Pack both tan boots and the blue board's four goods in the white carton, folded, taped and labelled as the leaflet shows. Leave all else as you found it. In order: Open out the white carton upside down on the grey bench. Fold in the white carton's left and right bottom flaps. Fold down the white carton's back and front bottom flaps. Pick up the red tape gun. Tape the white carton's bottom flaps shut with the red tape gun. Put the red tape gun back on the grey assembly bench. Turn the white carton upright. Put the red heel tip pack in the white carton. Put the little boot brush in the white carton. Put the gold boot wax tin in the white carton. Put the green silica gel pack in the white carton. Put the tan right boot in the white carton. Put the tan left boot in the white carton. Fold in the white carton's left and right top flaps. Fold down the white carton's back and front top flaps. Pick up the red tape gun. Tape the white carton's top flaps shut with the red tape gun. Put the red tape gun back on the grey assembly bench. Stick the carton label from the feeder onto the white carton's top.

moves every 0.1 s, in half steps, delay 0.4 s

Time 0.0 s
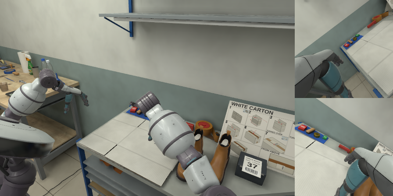C526 R517646448500600500566500575119t521486652i530630654m506630655e552633334 L388639502500600501435501424119t521513652i530370654m506370654e289658450

hold
R500496500 L500496500
R500488500e501478496 L500488500e491478496
R498474499e500460493 L498476499e484458492
R499460497e498446489 L498462499e481442490
R499452497e497442491 L499454497e482436491
R500444500e497434491 L500444500501500498500e483428493
R500446500e496438495 L500444500e484428495
R500450500501500498500e496444495 L500450500e489436495
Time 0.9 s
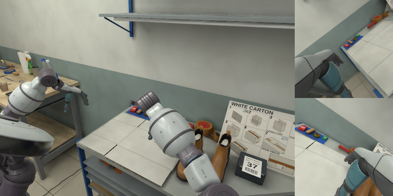C526 R517643448500600500566500575119t521486652i530630654m506630655e552626333 L388636502500600501435501424119t521513652i530370654m506370654e286650449

R500454500e496448495 L500454500e492444495
R500454500e496448495 L500456500e493446496
R500456500e496450495 L500456500e493448496
R500456500e496450495 L500456500e495446497
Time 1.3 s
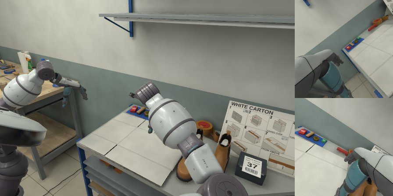C526 R517632448500600499566500575119t521486652i530630654m506630655e551614332 L388625502500600501435501424119t521513652i530370654m506370654e283636448

R502456501e496450495 L502456501e495448497
R500454500e496450495 L500454500e495446497
R500456500e496450495 L500456500e495450497
R499458502e496452495 L500458500e495454497
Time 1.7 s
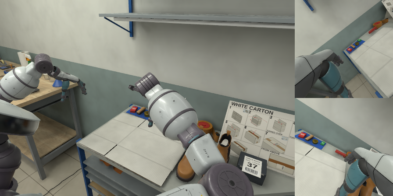C526 R517623448501600500566499575119t521486652i530630654m506630655e550604331 L388616502501600501435501424119t521513652i530370654m506370654e282625447

R500462500e496454495 L500462500e498458496
R500456500e494450494 L500456500e498452496
R500450500e494442491 L500450500e498446496
R500448500e494440491 L500450500e496446495
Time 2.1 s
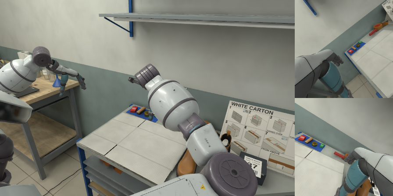C526 R517614448501600500566499575119t521486652i530630654m506630655e549593330 L388607502501600501435501424119t521513652i530370654m506370654e281614447

R498450499e492440490 L500450500e498446496
R500454500e492440490 L500454500e498448496
R500458500e492442490 L502456501e498452496
R502470501e492450490 L502466501e497458493
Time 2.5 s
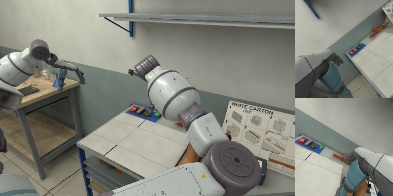C526 R517604448501600500566499575119t521486652i530630654m506630655e548582329 L388598502501600501435501424119t521513652i530370654m506370654e281604446

R502480501e492458487 L502478501e496462492
R502494501499500502500e496476492 L502492501499500502500e496474492
R500504500e498494496 L502504501e497490498
Le502502501
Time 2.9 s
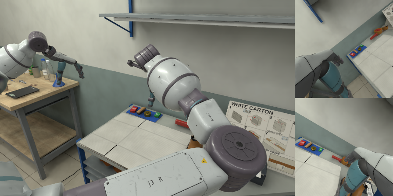C526 R517595448501600500566499575119t521486652i530630654m506630655e546571327 L388589502501600501435501424119t521513652i530370654m506370654e280594445

hold
hold
hold
B499500501
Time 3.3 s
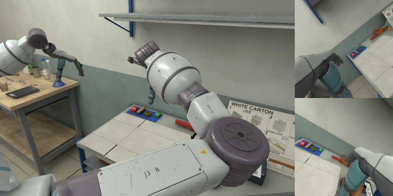C526 R517595448500600499566501575119t521486652i530630654m506630655e546568326 L388588502500600500435500424119t521513652i530370654m506370654e280591445

B490500508
B475500520
R495496497 B459500534
B449499542
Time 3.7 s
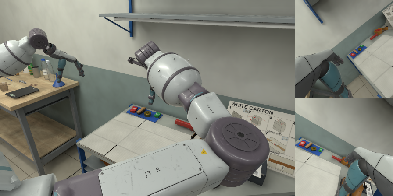C526 R517595448500600499566500575119t521486652i530630654m506630655e546568326 L388588502500600501435500424119t521513652i530370654m506370654e280591445

B448499542
B456499535
B472500522
hold
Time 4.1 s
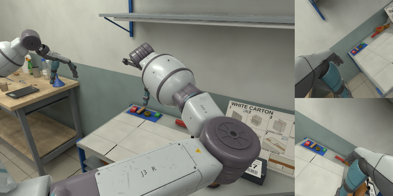C526 R502596449500600499561501579119t521486652i530630654m506630655e535568328 L370588495499600500440499420119t521513652i530370654m506370654e261592426

hold
hold
L501500503
hold
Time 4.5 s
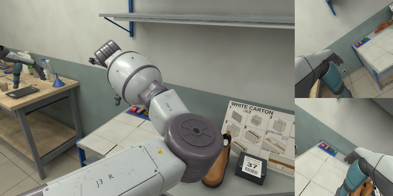C526 R476593443501600500554499584119t521486652i530630654m506630655e524568329 L341586477501600502447502415119t521514652i530370654m506370654e244591406

hold
hold
hold
hold
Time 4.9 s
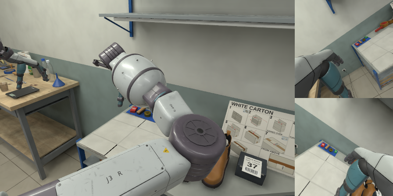C526 R480595447500600499554501584119t521486652i530630654m506630655e525568329 L344588481500600500447500415119t521514652i530370654m506370654e245591408

hold
R498498499
Lt518490503i501493497m500497500
Lt556457498i503479490m500483497
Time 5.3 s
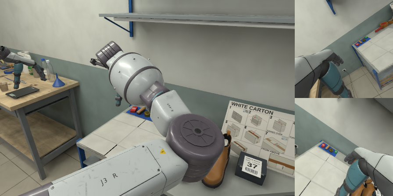C526 R479595446500600499554500584119t521486652i530630654m506630655e525568329 L344587480500600501447501415119t521514652i530370654m506370654e245591407

L502502501t573420477i506462476m500471493
Lt552395452i506462473m500456482
R500500500 Lt504400442m501463479
Lt479434460i502487488m501473480
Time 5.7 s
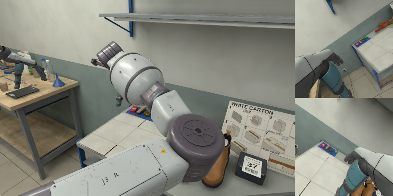C526 R478594446501600500554500584119t521486652i530630654m506630655e525568329 L343587480500600501447501415119t532509654i530368653m506368655e245591407

Lt476468480i501493492m500486487
Lt490489493i501494494
Lt492496500i501499498
Rt518511503i501507497m500503500 Lt495498500
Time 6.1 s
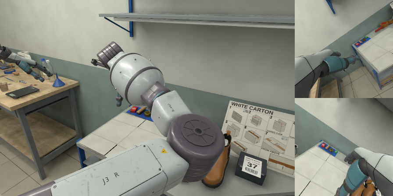C526 R479595446500600499554500584119t521486652i530630654m506630655e525568329 L344587480500600501447500415046t594393604i536332630m506320635e245591407

Rt556543498i503521490m500517497 Li500499498
Rt574580477i506538476m500533491 Li500495494
Rt552605452i506538473m500545481
Rt504600443m501540476
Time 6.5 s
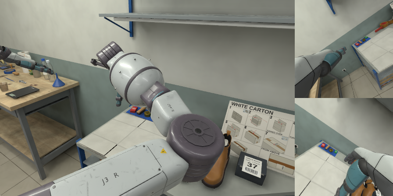C526 R479595446500600499554500584119t522487652i530630654m506630655e525568329 L344587480500600501447501415033t575373592i537328627m506311626e245591407

Rt478566460i502513488m501521485 Li501494493
Rt475531482i501508492m500511489
Rt486511495
R498500499t492505498i501501499m500504496
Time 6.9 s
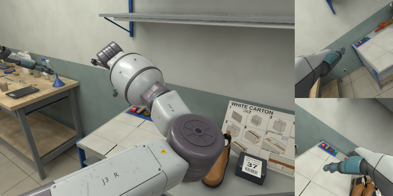C526 R479595446501600499554500584069t602578622i536665633m506672642e525568329 L344587480500600501447501415032t572372592i537328626m506310626e245591407

R483508501501500510500t496502499i501501499 L503506502i500500499
R465516503500500522500t498501500i500501498 L508512503500502500500
R440528504500500540500t498501500i500501498 L514522504500504500500i500500499
R421534503498502554500t496502500i500500499 L520528506501504498500i501495494
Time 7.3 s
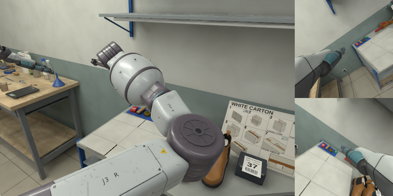C526 R479595446500600499554500584035t576626593i537675623m506688627e525568329 L344587480500600501447501415034t572372592i537325623m506310626e245591407

R409534500498504565500t498501500i501504495 L526536508501506498500
R403524499497506570500 L526538508501506498500
R405512495495508573500 L526540508501506498500
R408500495491510576500i500504495 L526540508501506498500i500500499
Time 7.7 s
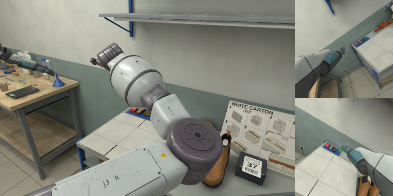C526 R469598446482598500553510584033t573628592i537673625m506690626e525576330 L345590480500600501446501416032t572372592i537329627m506310626e246594408

R417488496488512576500 L527540506501506498500
R424480496487514575500t502499500i500499500 L530540505501506498500i500500499
R435470498485514574500 L528540504501506498500i500495494
R443462499483514573500t500500499i500504495 L529542503501506498500
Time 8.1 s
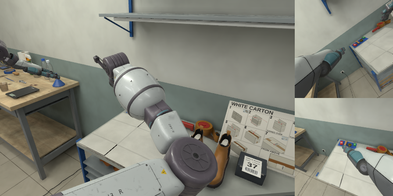C526 R451602446444583499547533582033t573628592i538674624m506690626e524587330 L350597482501600501443502418034t572372592i538325623m506310626e248597409

R457452500483514573500t499501500 L528540501504506498500
R466446501481512573500 L528540501503506499500
R478442505479512572500 L528540501501506498500i500500499
R487440508479512572500i500499500 L529540503501506498500
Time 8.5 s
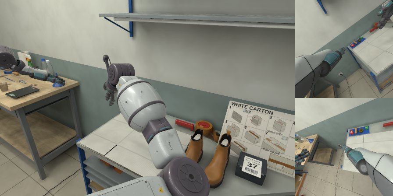C526 R432596445408540500527563573032t574627592i537670628m506690626e520606330 L356606483502600502439502421033t572372592i537327625m506310626e251604410

R501440513477514571500 L528540501501504498500
R511440512476512573500i500499500 L530540498502504497500i501495493
R525440514476510573500i501506493 L531538496502506497500
R535444516476510573500 L529540495501506498500
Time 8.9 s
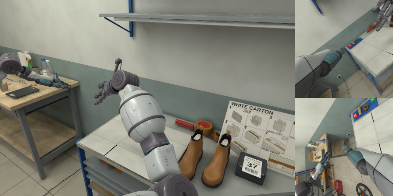C526 R425582445400493506499578562034t573628592i537674623m506690626e515620329 L362614484503600503436504423033t572372592i537327625m506310626e254609410

R546448521476510570500 L531540496503506499500
R555454522476510570500 L530540498503506499500
R564460523474508572500i500499500 L530540494502506497500
R571468523474508572500 L529538495502506497500
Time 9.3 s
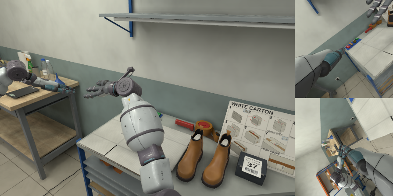C526 R428568449416449519464579550032t573628592i537672626m506690626e508632327 L368622484505600504433506426033t572372592i537327625m506310626e257614410

R580476524474506572500 L529538493502506497500
R586486525474506572500i501506493 L530538491501506498500
R593498525474506572500 L531538489501506498500
R596508525476506570500 L531536489504506498500
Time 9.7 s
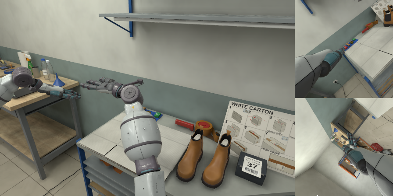C526 R441558454449421535433562541033t573628592i537673625m506690626e502643325 L374630483506600505430508429033t572372592i537326624m506310626e259619410

R599520524476506570500 L531538489502506497500
R599530524476506570500i500499500 L531538489502506497500
R599542524474506572500i500499500 L532536488501506498500
R597554523474506572500 L532536485503506499500
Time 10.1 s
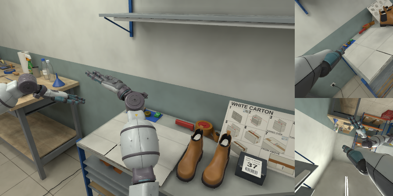C526 R461555460491415552411530535033t573628592i537674623m506690626e495651323 L380638481507600506427509432033t572372592i537326624m506310626e262625410

R595568519476508570500i501505493 L530536484502506497500
R590580516474508569500 L530536484502506497500
R582594513472506568500 L530534484502506497500
R576602512471506570500 L532532485502506497500
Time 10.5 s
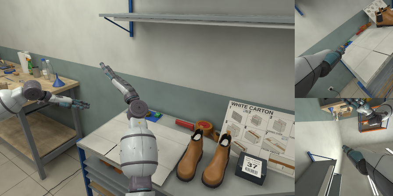C526 R482562465532431565407492537032t573628592i537671627m506690626e491657320 L387645479509599507425511435033t572372592i537326624m506310626e266630409

R566612509471506567500i500504495 L531534482502506497500
R553618506470506564500 L529534481502506497500
R540624500469504561500i500499500 L526532481502508497500
R529626495468502560500i500499500 L526530481
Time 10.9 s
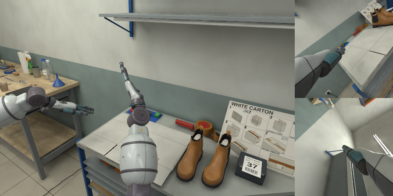C526 R501580469560466573421458545033t573628592i537674624m506690626e491660315 L393652476511599508422514438033t572372592i537326624m506310626e268635408

R515626491465502556500i500504495 L526526481501506498500
R506624487465500554500 L528526480502506497500
R492624483464498551500 L525526480502506497500
R482620476464498551500 L524528482502506497500
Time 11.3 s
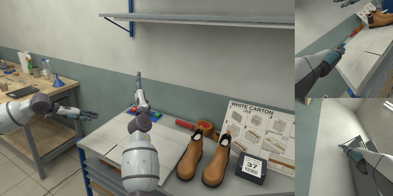C526 R512606470568510573446439558032t573628592i537672626m506690626e494660310 L399659473513599509420516443033t572372592i537326624m506310626e271639406

R468616472464496548500i500499500 L522526481501506498500
R461612468462492547500 L522524481501506498500
R453604462463490545500i500499500 L523522479502506497500
R446596458464488544500i501506492 L523522479502504497500
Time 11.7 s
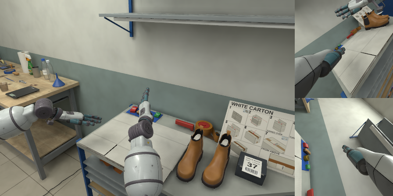C526 R512633467556550566469439573033t573628592i537674623m506690626e498658305 L404664469515598510418518446033t572372592i537326624m506310626e273643405

R435590453464486544500 L521522478502504497500
R433580449465482542500 L523520479502506497500
R426572445465480542500 L523522479501506498500
R426564442466480540500i500499500 L522524481501506498500
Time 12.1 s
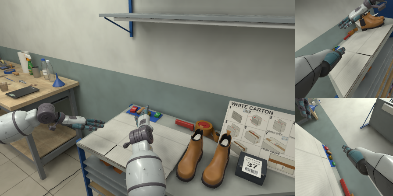C526 R503656459533579551482452586031t573628592i536670628m506690626e503656300 L409669465517598510416520450033t572372592i537326624m506310626e275647403

R434562452473482535500i501503495 L519530486
R449560464480484527500 L517542492501504498500
R474558485486490517500i501506493 L513550502
R494550501 L511548509
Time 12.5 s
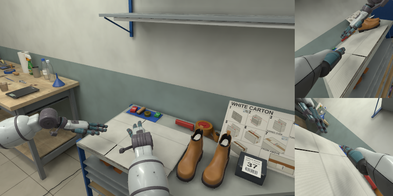C526 R488673448504595532482469593033t573628592i537674624m506690626e506654296 L414673461519598511415522453033t572372592i537326624m506310626e277650401

R504532508 L506532509
R502514504i499500500 L502514504
hold
hold
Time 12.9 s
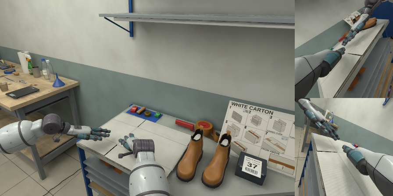C526 R478685441486597519478478595033t573628592i538674623m506690626e505656296 L417682460520597511414523455033t572372592i537326624m506310626e280653399

Ri500500499
Le504510491
Ri501500500 Le515530477
Ri501506493 Le527548463
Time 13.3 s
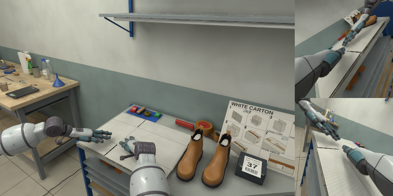C526 R479688442486597519478478595033t573628592i537674624m506690626e504656296 L418684461520597511414523455033t572372592i537326624m506310626e280654399

Le534556455
L502498501e540554454
Ri500500499 L502498501500500500500e542552454
L500500500e545552453
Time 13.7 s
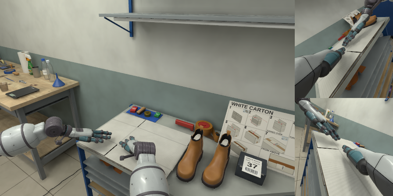C526 R479688442486597519478478595032t573628592i537671627m506690626e504656296 L418685461520597511414523455033t572372592i537326624m506310626e283659395

Le550550454
Ri501505493 Le542540461
hold
hold
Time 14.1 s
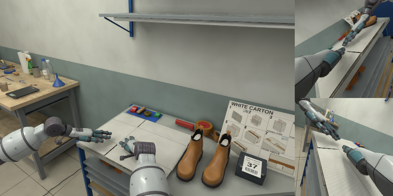C526 R479688442486597519478478595033t573628592i537673625m506690626e504656296 L418684461521597510414523455033t572372592i537326624m506310626e291669386

hold
R500504500i500499500 L499502502
R500516500i500504495 L499518502
R498532499 L497534501
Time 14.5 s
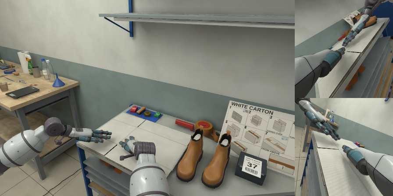C526 R479688442486597519478478595033t573628592i537673625m506690626e504656296 L418684461521597510414523455033t572372592i537326624m506310626e297674381

R496544499 L497548498
R496546499 L496550499
R495544497i500502497m500499502 L497540498
R493540493i500501498m500496505 L494530498
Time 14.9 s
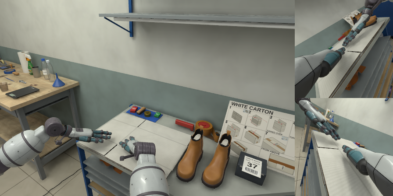C526 R479689442486597519478478595032t573628592i537672626m506690626e504656296 L417685461521597511414523455033t572372592i537326624m506310626e297674381

R485532486491500499500i501500499m500493508 L489524491i500499497
R478526476m501491510 L482518483498502503500i501500499m501503503
R473524468488500497500 L478512479497504505500i501504504m501504505
R474520466i503497503m501489514 L477510477498504506500i501502500m501506507
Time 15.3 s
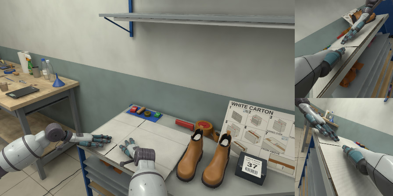C526 R478695441485596524479473594039t573628592i537679617m506696618e501660292 L417694460522597511414525455036t572372592i537323621m506309624e295676377

R484520477i504496503m501487515 Li501505504
Ri504495504m501486516 L494510494i501504502m501506507
Ri504496503m501485517 Li501502500m501507508
R498522496i504497501m501485518 Li500504503m501507509
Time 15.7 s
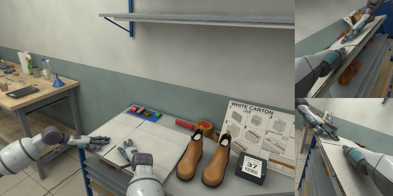C526 R474696438485596526481472594040t573628592i536681615m506696616e500662287 L414695457524596512414527456037t572372592i537321618m506307622e290676373

Ri502497501m501484519 Li500502502m500508509
R498520496485498497500i501492507m501483520 L500498500m500509510
Ri500495506m501482520 L498478499i500502503m500509510e508496517
Ri499496506m502484519 L498464484497502505500m501509510
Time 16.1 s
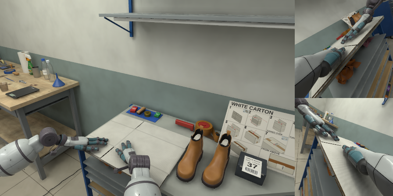C526 R473696436485595526481472594039t573628592i539680615m506696617e500662286 L412695456524596512414527457037t572372592i538322616m507307622e289676373

Rm501483519 L496460459498502499500i499502504
Ri498496506m501482520 L495478427503504492500i499501503m500499499
Ri497496506m501478523 L495506399505506484500i499500501m500495494
Rm502477523 L496528382508506481500i500498498m499494494
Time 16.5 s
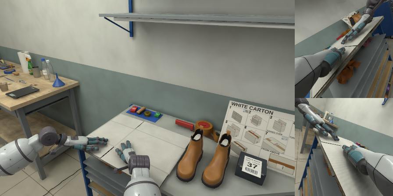C526 R473696436486595526481472594038t573628592i540678616m506695618e500662286 L412692455523597512413525457033t572372592i538324619m506313629e289675374

Ri497497504m502476523 L497534376508506481500e451512374
Ri497495505m502476523 L500536383508506481500e457508379
Ri497495505m503476523 L505540393507506483500e465502393
Ri497495505m503476523 L515546419505504489500
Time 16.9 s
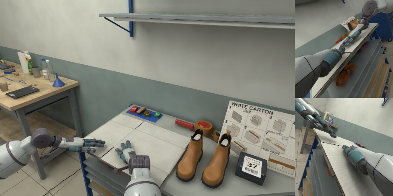C526 R473696436485595526481471594038t573628592i539678618m505694620e500662286 L411690439530595513414533460033t572372592i537325622m507313629e281677359

Ri497495506m503475523 L527548448
R499530494m503474524 L531544482
L530530505
Ri497496505m504473524 L523512523
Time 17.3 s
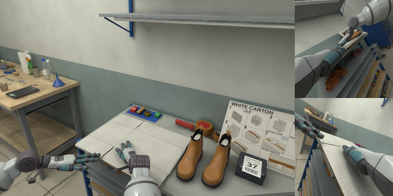C526 R473695436485595527481471594036t573628592i538676619m505692622e500662286 L412697417542589517418545466035t572372592i537323620m506310626e274678337

Ri497497504 L520502528
Rm504472524 L515502524
Rm504472525
Ri498497503m504471525 L504498508m499500500
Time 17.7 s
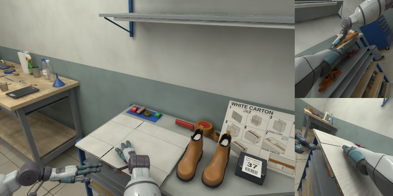C526 R473695436485595527481470594035t573628592i538676620m505692623e500662286 L418704413542589518418546466035t572372592i537323620m506310626e279681336

Ri498498502 L502492504497500501500m498500499
Rm504471525 L503482502
L502478501m497498497
Rm504470525 L502478504m497496495
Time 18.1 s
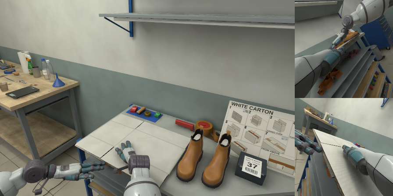C526 R473695436486595527481470593035t573628592i537676621m505691624e500662286 L420704417543588518418547467034t572372592i537323620m508312628e280681339

Ri499499501m504470526 L505482511
L511490519m497495494
Rm504469526 L521498533m497493492e529510521
Ri499499501 L529506543m496493492
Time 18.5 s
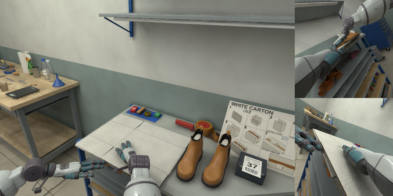C526 R473695436486595528481470593035t573628592i537676621m506691624e500662286 L420700417543589517418546467033t572372592i537323620m507314630e281681340

Rm503468526 L530508546m496493492
L526514541
Ri499500501m502468527 L517520528m497495493
Rm502468526 L508530513m497496495
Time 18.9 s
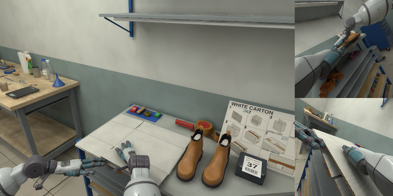C526 R473695436486595528481470594035t573628592i537676620m507691624e500662286 L422699420543589517418546467034t572372592i537323620m508313628e284683344

Ri500499500 L504540505m498497497
Ri500497503m502467527 L501540503m498497497
Ri501498502 Li500502503m499500500
Ri501501499 Li500506509m499504504
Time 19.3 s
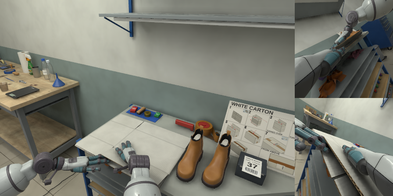C526 R473695436486595528481470593035t573628592i536677620m507691625e500662286 L426702427543589517418546467036t572372592i537323619m505309623e288683348

Li500508511m499505506
Rm502466527 L501516503i500508511
Ri501500499 Li500508511m500507509
R499528494 Li500509511m500507509
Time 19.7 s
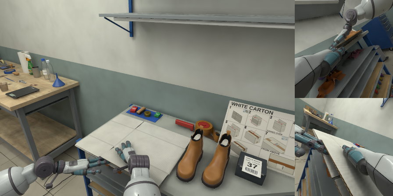C526 R473695436486595528481470594035t573628592i537676621m507691625e500662286 L427706427546587519419549468042t572372592i538316611m505304617e286683348

R499508494 Li500510512m500508510
R500486493 Li500510512m500507508
R500462493 Li500511513m500508509
R501452491m501471521 Li500512514m500508510
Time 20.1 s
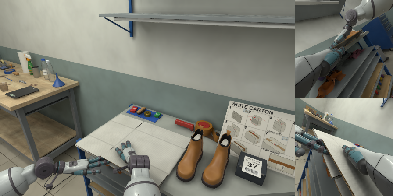C526 R473695436486595528481470594035t573628592i537677620m506691624e500662286 L427706427546587519420550468041t572372592i538317612m505305618e286683348

R509452472491498499500m500477515 Li500513515m500508509
R521458447500498500500m499488507 Li499514515m500508510
R534474412506500502500m499498501 Li499515516m499510512
R540488392511498502500m499520487 Li498516516
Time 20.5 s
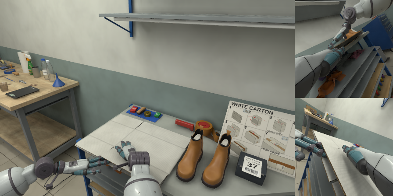C526 R473688435486596524481473594026t573628592i538677619m508671642e503660288 L427706427547586519420551468040t572372592i538318613m506306619e286683348

R543500383515498503500m499526482 Li498516516m499511513
R542504384517498504500t501500500m499523483 Li498516516m499511512
R542518384519498503500m499513489e522440347
R541528390522496503500m499510490 Li498516516m499511512
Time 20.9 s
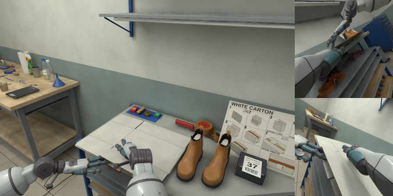C526 R477681423486595527480471594018t573628592i538677619m508656652e509656271 L427705427548586520421551468038t572372592i539320616m507308622e286683348

R537534407522496503500t501500500 Lm499511511
R531534427519498503500t500500501m500504495e499456411
R529534438517500504500e473494425 Li498516516
R526534438518498505500t499500500e443528427 Lm500511511
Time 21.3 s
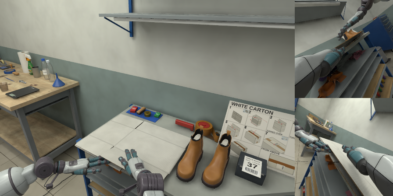C526 R486681400484591539479458588032t574627592i538677619m506684632e513645241 L428705427548586520421552468036t572372592i538322618m506309624e286683348

R528534435519498503500t498501500e416554428 Li497516516
R529532433521498502500e395570434 Li497517516
R533544428522498503500e374586444 Lm499511511
R534558427524498504500t500500499
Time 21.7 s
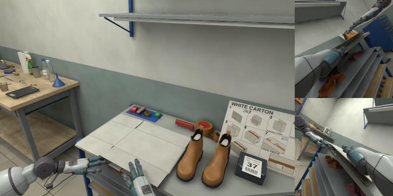C526 R492687385482584551479446582035t574627592i538677619m506689626e509641224 L428704427548585520421552468036t572372592i538322618m506310625e286683348

R526578445518500502500t501500500 Lm500511512
R515590477t499500500
R509594504e461544534
R512588518500500500500e480536542
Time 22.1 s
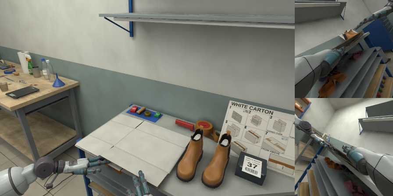C526 R498694371479575563478434572035t573628592i538677619m506690626e485657212 L428704427548585520421552468035t572372592i538322619m506310625e286683348

R519558529e499524545 Lm500511511
R523528541 Lm500511510
R530502549
R527498546
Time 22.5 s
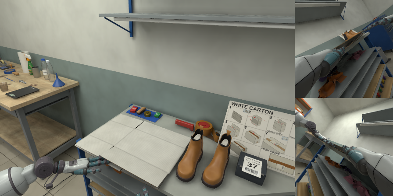C526 R501710367479571567479430568035t572628592i538677619m506690626e473668218 L428704427548585520421552468035t572372592i538323619m506310626e286683348

R520486532
R509476515 Lm500512512
R502470504498500499500
R502466501 Lm501512512
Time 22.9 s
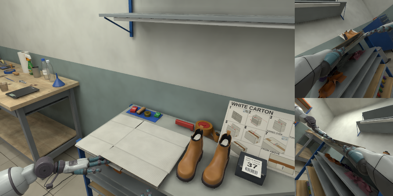C526 R506715374479571568478429567035t572628592i538677619m506690626e477671227 L428704427548585520421552468035t572372592i538323619m506310625e286682348

R504460508496502499500e534472484
R506454513491502499500e548462486
R503442514489502498500m499502498e557452482
R495432511492502497500e556448480 Li497516515
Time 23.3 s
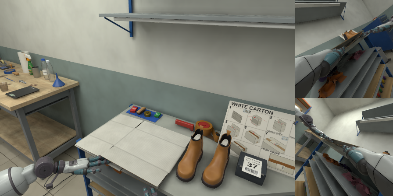C526 R508711377479571567478430568035t572628592i538677619m507689626e480669227 L428704427548585520421552468035t572372592i538323619m506310625e286682348

R487434508494500498500m498504496e552446479 Lm501512513
R487440506494500498500e544452484
R491462506m499504495e527470491
R495484504m500505494 Li496515514
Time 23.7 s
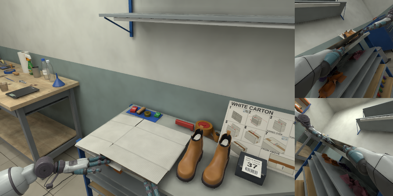C526 R508701379481575563478434572033t572628592i538677619m507687629e490660223 L428704427548585520421552468035t572372592i538323620m506310625e286683348

Ri500501500
Rm500506493
R501498503i499500501m501505493
R497492505i499500500m501506493 Li496515513
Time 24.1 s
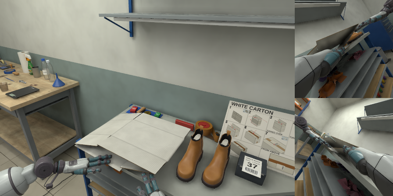C526 R506691379482578560478437575033t572628592i538677619m506686631e497652221 L428704427548585520421552468035t572372592i538323620m506310625e286682348

R487474516498500499500i499501499m501507491
R472452527494502498500m501508490 Li496514513
R459430540491502496500i501500499m501508489 Li496515514
R450422546489502498500m501507491
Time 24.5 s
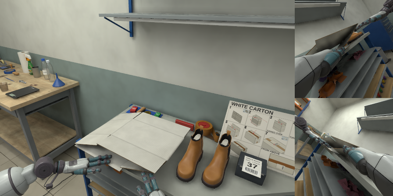C526 R506691379482578560478437575033t572628592i538677620m506686630e498652221 L428704427548585520421552468035t572372592i538323620m506310625e286683348

R448428550491502496500m501505493 Lm501513512
R445438550491502496500 Li497514513
R439444556488502497500m499505494
R432448563487502498500i500499501 Lm501513513
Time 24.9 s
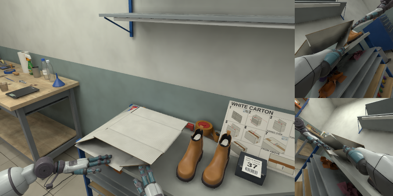C526 R500680384484581557478441578035t572628592i537677620m507689625e511638224 L428704427548585520421552468035t572372592i537324620m506310625e286683348

R425456568485504497500m499503497
R419466569484506495500i499500501m500502498e460596601
R416478567483508493500i499500500
R412492564482508495500i500502498
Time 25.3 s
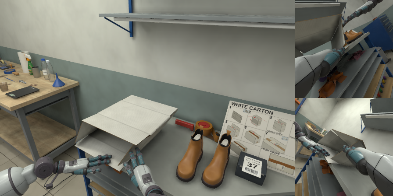C526 R489668394486585551478447582035t572628592i538677620m507691623e517637236 L428704427548585520421552468035t572372592i537324620m506310625e286683348

R410504561482508495500i501504496m500498503 Li497513513
R409516555482508495500m500496505 Lm501513513
R424520543485508497500i502504496
R443522532488506497500i503503496m500498503 Li497513513
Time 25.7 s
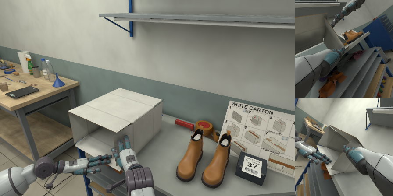C526 R473662406491590543481456588035t572628592i536673623m506694620e509654256 L428704427548585520421552468035t572372592i537324620m506310625e286682348

R471516519492502497500i503503496 Li497513513
R487510508i503503496 Li497513513m501514514
Ri502501499
hold
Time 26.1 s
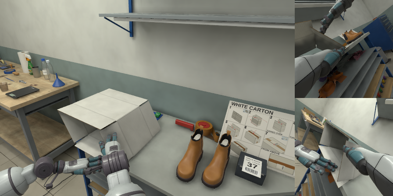C526 R457664415494594534486465593036t572628592i536679618m506690625e500664273 L427704427548585520421552468035t572372592i537323620m506310625e286682348

hold
Ri501499501
Ri501498502
R506498499498500503500
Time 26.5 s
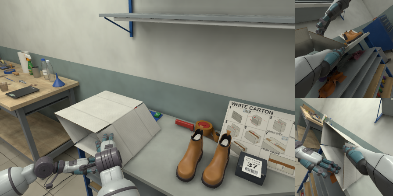C526 R454665416495595532486468594037t572628592i538681615m506690626e499664275 L427704427548585520421552468035t572372592i537323620m506310625e286682348

R519486489493504510500i501497503
R536470478489508521500i500496504 Li497513513
R550456471486512532500i500497504
R550456475485518541500i499499502
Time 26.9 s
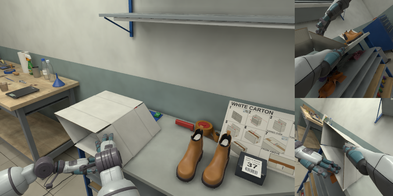C526 R454665415494595532486468594037t572628592i538680616m506690626e499664275 L427704427548585520421552468035t572372592i538323620m506310625e286682348

R536468493486522546500i499500500
R519482510488526547500 Li497513512
R515488522491528547500
R516488527492528545500
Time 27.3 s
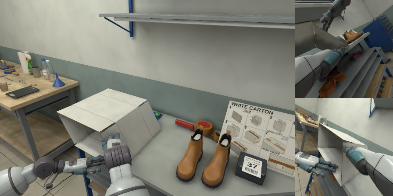C526 R462657410478594526500474596035t572628592i539677620m506690626e504660271 L427704427548585520421552468035t572372592i537323619m506311626e286682348

R517490533495528544500
R516494541498530544500
R516502549501534542500 L496530499m502513513
R516504556504536541500 Li497513513
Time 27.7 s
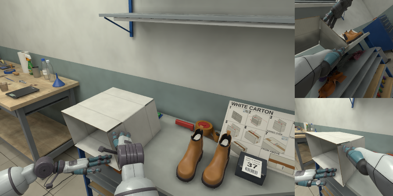C526 R465653412453584526525484596035t572628592i538677620m506690626e499664273 L427704427548585520421552468035t572372592i537323619m506311626e286682348

R517504559505536539500
R520504564505536539500
R521504571508536539500i500500501
R521504578512536537500i500501500
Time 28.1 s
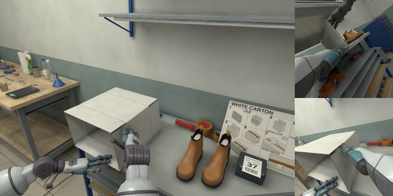C526 R467651422437567538548496587035t572628592i538677619m506690626e489672277 L427704427548585520421552468035t572372592i538323619m506311626e286682348

R516504585515538536500t499501500 Lm501513513
R517502590517538535500e422526554
R515504594519538534500t500500499i500501498e453510546 L496528499
R517502580517532525500t501500500e483500534 L496514499
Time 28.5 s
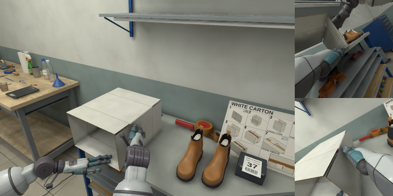C526 R471651435432546557567508573035t572628592i538678619m506690626e474680285 L427704427548585520421552468035t572372592i538323619m506311626e286682348

R509502549510520514500i500500499e495498518 L496488499
R503500521504510505500t501500500i500499501e503498507 L496468499
L497458501
R499500502 L498464499i499509508m500504504
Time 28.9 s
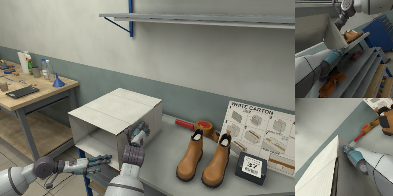C526 R475650453440523577580518557035t572628591i538678618m506690626e464683295 L427704427548586520421552468034t572372592i538323620m506311627e286682348

Rt501499500 L500478500i501495496m500496496
Li503488489m499491491
Rt500500501 Li502487487m499491490
L498502499m499492492
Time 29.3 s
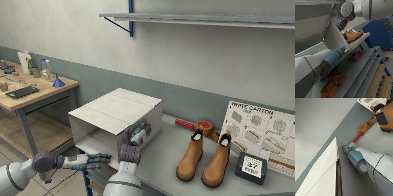C526 R475649456443521580582519554035t573628591i538678619m506690626e464682296 L427696427544588518418547467022t572372592i535336632m507323638e288683350

Rt499500501 Li501497496
hold
hold
R499504502t499500500 L498504499
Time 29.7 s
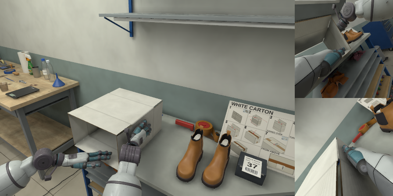C526 R475649456443521580582519554035t573628592i538678619m506690626e464682296 L427695427543589517418546466034t572372592i537324621m506313628e289683350

hold
hold
Rt499501500
Rt498501500
Rt499500500 L497502501
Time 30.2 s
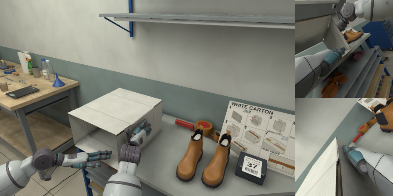C526 R475650456443521580582519554035t573628592i538678619m506690626e464682296 L427695427543589517418546466035t572372592i538323619m506310626e289683350

L478500497
L452496493e453484484
Rt499500500 L414490485e417468474
Rt502500500 L388486481
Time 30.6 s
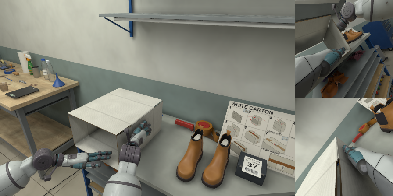C526 R475650456443521580582519554034t571629592i538678619m506690626e464682296 L426696427543589517418546466035t572372592i538323619m506310626e288683350

Rt502500500 L370484484494498501500
Rt501500500 L367478492489494502500
L370470505477492506500
R500502500t501499501 L376462521467488510500e410420513
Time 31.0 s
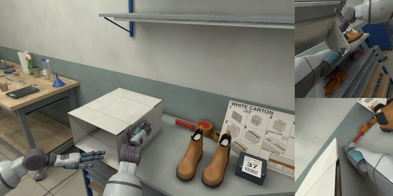C526 R475650456443521580582519554035t571628591i538678619m506690626e464683296 L412694425543589517418546466035t572372592i538323619m506310626e273677346

Rt500500501 L383454536461486513500e428424529
L388452544456484512500e438426536
L389446549455484511500e442422548
Rt499500500 L394446552453484513500e450424551
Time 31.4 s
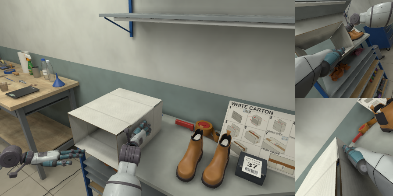C526 R475650456443521580582519554035t572628591i538678619m506690626e464682295 L386688424540591508419539456035t572372592i538323619m506310626e251660344

Rt497501500 L413448560454482508500
Rt497501500 L442452567454478501500
Rt497501500 L495468573456472488500
Rt500499500 L549482575462468478500
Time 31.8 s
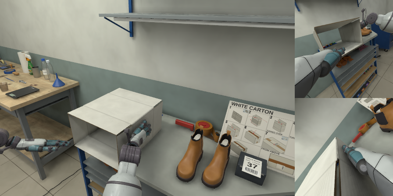C526 R475650456443521580582519554036t575627592i538678619m506690626e464683295 L363678432534593484423518439035t572372592i538323619m506310626e239646352

Rt500499500 L586494573468466469500
Rt498500500 L600494573471466467500
Rt499500500 L604492575474464466500
L606490579474464466500e601580528
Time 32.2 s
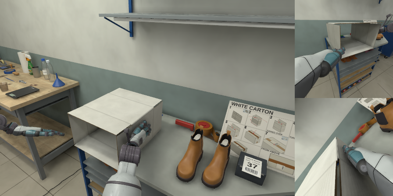C526 R475650456443521580582519554035t571628592i538678619m506690626e464682295 L360670445545582464435502424035t572372592i538323619m506310626e241643363

L608490580473464465500
L607486582473462465500
Rt501501500 L606482586474462466500
L605480588475462465500
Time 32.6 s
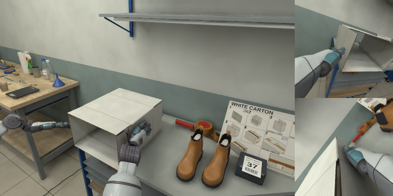C526 R475650456443521580582519554035t570628591i538678619m506690626e464682295 L381668460570561464455498411035t572372592i538323619m506310626e258657371

L604480590475464465500
L598480588474464466500
Rt501499501 L582482575479470474500
L561486557484476480500
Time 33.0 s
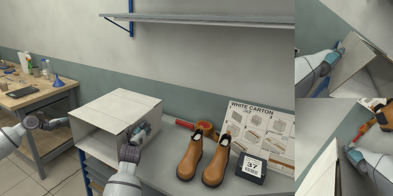C526 R475650456443521580582519554035t572628591i538678619m506690626e464682295 L402663478589536473476488404035t572372592i538323619m506310626e280670377

L533492534492484490500
L514496512498492496500
L502498501
hold
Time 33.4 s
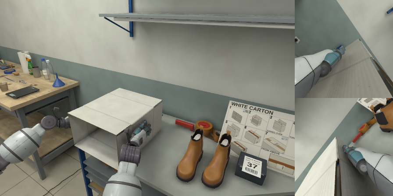C526 R476650456443521580582519554035t573628592i538678619m506690626e464682295 L418659494598515487491476403035t572372592i538323619m506310626e303676381

Rt499500500
hold
hold
L502500501
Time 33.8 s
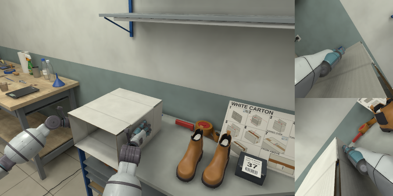C526 R475650456443521580582519554035t573628592i538678619m506690626e464682295 L420658495599513491494475403035t572372592i538323619m506310626e306677380

Rt499501500
hold
Rt500501500
hold
Rt501499500
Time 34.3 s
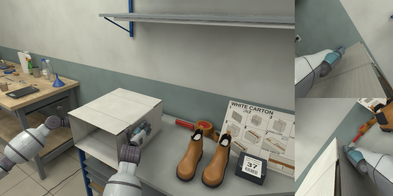C526 R475650456443521580582519554035t572628592i538678619m506690626e464682295 L420658495599513491494476403035t572372592i538323619m506310626e306677380

R498504503502502501500 L504500498
R493512507502504504500t499500500e493504500 L512500493
R490520512501506506500e490506501 L518500488
R490524515501506506500e486506503 L520500487
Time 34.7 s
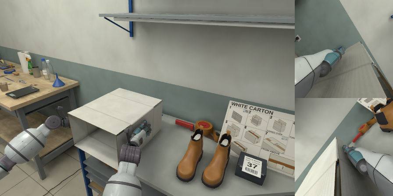C526 R475650456443521580582519554035t573628591i538678619m506690626e464682295 L420658495599513491494476403035t572372592i538323619m506310626e306677380

R488524518503508507500t498501501e480506506 L522498485
R488526518503508507500i500499501e478506505 L522498485
R487524516503508507500t500500501m500501499e478506505 L523500484t500499500
R485526516502506508500m500499500e480506506 L525500483
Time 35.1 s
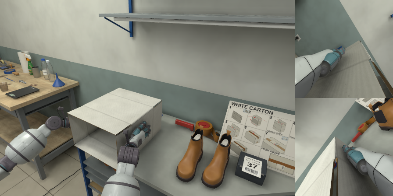C526 R474652457445518581583520552035t572628591i538678619m506690626e462683296 L423658494599513491494476403035t572372592i538323619m506310626e308678380

R482524517t499500501m500499500e483504508 L528502483t501500500m500499499
Rt499500501e482504510 Lt501500500m501499499
R480514516t498500502 Li500501502m501500499
Lt502501501
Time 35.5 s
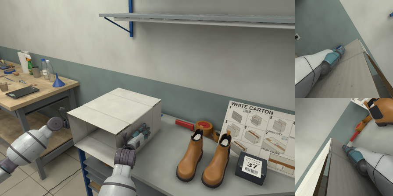C526 R474656460449514585585522547036t575628591i538677619m506691625e459684296 L425657492599512491494475403035t572372592i538322619m506310625e309679379

R479512517500502500500t496500502 L525506488t501501501i499502503
Rt494501503i499499501 L525506488502500504500t500501502i499503503m500504504
Rt493501502 Lt500501502m500503504
Rt493501502 Lt499501502
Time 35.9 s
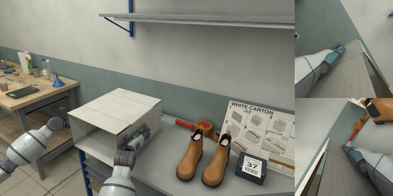C526 R474657460449513585585524547036t577627591i538677619m506689625e459684295 L425657492599511490493475403037t573371591i538321618m506308623e309679379

R480510516t493501502i500500501e490502512 L526506486t500501502m500503504
R480492516t494501502e506496513 L526488486t499501502m500504505
R480470516496500499500t497500502m500500501e525486516 L526466486501500506500t498500502
R481440514488500504500i500501499e541474532 L529438485493502510500i500503503m500505505
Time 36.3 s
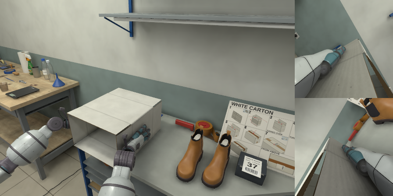C526 R474657460450512586585525547035t573628591i537677619m506689625e458684296 L425657492599511490493475403037t575372591i537322618m506309623e309679379

R481418511478500507500t499500501i501500500e547466552 L527422484483502518500
R481410511470500514500i501499501e555454569 L527414484475502524500t501501501
R482416512463498516500t500500501i501498502e553446583 L529418485471502526500m501504505
R486418515460498517500t502499501m501497503e548440594 L531420489470502528500t500501501i501503503m501505505
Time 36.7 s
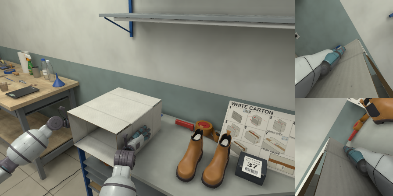C526 R474654461449512585584527546035t568629592i537678619m506691624e466682296 L426653492599511491494474404035t573372592i537322619m505310625e310678381

R486422517460496517500t504498501i501499500m502497504e538436602 L533424490469504530500
R487422520461496515500t501499500i501498501m502496505e535428607 L532426492469504530500t499501501i501503504m501504505
R487422520461496515500t502499500i500497503m502495506e536420605 L533426493470506528500i500503504m501505506
R487432520461496515500t503498500i500497503e554406593 L535436494468506527500t500501502
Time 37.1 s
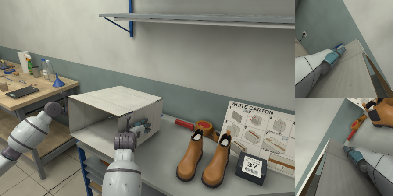C526 R475638460448521583580546539035t568629592i537679618m505692623e476673308 L427636491597521488498454411035t573372592i537323619m506310625e314670395

R490436522462494518500i499498502m500495506e557398585 L537440495468506527500t502502502i499502502m499503503
R494444524462494518500i499497504e550396581 L540448497467506529500
R494450527462494518500t505498501i498498502m499494506e546392576 L540454500467508529500t501501501i499501502m499502503e560406573
R495460530462494518500t506498501i498498503m499495506e534396572 L541462503468508527500t502501501i499501502e541396572
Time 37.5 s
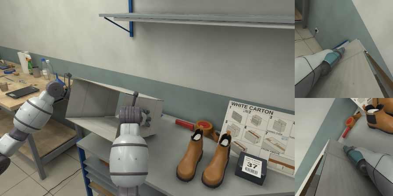C526 R477623461444532576571565525035t569629592i539678618m507692623e484659325 L428622493593532481507435424033t570371592i539324620m507312627e322656413

R495464533464492519500i498497504m499494506e527396568 L543466504468508527500e525384571
R494474534464492519500i498496505e528394559 L542476509468506527500t501501501i499501501m499503503e522382565
R498478537464492519500i499497504m500493507e533384552 L544482510468508527500t502502501m500502502e532382557
R501486539464492519500e528380549 L547492512467508524500i499500500e543384547
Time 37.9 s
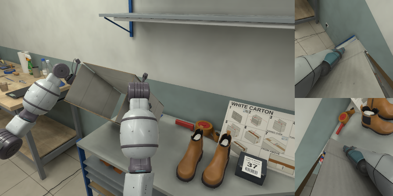C526 R480613464438540568560580507035t571628592i538677619m507691624e494640338 L431613495587540472518420443035t570372592i538323620m507310626e330638427

R503494540464492519500m501494507e516380551 L551498514467508524500t502501501i499501501m500504504e556386539
R504504545464492519500i501497503m501494507e503382554 L553508518467506524500t501501501e571386530
R505510547465494520500e487382561 L553514521467506524500m499505505e588386522
R503514547468494520500t499500501e470390564 L552518520471506522500t502502502i500503503e600392511
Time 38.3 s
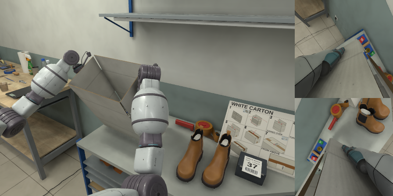C526 R484609468431545557547588487036t575627592i536677619m506690625e501620346 L435608499581545461531412463035t570372592i538322619m507310625e334616438

R500516543473494516500e455398569 L548518517475506520500t503502502m499505506e616400497
R496522536480494513500e449418563 L542524509480506516500i500503503e613422488
R490526527487494508500t498500501e457440548 L538530501488506511500t501501501i500503503m499505506
R482530520492494504500i501498503e468468531 L532532492494506506500t502501501m499505506
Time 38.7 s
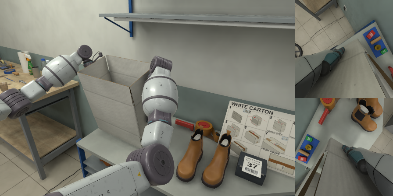C526 R489611475424546545533588466035t575627592i537677619m506690626e501598356 L441610506574545450544411485035t571371591i537322618m507310624e347594443

R478524515e478490519 L525526488
R475516512t499500501e483500511 L523520484i501503503
Ri500498502 Li501503504m500505506
Ri500499501 L522504485500506500500t501501502
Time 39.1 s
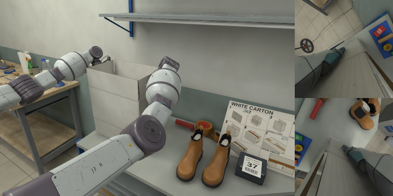C526 R493616479419545538526585454035t574628592i537677620m506689626e495586363 L444615510569545444552415497035t572372592i537323619m506310625e364582441

R473500511t500500501 Lm500505505
Rt501499501i500498501m500496505 Lm501505505
Lt501501501i501502502
R475500510t498500500i500499501m500496504 L520502484t500501501
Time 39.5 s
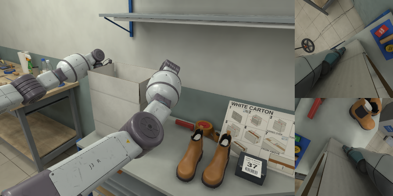C526 R493619479420546538526585453034t573628592i538677620m507689627e495586363 L444618510569545444553415497036t574373592i537323619m506310625e364583441

R481500507t500499500i500498502m499497503 L512502489i501502502
R489498502t499500500i499498503m499497503 L506502494t499500500
R497498498t500500501i499499501 L500502500t499499500
R505494492503496499500i499499501 L491498503501504496500i500501501
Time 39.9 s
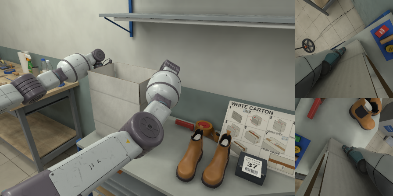C526 R493619479420546538526585453034t574628592i538676620m507689627e495586363 L444618510569546444554416497036t575373592i537323620m506311626e365583441

R515476481511496495500t500500501i500501500e544506459 L477480506508504491500t499499500m499503503
R521458468519498489500t501500500i500502498m499499500e573512433 L462460506518502488500i500499499m499502502
R510446456523498487500t502500499m500502497e579520420 L453444491522500485500t499499499i499498498m500498497e375542519
R489446447522498488500t499501499i500502497m500504496e570530419 L453444467521500483500m500496496e359536515
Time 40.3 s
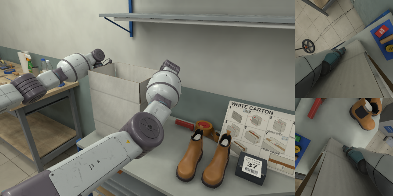C526 R494619479419545537526585454033t572628592i537675621m506687628e496587363 L444618511568546443553415496034t573373592i538324621m507312628e364582441

R476448446522498488500i500503496 L454448453518500483500t501500499m500496496e353522509
R475446447522498488500i500503496 L455450452518502483500t501500500e370518501
R468444439525498488500t499500500 L447444442519502482500t499500500e373522493
R460434426528498487500i501503496 L441436426523502479500
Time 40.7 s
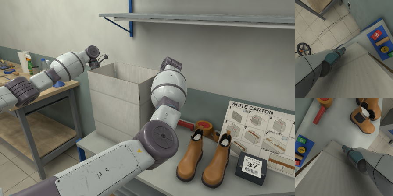C526 R497613474422547541532587463033t574627592i537675622m506686629e506589352 L438612511570547447548413486033t573372592i538324621m506314630e349588444

R450426412532498485500i501503496 L432424410527502477500
R442416402536498481500 L422416396532502473500t498499500
R437416396539498480500 L414414391533502471500
R436418393540498479500 L412416390534502470500t501500500e339496442
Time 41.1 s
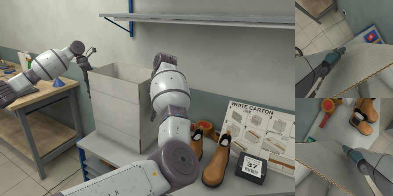C526 R491600461427546550542588480033t572628592i537675623m506690626e521596333 L428600500576546455537412471036t575373591i537323620m506310626e315594443

R438424397539496480500e527516422 L416422395533502471500t501500500
R442430402538496482500 L423430399532502473500t499500500
R449442414534496484500 L432440410530504476500t499500500
R462456437525498488500 L448456433522504481500t499500500e402482438
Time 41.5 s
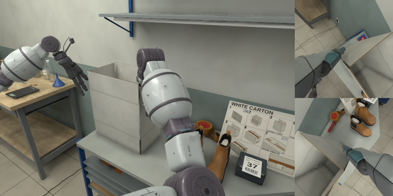C526 R479584442433542561554584502034t572628592i537675623m506690626e529598314 L413583480584542465522416450035t573372592i537323620m506310626e285597434

R476472460515498491500 L465470458514502485500e434486454
R491488485 L484488485e468494476
R500496500503498499500
hold
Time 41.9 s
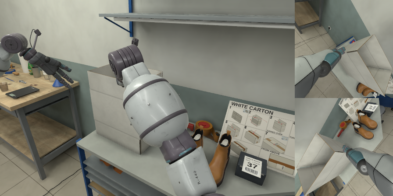C526 R468570424437534570565573523034t572628592i537675623m506690626e533600302 L399570460590535473508428432035t573372591i537323620m506310626e259591420

hold
hold
hold
L498498499
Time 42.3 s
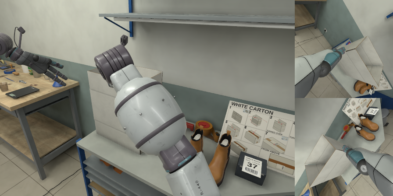C526 R466567420438532571567569527034t572628592i537675623m506690626e534600301 L396567457591532474504430429035t573372591i537323620m506310626e255591417

R500498500 L498498499
hold
hold
hold
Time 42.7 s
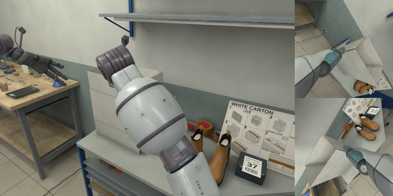C526 R466567420438532571567570527034t572628592i537675623m506690626e534600301 L396567457591532474504430429035t573372591i537323620m506310626e255591417

B501500500
B509500500
B522499500
L503504507 B537499500
B550499500
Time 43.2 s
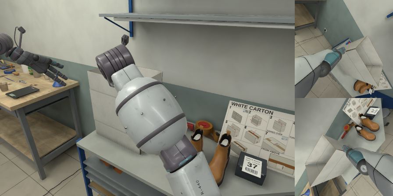C526 R466567420438532571567570527034t572628592i537675623m506690626e534600301 L396566456591532474504430429035t573372591i537323620m506310626e255590417

B559498500
B566498500
B568498500
B567498500
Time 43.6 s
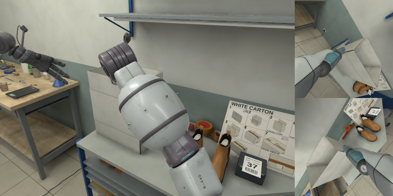C526 R471566427438532571567569527034t572628592i537675623m506690626e541600311 L400566463591532475504430428035t573372591i537323620m506310626e262590427

B562498500
B554498500
B544499500
B531499500
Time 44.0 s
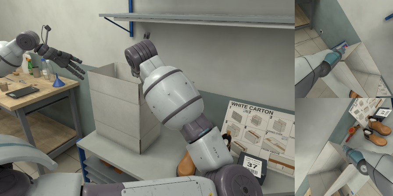C526 R486567450438532571567570527034t572628592i537675623m506690626e556600334 L416567487591532474504430429035t573372591i537323620m506310626e277590450

B517500500
hold
hold
R496496492
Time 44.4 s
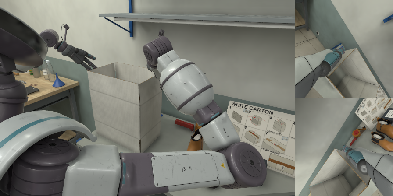C526 R498568467437532571566570527034t572628592i537675623m506690626e565600347 L427567503591532474504430429035t573372591i537323620m506310626e286590463

hold
hold
hold
hold
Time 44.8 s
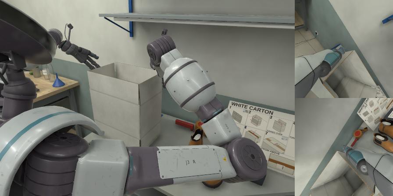C526 R499567469437532571567570527034t572628592i537675623m506690626e567600350 L428566506591532474504430429035t573372591i537323620m506310626e288590466

hold
hold
hold
R484496513500502500500 L518496495500502500500
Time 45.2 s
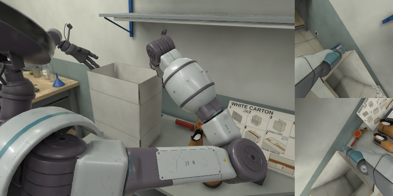C526 R500567470437532571566570527034t572628592i537675623m506690626e567600350 L429567506591532474504430429035t573372591i537323620m506310626e288590466

R465490527498504499500 L538490486499502502500
R446488539497504501500 L555488479501502503500
R443492544497504501500 L560490475501502503500
R448498540497504501500 L555496471501502503500
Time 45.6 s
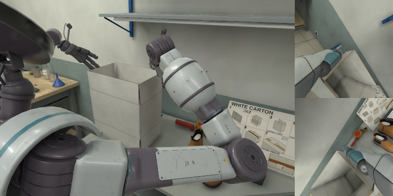C526 R499567469438532571567570527034t572628592i537675623m506690626e567600351 L429566506591532474504430429035t573372591i537323620m506310626e289591467

R460498529i500502497 L544498474
R474500514i500503496m501499501 L526498481
Rm501496504 Lm501504505
Rm501495506 L503498495498502499500
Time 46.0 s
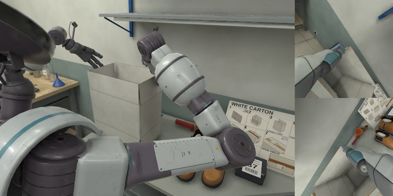C526 R489565477440533572567570524034t572628592i537675623m506690625e562597366 L439564502590533473504430429035t573372591i537323620m506309625e301594475

Ri500503495 Lm502506507
Ri500503495m500495506 Lm502507508
Ri500503494m500493508 Li501500500m502508509
Ri500503494m500492509
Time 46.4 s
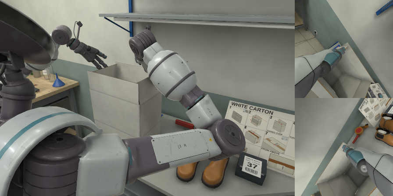C526 R485565480441535573568570522036t572628592i537676622m506694621e560596370 L443564499590535474506430429037t573372591i537323619m505306620e305594477

R487506508501498503500i500503494 L514508490m502508509
R471518522499498502500i501503496m500492509 L534518477498500499500m502508509
R454540534497500501500i501502497m500492509e480510537 L556538470497498501500i499500500m502508510
R445562540493502500500m499492510 L567558470498498503500m501508510
R448582535490504501500m498491510 L568580480497496508500m500509511
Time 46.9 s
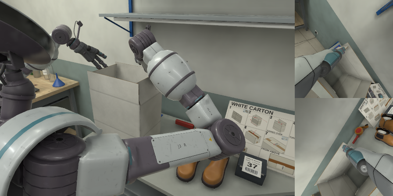C526 R485565480441535573568570522036t572628592i537676621m507693622e560596370 L443564499590535474507430429037t573372591i538323619m506307621e306594478

R459594526486506500500i500504495m496491510 L561594495497494512500m499509510
R480600516481510500500i500504495m494491509 L544602512495492516500e539526509
R503598509478512497500m494495505 L527602525493490522500m496506506
R521586504475512498500m493497503e496514499 L506588535495488523500m496501501
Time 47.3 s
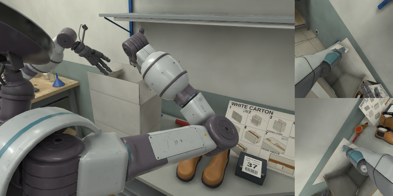C526 R477574485443539572570569518035t572628592i538675622m510691624e555597379 L453572494589539477511431429036t573372591i537323619m509309625e316598482

R533570500475512498500i500503496m494498502 L490570537495490523500m495498497
R540548497478510497500m494499501 L483550534494490520500m496495495
R536536493482508498500m496503498 L482538531495492518500m496494494
R526524493487506498500i500501499m497505495 L486524522497494512500m497493493
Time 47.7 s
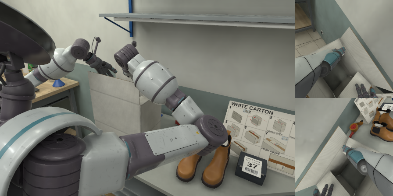C526 R474592488450550570574567504031t572628592i537677620m508681634e552602382 L460592497584550482526432431031t573372591i537323619m509319635e323602484

Ri500501498m500506494 L492510512m497494493
Ri499501498m501507493 Lm498493492
Ri499502497 Lm498495494
Ri499501498m502508492 Lm499494493
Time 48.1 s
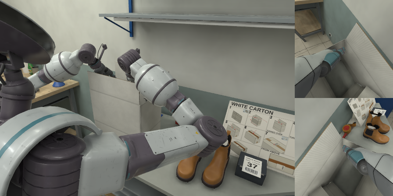C526 R481602487455561566575565490030t572628592i538677621m503680636e553602381 L457602504578561485539434435032t573372591i537323619m506317633e324602485

R503498499i500499500m502507492 Lm499494493
Ri500499501 Lm500494493
Rm502507492 L497498501502500501500
Rm502507491 Lm501495494
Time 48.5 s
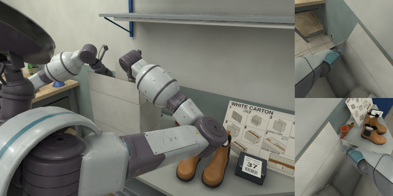C526 R482604487456562565575565489033t572628592i538678619m503684632e553602381 L457603504577561485540434436033t573372591i537323619m505314629e324602485

Rm502507491 Lm501494493
Rm502504495 L498498503m502494493
R503496499499500497500m501508488
Rm501509487
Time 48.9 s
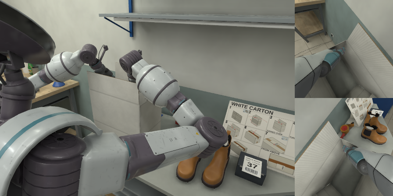C526 R482604487455562565574566489034t572628592i537677619m505688629e553602381 L457603504577561485539434436034t573372591i537323619m504312627e324602485

Rm501509486
R499492497501500498500 L498492499m501495494
R488474497507496500500m500508486 L502474489503502492500
R475450498516492501500 L508448477504506483500
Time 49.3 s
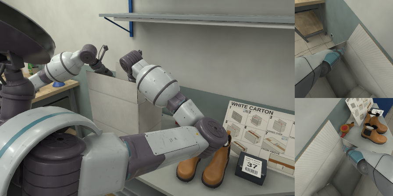C526 R482604488455561565574566489034t572628592i537677619m507688629e553602381 L457603504578561485539434436035t573372591i537323619m506311626e324602485

R460416500525488502500m500504491e502480508 L512416460506512473500m501497495
R455390499532486506500m500504491e502474508 L508390451506514468500
R470370495531484508500m500495507e508464503 L495372453507516471500m500501501
R492368487527482506500m499495510e512464493 L478368457508520477500m500503504e473464497
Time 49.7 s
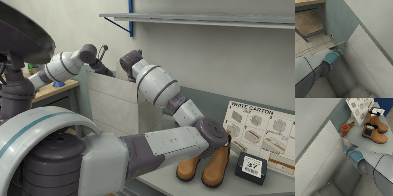C526 R481602488454559566574567491036t572628592i537677619m507692624e553603381 L457601504579560484538433436036t573372591i537323619m506309624e324602485

R501378472525472502500m499495510e521470475 L463386447517534482500m500504505
R499396458525462498500e525484462 L453408433526548486500
R497414450525454495500m500498502e527498451 L446432426534556489500
R500420450526452493500m500499501 L445440428538560489500
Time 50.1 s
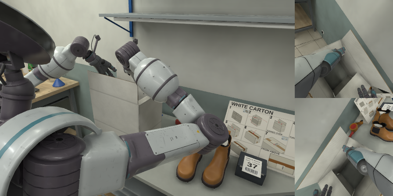C526 R473578487445543571571570513037t572628592i537677619m507693618e554596382 L458578494587543478517431430037t573372591i537323619m507307621e320598484

R505432453526452493500 L443450437538560489500
R511444462526454493500 L445462442537560491500
R524468482525454495500 L446486443537560491500
R537494502525452495500 L449510440537560491500
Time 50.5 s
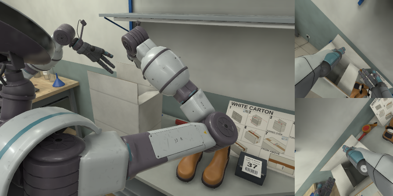C526 R473557479428533561565563542035t572628592i537677619m506690625e559594373 L449560480581542459487446417035t573372591i537323619m507310625e309593480

R547516519525452495500 L450528441537560491500
R553522528525452495500 L452534445537560491500
R557524533525454495500 L457536453536558493500
R560526537525454495500 L463536459536558493500
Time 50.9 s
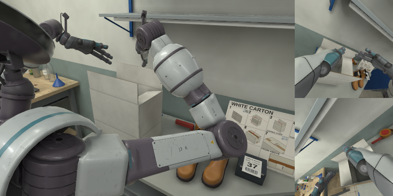C526 R475547472413529541550550571035t573628592i537677619m506689625e561600366 L437555467563552443451470418035t573372591i537323619m507310625e300595474

R561526542526454493500 L467534466537560491500
R562528548526454493500 L473532472539560492500
R564526552526454493500 L478526479538560494500
R563532551523456494500 L488528482535556494500
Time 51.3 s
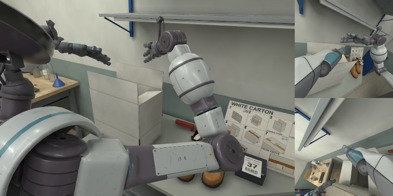C526 R485551476405528516525534591035t573628592i537677619m506689625e558610367 L428562456542566438421493439035t573372591i537323619m507310625e296601470

R547554538520464494500 L504550491529548495500
R528580523516472494500 L518574498522536495500
R511598505511482495500 L526590500514524497500
R502594494507490497500 L529588503509516497500
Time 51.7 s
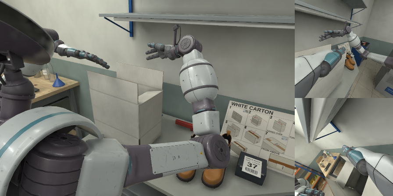C526 R498557484406532491496517599035t573628592i537677619m506689625e551611379 L421568450522580445404509475035t573372591i537323619m507310625e304608473

R497582491504494498500 L525576502506510499500e513548487
R497560493e498530482 L519556503506506499500e511536490
R499532497e501510491 L511530502
R501512498500498500500e501500496
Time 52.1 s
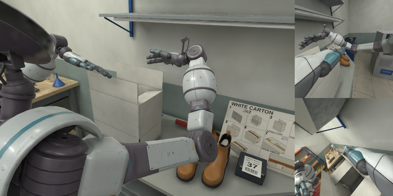C526 R503573488410537478479507597035t573628592i537677619m506689625e546619381 L425583451512587453401514499035t573372591i537323619m507310625e310619472

hold
hold
hold
hold
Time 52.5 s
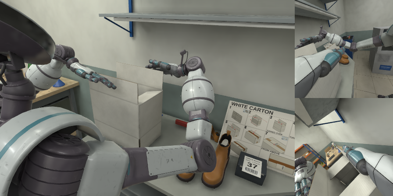C526 R503584486411538476477506597035t573628592i537677619m506689625e546623379 L428593451511589455401514504035t573372591i537323619m507310625e311623471

L502500501
R501500503 L502500501
L502500501
hold
hold
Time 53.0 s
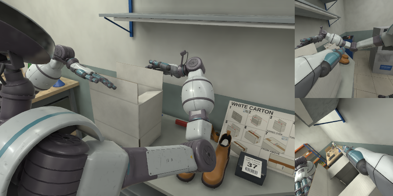C526 R503584486411538475476506597035t573628592i537677619m506689625e546623379 L428593451511589455401514504035t573372591i537323619m507310625e311623471

R503504499501500498500 L502500501
R509520494503492492500 L503498507500502500500
R517542489505484484500 L505498515503504499500
R523564487508474477500 L507496526504506498500
R526574486510470473500 L512496537507506497500
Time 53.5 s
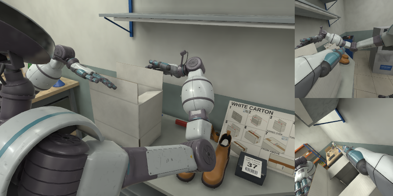C526 R503584487411538475476506597035t573628592i537677619m506689625e546623379 L428593451511589455401514504035t573372591i537323619m507310625e311623471

R514556483507476478500t499501500 L523500553513510494500
R501540484t499501500 L534510568523514491500
R497532491494496501500 L546524583529518488500
R499530497t492503501 L552534592533518486500m498500500
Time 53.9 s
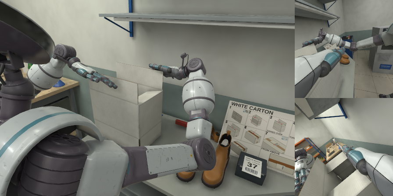C526 R507593484419549467465505593035t574627592i537677619m506689626e546620381 L429592455511589456401515507035t573372591i537323619m507310625e315623473

Rt488505501 L554544593532516488500
R499522502t485506501 L550550588529514488500m494501502
R493502500491502513500t488505500i501496506 L541556572524510492500
R487484498492508516500t486505500i502495507m501498503 L531562554519506496500m488503505
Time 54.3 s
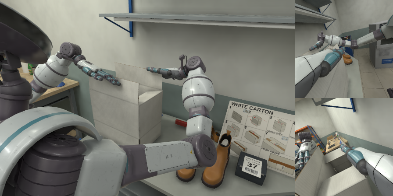C526 R507596481428560465458504591041t584623591i537680616m506689625e547619380 L435595468513594470404520520035t573372591i537323619m512310625e324625476

R478460497492516519500t487505500i503494508 L520564535513500502500m486505507
R470442495495520518500t489504500i502493508 L515562522508498505500m486506508
R465446484505518511500i502494507 L509552515506496506500m489508511
R464466471514508497500t499500500 L505542511m490509511
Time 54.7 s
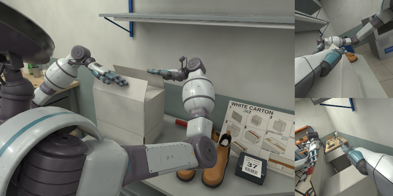C526 R507597482426557466461504592039t575627592i536681615m505691624e547621379 L444604484521597486410525536038t573372591i537323619m515305618e331630476

R470500461524496482500t503499500i502497503e515512467 L503526507m491510513
R478528457531486470500t504499500i502497502e513510466 Lm492512514
R486550462535480465500t505498500i502498502 L501510503502496508500i500501501m494511513
R494556470536478464500i501496504 L499506502m496511511
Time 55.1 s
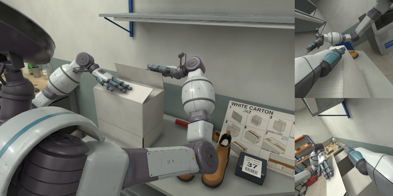C526 R502587480418552476472501596032t566630592i538676621m506690626e548624374 L447614489523597490412525539039t573372591i537323619m507303616e330634473

R502564479534476463500t501500500i499495506 Lm498509509
R508566488534474463500i498493508 Lm498507507
R513566499532474461500t499501500 Lm499507506
R517570504531476463500i497492509 Lm500506505
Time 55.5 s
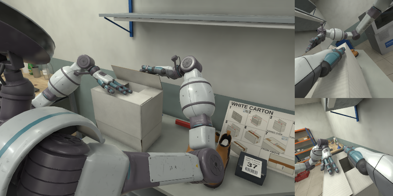C526 R499593473432571484464486592036t573628592i540680616m506689626e550627368 L447615489523597491411525539035t573372591i537323619m502311627e330634473

R518566509530478465500t501500500i497492509 Lm501506504
R518566512525482469500t501499500i496492508 L498512503m501504503
R512558510516488479500i496493507 L498514503m502504502
R506548506t499500500 L499514502m503505503
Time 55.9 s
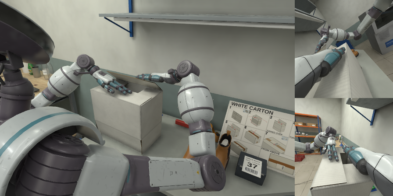C526 R502605472453588495446475580036t573628592i540679617m506690626e550630364 L447615489523597491411525539034t573372591i538323619m502313629e330634473

R501532503t496502500i497494506 Lm504506505
Rt498501500m498497504 Lm504507507
R499512502493500496500t499501500i498495505m498495505 Lm505507508
Ri499496505m498495506
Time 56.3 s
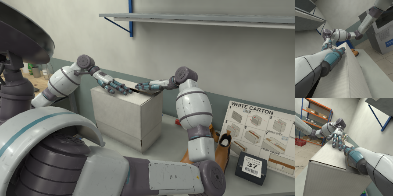C526 R506617474468594508434472569036t576626592i537674622m507692623e549634361 L447616489523597491411524538036t573372591i538322619m502309623e329635473

Rt499500500m498494506 Li500501502m505507509
R501510503i499497504m498494507
Ri499498502m498493508 Li499502502m504508510
R499500502i499499501 L497498501i499500500m504508510
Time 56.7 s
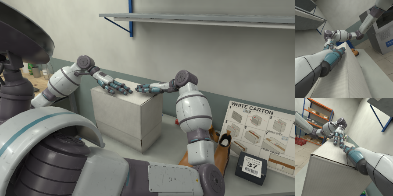C526 R506618474467594509433471569035t574628592i537675622m507693621e549635360 L447616489523597491411524537036t573372591i538322618m504309622e329635472

R499480502m497493508 L498478499i499500500m505507508
R499452502i500500501m497493508 L500452500i499501501m505508509
R499426502i500501500m498493509 L500430500i500501501
R500414500i501500500m499494507 L497416501m501506506
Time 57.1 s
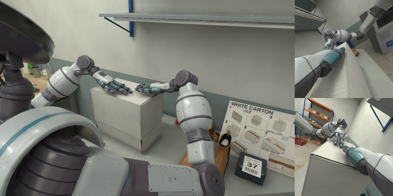C526 R506618474467594509433470568035t572628592i537675622m507693622e549635360 L447616489523597491410525537036t573372591i538322619m505309623e329635472

R501408498i501496504m501497503 L496412499m499503503
R514416485497504501500i501495505m502503496 L482416502500496500500m498502502
R536432464498512503500i501500500m502503497 L457426508499490497500m497495496
R560454441496518507500i501507491m501505495 L429442513499486494500m497494494
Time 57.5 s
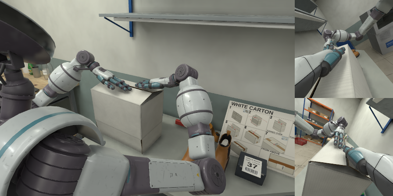C526 R506608474468595507433473569033t572628592i536677621m504686630e551627366 L447606490521597491410523538033t573372591i537323620m510315630e333628478

R573472428496522509500 L413454512498482492500m498495494
R579482423496524509500e535498406 L406464515497480491500
R581486424496524509500e533496402 L405468517497480491500
R579486430493522510500 L410470517496482492500
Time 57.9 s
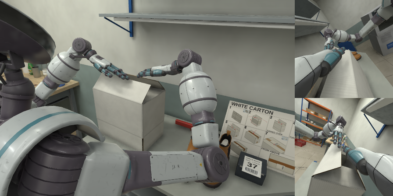C526 R511592470468594507437473573030t572628592i537670629m506687628e555620363 L442590491522597492409524534033t573372591i537323620m508314630e330621480

R573488436493522510500 L417472517497482493500
R561490447495518508500 L431478514497484493500
R545492460497514505500 L450484510498488496500
R527496477498508503500 L470492506498494499500
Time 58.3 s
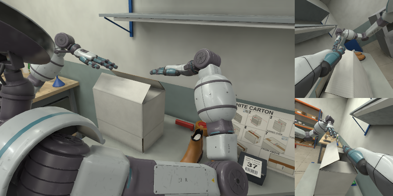C526 R526588455463592510452471583033t572628592i537674624m506690626e562620344 L423582494530595494407531521035t573372591i537323620m506311626e311619473

R513500492
hold
R501502503
hold
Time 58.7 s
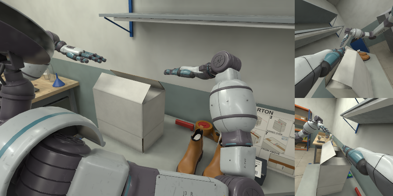C526 R537585445459591513464471589033t572628592i537674624m506690626e564619333 L411577496535593496407536511035t573372591i537323620m506311626e301618467

hold
hold
L498500499
R498502499
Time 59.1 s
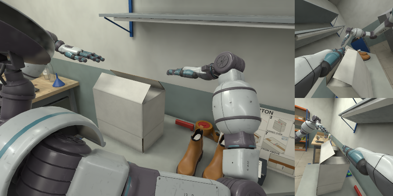C526 R538586445459590512464472589033t572628592i537674624m506690626e564619333 L410577496535594496407535511035t573372591i537323620m506311626e301618467

hold
hold
hold
hold
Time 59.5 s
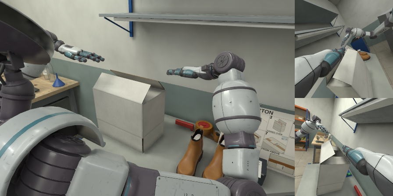C526 R538586444459590512464472589033t572628592i537674624m506690626e564619333 L410577496535594496407535511035t573372591i537323620m506311626e301618467

Rt512491505i499498502m500497503
Rt527461525i496484515m500484514
Rt518425546i494471522m500464523
Rt477397556i495469521m500460521
Rt430395538i497477512m500464513
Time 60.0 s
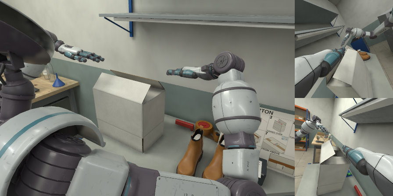C526 R538586444459590512464472589033t573628592i537673624m506690626e564619333 L410577496535594496407535511035t573372591i537323620m506311626e301618467

Rt436431517i498485506m500477506
Rt456464500i499492503m500485503
Rt484486496m500492501
Rt491493498
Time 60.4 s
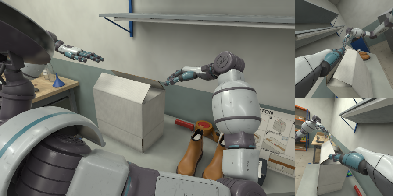C526 R538586444459590512464472589084t582541646i531641649m506651650e564619333 L410577496535594496407535511035t573372591i537323620m506311626e301618467

Li500501501
Lt501501501i499512510m500505505
Lt505504503i497540519m500528519
Lt509507505i496563513m500556519
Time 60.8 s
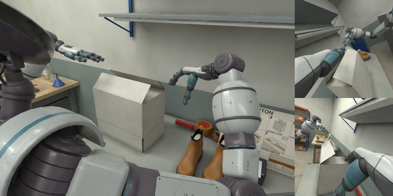C526 R538586444459590512464472589119t525489653i530630653m506631654e564619333 L410577496535594496407535511035t573372591i537323620m506311626e301618467

Lt508507504i497554500m500567506
Lt507505502i499534494m500549496
Lt504503501m500525495
Lt502503501i500508497m500512496
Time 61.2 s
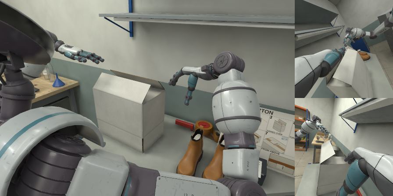C526 R538586444459590512464472589119t521486652i530630653m506631654e564619333 L410577496535594496407535511015t575374593i535350636m506328639e301618467

Lt500502502
hold
hold
hold
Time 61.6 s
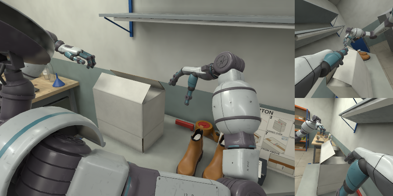C526 R538586444459590512464472589119t521486652i530630653m506631654e564619333 L410577496535594496407535511000t583381597i533396633m506389641e301618467

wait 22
Re504492493
Re514472475
Re522452459
Re525442452
Re522440452
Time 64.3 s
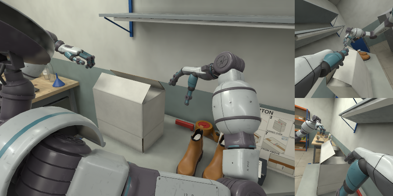C526 R538586444459590512464472589119t521486652i530630653m506631654e564619332 L410577496535594496407535511000t583382598i533400630m506394638e301618467

Re519442457
Re515442462
Re513444466
Re511444464
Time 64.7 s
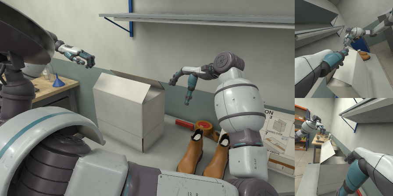C526 R538586444459591512464472589119t521486652i530630653m506631654e569609324 L410577496535594496407535511000t583382598i533400630m506394638e301618467

Re510446471
Re508450474
Re506450476
Re505450477
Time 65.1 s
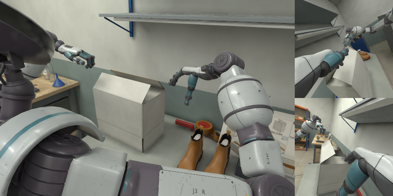C526 R538586444460591512464472589119t521486652i530630653m506631654e572597317 L410577496535594496407535511000t583382598i533400630m506394638e301618467

Re503452481
Re502456482
R500498500e502456487
Re502458487
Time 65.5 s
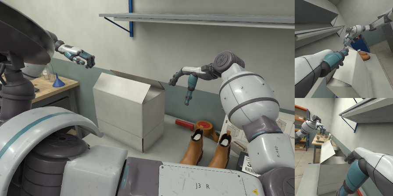C526 R538586444459591512464472589119t521486652i530630653m506631654e573587312 L410577496535594496407535511000t583382598i533400630m506394638e301618467

Re500458488
Re499460490
Re499464487
R501500498
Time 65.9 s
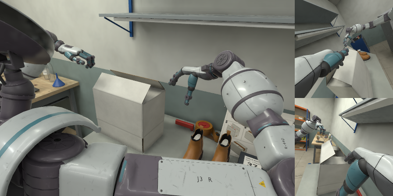C526 R538586444459591512464472589119t521486652i530630653m506631654e573578309 L410577496535594496407535511000t583382598i533400630m506394638e301618467

hold
hold
hold
hold
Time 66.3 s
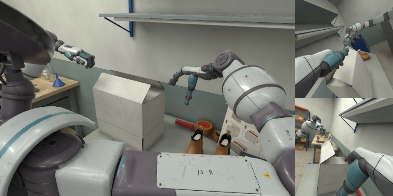C526 R538586444459591512464472589119t521486652i530630653m506631654e573572307 L410577496535594496407535511000t583382598i533400630m506394638e301618467

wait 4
R509506508499500497500e501492510 L510506518511498502500
R518514519499500494500 L518510538526494505500
R530524531498500492500 L526516562541490507500
R538532537498500489500 L528518578551490510500
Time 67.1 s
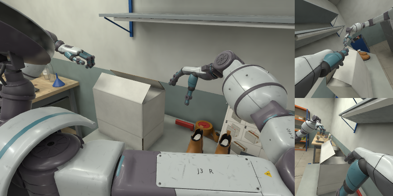C526 R538586444459591512464472589119t521486652i530630653m506631654e573572307 L410577496535594496407535511000t583382598i533400630m506394638e301618467

R542534542498498489500 L524516587558490510500
R544534543499498487500 L515510591563490510500
R546538550500498486500e501498546 L503502598572492514500
R553542554499500483500 L496492605582494518500
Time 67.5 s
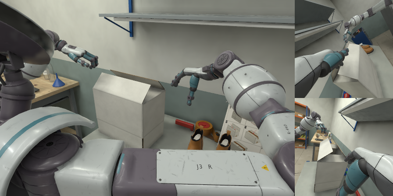C526 R542589448463592511463474589119t521486652i530630653m506631654e574571310 L413580506531594515405529513000t583382598i533400630m506394638e302616469

R560546561498500482500 L494480604589500520500
R564550563498500482500 L494472597590506523500
R564550563499498480500e494504568 L497462582591510526500
R562550562499498480500e492500567 L498454565588512529500
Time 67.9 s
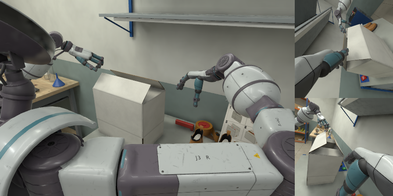C526 R553598459472596510459479589119t521486652i530630653m506631654e574572322 L414580529518576562402510517000t583382598i533400630m506394638e303613471

R559548560499500480500e491500568 L501448549586512533500
R557550559498500482500e488504569 L501446539582510535500
R559546560499500480500 L502442530581508537500
R560546561499498480500 L503440521580506538500
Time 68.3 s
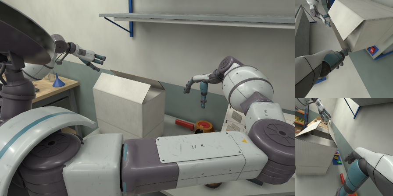C526 R566608472484598508456486589119t521486652i530630653m506631654e573573336 L413571548512531594404480519000t583382598i533400630m506394638e299612469

R559548560499498480500 L503440509579504540500e481488490
R557550559498500482500 L504438501578500542500
R556554556499500483500 L507438490579498544500
R551560553499500483500e473512571 L509440482582496547500
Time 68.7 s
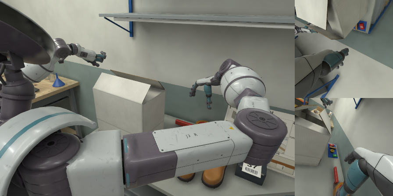C526 R579617483496600506454493588119t521486652i530630653m506631654e570574351 L413557555516481597414449504000t583382598i533400630m506394638e295609467

R536580540e477524557 L513442470584492548500
R519596529e481538540 L516444460584490550500
R510608518e484550528 L519452453580488550500
R509598515 L521458449575486547500
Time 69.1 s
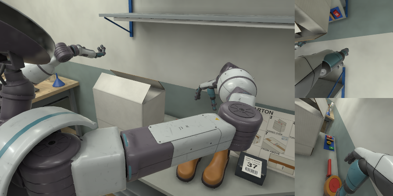C526 R590628495506600505453499588119t521486652i530630653m506631654e564577366 L415543553528440575434432470000t583382598i533400630m506394638e292606466

R507592514 L522470448571486542500
R506588513 L521478449566486538500
R504570512 L520488458551488531500
R503546509 L514490471536492521500
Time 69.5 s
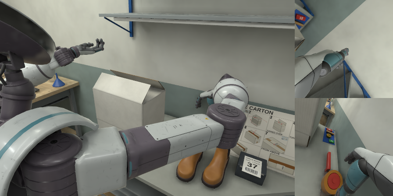C526 R593648499508600505453500588119t521486652i530630653m506631654e560585374 L420532542548421539461441429000t583382598i533400630m506394638e290604464

R502520504 L508496484519496510500
hold
hold
hold
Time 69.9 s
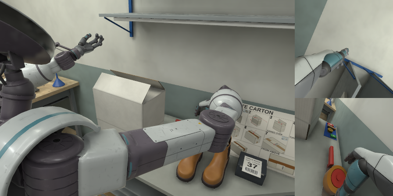C526 R594662502509600505453500588119t521486652i530630653m506631654e556593379 L425529533564424515479464409000t583382598i533400630m506394638e289603464

hold
R500502500
hold
hold
R500500500
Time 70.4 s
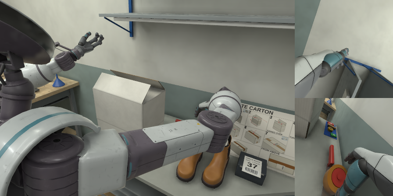C526 R595663502509599505453500588119t521486652i530630653m506631654e556594379 L425529532565425513480467408000t583382598i533400630m506394638e289604464

hold
L499500502
hold
hold
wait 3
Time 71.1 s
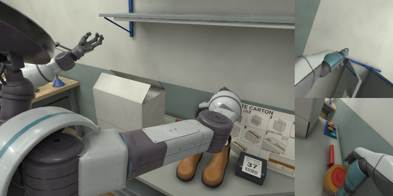C526 R595663502509599505453500588119t521486652i530630653m506631654e556594379 L425529532565425513480467408000t583382598i533400630m506394638e289604464

R500514500
R499528502
R497540501e493514507
R499540502e493512507 L502500501
R500538500
R498540499
R499536497
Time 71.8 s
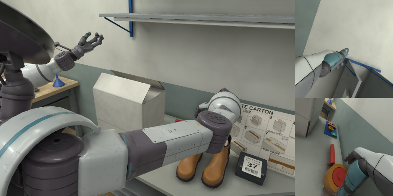C526 R594667502509599505453500588119t521486652i530630653m506631654e555596380 L425529532565425513480467408000t583382598i533400630m506394638e289604464

R499534497
R500520500
hold
hold
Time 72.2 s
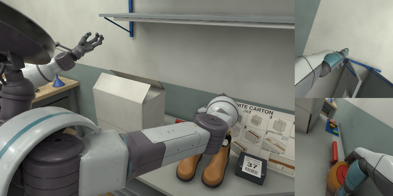C526 R594675502509599505453500588119t521486652i530630653m506631654e553599382 L425529532565425513480467408000t583382598i533400630m506394638e289604464

hold
hold
Rt500506501i500497501m500499500
Rt500509501i500491501m500495500
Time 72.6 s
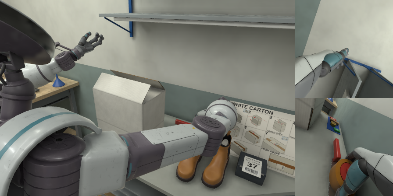C526 R594678501509599505453500588119t521486652i530630653m506631654e552601382 L425529532565425513480467408000t583382598i533400630m506394638e289604464

Rt500506501i500491501m500494500
Rt500501500i500493500m500494500
Ri500494500m500494500
Ri500499500m500494500
Rm500494501
R500500500m500494501
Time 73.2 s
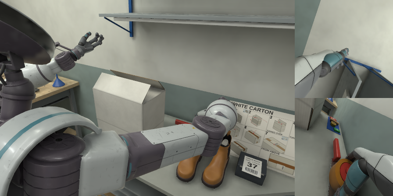C526 R594678501509599505453500588110t522493653i530621654m506626654e552601382 L425529532565425513480467408000t583382598i533400630m506394638e289604464

Rm500495500
Rt500512502i500493501m500498500
Rt500525503i500485502m500495500
Rt500536502i500478501m500491499
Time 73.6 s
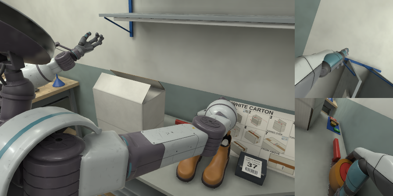C526 R594678501509599505453500588108t522491652i530620654m506619655e552601382 L425529532565425513480467408000t583382598i533400630m506394638e289604464

Rt500534501i499477501m500488499
Ri499475500m500486499
Rt501532501i499475501
hold
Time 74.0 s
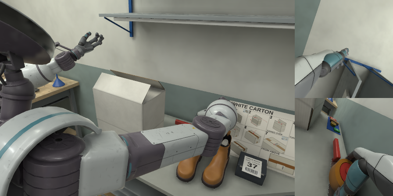C526 R594678501509599505453500588099t522498653i530618655m506618655e553601382 L425529532565425513480467408000t583382598i533400630m506394638e289604464

hold
R498480499
R498456496
R494426494
R493404488503502499500e534452455
R489386483507504500500e543444438
R490374479513506499500e548442426
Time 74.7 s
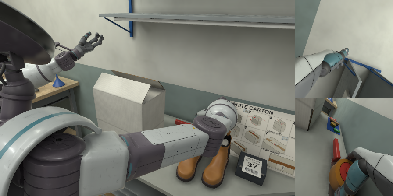C526 R594675501509599505453500588099t522498653i530618654m506618654e554599380 L425529533565425513480467408000t583382598i533400630m506394638e289604464

R488372475513506499500e543446420
R485368476514506500500e536448423
R479366477517508499500e532450423
R472368477520508499500e528454420
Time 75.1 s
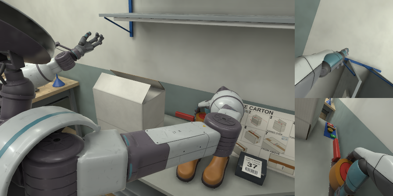C526 R592654499510599509455497589099t522498653i530618655m506618654e562589369 L425529533565425513480467408000t583382598i533400630m506394638e289604464

R462370475523510498500e525456418
R453376474527512499500e522460416
R444380475530512498500e517464416
R437386476533514498500e513468418
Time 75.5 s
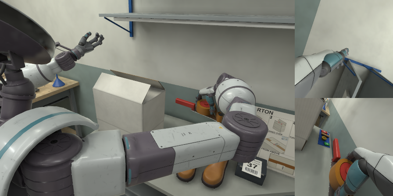C526 R589628495513597520460487591099t522498653i530618655m506618654e569579353 L425529533565425513480467408000t583382598i533400630m506394638e289604464

R432390477533514498500e509470427
R430386478535514497500e506472430
R430388478535516497500
R429388477535516497500
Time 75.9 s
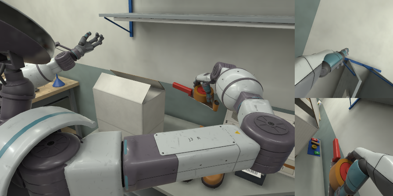C526 R578604491518591537467470590099t522498653i530618655m506618654e573571336 L425529532565425513480467408000t583382598i533400630m506394638e289604464

R423394478535516497500
R417402484537516495500
R408416490539516495500
R401428495539518495500
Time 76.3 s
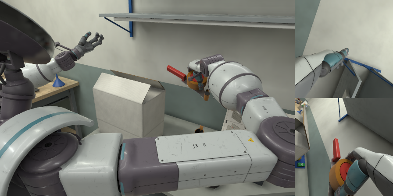C526 R566584488524581554475452584099t522498653i530618655m506618654e574567326 L425529532565425513480467408000t583382598i533400630m506394638e289604464

R391444498542518494500
R381452503543520492500e492568578
R371464507545520494500e482574603
R366468510545520494500e473574626
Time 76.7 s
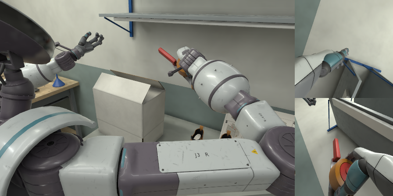C526 R547563485534562570483431570099t522498653i530617655m506618654e574574324 L425529532565425513480467408000t583382598i533400630m506394638e289604464

R366472515545520494500e459574643
R366478518540520493500t502531501i498475501e446568656
R365482524535518494500e432560659
R365488531530516494500e420548658
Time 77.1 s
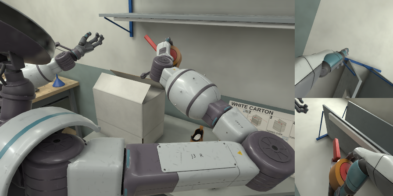C526 R523553485546538580488413548099t522498653i530617655m506617654e571588342 L425529532565425513480467408000t583382598i533400630m506394638e289604464

R367490539525514495500e410536652
R368498545519510496500e405526641
R370500549517508497500e400516631
R372504550514508497500e398510619
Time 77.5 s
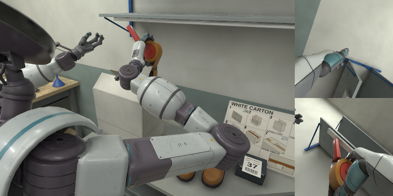C526 R497548489556515581490404525099t522498653i530617655m506617655e558600372 L425529532564425513480467408000t583382598i533400630m506394638e289604464

R377502549511506498500e397506607
R383500543509504497500e402502591
R406502534508502498500e419500569
R434500524506502499500e440498547
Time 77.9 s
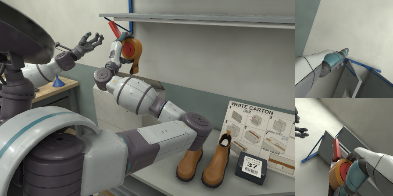C526 R472548498562504579489402514099t522498653i530617655m506617655e539605398 L425529533564425513480467408000t583382598i533400630m506394638e289604464

R465498513e467498524
Re487500508
hold
hold
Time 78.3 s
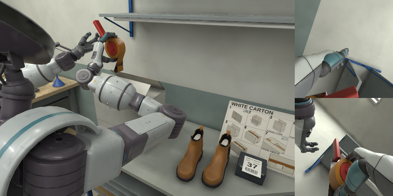C526 R452548505564499577488401508099t522498653i530617655m506617655e522605413 L425529533564425513480467408000t583382598i533400630m506394638e289604464

Rt500532501
R500498500502500501500
Li500504498m500505498
L513498492i499515492m501517492
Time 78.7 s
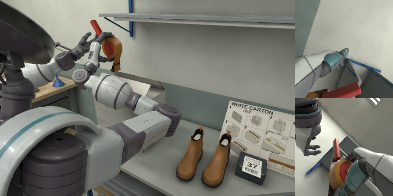C526 R451548506564499577488401508099t522498653i530617655m506617655e520605414 L425529532565425513480467408000t583382598i533400630m506394638e289604464

L531496482i499516491m501518491e531522518
L552478472501502498500i499515490m500517490e552518534
L564454468i500513489m500514488e565502547
L559440465i500511489m500512487e565484547
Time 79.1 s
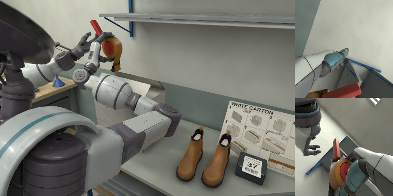C526 R450548506564499577489401508099t522498653i530617655m506617655e520605414 L425529532565425513480467408000t583382598i533405627m507401635e290604464

L547446464i500509488m500510487
L531460468i500507488m500509486
L519470472i500500501m500509486
L508482481i500499504m500509486
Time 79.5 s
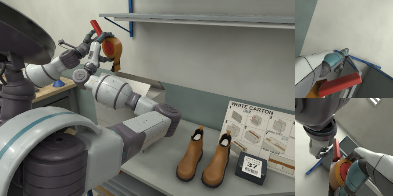C526 R451548506564499577489401508099t522498653i530617655m506617655e520605414 L437522526564424512479467408000t583382598i532424613m507422619e301605472

Rt497532501m502488500 Li500498505m500509485
Li500501499m500500499
Lt498499500m500500499
Lt501500500i500502497m500500498
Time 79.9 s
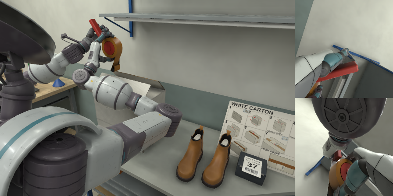C526 R450548506563498578488401507099t523497653i529617655m506617655e520605414 L441515521564424512479467408000t583382598i532428608m507433602e307603476

Lt501500500i500503496m500501497
Li500503495m500501496
Li500503495m500501496
Li500503496m500501496
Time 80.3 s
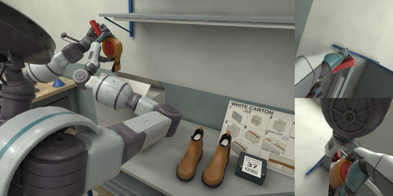C526 R450548506563498577488401508099t521498653i530617655m507617655e520605414 L442515521564424512479467408000t582382598i532428608m507436597e307603477

Rt501532501m500487499 Li500503496m500501496
Li500503496m500501496
Lm500501496
L499502502i500503496m500501495
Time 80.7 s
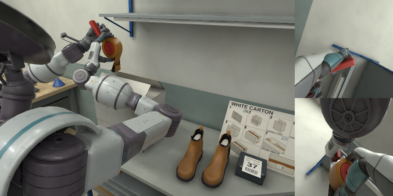C526 R450548506563498578488401508099t521497653i530617655m507617655e521605414 L442515521564424512479467408000t584382598i532431605m507438594e307603477

L501502503
L501502506i500502496
L501502506i500502496m500501495
L501502506i500502496
L501502506i500502496
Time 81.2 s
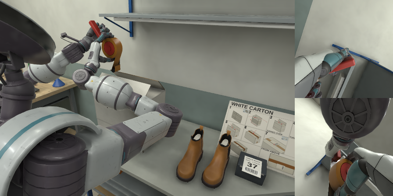C526 R450548506563498578488401508099t521497653i530616655m507616655e521605414 L442514521564424512479467408000t584382598i532433603m507439592e307603477

L501502506i500502496m500501495
Li500502496
Li500502496
Li500502496m500500495
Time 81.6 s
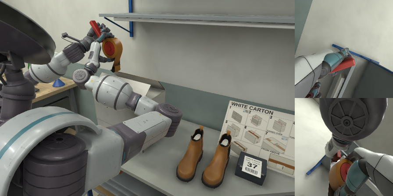C526 R450548506563499577488401508099t522497653i530616655m507616655e520605414 L442514522563423512478467408000t584382598i532435602m507441590e309604477

Rt502533501i498477500 Li500502496
Li500502496m500500495
Li500502496
Rt500520502i499486501m500493500 Li500502496m500500495
Rt500504500i500498500m500499500 Li500502495
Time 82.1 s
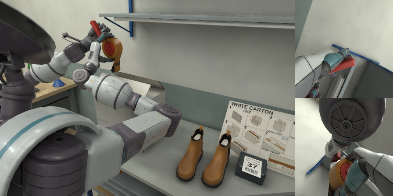C526 R450548506564500577489401509099t522497653i530616655m507616655e520605414 L443514523563423513478467408000t584382598i532438600m507442589e309604478

Rt499500500i500501500m500501500 Lm500500495
Rt499501500m500502500 Li500502495
Rt498501501i500502500 Lm500500495
Ri500502500m500502500 Li500502496
Rt498500501i500505500m500505500 Li500502495
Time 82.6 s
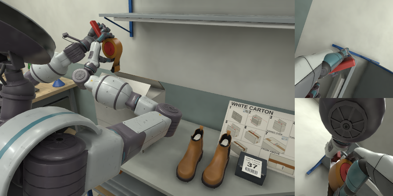C526 R450548506564499577489401508102t524493652i531616655m507616655e520605414 L443515523563423513479467408000t584382598i532440598m507442588e309604478

Rt498499501i499504501m500509500 Lm500500495
Rt498497500i499507500m499511500
Rt497499499i499506499m499508499
Rt497503500i500506498 Li500502495
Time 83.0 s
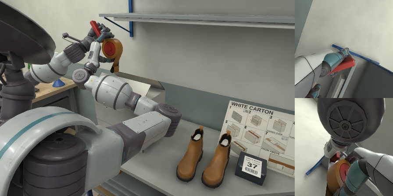C526 R450548506564499577489401508110t523489652i531619655m507619655e520605414 L443515523563423513479467408000t585382598i532441597m507442587e309604478

hold
Rt496508503
Rt496509503i500505498
Rt497510503
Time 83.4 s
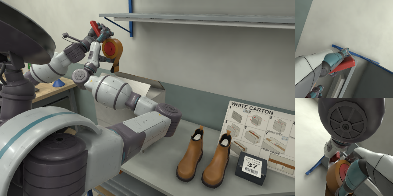C526 R450548506564499577489401507119t522480649i530626655m506630655e520605414 L443515523563423513479467408000t585382598i532442596m507442586e309604478

Rt497509503i500506498
Rt498507502i500505498
Ri500504499
hold
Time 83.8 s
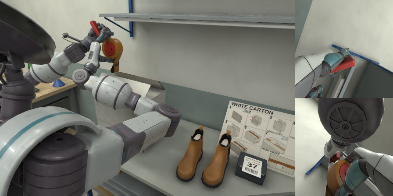C526 R450548506564499577489401507119t521485651i530626655m506630654e520605414 L443515523563423513479467408000t585382598i531443595m507442586e309604478

Ri500502499
hold
hold
R499498494498498499500
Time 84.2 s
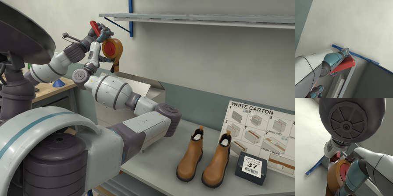C526 R450548506564499577489401507119t521486652i530629654m506630654e520605414 L443515523563423513479467408000t585382598i531443595m507442586e309604478

R489498481498494499500
R480498465498488499500t499506501e513500492
R472498455497484501500e514500490 Lm500500495
R476500449497484501500e517504485 Li500501495
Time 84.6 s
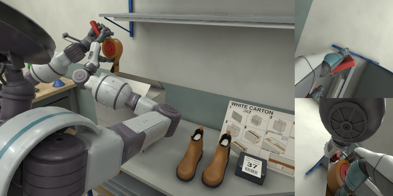C526 R450548505564499577489401508119t521486652i530630653m506630654e520605414 L443515523563423513479467408000t585382598i531443595m507442586e309604478

R490512443497486501500t500504501e524514475
R512528441e537522462 Li500501495m500500495
R537540443500496500500t500499500e547526450
R547540450t500495499e550524446 Li501501495
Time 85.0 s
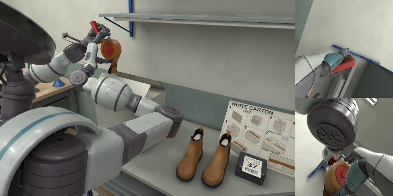C526 R445548498556500583488401508119t520490652i530630653m506630654e522606412 L442515523564424513479467408000t585382598i531443595m507443585e308603477

R540534461t501494499e540520454
R524522475 Lm501500495
R509510489
Rt500499500
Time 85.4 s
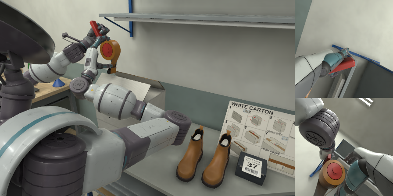C526 R450554487552500585488401507118t521491653i530630653m506630654e531611403 L442515523564424512479468408000t585382598i531444595m507444584e308603477

hold
L500498500
R501500498
hold
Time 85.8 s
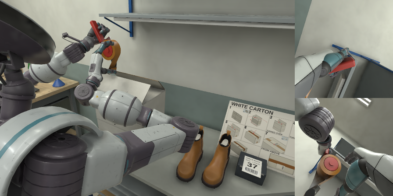C526 R454557483553500585488401507119t522487652i530630653m506630654e535612399 L442515523564424512479468408000t585382598i532445595m507445584e308603477

hold
R499498497
hold
hold
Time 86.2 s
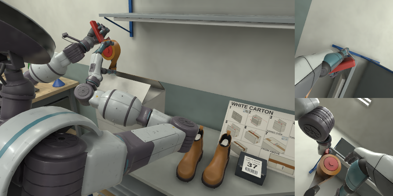C526 R454557483553500585488401507119t521486652i530630653m506630654e534612399 L442515523564424512479468408000t585382598i532445595m507445584e308603477

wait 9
Rt501501500i500501500
Rt525516503i501509497m500505500
Rt562551494i504526486m500520497
Rt573586472i506536476m500542486
Rt543607448i506536473m501543481
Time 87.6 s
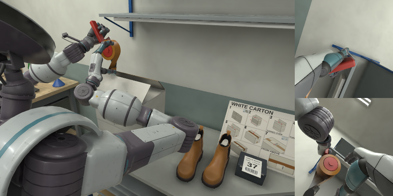C526 R454557483553500585488401507119t522486652i530630653m506630654e535612399 L442515523564424512479468408000t585382598i532445595m507445584e308603477

Rt497594446i504523480m501532481
Rt476559464m501515488
Rt477526484i501504496m500510490
Rt486509497i501504495m500507493
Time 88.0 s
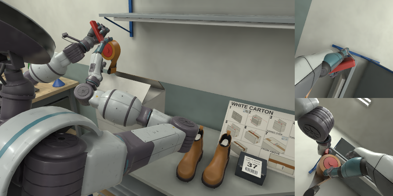C526 R454557483553500585488401507078t600567628i535663635m506669643e535612399 L442515523564424512479468408000t585382598i532445595m507445584e308603477

R500504500497500501500t493504499
R504516498493496507500m500502498
R507530497486490517500t499500500
R512546493479484529500e503536478
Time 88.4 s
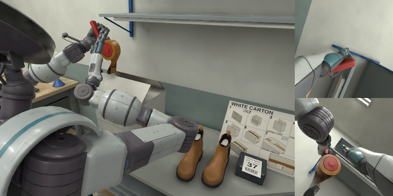C526 R454557483553500585488401507034t576626592i537675622m506687628e535612399 L442515523564424512479468408000t585382598i532445595m507445584e308603477

R515552491474482536500t499500500e507540471
R519556489470480538500e510542463
R521552490469480540500e513540458
R524548489468478541500e517534456
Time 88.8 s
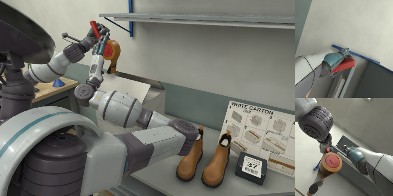C526 R455563483547513587498401516035t573628592i537677620m506689626e535617397 L442515523564424512479468408000t585382598i532445595m507445584e308603477

R528544490471478541500e520526451
R531540489469480540500e527524448
R534534491469480540500e529518445
R539530492469478540500e531512442 Li500501494
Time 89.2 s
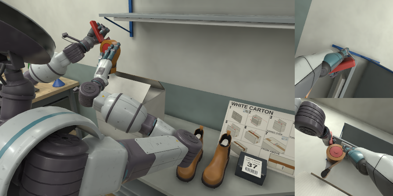C526 R458575481527542587520410538035t572628592i538677620m506689626e537625389 L442515523564424512479468408000t585382598i532445595m507445584e308603477

R542530494471478541500e536508438
R547526495471480541500e537502436
R545526496472480539500 Lm500499495
R534538499477484531500
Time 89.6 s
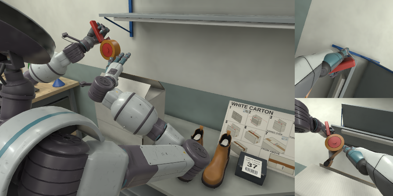C526 R464583479500564577535428560035t572628592i538677620m506689626e543629378 L442515523564424512479468408000t585382598i532445594m507445584e308603477

R519558500485490519500
R502568501493496510500
R493568500e491538466
R488566497500500500500
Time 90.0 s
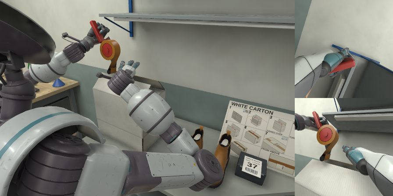C526 R471590478473574562542451576035t572628592i538677620m506689626e550630365 L442515523564424512479468408000t585382598i531445594m507445584e308603477

R487562491
R487560487
R487560484m498498502
R487560484m498497503
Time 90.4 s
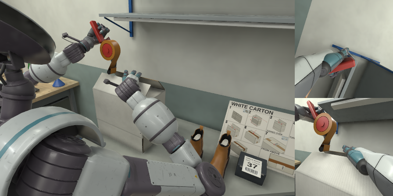C526 R470603478469574559542455579035t572628592i538677620m507690625e548637358 L442515523564424512479468408000t585382598i531445594m507445584e308603477

R488558485m497497504e490528465
R492552490m497497504e492522468
R496544495m497497504e494518477
R498530499m496495506
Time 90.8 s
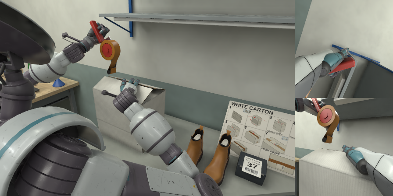C526 R468614475469574560541454578036t572628592i538677620m508692622e546644351 L442515523564424512479468408000t585382598i531445594m507445584e308603477

Rm496495507
Rm495494507
Rm495493509
Rm495492510
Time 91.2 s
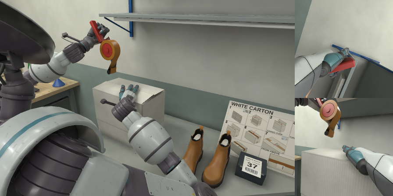C526 R467620473470574560541453578037t572628592i538677620m508694620e545647347 L442515523564424512479468408000t585382598i531445594m507445584e308603477

Rm495491510
R499514504m495492509 L515498495
Rm496493508 L534500484500502500500
Rm496492509 L564502468503502502500
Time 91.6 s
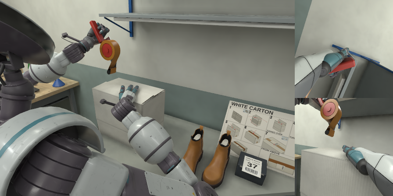C526 R467620473471575560540453579036t572628592i538677620m507693622e545647348 L442515523564424512479468408000t585382598i531445594m507445584e308603477

Rm496491510 L592500455505504503500
Rm496492509 L611500444506504502500
Rm497492509 L619502439506506502500e618526535
L620504438507506504500e620524528
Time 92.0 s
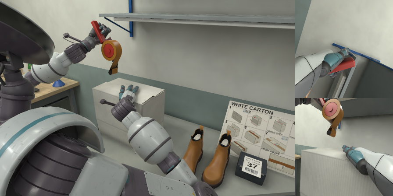C526 R467620473471575560540453578036t572628592i538677620m506691624e545647347 L448515519565424510479469407000t585382598i531445594m507445584e313605479

L617502438507506504500
L615506437508504505500e604488523
L615508434508504505500e596472522
L612508432508502510500
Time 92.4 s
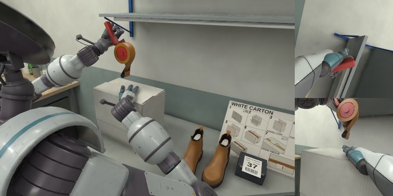C526 R467620473471575560541453578035t572628592i538677620m506691625e545647347 L471516507567426504476474407000t585382598i531445594m507445584e336609486

L611512429508502513500e591454519
L609510428507500514500e587444517
Rm497492508 L609512428507500514500e586426515
L608512427509500515500e588430508
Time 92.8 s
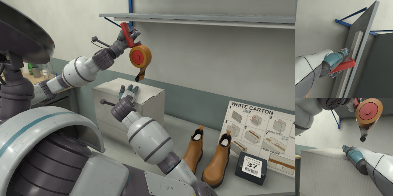C526 R467620473471575560541453578035t572628592i538677620m506691625e545647347 L494518494570428497475479406000t585382598i531445594m507445584e357607490

Rm497491508 L609516428508500517500e585416505
Rm497490509 L605526430511500519500e581426500
L600542434513500523500e568416499
L588570446516500530500e547418497
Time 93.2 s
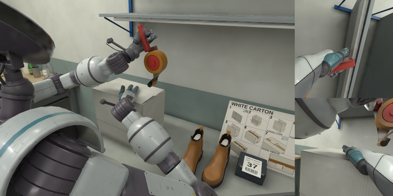C526 R467620473471575560541453578035t572628592i538677620m506690625e545647347 L516520479576435493476483404000t585382598i531445594m507445584e375595493

Rm496492509 L571582453520500532500e531412496
Rm496492509 L561598461520500535500e522414495
L555596464519500534500e527412491
Rm496489511 L546580470516500530500e527412489
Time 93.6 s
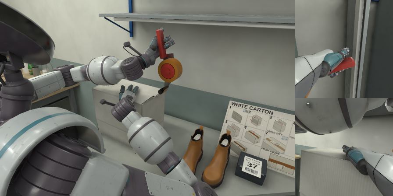C526 R467620473472575560540453578035t572628592i538677620m507689625e545647348 L536529465584447487478489403000t585382598i531445594m507445584e389580493

L534560481513500523500e525432488
Rm496489511 L520534492509500515500e512458493
Rm496489511 L508516498
Rm496489512
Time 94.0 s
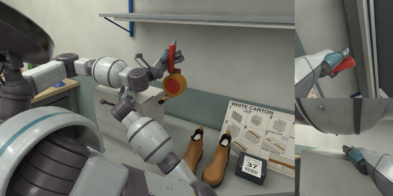C526 R467620473471574560541452578035t572628592i538677620m506690625e545647347 L548549457593467482480497402000t585382598i531445594m507445584e396565491

hold
hold
Rm496490511 L502498501499500504500
L498502503
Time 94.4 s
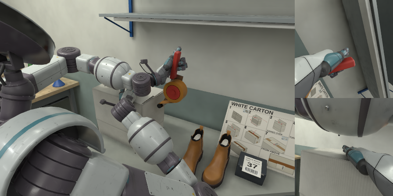C526 R467620473472574561541452578035t572628592i538677620m506689626e545647347 L551554456594473481480500402000t585382598i531445594m507445584e398561490

Rm496490510 L487510506502502504500
Rm496491509 L478518512505504503500
L472518517506502502500
Rm496490510 L472516517505502503500
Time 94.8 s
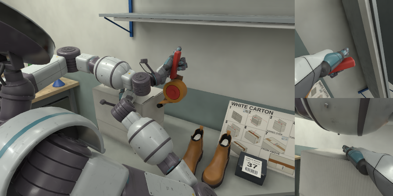C526 R467620473471574561541452578035t572628592i538677620m506690626e545647347 L550553456595474481480500402000t585382598i531445594m507445584e397560490

L474514519506502506500
L477508521504502508500
Rm496490509 L479508525506500509500
L480508523505500511500
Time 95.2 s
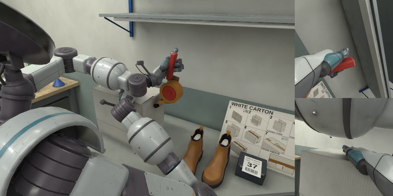C526 R467620473471574561541452578035t572628592i538677620m506689626e545647347 L545557458595475479479503402000t585382598i531445594m507445584e391562492

hold
hold
Rm496490510 L497502505
Rm495489511
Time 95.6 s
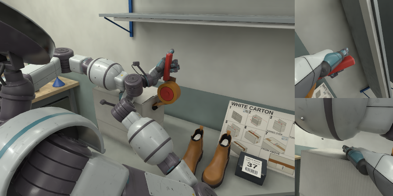C526 R467620473471574561540452578035t572628592i538677620m507689626e545647347 L541558461595476478478504402000t583381597i532445594m507446586e386562493

hold
L498494506e489466498
L501486506e494448494
L503476507e494428491
L501472510506500509500e495428489
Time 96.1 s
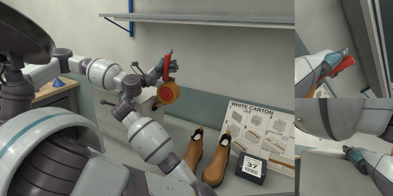C526 R467620473471574560540452578035t572628592i538677620m507689626e545647347 L541559462595476478479503402000t583381597i532445595m507446587e385563493

L497468512e489438491
L497470512503500509500e484454495
Rm495489511 L496470514e482458495
L494474513504502508500e482462495
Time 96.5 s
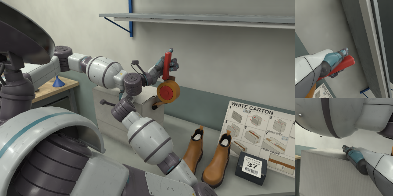C526 R467620473471574561540452578035t572628592i538677620m506689626e545647347 L541555462595476478479503402000t583381597i532445594m507447586e386556492

L492476512504502508500e482464495
L492480512503500507500e483468496
Rm495490511 L492484512503500507500e482474498
L492484512e482478498
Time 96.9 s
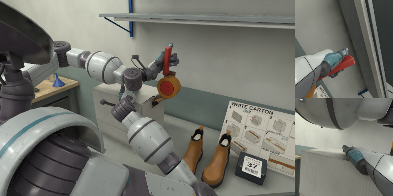C526 R467620473471574561540452578035t572628592i538677620m506689626e545647347 L541550463594475479479502402000t583381597i532445594m507447587e384553492

Rm495490511 L491484511503502507500e477476499
L491484511503502507500e481472497
Rm495491509 L489484510504502505500e481472497
Rm495490510 L487484508504500505500e482480498
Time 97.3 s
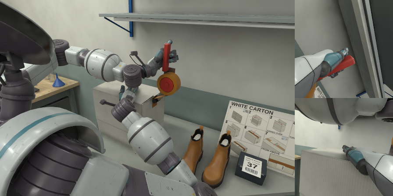C526 R467620473471574561540452578035t572628592i538677620m506689626e545647347 L540546464594472479479501402000t583381597i532445594m507447586e383552492

L486484507502500504500e482480498
Rm495491509 L486484507501500503500e481484500
L487486506501502503500e481486500
L488486507501502503500e481486500
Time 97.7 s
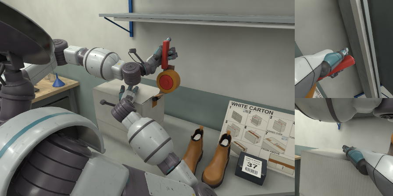C526 R467620473471574561540452578035t572628592i538677620m506689626e545647347 L538542465593469479479501402000t583381597i532445594m507447586e382551492

L491490506e488482497
Lm500498495e489484498
Rm495491509
hold
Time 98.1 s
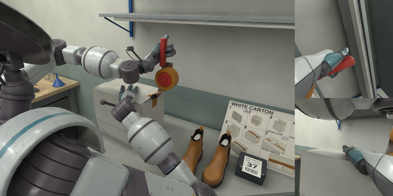C526 R467620473471574561540452578035t572628592i538677620m506689626e545647347 L536538465592466480479499402000t584382597i531445594m507446584e380551492

hold
hold
hold
L502500504
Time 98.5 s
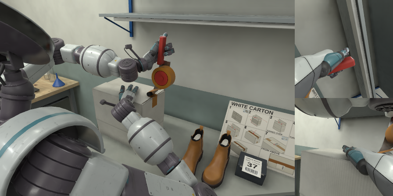C526 R467620473471574561540452578035t572628592i538677620m506689626e545647347 L535538466592467480478500402000t585382597i531446594m507446583e378550492

L502500504499500502500
Rm495491508 Lm500499494
hold
hold
Rm495491509 L497510501501502498500
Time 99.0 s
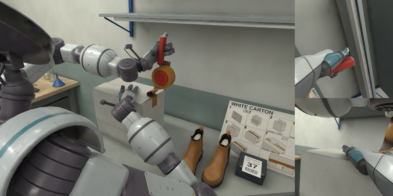C526 R467620473471574561540452578035t572628592i538677620m506689626e545647347 L535538466592468479478500402000t585382597i531446594m507446583e378550492

L492518502503504495500
L483522508502506494500
Rm495490511 L476516515500504493500
L469514525497502491500
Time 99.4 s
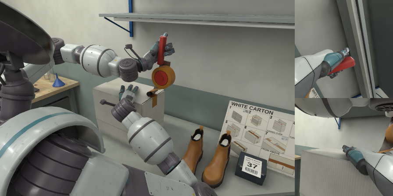C526 R467620473471574560540452578035t572628592i538677620m506689625e545647347 L535538466592467479478500402000t585382597i531446594m507447583e378551492

L466510530493502488500i501500494
L464508534492502487500
L464508534490502486500e464540507
L465508535491500485500i500500494e470540506
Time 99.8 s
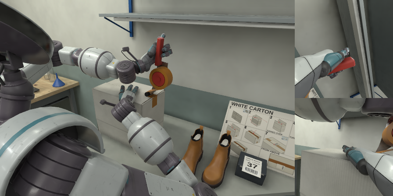C526 R467620473471574560540452578035t572628592i538677620m506690625e545647347 L530539467591465476476503403000t585382598i531446594m507447583e373554493

R501514506 L465508535491500485500e471540505
R501510506 L465510535490500486500e471544505
R498502506 L468510531490500486500e473542504
R481482504496498507500m495491509 L477512523e483536503
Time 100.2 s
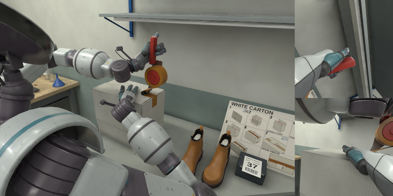C526 R467620473471574561540452578035t572628592i538677620m506690626e545647347 L523538472589461477475501403000t585383598i532446594m507447583e365557494

R458462501496494507500 Le496528502
R423468500497490505500 Le506524502
R398486498496486502500m501500500
R383500495497484501500m504507493
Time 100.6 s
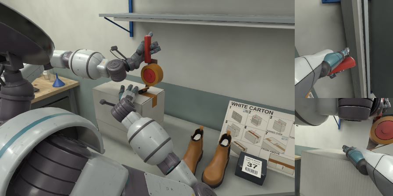C526 R466619473470574560541453578034t572628592i538677620m503687629e545647349 L516537477588457478476499403000t586383598i531446594m507447583e358560494

R385504496500484500500m504508492e448520569
R394512497500486500500m503506493e451520556 L500516507496500492500e508524503
R410522498499488502500e455522540 L501516506e508522503
R445534500499492502500e470524509 Le508522503
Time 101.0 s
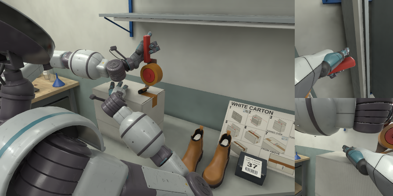C526 R447615472464574556535455582032t572628592i538677620m503683633e537648362 L516536477587456478475499403000t586383598i531446594m507447583e358560494

R480544501
R502532501
Rm499499502
R502508504m496495507
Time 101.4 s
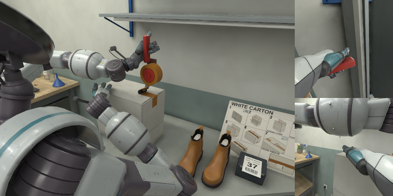C526 R429618471459574553528455585035t572628592i538677620m506689626e528653370 L516536477587456478475499403000t586383598i531446594m507447583e358560494

hold
Rm495494507
Rm495494508 L491516513494500491500
Rm495493509 L475514524492500490500
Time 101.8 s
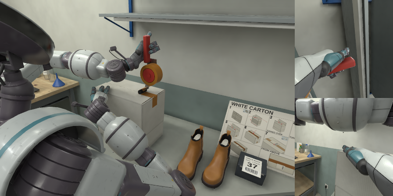C526 R429622471460574554527453584037t572628592i538677620m509694620e528655368 L516536477587456478475499403000t586383598i531446594m507447583e358560494

Rm494492510 L460514536490500489500e464534500
Rm494490511 L448514543490500486500e455538499
Rm494490511 L444514545492500487500e447536497
Rm494490511 L443516546492500487500e446538495
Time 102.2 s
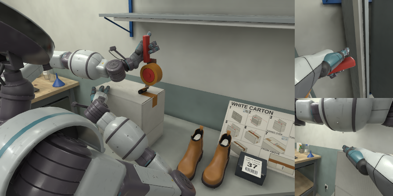C526 R429622471460574554527453584037t572628592i538677620m509694621e528655367 L514536478587455479475499403000t586383598i531446594m507447583e356561494

L443516546492500487500e447538494
Rm494490511 L446518546490500489500e445536493
Rm493489512 L446516546492500490500e444532490
Rm493488512 L443516546495500489500e446532488
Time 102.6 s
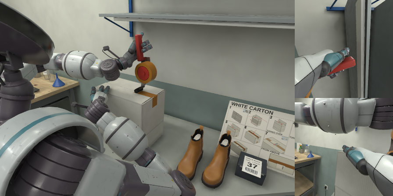C526 R429621471460573555527452584036t572628592i538677620m507692623e528655367 L503535485584450481476497403000t586383598i531446594m507447583e345564493

Rm494488512 L443518546495500489500e448532488
Rm493488512 L444518545494500491500e449528486
Rm493487513 L446518546494500491500e448528485
L445518548494500491500e449528483
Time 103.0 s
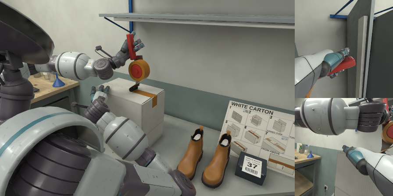C526 R429621471460573555527452583036t572628592i538677620m507692623e528655367 L492534493582445483476494403000t586383597i531446593m507447583e334567491

Rm493487513 L443520546494500491500e450528482
L443520546495500489500e453526481
R501512503492500504500m493487513 L444520545495500489500e453524481
L446520546496500492500e451522480
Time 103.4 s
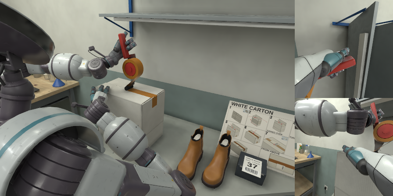C526 R429621471460573555527452583036t572628592i538677620m507691624e528655367 L481534501579440485475492403000t586382597i531446593m507447584e324571488

Rm493487514 L444520545496502492500e452520478
Rm493486514 L444518545496500492500e455518478
Rm493486514 L444518545497500493500e458516477
L444518545497500493500e458514477
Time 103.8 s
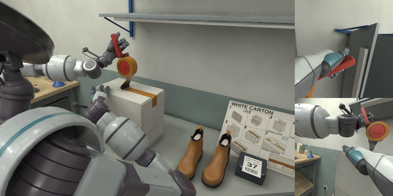C526 R429621471460573555526451583035t572628592i538677620m507691624e528655367 L470534508575434488475489404000t585382597i531446593m507448585e315574485

L443518546497500493500e456512476
L444516545499500494500e460510476
L444514545499500494500e459508475
Rm494486513 L445516543498500496500e463508476
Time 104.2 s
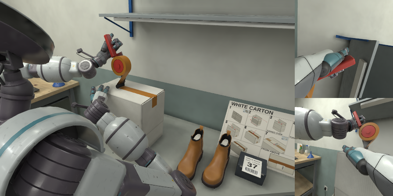C526 R429621471460573556526451583035t572628592i538677620m506690626e528655367 L459535516570429491474486404000t585381597i531446593m507448584e306576480

L445514543498500496500e463506476
L445512543499500494500e469504477
L444514545499500494500e469504477
L445512543498500496500e468502476
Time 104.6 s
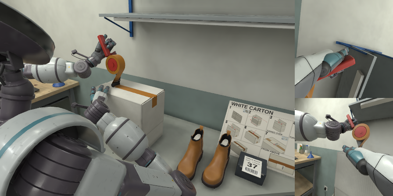C526 R429621471460573556526451583035t572628592i538677620m506690625e528655367 L448536524566425494473484405000t585381597i531446593m507448584e299578476

Rm494487513 L447514541496500495500e471504479
L451512538497500493500e476504482
L457516536497500493500e481504485
L462516532497500493500e484504487
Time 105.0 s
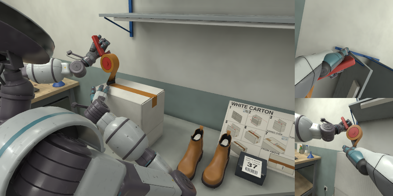C526 R429621471460573556526451583035t572628592i538677620m506690625e528655367 L437536531562421497472482406000t585381597i531446593m507448584e293578472

L460518531496500495500e487504487
L460518531496500495500e487502487
L460516531497498493500e486502488
Rm494486513 L463518531497500493500e491504492
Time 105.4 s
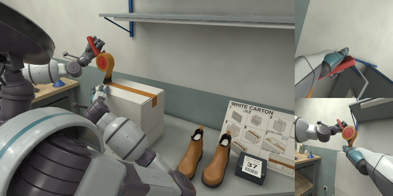C526 R429621471460573556526451583035t572628592i538677620m506690625e528655367 L428537538556417500471480406000t585382597i531446593m507448583e289579469

L463518531496500495500e488504490
L461516530496500495500e486498488
L462518528496500492500i501500495m501498495
R501512503m493486514 L467510524495500489500i501500494
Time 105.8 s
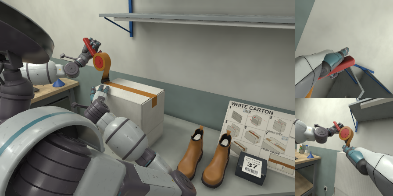C526 R429621471460573556526451583035t572628592i538677620m506690625e528655367 L420539543551414504470478407000t585382597i531446593m507448583e287579467

L472516520492500487500
L476524518490498486500m500498495
L484528513488498485500i500500494
L495528508488500485500
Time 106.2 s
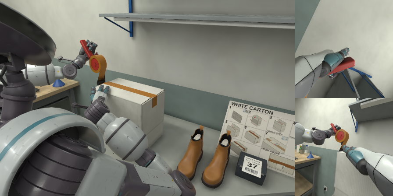C526 R429621471460573556526451583035t572628592i538677620m506690626e528656368 L412542548546412506468477408000t585382597i531447592m507447581e284579465

L507524500487500487500
L519518489490500489500i501500494
L520508487494500491500m501498495
L514504493
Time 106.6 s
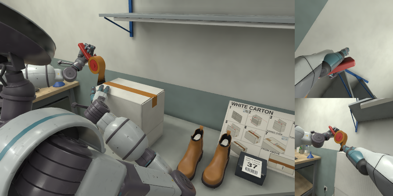C526 R429621471460573556526451583035t572628592i538677620m506690626e528655368 L408546551539409511467475409000t585382598i531447592m507448581e284580465

Li501500494m501498495
hold
hold
L502512501493500493500
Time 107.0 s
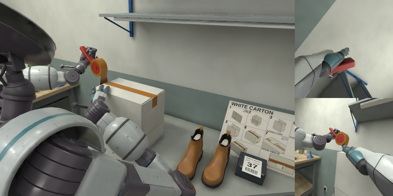C526 R429621471460573556527451583035t572628592i538677620m505690626e528655368 L410549549535407513465474410000t585382598i531448592m507448580e287582466

Rm495485513 L499526504
L498536503491498492500
L499536502
Rm495485514 L502538501494500491500
L502538501494500491500
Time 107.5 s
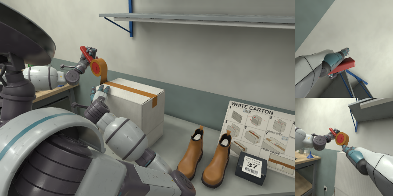C526 R429621471460573556527451583035t572628592i538677620m505690626e528656368 L410551549535407513465474410000t585382598i531448592m507448580e287583466

L501536503492500490500
L503530499
Rm496485515 L512510493497500498500
L523492487501500503500
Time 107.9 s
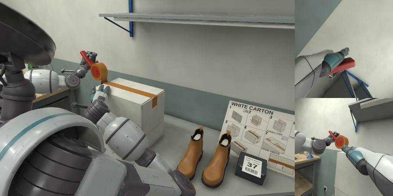C526 R429621471460573556527451583035t572628592i538677620m506689625e528655368 L410558550534407514465474410000t585383598i531448592m507448580e287585467

L529478481503500507500e510490507
L532478480504500508500
L532474480506500509500
L531482482505500511500
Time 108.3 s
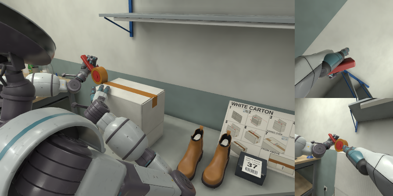C526 R429621471460573556527451583035t572628592i538677620m506690625e528656368 L410563549535407514465474410000t585382598i531449592m507448580e288586467

L531480482503500509500m500498494
L528484483503500507500
L522490488499500502500
hold
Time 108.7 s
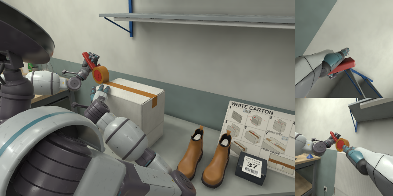C526 R429621471461573556527451583035t572628592i538677620m506689626e528655367 L416559545544410507468477408000t585383598i531449592m507448580e288584467

Rm496486514 L509500497
hold
hold
L496498507
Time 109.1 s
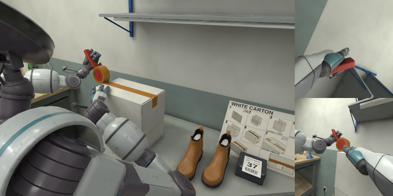C526 R429621471461572557527450582035t572628592i538677620m506689626e528655367 L420556543551414503470479407000t585383598i531449592m507448580e288583467

L482498517
L464494529
L453492536i501500494
L455494533
L466498523497500498500
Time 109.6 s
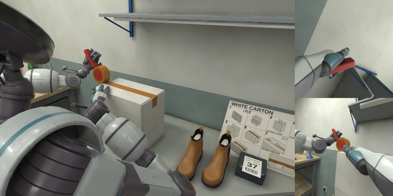C526 R429621471461572557527450582035t572628592i538677620m507690626e528655367 L419556543551414503470479407000t585382598i531449592m507449580e288583467

L484498513
hold
L501498503497500498500
Rm495485514
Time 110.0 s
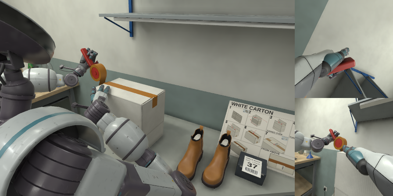C526 R429621471461573556527451583035t572628592i538677620m506690626e528655367 L411555549549413504469478407000t585382598i531449592m507449580e284582464

hold
hold
hold
L499500502
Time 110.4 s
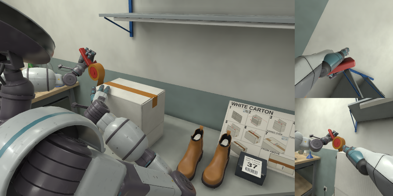C526 R429621471460572556527451583035t572628592i538677620m507690626e528655367 L409555550548412505469478408000t585382598i531449592m507449580e284582464

Rm495486513
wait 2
L498482503499500502500
L495462504
L491436506501500503500
L488422507501500503500
L486412510502500504500
Rm495486514 L487418508499500504500e489478491
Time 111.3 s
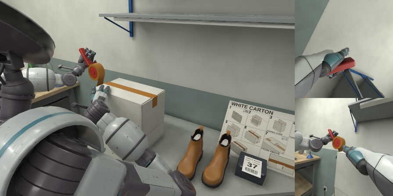C526 R429621471460573556527451583035t572628592i538677620m506690625e528655367 L409553550548413505469478408000t585382598i531449592m507449580e283581463

L490434508499500504500e491480492
L494454506e495484497
L497478505
hold
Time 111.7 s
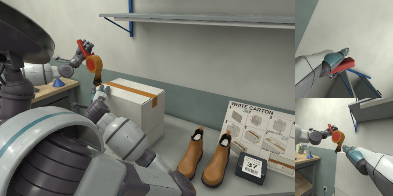C526 R429621471460573556527451583035t572628592i538677620m506690625e528655367 L407538551550414503469479407000t585382598i531449592m507449580e281578461

hold
hold
Rm495485514
R503502507
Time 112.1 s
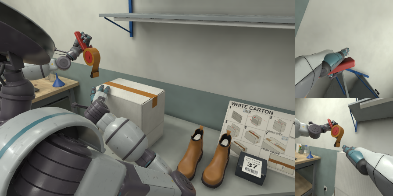C526 R429621471460573556527451583035t572628592i538677620m507690625e528656367 L405530552552415503470479407000t585382598i531449592m507449580e280576461

R509484515
R517458525492500502500e511460538 L503498499
R522432531497504498500m496488511e513446554 L505496496
R520420528508510488500m499490508e504446563 L512492489500500500500
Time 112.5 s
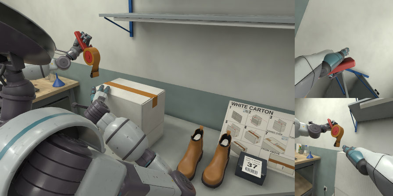C526 R429620471460573556527451583034t572628592i538677620m506689626e528655368 L405530552552414503470479407000t585382598i531449592m507449580e280576461

R512428515521520475500m503508493e490462563 L523488479
R504438508530526465500m504511490e479474558 L531482470
R504442505535530461500m504514488e477474554 L533478464499500502500
R507442507535530461500m502508492e480470552 L533480464
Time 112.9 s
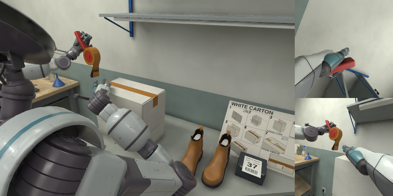C526 R433609477464573558528449582027t572628592i538677620m501674640e530647377 L406530551552414503470479407000t585382598i531449592m507449580e280576461

R512440508535530461500e487466549 L532482469
R517436511535528461500e492460545 L532482469500500500500
R523432513535530461500e500454540 L534482470
R526428515535530461500e506448535 L535480465499500502500
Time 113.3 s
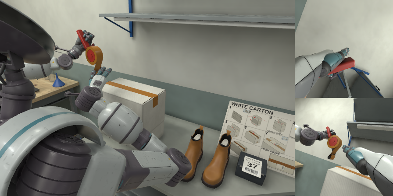C526 R436596479494563577527426562034t572628592i538677620m506688628e526641387 L413526545553415502470479407000t585382598i531449592m507449580e282575463

R529424514535530461500e511442531 L534480467499500502500
R533422512535528461500e518442524 L532482466
R536418511534528463500e523440520 L532484469
R534424510529524466500e523442515 L529484474500500500500
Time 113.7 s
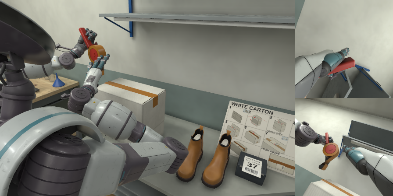C526 R441582482525540588515408537035t572628592i538677620m506689626e525632396 L420523539553415502470479407000t585382598i531449592m507449580e285574465

R527438506522518474500e519452510 L523486479
R518464502513512484500e514472504 L513492487
R507482500
R500494500503502499500
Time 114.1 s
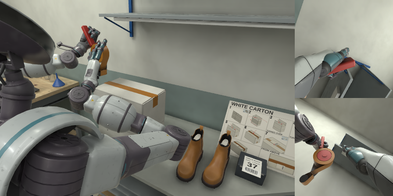C526 R449564484549509587495401514035t572628592i538677620m506689626e529620400 L426520533554416501471480407000t585382598i531449592m507449580e288574468

L500500500499502502500
hold
hold
hold
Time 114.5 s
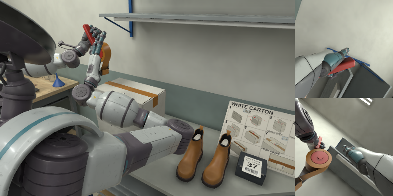C526 R451559485554501584489401508035t572628592i538677620m506689626e531617401 L427519531554416501471480407000t585382598i531449592m507449580e289573468

hold
L499496497
hold
L499496497
hold
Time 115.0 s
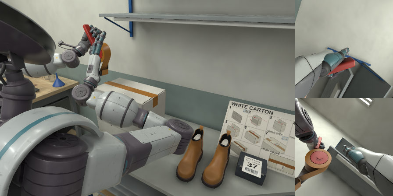C526 R451559485554501584489401508035t572628592i538677620m506689626e530617401 L428519531554416501470480407000t585382598i531449592m507449580e288573468

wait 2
Rt504498501i500498502
Rt523477514i497488513m500492508
Rt526443537i495472525m500474520
Rt501409554i493461528m500460522
Rt448391550i495471519m500454519
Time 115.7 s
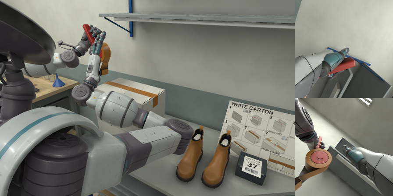C526 R451559485554501584489401508035t573628592i538677620m506689626e530617401 L427519531554416501470480407000t585382598i531449592m507449580e288573468

Rt431412528i497479510m500469510
Rt442446505i499490504m500481504
Rt475475496
Rt488491497
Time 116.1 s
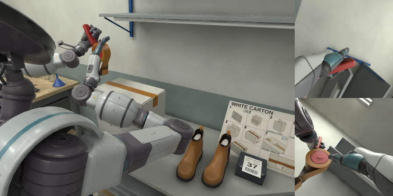C526 R451559485554501584489401508083t582541647i531640649m506649650e530617401 L427519531554416501470480407000t585382598i531449592m507449580e288573468

Rt494497499
R492500504 L510496492
R481500511 L525496483
R468500520e472498525 L546498470
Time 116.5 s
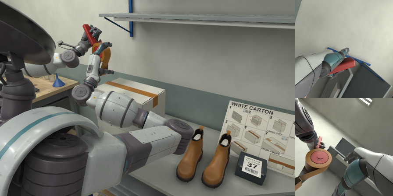C526 R451559485554501584489401508119t526487652i530630653m506630654e530617401 L427519531554416501470480407000t585382598i531449592m507449580e288573468

R458502528e464496534 L561500461
R458500528e464494534 L561498461498498499500
R465502520 L550498468
R479498510 L530496479
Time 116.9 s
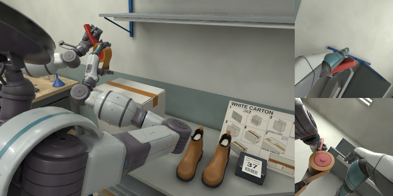C526 R448559487554501584489401508119t521486652i530630653m506630654e527617404 L432518528555416501470480407000t585382598i531449592m507449580e291573470

R488498504
hold
hold
R501500498
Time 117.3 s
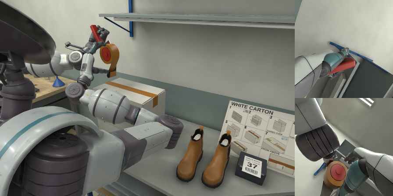C526 R441559491554501584489401508119t521486652i530630653m506630654e521617409 L442519522554416501471480407000t585382598i531449592m507449580e299573476

R502498501
R503488514501500503500
R504480527502502504500
R510480535502506504500e487488516
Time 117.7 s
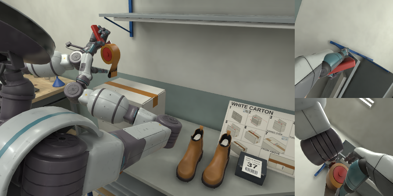C526 R440559491554501584489401508119t521486652i530630653m506630654e520617409 L442519521554416501471480406000t585382598i531449592m507449580e299573476

R516488537503510502500e488488514
R521494538502514501500e490490512
R522500536501514498500e488494511
R521500533501514498500e489494510
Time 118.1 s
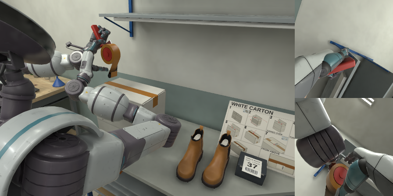C526 R442556496555501583491401507119t521486652i530630653m506630654e518615411 L442519521554416501471480406000t585382598i531449592m507449580e299573476

R519502526501512498500e490496508
R511498517e494496506
Re499500502
hold
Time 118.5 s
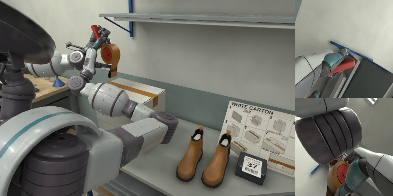C526 R446556503563500578491401507119t521486652i530630653m506630654e516614414 L442519522554416501471480407000t585382598i531449592m507449580e299573476

hold
Ri500498501m500499500
Ri500491501m500495500
Ri500491501m500494500
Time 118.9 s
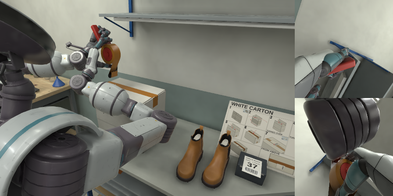C526 R448556505565500576491401507119t521485652i530630653m506630654e515613414 L442518522554416501471480406000t585382598i531449592m507448580e299573476

Rm500494500
Ri500495500m500494500
Ri500494500m500494500
Ri500494500m500494500
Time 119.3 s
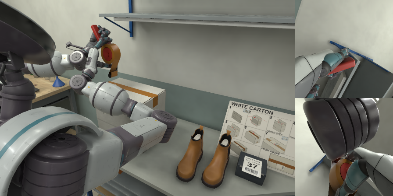C526 R448556505565500576491401507118t521485651i530622655m506626654e515613414 L442518522554416501471480406000t585382598i531449592m507448580e299573476

Ri500499500m500494500
Rm500494500
Ri500498501m500499501
Rt500514504i500489501m500496500
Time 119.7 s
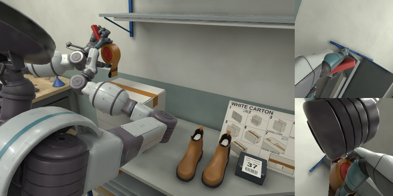C526 R448556505565500576491401507112t521485651i530617654m506619654e515613414 L442519522554416501471480406000t585382598i531449592m507448580e299573476

Rt500527506i500482501m500492500
Rt501536506i500477500m500488499
hold
Rt501533505i499476500m500487499
Rt500530504i499475500
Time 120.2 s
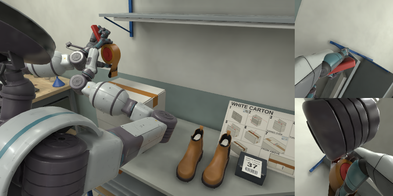C526 R448556505565500576491401507109t521486652i530615655m506616654e515613414 L442519522554416501471480406000t585382598i531449592m507448580e299573476

Rm500486499
hold
Li500500495m501498496
Li500494509m501497514
Li501474529m500475544
Li502458533m500457552
L501500498500500500500i501463525m499450540
R498500499500500500500 Lt499500500i501479510m500468515
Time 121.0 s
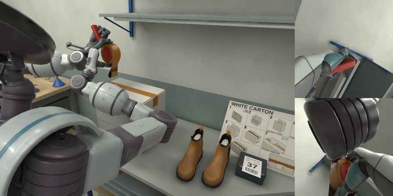C526 R448556505565499576491401507103t521493653i530616655m506617654e515613414 L442518522554416501471480406000t585382598i531448592m507448581e299573476

Li500488504m500484504
hold
hold
hold
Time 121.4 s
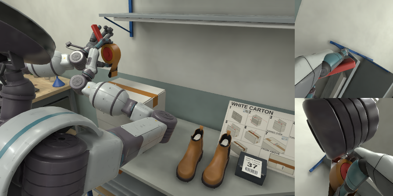C526 R448556505565500576492401507103t521493653i530616655m506616654e515614414 L442518522554416500471481406000t584382598i533408627m507404636e299573476

R500498500
Rt500526504
L498502503t500501501
L493512514
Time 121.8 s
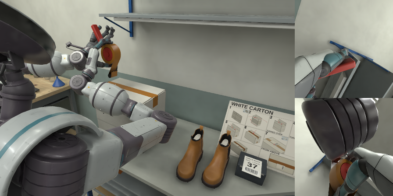C526 R448556505565500576492401506103t521493653i530616655m506616654e515614414 L442519522554416501471480406000t583382598i533400630m507395637e299573476

L486528529
L470550542
L453564550t500499499
L439564553
L436550547
L445528536
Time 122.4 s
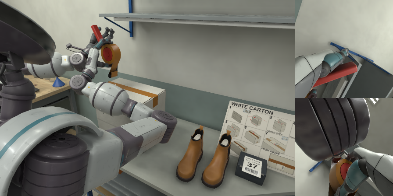C526 R448556505565500576492401507104t521490653i530615655m506616654e515614414 L440524526554416501471480406000t583383599i533400630m507395637e297575475

L462510525
L480498513
L495498504
hold
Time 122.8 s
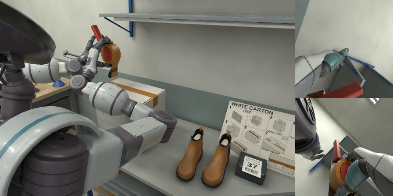C526 R447556505565500576491401507104t521490653i530615655m506616654e515614414 L428534536554416501471480406000t583382598i533400630m507395637e290579469

hold
hold
hold
hold
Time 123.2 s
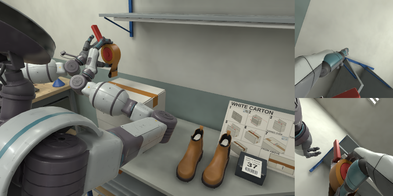C526 R448556505565500576492401507104t521490653i530615655m506616654e515614414 L425534538554416501471480406000t583382598i533400630m507395637e288578468

R498496499
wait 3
R500498500 Lt501501501i500499501
Lt510513509i500496509m500499502
Lt513549532i499487520m500494507
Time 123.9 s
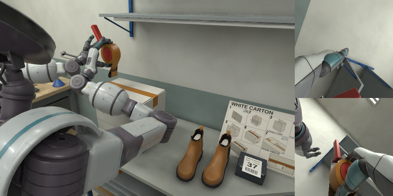C526 R447556505565500576492401507104t521490653i530615655m506616654e515613414 L425534538554416501471480406000t583382598i533400630m507395637e288578468

Lt490585550i498476521m500488512
Lt443608545i497479513m499480514
Lt433582526i498486504m499486509
Lt446551504
Lt477523496m500495501
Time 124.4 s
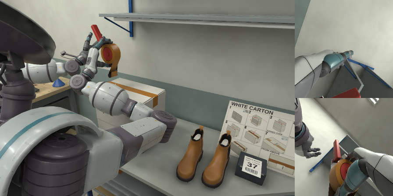C526 R448556505565500576492401507104t521490653i530615655m506616654e515613414 L425534538554416501471480406000t596410618i532390646m507391642e288578468

Lt494512497
Lt493505498
R504498498 L500500500t493503499
R524498489497500501500 L504510505499500504500t495500499
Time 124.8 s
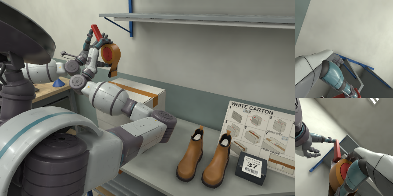C526 R448555505565500576492401507104t521490653i530615655m506616654e515613414 L425534538554416501471480406117t527509653i530370653m506373654e288578468

R549498480494498501500e547498469 L508520510499500509500t498499500
R584498467492496502500e578496443 L513530513497500512500t501498501
R611496455492494502500t501527504i498475500m501487500e600494420 L516534515497498515500
R628496447489494502500e610494402 L517542521497498519500
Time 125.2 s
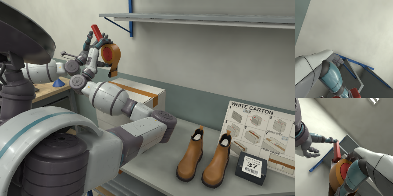C526 R449556505565500576492401507104t521490653i530615655m506616654e516614414 L425535538555416501471480406119t520516651i530370654m506370654e288579468

R631496447487494501500e608490389 L520552525496498524500
R631496450487494501500e605484380 L517556525496500524500
R632500455484492502500e601476368 L517558525496500524500
R635508462476490504500e598466358 L517564525495500526500
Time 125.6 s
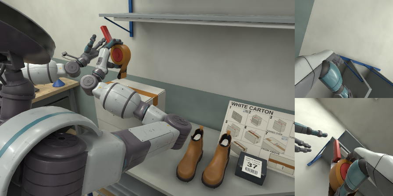C526 R469556497562506578492401514103t521491653i530615655m506615655e535613399 L429542542563422503474475407119t521513652i530370654m506370654e288579468

R636510467472488503500e589454350 L516564523497502527500
R638516476466484504500e580440345 L513566520497502527500
R637520485462482506500e569428344 L511568519497504527500
R637524492457480508500e556420353 L510568518495504526500
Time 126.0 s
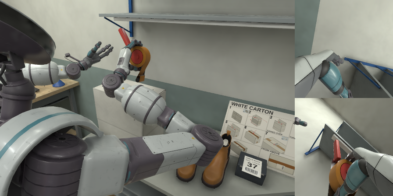C526 R495557489558516580492404525103t521491653i530614655m506615655e555608373 L433554547575434505479468408119t521514652i530370654m506370654e289579468

R638526495455478506500e541414364 L508566517496504524500
R636534496455478506500e527414382 L506572513495506526500
R633538498455478506500 L502568511496506524500
R618546503457478508500 L501564510497506522500
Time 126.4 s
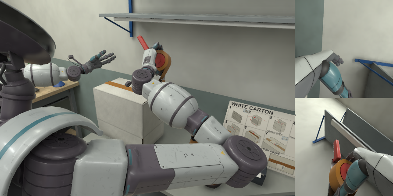C526 R522562485548538579490413548103t522491653i530614655m506615655e570595343 L436568551586449505483463409119t521514652i530370654m506370654e289579468

R604558509460480507500 L500568507496506521500
R591566514462482506500 L498562506497508519500
R584574517462482506500t499526504 L497562505497508519500
R576580519465482506500e498456521 L495562504497508519500
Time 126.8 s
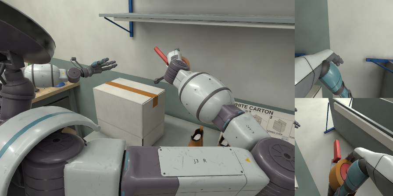C526 R547572485535563569484431571103t522491653i530614655m506615655e574579324 L437583554593463502486458411119t521514652i530370654m506370654e289580468

R567578518470484506500e498472532 L494554501496508517500
R558576517471486505500 L494552498496508517500
R558582517469486504500 L489556498496508517500
R565592521466484504500 L489558498498510518500
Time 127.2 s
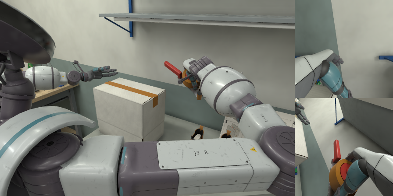C526 R564588487525580555476450583103t521491653i530614655m506615655e574569324 L437596555597476498487453412119t521514652i530370654m506370654e289582468

R570606522463482505500 L487572494497512519500
R564614523465482506500e485532593 L485570490495514518500
R553620521469486504500e481532588 L481568485496516517500
R538624518475488502500e478538584 L480564480497520515500
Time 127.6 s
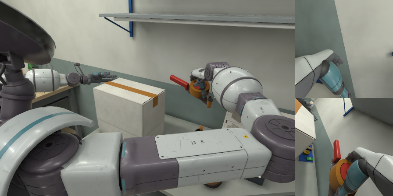C526 R577605490518591539469468589103t521491653i530614655m506615655e573571334 L436608554599488493488450415119t521514652i530370654m506370654e288589467

R525630514478490500500e478546574 L477562477496522514500
R515632510481492500500e477550561 L474558471498524511500
R507632507484494499500e477552554 L471556467497524508500
R503630507486494500500e473554556 L469550463499526504500
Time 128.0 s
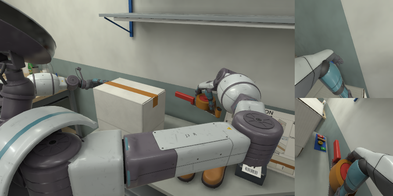C526 R588630494511598519459487590103t521491653i530614655m506615655e569578352 L432622551598499482485446418119t521514652i530370654m506370654e288595465

R502614508490496501500e473548549 L468544465500528500500
R501590506493496500500 L466538461501528498500
R502562504 L468532462501526496500
R502542501 L471518467502522494500
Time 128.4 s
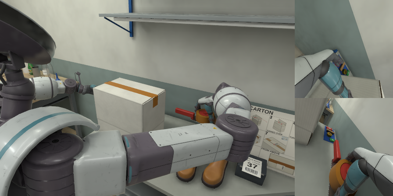C526 R590657495509599508454497589103t521491653i530614655m506615655e564589365 L427634544594504466475443422119t521514652i530370654m506370654e287600463

R502532501 L477512473503518492500
R499528502 L480506480503516492500
R500522500 L485508486502512494500
L492504495
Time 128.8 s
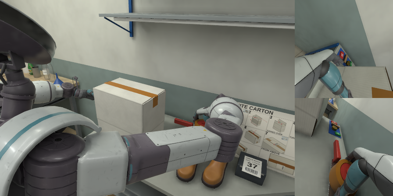C526 R591673496509599505453500588103t521491653i530614655m506615655e560597371 L421641536587503450460444427119t521514652i530370654m506370654e285604461

R500500500
hold
hold
Rt499525504i499475500
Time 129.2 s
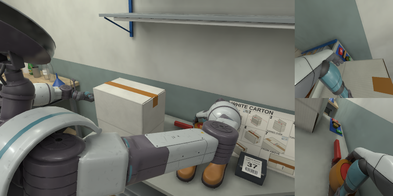C526 R591677496509599505453500588103t521491653i529615655m506615655e559599372 L417642532583500444452447430119t521514652i530370654m506370654e285606460

hold
hold
R501502503
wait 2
R500500500 L500500500
hold
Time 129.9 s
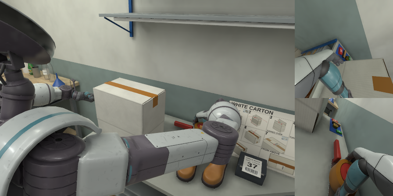C526 R591677496509599506453499588104t521491653i530614655m506615655e559600372 L417642532583500444452447430119t521514652i530370654m506370654e285606460

Rt500519503i499481500m501491499
Rt500506502i500494501m500497500
Rt500499500i500501500m500501500
hold
Rt500502501
Ri500499500m501500500
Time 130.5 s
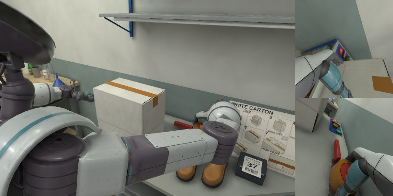C526 R591677496509599506453499588104t521490653i530615655m506616655e559600372 L417642532583500444452447430119t521514652i530370654m506370654e285606460

Rt500501500i500501500m500502500
Rt500499500i500508500m500509500
Rt500499499i500514498m500514499
Rt500499500i500510499m500510499
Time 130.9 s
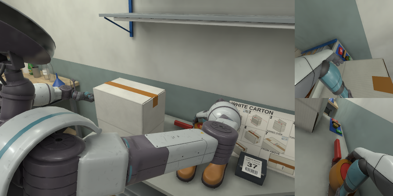C526 R591677496509599505453500588112t521486652i530618654m506618655e559600372 L417642532583500444452447430119t521514652i530370654m506370654e285606460

hold
Rt500503501
hold
Ri500499500
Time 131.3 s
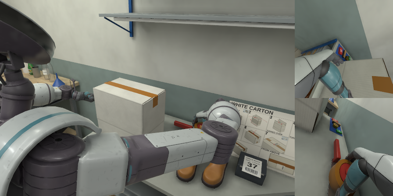C526 R591677496509599505453500588119t521484651i530630653m506630655e558599372 L417641532583500444452447430119t521514652i530370654m506370654e285606460

Rt500499500
hold
hold
hold
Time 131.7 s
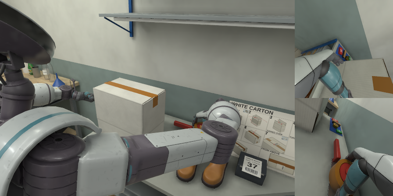C526 R591677497509599505453500588119t521487652i530630653m506631654e558599372 L417642532583500444452447430119t521514652i530370654m506370654e285606460

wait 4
R500496500
R498478499
R495452497e515470488
R491424496e520454477
R483406493501500503500e523450472
R467394492503500509500e524454463
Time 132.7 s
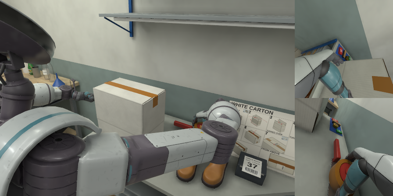C526 R591677496509599505453500588119t521486652i530630653m506631654e559599372 L417642532583500444452447430119t521514652i530370654m506370654e285606460

R453386491505502515500e523456458
R444382490507502519500e521458457
R438384488507502519500e519462457
R436390482507500519500e518468454
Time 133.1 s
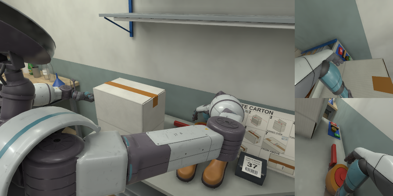C526 R588662496509599506453499588119t521486652i530630653m506631654e563589366 L417642532583500444452447430119t521514652i530370654m506370654e285606460

R430398476507500522500e518474447
R428430450508502524500e523492422
R422470422510502525500e525510392
R423508402510502525500e522526376
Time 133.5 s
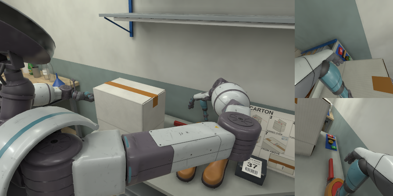C526 R576638494498599510455490589119t521486652i530630653m506631654e568581357 L417642532583500444452447430119t521514652i530370654m506370654e285606460

R426524394511500524500e515534376
R427536392509500523500e507534376
R426540394508500524500e501530379
R426538394508500524500e496524382
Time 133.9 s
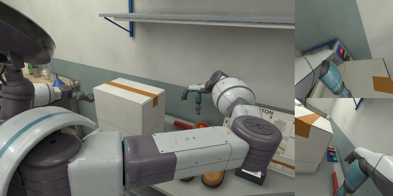C526 R560626483483597516458478588119t521486652i530630653m506631654e572581338 L417642533583500444452447430119t521514652i530370654m506370654e285606460

R427542400507500522500e491522394
R433562423505500518500e489528421
R443578456503500514500e490534460
R461578486502500508500e494532491
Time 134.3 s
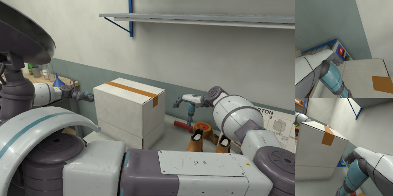C526 R545632462470592523463466587119t521486652i530630653m506631654e573587313 L417641532583500444452447430119t521514652i530370654m506370654e285606460

R475560505
R490532508
hold
hold
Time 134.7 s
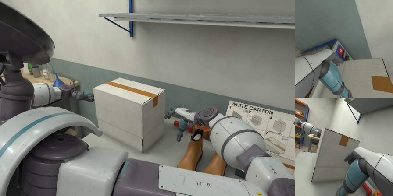C526 R532644448460588526467460585119t521486652i530630653m506631654e571592303 L417641532583500444452447430119t521514652i530370654m506370654e285606460

hold
R500500500
R495500504 L509500494
R488500507 L525500483
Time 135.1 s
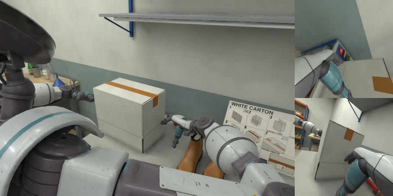C526 R530650449460588527467459585119t521486652i530630653m506631654e571594304 L417642532583500444452447430119t521514652i530370654m506370654e285606460

R483500508 L539500473
R482500510 L545500467
R481500511 L544498469
R477500513 L539500473
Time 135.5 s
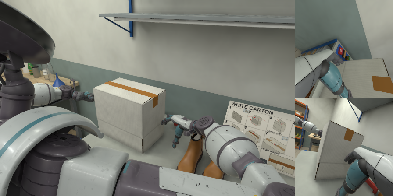C526 R530650450460588526467459585119t521486652i530630653m506631654e571594304 L418641532583500444452447430119t521514652i530370654m506370654e286606460

R478500515 L531500478
R480500513500502500500 L524500482
R486500510 L515500488
hold
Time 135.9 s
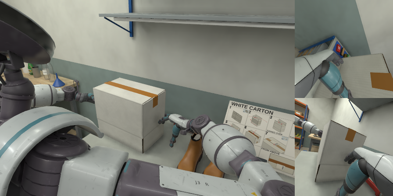C526 R526650451460588526467459585119t521486652i530630653m506631654e571594306 L426641526583500443452447430119t521514652i530370654m506370654e287607460

L506500494m500500501
hold
Ri502505499 Lm500501501
Lm500501501
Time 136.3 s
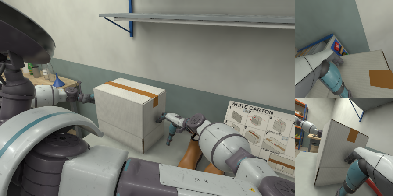C526 R523649454460587527469459586119t521486652i529626654m506631654e572595308 L431641523583500444453447430119t521514652i530370654m506369654e288608461

R494500501i502506498 L506498494t501500500
R494484501i503507497e503484507 L506484494498502499500
R494466501i503508497e504476505 L507466493497502501500
R498450496i503512496 L509448489486502507500
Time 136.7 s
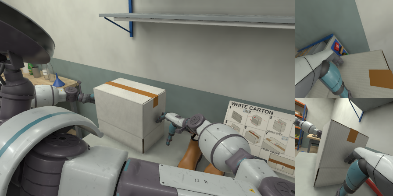C526 R523650454460587528469458585119t521486652i529626655m506631654e572595308 L431641523583501444453447429119t521514652i530370654m506369654e288608461

R500448488i504514495 L512444482473502516500
R503450485i504515494 L515446477463502524500t502501500
R504460483500496500500i504515494 L516454475461502527500m501503501
R504470483i505516494 L516462475458502528500
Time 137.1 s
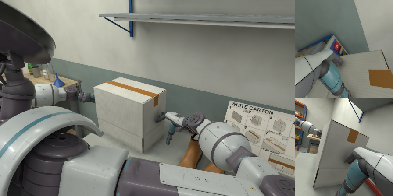C526 R523646454460587527469459586119t521486652i529622656m506631654e572591308 L431637523583501444453446430119t521513652i530370654m505369654e287604462

R503476485i505516494 L518470476457502529500m501503501
R503484485498496499500i505515494 L518480476455502528500
R502492482i505514494 L521488475456502526500m501504501e532490528
R502502482i505514494 L521498475458502528500
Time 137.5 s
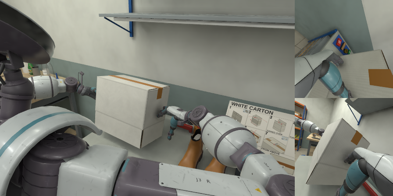C526 R524637450460587527469459586119t521486652i529625655m506631654e572588303 L433628520583501444464424446119t521513652i530370654m505368654e288596465

R501508484i506513494 L521504475458502528500
R503516485 L521512475456502526500t501501500
R503522485 L521520475456502526500
R503530485500494500500 L523526477455502528500
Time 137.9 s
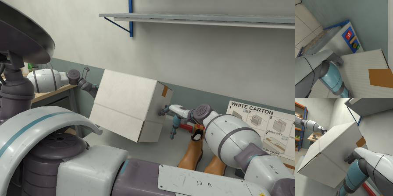C526 R527634447460587527469459586119t521486652i529629654m506631654e572587299 L434625517583500445482406471119t522514652i530370654m506369654e293594469

R501532484e499504494 L523528477458500528500t499500500
R501530484 L523528477458500528500m500503501
R503520485i506513494 L523520477456500526500
R503508485 L523510477456500526500e550506526
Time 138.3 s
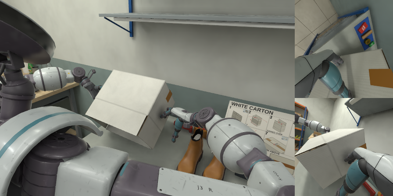C526 R529637443460587527469459586119t521486652i529630654m506631654e571589296 L437628513583501445501400500119t523515652i530370654m506370654e300595474

R503500485 L523502477456500526500
R503496485499494497500i506514494 L524496478458500528500t499499500
R503496485 L524496478458500528500t499498500
R504496486 L524496478456500526500
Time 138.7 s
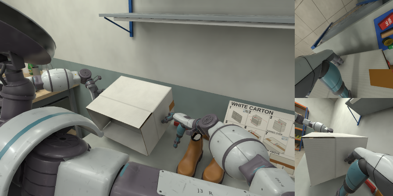C526 R531642440459587527469458585119t521486652i529629654m506631654e570589293 L439633510584501445520406529119t522515652i530370654m506370654e309598479

R504494486 L523496477456500526500m500502502
R504494486 L521496478456500526500
R503492488i506514494 L521496478456500526500t499497501e543508514
R503490488 L523494477456500526500m500503501
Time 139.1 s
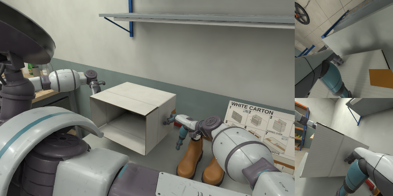C526 R533642436459587527468459585119t521486652i530629654m506631654e570588290 L442633507584501446536424554119t522515651i530370654m506370654e317599483

R503486488498494499500 L524488478458500528500t499497501
R504486486 L523490477458500528500t499496501
R505486489 L524490478456500526500m500503500
R505492489 L523498477456500526500t500495501m500504500
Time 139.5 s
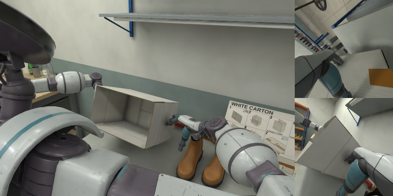C526 R536640433459587527468459585119t521486652i530630654m506631654e569586287 L444632504584500446548452573119t522514651i530370654m506369655e325600485

R505498489 L523504477456498526500
R505506489 L521510475456500526500t500493501e521518502
R505514489500494500500 L521516475456500526500
R505524489 L521528475458500528500t499494501
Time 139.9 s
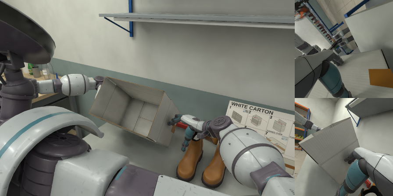C526 R538638430459587526467459585119t521486652i530630653m506631654e568585284 L447631501584500446554485583119t521515651i530370654m506369655e331603487

R504534491 L521538475458500528500m500505501
R503542492 L520548477459500526500m500506501
R503548492i505513495 L519552479462500521500
R499544497 L517548482474500514500m500507501
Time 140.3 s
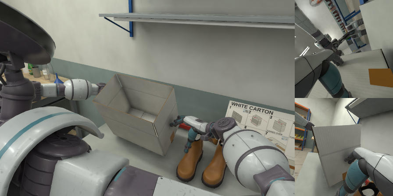C526 R541640427458587526467459585119t521486652i531630653m506631654e568586282 L449633498585500447552520583119t522513651i530370654m506368654e333608486

R496538499e503508514 L514538485486500507500m500507502
R492528502e503506514 L511526490
R492522502499496497500e503506514 L510522492
R489516502i504513495e502508511 L510514492
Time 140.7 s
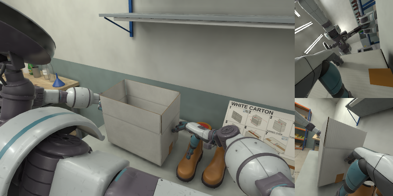C526 R544648425458587526467459585119t521486652i531630653m506631654e567588282 L451643495585500447546549574119t522512652i530370654m506369654e337615485

Re503502509 L510506492499500502500
hold
Lm500505501
Ri505509496 Lt503498501
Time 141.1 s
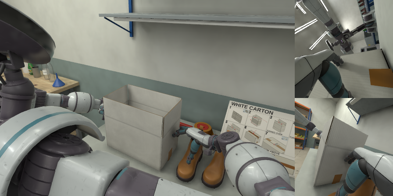C526 R544653424458587526466459585119t521486652i531631653m506631654e567588282 L451648494585499447545553572119t520511652i530370654m506370655e338617484

Lt504498501
R499502497i505508496 L502498501
R515498488i505503499 L486496515t505497500m501505501e498488503
R529482481i504499501 L467480536t504498500
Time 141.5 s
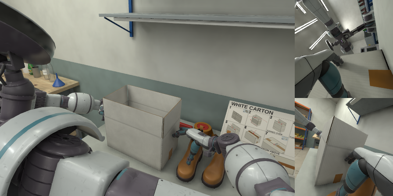C526 R544653424458587527467458584119t521486652i529632652m506631654e567588282 L451648494585500447545553572119t519511652i530370654m505370654e338617484

R537458476i499494503 L449458560t501502500m500498500
R531450478i496495503 L448452561t498504500m500496499
R525456483 L457458551m500496499
R515476491 L475476531t499502500m500497499
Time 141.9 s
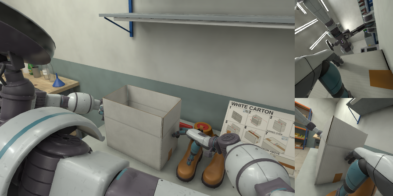C526 R546653423458587526465459584119t521486652i534637650m506631654e567587281 L450648496585500447545553572116t523509652i530370654m506374655e337616485

R508490498i499499500 Lt499502500
L501498503
R500500500
hold
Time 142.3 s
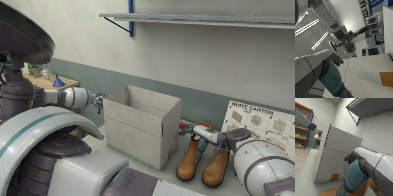C526 R551645419459588525465459584119t521486652i531631653m506631654e566585278 L441640505585500447545553572119t522512652i530370654m506371655e335612485

hold
hold
Li499500500m500502500
Li497500500m500525498
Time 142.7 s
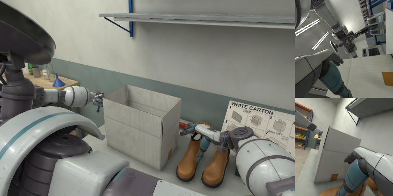C526 R552644419459588525464459584119t521486652i530626655m506631654e566584278 L440639507585500447545553572119t521514652i530370654m506370654e335612485

Li494500500m500553482
Li493500499m502567455
Lm502549449
Lm502522463
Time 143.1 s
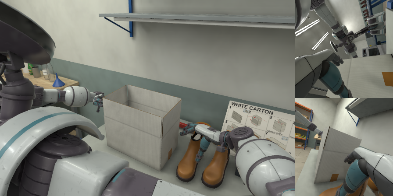C526 R552644419459588525464459584119t521486652i530625655m506631654e566584278 L440639507585500447545553572119t521514652i529370653m506376654e335612485

Li499500500
Lm501502492
Lm501501494
Lm500500495
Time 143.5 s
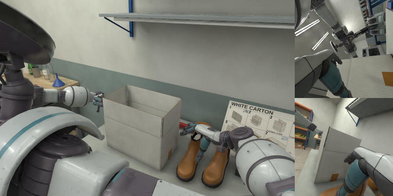C526 R552644419459588525464459584119t521486652i530625655m506631654e566584278 L440638507585500447545553572086t521514652i522370652m508444603e335612485

hold
hold
hold
Rt500504501i500502499m500499500 L502500501t500496501i500504501
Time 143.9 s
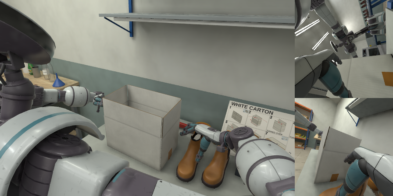C526 R552644419459588525464459584119t521486652i530625655m506631654e566584278 L440639507585500447545553572085t521514652i522370653m509446594e335612485

R502498504499496494500t500508501i500499499m500496500 L505498511500494507500t500492502i500510502
R503494507498494489500t500511501i500496499m500492500 L512500522501486517500t500489501i500513501
R504490512498490482500t500511500i500495499m500490500 L520506542500474529500t500488501i500513501
R504488512497488479500t500511500i500495498m500489500 L528516552500466536500t500489500i500511500e475470502
R506488516498486475500t500505500i500494499m500489500 L532522561500460543500t500490500i500510500e470464502
R506488516496486473500t500504500m500495500 L536524562499458545500t500490500i500511500e470462502
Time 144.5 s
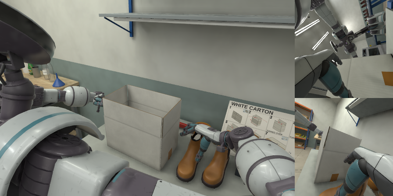C526 R552644419460589524462460584112t521492653i530621656m506628654e567584279 L440638509586502449541555573077t521509653i522378654m508445593e334611485

R505490515496486473500i500495500m500495500 L538524563499458545500t500489500i500511500
R506490513496486473500t500505500i500498500m499500500 L538524563501458546500t500490500i500506500
R507488514498486475500t500508500i500496500m500498500 L538524563501456546500t500491500i500505500
R506488516498484475500t500501500i500499500 L539522564501456546500t500500499i500503500
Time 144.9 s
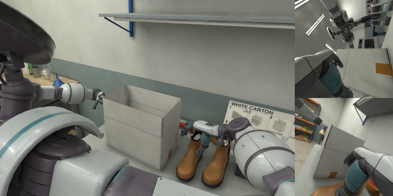C526 R554641422473594520450468581091t521503653i530615654m506615654e568584284 L447642520592525470509561578055t522495654i522393654m508445593e329604486

R505488515496484473500t500498500m500498500 L539524564501456546500t500491499i501514499m500500497
R505488515496486473500t500496500 L542522563501458546500t500501500i500502500m501500500
R505490515496486473500 L542526563501458546500t500497500m500500501
R506490513495486475500e507488529 L544526565501458546500e545434522
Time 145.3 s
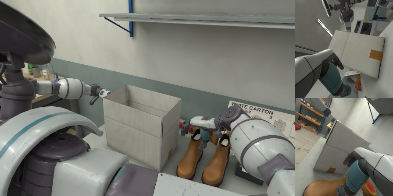C526 R556640424488598516438480576082t521509653i529610654m506613654e570584289 L454649534585553495468559575039t521483654i522401655m508445593e327597487

R505490515496486473500 L545526566501458546500e563424524
R506490516498486475500 L548526565501458546500e583416523
R506492513498486475500 L547528564501458546500
R506490513496486476500 L545524563503460543500
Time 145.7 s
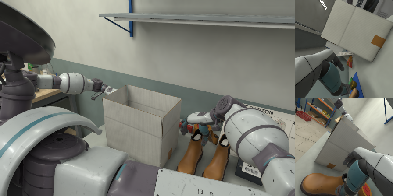C526 R557637427505599513428495569084t521506653i529610654m506611654e571583295 L461655548563576515433544560035t522481653i522405655m509445593e333587490

R503494509496490481500 L535520552503468535500
R503494509497492486500 L524512540502476525500
L512506522502486516500
hold
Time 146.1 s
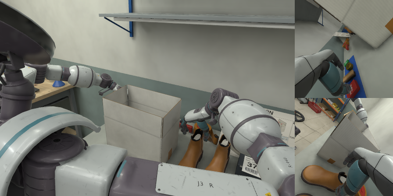C526 R559635430521597512422509561084t521506653i529611654m506611654e572581300 L469661561531591528409520537035t521480653i522404655m508445593e352572495

R498498499
hold
hold
L499522497500504500500
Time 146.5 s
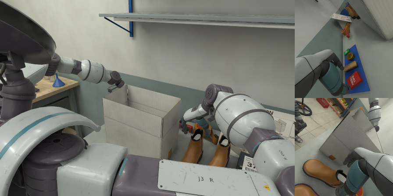C526 R560635432528595512420517557084t521506653i529611654m506611654e573581303 L473663568513594531403505524035t521480653i522404655m508445593e364565495

L496542495500506500500
L493556493500506500500
L495550497500506500500
L498542496
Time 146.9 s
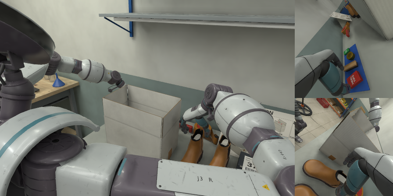C526 R560634432528595512420517557084t521506653i529611654m506611654e573580303 L472663568513594532403505524035t521480653i522404655m508445593e364566495

L499538497
L501530498
L500526500
L499516502
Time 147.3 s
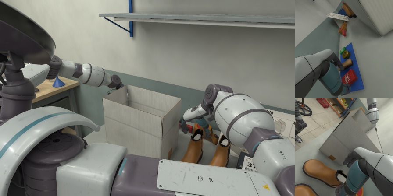C526 R560634432528595512420517557084t521506653i529611654m506611654e573581303 L471673567514594531404505528035t521480653i522404655m508445593e364574495

hold
L499512502
hold
Lt502500501
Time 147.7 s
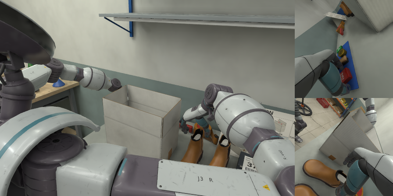C526 R560634431528595512420517557084t521506653i529611654m506611654e573580303 L472678567514594531404505528035t521480653i522404655m508445593e365577495

Lt501497501i500503500
Lt501496500i500505500
Lt501495500
Li500505500
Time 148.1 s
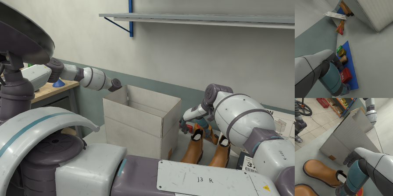C526 R560634431528595512420517557084t521506653i529611654m506611654e573581303 L472678567513594531404504528034t520480653i522404655m508445593e366576495

Lt501495500i500505500
hold
Lt502495500i500505500
Li501505500
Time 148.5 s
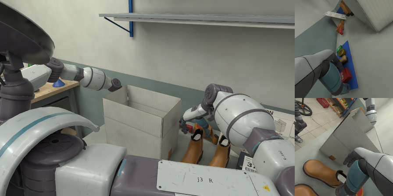C526 R560634431528595512420517557084t521506653i529611654m506611654e573581303 L471678567513594532404504528030t520478653i522409655m508445593e366576495

Lt502495500i501505500
Lt502495500i500505500
Lt502497500i500502500
Lt503493499i501505498m500500497
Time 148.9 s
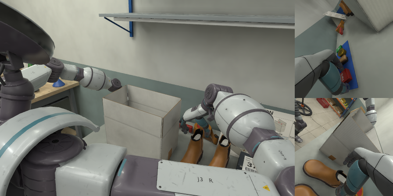C526 R560634431528595512420517557084t521506653i529611654m506611654e573581303 L471678567513594532404504528026t519476653i522414655m508445593e366576495

Lt503489498i501509497m500501496
Li501509498
Lt503488499m500500496
Lm500500496
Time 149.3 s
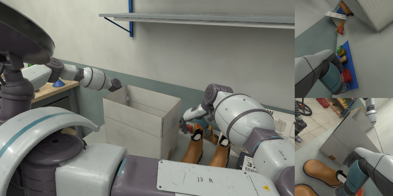C526 R560634431528595512420517557084t521506653i529611654m506611654e573581303 L471678567513594532404504528024t519476653i523416655m508445593e366576495

Li501509498m500500496
Lm500500496
hold
L502508501m500500496
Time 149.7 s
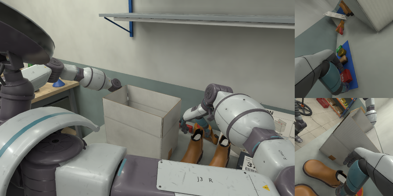C526 R560634431528595512420517557084t521506653i529611654m506611654e573581303 L471678567513594532404504528023t519475653i523417654m508446587e366576495

L502488501
L500462500m500500497
L501426498499502497500t502490498i501508498m500499497
L500400488501504498500t501493499i500504499
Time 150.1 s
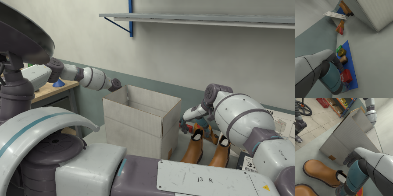C526 R560634431528595512420517557084t521506653i529611654m506611654e573581303 L471678567513594532404504528023t519475653i523418654m508446583e366576495

L503386471500510500500t501495499m500499500
L505382456500516500500m500500502
L506382447499520502500t501494499i501506499
R500502500 L507382445499520502500t500493499i501507499e475422486
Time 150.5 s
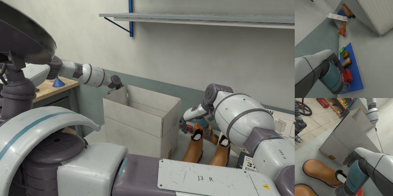C526 R560634432528595512420517557084t521506653i529611654m506611654e573581303 L472666566515594531405505530023t521474653i523417655m508445579e362568495

L507380442497520501500t500491499i501508499m500500499e475432486
L507380442497522501500i501509498e474450488
L508380441499522502500t500489498i501510497m500499498e476456489
L511384440498522503500i502511497e485454486
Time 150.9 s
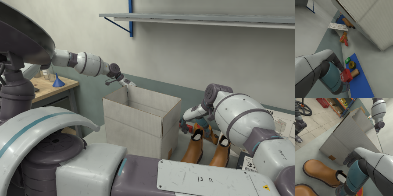C526 R560634432528595512420517557084t521506653i529611654m506611654e573581303 L473642556518594530409504541023t521474653i523416655m508445581e356552493

L517388434498526503500t501489498e498448484
L526394424498530503500
L536408412499536504500i501510498
L545424403499542504500
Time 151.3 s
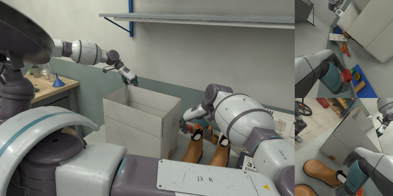C526 R560634431528595512420517557084t521506653i529611654m506611654e573581303 L475619544521594527416504553023t520474653i523417654m508444579e351542490

L555442398499546504500
L562452395499548504500
L565460390501550506500
L563466389501550506500e582480492
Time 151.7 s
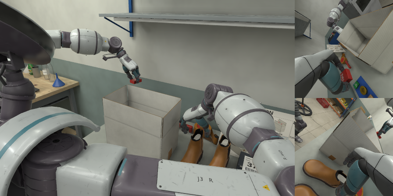C526 R560634431528595512420517557084t521506653i529611654m506611654e573581303 L481600527525594522430502572023t520473653i523417655m508444579e354533488

L560476384503548507500e584478488
L554486378504546508500e584478485
L546502375506544509500t500493499i501507499e578482484
L539514375508542510500t500496499i501505499m500500501e571484482
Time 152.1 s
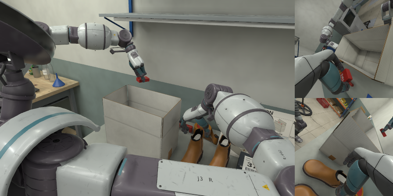C526 R560634432528595511420517557084t521506653i529611654m506611654e573581303 L494591506528595514458499591023t520473653i523417655m508444579e368530487

L531530377509540508500m500501502e567486482
L525544378511538509500m500501503
L521564387509532508500t501493499i501506499
L521580399507526507500t500494499i500504499
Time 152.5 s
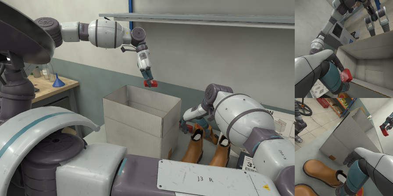C526 R560634431528595511420517557084t521506653i529611654m506611654e573580303 L504591481526596511488492599023t520474653i523416655m508444579e383526484

L519600419506518506500t500493499i500505499
L517614437505512503500t500494499e555532496
L515622455503508502500t501493499i501507499e550542500
L512626463502506501500t501492499m500500499e548546500
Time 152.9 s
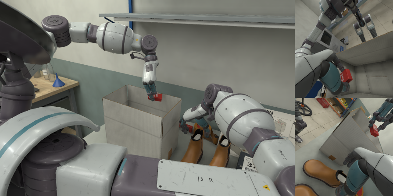C526 R560634431528595512420517557084t521506653i529611654m506611654e573580303 L509602459523597512511485598023t520474653i523416655m508445582e396525481

L510628466502504501500t501491499i501509498m500499498e547552502
L511628469503502499500t501490499i501510498e545558501
L510630473503502499500t501489498i502511497m500499498
L508626481e533582508
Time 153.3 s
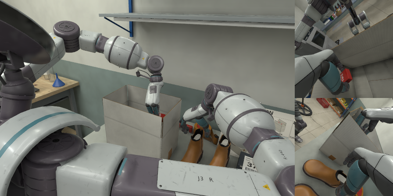C526 R560634432528595512420517557084t521506653i529611654m506611654e573580303 L512626448521597513518483597023t519474653i523416655m508445581e407533480

L502628489e522600514
L501618496i501510498e517592511
L503594499e518564502
L505564496e516542498
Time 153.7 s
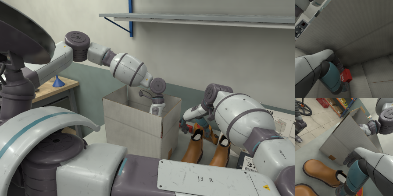C526 R560634431528595512420517557084t521506653i529611654m506611654e573580302 L514652443521597514520481596023t519474653i523417654m508444579e415546480

L507544493e510538499
L504532493t501491499i501509498e503538502
L504514498t501495500i501506499
Lt501496500i501505499m500501501
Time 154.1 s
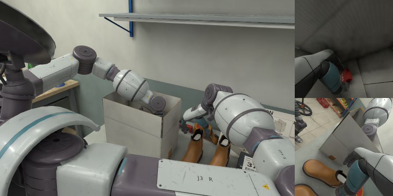C526 R560634432528595512420517557084t521506653i529611654m506611654e573580303 L515672442521597514520482596023t519473653i523416655m508444579e419561482

Lm500501502
Lm500501503
hold
Lt500497500i500502500m500500501
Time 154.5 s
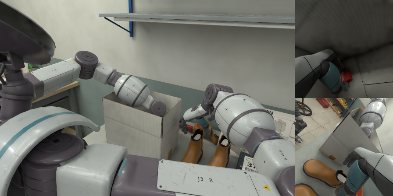C526 R560634432528595512420517557084t521506653i529611654m506611654e573580302 L516676441521597514520481596024t520474653i523416655m508444579e419566482

Lt499500500i499500500m500500498
Lt500501500i500499500
hold
Lt500501500i500499500
Lt500501500i500499500
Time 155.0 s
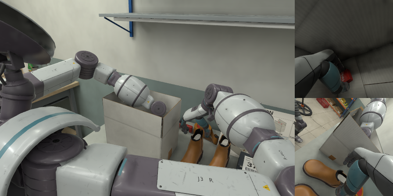C526 R560634431528595512420517557084t521506653i529611654m506611654e573581302 L516676441521597514520481596024t520475653i523416655m508445582e419566482

Lt500505500i499494500m500500501
Lt501505500i499491500m500501506
Lt502503500i499493500m500501509
Lt502499500m500501509
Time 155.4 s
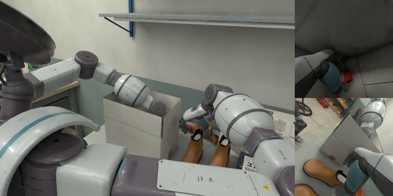C526 R560634432528595512420517557084t521506653i529611654m506611654e573581302 L516676441521597514520481596026t519476653i523415655m509445580e419566482

Lm500500507
hold
hold
Lm500499501
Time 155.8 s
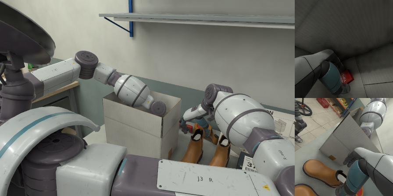C526 R560634432528595512420517557084t521506653i529611654m506611654e573581302 L516676441521597514520481596034t521480653i522406655m509446587e419566482

L500490500
L500470500
L499438502m500500501
L496410502
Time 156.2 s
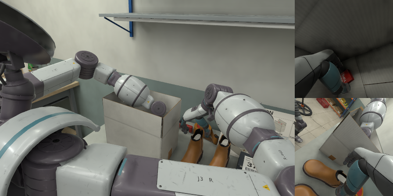C526 R560634432528595512420517557084t521506653i529611654m506611654e573581302 L516676441521597514520481596032t521479653i522406655m509446592e419566482

L495386508
L491374511
L488368518498500499500
L489368524497500498500e455434504
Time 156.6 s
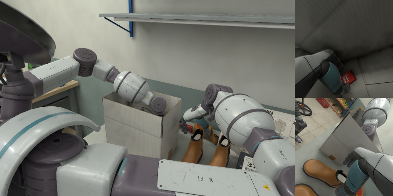C526 R560634432528595512420517557084t521506653i529611654m506611654e573581302 L516665442521597515520481596032t521479653i522406655m509446593e417559482

L488368533497498498500e450436503
L488368537497498498500e454442501
L485372541495498497500e452454504
L486372546494496494500e447452501
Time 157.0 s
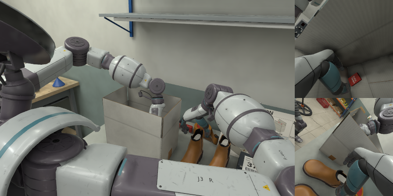C526 R560634431528595512420517557084t521506653i529611654m506611654e573580302 L513639445523596514520482596032t521479653i522406655m509446593e409545483

L482384557494494491500
L478396577493490488500
L479410598491486485500
L476432613486482481500
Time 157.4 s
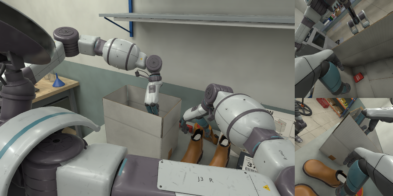C526 R560634432528595512420517558084t521506653i529611654m506611654e573580302 L511613452526596512517484597032t521479653i522406655m509446593e398534484

L471456624487478480500
L468470632488476478500
L466484633490474479500
L460502630490474482500e430536516
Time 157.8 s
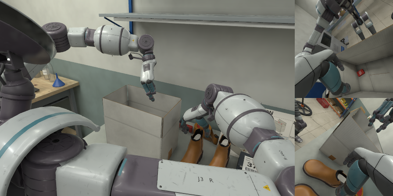C526 R560634431528595512420517557084t521506653i529611654m506611654e573580302 L506594469535593508507489599032t521479653i522406655m509446593e384533487

L455518626494474484500
L452530624497474486500
L451542619499474487500
L452550614498474489500
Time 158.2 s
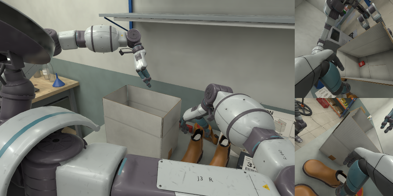C526 R560634432528595512420517557084t521506653i529611654m506611654e573580302 L499590495546588508489497599032t521479653i522406655m509446593e369541491

L456564610498474492500
L464578603500476493500e476544508
L477594590502480494500
L489606579501482496500
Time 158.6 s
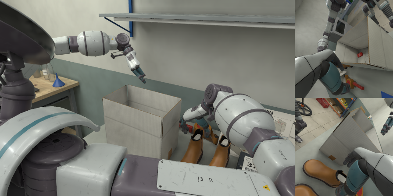C526 R560634432528595512420517557084t521506653i529611654m506611654e573581302 L489597520552584514472501596032t521479653i522406655m509446593e358550493

L498616568501484496500
L504622560501486498500
L507626555501488498500
L508624553501488498500e537564502
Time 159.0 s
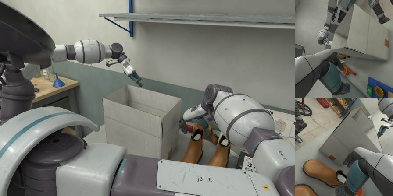C526 R560634431528595512420517557084t521506653i529611654m506611654e573581302 L484614539553582521458504591032t521479653i522406655m509446593e355560494

L509624552501488498500e542564499
L508618550503488499500
L509602542503490499500
L508576532501492498500
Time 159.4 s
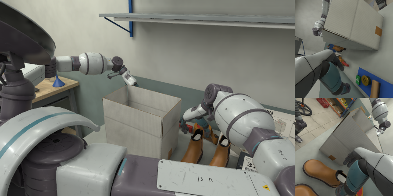C526 R560634432528595512420517557084t521506653i529611654m506611654e573581302 L484639551552582525451505587032t521479653i522406655m509446593e361574495

L505544518
L503518507
hold
hold
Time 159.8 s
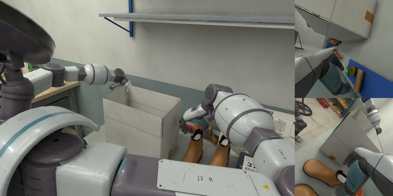C526 R560635432528595511420517557084t521506653i529611654m506611654e573580302 L485659560551581529445505583032t521479653i522406655m509446593e369586495

hold
L503506502498492503500t500498500i500503500
L507512504492482509500t500499500i500502500
L511518505487472513500t500495499i500505499m500500499
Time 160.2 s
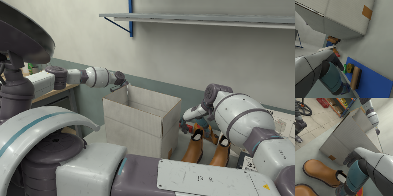C526 R560634431528595512420517557084t521506653i529611654m506611654e573580302 L485662561551581529444505583032t521479653i522406655m509446593e371588494

L514522507482464517500t500498500i500502500m500499500
L516526508481462518500t500499500m500499500
L516528508481462518500t500497500i500504500m500500499
L512528508486468515500t500499500i500501500m500500501
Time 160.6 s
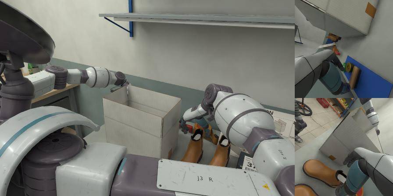C526 R560634432528595511420517557084t521506653i529611654m506611654e573580302 L486664562544585530436506576029t521477653i522408655m509446593e372587494

L508530505491476511500t500498500m500500501
L502530504496488507500m500500501
L500530500
L500528500500500500500
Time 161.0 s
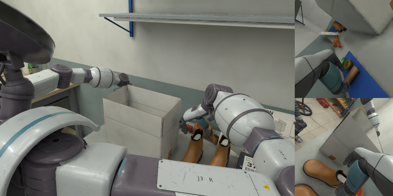C526 R560634432528595511420517557084t521506653i529611654m506611654e573580302 L488670564526593527418506557025t522474653i522412655m509445592e379585494

L500526500
hold
L500506500
hold
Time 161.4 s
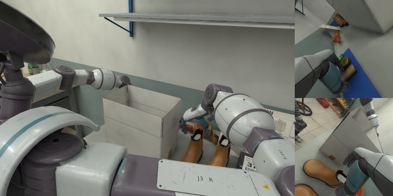C526 R560634432528595512420517557084t521506653i529611654m506611654e573580303 L488676564522594527415505552025t522474653i522410655m509445593e382588493

hold
hold
Lt500499500i500501500
Lt500496500i500505500
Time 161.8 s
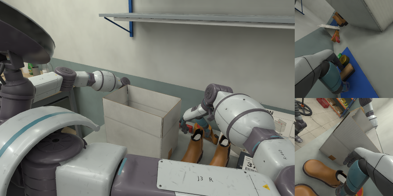C526 R560634431528595512420517557084t521506653i529611654m506611654e573580302 L489678564522594527415505552025t521474653i522410655m509445593e383589493

Lt500495500i501505500
Lt500495500i501506500
Lt500496500i501506500
Lt500496500i500505500
Lt500496500i500505500
Lt500500499i500501500
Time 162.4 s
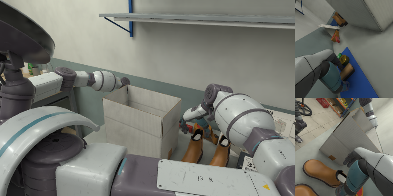C526 R560634432528595512420517557084t521506653i529611654m506611654e573580302 L489678564522594527415505552019t521470653i523415655m509445593e383589493

Lt501496499i501505499m500500499
Lt501492498i502509497m500501496
Lt501490498i502511497
Lt501490498m500500496
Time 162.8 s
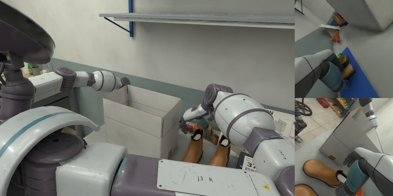C526 R560634432528595512420517557084t521506653i529611654m506611654e573580302 L489678564522594527415505552014t521467653i523419655m509445593e383589493

Lt501489498i501509498m500500496
Lm500500496
Lm500500496
hold
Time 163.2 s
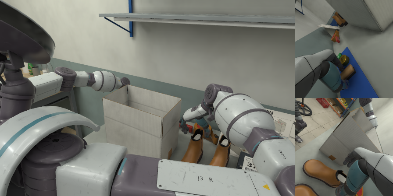C526 R560634432528595512420517557084t521506653i529611654m506611654e573580302 L489678564522594527415505552013t521467653i524421654m509446589e383589493

L500494500m500500496
L500472500
L501444498m500500496
L499414494500502500500
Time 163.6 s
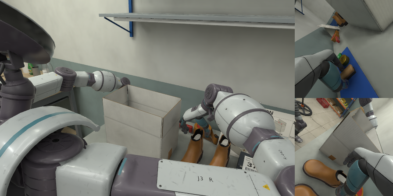C526 R560634432528595512420517557084t521506653i529611654m506611654e573580302 L489678564522594527415505552012t521466653i524420655m509446585e383589493

L495398485500504500500e469428511
L494384470500510500500m500498499e461416508
L492380454499514502500
L490376446499518502500
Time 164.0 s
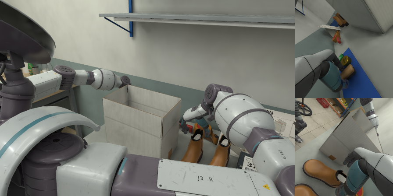C526 R560634432528595512420517557084t521506653i529611654m506611654e573580302 L489673564522594527415505552012t521466653i524420655m509446581e381586494

L490378443499518502500
L491378441499518502500
L492378442499518502500
L493378441499520502500
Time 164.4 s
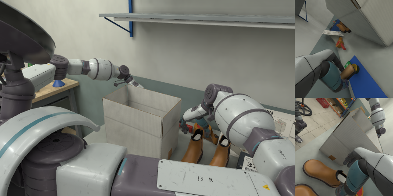C526 R560634432528595512420517557084t521506653i529611654m506611654e573580302 L488648557523594526419504558013t521466653i524420655m509444579e371566495

L497382436501522503500e486432488
L504390424501526503500
L515402412501530506500
L527416400503534507500
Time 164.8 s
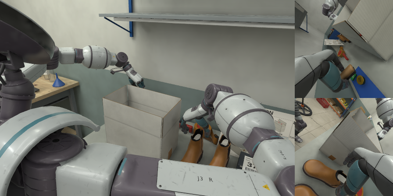C526 R560634432528595512420517557084t521506653i529611654m506611654e573580302 L486623545526594524426503568013t521466653i524420655m509444579e363553494

L536430390506538506500
L543444383506540506500
L546454379506540506500e549458484
L547466378507540507500
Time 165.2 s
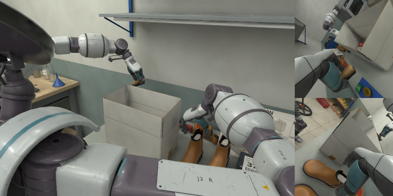C526 R560634432528595512420517557084t521506653i529611654m506611654e573581302 L487602530528594520440500580013t521466653i524420655m509444579e363541491

L545478374512540508500
L540494370514542507500
L534506367517542507500
L529524368522540507500
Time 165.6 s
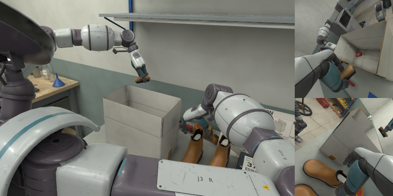C526 R560634432528595511420517557084t521506653i529611654m506611654e573581303 L496591506529594518463494593013t521466653i524420655m509444579e371532488

L527540374523538505500
L531562387523534505500e566478476
L537580407521528504500e575490477
L543602435517522504500e578512484
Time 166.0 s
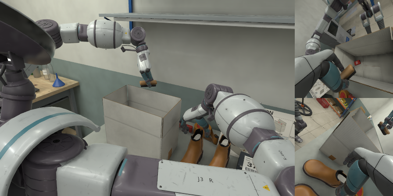C526 R560634432528595511420517557084t521506653i529611654m506611654e573581303 L504591481529593520491482598013t521466653i524420655m509444579e382526484

L546618463511514502500e575534492
L547624490507508500500
L548624503506504499500
L546626506506504499500
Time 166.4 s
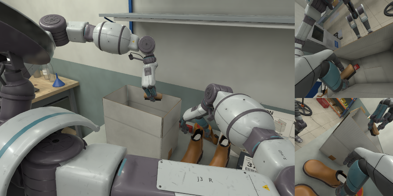C526 R560634431528595512420517557084t521506653i529611654m506611654e573581303 L511604460531590529513466593013t521466653i524420655m509444579e397524480

L543626507
L534630506504502498500
L524630504
L511628502
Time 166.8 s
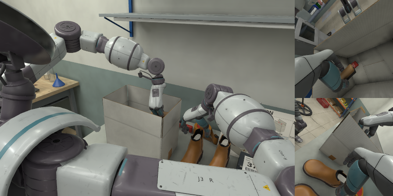C526 R560634432528595511420517557084t521506653i529611654m506611654e573581303 L521629458532589532519461590013t521466653i524420655m509444579e411536479

L503616502e520580506
L501592498e513574506
L505566496e511556502
L508542496e511534498
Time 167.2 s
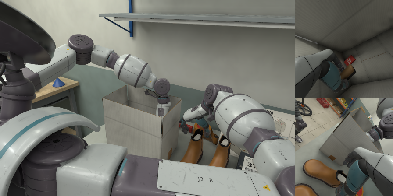C526 R560634431528595512420517557084t521506653i529611654m506611654e573581302 L527655458533589533520459589013t521466653i524420655m509444579e420551479

L506530494e512522496
L504514498e506510499
hold
hold
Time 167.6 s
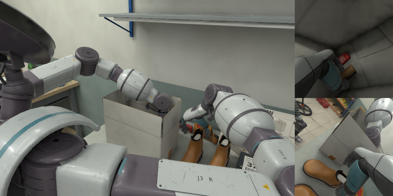C526 R560634432528595512420517557084t521506653i529611654m506611654e573580303 L528672458533588533520459589013t522466653i524420655m509444579e423563480

hold
hold
Lt502491498i501509498
Lt501496499i500504499
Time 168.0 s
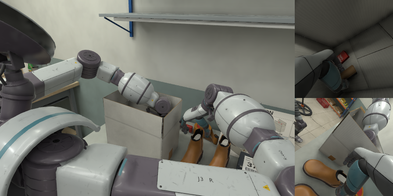C526 R560635431528595512420517557084t521506653i529611654m506611654e573581302 L529675457533588533520459589013t522466653i524420655m509444579e423564480

Lt500501500i500499500
hold
Lt500501500
Lt500501500i500499500
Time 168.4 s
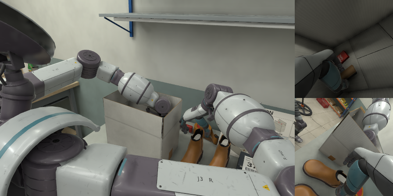C526 R560634432528595512420517557084t521506653i529611654m506611654e573581302 L529675458533588533520459589013t522466653i524420655m509444579e423564480

Lt500502500i500498500
Lt500506500i499493500m500501502
Lt500508500i499491500m500501507
Lt500510500i498489500m500500507
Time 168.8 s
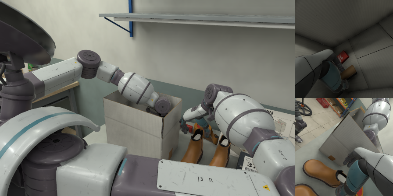C526 R560634432528595512420517557084t521506653i529611654m506611654e573581302 L529675458533588533520459589016t522468653i523419655m509444579e423564480

Lt500511500i499489500m500500507
Lt500511500i499488499m500500507
Lt500507500i499488499m500501506
Lt500503500i499488499
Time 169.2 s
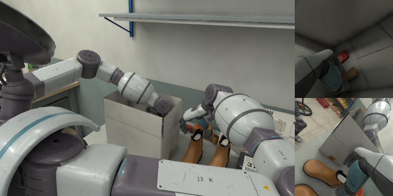C526 R560634432528595512420517557084t521506653i529611654m506611654e573581303 L529675458533588533520459589026t521474653i523411655m509445583e423564480

Li499490500
Li499490500m500500501
Li500491500
Li500491500
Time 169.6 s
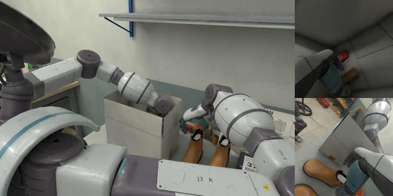C526 R560634432528595512420517557084t521506653i529611654m506611654e573581303 L529674458533588533520459589041t521485653i521402654m509445592e423564480

hold
L499490497i500491501
L499470497502500501500
L499434502
L495402504i500505500
L489380505i500507500
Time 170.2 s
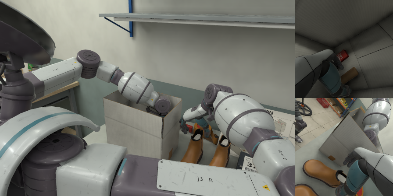C526 R560634432528595512420517557084t521506653i529611654m506611654e573581303 L529674458533588533520459589042t521485653i521399654m509446593e423564480

L483370503497500501500i500507500
L475368502
L467368500494498501500e447424504
L457370496e443426503
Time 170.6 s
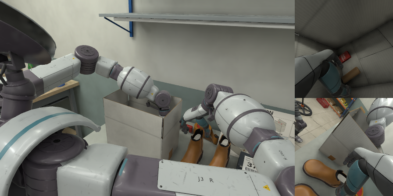C526 R560634432528595512420517557084t521506653i529611654m506611654e573581302 L528659458533588534520459589045t521485653i521394655m509446593e419553480

Re500502500 L453370495494496501500e436432503
L451376499493496500500e433442504
L450374510490492501500e431446503
L451380535486486500500
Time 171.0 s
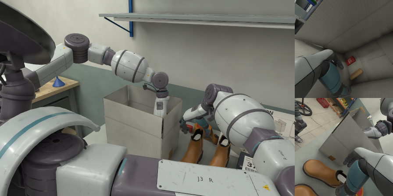C526 R560634432528595512420517557084t521506653i529611654m506611654e573580302 L523633458533589532519461590043t521485653i521399655m509446593e408538481

L456392564481480500500
L461416596478472497500
L470438619476466496500
L473462633474462495500
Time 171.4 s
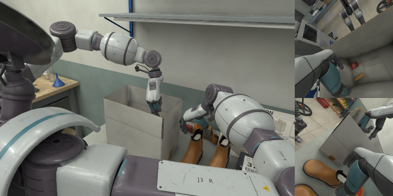C526 R560634431528595512420517557084t521506653i529611654m506611654e573581302 L512608458532590529515465592043t521485653i521399655m509446593e394527482

L472480637476458494500
L469500635480456494500
L466514633483454493500e447530515
L463534629486452493500
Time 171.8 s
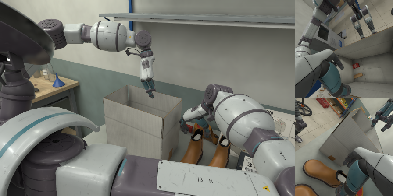C526 R560634431528595512420517557084t521506653i529611654m506611654e573581302 L505591476530593521496479598043t521485653i521399655m509446593e381530486

L462548623489452491500
L467570612493454493500
L475586603494458494500
L488602591496462495500
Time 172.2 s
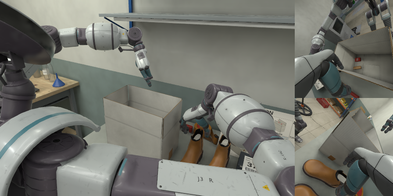C526 R560634432528595512420517557084t521506653i529611654m506611654e573581302 L498592503528595516466494594043t521485653i521399655m509446593e370537490

L501614575498468496500
L512624558499474497500
L519630548501480498500e523556508
L520634542501482498500
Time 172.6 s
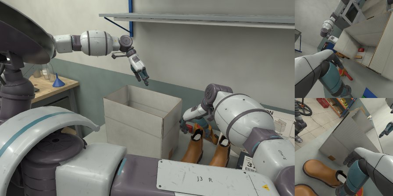C526 R560634432528595512420517557084t521506653i529611654m506611654e573581302 L492603522528594518442501581043t521485653i521399655m509446593e364545492

L521632540501482498500
L522630539501482498500
L521622538502482497500
L517602533502484497500
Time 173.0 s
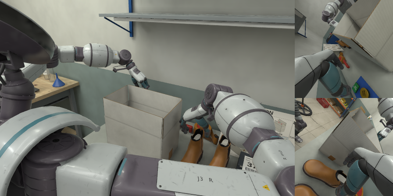C526 R560634432528595512420517557084t521506653i529611654m506611654e573581303 L493630537525594522426504568043t521485653i521399655m509446593e368559495

L512576522503488499500
L507542512
L503518502
hold
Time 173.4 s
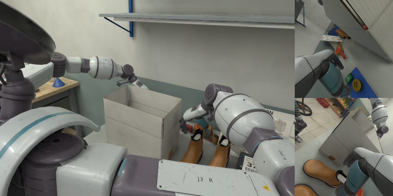C526 R560634432528595512420517557084t521506653i529611654m506611654e573581303 L497654545523594524419505558043t521485653i521399655m509446593e375574495

L501500498
hold
hold
hold
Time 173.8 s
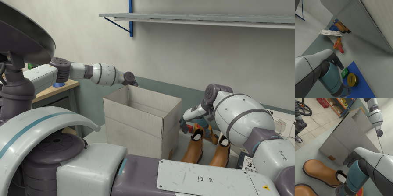C526 R560634432528595512420517557084t521506653i529611654m506611654e573581303 L498662548522594526416505555043t521485653i521399655m509446593e377577495

L502500501
hold
hold
hold
L507520504
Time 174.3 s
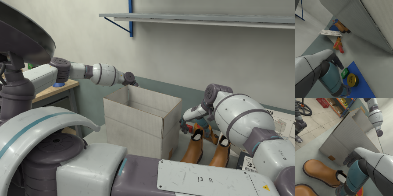C526 R560634432528595512420517557084t521506653i529611654m506611654e573581303 L498662548522594526416505555043t521485653i521399655m509446593e377577495

L513538509
L517554511
L515552510
L508544505
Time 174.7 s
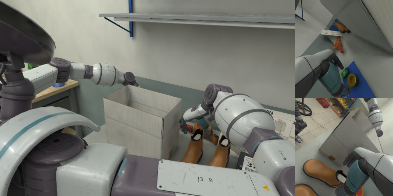C526 R560634432528595512420517557084t521506653i529611654m506611654e573581303 L499663548522594526416505555043t521485653i521399655m509446593e378577495

L502538501
L500530500
L501528498
L500516500
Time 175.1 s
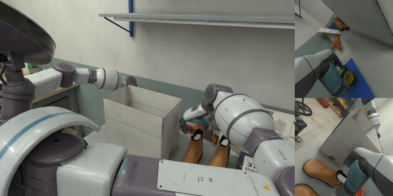C526 R560635432528595511420517557084t521506653i529611654m506611654e573581303 L501673550522594526417505555043t521485653i521399655m509446593e383585493

hold
hold
Lt501500500
hold
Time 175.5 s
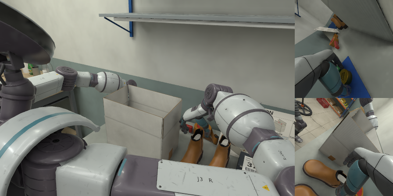C526 R560634432528595512420517557084t521506653i529611654m506611654e573581303 L501678550522594526416505555043t521486653i521399655m509446593e385588493

Lt501497500i500503500
Lt501495500i500505500
hold
Lt501495500i500505500
Lt501496500i500505500
Lt501496500i500506500
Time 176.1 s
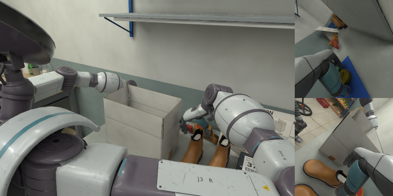C526 R560634431528595512420517557084t521506653i529611654m506611654e573581303 L501678550522594526416504555041t520485653i521401655m509446593e385588493

Lt502496500i501506500
Lt502496500i501506500
Lt501500500i500502499
Lt501495500i500505499m500500499
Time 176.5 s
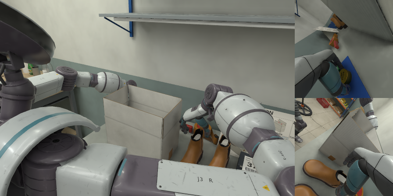C526 R560634431528595512420517557084t521506653i529611654m506611654e573581303 L501678550522594526416504555034t520481653i522407655m509446593e385588493

Lt502491499i501508498m500501496
Lt502488499i501510499
Lm500500496
Li501510499m500500496
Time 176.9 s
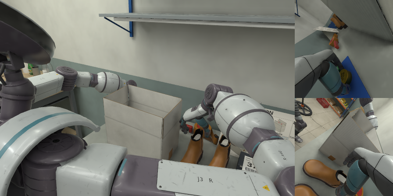C526 R560634431528595512420517557084t521506653i529611654m506611654e573581302 L501678550522594526416504555033t520481653i522410655m509445593e385588493

Lt502488499m500500496
Lm500500496
Lm500500496
L502498501
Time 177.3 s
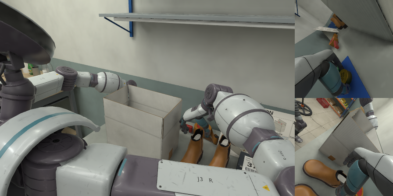C526 R560634431528595512420517557084t521506653i529611654m506611654e573581303 L501678550522594526416504555031t520480653i522411655m509446588e385588493

L502478501m500500496
L500452500
L497420498
L494400491498504499500i502511498m500498498
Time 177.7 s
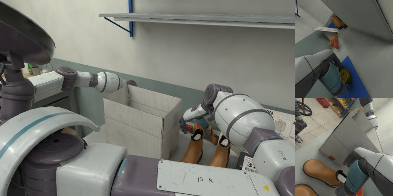C526 R560634431528595512420517557084t521506653i529611654m506611654e573581303 L501678550522594526416504555030t520480653i522411655m509446583e385588493

L488384478500510500500e467424507
L483378467500514500500e461418505
L479374460499516502500
L475376457499518502500
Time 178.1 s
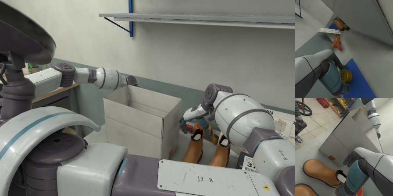C526 R560634432528595512420517557084t521506653i529611654m506611654e573581303 L501664549523594526417505555031t521479653i522411655m509445579e381580494

L476374456499518502500
L478372457499518502500
L480372454499520502500
L484376449499522502500
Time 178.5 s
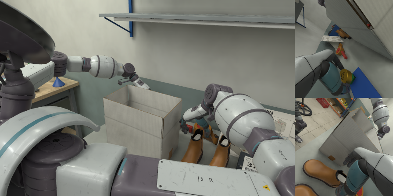C526 R560634431528595512420517557084t521506653i529611654m506611654e573581302 L497640542525594524423504564031t521479653i523411655m509444578e372564495

L492384435498526503500
L501394422499532504500e508444488
L515408404501538506500
L524424391500544507500
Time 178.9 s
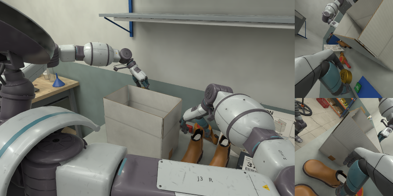C526 R560634432528595512420517557084t521506653i529611654m506611654e573581302 L493615532528594521432503573031t521479653i523411655m509444578e365552493

L532442382502546508500
L535456377503546509500
L536474373506546509500
L535490370506546509500e564470482
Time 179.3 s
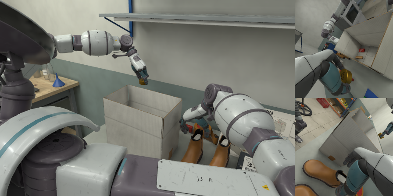C526 R560634432528595512420517557084t521506653i529611654m506611654e573581303 L495596514529594515452501588031t521479653i523411655m509444578e368542491

L532510368508542510500e566478483
L529526368510540511500e564482482
L526544373511536509500e565494485
L525558382509532508500e566496483
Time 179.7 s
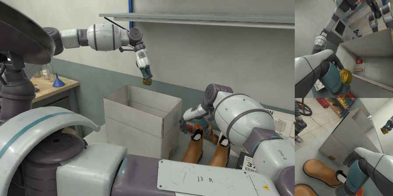C526 R560634432528595511420517557084t521506653i529611654m506611654e573581303 L501590492528595511478495597031t521479653i523411655m509444578e376537489

L522582397507526507500
L523594414507520504500
L519612434505512503500
L518624447503508502500
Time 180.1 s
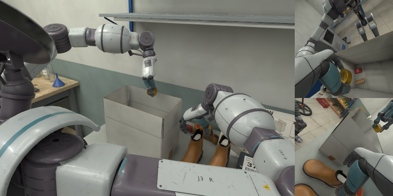C526 R560635431528595511420517557084t521506653i529611654m506611654e573581303 L508598464524597511507487599031t521479653i523411655m509444578e392533485

L516626458503504502500
L515626462502504501500e545550496
L513628470502502501500
L510630478
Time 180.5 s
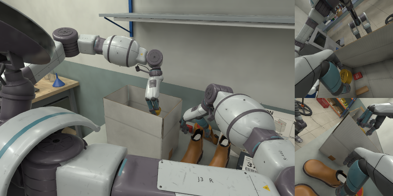C526 R560634431528595512420517557084t521506653i529611654m506611654e573581303 L512620449522597513518483597031t521479653i523411655m509444578e403540484

L505630489
L501622496
L501596498501500498500
L505568496
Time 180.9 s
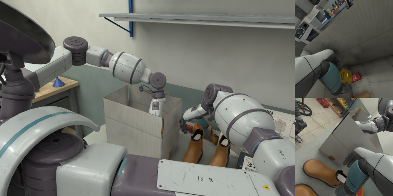C526 R560634431528595512420517557084t521506653i529611654m506611654e573581303 L515645443521597514520482596031t521479653i523411655m509444578e412551483

L506544494
L507532493
hold
L503504499
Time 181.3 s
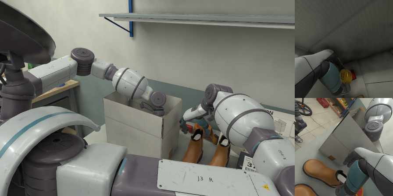C526 R560634432528595511420517557084t521506653i529611654m506611654e573581303 L516666443521597514520482596031t521479653i523411655m509444578e416563483

hold
hold
hold
Lt500494499i500505499
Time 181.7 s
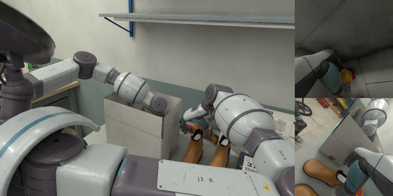C526 R560634432528595512420517557084t521506653i529611654m506611654e573581302 L517670442521597515520481596031t521479653i523411655m509444578e417566483

Lt501500500i500501500
Lt500501500i500499500
Lt500501500
Lt500501500i500499500
Lt500501500i500499500
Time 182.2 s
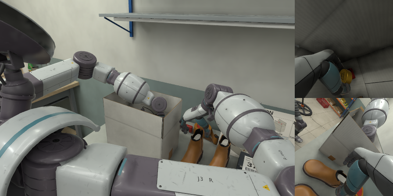C526 R560634431528595512420517557084t521506653i529611654m506611654e573581302 L517670442521597515520481596032t521480653i522410655m509444578e417566483

Lt500505500i500495500m500500501
Li499491500m500501506
Lt500503500i499493500m500500507
Lt500499500m500500507
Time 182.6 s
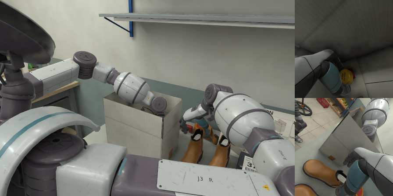C526 R560634432528595512420517557084t521506653i529611654m506611654e573581302 L517670442521597515520481596035t521482653i522409655m509444578e417566483

Lt500498500m500500507
Lt500498500m500501506
Lm500501505
hold
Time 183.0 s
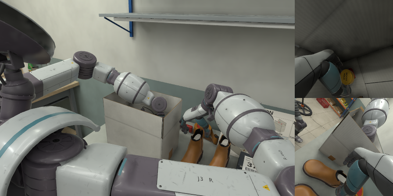C526 R560634432528595512420517557084t521506653i529611654m506611654e573581302 L517670442521597515520481596042t521485653i521401655m509444585e417566483

L500490500m500500502
L500470500
L499438502
L495410504e482442502
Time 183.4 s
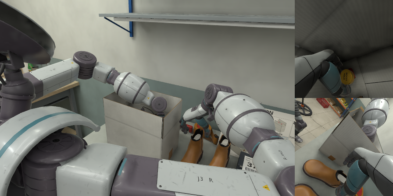C526 R560634432528595512420517557084t521506653i529611654m506611654e573581302 L517670442521597515520481596040t521484653i521401655m509446592e417566483

L493386507e475430502
L491374511e468424501
L488370518
L487368527497498501500
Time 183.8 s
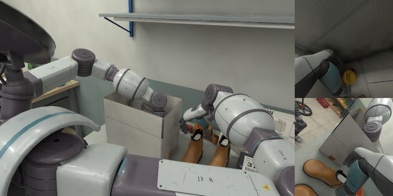C526 R560634432528595512420517557084t521506653i529611654m506611654e573581302 L516659442521597515519481596040t521484653i521401655m509445593e415559483

L484372535496498499500
L483372541496496499500
L481376547496494499500
L482380557494490498500e453458503
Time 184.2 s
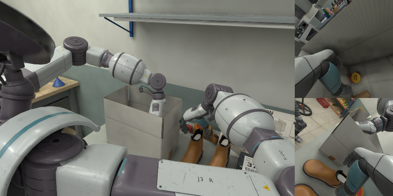C526 R560634431528595512420517557084t521506653i529611654m506611654e573581302 L514633445522597514519481596040t521484653i521401655m509445593e408545484

L479392575492484497500e445466504
L479408594492478495500e442476508
L475432611490470493500
L477446623488466492500
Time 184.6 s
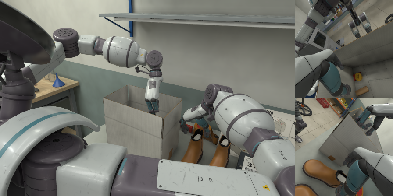C526 R560634431528595512420517557084t521506653i529611654m506611654e573580302 L510608454523597512515484598040t521484653i521401655m509445593e398536484

L477462631489460491500
L480484633489456491500
L483502632492452490500
L487522630494448491500e452520511
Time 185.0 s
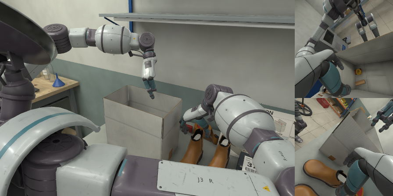C526 R560634432528595512420517558084t521506653i529611654m506611654e573581302 L505592474525596510496491600040t521484653i521401655m509445593e386534487

L492540626496444492500
L498556620497444493500
L504574610500446493500
L513590597500452493500
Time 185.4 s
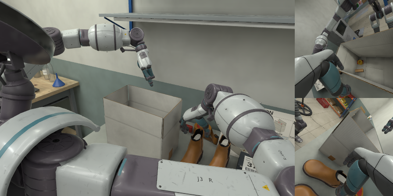C526 R560634432528595512420517557084t521506653i529611654m506611654e573581302 L501591501528595512464499593040t521484653i521401655m509445593e375538490

L522606579501460496500
L532618561502468497500
L539624547502476497500
L541628539504480498500
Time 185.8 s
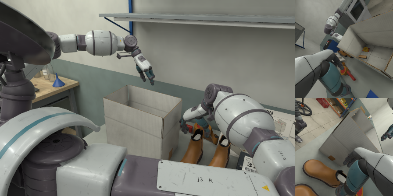C526 R560634432528595512420517557084t521506653i529611654m506611654e573581302 L501604524526595519433504574040t521484653i521401655m509445593e371545492

L544628536503480499500e552560501
L544628536503480499500e557562497
L542624535501482498500e557570494
L540622534501482498500e556576491
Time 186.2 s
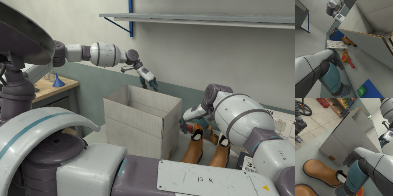C526 R560634432528595512420517557084t521506653i529611654m506611654e573581303 L508628535523594524420505560040t521484653i521401655m509445593e378557493

L535606527503484499500e552566491
L527578520504488498500e542546491
L518546509e523528494
L509520501e509514497
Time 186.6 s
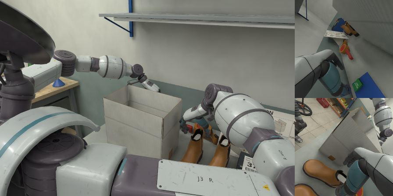C526 R560635431528595511420517557084t521506653i529611654m506611654e573581303 L515652543520594526413505549040t521484653i521401655m509445593e390570493

Le503506499
hold
hold
hold
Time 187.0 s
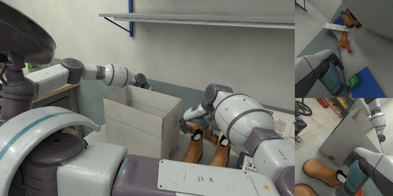C526 R560635432528595511420517557084t521506653i529611654m506611654e573581303 L519663546519594528411505544040t521484653i521401655m509445593e396578491

hold
L503520507500496500500t500497500i500504499
L506540513500494500500t500495500i500505500
L506554516500494500500i500505500
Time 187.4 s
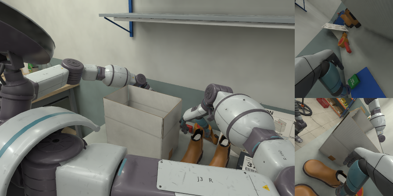C526 R560634432528595511420517557084t521506653i529611654m506611654e573581302 L519663546520594529411505544040t521484653i521401655m509445593e396578491

L507550514500496500500t500496500i500503500
L504544508i500503500
L502538501500498500500t501494499i501507499m500500497
L500530500t500499500i500501500m499500500
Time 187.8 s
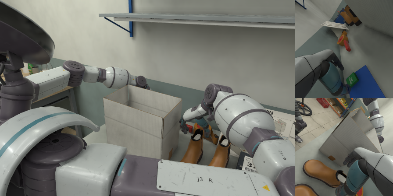C526 R560634431528595512420517557084t521506653i529611654m506611654e573581302 L520669548519594529409505542034t521480653i521405655m509445593e399582490

L501526498i500499500
L500516500m500500502
hold
hold
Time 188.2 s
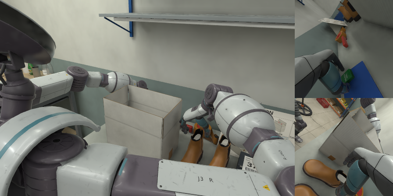C526 R560634432528595512420517557084t521506653i529611654m506611654e573581303 L520677549518594529409505540027t522475653i522411654m509445591e401588489

Lt502502501
hold
Lt501497500i500504500
Lt501495500i500505500
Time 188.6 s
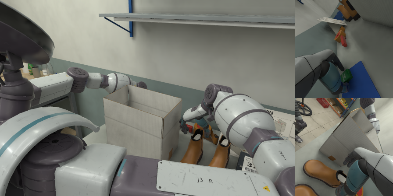C526 R560634431528595512420517557084t521506653i529611654m506611654e573581302 L520678549518594529409505540029t520476653i522408655m509445593e402589488

Li500505500
Li500505500
Lt502496500i501505500
Lt502496500i501505500
Lt502495500i501505500
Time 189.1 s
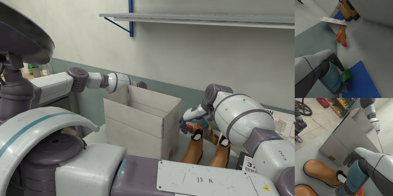C526 R560634431528595512420517557084t521506653i529611654m506611654e573581303 L520678549517594530408504540025t520474653i522411655m509445593e402588488

Li501505500
Lt502498500i500502500
Lt502494499i500505498m500500498
Lt503490498i501509497m500501496
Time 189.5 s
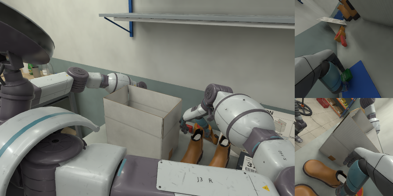C526 R560634431528595512420517557084t521506653i529611654m506611654e573581303 L520678549517594530408504540020t520472653i523417655m509445593e402589489

Lt503489498i501509497
Lt503489498i501509498m500500496
Lm500500496
Lm500500496
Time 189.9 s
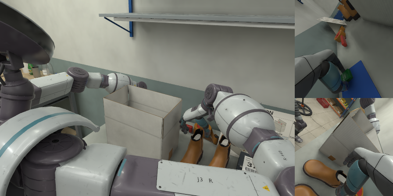C526 R560634431528595512420517557084t521506653i529611654m506611654e573581303 L520678549518594530408504540019t519471653i523419655m509445592e402589488

Lm500500496
hold
L503506499m500500496
L503488499
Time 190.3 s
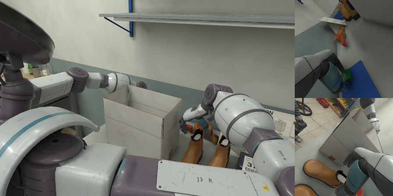C526 R560634431528595512420517557084t521506653i529611654m506611654e573581303 L520678550518594530408504540018t519471653i523420654m509446587e402589489

L501460498m500500496
L497424498500502500500t502491499i501507499m500499497
L491400492500504500500t501492499i501506499
L477388480500510500500t501495499i501503499
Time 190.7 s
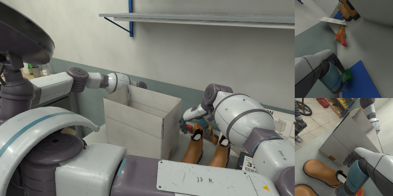C526 R560634431528595512420517557084t521506653i529611654m506611654e573581302 L520678549518594530409504540018t519471653i523420654m509446582e402588489

L468384469500514500500i501505499m500500501
L462380463497518501500t501494499i501506499
L461380460497520501500t501493499i501507499
L461378460499520502500t501492499i501508498m500499500
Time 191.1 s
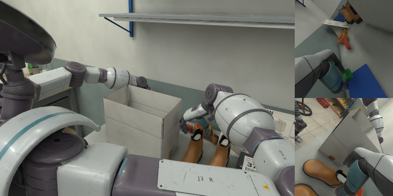C526 R560634432528595512420517557084t521506653i529611654m506611654e573581302 L519663548518594530409505542018t521470653i523419655m509445579e395576491

L460378459499520502500t500491499i501509498m500499499
L460378459499520502500t500490498i501510497
L461380458498522503500e455438492
L466384446498526503500e468438491
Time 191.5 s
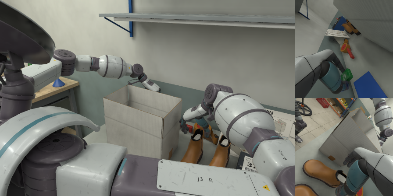C526 R560634432528595512420517557084t521506653i529611654m506611654e573581302 L512639541522594527415505553018t521470653i523418655m509445580e382560493

L472390434498532503500
L479406415499540504500
L488414401500548507500
L497432388502554508500
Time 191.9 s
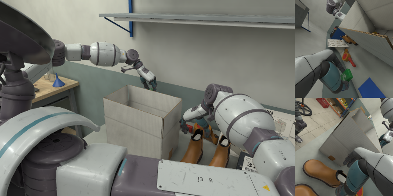C526 R560634432528595512420517557084t521506653i529611654m506611654e573581302 L504615532525594525423503564018t520470653i523419654m509444579e373547492

L504448381502558508500
L510466372503558509500
L515480368505554511500e550472485
L517502368507550512500
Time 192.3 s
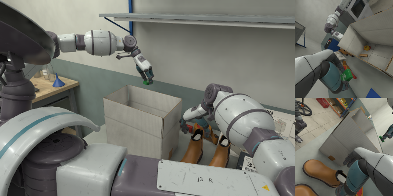C526 R560634432528595512420517557084t521506653i529611654m506611654e573581303 L501596514528594518444501583018t520470653i523419654m509444579e372540490

L522516368507546512500
L522538371510542511500
L525550378511536509500t501491498i501508498
L525568389509530508500t501492499i501507499
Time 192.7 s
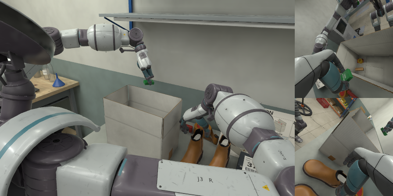C526 R560634432528595511420517557084t521506653i529611654m506611654e573580303 L503590489528595512479494598018t520470653i523419654m509444579e380534488

L523586403507524507500t501493499i501506499e566512486
L523604422506516506500t501494499i501505499e561524490
L520614437505510503500t501493499i501507499e558534492
L518622450503506502500t501492499i501508498
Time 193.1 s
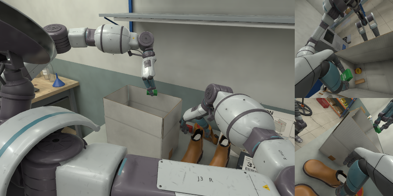C526 R560634432528595511420517557084t521506653i529611654m506611654e573580303 L508597464524596511506487599018t520470653i523419654m509444579e393534485

L517624459502506501500t501491498i501509497
L513628470502504501500t501490498i501510497
L510630478
L503626488
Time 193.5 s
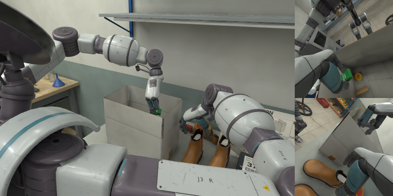C526 R560634431528595512420517557084t521506653i529611654m506611654e573581303 L512616450521597513517483597018t520470653i523418655m509444579e402538483

L502618494e523558501
L502594497e517546499
L505568496
L506544494
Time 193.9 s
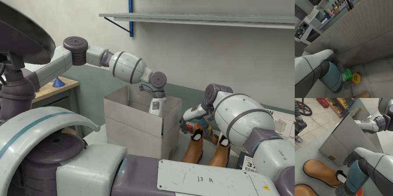C526 R560634432528595512420517557084t521506653i529611654m506611654e573581303 L515644443521597514520482596018t520470653i523419654m509444579e412553484

L506530494
L505516496t501493499i501506499
Lt501496499i501504499
Lm500501502
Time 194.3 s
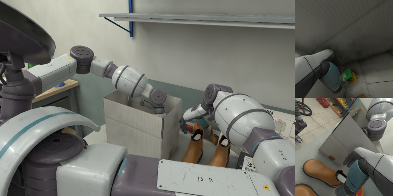C526 R560634432528595512420517557084t521506653i529611654m506611654e573581302 L516662442521597514520482596018t520470653i523419654m509444579e416561483

Lm500501503
hold
R502512501 Lt500498500i500502500m500499500
R502530501 Lt500500501i499500500m500499498
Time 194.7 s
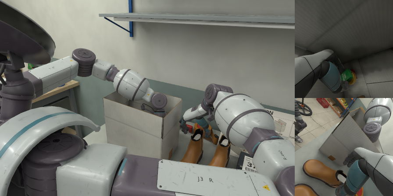C526 R560634432528595512420517557084t521506653i529611654m506611654e573581302 L517665442521597514520482596019t520470653i523418654m509444579e417563483

R501550503 Lt500501500i500499500
R502558504
R502564504 L500490500t500501500i500499500
R503562502e499512502 L500470500t500501500i500499500
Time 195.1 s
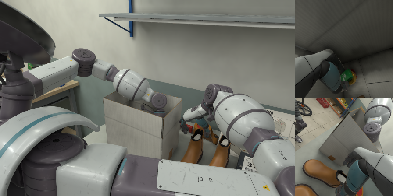C526 R560636432528595511420517557084t521506653i529611654m506611654e573581303 L516665442521597514520482596019t520471653i523418655m509444581e417563483

R502562501e499512504 L502438501t500505500i499495500
R503560502e499514504 L500408500t501506500i499491500m500501506
R501560503e499516504 L498388503t502504500m500500507
R501554503501498498500 L494374513t501502500i499494500m500500507
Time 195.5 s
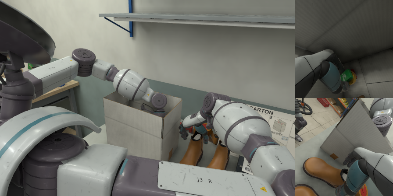C526 R560648432528595511420517557084t521506653i529611654m506611654e572585303 L516664442521597514520482596022t520473653i523417655m509444580e416561483

R501538503 L488370526m500500507
L481372536m500501506
R500504500 L477376542e457440500
L474378547e455440499
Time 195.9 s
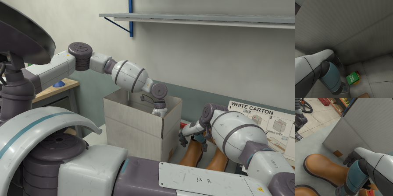C526 R561660433528595511420517557084t521506653i529611654m506611654e572588305 L516645442521597514520481596031t521478653i522408655m509445585e412550483

R500500500 L464382551502496501500m500500501
L451390556502490501500
L433408562499484502500
L416422567499478502500
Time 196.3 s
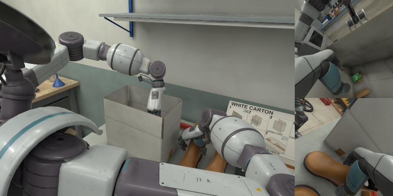C526 R561663433529595512419517557084t521506653i529611654m506611654e572589305 L512619449522597514520482596031t521478653i522406655m509445592e403537483

L403438571500472500500e382468509
L395452570500470500500e377474505
L392466570499470502500e374486503
L392476570501470503500e380496500
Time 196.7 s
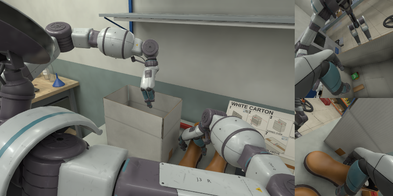C526 R561663433528595512419517557084t521506653i529611654m506611654e572588305 L501598460520597516512482598032t521478653i522406655m509445593e386529485

L390490574501470503500e380506498
L390500574499472502500e377514494
L387508574499472502500e382518490
L389514571500472500500e387522486
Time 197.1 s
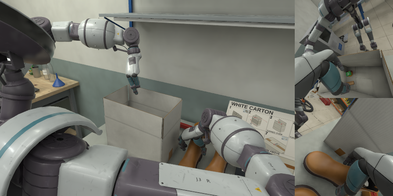C526 R561663433529595512419517557084t521506653i529611654m506611654e572589305 L480589474517597520492481598032t521478653i522406655m509445593e360525485

L388526568502472501500
L392538563501472503500
L395554558501472503500
L399566551499472502500e407546477
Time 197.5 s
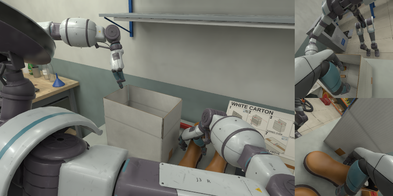C526 R561663433529595512419517557084t521506653i529611654m506611654e572589305 L457590489512597522473482594032t521478653i522406655m509445593e336529483

L403574546500474500500e412544473
L409576541502474501500
L424568532502478501500
L444552523500484500500
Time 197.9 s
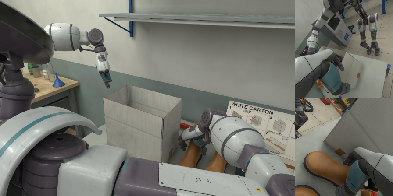C526 R561663433529595512419517557084t521506653i529611654m506611654e572589305 L435598501507597524455481587032t521478653i522406655m509445593e316538479

L467530514500492500500
hold
L499502502
hold
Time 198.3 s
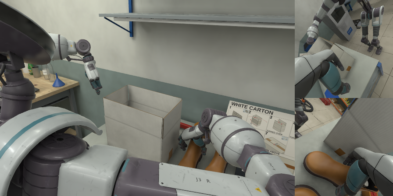C526 R561663433529595512419517557084t521506653i529611654m506611654e572589305 L418613509503597525441482579032t521478653i522406655m509445593e302547474

hold
Rt500502500i500497500m500498500
Rt500506500i500494500m500495500
Rm500495500
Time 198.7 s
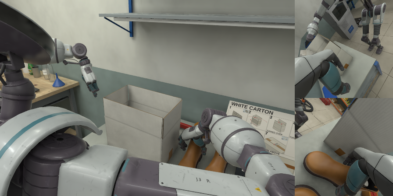C526 R561663433529595512419517557084t521506653i529611654m506611654e572589305 L415615510503597525439482577032t521478653i522406655m509445593e301548474

Rt500505500i500494500m500495500
Rt500505500i500494500m500495500
Rm500495500
Rt500504500i500499500m500495500
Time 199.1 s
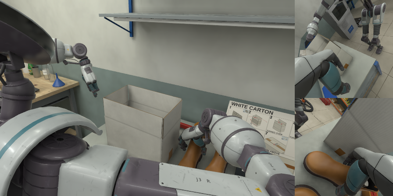C526 R561663433529595512419517557078t521509653i529606654m506608654e572589305 L415615510503597525439481577032t521478653i522406655m509445593e301548474

Rt500504500m500495500
Rt500504500m500495500
Rt500504500m500495500
Rt500504500m500501500
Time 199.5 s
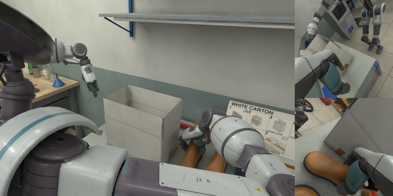C526 R561663433529595512419517557067t521514653i529601654m506602654e572589305 L415615510503597525439481577032t521478653i522406655m509445593e301548474

Rt500499500m500499500
Rt500510499i500492500m500496499
Rt501522496i500485498m500491498
Rt502532493i500480497m500489497
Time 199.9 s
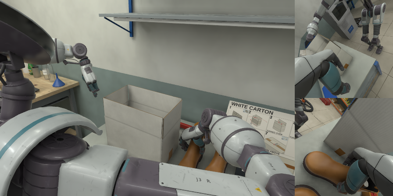C526 R561663433529595512419517557061t522519653i529601654m506599655e572589305 L415615510503597525439481577032t521478653i522406655m509445593e301548474

hold
Rt502531493i500480497m500488498
Rm500487498
hold
hold
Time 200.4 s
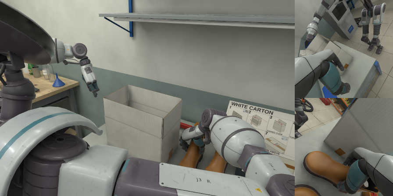C526 R561663433529595512419517557054t522522653i529597654m506596654e572589305 L415615510503597525439481577032t521478653i522406655m509445593e301548474

Lt506497501i500495500m499500502
Lt537479498i501476499m499501519
Lt561454483i506444487m496464555
Lt560430461i511435476m497400553
Lt526421446i514445469m499375516
Lt493436452m501405483
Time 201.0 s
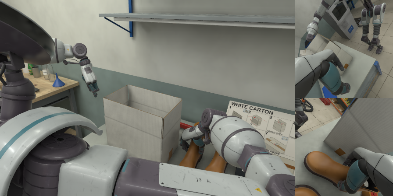C526 R561663433529595512419517557051t522523653i529595654m505594654e572589305 L415615510503597525439481577031t525477654i522403655m508446594e301548474

Lt482463472i506487488
Lt488486489i502494494m500487489
Lt492495498m500492492
R500488500 L509494494496496495500
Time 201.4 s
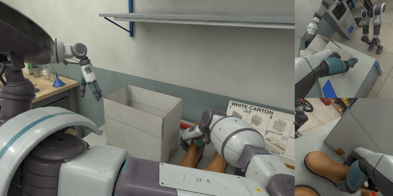C526 R561663433529595512419517557051t522523653i529595654m505594654e572589305 L415615510503597525439481577042t593398610i534332629m505338647e301548474

R500466500 L525486483490492486500i500500499
R498436499500502500500 L547472469480488475500i500500499m500499499
R497410493 L567458456473482465500i500500499m500499498
R497388486500504500500 L580442452465476455500e486520496
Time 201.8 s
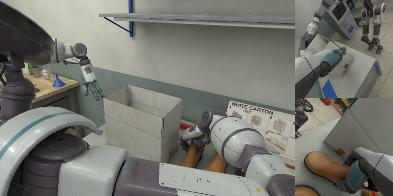C526 R561663433529595512419517557051t522523653i529595654m505594654e572589305 L415615510503597525439482577035t575373591i537322620m506312628e301548474

R496378476499508502500 L581426453460470452500m500498497e481522492
R497374472499510502500 L577412459455466452500i500500501m500497497e479524491
R494376470499510502500 L570404470452464452500m500496495
R497372472500512500500 L565396485449460454500
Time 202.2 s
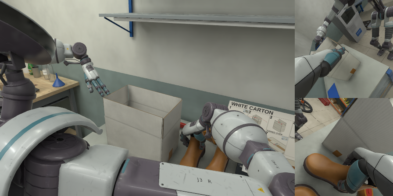C526 R561650432529595512420517558049t522524653i530595654m505595655e572585302 L426609503519597512430504571035t573372592i537323619m506311627e299551473

R496374476499516502500e498466484 L555398500446458458500m500499499
R500372486499522502500e500464493 L546400514445458459500m500502501
R501370496499528502500e502464511 L536404526443456463500m500501501
R499372504499534504500e504466524 L524414540443456467500m500501501
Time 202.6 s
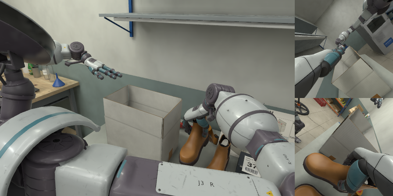C526 R560626427529595510424516563049t522524653i530595654m505595655e572578297 L443590495548587492424546546036t573372592i537322619m506309625e296556472

R501370513499538504500e505464532 L515426550439456472500
R498374521501544503500e505456544 L505440561439454477500m500501501
R489382528499548502500 L497456567437454480500
R469396537501550503500 L488470569436454484500
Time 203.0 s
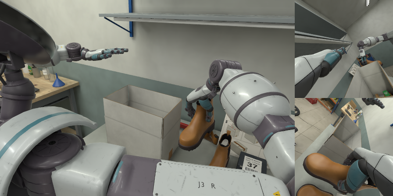C526 R560601424529596506435515574049t522524653i530595654m505595655e572571297 L453570497572566480432574501036t573372592i537323620m506310625e292560470

R448416547499550504500 L482490572434454488500
R425444556499550504500 L477506568435456493500
R406468563501548503500e497454589 L472524565435458498500
R393488564501546503500e493456591 L467544555433460504500
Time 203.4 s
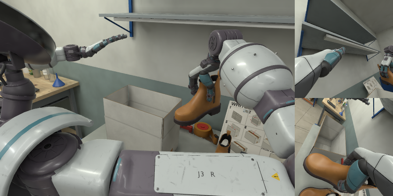C526 R559577428526597497460514591049t522524653i530595654m505595655e573562307 L454557509587545480451572451035t573372592i537323620m506311626e289563468

R390498562501544503500e489458598 L464564541430462509500
R390502562501542503500e483460606 L461580520430466516500
R390504562501542503500 L460598500428472522500
R389498564502542504500 L459600471429482528500
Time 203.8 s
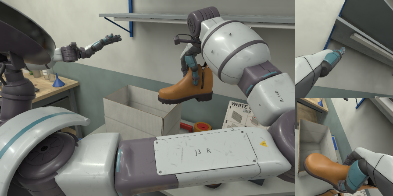C526 R544567439521597489492513599049t522524653i530595654m505595655e572554325 L450559523593534488474541413035t572372592i537323620m506310626e286562466

R389500564502542504500 L461602446430492530500
R393500561501540503500e453458615 L467592423434500528500e496500492
R399500556501538503500e447452606 L470576411438506526500e493500493
R414500547502534501500e448440579 L474556416450510522500e494500494
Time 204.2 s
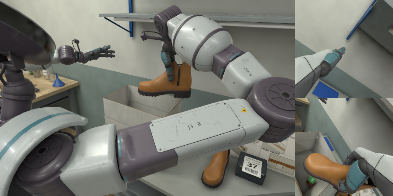C526 R521568451514598483521513597049t522524653i530595654m505595655e568546347 L442575526592538490493492401035t572372592i537323620m506310626e284560463

R435498534502526501500e457442551 L482534433464510515500
R461498520502516501500 L491520456479508510500
hold
hold
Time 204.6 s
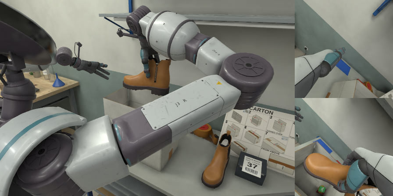C526 R500569463507598481547514587049t522524653i530595654m505595655e557537368 L436594511585544471498448415035t572372592i537323620m506310626e281561461

L503500499
R500496500
Rt500528494m501489497
hold
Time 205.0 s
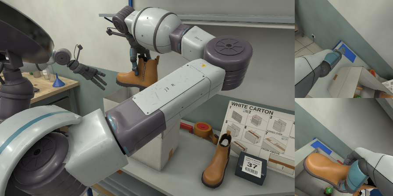C526 R493569466504598481555514582049t522524653i530595654m505595655e554533372 L433597503581544462498437423035t572372592i537323620m506310626e281560461

R497496501 L497500501
R498496499 L497500501
R498496499
hold
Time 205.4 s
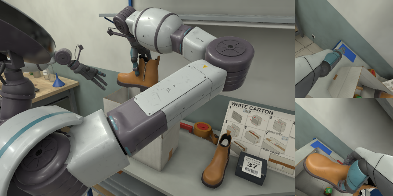C526 R493569466504598481555514582049t521525653i530595654m506595655e554533372 L434597503581545462498437422035t572372592i537323620m506310626e281560461

hold
R498518496495502504500
R497544491490504508500
R497580486483506511500e510542511 L500500500
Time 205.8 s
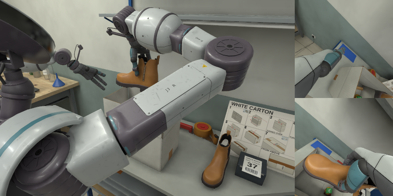C526 R492569466504598481555514583049t521525653i530594654m506595655e553532372 L433597503581545462498437422035t572372592i537323620m506310626e281561461

R498602484480506513500t502528493e512548510
R495620485480506513500e511556512
R493620486482506512500e513560509
R492624487487504508500e513566509
R492630490491502506500e510568511
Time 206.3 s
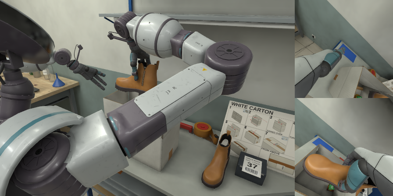C526 R492580464499596473556523579049t521525653i530594654m506595655e555540374 L433597503581545462498437422035t572372592i537323620m506310626e281562461

R493622496495502504500e507560507
R492622497497502505500e503560509
R491626496e502566511
R488616497498500503500e498562513
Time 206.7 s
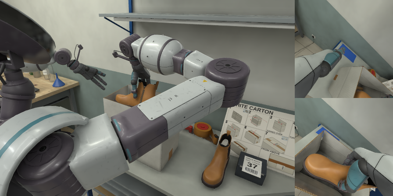C526 R490605461491592462557536574049t521525653i530594654m506595655e558553376 L433598503581545462498437422035t572372592i537323620m506310626e281561461

R484600499e496552514
R481592500e495548516
R483578501t503528493e492544516
R487568501e491538513
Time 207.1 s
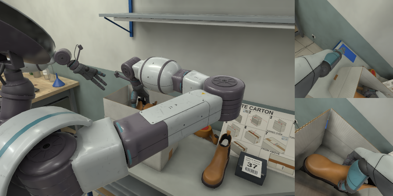C526 R488630460488591460557539572049t521525653i530594654m506595655e558565378 L433597503581545462498437422035t572372592i537323620m506310626e281561461

R493550503e496528507
R497544501e497522505
R500534500
R500526500
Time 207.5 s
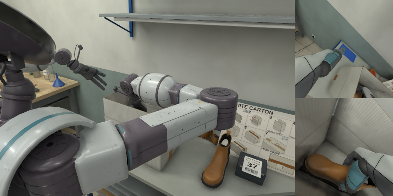C526 R485649460488590459556540572049t521525653i530595654m506595655e557574381 L433597503581545462498437422035t572372592i537323620m506310626e281561461

R500516500500500500500
hold
hold
hold
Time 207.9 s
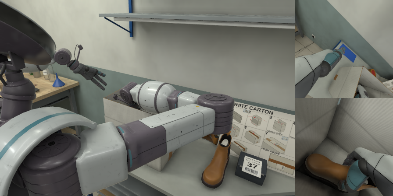C526 R484657460488591459556540572049t522525653i530595654m506595655e556578382 L433597503581545462498437422035t572372592i537323620m506310626e281561461

hold
R498498499t501514498i499491499m500494499
Rt501500500i500499500m500499500
Rt500499500i500501500m500501500
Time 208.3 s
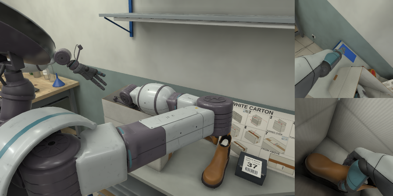C526 R484659460488591459556540572049t521525653i530595654m506595655e556579382 L433597503581545462498437422035t572372592i537323620m506310626e281561461

hold
Rt500501500i500501500m500501500
Rt500501500i500501500m500501500
Rt500497500i500504500m500505500
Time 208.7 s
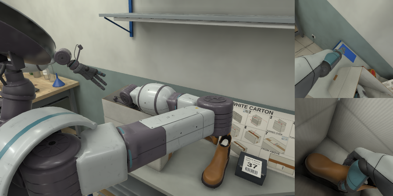C526 R484659460488591459556540572052t522522653i529595655m506595655e556579382 L433597503581545462498437422035t572372592i537323620m506310626e281561461

Rt500491499i500509500m500509499
Rt500487499i500511500m500510499
Rt500488499i500507500m500506500
Rt500492500i500501500m500501500
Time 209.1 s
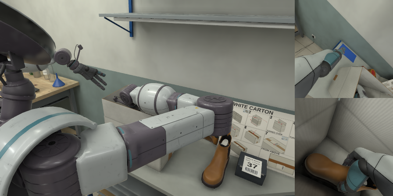C526 R484659460488591459556540572056t521520653i530598655m506597655e556579382 L433597503581545462498437422035t572372592i537323620m506310626e281561461

Rt499497500i500498500
Rt499500500
Rt500502500
Rt500503500
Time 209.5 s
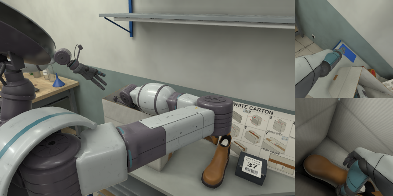C526 R484659460488591459556540572081t522506652i530608655m506607654e556579382 L433597503581545462498437422035t572372592i537323620m506310626e281561461

Rt500504501
R502488501t500505501
R504464505
R507436512t500504500
R509416515e499454502
R516402513500498500500t500503500e502444494
R524388506500494500500e507436483
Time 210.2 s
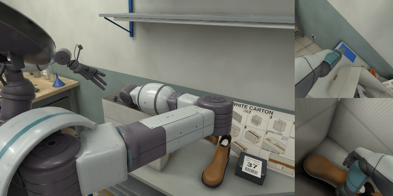C526 R484657460488591459556540572078t521508653i530606655m506606654e557578381 L433597503581545462498437422035t572372592i537323620m506310626e281561461

R535380497501488498500
R544376491503484499500t500499500
R551372488503480499500e517440452
R555372486503480499500
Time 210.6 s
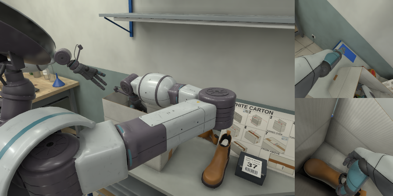C526 R487640463488591460556540573075t522511653i530606655m506606654e557567380 L433597503581544462498437422035t572372592i537323620m506310626e281561461

R561382480503474499500
R575396470503468499500
R594418459506460499500e534480400
R609444447508454498500
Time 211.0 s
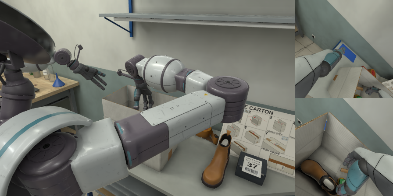C526 R496615461494592461547538580075t522511653i530606655m506606654e561555370 L433597503581544462498437422035t572372592i537323620m506310626e281561461

R617472438508450498500
R619488432508448498500
R619502432508446498500e525534368
R619512435509444497500
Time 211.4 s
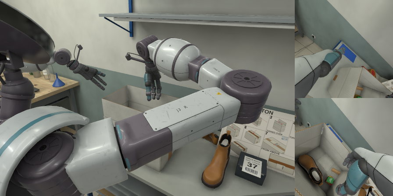C526 R512596455504593464527534590075t522511653i530606655m506606654e567552352 L433597503581544462498437422035t572372592i537323620m506310626e281561461

R617526438509444497500
R614548443508446498500
R609566450508448498500e499542403
R602582457508450498500
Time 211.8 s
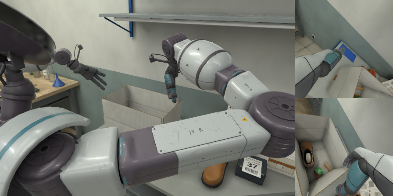C526 R534594444515595473498528596075t522511653i530606655m506606654e572557332 L433597503581545462498437422035t572372592i537323620m506310626e281561461

R595594462507452497500
R590596465507454497500
R589598467508456498500
R586596468508458498500
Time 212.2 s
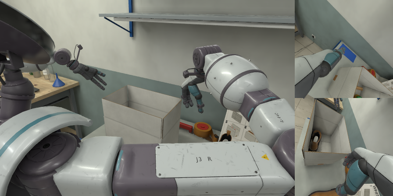C526 R557602433525596487462522590075t522511653i530606655m506606654e573566310 L433597503581545462498437422035t572372592i537323620m506310626e281561461

R574582472507464497500e496518481
R554562480505472496500
R533534490504482498500
R513518494
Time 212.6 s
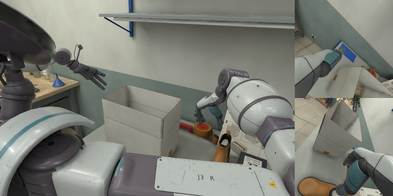C526 R578623426528596503433518572075t522511653i530606655m506606654e572576297 L433597503581545462498437422035t572372592i537323620m506310626e281561461

hold
hold
hold
hold
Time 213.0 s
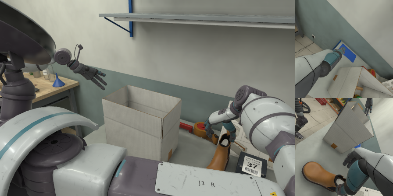C526 R588634422528595511422516560075t522510653i530606655m506606654e572577296 L433597503581545462498437422035t572372592i537323620m506310626e281561461

hold
R502500501
R503500502
hold
hold
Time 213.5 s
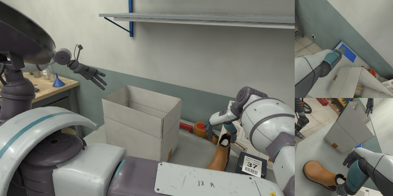C526 R588634422529595511422517560075t522511653i530606655m506606654e572577296 L433597503581545462498437422035t572372592i537323620m506310626e281561461

hold
R503520499t500496500i500503500m500503500
R504542501
R508560503
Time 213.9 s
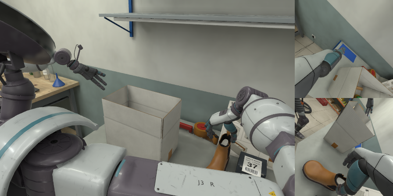C526 R589634423529595511422517560075t522511653i530606655m506606654e572577296 L433597503581545462498437422035t572372592i537323620m506310626e281561461

R509560504500502500500
R508564503
R508562503501502498500e501508506
R508562503
R508560503
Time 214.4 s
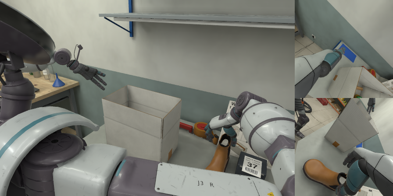C526 R590643423528595511422517560081t521507653i530609655m506609654e572580297 L433597503581545462498437422035t572372592i537323620m506310626e281561461

R506556502
R508548503500502500500
R504528501
hold
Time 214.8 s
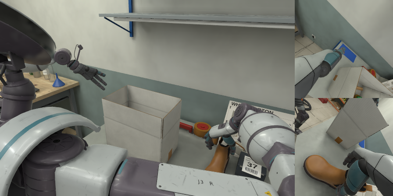C526 R591655423529595510423517561081t521507653i530609655m506609654e572583298 L433597503581545462498437422035t572372592i537323620m506310626e281561461

R500500500
hold
hold
Rt500504500i500497500m500496500
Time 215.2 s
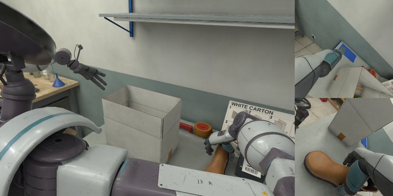C526 R592663424529595510423517562081t521507653i530609655m506609654e572585300 L433597503581545462498437422035t572372592i537323620m506310626e281561461

Rt500505500i500495500m500495500
Rt500505500i500495500m500495500
Rt500504500i500495500m500495500
Rt500504500i500495500m500495500
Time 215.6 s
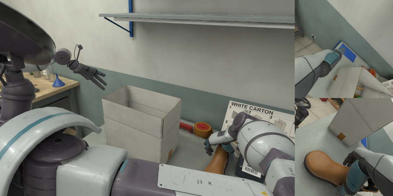C526 R592663424529595510423517562080t521507653i530608655m506608654e572585300 L433597503581545462498437422035t572372592i537323620m506310626e281561461

Rt500504500i500495500m500495500
Rt500504500i500495500m500495500
Rt500504500i500495500m500495500
Rt500504500i500495500m500495500
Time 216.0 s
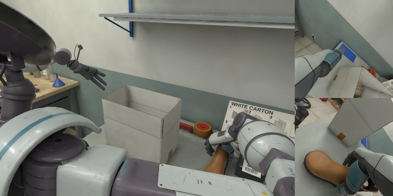C526 R592663424529595510423517562068t522513653i530602655m506602654e572585300 L433597503581545462498437422035t572372592i537323620m506310626e281561461

Rt499500500i500499500m500500501
Rt500511499i500493499m500497499
Rt501524497i500486498m500493498
Rt502533493i500481496m500490497
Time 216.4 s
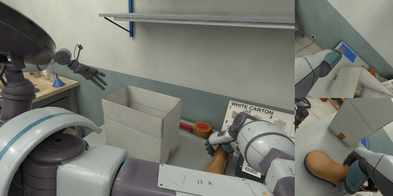C526 R592663424529595510423517562060t521516653i530596655m506597655e572585300 L433597503581545462498437422035t572372592i537323620m506310626e281561461

Rt502531494
Rt503532493i500478496m500487497
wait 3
R498476499
R498450499
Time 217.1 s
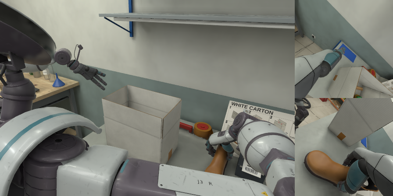C526 R593663424529595510423517562051t522521653i530593654m506593654e572585300 L433597503581545462498437422035t572372592i537323620m506310626e281561461

R496418499
R488394497500502500500e499470487
R478376493500506500500e498466482
R471370490500508500500e496464476
R466374487499510502500e497468479
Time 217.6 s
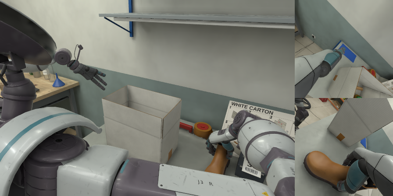C526 R592658424529595510423517562049t523522653i530592655m505593654e572583298 L433597503581545462498437422035t572372592i537323620m506310626e281561461

R464372489499512502500e497466483
R462372492499514502500
R460372495501516503500
R456376502499522504500
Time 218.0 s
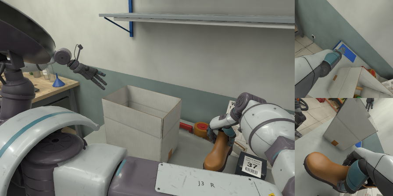C526 R588634422530595509426517565049t523522653i530592655m505593654e571576294 L433597503581545462498437422035t572372592i537323620m506310626e281561461

R453374513499530504500t500529494m501490498
R448376521498536503500e506466528
R445382526499538502500e506460535
R440382530501540503500e505456547
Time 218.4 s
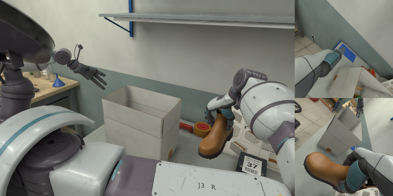C526 R580609420529595507433516572049t523522653i530592655m505593654e571571292 L433597503581545462498437422035t572372592i537323620m506310626e281561461

R436386532501542503500e505454551
R422404539499546504500e504452563
R409428548499548504500e502452573
R397454559499546504500e498458583
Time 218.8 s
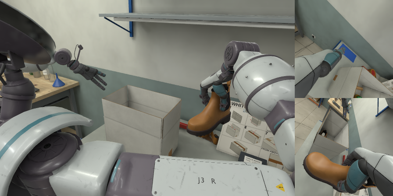C526 R570586424528596499452515587049t522523653i530592655m506593654e572564299 L433597503581545462498437422035t572372592i537323620m506310626e281561461

R389478564501544503500e497458589
R385498566501544503500e494460594
R385498566502544504500e487456599
R386500564502542504500t502529493e480454607
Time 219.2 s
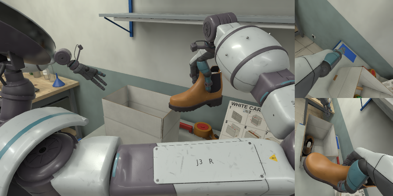C526 R554568432523597491481513597049t521523653i530592655m506593654e572554314 L433597503581545462498437422035t572372592i537323620m506310626e281561461

R386502564502542504500e474456612
R385502563501542503500e466458621
R386498564501542503500e455450623 L499498502498500499500
R390502562499540504500e451458619
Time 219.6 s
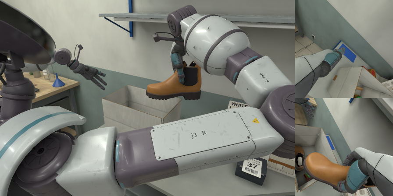C526 R531567445517597485511513599049t521523653i530592655m506593654e570545334 L433597503581545462498437422035t572372592i537323620m506310626e281561461

R401500557502538504500e447460606
R422502542502530504500e456472581 L499502497
R447496530502520501500
R475494512502510501500
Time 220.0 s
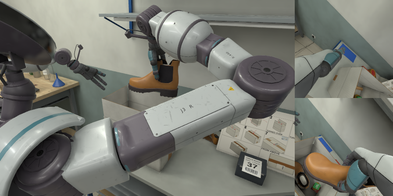C526 R508568457510598481538514591049t521523653i530592655m506593654e561536358 L433597503581544461498436423035t572372592i537323620m506310626e281561461

R492502502
R501498498
hold
Rt503529493
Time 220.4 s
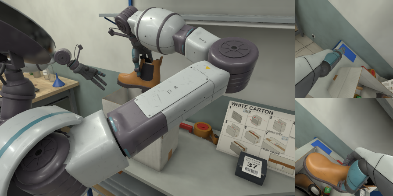C526 R493568465505598481555514583049t521523653i530592655m506593654e554532371 L433597503581544461498437423035t572372592i537323620m506310626e281561461

R499508502500502500500
R502530504498504499500
R504562508498508496500
R507592512498512496500e501532520
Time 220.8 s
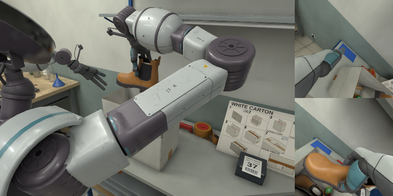C526 R493569465504598481555514582049t521523653i530592655m506593654e554532371 L434597503581544461498436423035t572372592i537323620m506310626e281561461

R507612514498514496500e502542525
R507622514496514495500e501548527
R504624512498512496500e502552525
R502626508499508497500e502554523
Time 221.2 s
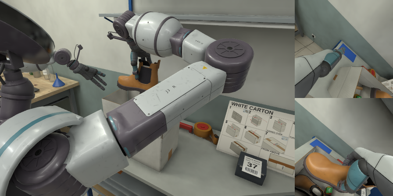C526 R493577466505598480558514580049t522523653i530592655m506593654e554537374 L433597503581544462498436423035t572372592i537323620m506310626e281561461

R500624507499504497500e503560521
R500624507501504498500e500562522
R497626508500504500500e501564520
R498618511e496558521
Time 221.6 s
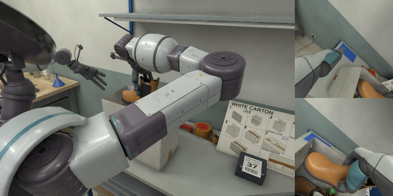C526 R495603469505597477566514574049t522523653i530592655m506593654e555547379 L433597503581544461498436423035t572372592i537323620m506310626e281561461

R495610511e493554522
R491598513
R490586512
R489574510
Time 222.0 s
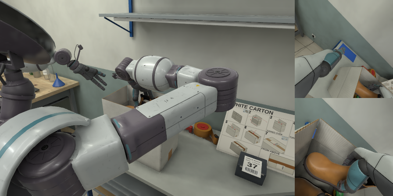C526 R495628470506597476568514572049t522523653i530592655m506593654e554559383 L433597503581544462498436423035t572372592i537323620m506310626e281561461

R493562507e490532515
R497548505
R499536502
R499530497
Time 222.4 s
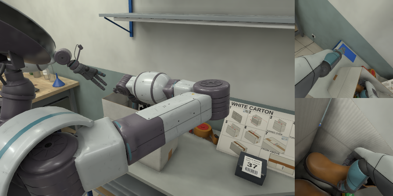C526 R493648473506597476568514572049t522523653i530592655m506593654e553570387 L433597503581544462498436423035t572372592i537323620m506310626e281561461

R501522498
hold
hold
hold
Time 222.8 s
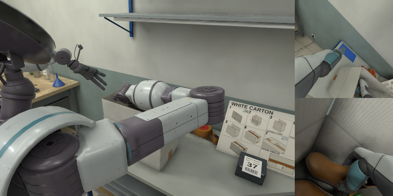C526 R492658474506597476568514572049t522523653i530592655m506593654e552575389 L433597503581544461498436423035t572372592i537323620m506310626e281561461

R500500500
hold
hold
Rt502527494i499482496
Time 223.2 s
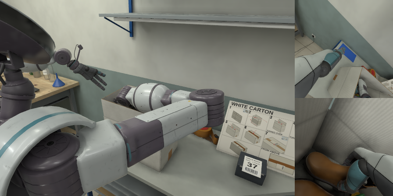C526 R492660474506597477568513572049t522523653i530592655m506593654e552575388 L433597503581544461498436423035t572372592i537323620m506310626e281561461

R500502500t501513498i499491499m500495499
Rt500499500i501500500m500500501
Ri500501500m500501500
Rm500501500
Rt500501500i500501500m500501500
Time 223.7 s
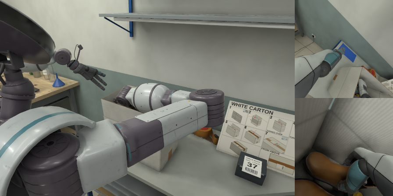C526 R492660474506597477568513572049t522523653i530592655m506593654e552575388 L433597503581544461498436423035t572372592i537323620m506310626e281561461

Rt500501500i500501500m500502500
Rt500498500i500505500m500506500
Rt499495499i500509499m500510499
Rt499493499i500509499m500510499
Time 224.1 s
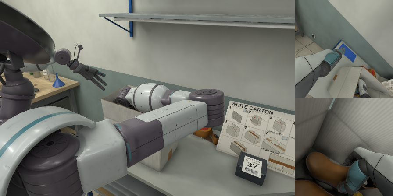C526 R492660473506597477568513572055t522518653i530594655m506595655e552576389 L433597503581544461498436423035t572372592i537323620m506310626e281561461

Ri500505500m500510499
Rt499498500m500509500
Rt500501501m500509500
Rt500502501
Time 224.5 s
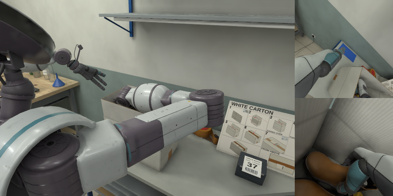C526 R492660473506597476568514572066t522513653i530600654m506599654e552576388 L433597503581544461498436423035t572372592i537323620m506310626e281561461

R502496504499500497500
hold
hold
R502484504
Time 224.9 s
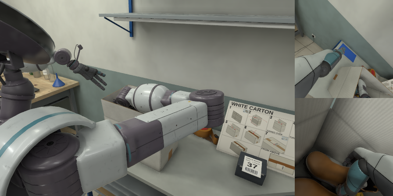C526 R492661473505597476568514572073t521511653i530604655m506604655e552576388 L433597503581544461498436423035t572372592i537323620m506310626e281561461

R501462503
R501436503e503460495
R500418500m500503499e504450493
R502402497e505440489
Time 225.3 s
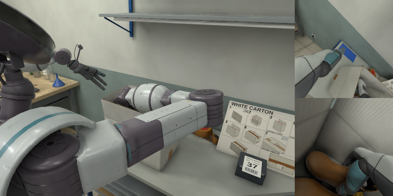C526 R492660473506597476569513572072t522512654i530604655m506606655e552576389 L433597503581544461498436423035t572372592i537323620m506310626e281561461

R504390493m500501500e505438484
R507376493m500499500e506434480
R509374489m500498500e509438475
R515384495499500502500m500496500e504444479
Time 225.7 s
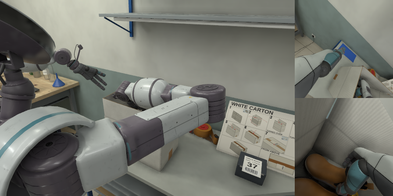C526 R492648473506597477568513572073t521512654i530604655m506608654e552567387 L433597503581544461498436423035t572372592i537323620m506310626e281561461

R522404510m500496501e501452484
R528434530
R533468545
R532490550
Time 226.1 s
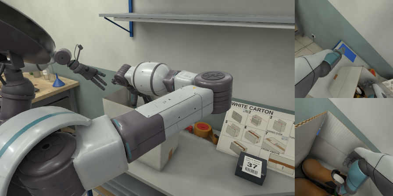C526 R494624471506597477568513572073t521512654i530604655m506607654e554555383 L433597503581544461498436423035t572372592i537323620m506310626e281561461

R530496546
R517488521503502502500
R503480485504504508500m500503499e513492477
R488462445508510513500m500503499e527488451
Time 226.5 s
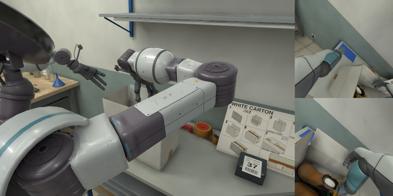C526 R499613477506597476568514572070t521512654i530604655m506601655e553551383 L433597502581544462498437423035t572372592i537323620m506310626e281561461

R479444415513516520500e537486429
R482434407518522531500
R492428418521528540500m500499500
R505434438524534547500
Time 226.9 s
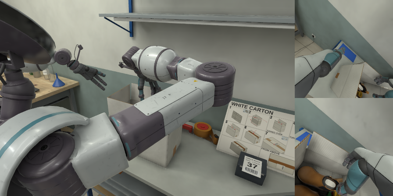C526 R501610479502597478569514571071t521512654i530604655m506603654e555550380 L433597503581544461498436423035t572372592i537323620m506310626e281561461

R513442458526536551500
R518448469528536552500e536528394
R519450472526536551500
R516448472526538551500
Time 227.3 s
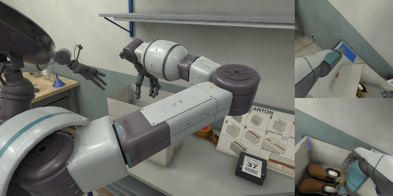C526 R497597463479597493576521561071t521512654i530604655m506604654e564552361 L433597503581544462498436423035t572372592i537323620m506310626e281561461

R514450471526538551500
R514452471528536549500
R513454473528534549500
R510460478525530543500
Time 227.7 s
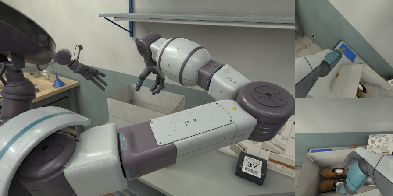C526 R500585458448583520580538547071t521512654i530604655m506603654e571558340 L433597503581544461498436423035t572372592i537323620m506310626e281561461

R507470483520524532500
R504482491511514519500e500504460
hold
hold
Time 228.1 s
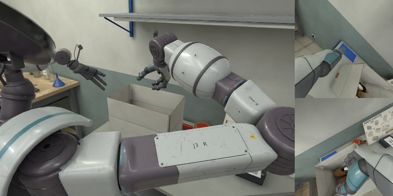C526 R501574453433556548574557536071t521512654i530604655m506603654e574565322 L433597503581544462498436423035t572372592i537323620m506310626e281561461

R499500502
hold
Rt501501500i500501500
Rt523513501i500514499m500507502
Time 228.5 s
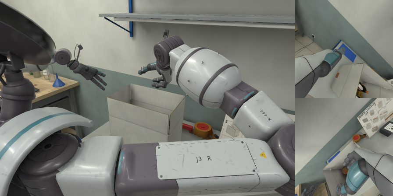C526 R502571452431544557569563534071t521512654i530604655m506603654e574565317 L433597503581544462498436423035t572372592i537323620m506310626e281561461

Rt556540490i503540491m500525504
Rt567568470i505560476m500560491
Rt543585449i506551473m501567480
Rt496582444i504533475m501550476
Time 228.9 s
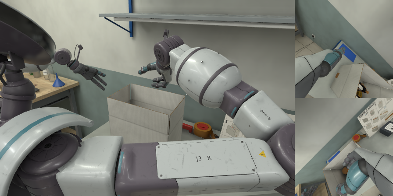C526 R502570452431545557569563534071t527515654i530607655m506605655e574565317 L433597503581544461498436423035t572372592i537323620m506310626e281561461

Rt479552464
Rt483523484i501508492m500512489
Rt493507496m500509491
Rt497503499m500507493
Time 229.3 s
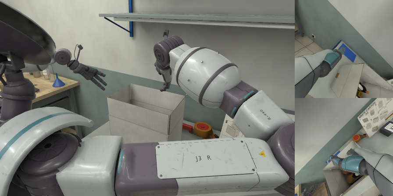C526 R502571452431545557569563534048t593604607i536669628m506675640e574565317 L433597503581544461498436423035t572372592i537323620m506310626e281561461

Rt496501501 B498496500
Rt498500501 B495488500
Rt500499501 B492480500
Rt500501500 L504496493502500501500 B490473501
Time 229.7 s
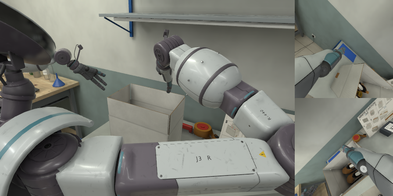C526 R502571452431545557569563534035t575628591i537677620m506689627e574565317 L433597503581544461498436423035t572372592i537323620m506310626e281561461

B488468501
B486465501
B486465500
Rt501500500 B487467500
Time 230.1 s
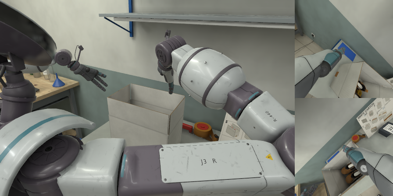C526 R506571447431545557570563534035t573628592i537677620m506690626e578565311 L437597498581544461498436423035t572372592i537323620m506310626e285561455

B488470500
B490475501
B493482501
B497491500
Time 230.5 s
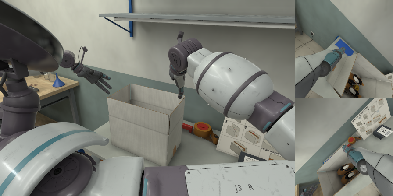C526 R515570434431545557569563535035t574628591i537677620m506690626e587565299 L446597485581545462498437422035t572372592i537323620m506310626e294561443

hold
hold
hold
hold
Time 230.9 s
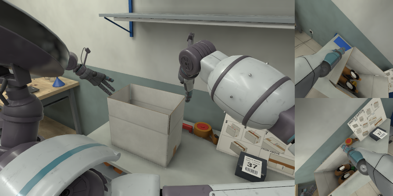C526 R520570427431544557569563535036t576627591i537677620m506690626e592565293 L451597478581545462498437422035t572372592i537323620m506310626e299561436

hold
hold
hold
hold
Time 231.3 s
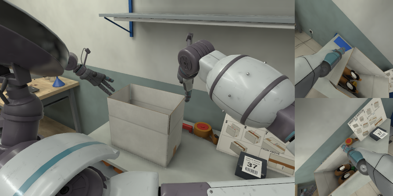C526 R519571428431545557569563535036t576627591i537677620m506690626e592565293 L450597479581544462498437423035t572372592i537323620m506310626e299561436

hold
hold
R501520513 L514498497
R503542528500498500500 L528494494500498500500
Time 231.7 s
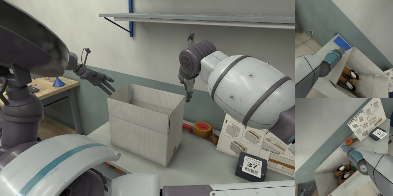C526 R520571428431545557569563535036t576627591i537677620m506690626e592565293 L451597479581545462498437423035t572372592i537323620m506310626e299561436

R505564544 L542494494499496502500
R506574552499496502500 L548494493499494502500
R504580555e499528538 L552492491
R500578555500498500500 L553490489500496500500
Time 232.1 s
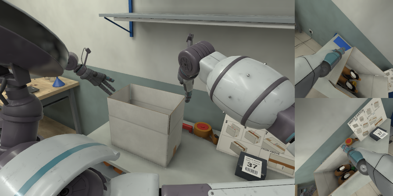C526 R519574430431545557569563535036t576627591i537677620m506690626e592567295 L453597478581544462498437422035t572372592i537323620m506310626e301560438

R487560553 L556492484499496502500
R467544550498500499500 L561498476501496503500e556460532
R448532550497502498500i501501498 L570508467499496504500i500501501e564456534
R434530550496502499500i501501498 L575520463i501501501e574462537
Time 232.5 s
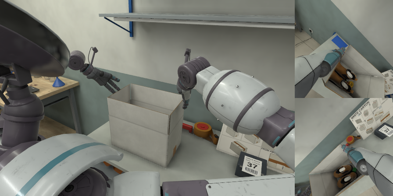C526 R520589441429545554568564536036t576627591i537677620m506690626e592573302 L463595477582545464501436423035t572372592i537323620m506310626e308555443

R431544550493504500500i501500499m500499500 L576544464497498505500e584470540
R435562551490504501500t499500500i500499501m500498503 L574566472495498508500i501501500m501504505
R452572548486504500500t498500500m500496505e479514579 L563584484492494516500m501505506
R469570540486504500500m499495506e481512562 L550596497490492519500m501506507
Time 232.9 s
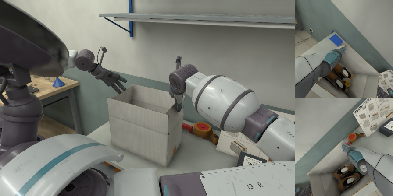C526 R512597450430547554569563534038t574628591i538679618m506693622e590575316 L476596471582547467506436423037t572372592i537322619m505307621e320547450

R485548523491502503500m499494507 L529600510490492522500m499507508
R493528510495500504500i500500501m498494507 L510602518492490523500i500499500m498506508
Rm497495506 L490584527493490522500m496504505
Rm497496504 L479566529497490519500e529504510
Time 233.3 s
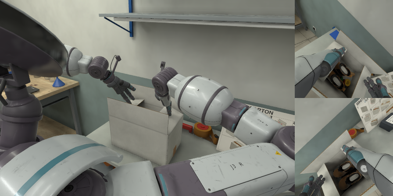C526 R502608459434554552572564526037t572628591i538678619m508693622e586576333 L488610468578555470517436425036t572372592i538323620m508307622e339541458

Rm496497503 L473546530498492518500m495502502e518500505
R498502499 L476534525498494513500m495500500e511496502
Rm496499501 L485520516499496509500m495499498e506500502
Lm496496496
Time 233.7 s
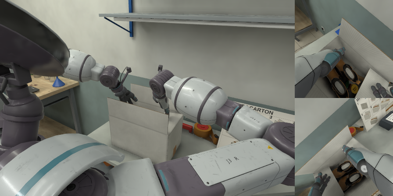C526 R501612460434555551572565524035t572628591i538678619m508688627e585577335 L488627472570566473531437429033t572372592i538322619m509316632e349543462

Rm496500500 Lm497495494
Lm497493493
Rm496501499 Lm498493493
Lm498492492
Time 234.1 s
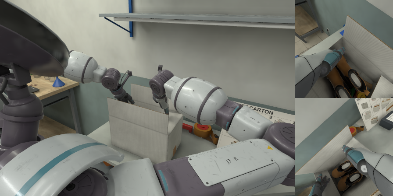C526 R501612460434554551572565525034t572628591i538678620m507687628e585577335 L485632475566570474537439430031t572372592i538322619m506319634e350543462

Rm496501498 Lm499493492
Lm499494492
Rm496501498 Lm500494492
Rm496500500 Lm500494491
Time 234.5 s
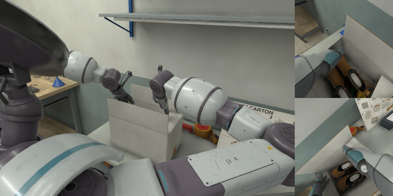C526 R501612460433554551572565525035t572628591i538678620m507688627e585577335 L485632475567570474537439430034t572372592i538322619m505313630e350543462

Lm500492490
Lm500492490
L497498505m500493491
R501504496500498500500m496501498 L500486500501500498500m501493491
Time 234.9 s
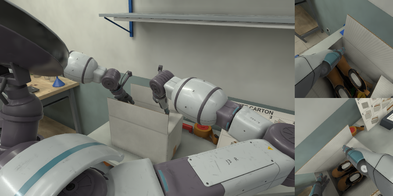C526 R501612460433554551572565525035t572628591i538678620m507688627e585577335 L485632475567570474537438430034t572372592i538322619m505313628e350543462

R500506488504492498500m495502498 L507468490501502491500
R501512477509484494500m496503497 L514438478502506482500m501494493
R503516466515474491500 L520408465502512475500m500496494e460488484
R509522458520466487500 L515384462504514472500m500497496e450484477
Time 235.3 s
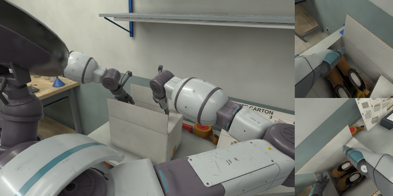C526 R501612460433554551572565526034t572628591i538678620m506688627e585578335 L485632475567569473536438431035t572372592i538322619m505310625e350543462

R514526454523460484500 L500370467506516473500e433488471
R520532451524456482500m499502497e517518416 L480376465512522474500m500504505e418500465
R525536452525452480500m500502497e514516409 L461392450520536477500m500506508e406512457
R531540453528450480500e511514407 L446414433528550480500m500506508e401526454
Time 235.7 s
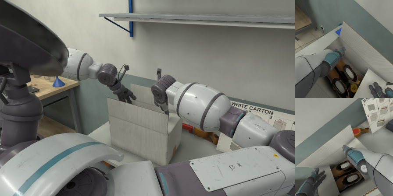C526 R500614455430555546571558540035t572628591i538678620m504689627e587579330 L488618470574560470524434428038t572372592i538322619m506305619e345543461

R537542455528450480500e508514415 L439434429531556482500e404538456
R542542461526452481500m499501500e504508424 L440444434532558485500e413542455
R545540467525454483500 L444452444530556486500e427544462
R548540474524456482500m498500501 L447464449529554485500e438542464
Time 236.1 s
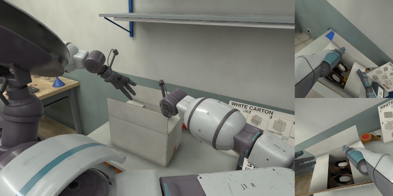C526 R505621444426559531559535573036t572628591i538678620m506691624e591584310 L482593459575552459495443418036t572372592i538322619m506309624e325543452

R549538480523458484500m498499502 L451490451529554485500
R549538484522460485500m497498502e496532473 L455508452529554485500
R550538490522460485500m496497503e492558480 L460524452528554487500
R552538494520460484500m496499501e488574490 L463530454529554485500
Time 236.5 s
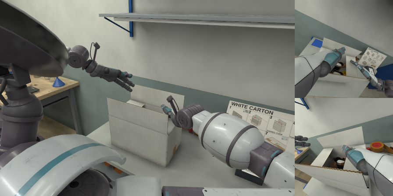C526 R513629437427565519535512593036t572628591i538678620m507692624e592585297 L470583446562556446459464416035t572372592i538322620m506310626e310551444

R557538497521458483500m496500499e487570501 L465536458529556485500
R559540501521458483500m496500499 L468538462532558485500
R561536506521458483500m495500500 L475534469532560485500
R563534513521458483500m495499501 L480532475532560485500
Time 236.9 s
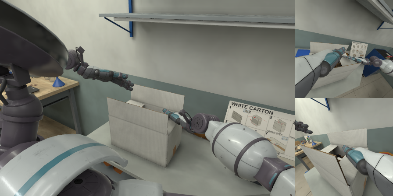C526 R522636434431572511508493599035t572628591i538678620m508690626e590595293 L461587436546564439428486432035t572372592i538322620m506310626e302559439

R563532517522458481500m495498503 L489530481532558485500
R562530522522458481500m495497503 L494532487532558485500e530498527
R554526523518464483500m495497504 L498548496527550489500
R545522522513470487500m494496504e493510555 L500570512523540491500
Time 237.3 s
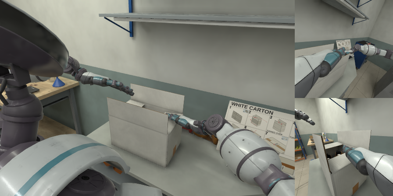C526 R534643435440580504477478595036t572628591i538678620m507692623e588605297 L454594429528575440407507464035t572372592i538322620m506310626e301564439

R532518516509478489500m494496505 L499590523513528494500
R523512513505486492500m494495505 L499596528508518496500
R516512508502492494500m495495505 L500584526504510498500
R513510506498496496500m495495506 L500564519506506499500
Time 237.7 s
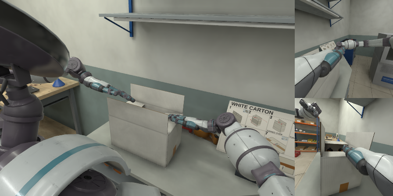C526 R545649439448585503451468581036t572628591i538678620m507692623e586611307 L453604428516584448402519500035t572372592i538322620m506310626e307565444

R509508504497498498500m495495505 L501536513
Rm495495506 Le503496502
hold
hold
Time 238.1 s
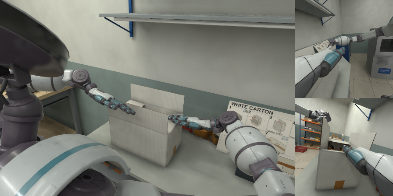C526 R548651441451587503443466575036t572628591i538678620m506691624e585612312 L452620433513586451403521511035t572372592i538322620m506310626e310569447

Rm495494506 L500500500
hold
Rm496494506
L506500502
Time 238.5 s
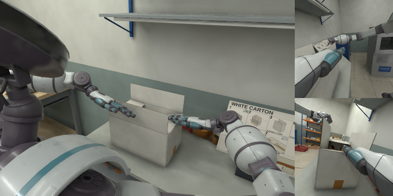C526 R548651441452588503442466574036t572628591i538678620m506691625e585613312 L452622434513587452403520511035t572372592i538322620m506310626e311569447

Rm496495506
hold
hold
hold
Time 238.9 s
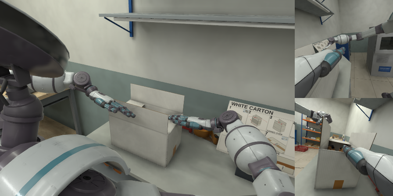C526 R548651441452588503442466574035t572628591i538678620m506689626e585613312 L452622434513587452403520511035t572372592i538322620m506310626e311569447

L513500528508504496500
L528500556515510491500
R504508498m497495506 L544508586526516486500e550496533
L553520602533518483500e560498537
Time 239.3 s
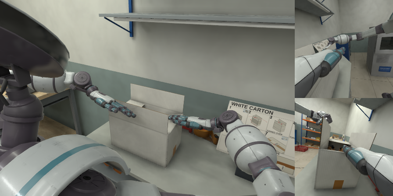C526 R548650441452588503442466574035t572628591i538678620m506690626e585612312 L452622434513587452403520511035t572372592i538322620m506310626e311569447

L556536608538518482500e558506536
R502502497493504500500m498495506 L553550602535516483500e557518533
R492462495488504504500m499495505 L544556582528510487500m495498497
R480412494482506510500m500493507 L533552560519504493500m493500500
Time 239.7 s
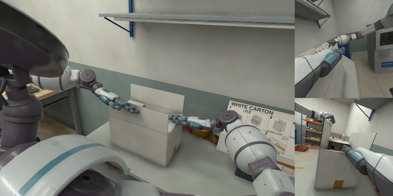C526 R548650441452588503442466574036t572628591i538678620m505690625e585612312 L459624449516592465406526524035t572372592i538322620m509312628e319569453

R470370495476506515500m501495505e515444510 L521550540513500499500m491501501
R467356495471508519500m501499501e515438517 L513548528509498501500m489504506
R467356502465510525500t504499500m502504496e511442527 L510548518508498503500m488506509
R473368509461512530500t501500500m502505495e505450532 L507550514m489508511
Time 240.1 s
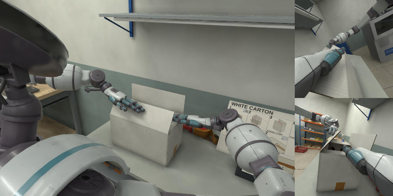C526 R546642440449586499446468578034t572628591i538678620m504686629e586609312 L468632466525595481413530540038t572372592i538322620m515306619e328573458

R480376520459512533500e500456543 L507548512503496507500m488510513
R488386537459512533500e495460554 L504542508503498507500m490512515
R499416571461512530500e485470586 L501532506m492514516
R510450602464512526500e472480608 L499520504i500499498
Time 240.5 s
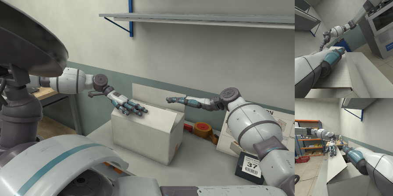C526 R539614440436575485455479587035t574627592i538678620m505688628e588598316 L470640470528595485415532543039t572372592i538322620m508302615e330577459

R509498604471510522500e465498604 Lm497512513
R500544584479506517500e467518579 Li500500499m497511512
R486580543e479536536 Li500502502m498511513
R475596505501500498500e494544498 Lm499512513
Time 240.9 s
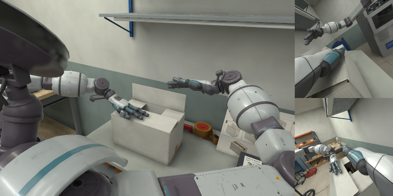C526 R537594451420554473466496594035t573628592i538678620m506690626e585591332 L471645471528595486415531543037t572372592i538322618m501308622e332579460

R469578470512496486500e508534462 Lm500512513
R466554449521492478500e517518444 Li500501502m501512512
R472544444529486471500i498497503m500501499e520508441 Lm501510511
R476554449532482469500e517510449 Lm502510510
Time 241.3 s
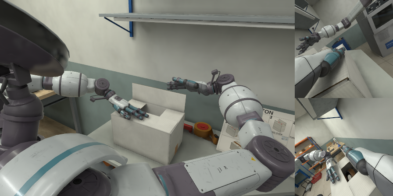C526 R535607462416546470468502595035t573628592i538678620m506690626e580596342 L471645471528595486415531543036t572372592i538322618m501309625e332579460

R487558461535480468500i497497502m501500499e511512462 Lm503510510
R495560471536478466500i497501498m501497503 Li500500499m504510510
R504562483535478465500i497502497 Lm504511511
R507564490535476465500i500502498m503493509 Li499500500m504511511
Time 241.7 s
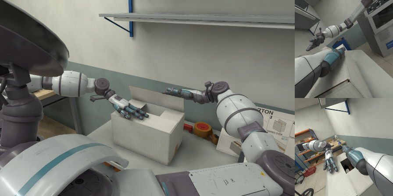C526 R530617452428565475460490591036t572628592i540677620m505692623e584599331 L471645471528595486415531543036t572372592i538322619m502310625e332579460

R511568498535474465500i500499501m503491511
R515570503532474466500m502489513e498512499 Li500500501m504511511
R516572508528476468500i499500501m502488514
R516568513524480470500i497500500m501487515 L496512499m505511511
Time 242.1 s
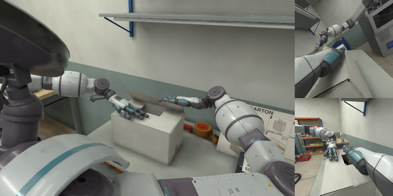C526 R532628449446584488446477581038t572628592i538677619m505697616e585602325 L471645471528595486415531542035t572372592i538322619m504310625e332579460

R511562512511488479500i495502498m501487516 L496514499
R506552509i495503496m500486516 L497518501
R504536508m500486516 Li500501501m505511512
Ri493504496m499489513 Lm505512512
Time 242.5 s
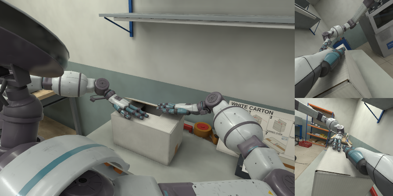C526 R536640450464593504431470566037t572628592i542674623m507695618e584607323 L471645471528595486415531542036t572372592i538322619m505310625e332579460

R502510504m497489512 Li500501500
Ri500500501m496488513 Lm504513513
Rm495488513 Lm504513514
Rm494487514 Li499501501
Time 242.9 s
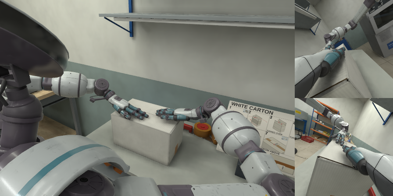C526 R537645451467594506428470563036t572628592i537677619m511691623e583609324 L471645471529595486415532541036t572372592i538322619m506309624e331580459

Rm493487514 Li499502502
R502502501i501500500m492487514 L497502498
R502482501m492487513 L497482498i499502503e503474502
R502456504m492488513 L498458499i500500501e503464502
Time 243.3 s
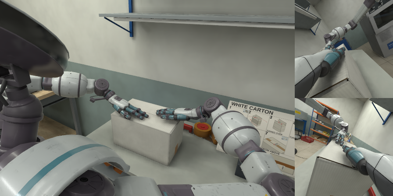C526 R537645451467594506428470563036t572628592i537678620m511691624e583609324 L471645471529595486415532541036t572372592i538322618m506309624e331580459

R503432502m494490510 L500432500m503511510e502456501
R503418499m496491508 L498420499i501499499m501511509
R504412498m498494505e509452508 L497412498m499507506
R518416488497504501500e513454492 L483416496501494503500m499503502
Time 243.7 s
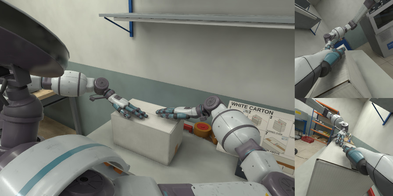C526 R537641451467594505428472563032t572628592i538677620m505684632e584607324 L471641471528595486414531542032t572372592i537324621m509315632e331577459

R541430467496510502500m500501499 L463422495500486500500m497494495
R567454446496518507500m504506494 L439436491499478497500m497489490
R577468433495522508500m505509492 L426446485498472496500m497488489
R585484429493524510500m505509491e515488407 L422458485498470496500m498492491
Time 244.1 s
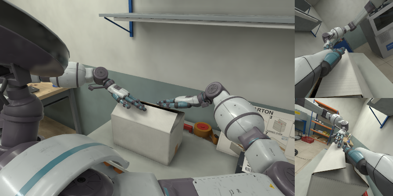C526 R538624451468595504429473565029t572628592i538677620m501677639e586598325 L470624471526596487414529541028t572372592i538323620m510325640e329570458

R587486433495524508500m502507492e513484408 L421464486498470496500m499496495
R585488436495524508500e508484415 L426466489501472496500
R579488442495522508500e504486424 L433468489501474496500
R566490450495518508500e502490439 L444472490499478497500
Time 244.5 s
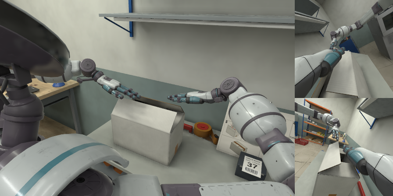C526 R552616439464593506440472575033t572628592i538677620m506686631e589595309 L457613469530595492408531525034t572372592i538323620m507312628e311568447

R549494462497512505500e501490455 L459480493497484498500
R528498480498508503500 L476488496498490499500
R513498494
hold
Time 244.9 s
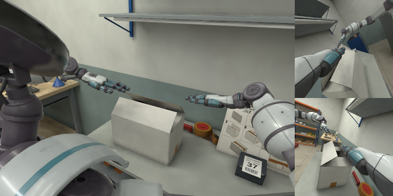C526 R568613427460591509454472584035t572628592i538677620m506690626e591592294 L443606467534594498406534508035t573372592i538323620m506311626e295570434

hold
hold
hold
hold
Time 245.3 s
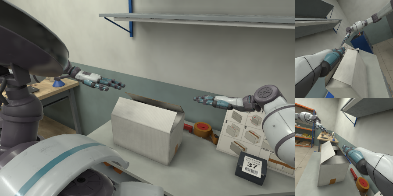C526 R572613424459591509457472586035t572628592i538677620m506690626e591591290 L440604466535594499406535503035t573372592i538323620m506311626e292570430

hold
L498502499
hold
hold
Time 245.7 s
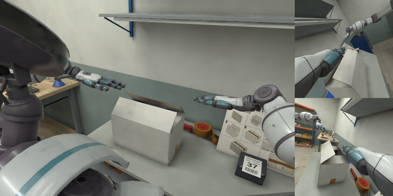C526 R572613424459591509457472586035t572628592i538677620m506690626e591591290 L440604466535594499406535504035t573372592i538323620m506311626e292570430

hold
Rt504498501i499498502m500500501
Rt522478514i497488513m500492508
Rt526443536i495476522m500476519
Rt500409554i494465526m500457524
Rt448391550i495466521m500458519
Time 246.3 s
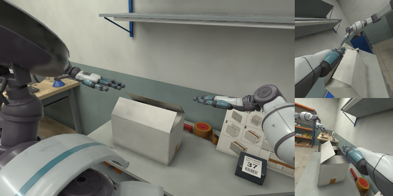C526 R572613425459591509457472586035t572628592i538677620m506690626e591591290 L440605466535594499406535504035t573372592i538323620m506311626e292571430

Rt431412527i497476512m500465510
Rt446452508i499487506
Rt476475496
Rt489489497
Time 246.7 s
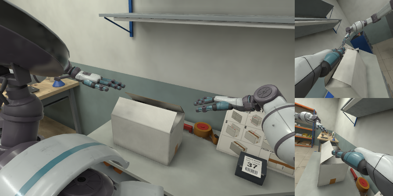C526 R572613425459591509457472586072t592559637i532648645m506657648e591591290 L440605466535594499406535504035t573372592i538323620m506311626e292571430

Rt492494498 Li499503503m500500501
Rt494498499 Lt503502501i498522515m500512510
Lt507505503i496551519m500542522
Lt508506504i497561509m500568515
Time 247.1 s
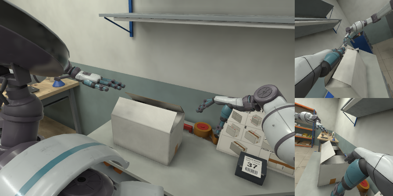C526 R572613425459591509457472586119t528490653i530628654m506631654e591591290 L440605466535594499406535504035t573372592i538323620m506311626e292571430

Lt507507505i498550495m500562502
Lt506506504i499526493m500539494
Li499510496
Lt502502501i500504498m500508496
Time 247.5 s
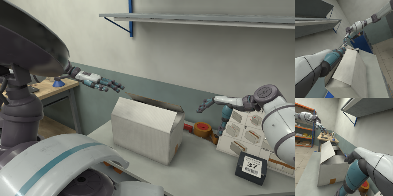C526 R572613425459591509457472586119t522487652i530627654m506631654e591591290 L440605466535594499406535504005t577375594i535360638m506339644e292571430

hold
hold
hold
hold
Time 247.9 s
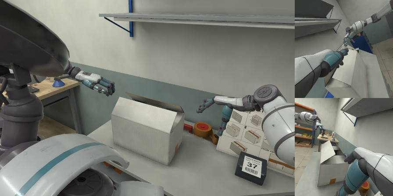C526 R572613425459591509457472586119t522486652i530627654m506631654e591591290 L440605466535594499406535504000t583382598i533397631m506391641e292571430

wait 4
R504504512499500497500 L500506514512502503500
R507506526499500494500 L498514532527506506500
R509510544499500490500 L497522553544508510500
R513510556499500487500 L494526568555510515500
R513512561499500487500 L494522575561512516500
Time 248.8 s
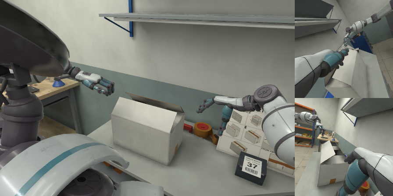C526 R572613425459591509457472586119t522486652i530627654m506631654e591591291 L440605467534594501406534505000t584382598i533399630m506395638e292570430

R514512559499500487500e498494558 L492516578561514516500
R515512558500500486500e497490555 L492508578560514518500
R514510559500500486500 L491502576559512520500
R513510561500500486500 L492496574561512521500
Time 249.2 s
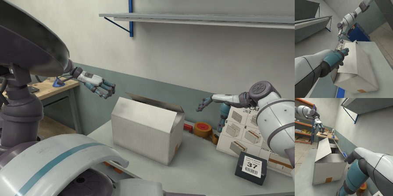C526 R574615435466594508455476586119t522486652i530627654m506631654e591592302 L438609480527591531405521521000t584382598i533399630m506395638e294570432

R514514559500500486500 L492492574561512521500e508490510
R514512559500502486500 L494484575561514521500
R514512559500502486500 L496476572558514521500
R512512558500500486500 L497472567557512523500
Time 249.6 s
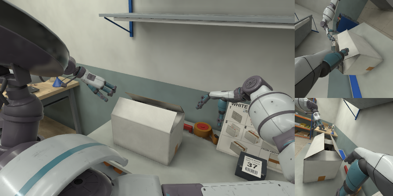C526 R577618447474596507453481586119t521486652i530627654m506631654e589590314 L436609497520575563406497534000t584382598i533399630m506395638e297569435

R512512558500500486500e486486558 L498468565558512524500
R514512559500500486500 L498462561560512525500
R514512559500500486500 L502458556558512524500
R512514558500500486500 L503454550557510526500
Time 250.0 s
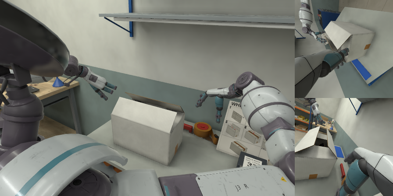C526 R581620459483598507452486586119t521486652i530627654m506631654e587589326 L435604513518547586412468535000t584382598i533399630m506395638e299568437

R514514559500502486500 L504450548556510527500
R514512559500502486500 L508444543558510528500
R514512559500500486500 L509442537556510527500
R514512559500500486500e472482561 L512440529556508527500e512492510
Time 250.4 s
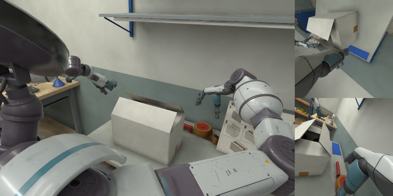C526 R584623471492600506450491586119t521486652i530627654m506631654e583587338 L435594525520513597422441524000t584382598i533399630m506395638e302567439

R512514558500500486500 L512440525558508528500e511492509
R513518554500500486500 L514438519558506528500e511494509
R511526545500500488500 L516438515558506528500
R510538533 L521434509556504527500
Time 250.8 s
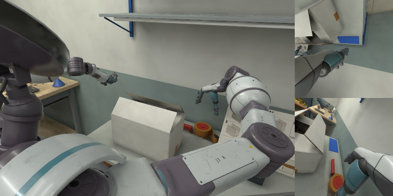C526 R587626483501600506450496586119t521486652i530627654m506631654e578585351 L437581532527480594437422502000t584382598i533399630m506395638e304567442

R507552519501500496500 L522438503556504527500
R505562511 L523440494555502529500
R505560511e485522512 L524440489558502528500
R505560511e485520512 L526440481558500528500
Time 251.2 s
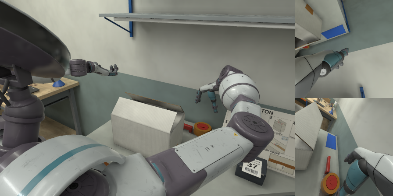C526 R589630492508600505450500586119t521486652i530627654m506631654e572585361 L441567535537452579454416471000t584382598i533399630m506395638e307566444

R502562511 L529444478558500528500
R503566509 L529452474556498527500
R505562511 L529452471557498526500
R505558511 L530454465556498525500
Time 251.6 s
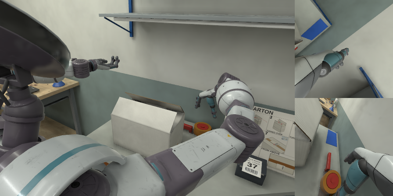C526 R590642494509599505450500586119t521486652i530627654m506631654e569589364 L446554532550434556470426440000t584382598i533399630m506395638e309565446

R504556508 L530458462554498523500
R503546507 L525468466546498518500e512494508
R502534504 L516482475533498512500
R502516504 L509492487517498507500
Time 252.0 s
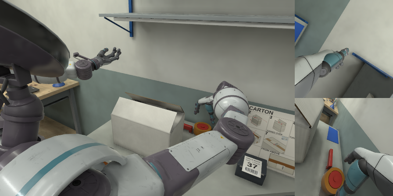C526 R591655496509599505450500586119t521486652i530627654m506631654e565595368 L453544525563429530483450415000t584382598i533399630m506395638e312565448

R500508500 L503500495
hold
hold
L500500500
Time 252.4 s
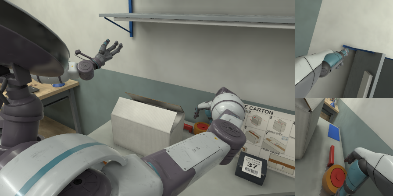C526 R592663497509599505450500586119t521486652i530627654m506631654e562598371 L457539519570430514489470405000t584382598i533399630m506395638e314565449

hold
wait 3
R500514500500502500500
R498528499500504500500
R496540499
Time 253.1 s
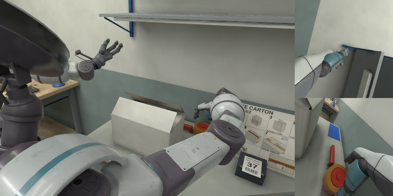C526 R592663497509599505450500586119t521486652i530627654m506631654e562598371 L457539519570430514489470405000t584382598i533399630m506395638e314565449

R497538501500504500500
R496540499500504500500
R497542498500504500500e499516494
R497538498e499514497
R498530499500504500500e498512499
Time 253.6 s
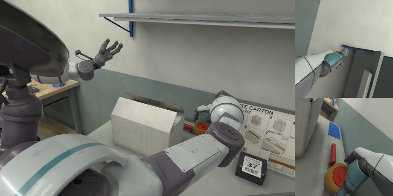C526 R591668497509599505451500587119t521486652i530627654m506631654e561602371 L457539519570430514489470405000t584382598i533399630m506395638e314565449

R498518499e497508498
R500508500i500503499
hold
hold
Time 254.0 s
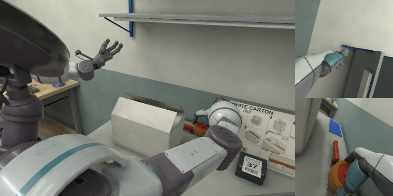C526 R591676496509599505453500588119t521486652i530627654m506631654e561605370 L457539519570430514489470405000t584382598i533399630m506395638e314565449

hold
Rt500508501i500496501m500496500
Rt500510501i500495501m500495500
Rt500509501i500495501m500495500
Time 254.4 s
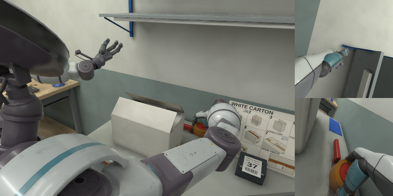C526 R590678497509599504454500589119t521486652i530630654m506631654e560605370 L457539519570430514489470405000t584382598i533399630m506395638e314565449

Rt500500501i500495500m500495500
Ri500495500m500495500
Rt500499500i500501500m500495500
Rt500501500i500502500m500495500
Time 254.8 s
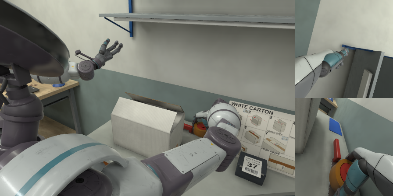C526 R591678496509599504454500589110t522495653i530625655m506626654e560605370 L457539519570430514489470405000t584382598i533399630m506395638e314565449

Rt500499500m500495500
Rt500505501i500495501m500498500
Rt500520503i499487502m500495500
Rt501534503i499480502m500492500
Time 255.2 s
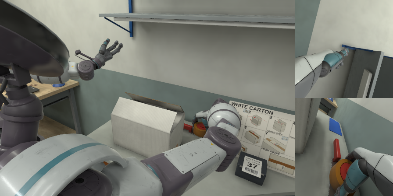C526 R590677497509599504454500589110t522492653i530624654m506621654e560605370 L457539519570430514489470405000t584382598i533399630m506395638e314565449

Rt500534502i499479502m500489500
Ri499479501m500486500
hold
hold
hold
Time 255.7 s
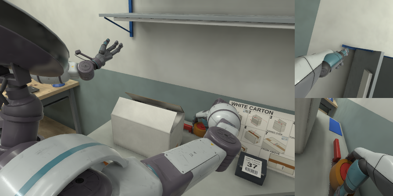C526 R590677496509599505454500589100t522499654i530619655m506620654e560605370 L457539519570430514489470405000t584382598i533399630m506395638e314565449

R499478497
R498454496
R498422496503500499500
R494402494504500501500
R497382491509504501500e545454458
R496370492512506500500e546448451
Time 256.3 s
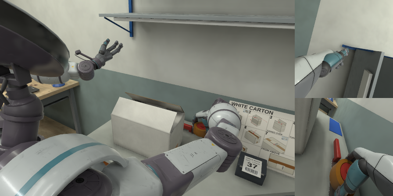C526 R590674496510599504455501589099t522499654i530619655m506619654e562604368 L458539519570430514489470405000t584382598i533399630m506395638e314565449

R498362492514506500500e546448449
R494364491516506501500e540454450
R491364485521510502500e542458436
R481364478526512500500e544464426
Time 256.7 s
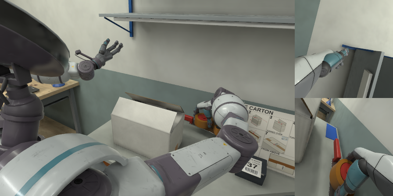C526 R590653495510599509456496590099t522499654i530619655m506619654e570595360 L457539519570430514489470405000t584382598i533399630m506395638e314565449

R471368467532514499500e546470408
R464374460536516500500e544478400
R458378451540518500500e541482393
R451384447543520500500
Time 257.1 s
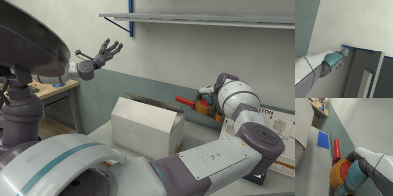C526 R588625493512597522462484591099t522499654i530619655m506619654e579587348 L457539519570430514489470405000t584382598i533399630m506395638e314565449

R444388447546520499500
R440388449547520497500
R438406457544520498500
R438418467544520498500
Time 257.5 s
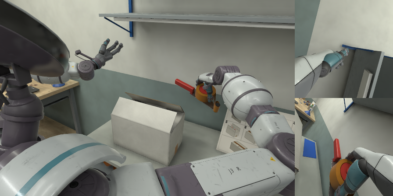C526 R580601485517588545473460588099t522499654i530619655m506619654e587583327 L458539519571430514489470405000t584382598i533399630m506395638e314565449

R433432475544520498500
R427442483547520497500
R417452491549522499500
R410460498550524497500
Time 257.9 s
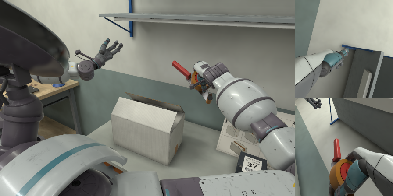C526 R568580477526569567484435574099t522499654i530619655m506619654e589590315 L457539519570430514489470405000t584382598i533399630m506395638e314565449

R401466505550524497500
R394472509550524497500
R383476519547524497500t499529501i500479502e381632616
R373482529542522499500e372610622
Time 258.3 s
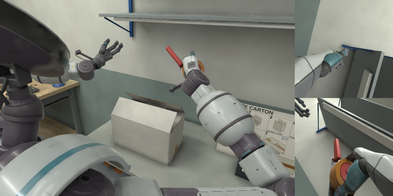C526 R553568474537545581492414551099t522499654i530619655m506619654e582613322 L458539519570430514489470405000t584382598i533399630m506395638e314565449

R366488541533518498500e373580620
R364500550523512498500e380556610
R367500554516508498500e387534603
R369504553513508499500e393522595
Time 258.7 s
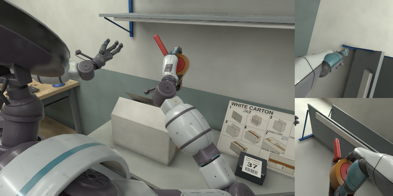C526 R531561477550517585497402522099t521499654i530618655m506619654e561638343 L458539519570430514489470405000t584382598i533399630m506395638e314565449

R373504551511506498500e398514586
R377500549511504498500e402504577
R399500541508504498500e419498562
R425500530507502500500e440494544
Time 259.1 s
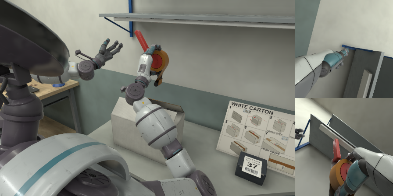C526 R505561486556506583498400509099t520498654i531617655m506618654e538647364 L457539519570430514489470405000t584382598i533399630m506395638e314565449

R459500516t502530502e466496523
R482498505502500501500e486498510
hold
hold
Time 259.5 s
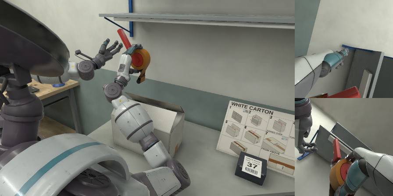C526 R485561495558500581497400502099t520498654i531617655m506618654e521647376 L457539519570430514489470405000t584382598i533399630m506395638e314565449

hold
hold
L501498498i500502500m500502499
Ri498481501 L517496489501500498500i499513494m500514493
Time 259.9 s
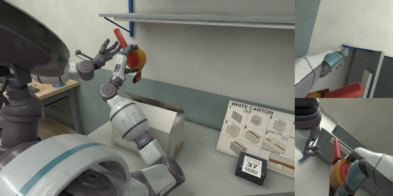C526 R483561495559500581497400502099t521498654i531617655m506618654e520647378 L458539519570430514489470405000t584382598i533399630m506395638e314565449

L536488478502500494500i499516492m500518491
L557470471i499515491m500517490
L570452467i500513489m501515489
L565446463i500512489m501513488e553462525
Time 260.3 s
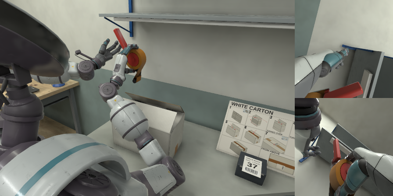C526 R482561495558500581497400502099t521498654i530617655m506618654e520647378 L458539519570430514489471405000t584382598i533403629m506399636e315565450

L550456464i500510488m500511487
L531466470i500508488m500509486
L518474476i499500500m500508486
L510486485i499498504m500509486
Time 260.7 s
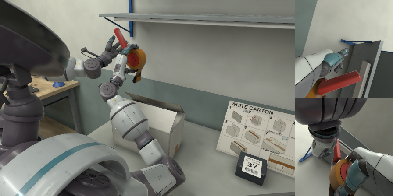C526 R483561495559500581497400502099t521498654i530617655m506618654e520647378 L471531513568428513488471405000t584382598i533422614m507421621e325560455

Lm500509485
Li500501499m500500499
Lt498499500m500500499
Lt496498499m500500499
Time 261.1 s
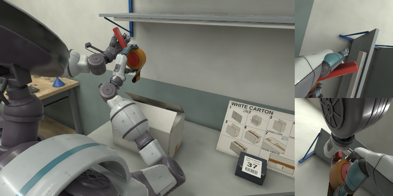C526 R482561495558499581497400501099t523498654i530618655m505618655e520647377 L475526508568428513488471405000t584382598i532426610m507432603e329557457

Li500502497m500501498
Lt496498499i500503496m500501498
Lt495498499i500503496m500501497
Lt494498499i500503496
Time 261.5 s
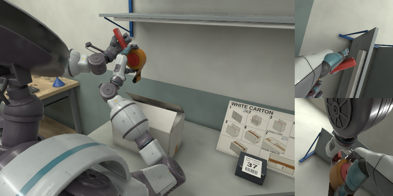C526 R482561495558500581496400502099t521498654i530618655m506618655e520647378 L476526508568428513488471405000t583382598i532427610m507435599e329556457

Lt495498499i500503495m500501496
Lt496499499m500501496
Lt501500500i500503496m500501496
L499502502t505502501i500503496m500501496
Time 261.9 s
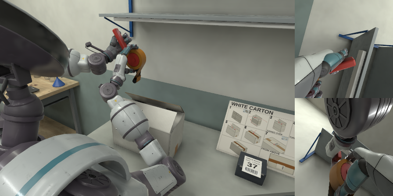C526 R482561495558499581496400502099t521498654i530618655m506618655e520647377 L476526508568428513488471405000t576379597i532430606m507437596e329556457

L501502503t509504502m500501496
L501502506t508504502i500502496m500501496
L501502506i500502496m500501496
L500502507i500502496m500501496
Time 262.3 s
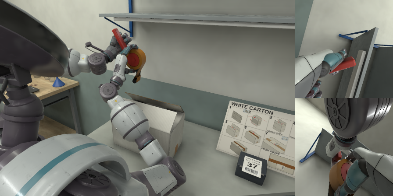C526 R482561495558499582496400502099t521498654i530618655m506618655e520647377 L476525508568428513488471405000t575378597i532432604m507438593e329556457

L501502506501500503500i500502496m500501496
L499502504i500502496m500500495
Li500502496m500500495
Li500502496m500500495
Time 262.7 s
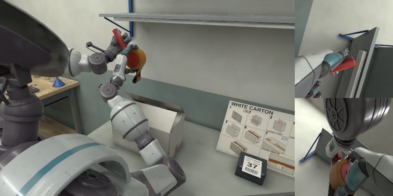C526 R482561495558500582496400502099t521498654i530618655m506618655e520647377 L476525509568428513488471405000t583382598i532434602m507440590e330557457

Li500502496m500500495
Li500502496m500500495
Li500502496m500500495
Li500502496m500500495
Rt500515502i499490501m500494500 Li500502496m500500495
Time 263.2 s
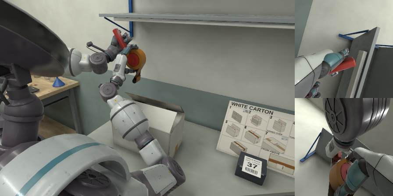C526 R482561495558500581497400503099t521498654i531618655m506618655e520647378 L477525510568428513488471405000t584382598i532436600m507443588e330557458

Rt499500500i500499500m500500501
Rt500499500i500501500m500501500 Li500502496m500500495
R503498499 Li500502496
Rt500502501i500502500m500502499 Li500502496m500500495
Ri500502500m500502500 Li500502496
Rt498500500i500505500m500506500 Li500502496
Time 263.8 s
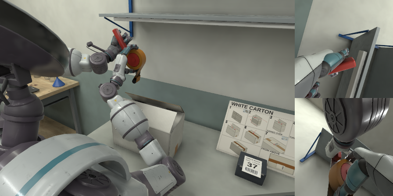C526 R482561495558500581497400502104t522494653i531618655m506618655e520647378 L476525510568428514488471405000t584382598i532438598m507443587e330557458

Rt498497499i499505500m500510500 Li500502496
Rt498496499i499506500 Li500502496
Rt498497499i499506499 Li500502495
Rt498499499 Lm500500495
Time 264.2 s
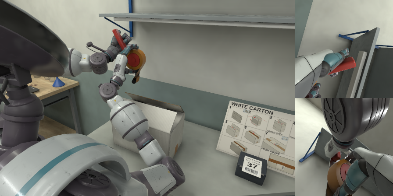C526 R482561495558500581497400502110t523490653i531621655m506621655e519647378 L476525510568428514489472405000t584382598i532439597m507443586e330557458

hold
Rt498502500
Rt498503501
Rt499504501
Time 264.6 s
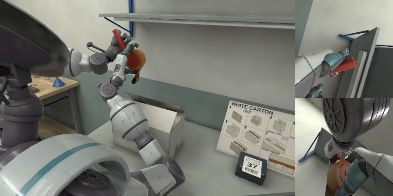C526 R482561495559500581497400502119t522484651i530629654m506630655e519647378 L476526510568428514489471405000t584382598i532441596m507443585e330557458

Rt499505501
Rt499505501
Rt500505501
Rt500505501
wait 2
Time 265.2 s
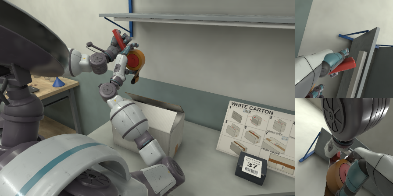C526 R482561495558500581497400502119t521488651i530630653m506630655e519647378 L476526510568428513489472405000t584382598i532441596m507444585e330557457

Lm500500496
Li500500497m500500498
Li500501496
Rt500501500
hold
Rt501501500 Li500502495m500500495
Rt501502501
Rt501503501 Li500501496m500499497
hold
Rt500505501 Li500501495m500500495
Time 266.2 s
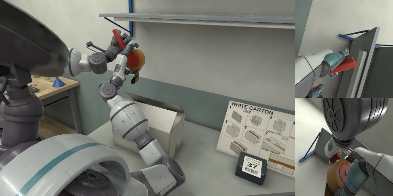C526 R482561495558500581497400502119t522490652i530630653m506630655e520647378 L476526510569428513489472405000t584382598i532441596m507444586e330557457

Rt500504501
Rt499503501
hold
Rt499503500
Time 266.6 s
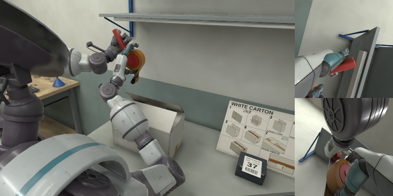C526 R482561495558500581497400502119t522489652i530630653m506630655e520647378 L476525510569428513489472405000t584382598i531442596m507444585e330557457

hold
Li501501496m501499497
Rt499503501
Lm500500496
Li500500497m500499498
Rt500504501
Li500500496
hold
Li500501495m500501495
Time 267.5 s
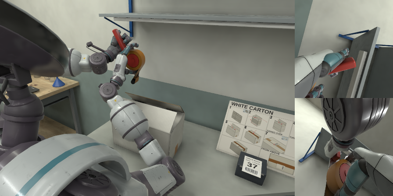C526 R482561495558500581497400502119t522488651i530630653m506630655e519647378 L476526510568428513489472405000t584383598i532442596m507444585e330557457

Li500501496
Li500500497m500499498
Li500500497m500499498
Li500501496
Li500500497m500499498
Li500501496m500501495
hold
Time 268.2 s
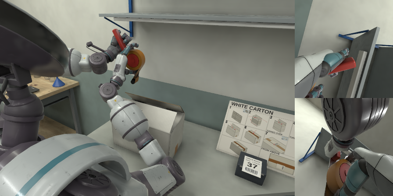C526 R482561495558500581497400502119t522489652i530630653m506630655e519647378 L476526510569428513489472405000t584383598i532441596m507443586e330557457

hold
Li500500497m500499498
hold
Rt500502500
hold
Li500501496
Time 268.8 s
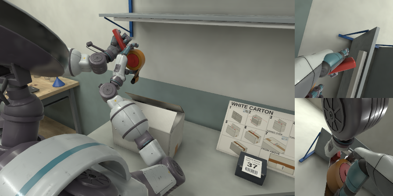C526 R482561495558500581497400502119t522490652i530630653m506630655e520647378 L476525510568428513489472405000t584383598i531442596m507444585e330557457

Rt500503501 Li500500497m500499498
Rt500503501 Li500502496m500501495
hold
R493498488500496500500 Li501500497m501499498
R485498468500490500500 Li501500496m501499498
R476498449500484500500
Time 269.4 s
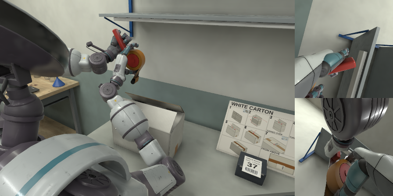C526 R482561495558500581497400502119t522489651i530630653m506630655e520647378 L476526510569429513489471405000t584383598i531441596m507443586e330557457

R471500435500480500500e529518464
R489512429498482499500e540522450
R528532428499490497500t499499500e557528427
R553546437t499495500e559532417 Li500501495m500500494
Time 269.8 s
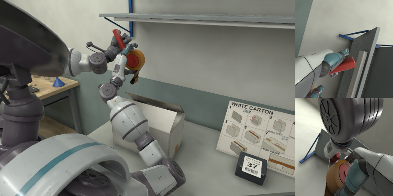C526 R480561492555500584497400502119t522489652i530630653m506630655e521649375 L476526510569429513488471405000t584383598i532442596m507444586e330557457

R552540450502500497500t499494499e550522428
R534524467
R514514485 Li500501495
hold
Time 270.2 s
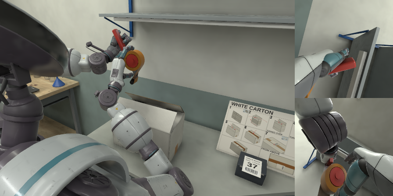C526 R481565478546500589496400502118t522491652i530630653m506630655e531654362 L476526510569429513489472405000t584383598i532442596m507444585e329557457

hold
hold
hold
R501498498
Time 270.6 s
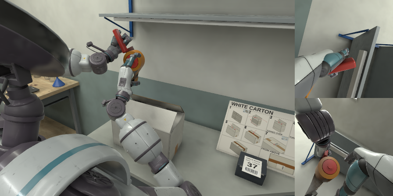C526 R487569472546498589495400501119t521486651i530630653m506630655e535656355 L476526510569429513489472405000t584383598i532443595m507445584e329557457

R501498498
R501496498
R501498498
hold
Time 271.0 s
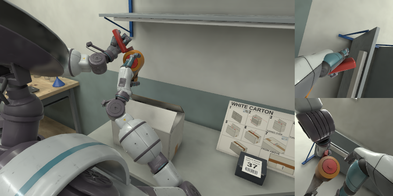C526 R487569473547498588495400501119t521486651i530630653m506630655e535656356 L476526510569429513489472405000t584383598i532443595m507445584e329557457

hold
hold
hold
hold
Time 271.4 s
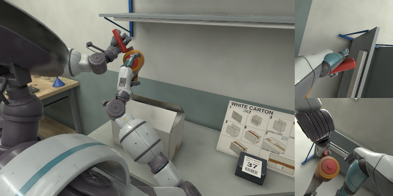C526 R487569472547498588495400501119t521486651i530630653m506630655e535656355 L476526510569429513489472405000t584383598i532443595m507445584e329557457

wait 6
Rt511507503i501505498m500502500
Rt548535501i502516493m500512498
Rt572572483i505532481m500532492
Rt561602457i506538472m500544482
Rt511607441i505527478m500540479
Rt478576455i503513488m500527480
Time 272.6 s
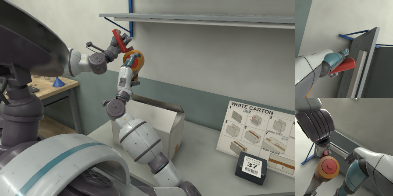C526 R487569472547498588495400501119t537494654i531636651m506633654e535656355 L476526510569429513489472405000t584383598i532443595m507445584e329557457

Rt472539477i502508492m500514488
Rt486512494m500507493
Rt494503499
R502512494495496504500
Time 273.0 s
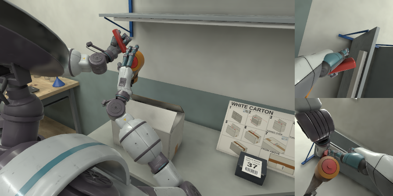C526 R487569472547498588495400501042t589615599i537672625m506683633e535656355 L476526510569429513489472405000t584383598i532443595m507445584e329557457

R503532488486490510500t498501499
R509554479478482519500e520514458
R513568473471476526500e531510446
R520576470466474530500e543504438
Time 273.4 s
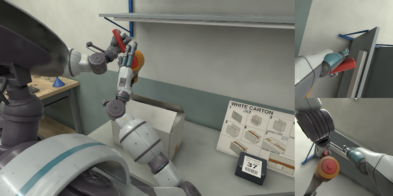C526 R487570472546500589495400502036t573627593i538678620m506689626e535656355 L476526510569429513489472405000t584383598i532443595m507445584e329557457

R521574468463472531500e549496436
R524570468462472532500e557486435
R525566469462472532500e564474435
R531560468463472531500e571460432
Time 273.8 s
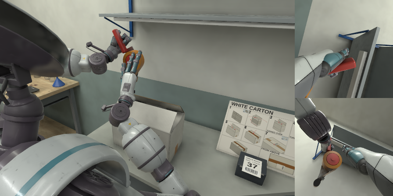C526 R489583468531523592510403521035t572628592i538678620m506689626e541659345 L476526510569429513488472405000t584383598i532443595m507445584e329557457

R534560470463472531500e578452429
R539554470462470532500
R542550472462470532500
R547548476462472532500
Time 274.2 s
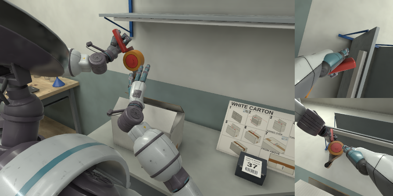C526 R493598462505550586523415548035t572628592i538678620m506689626e553655331 L476526510569429513489472405000t584383598i532443595m507445584e329557457

R550546478462472532500
R545550482467476529500
R534556489476480522500e537448450
R515568495486488515500e513484466
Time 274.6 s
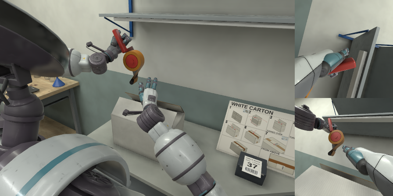C526 R500610456477568569527436572035t572628592i538678620m506689626e569642317 L476526510569429513489472405000t584383598i532443595m507445584e329557457

R500570500e495512478
R489572498
R486566493
R488560490
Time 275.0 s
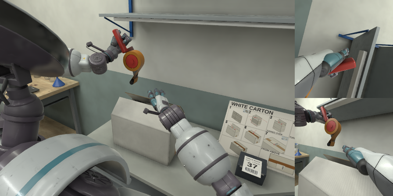C526 R506621452458574552525454585035t572628592i538678620m506689626e577632307 L476526510569429513489472405000t584383598i532443595m507445584e329557457

R488560485
R489562483
R489562483m498498503
R492556487m498497504
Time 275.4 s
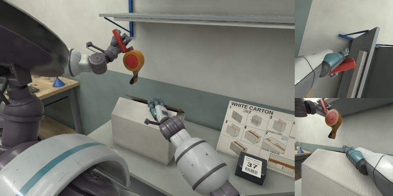C526 R504634451457574552524454585036t572628592i538678620m507691624e573638303 L476526510569429513489472405000t584383598i532443595m507445584e329557457

R496550492m497496505
R498534496m497494507
R498522499m497493508
Rm497493509
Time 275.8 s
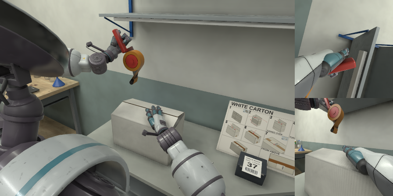C526 R502645448458574553524453585037t572628592i538678620m508693621e570644298 L476526510569429513489472405000t584383598i532443595m507445584e329557457

Rm497493509
Rm497492510
Rm498494508
L508500496
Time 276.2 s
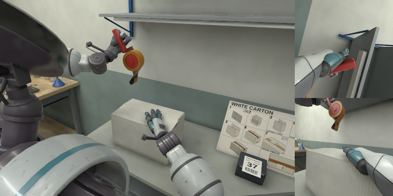C526 R502647448458574552523453585037t572628592i538678620m507693622e569645297 L476526509569429513489472405000t584383598i532443595m507445584e329557457

Rm498494507 L524508482500502500500
Rm498492508 L549520462500504500500
Rm498492508 L575530444500506500500e562496526
Rm498493507 L591536431498508499500e580494531
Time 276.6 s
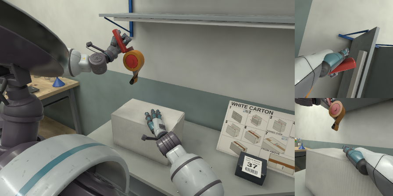C526 R502648448458574552523453585036t572628592i538678620m506692624e569645297 L476526509569429513489472405000t584383598i532443595m507445584e330557457

Rm498491508 L599540422500508500500e589496532
Rm498493506 L601544418500508500500e599502531
L601542418500508500500e606506529
Rm498492506 L603542419499510502500e609508524
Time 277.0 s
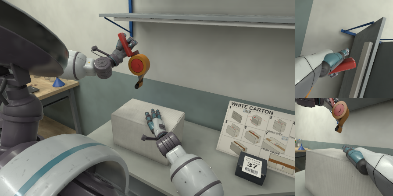C526 R502647448459574553524452585036t572628592i538678620m506690625e569645296 L489531499569429509485473405000t584383598i532443595m507445584e340556462

Rm498491507 L606538422501508503500e614508520
L609528425503506507500e615500514
Rm498492508 L612526428505504511500e620494507
Rm498493507 L614518431506502513500e621480498
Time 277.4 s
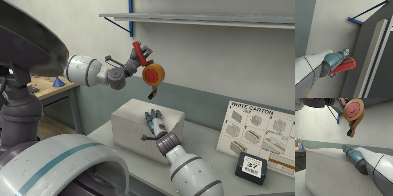C526 R502647448458574552523453585035t572628592i538678620m506690624e569645297 L510541483570429505480473406000t584383598i532443595m507445584e361558468

Rm497493508 L617514431507502514500e623480492
L616512433506500516500e620476485
Rm497493508 L618516434508500517500e621482479
Rm497492510 L615518434510500518500e618480472
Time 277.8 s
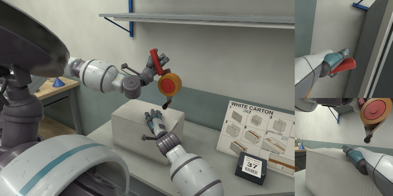C526 R502647448459575552523453585035t572628592i538678620m507689625e569645297 L532546468574433500478475406000t584383598i532443595m507445584e385557470

Rm497493508 L611536436510500521500e608482470
Rm497491510 L598558442511500527500
Rm497492509 L584580452515500532500
Rm497492509 L570598462517500535500
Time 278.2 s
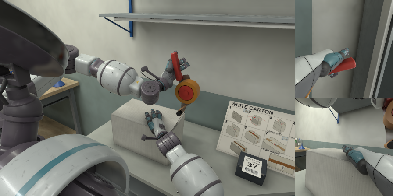C526 R502647448459574553523453585035t572628592i538678620m507689625e569645297 L556550454581442496481479404000t584383598i532443595m507445584e409554466

L560602467519500536500
Rm497493508 L550592471517500533500
L539570478514500526500e543490478
L526544486510500518500
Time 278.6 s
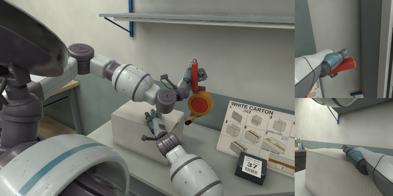C526 R502647448459574553523452585035t572628592i538678620m507689626e569645296 L574565444591459491484486402000t584383598i532443595m507445584e426553461

L513518494
hold
hold
Rm496493507 L499500502499500504500
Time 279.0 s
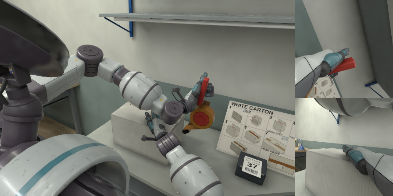C526 R502647448459574553523452585035t572628592i538678620m507690626e569645296 L583581438596475488486494401000t584383598i532443595m507445584e435553457

hold
hold
hold
hold
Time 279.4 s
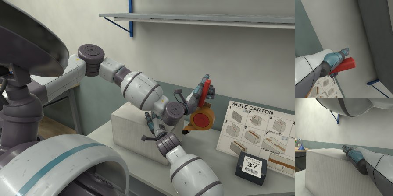C526 R502647448459574553523452585035t572628592i538678620m507689626e569645296 L584582438596477488486494401000t584383598i532443595m507445584e435553457

L501498503
L502500504
hold
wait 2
L488508507502500504500
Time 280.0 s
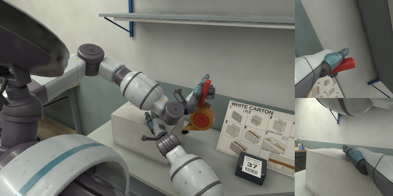C526 R502647448459574553523452585035t572628592i538678620m506689626e569645296 L584582439597477488486494401000t584383598i532443595m507445584e435552457

L478516512505500503500
L470520516505500503500i500501495
L472516517504500505500
L474512519504500505500
L475508520503500507500
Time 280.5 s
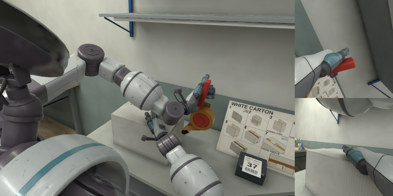C526 R502647448459574553523452585035t572628592i538678620m506689626e569645296 L582583439597478487486495401000t584383598i532443595m507445584e433553458

L475508520503500509500i500501495
L478506519m500499494
L484506513503500509500
Rm496494507
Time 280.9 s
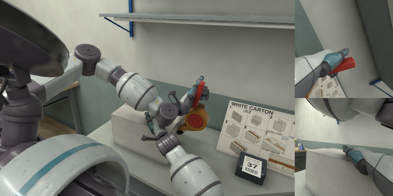C526 R502647448459574553523452585035t572628592i538678620m506689626e569645296 L577586442597479487486497401000t584382598i531443595m507445585e429553460

hold
hold
R499514502m496494506 L497488505
L496476507
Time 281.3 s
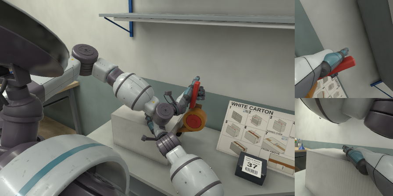C526 R502647448459574553523452585035t572628592i538678620m506689626e569645296 L574587444597479487487497401000t583381597i531443595m507446587e426554461

L495466508e486456496
L495466508503502509500e486458496
Rm496494507 L495466508e483456496
L493468510503502509500e481456497
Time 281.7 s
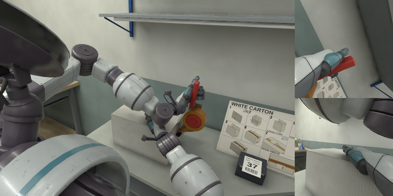C526 R502647448459574553523452585035t572628592i538678620m506690626e569645296 L574585445597479488487497401000t582381597i531443595m507446587e426553461

L491472511e483462496
Rm496494506 L491474511503500507500e482466498
L489480510e484474499
L489480510503502507500e481472500
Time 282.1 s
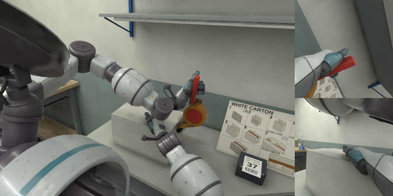C526 R502647447458574553523453585035t572628592i538678620m506690625e569645297 L573578445597478487486496401000t582381597i531443595m507446587e424549461

Rm496494506 L489482510503502507500e481472500
Rm496493507 L489482510503502507500e485472497
L489482510503500507500e481474500
L487480508501500506500e481474500
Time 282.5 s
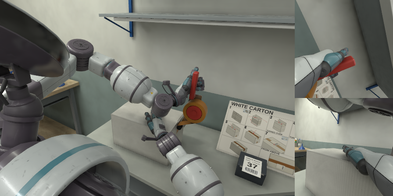C526 R502647447458574553523453585035t572628592i538678620m506690625e569645297 L572574446596475488486495401000t582381597i531443595m507446587e422548461

L484482506499502504500e481476500
L485482505499502504500
L484484506501500503500
L487484506501500503500i501501494
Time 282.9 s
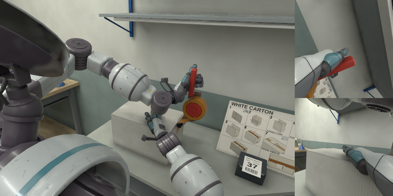C526 R502647448459574553523453585035t572628592i538678620m506690625e569645296 L570570447595472488486494401000t582381597i531443595m507446587e420547462

hold
hold
L498502503
Lm500499495
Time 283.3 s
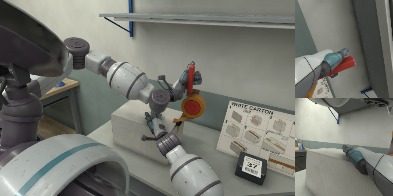C526 R502647447458574553523453585035t572628592i538678620m506690625e569645296 L567566448594468489486493401000t583381597i531444595m507446586e417546462

hold
hold
L497508501503504499500m500499495
Rm497493508 L493518500503506495500
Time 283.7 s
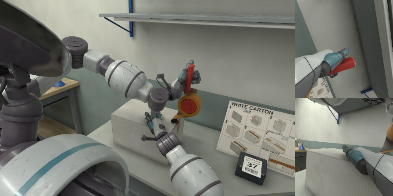C526 R501647448458574553523453585035t572628592i538678620m506690625e569645296 L567566448595470489486493401000t584382598i532444594m507446583e416545462

L482520505503506492500
L475514512501504491500m500499494
L467512521497502491500
L464510526493500488500
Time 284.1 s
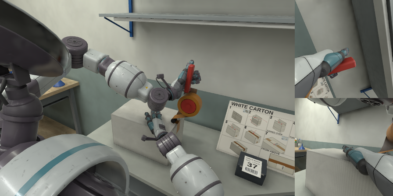C526 R501647447458574553523453585035t572628592i538678620m506690625e569645296 L566567447594469486484495401000t584382598i532444594m507447583e415547463

L460504529492500487500i500500494m500498495e468526512
L461504527493500486500e468526512
L461506527493500486500e468530512
L461506527492500487500i500500494e469530511
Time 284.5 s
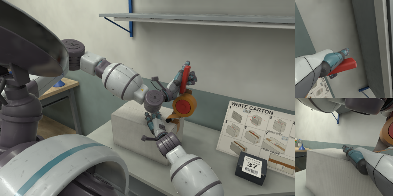C526 R501648447458574553523453585035t572628592i538678620m506690625e569645296 L560567450593466485482496402000t585383598i532445594m507448581e409549465

R501508503 L461506527492500487500e466532511
R496498502m497492509 L465508525493500486500e472532510
R475480502 L478510519e483528508
R445462500495504504500e485520538 Le497520505
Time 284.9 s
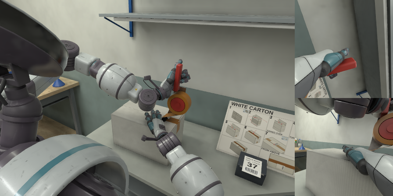C526 R501648447458574553523453585036t572628592i538678620m506690625e569645296 L552565454591461486482495402000t585383598i532445594m507448581e402550467

R405468500496506502500m499494506e458548556
R379484499499506502500m501501499e431572565
R364502497500506500500m502506493e410588568 Li500500494m501498495
R364504497500508500500m503507492e402584570
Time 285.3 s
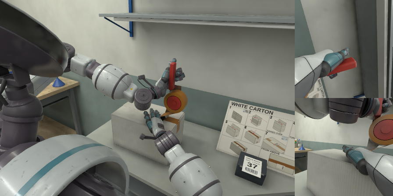C526 R496644447458574552525454585032t572628592i538678620m504684632e568647300 L548564457590458486482493402000t585383598i531445593m507448581e397552468

R375512497500508500500 L498514503
R394522497500506500500
R436538499
R474542500
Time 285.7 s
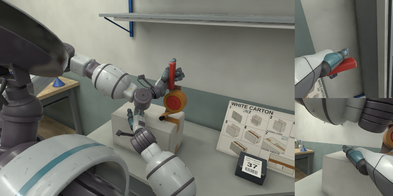C526 R471642446460574554529455584034t572628592i538678620m505687628e551662313 L548564457590458486482493402000t585383598i531446593m507448581e397552468

R499530502
hold
Rm497496505
Rm496496505 Li501500494
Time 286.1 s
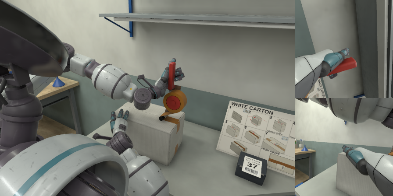C526 R457647446462574555532454583036t572628592i538678620m508691623e538672316 L547564457589457486482494402000t585383598i531446593m507448581e397552468

Rm495495506
Rm495494507 L492512512496500492500
Rm495494508 L478512526494502491500
R502508504m495493508 L462512540493502488500e464526507
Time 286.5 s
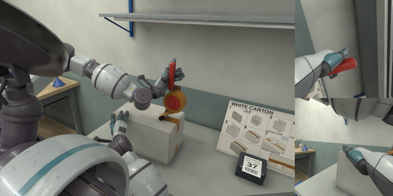C526 R457649446462574556531453583037t572628592i538678620m509693621e537673315 L547564457590458486482494402000t585383598i531446593m507448581e397552468

Rm495492509 L450512544492502487500e454530508
Rm495492509 L444512545493500486500e448534509
Rm495491510e506498506 L443512544494500487500e447534508
L443514544496500488500m500498494e446532505
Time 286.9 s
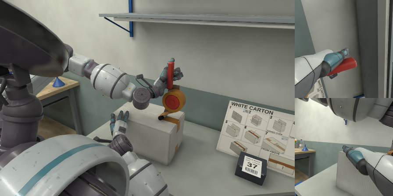C526 R457648445462573556531453583037t572628592i538678620m508693622e537673315 L544564461589456486481492402000t585383598i532446593m507448581e392553469

Rm495489512 L443514544496500488500e446528503
Rm495489512 L443514544494500487500e446530503
L441514543494502487500e450530500
Rm495489512 L441516543496502488500e448534499
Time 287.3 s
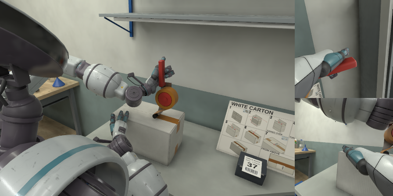C526 R457648446462573557531452582037t572628592i538678620m507692622e538672315 L533563468586451488481490402000t585383598i532446593m507448581e381555469

Rm495488513 L440516544495500489500e445532497
Rm495487514 L440516544496500488500e450532496
L441518543496500488500e453528495
Rm495487513 L440520540496500488500e454528494
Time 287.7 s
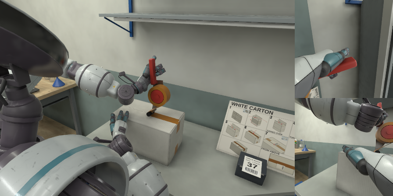C526 R456648446462573557531452582037t572628592i538678620m507692623e538673315 L522562475584447489480488403000t585383598i532446593m507449581e369557469

L440520540496500488500e452530493
Rm495486514 L440520540496500488500e451530492
L439522542495500489500e452530490
Rm495486514 L439522539495502489500e453526488
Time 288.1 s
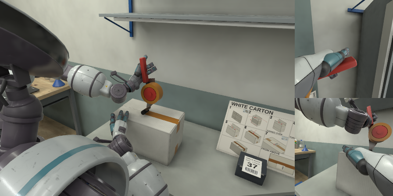C526 R457648446462573557531452582036t572628592i538678620m506691624e538673315 L510562482581442492480486403000t585383597i532446593m507449582e358560468

L439522539497502491500e454524486
L439522539497500491500e454522486
Rm495485515 L438520540498500492500e455520485
L439520539497500493500e458520484
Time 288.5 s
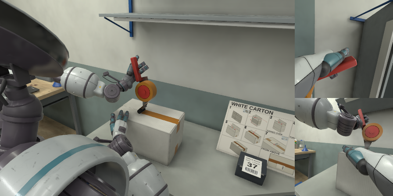C526 R457648446462573557531452582036t572628592i538678620m506691624e538672315 L498562489576436494479484404000t585382597i532446593m507449583e348563465

Rm495485515 L440516540497500493500e456516483
L440518540497500493500e454516482
Rm495485515 L441516538499500494500e457514481
L440516537498500496500e458514480
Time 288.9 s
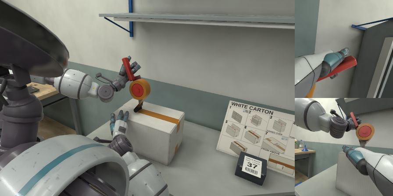C526 R457648446462573557531451582036t572628592i538678620m506690625e538672315 L486563496571430496477482404000t584382597i532446593m507449583e339566463

L440516537498502496500e457512479
Rm495485514 L439514539499502494500e463512480
L440514540499500494500e463512480
Rm495484514 L444516538498500496500e467514481
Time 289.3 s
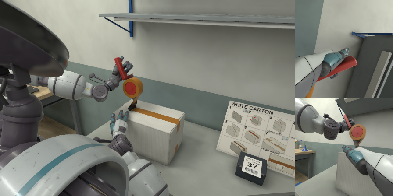C526 R457648446463573557531451582035t572628592i538678620m506690625e538672315 L475563503567426499477480405000t584382597i532446593m507449583e330569459

L446516534496500495500e469508482
Rm495485514 L451516530497500493500
Rm496484515 L455518528497500493500
R500512500 L458518528499500494500
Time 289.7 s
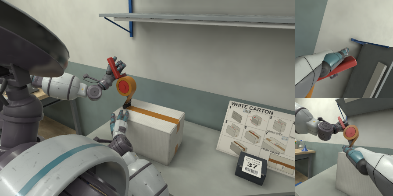C526 R457648446463573558531451582035t572628592i538678620m506690625e538672315 L463564510562422502475478406000t584382597i532446593m507449583e323571455

L458518528499500494500
Rm495483516 L458520528497500493500
L459520526497500493500
L459518526497500493500e485502490
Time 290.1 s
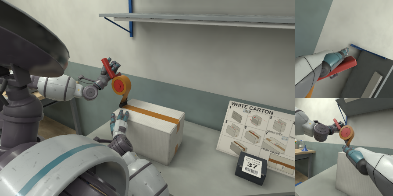C526 R457648446463573557531451582035t572628592i538678620m506690625e538672315 L454565515557418505473476407000t584382597i532446593m507449583e318572452

L459518526498500496500
L461510527497500493500i500500495m500498494
Rm495484516 L466512523495500489500
L471518519493498486500
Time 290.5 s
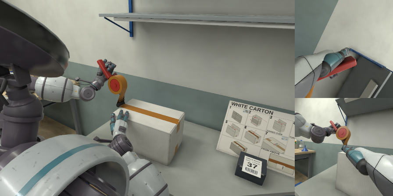C526 R457648446463573557531451582035t572628592i538678620m506689625e538672315 L445568520552415508472474408000t584382597i532446592m507449580e315574450

L476524515490498486500i500500494
L485528509488500485500
Rm495485515 L492528504489500483500
Rm495485514 L507522497489500483500i501500494
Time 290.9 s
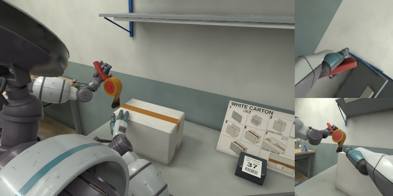C526 R457648446463573558531451582035t572628592i538678620m506689626e538672315 L438571524546412510470474408000t584382598i531447592m507449580e313575449

Rm495486514 L520516492492500487500
Rm495484515 L524508489494500491500e525500516
Rm495486513
Rm495486513
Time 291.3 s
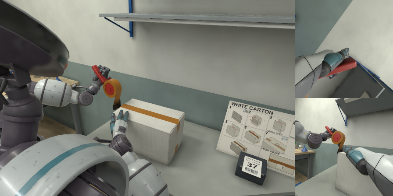C526 R457648446463573558531451581035t572628592i538678620m506689626e538673315 L435576525537408515467472410000t584382598i531447592m507449580e316578451

hold
Rm495485514
L503500499
Rm495485514 L502512501
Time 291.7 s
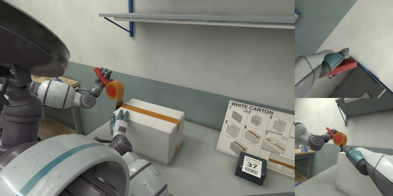C526 R457648446463573558531451581035t572628592i538678620m506689626e538673315 L438577524536408515467472410000t584383598i531447592m507450580e318578452

L499526502493498493500
Rm495485513 L499534502
L499536502494498491500
L502536501494500491500
L502536501494500491500
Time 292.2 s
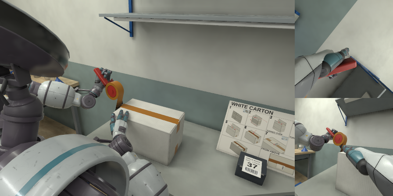C526 R457648446463573558531451582035t572628592i538678620m506689626e538673315 L438580524536408516467472410000t584383598i531447592m507450580e319579452

Rm496484515 L500534500e519508510
L503528499
L513510494497498498500
Rm496484515 L522492488501498503500
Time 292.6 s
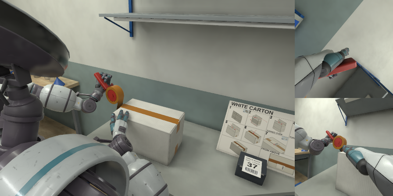C526 R457648446463573558531451582035t572628592i538678620m506689625e538673315 L437587525535408517466471410000t584383598i531447592m507450580e320581453

Rm495484516 L528478483503500507500
L531476482503500509500
L534476481505500511500
Rm495485515 L534478481505498511500
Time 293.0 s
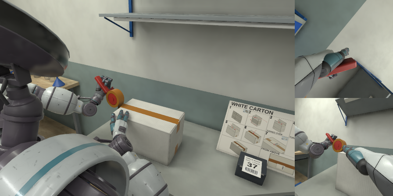C526 R457648446463573558531451582035t572628592i538678620m507689626e538673315 L439591524537408515468472410000t584383598i531447592m507450580e322582454

L534480481504500508500
Rm496485515 L533482483501500506500
Rm496486514 L525488488499500502500
hold
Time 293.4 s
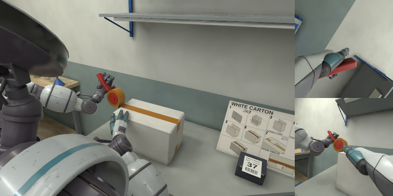C526 R457648446463573558531451581035t572628592i538678620m506690626e538673315 L444586520547412509471474408000t585383598i531447592m507450580e321580454

Rm496485514
hold
hold
L494500506e511500505
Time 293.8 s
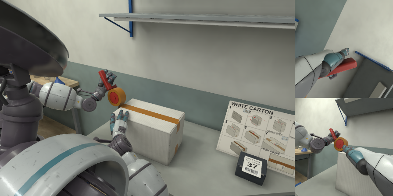C526 R457648446463573558531451581035t572628592i538678620m506690626e538673315 L448584518554416506472476407000t585383598i531447592m507450580e320578454

L480498513
L463494524
Rm495486513 L451492530
L453492529496498495500
L464494522
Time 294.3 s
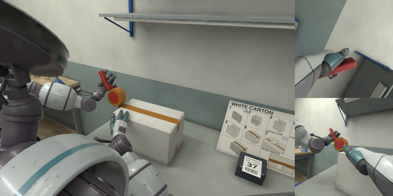C526 R457648446463573558531451581035t572628592i538678620m507689626e538672314 L446584519552415506471475407000t585383598i531447592m507450580e320578453

L482498512
L494498506497500498500
hold
hold
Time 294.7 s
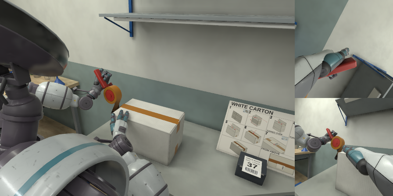C526 R457648446463573558531451582035t572628592i538678620m506690626e538672314 L437583524550414508472475407000t585383598i531447592m507450580e315578450

hold
L497482501
L494462498499500502500e483484489
L487434498501500503500e468474479
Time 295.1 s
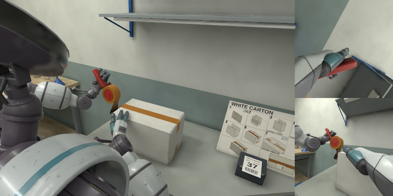C526 R457648446463573558531451582035t572628592i538678620m506690626e538672315 L436583525549413508471475408000t585383598i531447592m507450580e315578450

L481420497501500503500
L481412497501500506500
Rm494486514 L482418498
L487432498501500503500
L491454499
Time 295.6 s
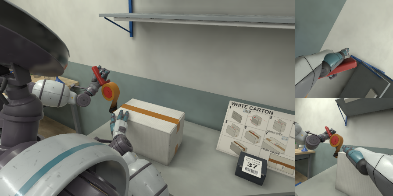C526 R457648446463573558531451582035t572628592i538678620m507690626e538673315 L435574525550414508472475407000t585383598i531447592m507450580e310575447

L496476499499500502500
Rm495485514
hold
hold
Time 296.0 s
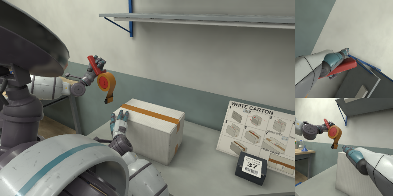C526 R457648446463573558531451582035t572628592i538678620m506690625e538673315 L431559524553415507472476407000t585383598i531447592m507450580e304573442

R506492509
R515468517 L502496501
R524436530496502499500e521468559 L507492500
R529416536502506494500m497493507e518466571 L514486500499500502500
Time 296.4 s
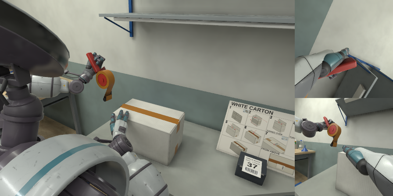C526 R457648446463573558531451582035t572628592i538678620m506690626e538673315 L431558524553416507473475407000t585383598i531447592m507450580e303573441

R525404535515514484500m501504496e497478570 L527472496501500503500
R516410527526522474500m504510491e476498558 L539458492502500504500
R511410524535526468500m504511490e465506554 L547444487502500504500
R514408526537528465500m503509491e466502552 L547444487501500506500e522478517
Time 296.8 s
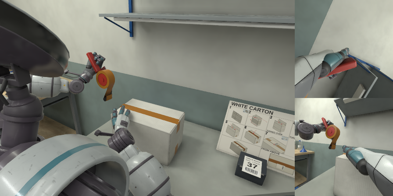C526 R461637451465573558532451581028t572628592i538678620m502676639e540668324 L432556524553416506473476407000t585383598i531447592m507450580e304572442

R521408530537528465500e470496552 L547448490501500506500e522476517
R524404533537528465500e478490552 L548446493501500506500e523474515
R530402534539528466500e485484552 L549450494501500506500e525478516
R534398536539528466500e494476553 L549448491501500506500e525478516
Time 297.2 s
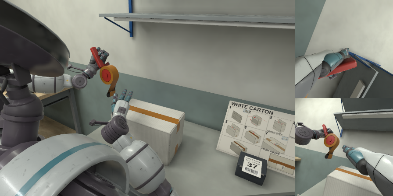C526 R465618457489563577532429563034t572628592i538678620m506687629e535668336 L441548522556417504473477406000t585383598i531447592m507450580e308569445

R538392537537528465500e501468553 L548446489501500506500e526476515
R541388536537528465500e506462552 L547446490501500506500e526474515
R543386533537526465500e512458551 L546448492501500506500e528472516
R542394530535524468500e518456545 L543454492499500504500e527474513
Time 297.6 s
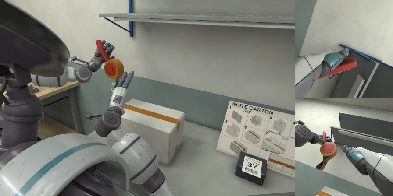C526 R472597465518541590522410537035t572628592i538678620m506689626e532664347 L450537520559419502474478406000t585383598i531447592m507450580e313565448

R535414523526520474500e516460537 L533464493499500504500e519480510
R525436516519514482500e514468526 L523470494e514484507
R512468508 L509486497e509490504
R503488502505502496500 L504494498499500502500
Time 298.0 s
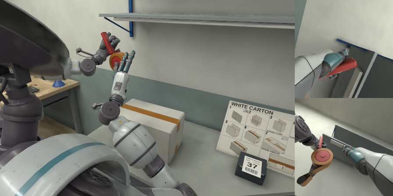C526 R480577471538515591507401513035t572628592i538678620m506689626e533658355 L458529519562421501475479406000t585383598i531447592m507450580e317561451

hold
hold
hold
hold
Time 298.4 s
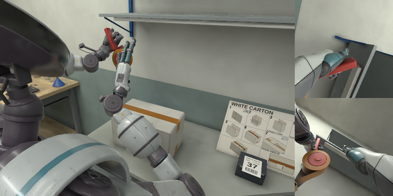C526 R485565474547500588497400502035t572628592i538678620m506689626e535652361 L463524518563422501475479405000t585383598i531447592m507450580e320558452

hold
R500502500 L499498497
hold
L499498497
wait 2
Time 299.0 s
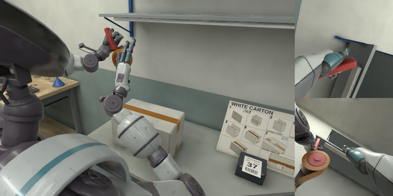C526 R484565474547500588497400502035t572628592i538678620m506689626e535652361 L463524518563423501475479405000t585383598i531447592m507450580e320558452

hold
Rt504498501i499498502
Rt523478514i497488513m500492508
Rt526443536i495475522m500476519
Rt500408554i494465526m500459524
Rt448391550i495466521m500457518
Rt431412527i497479511m500466510
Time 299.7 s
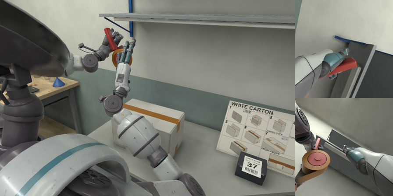C526 R485565474547500588497400502035t574627592i537676621m506689626e535652361 L462524518563423501475479405000t585383598i531447592m507450580e320558452

Rt443446506i498487506m500481504
Rt476475496
Rt488491497
R493500503 L509496494
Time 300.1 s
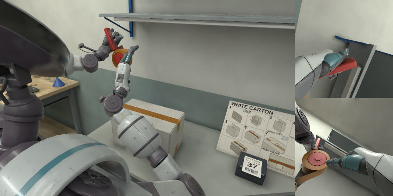C526 R484565474547500588497400502097t567524653i531639650m506644652e535652361 L462524518563423501475479405000t585383598i531447592m507450580e320558452

R482500510 L525498483
R468500520 L545498472
R458500528e465496535 L560500463
R458500528e467494536 L561498461
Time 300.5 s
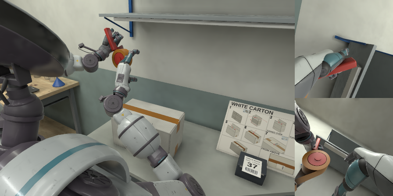C526 R484565474547500588497400502119t525486652i530630654m506631655e535652361 L462524518563423501475479405000t585383598i531447592m507450580e320558452

R464498522e472494527 L551498466
R477500513e480498516 L531496478
R488498504e493498507 L512496489
L502498497
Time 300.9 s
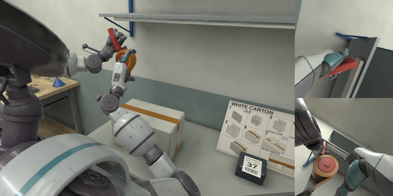C526 R478565478547500588497400502119t522486652i529630654m506631655e529652367 L472524512563423500475479405000t585383598i531447592m507450580e328555456

hold
hold
hold
hold
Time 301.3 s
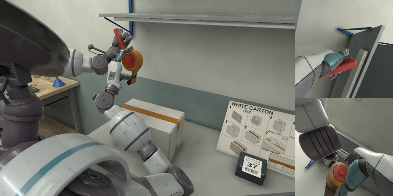C526 R474565481547500588497400502119t522486652i529630654m506631655e526651369 L477524508563422501475479405000t585383598i531447592m507450580e331554458

R496486507497502505500
R493472517495506508500
R496472528496510507500
R506486535498512503500
R516494537499514502500e481484526
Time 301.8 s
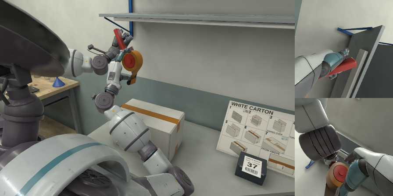C526 R474565481547500588497400502119t522486652i529630654m506631655e526651370 L477524509563422501475479405000t585383598i531447592m507450580e331554458

R522498536500514500500e487482523
R521500533500514500500e487486520
R517502528500512500500e486490517
R510498518500508500500
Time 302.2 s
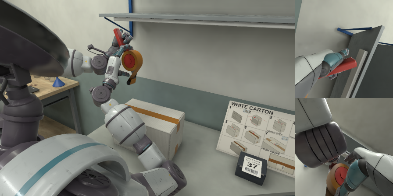C526 R474561487553505585501400504119t522486652i529630654m506631655e519648377 L477524509563422501475479405000t585383598i531447592m507450580e331554458

Rt500502501
Rt500503501
R501498498t500504501
hold
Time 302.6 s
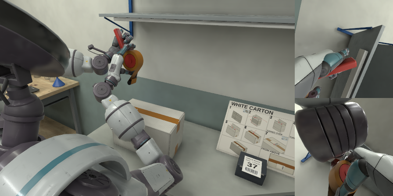C526 R479561493560505580502400505119t522484651i529630654m506631655e517646380 L477524509563422500475480405000t585383598i531447592m507449580e332554458

Rt500501500i500494501m499496500
Ri500493501m499495500
Ri500493501m500495500
Ri500495500m500495500
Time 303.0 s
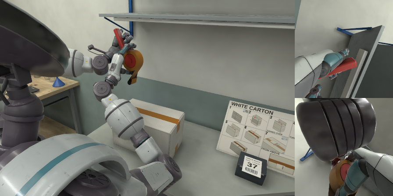C526 R479561493561505579502400505119t522486652i529630654m506631655e517646380 L477524509563422500475480405000t585383598i531447592m507449580e332554458

Ri500495500m500495500
Rm500495500
Ri500496500m500495500
Ri501496500m500495500
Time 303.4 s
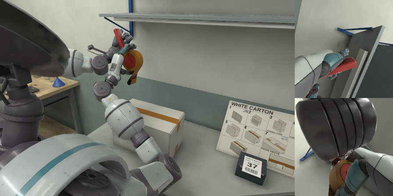C526 R479561493561505579502400505117t522486651i529622655m506626655e517646380 L477524509563422501475479405000t585383598i531447592m507449580e331554458

Ri501496500m500495500
Ri500496500m500495500
Ri500501500m500495500
Rm500495500
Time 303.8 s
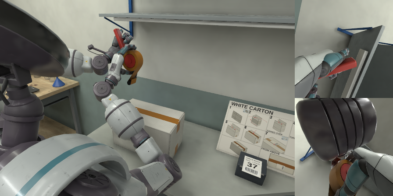C526 R479561493561505579502400505111t522486651i529616655m506619654e517646380 L477524509563422501475479405000t585383598i531447592m507449580e331554458

Rt499513503i500496500m500499500
Rt500526505i500487501m500495500
Rt500537504i499480500m500490499
Rt501537503i499477500m500486499
Rt501533503i499475500
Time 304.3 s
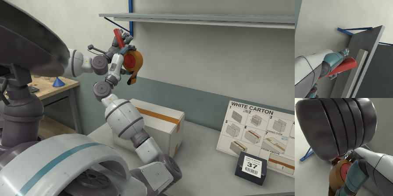C526 R479561493561505579502400505108t522486651i530615655m506614655e517646380 L477524509563422501475479405000t585383598i531447592m507449580e331554458

Rm501485499
hold
hold
L499502497500500500500i500499499m501498500
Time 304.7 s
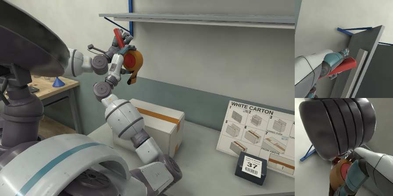C526 R479562493561505579502400504099t522495653i530614655m506615655e517646380 L477524509563422501475479405000t585383598i531447592m507449580e331554458

Li500488517m500491527
Li501467533m500465548
Li501459530m500454550
Li500465519
Li502482507m500480510
Li501492503m500487503
hold
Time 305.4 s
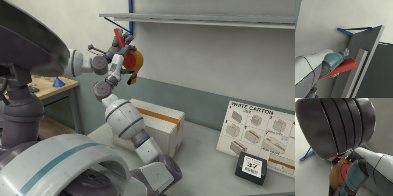C526 R479562493561505579502400504099t522495653i530614655m505615655e517646380 L477524508563422500475479405000t584382598i531428618m507432618e331554458

Lm500494501
hold
L500498500
hold
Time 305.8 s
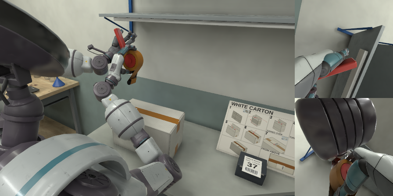C526 R479562493561505579502400504099t522495653i530614655m505615655e517646380 L477524508563423500475479405000t583382598i533401630m507399637e331554458

L496504507
Rt500530503 L490516519
L474534536e486514496
L455552547e475524491
L439558553e464532486
L430554552e457532481
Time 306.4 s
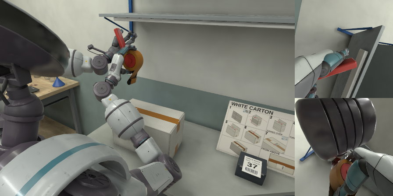C526 R479561493561505579502400504099t522495653i530614655m506615655e517646380 L477525509563422501475479405000t583382598i533400630m507395637e331555458

L434536543
L448516533
L468504520
L487500508
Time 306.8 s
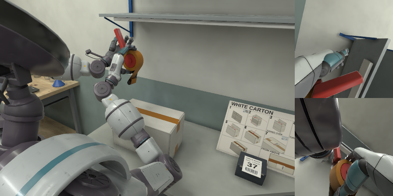C526 R479562493561505579502400505100t521494653i530614655m506615655e517646380 L468535519563422501475479405000t583382598i533400630m507395637e324561455

hold
hold
hold
hold
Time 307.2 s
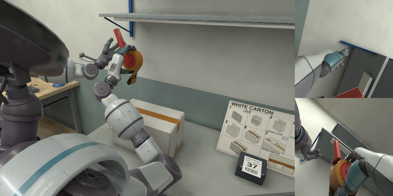C526 R479561493561505579502400505100t521494653i530614655m506615655e517646380 L458538525563422501475479405000t583382598i533400630m507395637e319563452

hold
R498496499 L498498499
Rt502530503
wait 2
Li500499501
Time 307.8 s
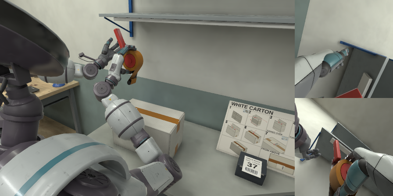C526 R479562493561505579502400505100t521494653i530614655m506615655e517646380 L458538525563422501475479405000t583382598i533400630m507395637e319563452

Lt499499499i500491505m500496503
Lt496495497i501466510m500475510
Lt495493495i503444504m499449510
Lt497494494i504438486m499430491
Lt492494496i503458480m499446482
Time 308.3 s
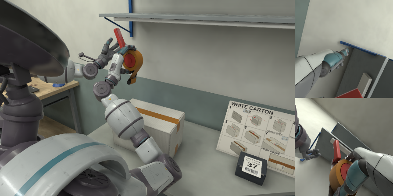C526 R479561493561505579502400505099t522494653i530614655m506615655e517646380 L458538525563422501475479405000t583382598i533399630m507395637e319563452

Lt493496498i501482486m500473484
Li500494493m500490491
Lm500494493
R504496498 L497500501498500499500m500495495
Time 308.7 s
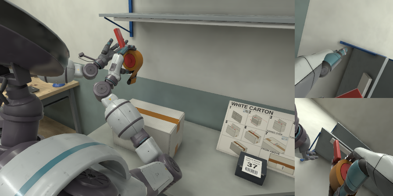C526 R479561493561505579502400505099t522494653i530614655m506615655e517646380 L458538525563422501475479405022t579376593i537335630m506331642e319563452

R522496488498500499500 L491500511492500495500
R549498477496498499500 L482502524481498490500
R583498464493496500500e570506452 L474506536468498484500
R611496455492494502500e591502438 L469510544461496479500
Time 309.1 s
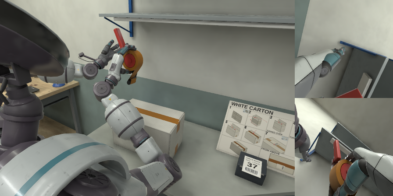C526 R479561493561505579502400505099t522494653i530614655m506615655e517646380 L458538525563422501475479405034t572372592i537324620m506312627e319563452

R628494447492496502500e604496425 L463516550454496475500
R632496445490496501500e604492415 L459522552451496473500
R631496447488494500500e605484409 L456530552448496470500
R628500450486492500500e605476402 L455536550446494469500e492492495
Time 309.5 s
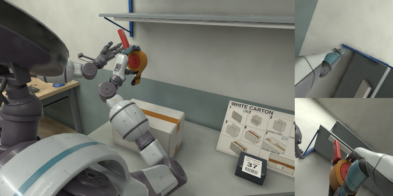C526 R490561489559508580501400508099t522494653i530614655m506615655e529647372 L453539531556418514473466410035t572372592i537323619m506311626e318564452

R631508457477488502500e612458394 L454544544444494468500e492492495
R633510465470486502500t500529502i499475499e617434388 L457546536444494468500e490492493
R630518477461480501500e618408386 L460554529444492468500e490496493
R621524491456478502500e612386392 L464558522445492467500e492496495
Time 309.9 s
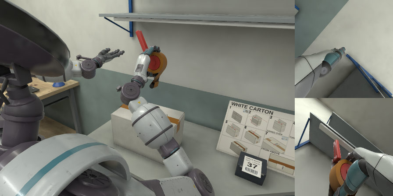C526 R516561478556514582501401516099t522494653i530614655m506615655e550644354 L444544543539419543467444424035t572372592i537323619m506311626e316563451

R612532501452476504500e599372400 L466564516445490467500
R604532509450474503500 L466564511447490468500
R597540513450474503500 L470564502447490468500
R592548517452474504500 L472566496447490468500
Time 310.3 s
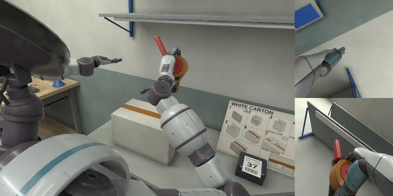C526 R541565473546532582498407538099t522494653i530613655m506614655e573627332 L435555551520434573455428447035t572372592i537323619m506311626e314562449

R582560525452476504500 L477564487448490470500
R575570532453476505500 L479562484449488472500
R566586541453476505500 L486562474449488472500
R563600551453474503500 L487564465448486470500e492496495
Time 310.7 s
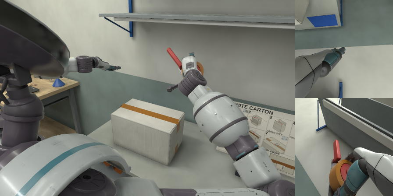C526 R561575475533559573490425565099t522494653i530613655m506614655e586602318 L428569553502462593440426471035t572372592i537323619m506311626e312562448

R558608554453474503500 L492562454446486469500e488494492
R552610556455476504500 L494558448446484469500
R546614550457478503500 L497556443445484471500
R539616547461480501500 L498548437445484471500
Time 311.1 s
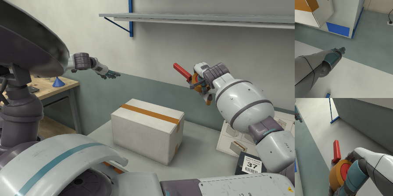C526 R575591480521581555480448583098t522494653i530613655m506614655e588588322 L424584549491497600426433491035t572372592i537323619m506311626e310562446

R532622538467484500500e452516598 L500544431444484473500
R525626531474486500500e452522591 L503538426444484473500
R518628524478490500500e452528576 L508532419443484474500
R512634518481492500500e452538569 L508528415442482476500
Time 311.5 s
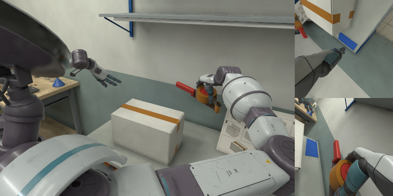C526 R586615490512594531466475591098t522494653i530613655m506614655e581588343 L423597538484536592414449505035t572372592i537323619m506311626e308563445

R509632515485494497500e451540564 L512516412442482476500
R507630514487494498500e446540565 L512508409442482479500
R504608512491496499500e450532558 L514500406443484482500
R502586508494496498500 L513496408443484482500
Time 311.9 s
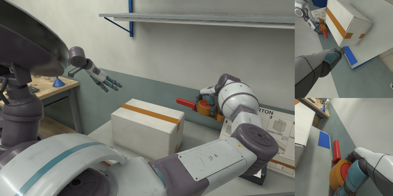C526 R590641496509599514457491590098t522494653i530613655m506614655e571594360 L424607522486570570405470511035t572372592i537323619m506311626e306563443

R504554505 L514488416447486482500
R501540503 L511486421452486485500
R502532501 L508488436459490490500
R501526503 L507486452468492494500
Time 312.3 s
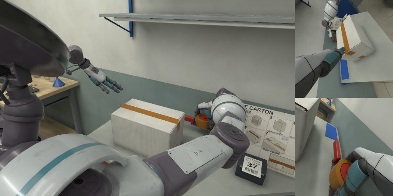C526 R592667498509599506453499589098t522494653i530613655m506614655e561601371 L428609502491593536401488508035t572372592i537323619m506311626e305563442

R502518501 L504492472482496495500
hold
hold
hold
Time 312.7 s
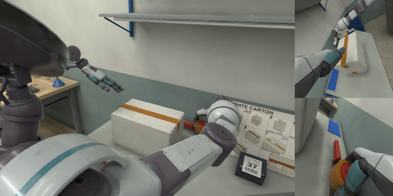C526 R592675498509599505453500588098t522494653i530613655m506614655e556604375 L430607486499600506400499502035t572372592i537323619m506311626e303564441

hold
hold
hold
R500496500 L500500500
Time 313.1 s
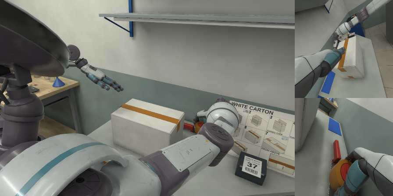C526 R593677498510599505453500588098t522494653i530613655m506614655e556605375 L431606483501600500400501500035t572372592i537323619m506311626e303565440

hold
R499496502 L500500500
hold
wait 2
R501496498t500518503i499484501m501491500
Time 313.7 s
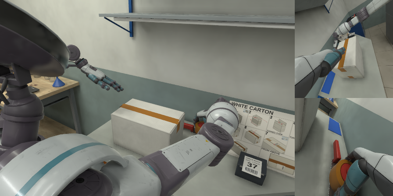C526 R593677499510599505453500588098t522494653i530613655m506614655e556605375 L431606484501600500400501500035t572372592i537323619m506311626e303565441

Rt500504501i500496500m500498500
Rt500499500i500501500m500501500
hold
hold
Rt500500501i499500500m500501500
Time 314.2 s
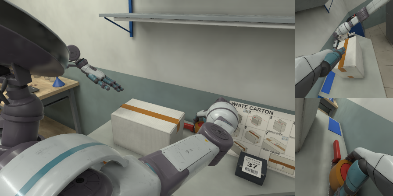C526 R593677499510599505453500588100t522493653i530614655m506615655e556605375 L431606484501600500400501500035t572372592i537323619m506311626e303565441

Rt500497500i500503500m500503500
Rt500495499i500509500m500510500
Rt500495498i500515498m500514499
Ri500511498m500511499
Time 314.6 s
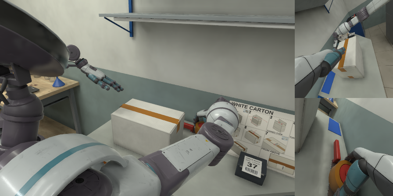C526 R593677499510599505453500588104t522491653i530615655m506617655e556604375 L431606484501600500400501500035t572372592i537323619m506311626e303565441

Rt499499500i499505500m500505500
hold
Rm500499500 L500500500
hold
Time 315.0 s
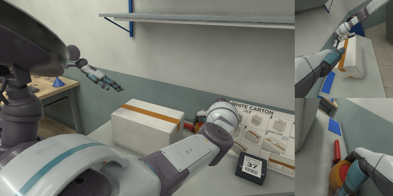C526 R593677499510599505453500588119t522485651i530629653m506630654e556604375 L431606484501600500400501500035t572372592i537323619m506311626e303565441

hold
Rt500501500
hold
hold
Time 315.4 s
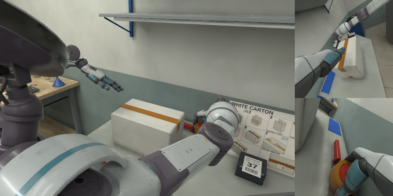C526 R593677499510599505453500588119t521486652i530629654m506630654e556604375 L431606484501600500400501500035t572372592i537323619m506311626e303565441

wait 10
R500494500
R498480499
R497462498
R495444497
R495436497
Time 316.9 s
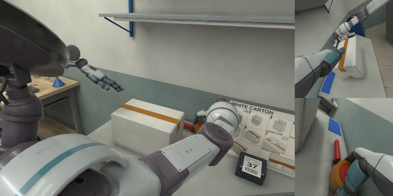C526 R593677499510599505453500588119t521486652i530629654m506630654e556604375 L431606484501600500400501500035t572372592i537323619m506311626e303565441

R495444497
R495464497499500502500
R498484499
R499494502
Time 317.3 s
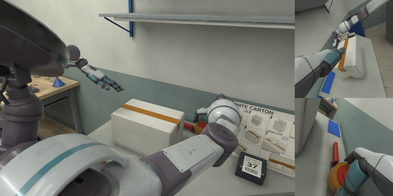C526 R592668498510599505453500588119t521486652i530629654m506630654e561601371 L431606484501600500400501500035t572372592i537323619m506311626e303565441

hold
hold
hold
hold
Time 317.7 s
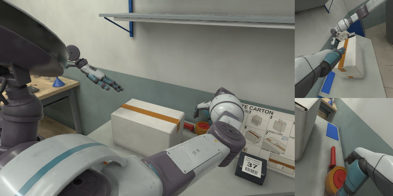C526 R591662498509599505453500588119t521486652i530629654m506630654e562600370 L431606484501600500400501500035t572372592i537323619m506311626e303565441

hold
R500502500
hold
R500502500
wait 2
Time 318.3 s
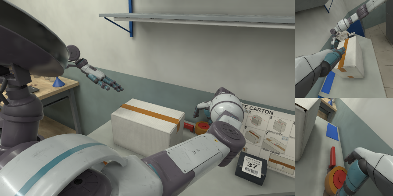C526 R591662498509599505453500588119t521486652i530629654m506630654e562600370 L431606484501600500400501500035t572372592i537323619m506311626e303565441

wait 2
Ri499501500m500488500
Ri496500499m500459491
Ri493500499m501434465
Ri493500499m503442445
Ri497501500m499469453
Rm501489473
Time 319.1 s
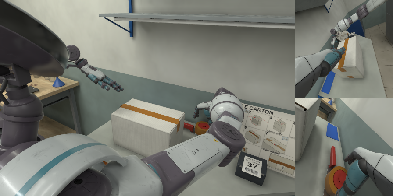C526 R591662498509599505453500588119t521486652i529629654m506623654e562600370 L431606484501600500400501500035t572372592i537323619m506311626e303565441

Ri499500500m501497489
hold
hold
hold
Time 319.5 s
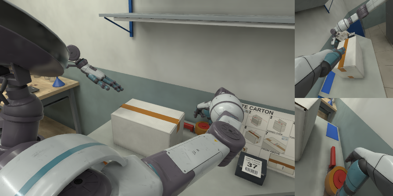C526 R591662498509599505453500588086t521486652i523630653m507557600e562600370 L431606484501600500400501500035t572372592i537323619m506311626e303565441

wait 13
R500486481t500504502i499494502e526490467
R500470457500502500500t500510502i499490502e553490434
R503450426501504498500t500513501i500487501e576488395
R500438405t500513500i500488500e577488376
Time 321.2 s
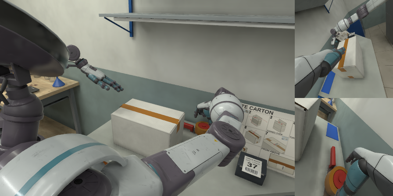C526 R591662498509599505453500588085t521487652i522629653m508554593e562600370 L431606484501600500400501500035t572372592i537323619m506311626e303565441

R502428391503502499500t500511500i500490500e575480367
R496426397506502502500t500510500i500490500e563480371
R478446431522500507500t500510500i500490500
R460470474539498514500t500511500i500489500
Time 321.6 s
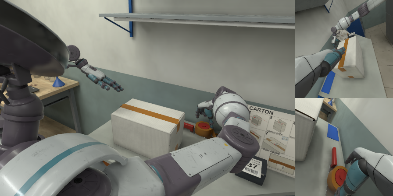C526 R591655489511599505454500589067t521498653i521617655m508554593e575597353 L431606484501600500400501500035t572372592i537323619m506311626e303565441

R452492511549498516500t500511500i500489500
R453496531555502515500t500511500i501489500
R459494533558506514500t500509500i501489500
R469488522558510514500t500509500i501489500
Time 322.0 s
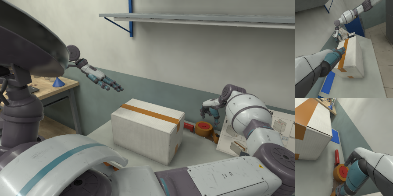C526 R588642472509598516455490589048t521510653i521604655m508554593e585598329 L431606483501600500400501500035t572372592i537323619m506311626e303565441

R482480510557516511500t500509500i500495500e485572442
R491474499556520510500t500509500i500495500e482570443
R503470488553526511500t500501499i500495499
R513472477550530511500t501510498i502484497m500500497
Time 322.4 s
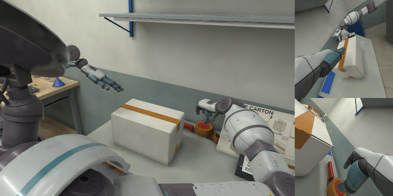C526 R579640479501587550459455579029t521523653i522590655m508554592e584612319 L431606484501600500400501500035t572372592i537323619m506311626e303565441

R523470465548534510500t500501500i500499500m500500501e486544438
R531470453545538508500t500503500i500498500m500500501e493524438
R541472438542542509500t499498501i499507501e496516437
R543482428537544510500e490522439
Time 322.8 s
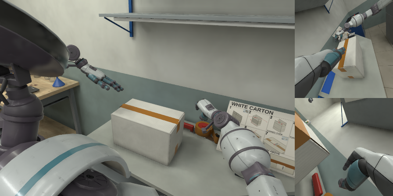C526 R578634479505564577474427563018t521531653i523583654m508554592e581624307 L431606484501600500400501500035t572372592i537323619m506311626e303565441

R552492417531548511500e487524439
R558500409526550512500
R561514399518552512500
R562522395513554513500
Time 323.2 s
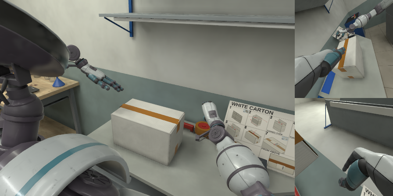C526 R585627469523540588493410543014t521533653i523581654m508554593e580627295 L431606484501600500400501500035t572372592i537323619m506311626e303565441

R560530391507554514500
R552540388501552513500
R546544386496552514500e491502456
R539548387493550514500
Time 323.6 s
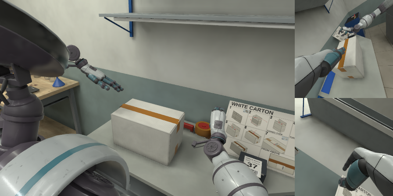C526 R597627450548530582513405527015t521533653i523583654m508554593e577630283 L431606484501600500400501500035t572372592i537323619m506311626e303565441

R531550387488548514500
R524556387486546515500
R514562392483544515500
R501574403484538513500
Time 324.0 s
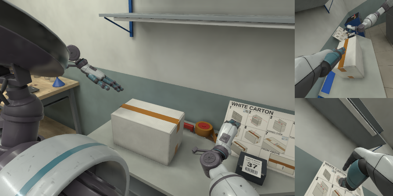C526 R608634427570536562530407519015t521533653i523583654m508554593e576631273 L431606484501600500400501500035t572372592i537323619m506311626e303565441

R479590434487526508500e481528490
R463598466492516504500e476542504
R462586489e477544513
R472562499
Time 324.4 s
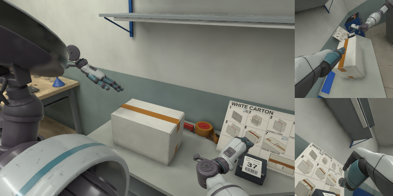C526 R612645404580548537545412517015t521533653i523583654m508554593e573631265 L431606484501600500400501500035t572372592i537323619m506311626e303565441

R486532500
hold
hold
hold
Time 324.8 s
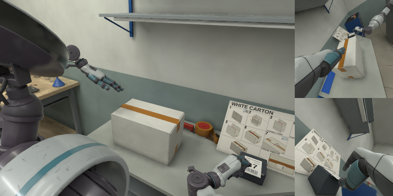C526 R606663397581551527549414516015t521533653i523583654m508554593e569639266 L431606484501600500400501500035t572372592i537323619m506311626e303565441

hold
R515498503
R529496507
R539496509
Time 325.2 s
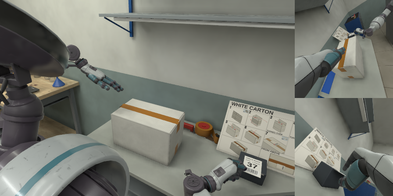C526 R605665397582551527549414516015t521533653i523583654m508554593e569640267 L431606484501600500400501500035t572372592i537323619m506311626e303565441

R537496512
R533496512
R526496512
R518498512
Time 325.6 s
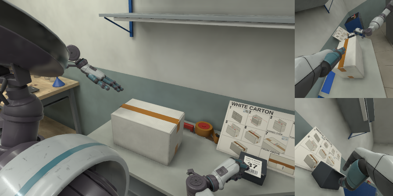C526 R610665399582551527549414516015t521533653i523583654m508554593e569639267 L431606484501600500400501500035t572372592i537323619m506311626e303565441

R517498511
R510498507
hold
hold
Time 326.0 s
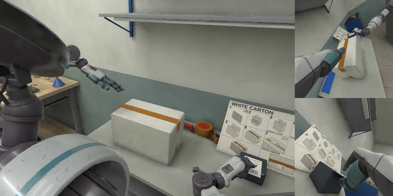C526 R615664401581551527549414516015t521533653i523583654m508554593e570639269 L431606484501600500400501500035t572372592i537323619m506311626e303565441

R500500500t501502500
Rt500505500i500497500
Rt500505500i500497501
Rt500504500
Rt500504500i500496500
Rt500504500i501494500
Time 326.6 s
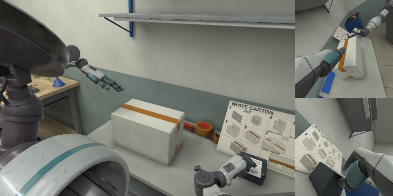C526 R617664402581551527549414516013t521535653i523583654m508554593e570639270 L431606484501600500400501500035t572372592i537323619m506311626e303565441

Rt500504500i501494500
Rt500504500i501495500
Rt500504500i501494500
Rt500504500i501494500
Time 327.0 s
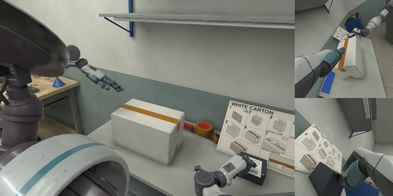C526 R617664402581551527549414516005t521540653i523578655m508554593e570639270 L431606484501600500400501500035t572372592i537323619m506311626e303565441

Rt500499500i500494500
Ri500494500
Rt500503499i500497499
Rt501509498i501494497m500500497
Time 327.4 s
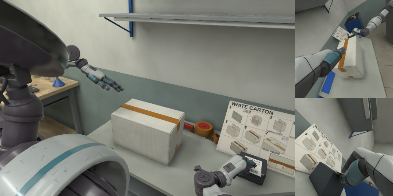C526 R617664402581551527549414516000t521544653i525571655m508554593e570639270 L431606484501600500400501500035t572372592i537323619m506311626e303565441

Rt501510498i501494497m500499496
Rt501509498i501494498
Rt501509498i501493498m500500496
Rt501509497i501492497m500500496
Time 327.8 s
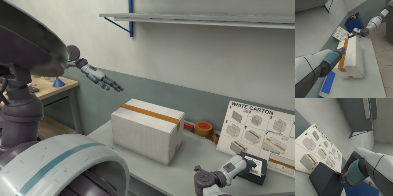C526 R617664402581551527549414516000t521545653i525565654m508554592e570639270 L431606484501600500400501500035t572372592i537323619m506311626e303565441

Rt501510497i501491497m501500496
Rt502511496i502490496m501500496
Rt501507498i501495498m500500496
Rt501505499i501496499m500500496
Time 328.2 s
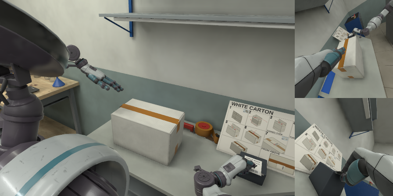C526 R616664402581551527549414516000t521547653i525565654m508554587e570639270 L431606484501600500400501500035t572372592i537323619m506311626e303565441

R502502501m500501497
hold
Rt502507498i501494498m500502498
Rt502509497i501492497
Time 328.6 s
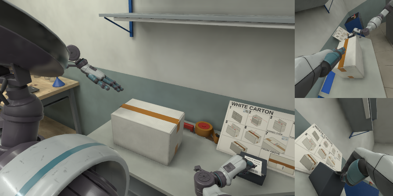C526 R617664402581551527549414516000t521548653i525565654m509554582e570639270 L431606484501600500400501500035t572372592i537323619m506311626e303565441

Rt502510497i501491497
Rt502511496i501490496
R500490500t502513496i502488495
R498470496
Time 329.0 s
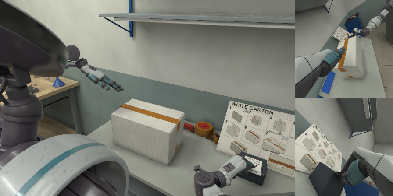C526 R616664402582551527549414516000t521548653i525565654m509556579e570639270 L431606484501600500400501500035t572372592i537323619m506311626e303565441

R492444495502498501500e516470487 L500500500
R484422492502494501500t502512497i501491497e520456480 L498500499
R480402494504484501500t502510497i501492498e526436464 L496504495
R478386497509470504500t502505498i501496499 L497512493
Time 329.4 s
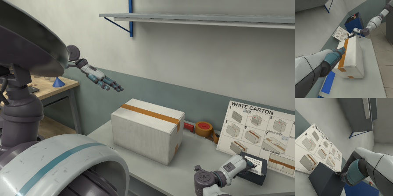C526 R617662402582551527549414516000t521548653i525563654m509556579e571638269 L431606484501600500400501500035t572372592i537323619m506311626e303565441

R475374502513458506500 L497516491
R472368506514450507500t502507498i501495498 L497516491
R460376514514446507500t502509497i501494497 L497516491
R443392525516444508500t502511497i501492497 L497518491
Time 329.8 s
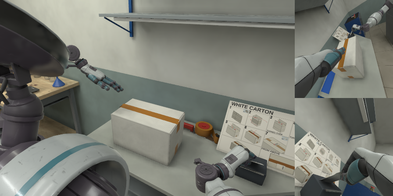C526 R613644401578551537548414519000t521548653i525563654m509556579e575626262 L431607483501600500400501500035t572372592i537323619m506311626e303565440

R423416538516442508500t502512496i501490496 L496516492
R408438550516442508500t503513496i502489496 L496514492498498499500
R399452558516444508500 L497512493
R397460562516444508500 L497514493
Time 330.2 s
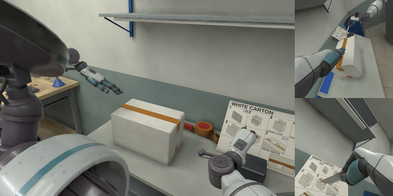C526 R604619405557549565544414526000t521548653i526564654m509556579e579603250 L430610481501600500400501500035t572372592i537323619m506311626e302566439

R396460563517444507500 L499512494
R396460563517442507500e500554536 L498512492
R393464564516444508500 L498512492
R392468563514446507500 L497514493
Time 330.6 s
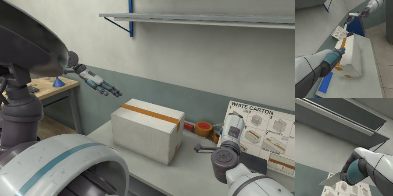C526 R583608417526544586537413533000t521549653i526564654m509556579e580600249 L429613480501600500400501499035t572372592i537323619m506311626e300567438

R387480560513452506500 L496514495
R382496552511462505500 L496512495
R377510546508472505500 L497510493
R370522537507480504500 L497510493
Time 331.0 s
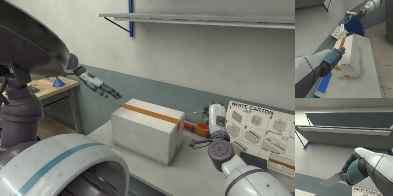C526 R560600429491535593528411536000t521549653i526564654m509556579e579613258 L429616478501600500400501499035t572372592i537323619m506311626e299568437

R368526533506484502500t503510497i501491497e482560567 L497510493
R369532532503486502500t503511496i501489496e479560568 L497512493
R378532533503488502500t503507498i500494498e478556570 L497510493
R395534532502490501500t503506498i500495498e477550564 L499510494e497494498
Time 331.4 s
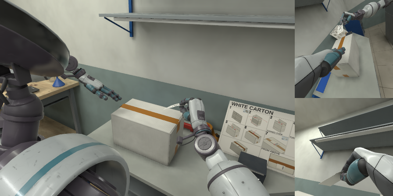C526 R536601438471529591523410536000t521549653i526564654m509556579e576630272 L429618477501600500400501499035t572372592i537323619m506311626e298569436

R418532530502492501500t503508498i501494498e477542554 L499508494e498494499
R442532527t503507498i501496498e477534542 L501506496
R466522519t503506498e484522528 L499504497
R485512509t503505499i501497499
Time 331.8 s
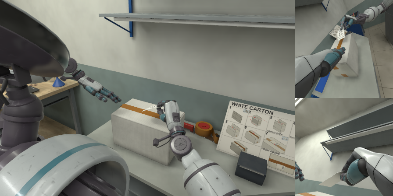C526 R511607444463526589522409535000t521548653i525564654m509556579e572641286 L428620476501600500400501499035t572372592i537323619m506311626e298569436

R497504501i500496499
Rm500500501
hold
L504500498
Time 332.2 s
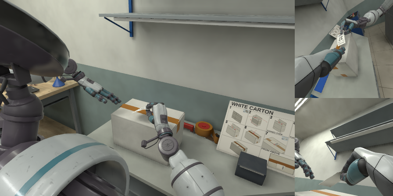C526 R502612448461526589521409536000t521548653i526564654m509556579e568646292 L428621475501600500400501499035t572372592i537323619m506311626e297569435

R499508502 L521500490
R499514504499502502500 L542500480
R499522504498502503500 L564500472
R499526504498502506500 L574502467
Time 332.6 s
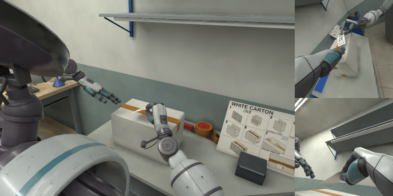C526 R502612448461526589521409536000t521548653i525564654m509556580e568646292 L428621475501600500400501499035t572372592i537323619m506311626e297569435

R499530504498502506500 L579502463
R499528504497502505500 L577502462500500500500e560480544
R499524504498502503500 L575500463e557474540
R498522503498502503500 L569504464
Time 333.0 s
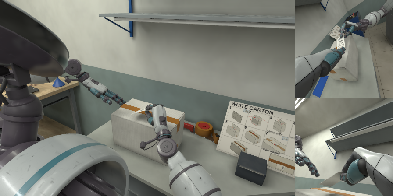C526 R502615449462526589523410536000t521548653i525564654m509556580e567647292 L437621471501600500400501499035t572372592i537323619m506311626e302567439

R498520503 L552514465
R499516502 L535524465
R500514500 L524528468
R498510499 L520528470
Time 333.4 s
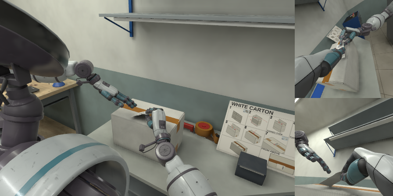C526 R502621450462526589527411537000t521548653i525564654m509556580e563653291 L454621463501600500400501499035t572372592i537323619m506311626e316562450

R500508500 L515530477
R500506500 L511534483
L505534492500500500500
L501530498i501499500e503500502
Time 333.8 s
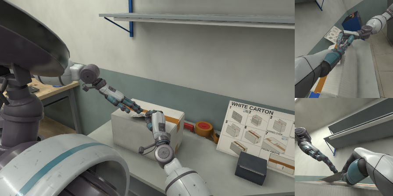C526 R502624450462526589527411538000t521548653i525564654m509556580e561655290 L460626457501600500400501499035t572372592i537323619m506311626e321563454

Rt504506498i501495498 L498526499e503500502
Rt505509497i501494498 L498522499i500501502
Rt506511497i501493498m500500499 L498518499i500501501
Rt507513496i501493497 Lm501505505
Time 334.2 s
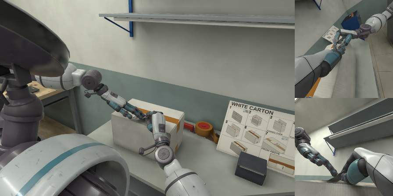C526 R502625450462526589527411538000t520547653i525564655m509556580e560655290 L462633454502600500400502499036t572372592i537323619m506309624e323565455

Rt507515496i501492497 Lm501505506
Rt508517495i502491497 L500508500m501506507
Lm501505506
Rt504508498i501495498 L500510500m501506507
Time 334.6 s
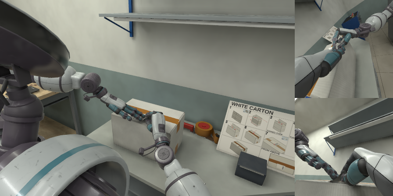C526 R502625450462527589527411538000t519546653i525563654m509556579e561655290 L462635454504600500400504499037t572372592i538323619m506307621e322565454

Rt500499500i499500500 L499512502m502506508
Ri499501500 L499514502
Rt501500500i499502500 L499514502m502508509
Rt502501499 L498512499m501509510
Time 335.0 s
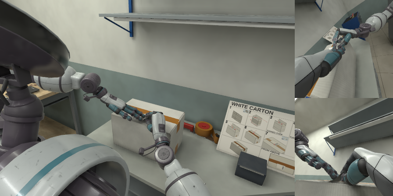C526 R502625450462527589527411538000t519546653i526562654m509556579e561655290 L462635454505600500400505499037t572372592i538323619m506307621e322566454

R502498501i500501499 L498512499m500510511
R503496502t503498499i499505499m500500501
R502494504t505494499i499513500m500499506 L497512501m500511512
R502494504502500501500t506492499i498518500m500497506 L497512501m500512513
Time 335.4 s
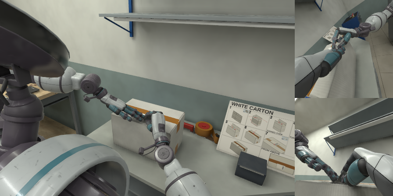C526 R502624450462527589527411538000t516542654i525565654m509556579e561655290 L462636454505600500400505499037t572372592i538323620m507307622e322566454

R503494502t506492499i498516501m500499509 L499512502m500512514
R502496501t506494499i499506501m500501505 Lm500513514
R502496501i500499501m500501505 L497514501m500514515
R500498500t505497500 Lm499513514
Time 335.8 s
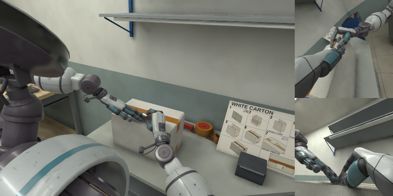C526 R502623451462527589527411538008t519537653i524576654m509555584e562654291 L462636454505600501400505499036t572372592i538323620m507307622e322566454

Rm499500503 L499516502m499513514
Rt504498501 Lm499514514
Rm500500502
Rt500500501
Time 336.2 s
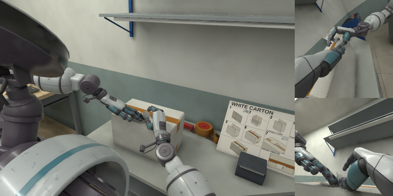C526 R503622451462526589527411538014t521533652i523581655m509555590e563653292 L462636454506600501400506500036t572372592i538323620m507309624e321567454

Rt499500501
Rt498501501
R501500503 Lm499514514
R501498503t497501500 L496514502
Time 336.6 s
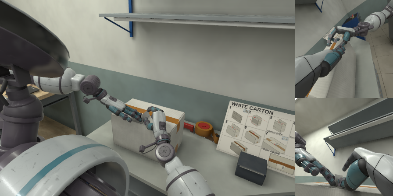C526 R503622451462526589527411538015t525532653i523581655m509555592e562654292 L463637454506600501400506500035t572372592i538323620m507310625e321567454

Rt497502500 L496516502
R501496503t497502500 Lm498514514
R501494503
R502492501
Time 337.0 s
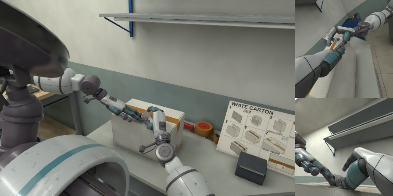C526 R502622451462526589527411538014t524533654i523581655m509555592e562653292 L463637454506600501400506500035t572372592i538323620m507310625e321567454

R503492499 Lm498515515
R503494499
R501494498
R502494497
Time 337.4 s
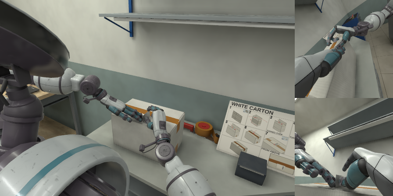C526 R503621451462526589527411537013t521534654i523581655m509555592e563652292 L463637454507600501400507500035t572372592i538323620m506310625e321567454

R502492497 Lm499516515
R504492498
R505492496t500501499 Lm499516516
R506492494
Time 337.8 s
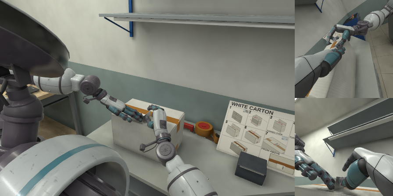C526 R503619450462526589527411537013t521534654i523581655m509555592e565651292 L463637454507600501400507500035t572372592i538323620m506310625e321567454

R507492493t500501500
R508492491 Lm499516516
R510494488
R514496483 Lm499517516
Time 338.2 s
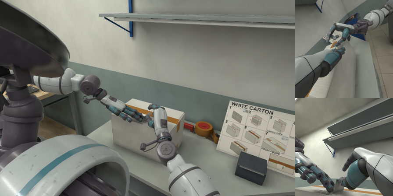C526 R504617449462526589527411537012t521535653i523581655m509555592e566649291 L463637454507600501400507500035t572372592i538323620m506310625e321567454

R516498479e497498472
R512498486e494500480
hold
hold
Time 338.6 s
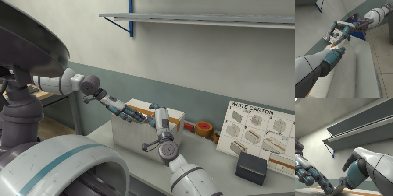C526 R506616446462526589527411537011t521536654i523581655m509555592e567647287 L463637454507600501400507500035t572372592i538323620m506310625e321567454

hold
hold
hold
R516502487500494500500 L496506507
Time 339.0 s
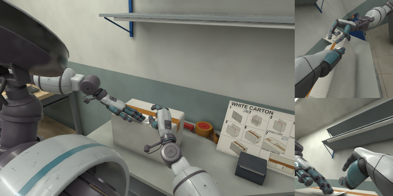C526 R507615444462526589527411537011t521536654i523581655m509555592e567647285 L463637454507600501400507500035t572372592i538323620m506310626e321567454

R528504473500490500500 L495500516498500513500
R531506468500488500500 L488500526
R524506475500490500500 L482504531m497514513
R517504482500492500500e391606488 L477508535
R522506481499492502500e362618498 L473510537
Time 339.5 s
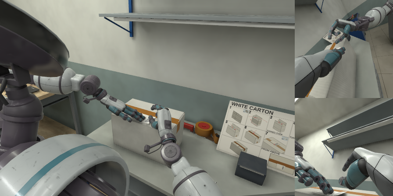C526 R509615442460526588526411538011t521536654i523581655m509555592e565649280 L463636455506600501400506500034t572372592i538323620m507312627e321566454

R534512470499490502500e370600498 L465510535498498511500m496510510
R542510458502486501500e409562493 L458510520m495510509
R540508457502486501500e449532490 L458510487m496508508
R536506464500488500500e474514492 L470508459m497509508
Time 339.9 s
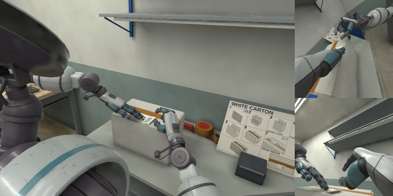C526 R513616436454526585523411540011t521536654i523581655m509555593e545667276 L460635460505600501400505501033t572372592i538323620m508315630e319567452

R529502478500492500500e488504497 L502508446m500508508
R525502490e498500499 L535510451m502507507
R523502498e503498499 L558510455m503506506
R523502501500502500500e504498501 L565512459m503505505
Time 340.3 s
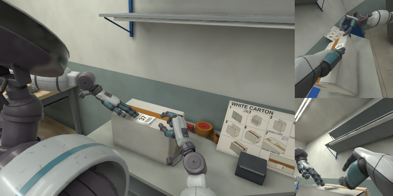C526 R521618428447526581521412542011t521536654i523581655m509555593e532676274 L453635461505600501400505501033t572372592i538323620m502313629e312568448

R522500503e504498501 L567510460m504504504
R521502502500502500500 L564510472m505503504
R522502500500504500500 L557510504m506503504
R523502501 L545510537m506503503e561488528
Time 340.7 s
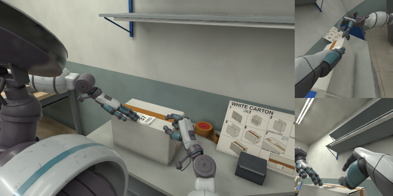C526 R526618426445526579519412542011t521536654i523581655m509555593e531676274 L459635452505600501400505499033t572372592i538323620m500315630e320566453

R528500501500504500500 L525510557m506503503e540488516
R528500501 L498508561
R523500501500504500500 L467508555m499504504
R521502502 L446508546m498504505
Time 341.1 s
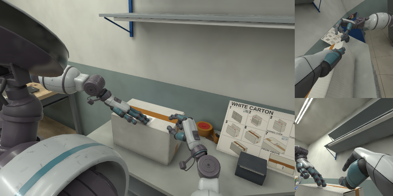C526 R530619426447526581520411542011t521536654i523581655m509555593e532676274 L471635449504600501400504500034t572372592i538323620m506312628e332565459

R516500501 L444506535m497505506
R513500502500502500500 L455504525m496505506
R509500501 L476504515m496506507
Lm495506507
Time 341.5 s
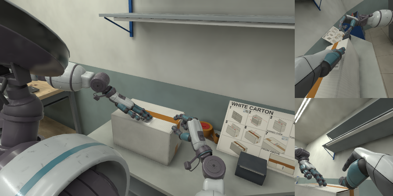C526 R535619426449526582521411541011t521536654i523581655m509555593e532676275 L470635459503600500400503501035t572372592i538323620m511310625e328565458

hold
L498506503m495506506
hold
Lm495506506
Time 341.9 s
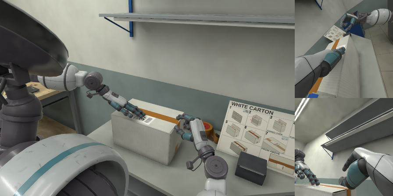C526 R537618426449526582522411541011t521536654i523581655m509555593e532676275 L462635463503600500400503501035t572372592i538323620m509309625e323567455

hold
R499502502
hold
Lm497507507
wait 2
R511500502t500498500i499502500 L498482506m497507508e508482503
R522500503500502500500t500494500i499506500 L492456504
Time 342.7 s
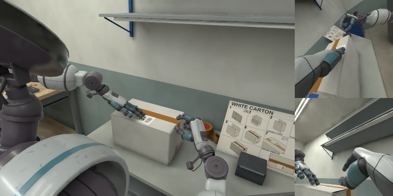C526 R537619426449526582522411541011t521536654i523581655m509555593e532676275 L462635463503600501400503501035t572372592i538323620m506310625e323567455

R540500500500506500500t500491500i499509500 L465434506
R553502499500508500500t500489500i499510500 L432434506m502497497
R557500497500508500500t500489500i499511500e512494503 L395448507m503494494
R556498498500506500500t500488500i499511500e517492504 L370470508m503494494
R557500501500508500500t500488500i499511500 L361484512
R557500501500508500500t500488500i500511500 L361486512
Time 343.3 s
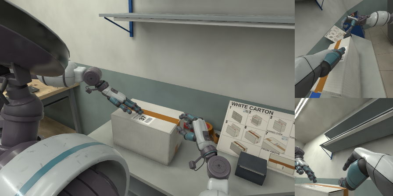C526 R543619427451526583523412541021t521529654i522588655m509555593e533676276 L458627464501600500400501500032t572372592i538323620m503317633e317564451

R558502500500508500500t500491500i500509500 L362486510
R558500500500508500500 L362484510
R558500500500508500500 L366486510
R552500501498506499500 L374486510e441530411
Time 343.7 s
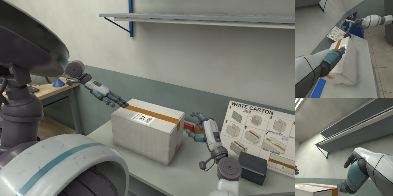C526 R555618427455525586525411539042t521515654i521601655m509555593e535675277 L433620466502600501400502500035t572372592i538323620m506310626e296569434

R540502500498506499500 L401490509e460526430
R529500500 L431492507e475520455
R516500501 L466496504e490512479
L487502501e496504495
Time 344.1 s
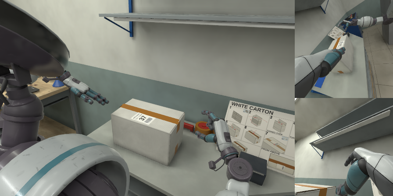C526 R567618426460525588527411538053t521508654i521608655m509555593e537674279 L406617467502600501400502500035t572372592i538323620m506310626e281576414

L499502502
hold
hold
hold
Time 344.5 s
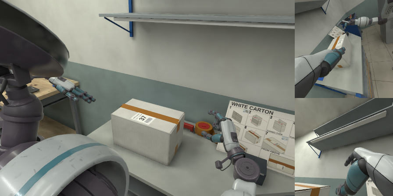C526 R572618427462526589527411538053t521508654i521608655m509555593e538673280 L394616468501600500400501500035t572372592i538323620m506310626e277579408

hold
R499500497 L500500500
hold
hold
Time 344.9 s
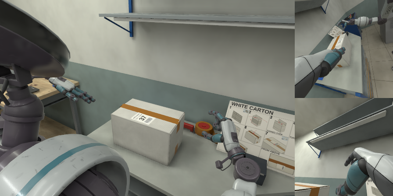C526 R572618427462526589527411538053t521508654i521608655m509555593e538673280 L394616468501600500400501500035t572372592i538323620m506310626e277578408

R500500500
hold
hold
hold
hold
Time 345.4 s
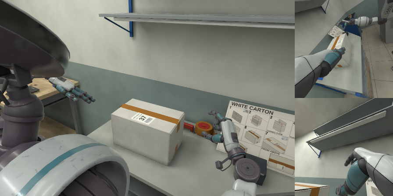C526 R572618426462526589527411538053t521508654i521608655m509555593e538673279 L394616468501600500400501500035t572372592i538323620m506310626e277578408

hold
hold
hold
hold
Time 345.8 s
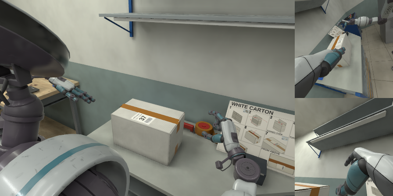C526 R572618426462526589527411538053t521508654i521608655m509555593e538673280 L394616468501600500400501500035t572372592i538323620m506310626e277578408

hold
hold
hold
hold
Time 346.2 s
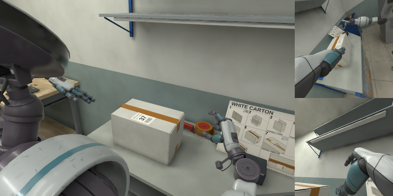C526 R572618426462526589527411538053t521508654i521608655m509555593e538673280 L394616468501600500400501500035t572372592i538323620m506310626e277578408

done
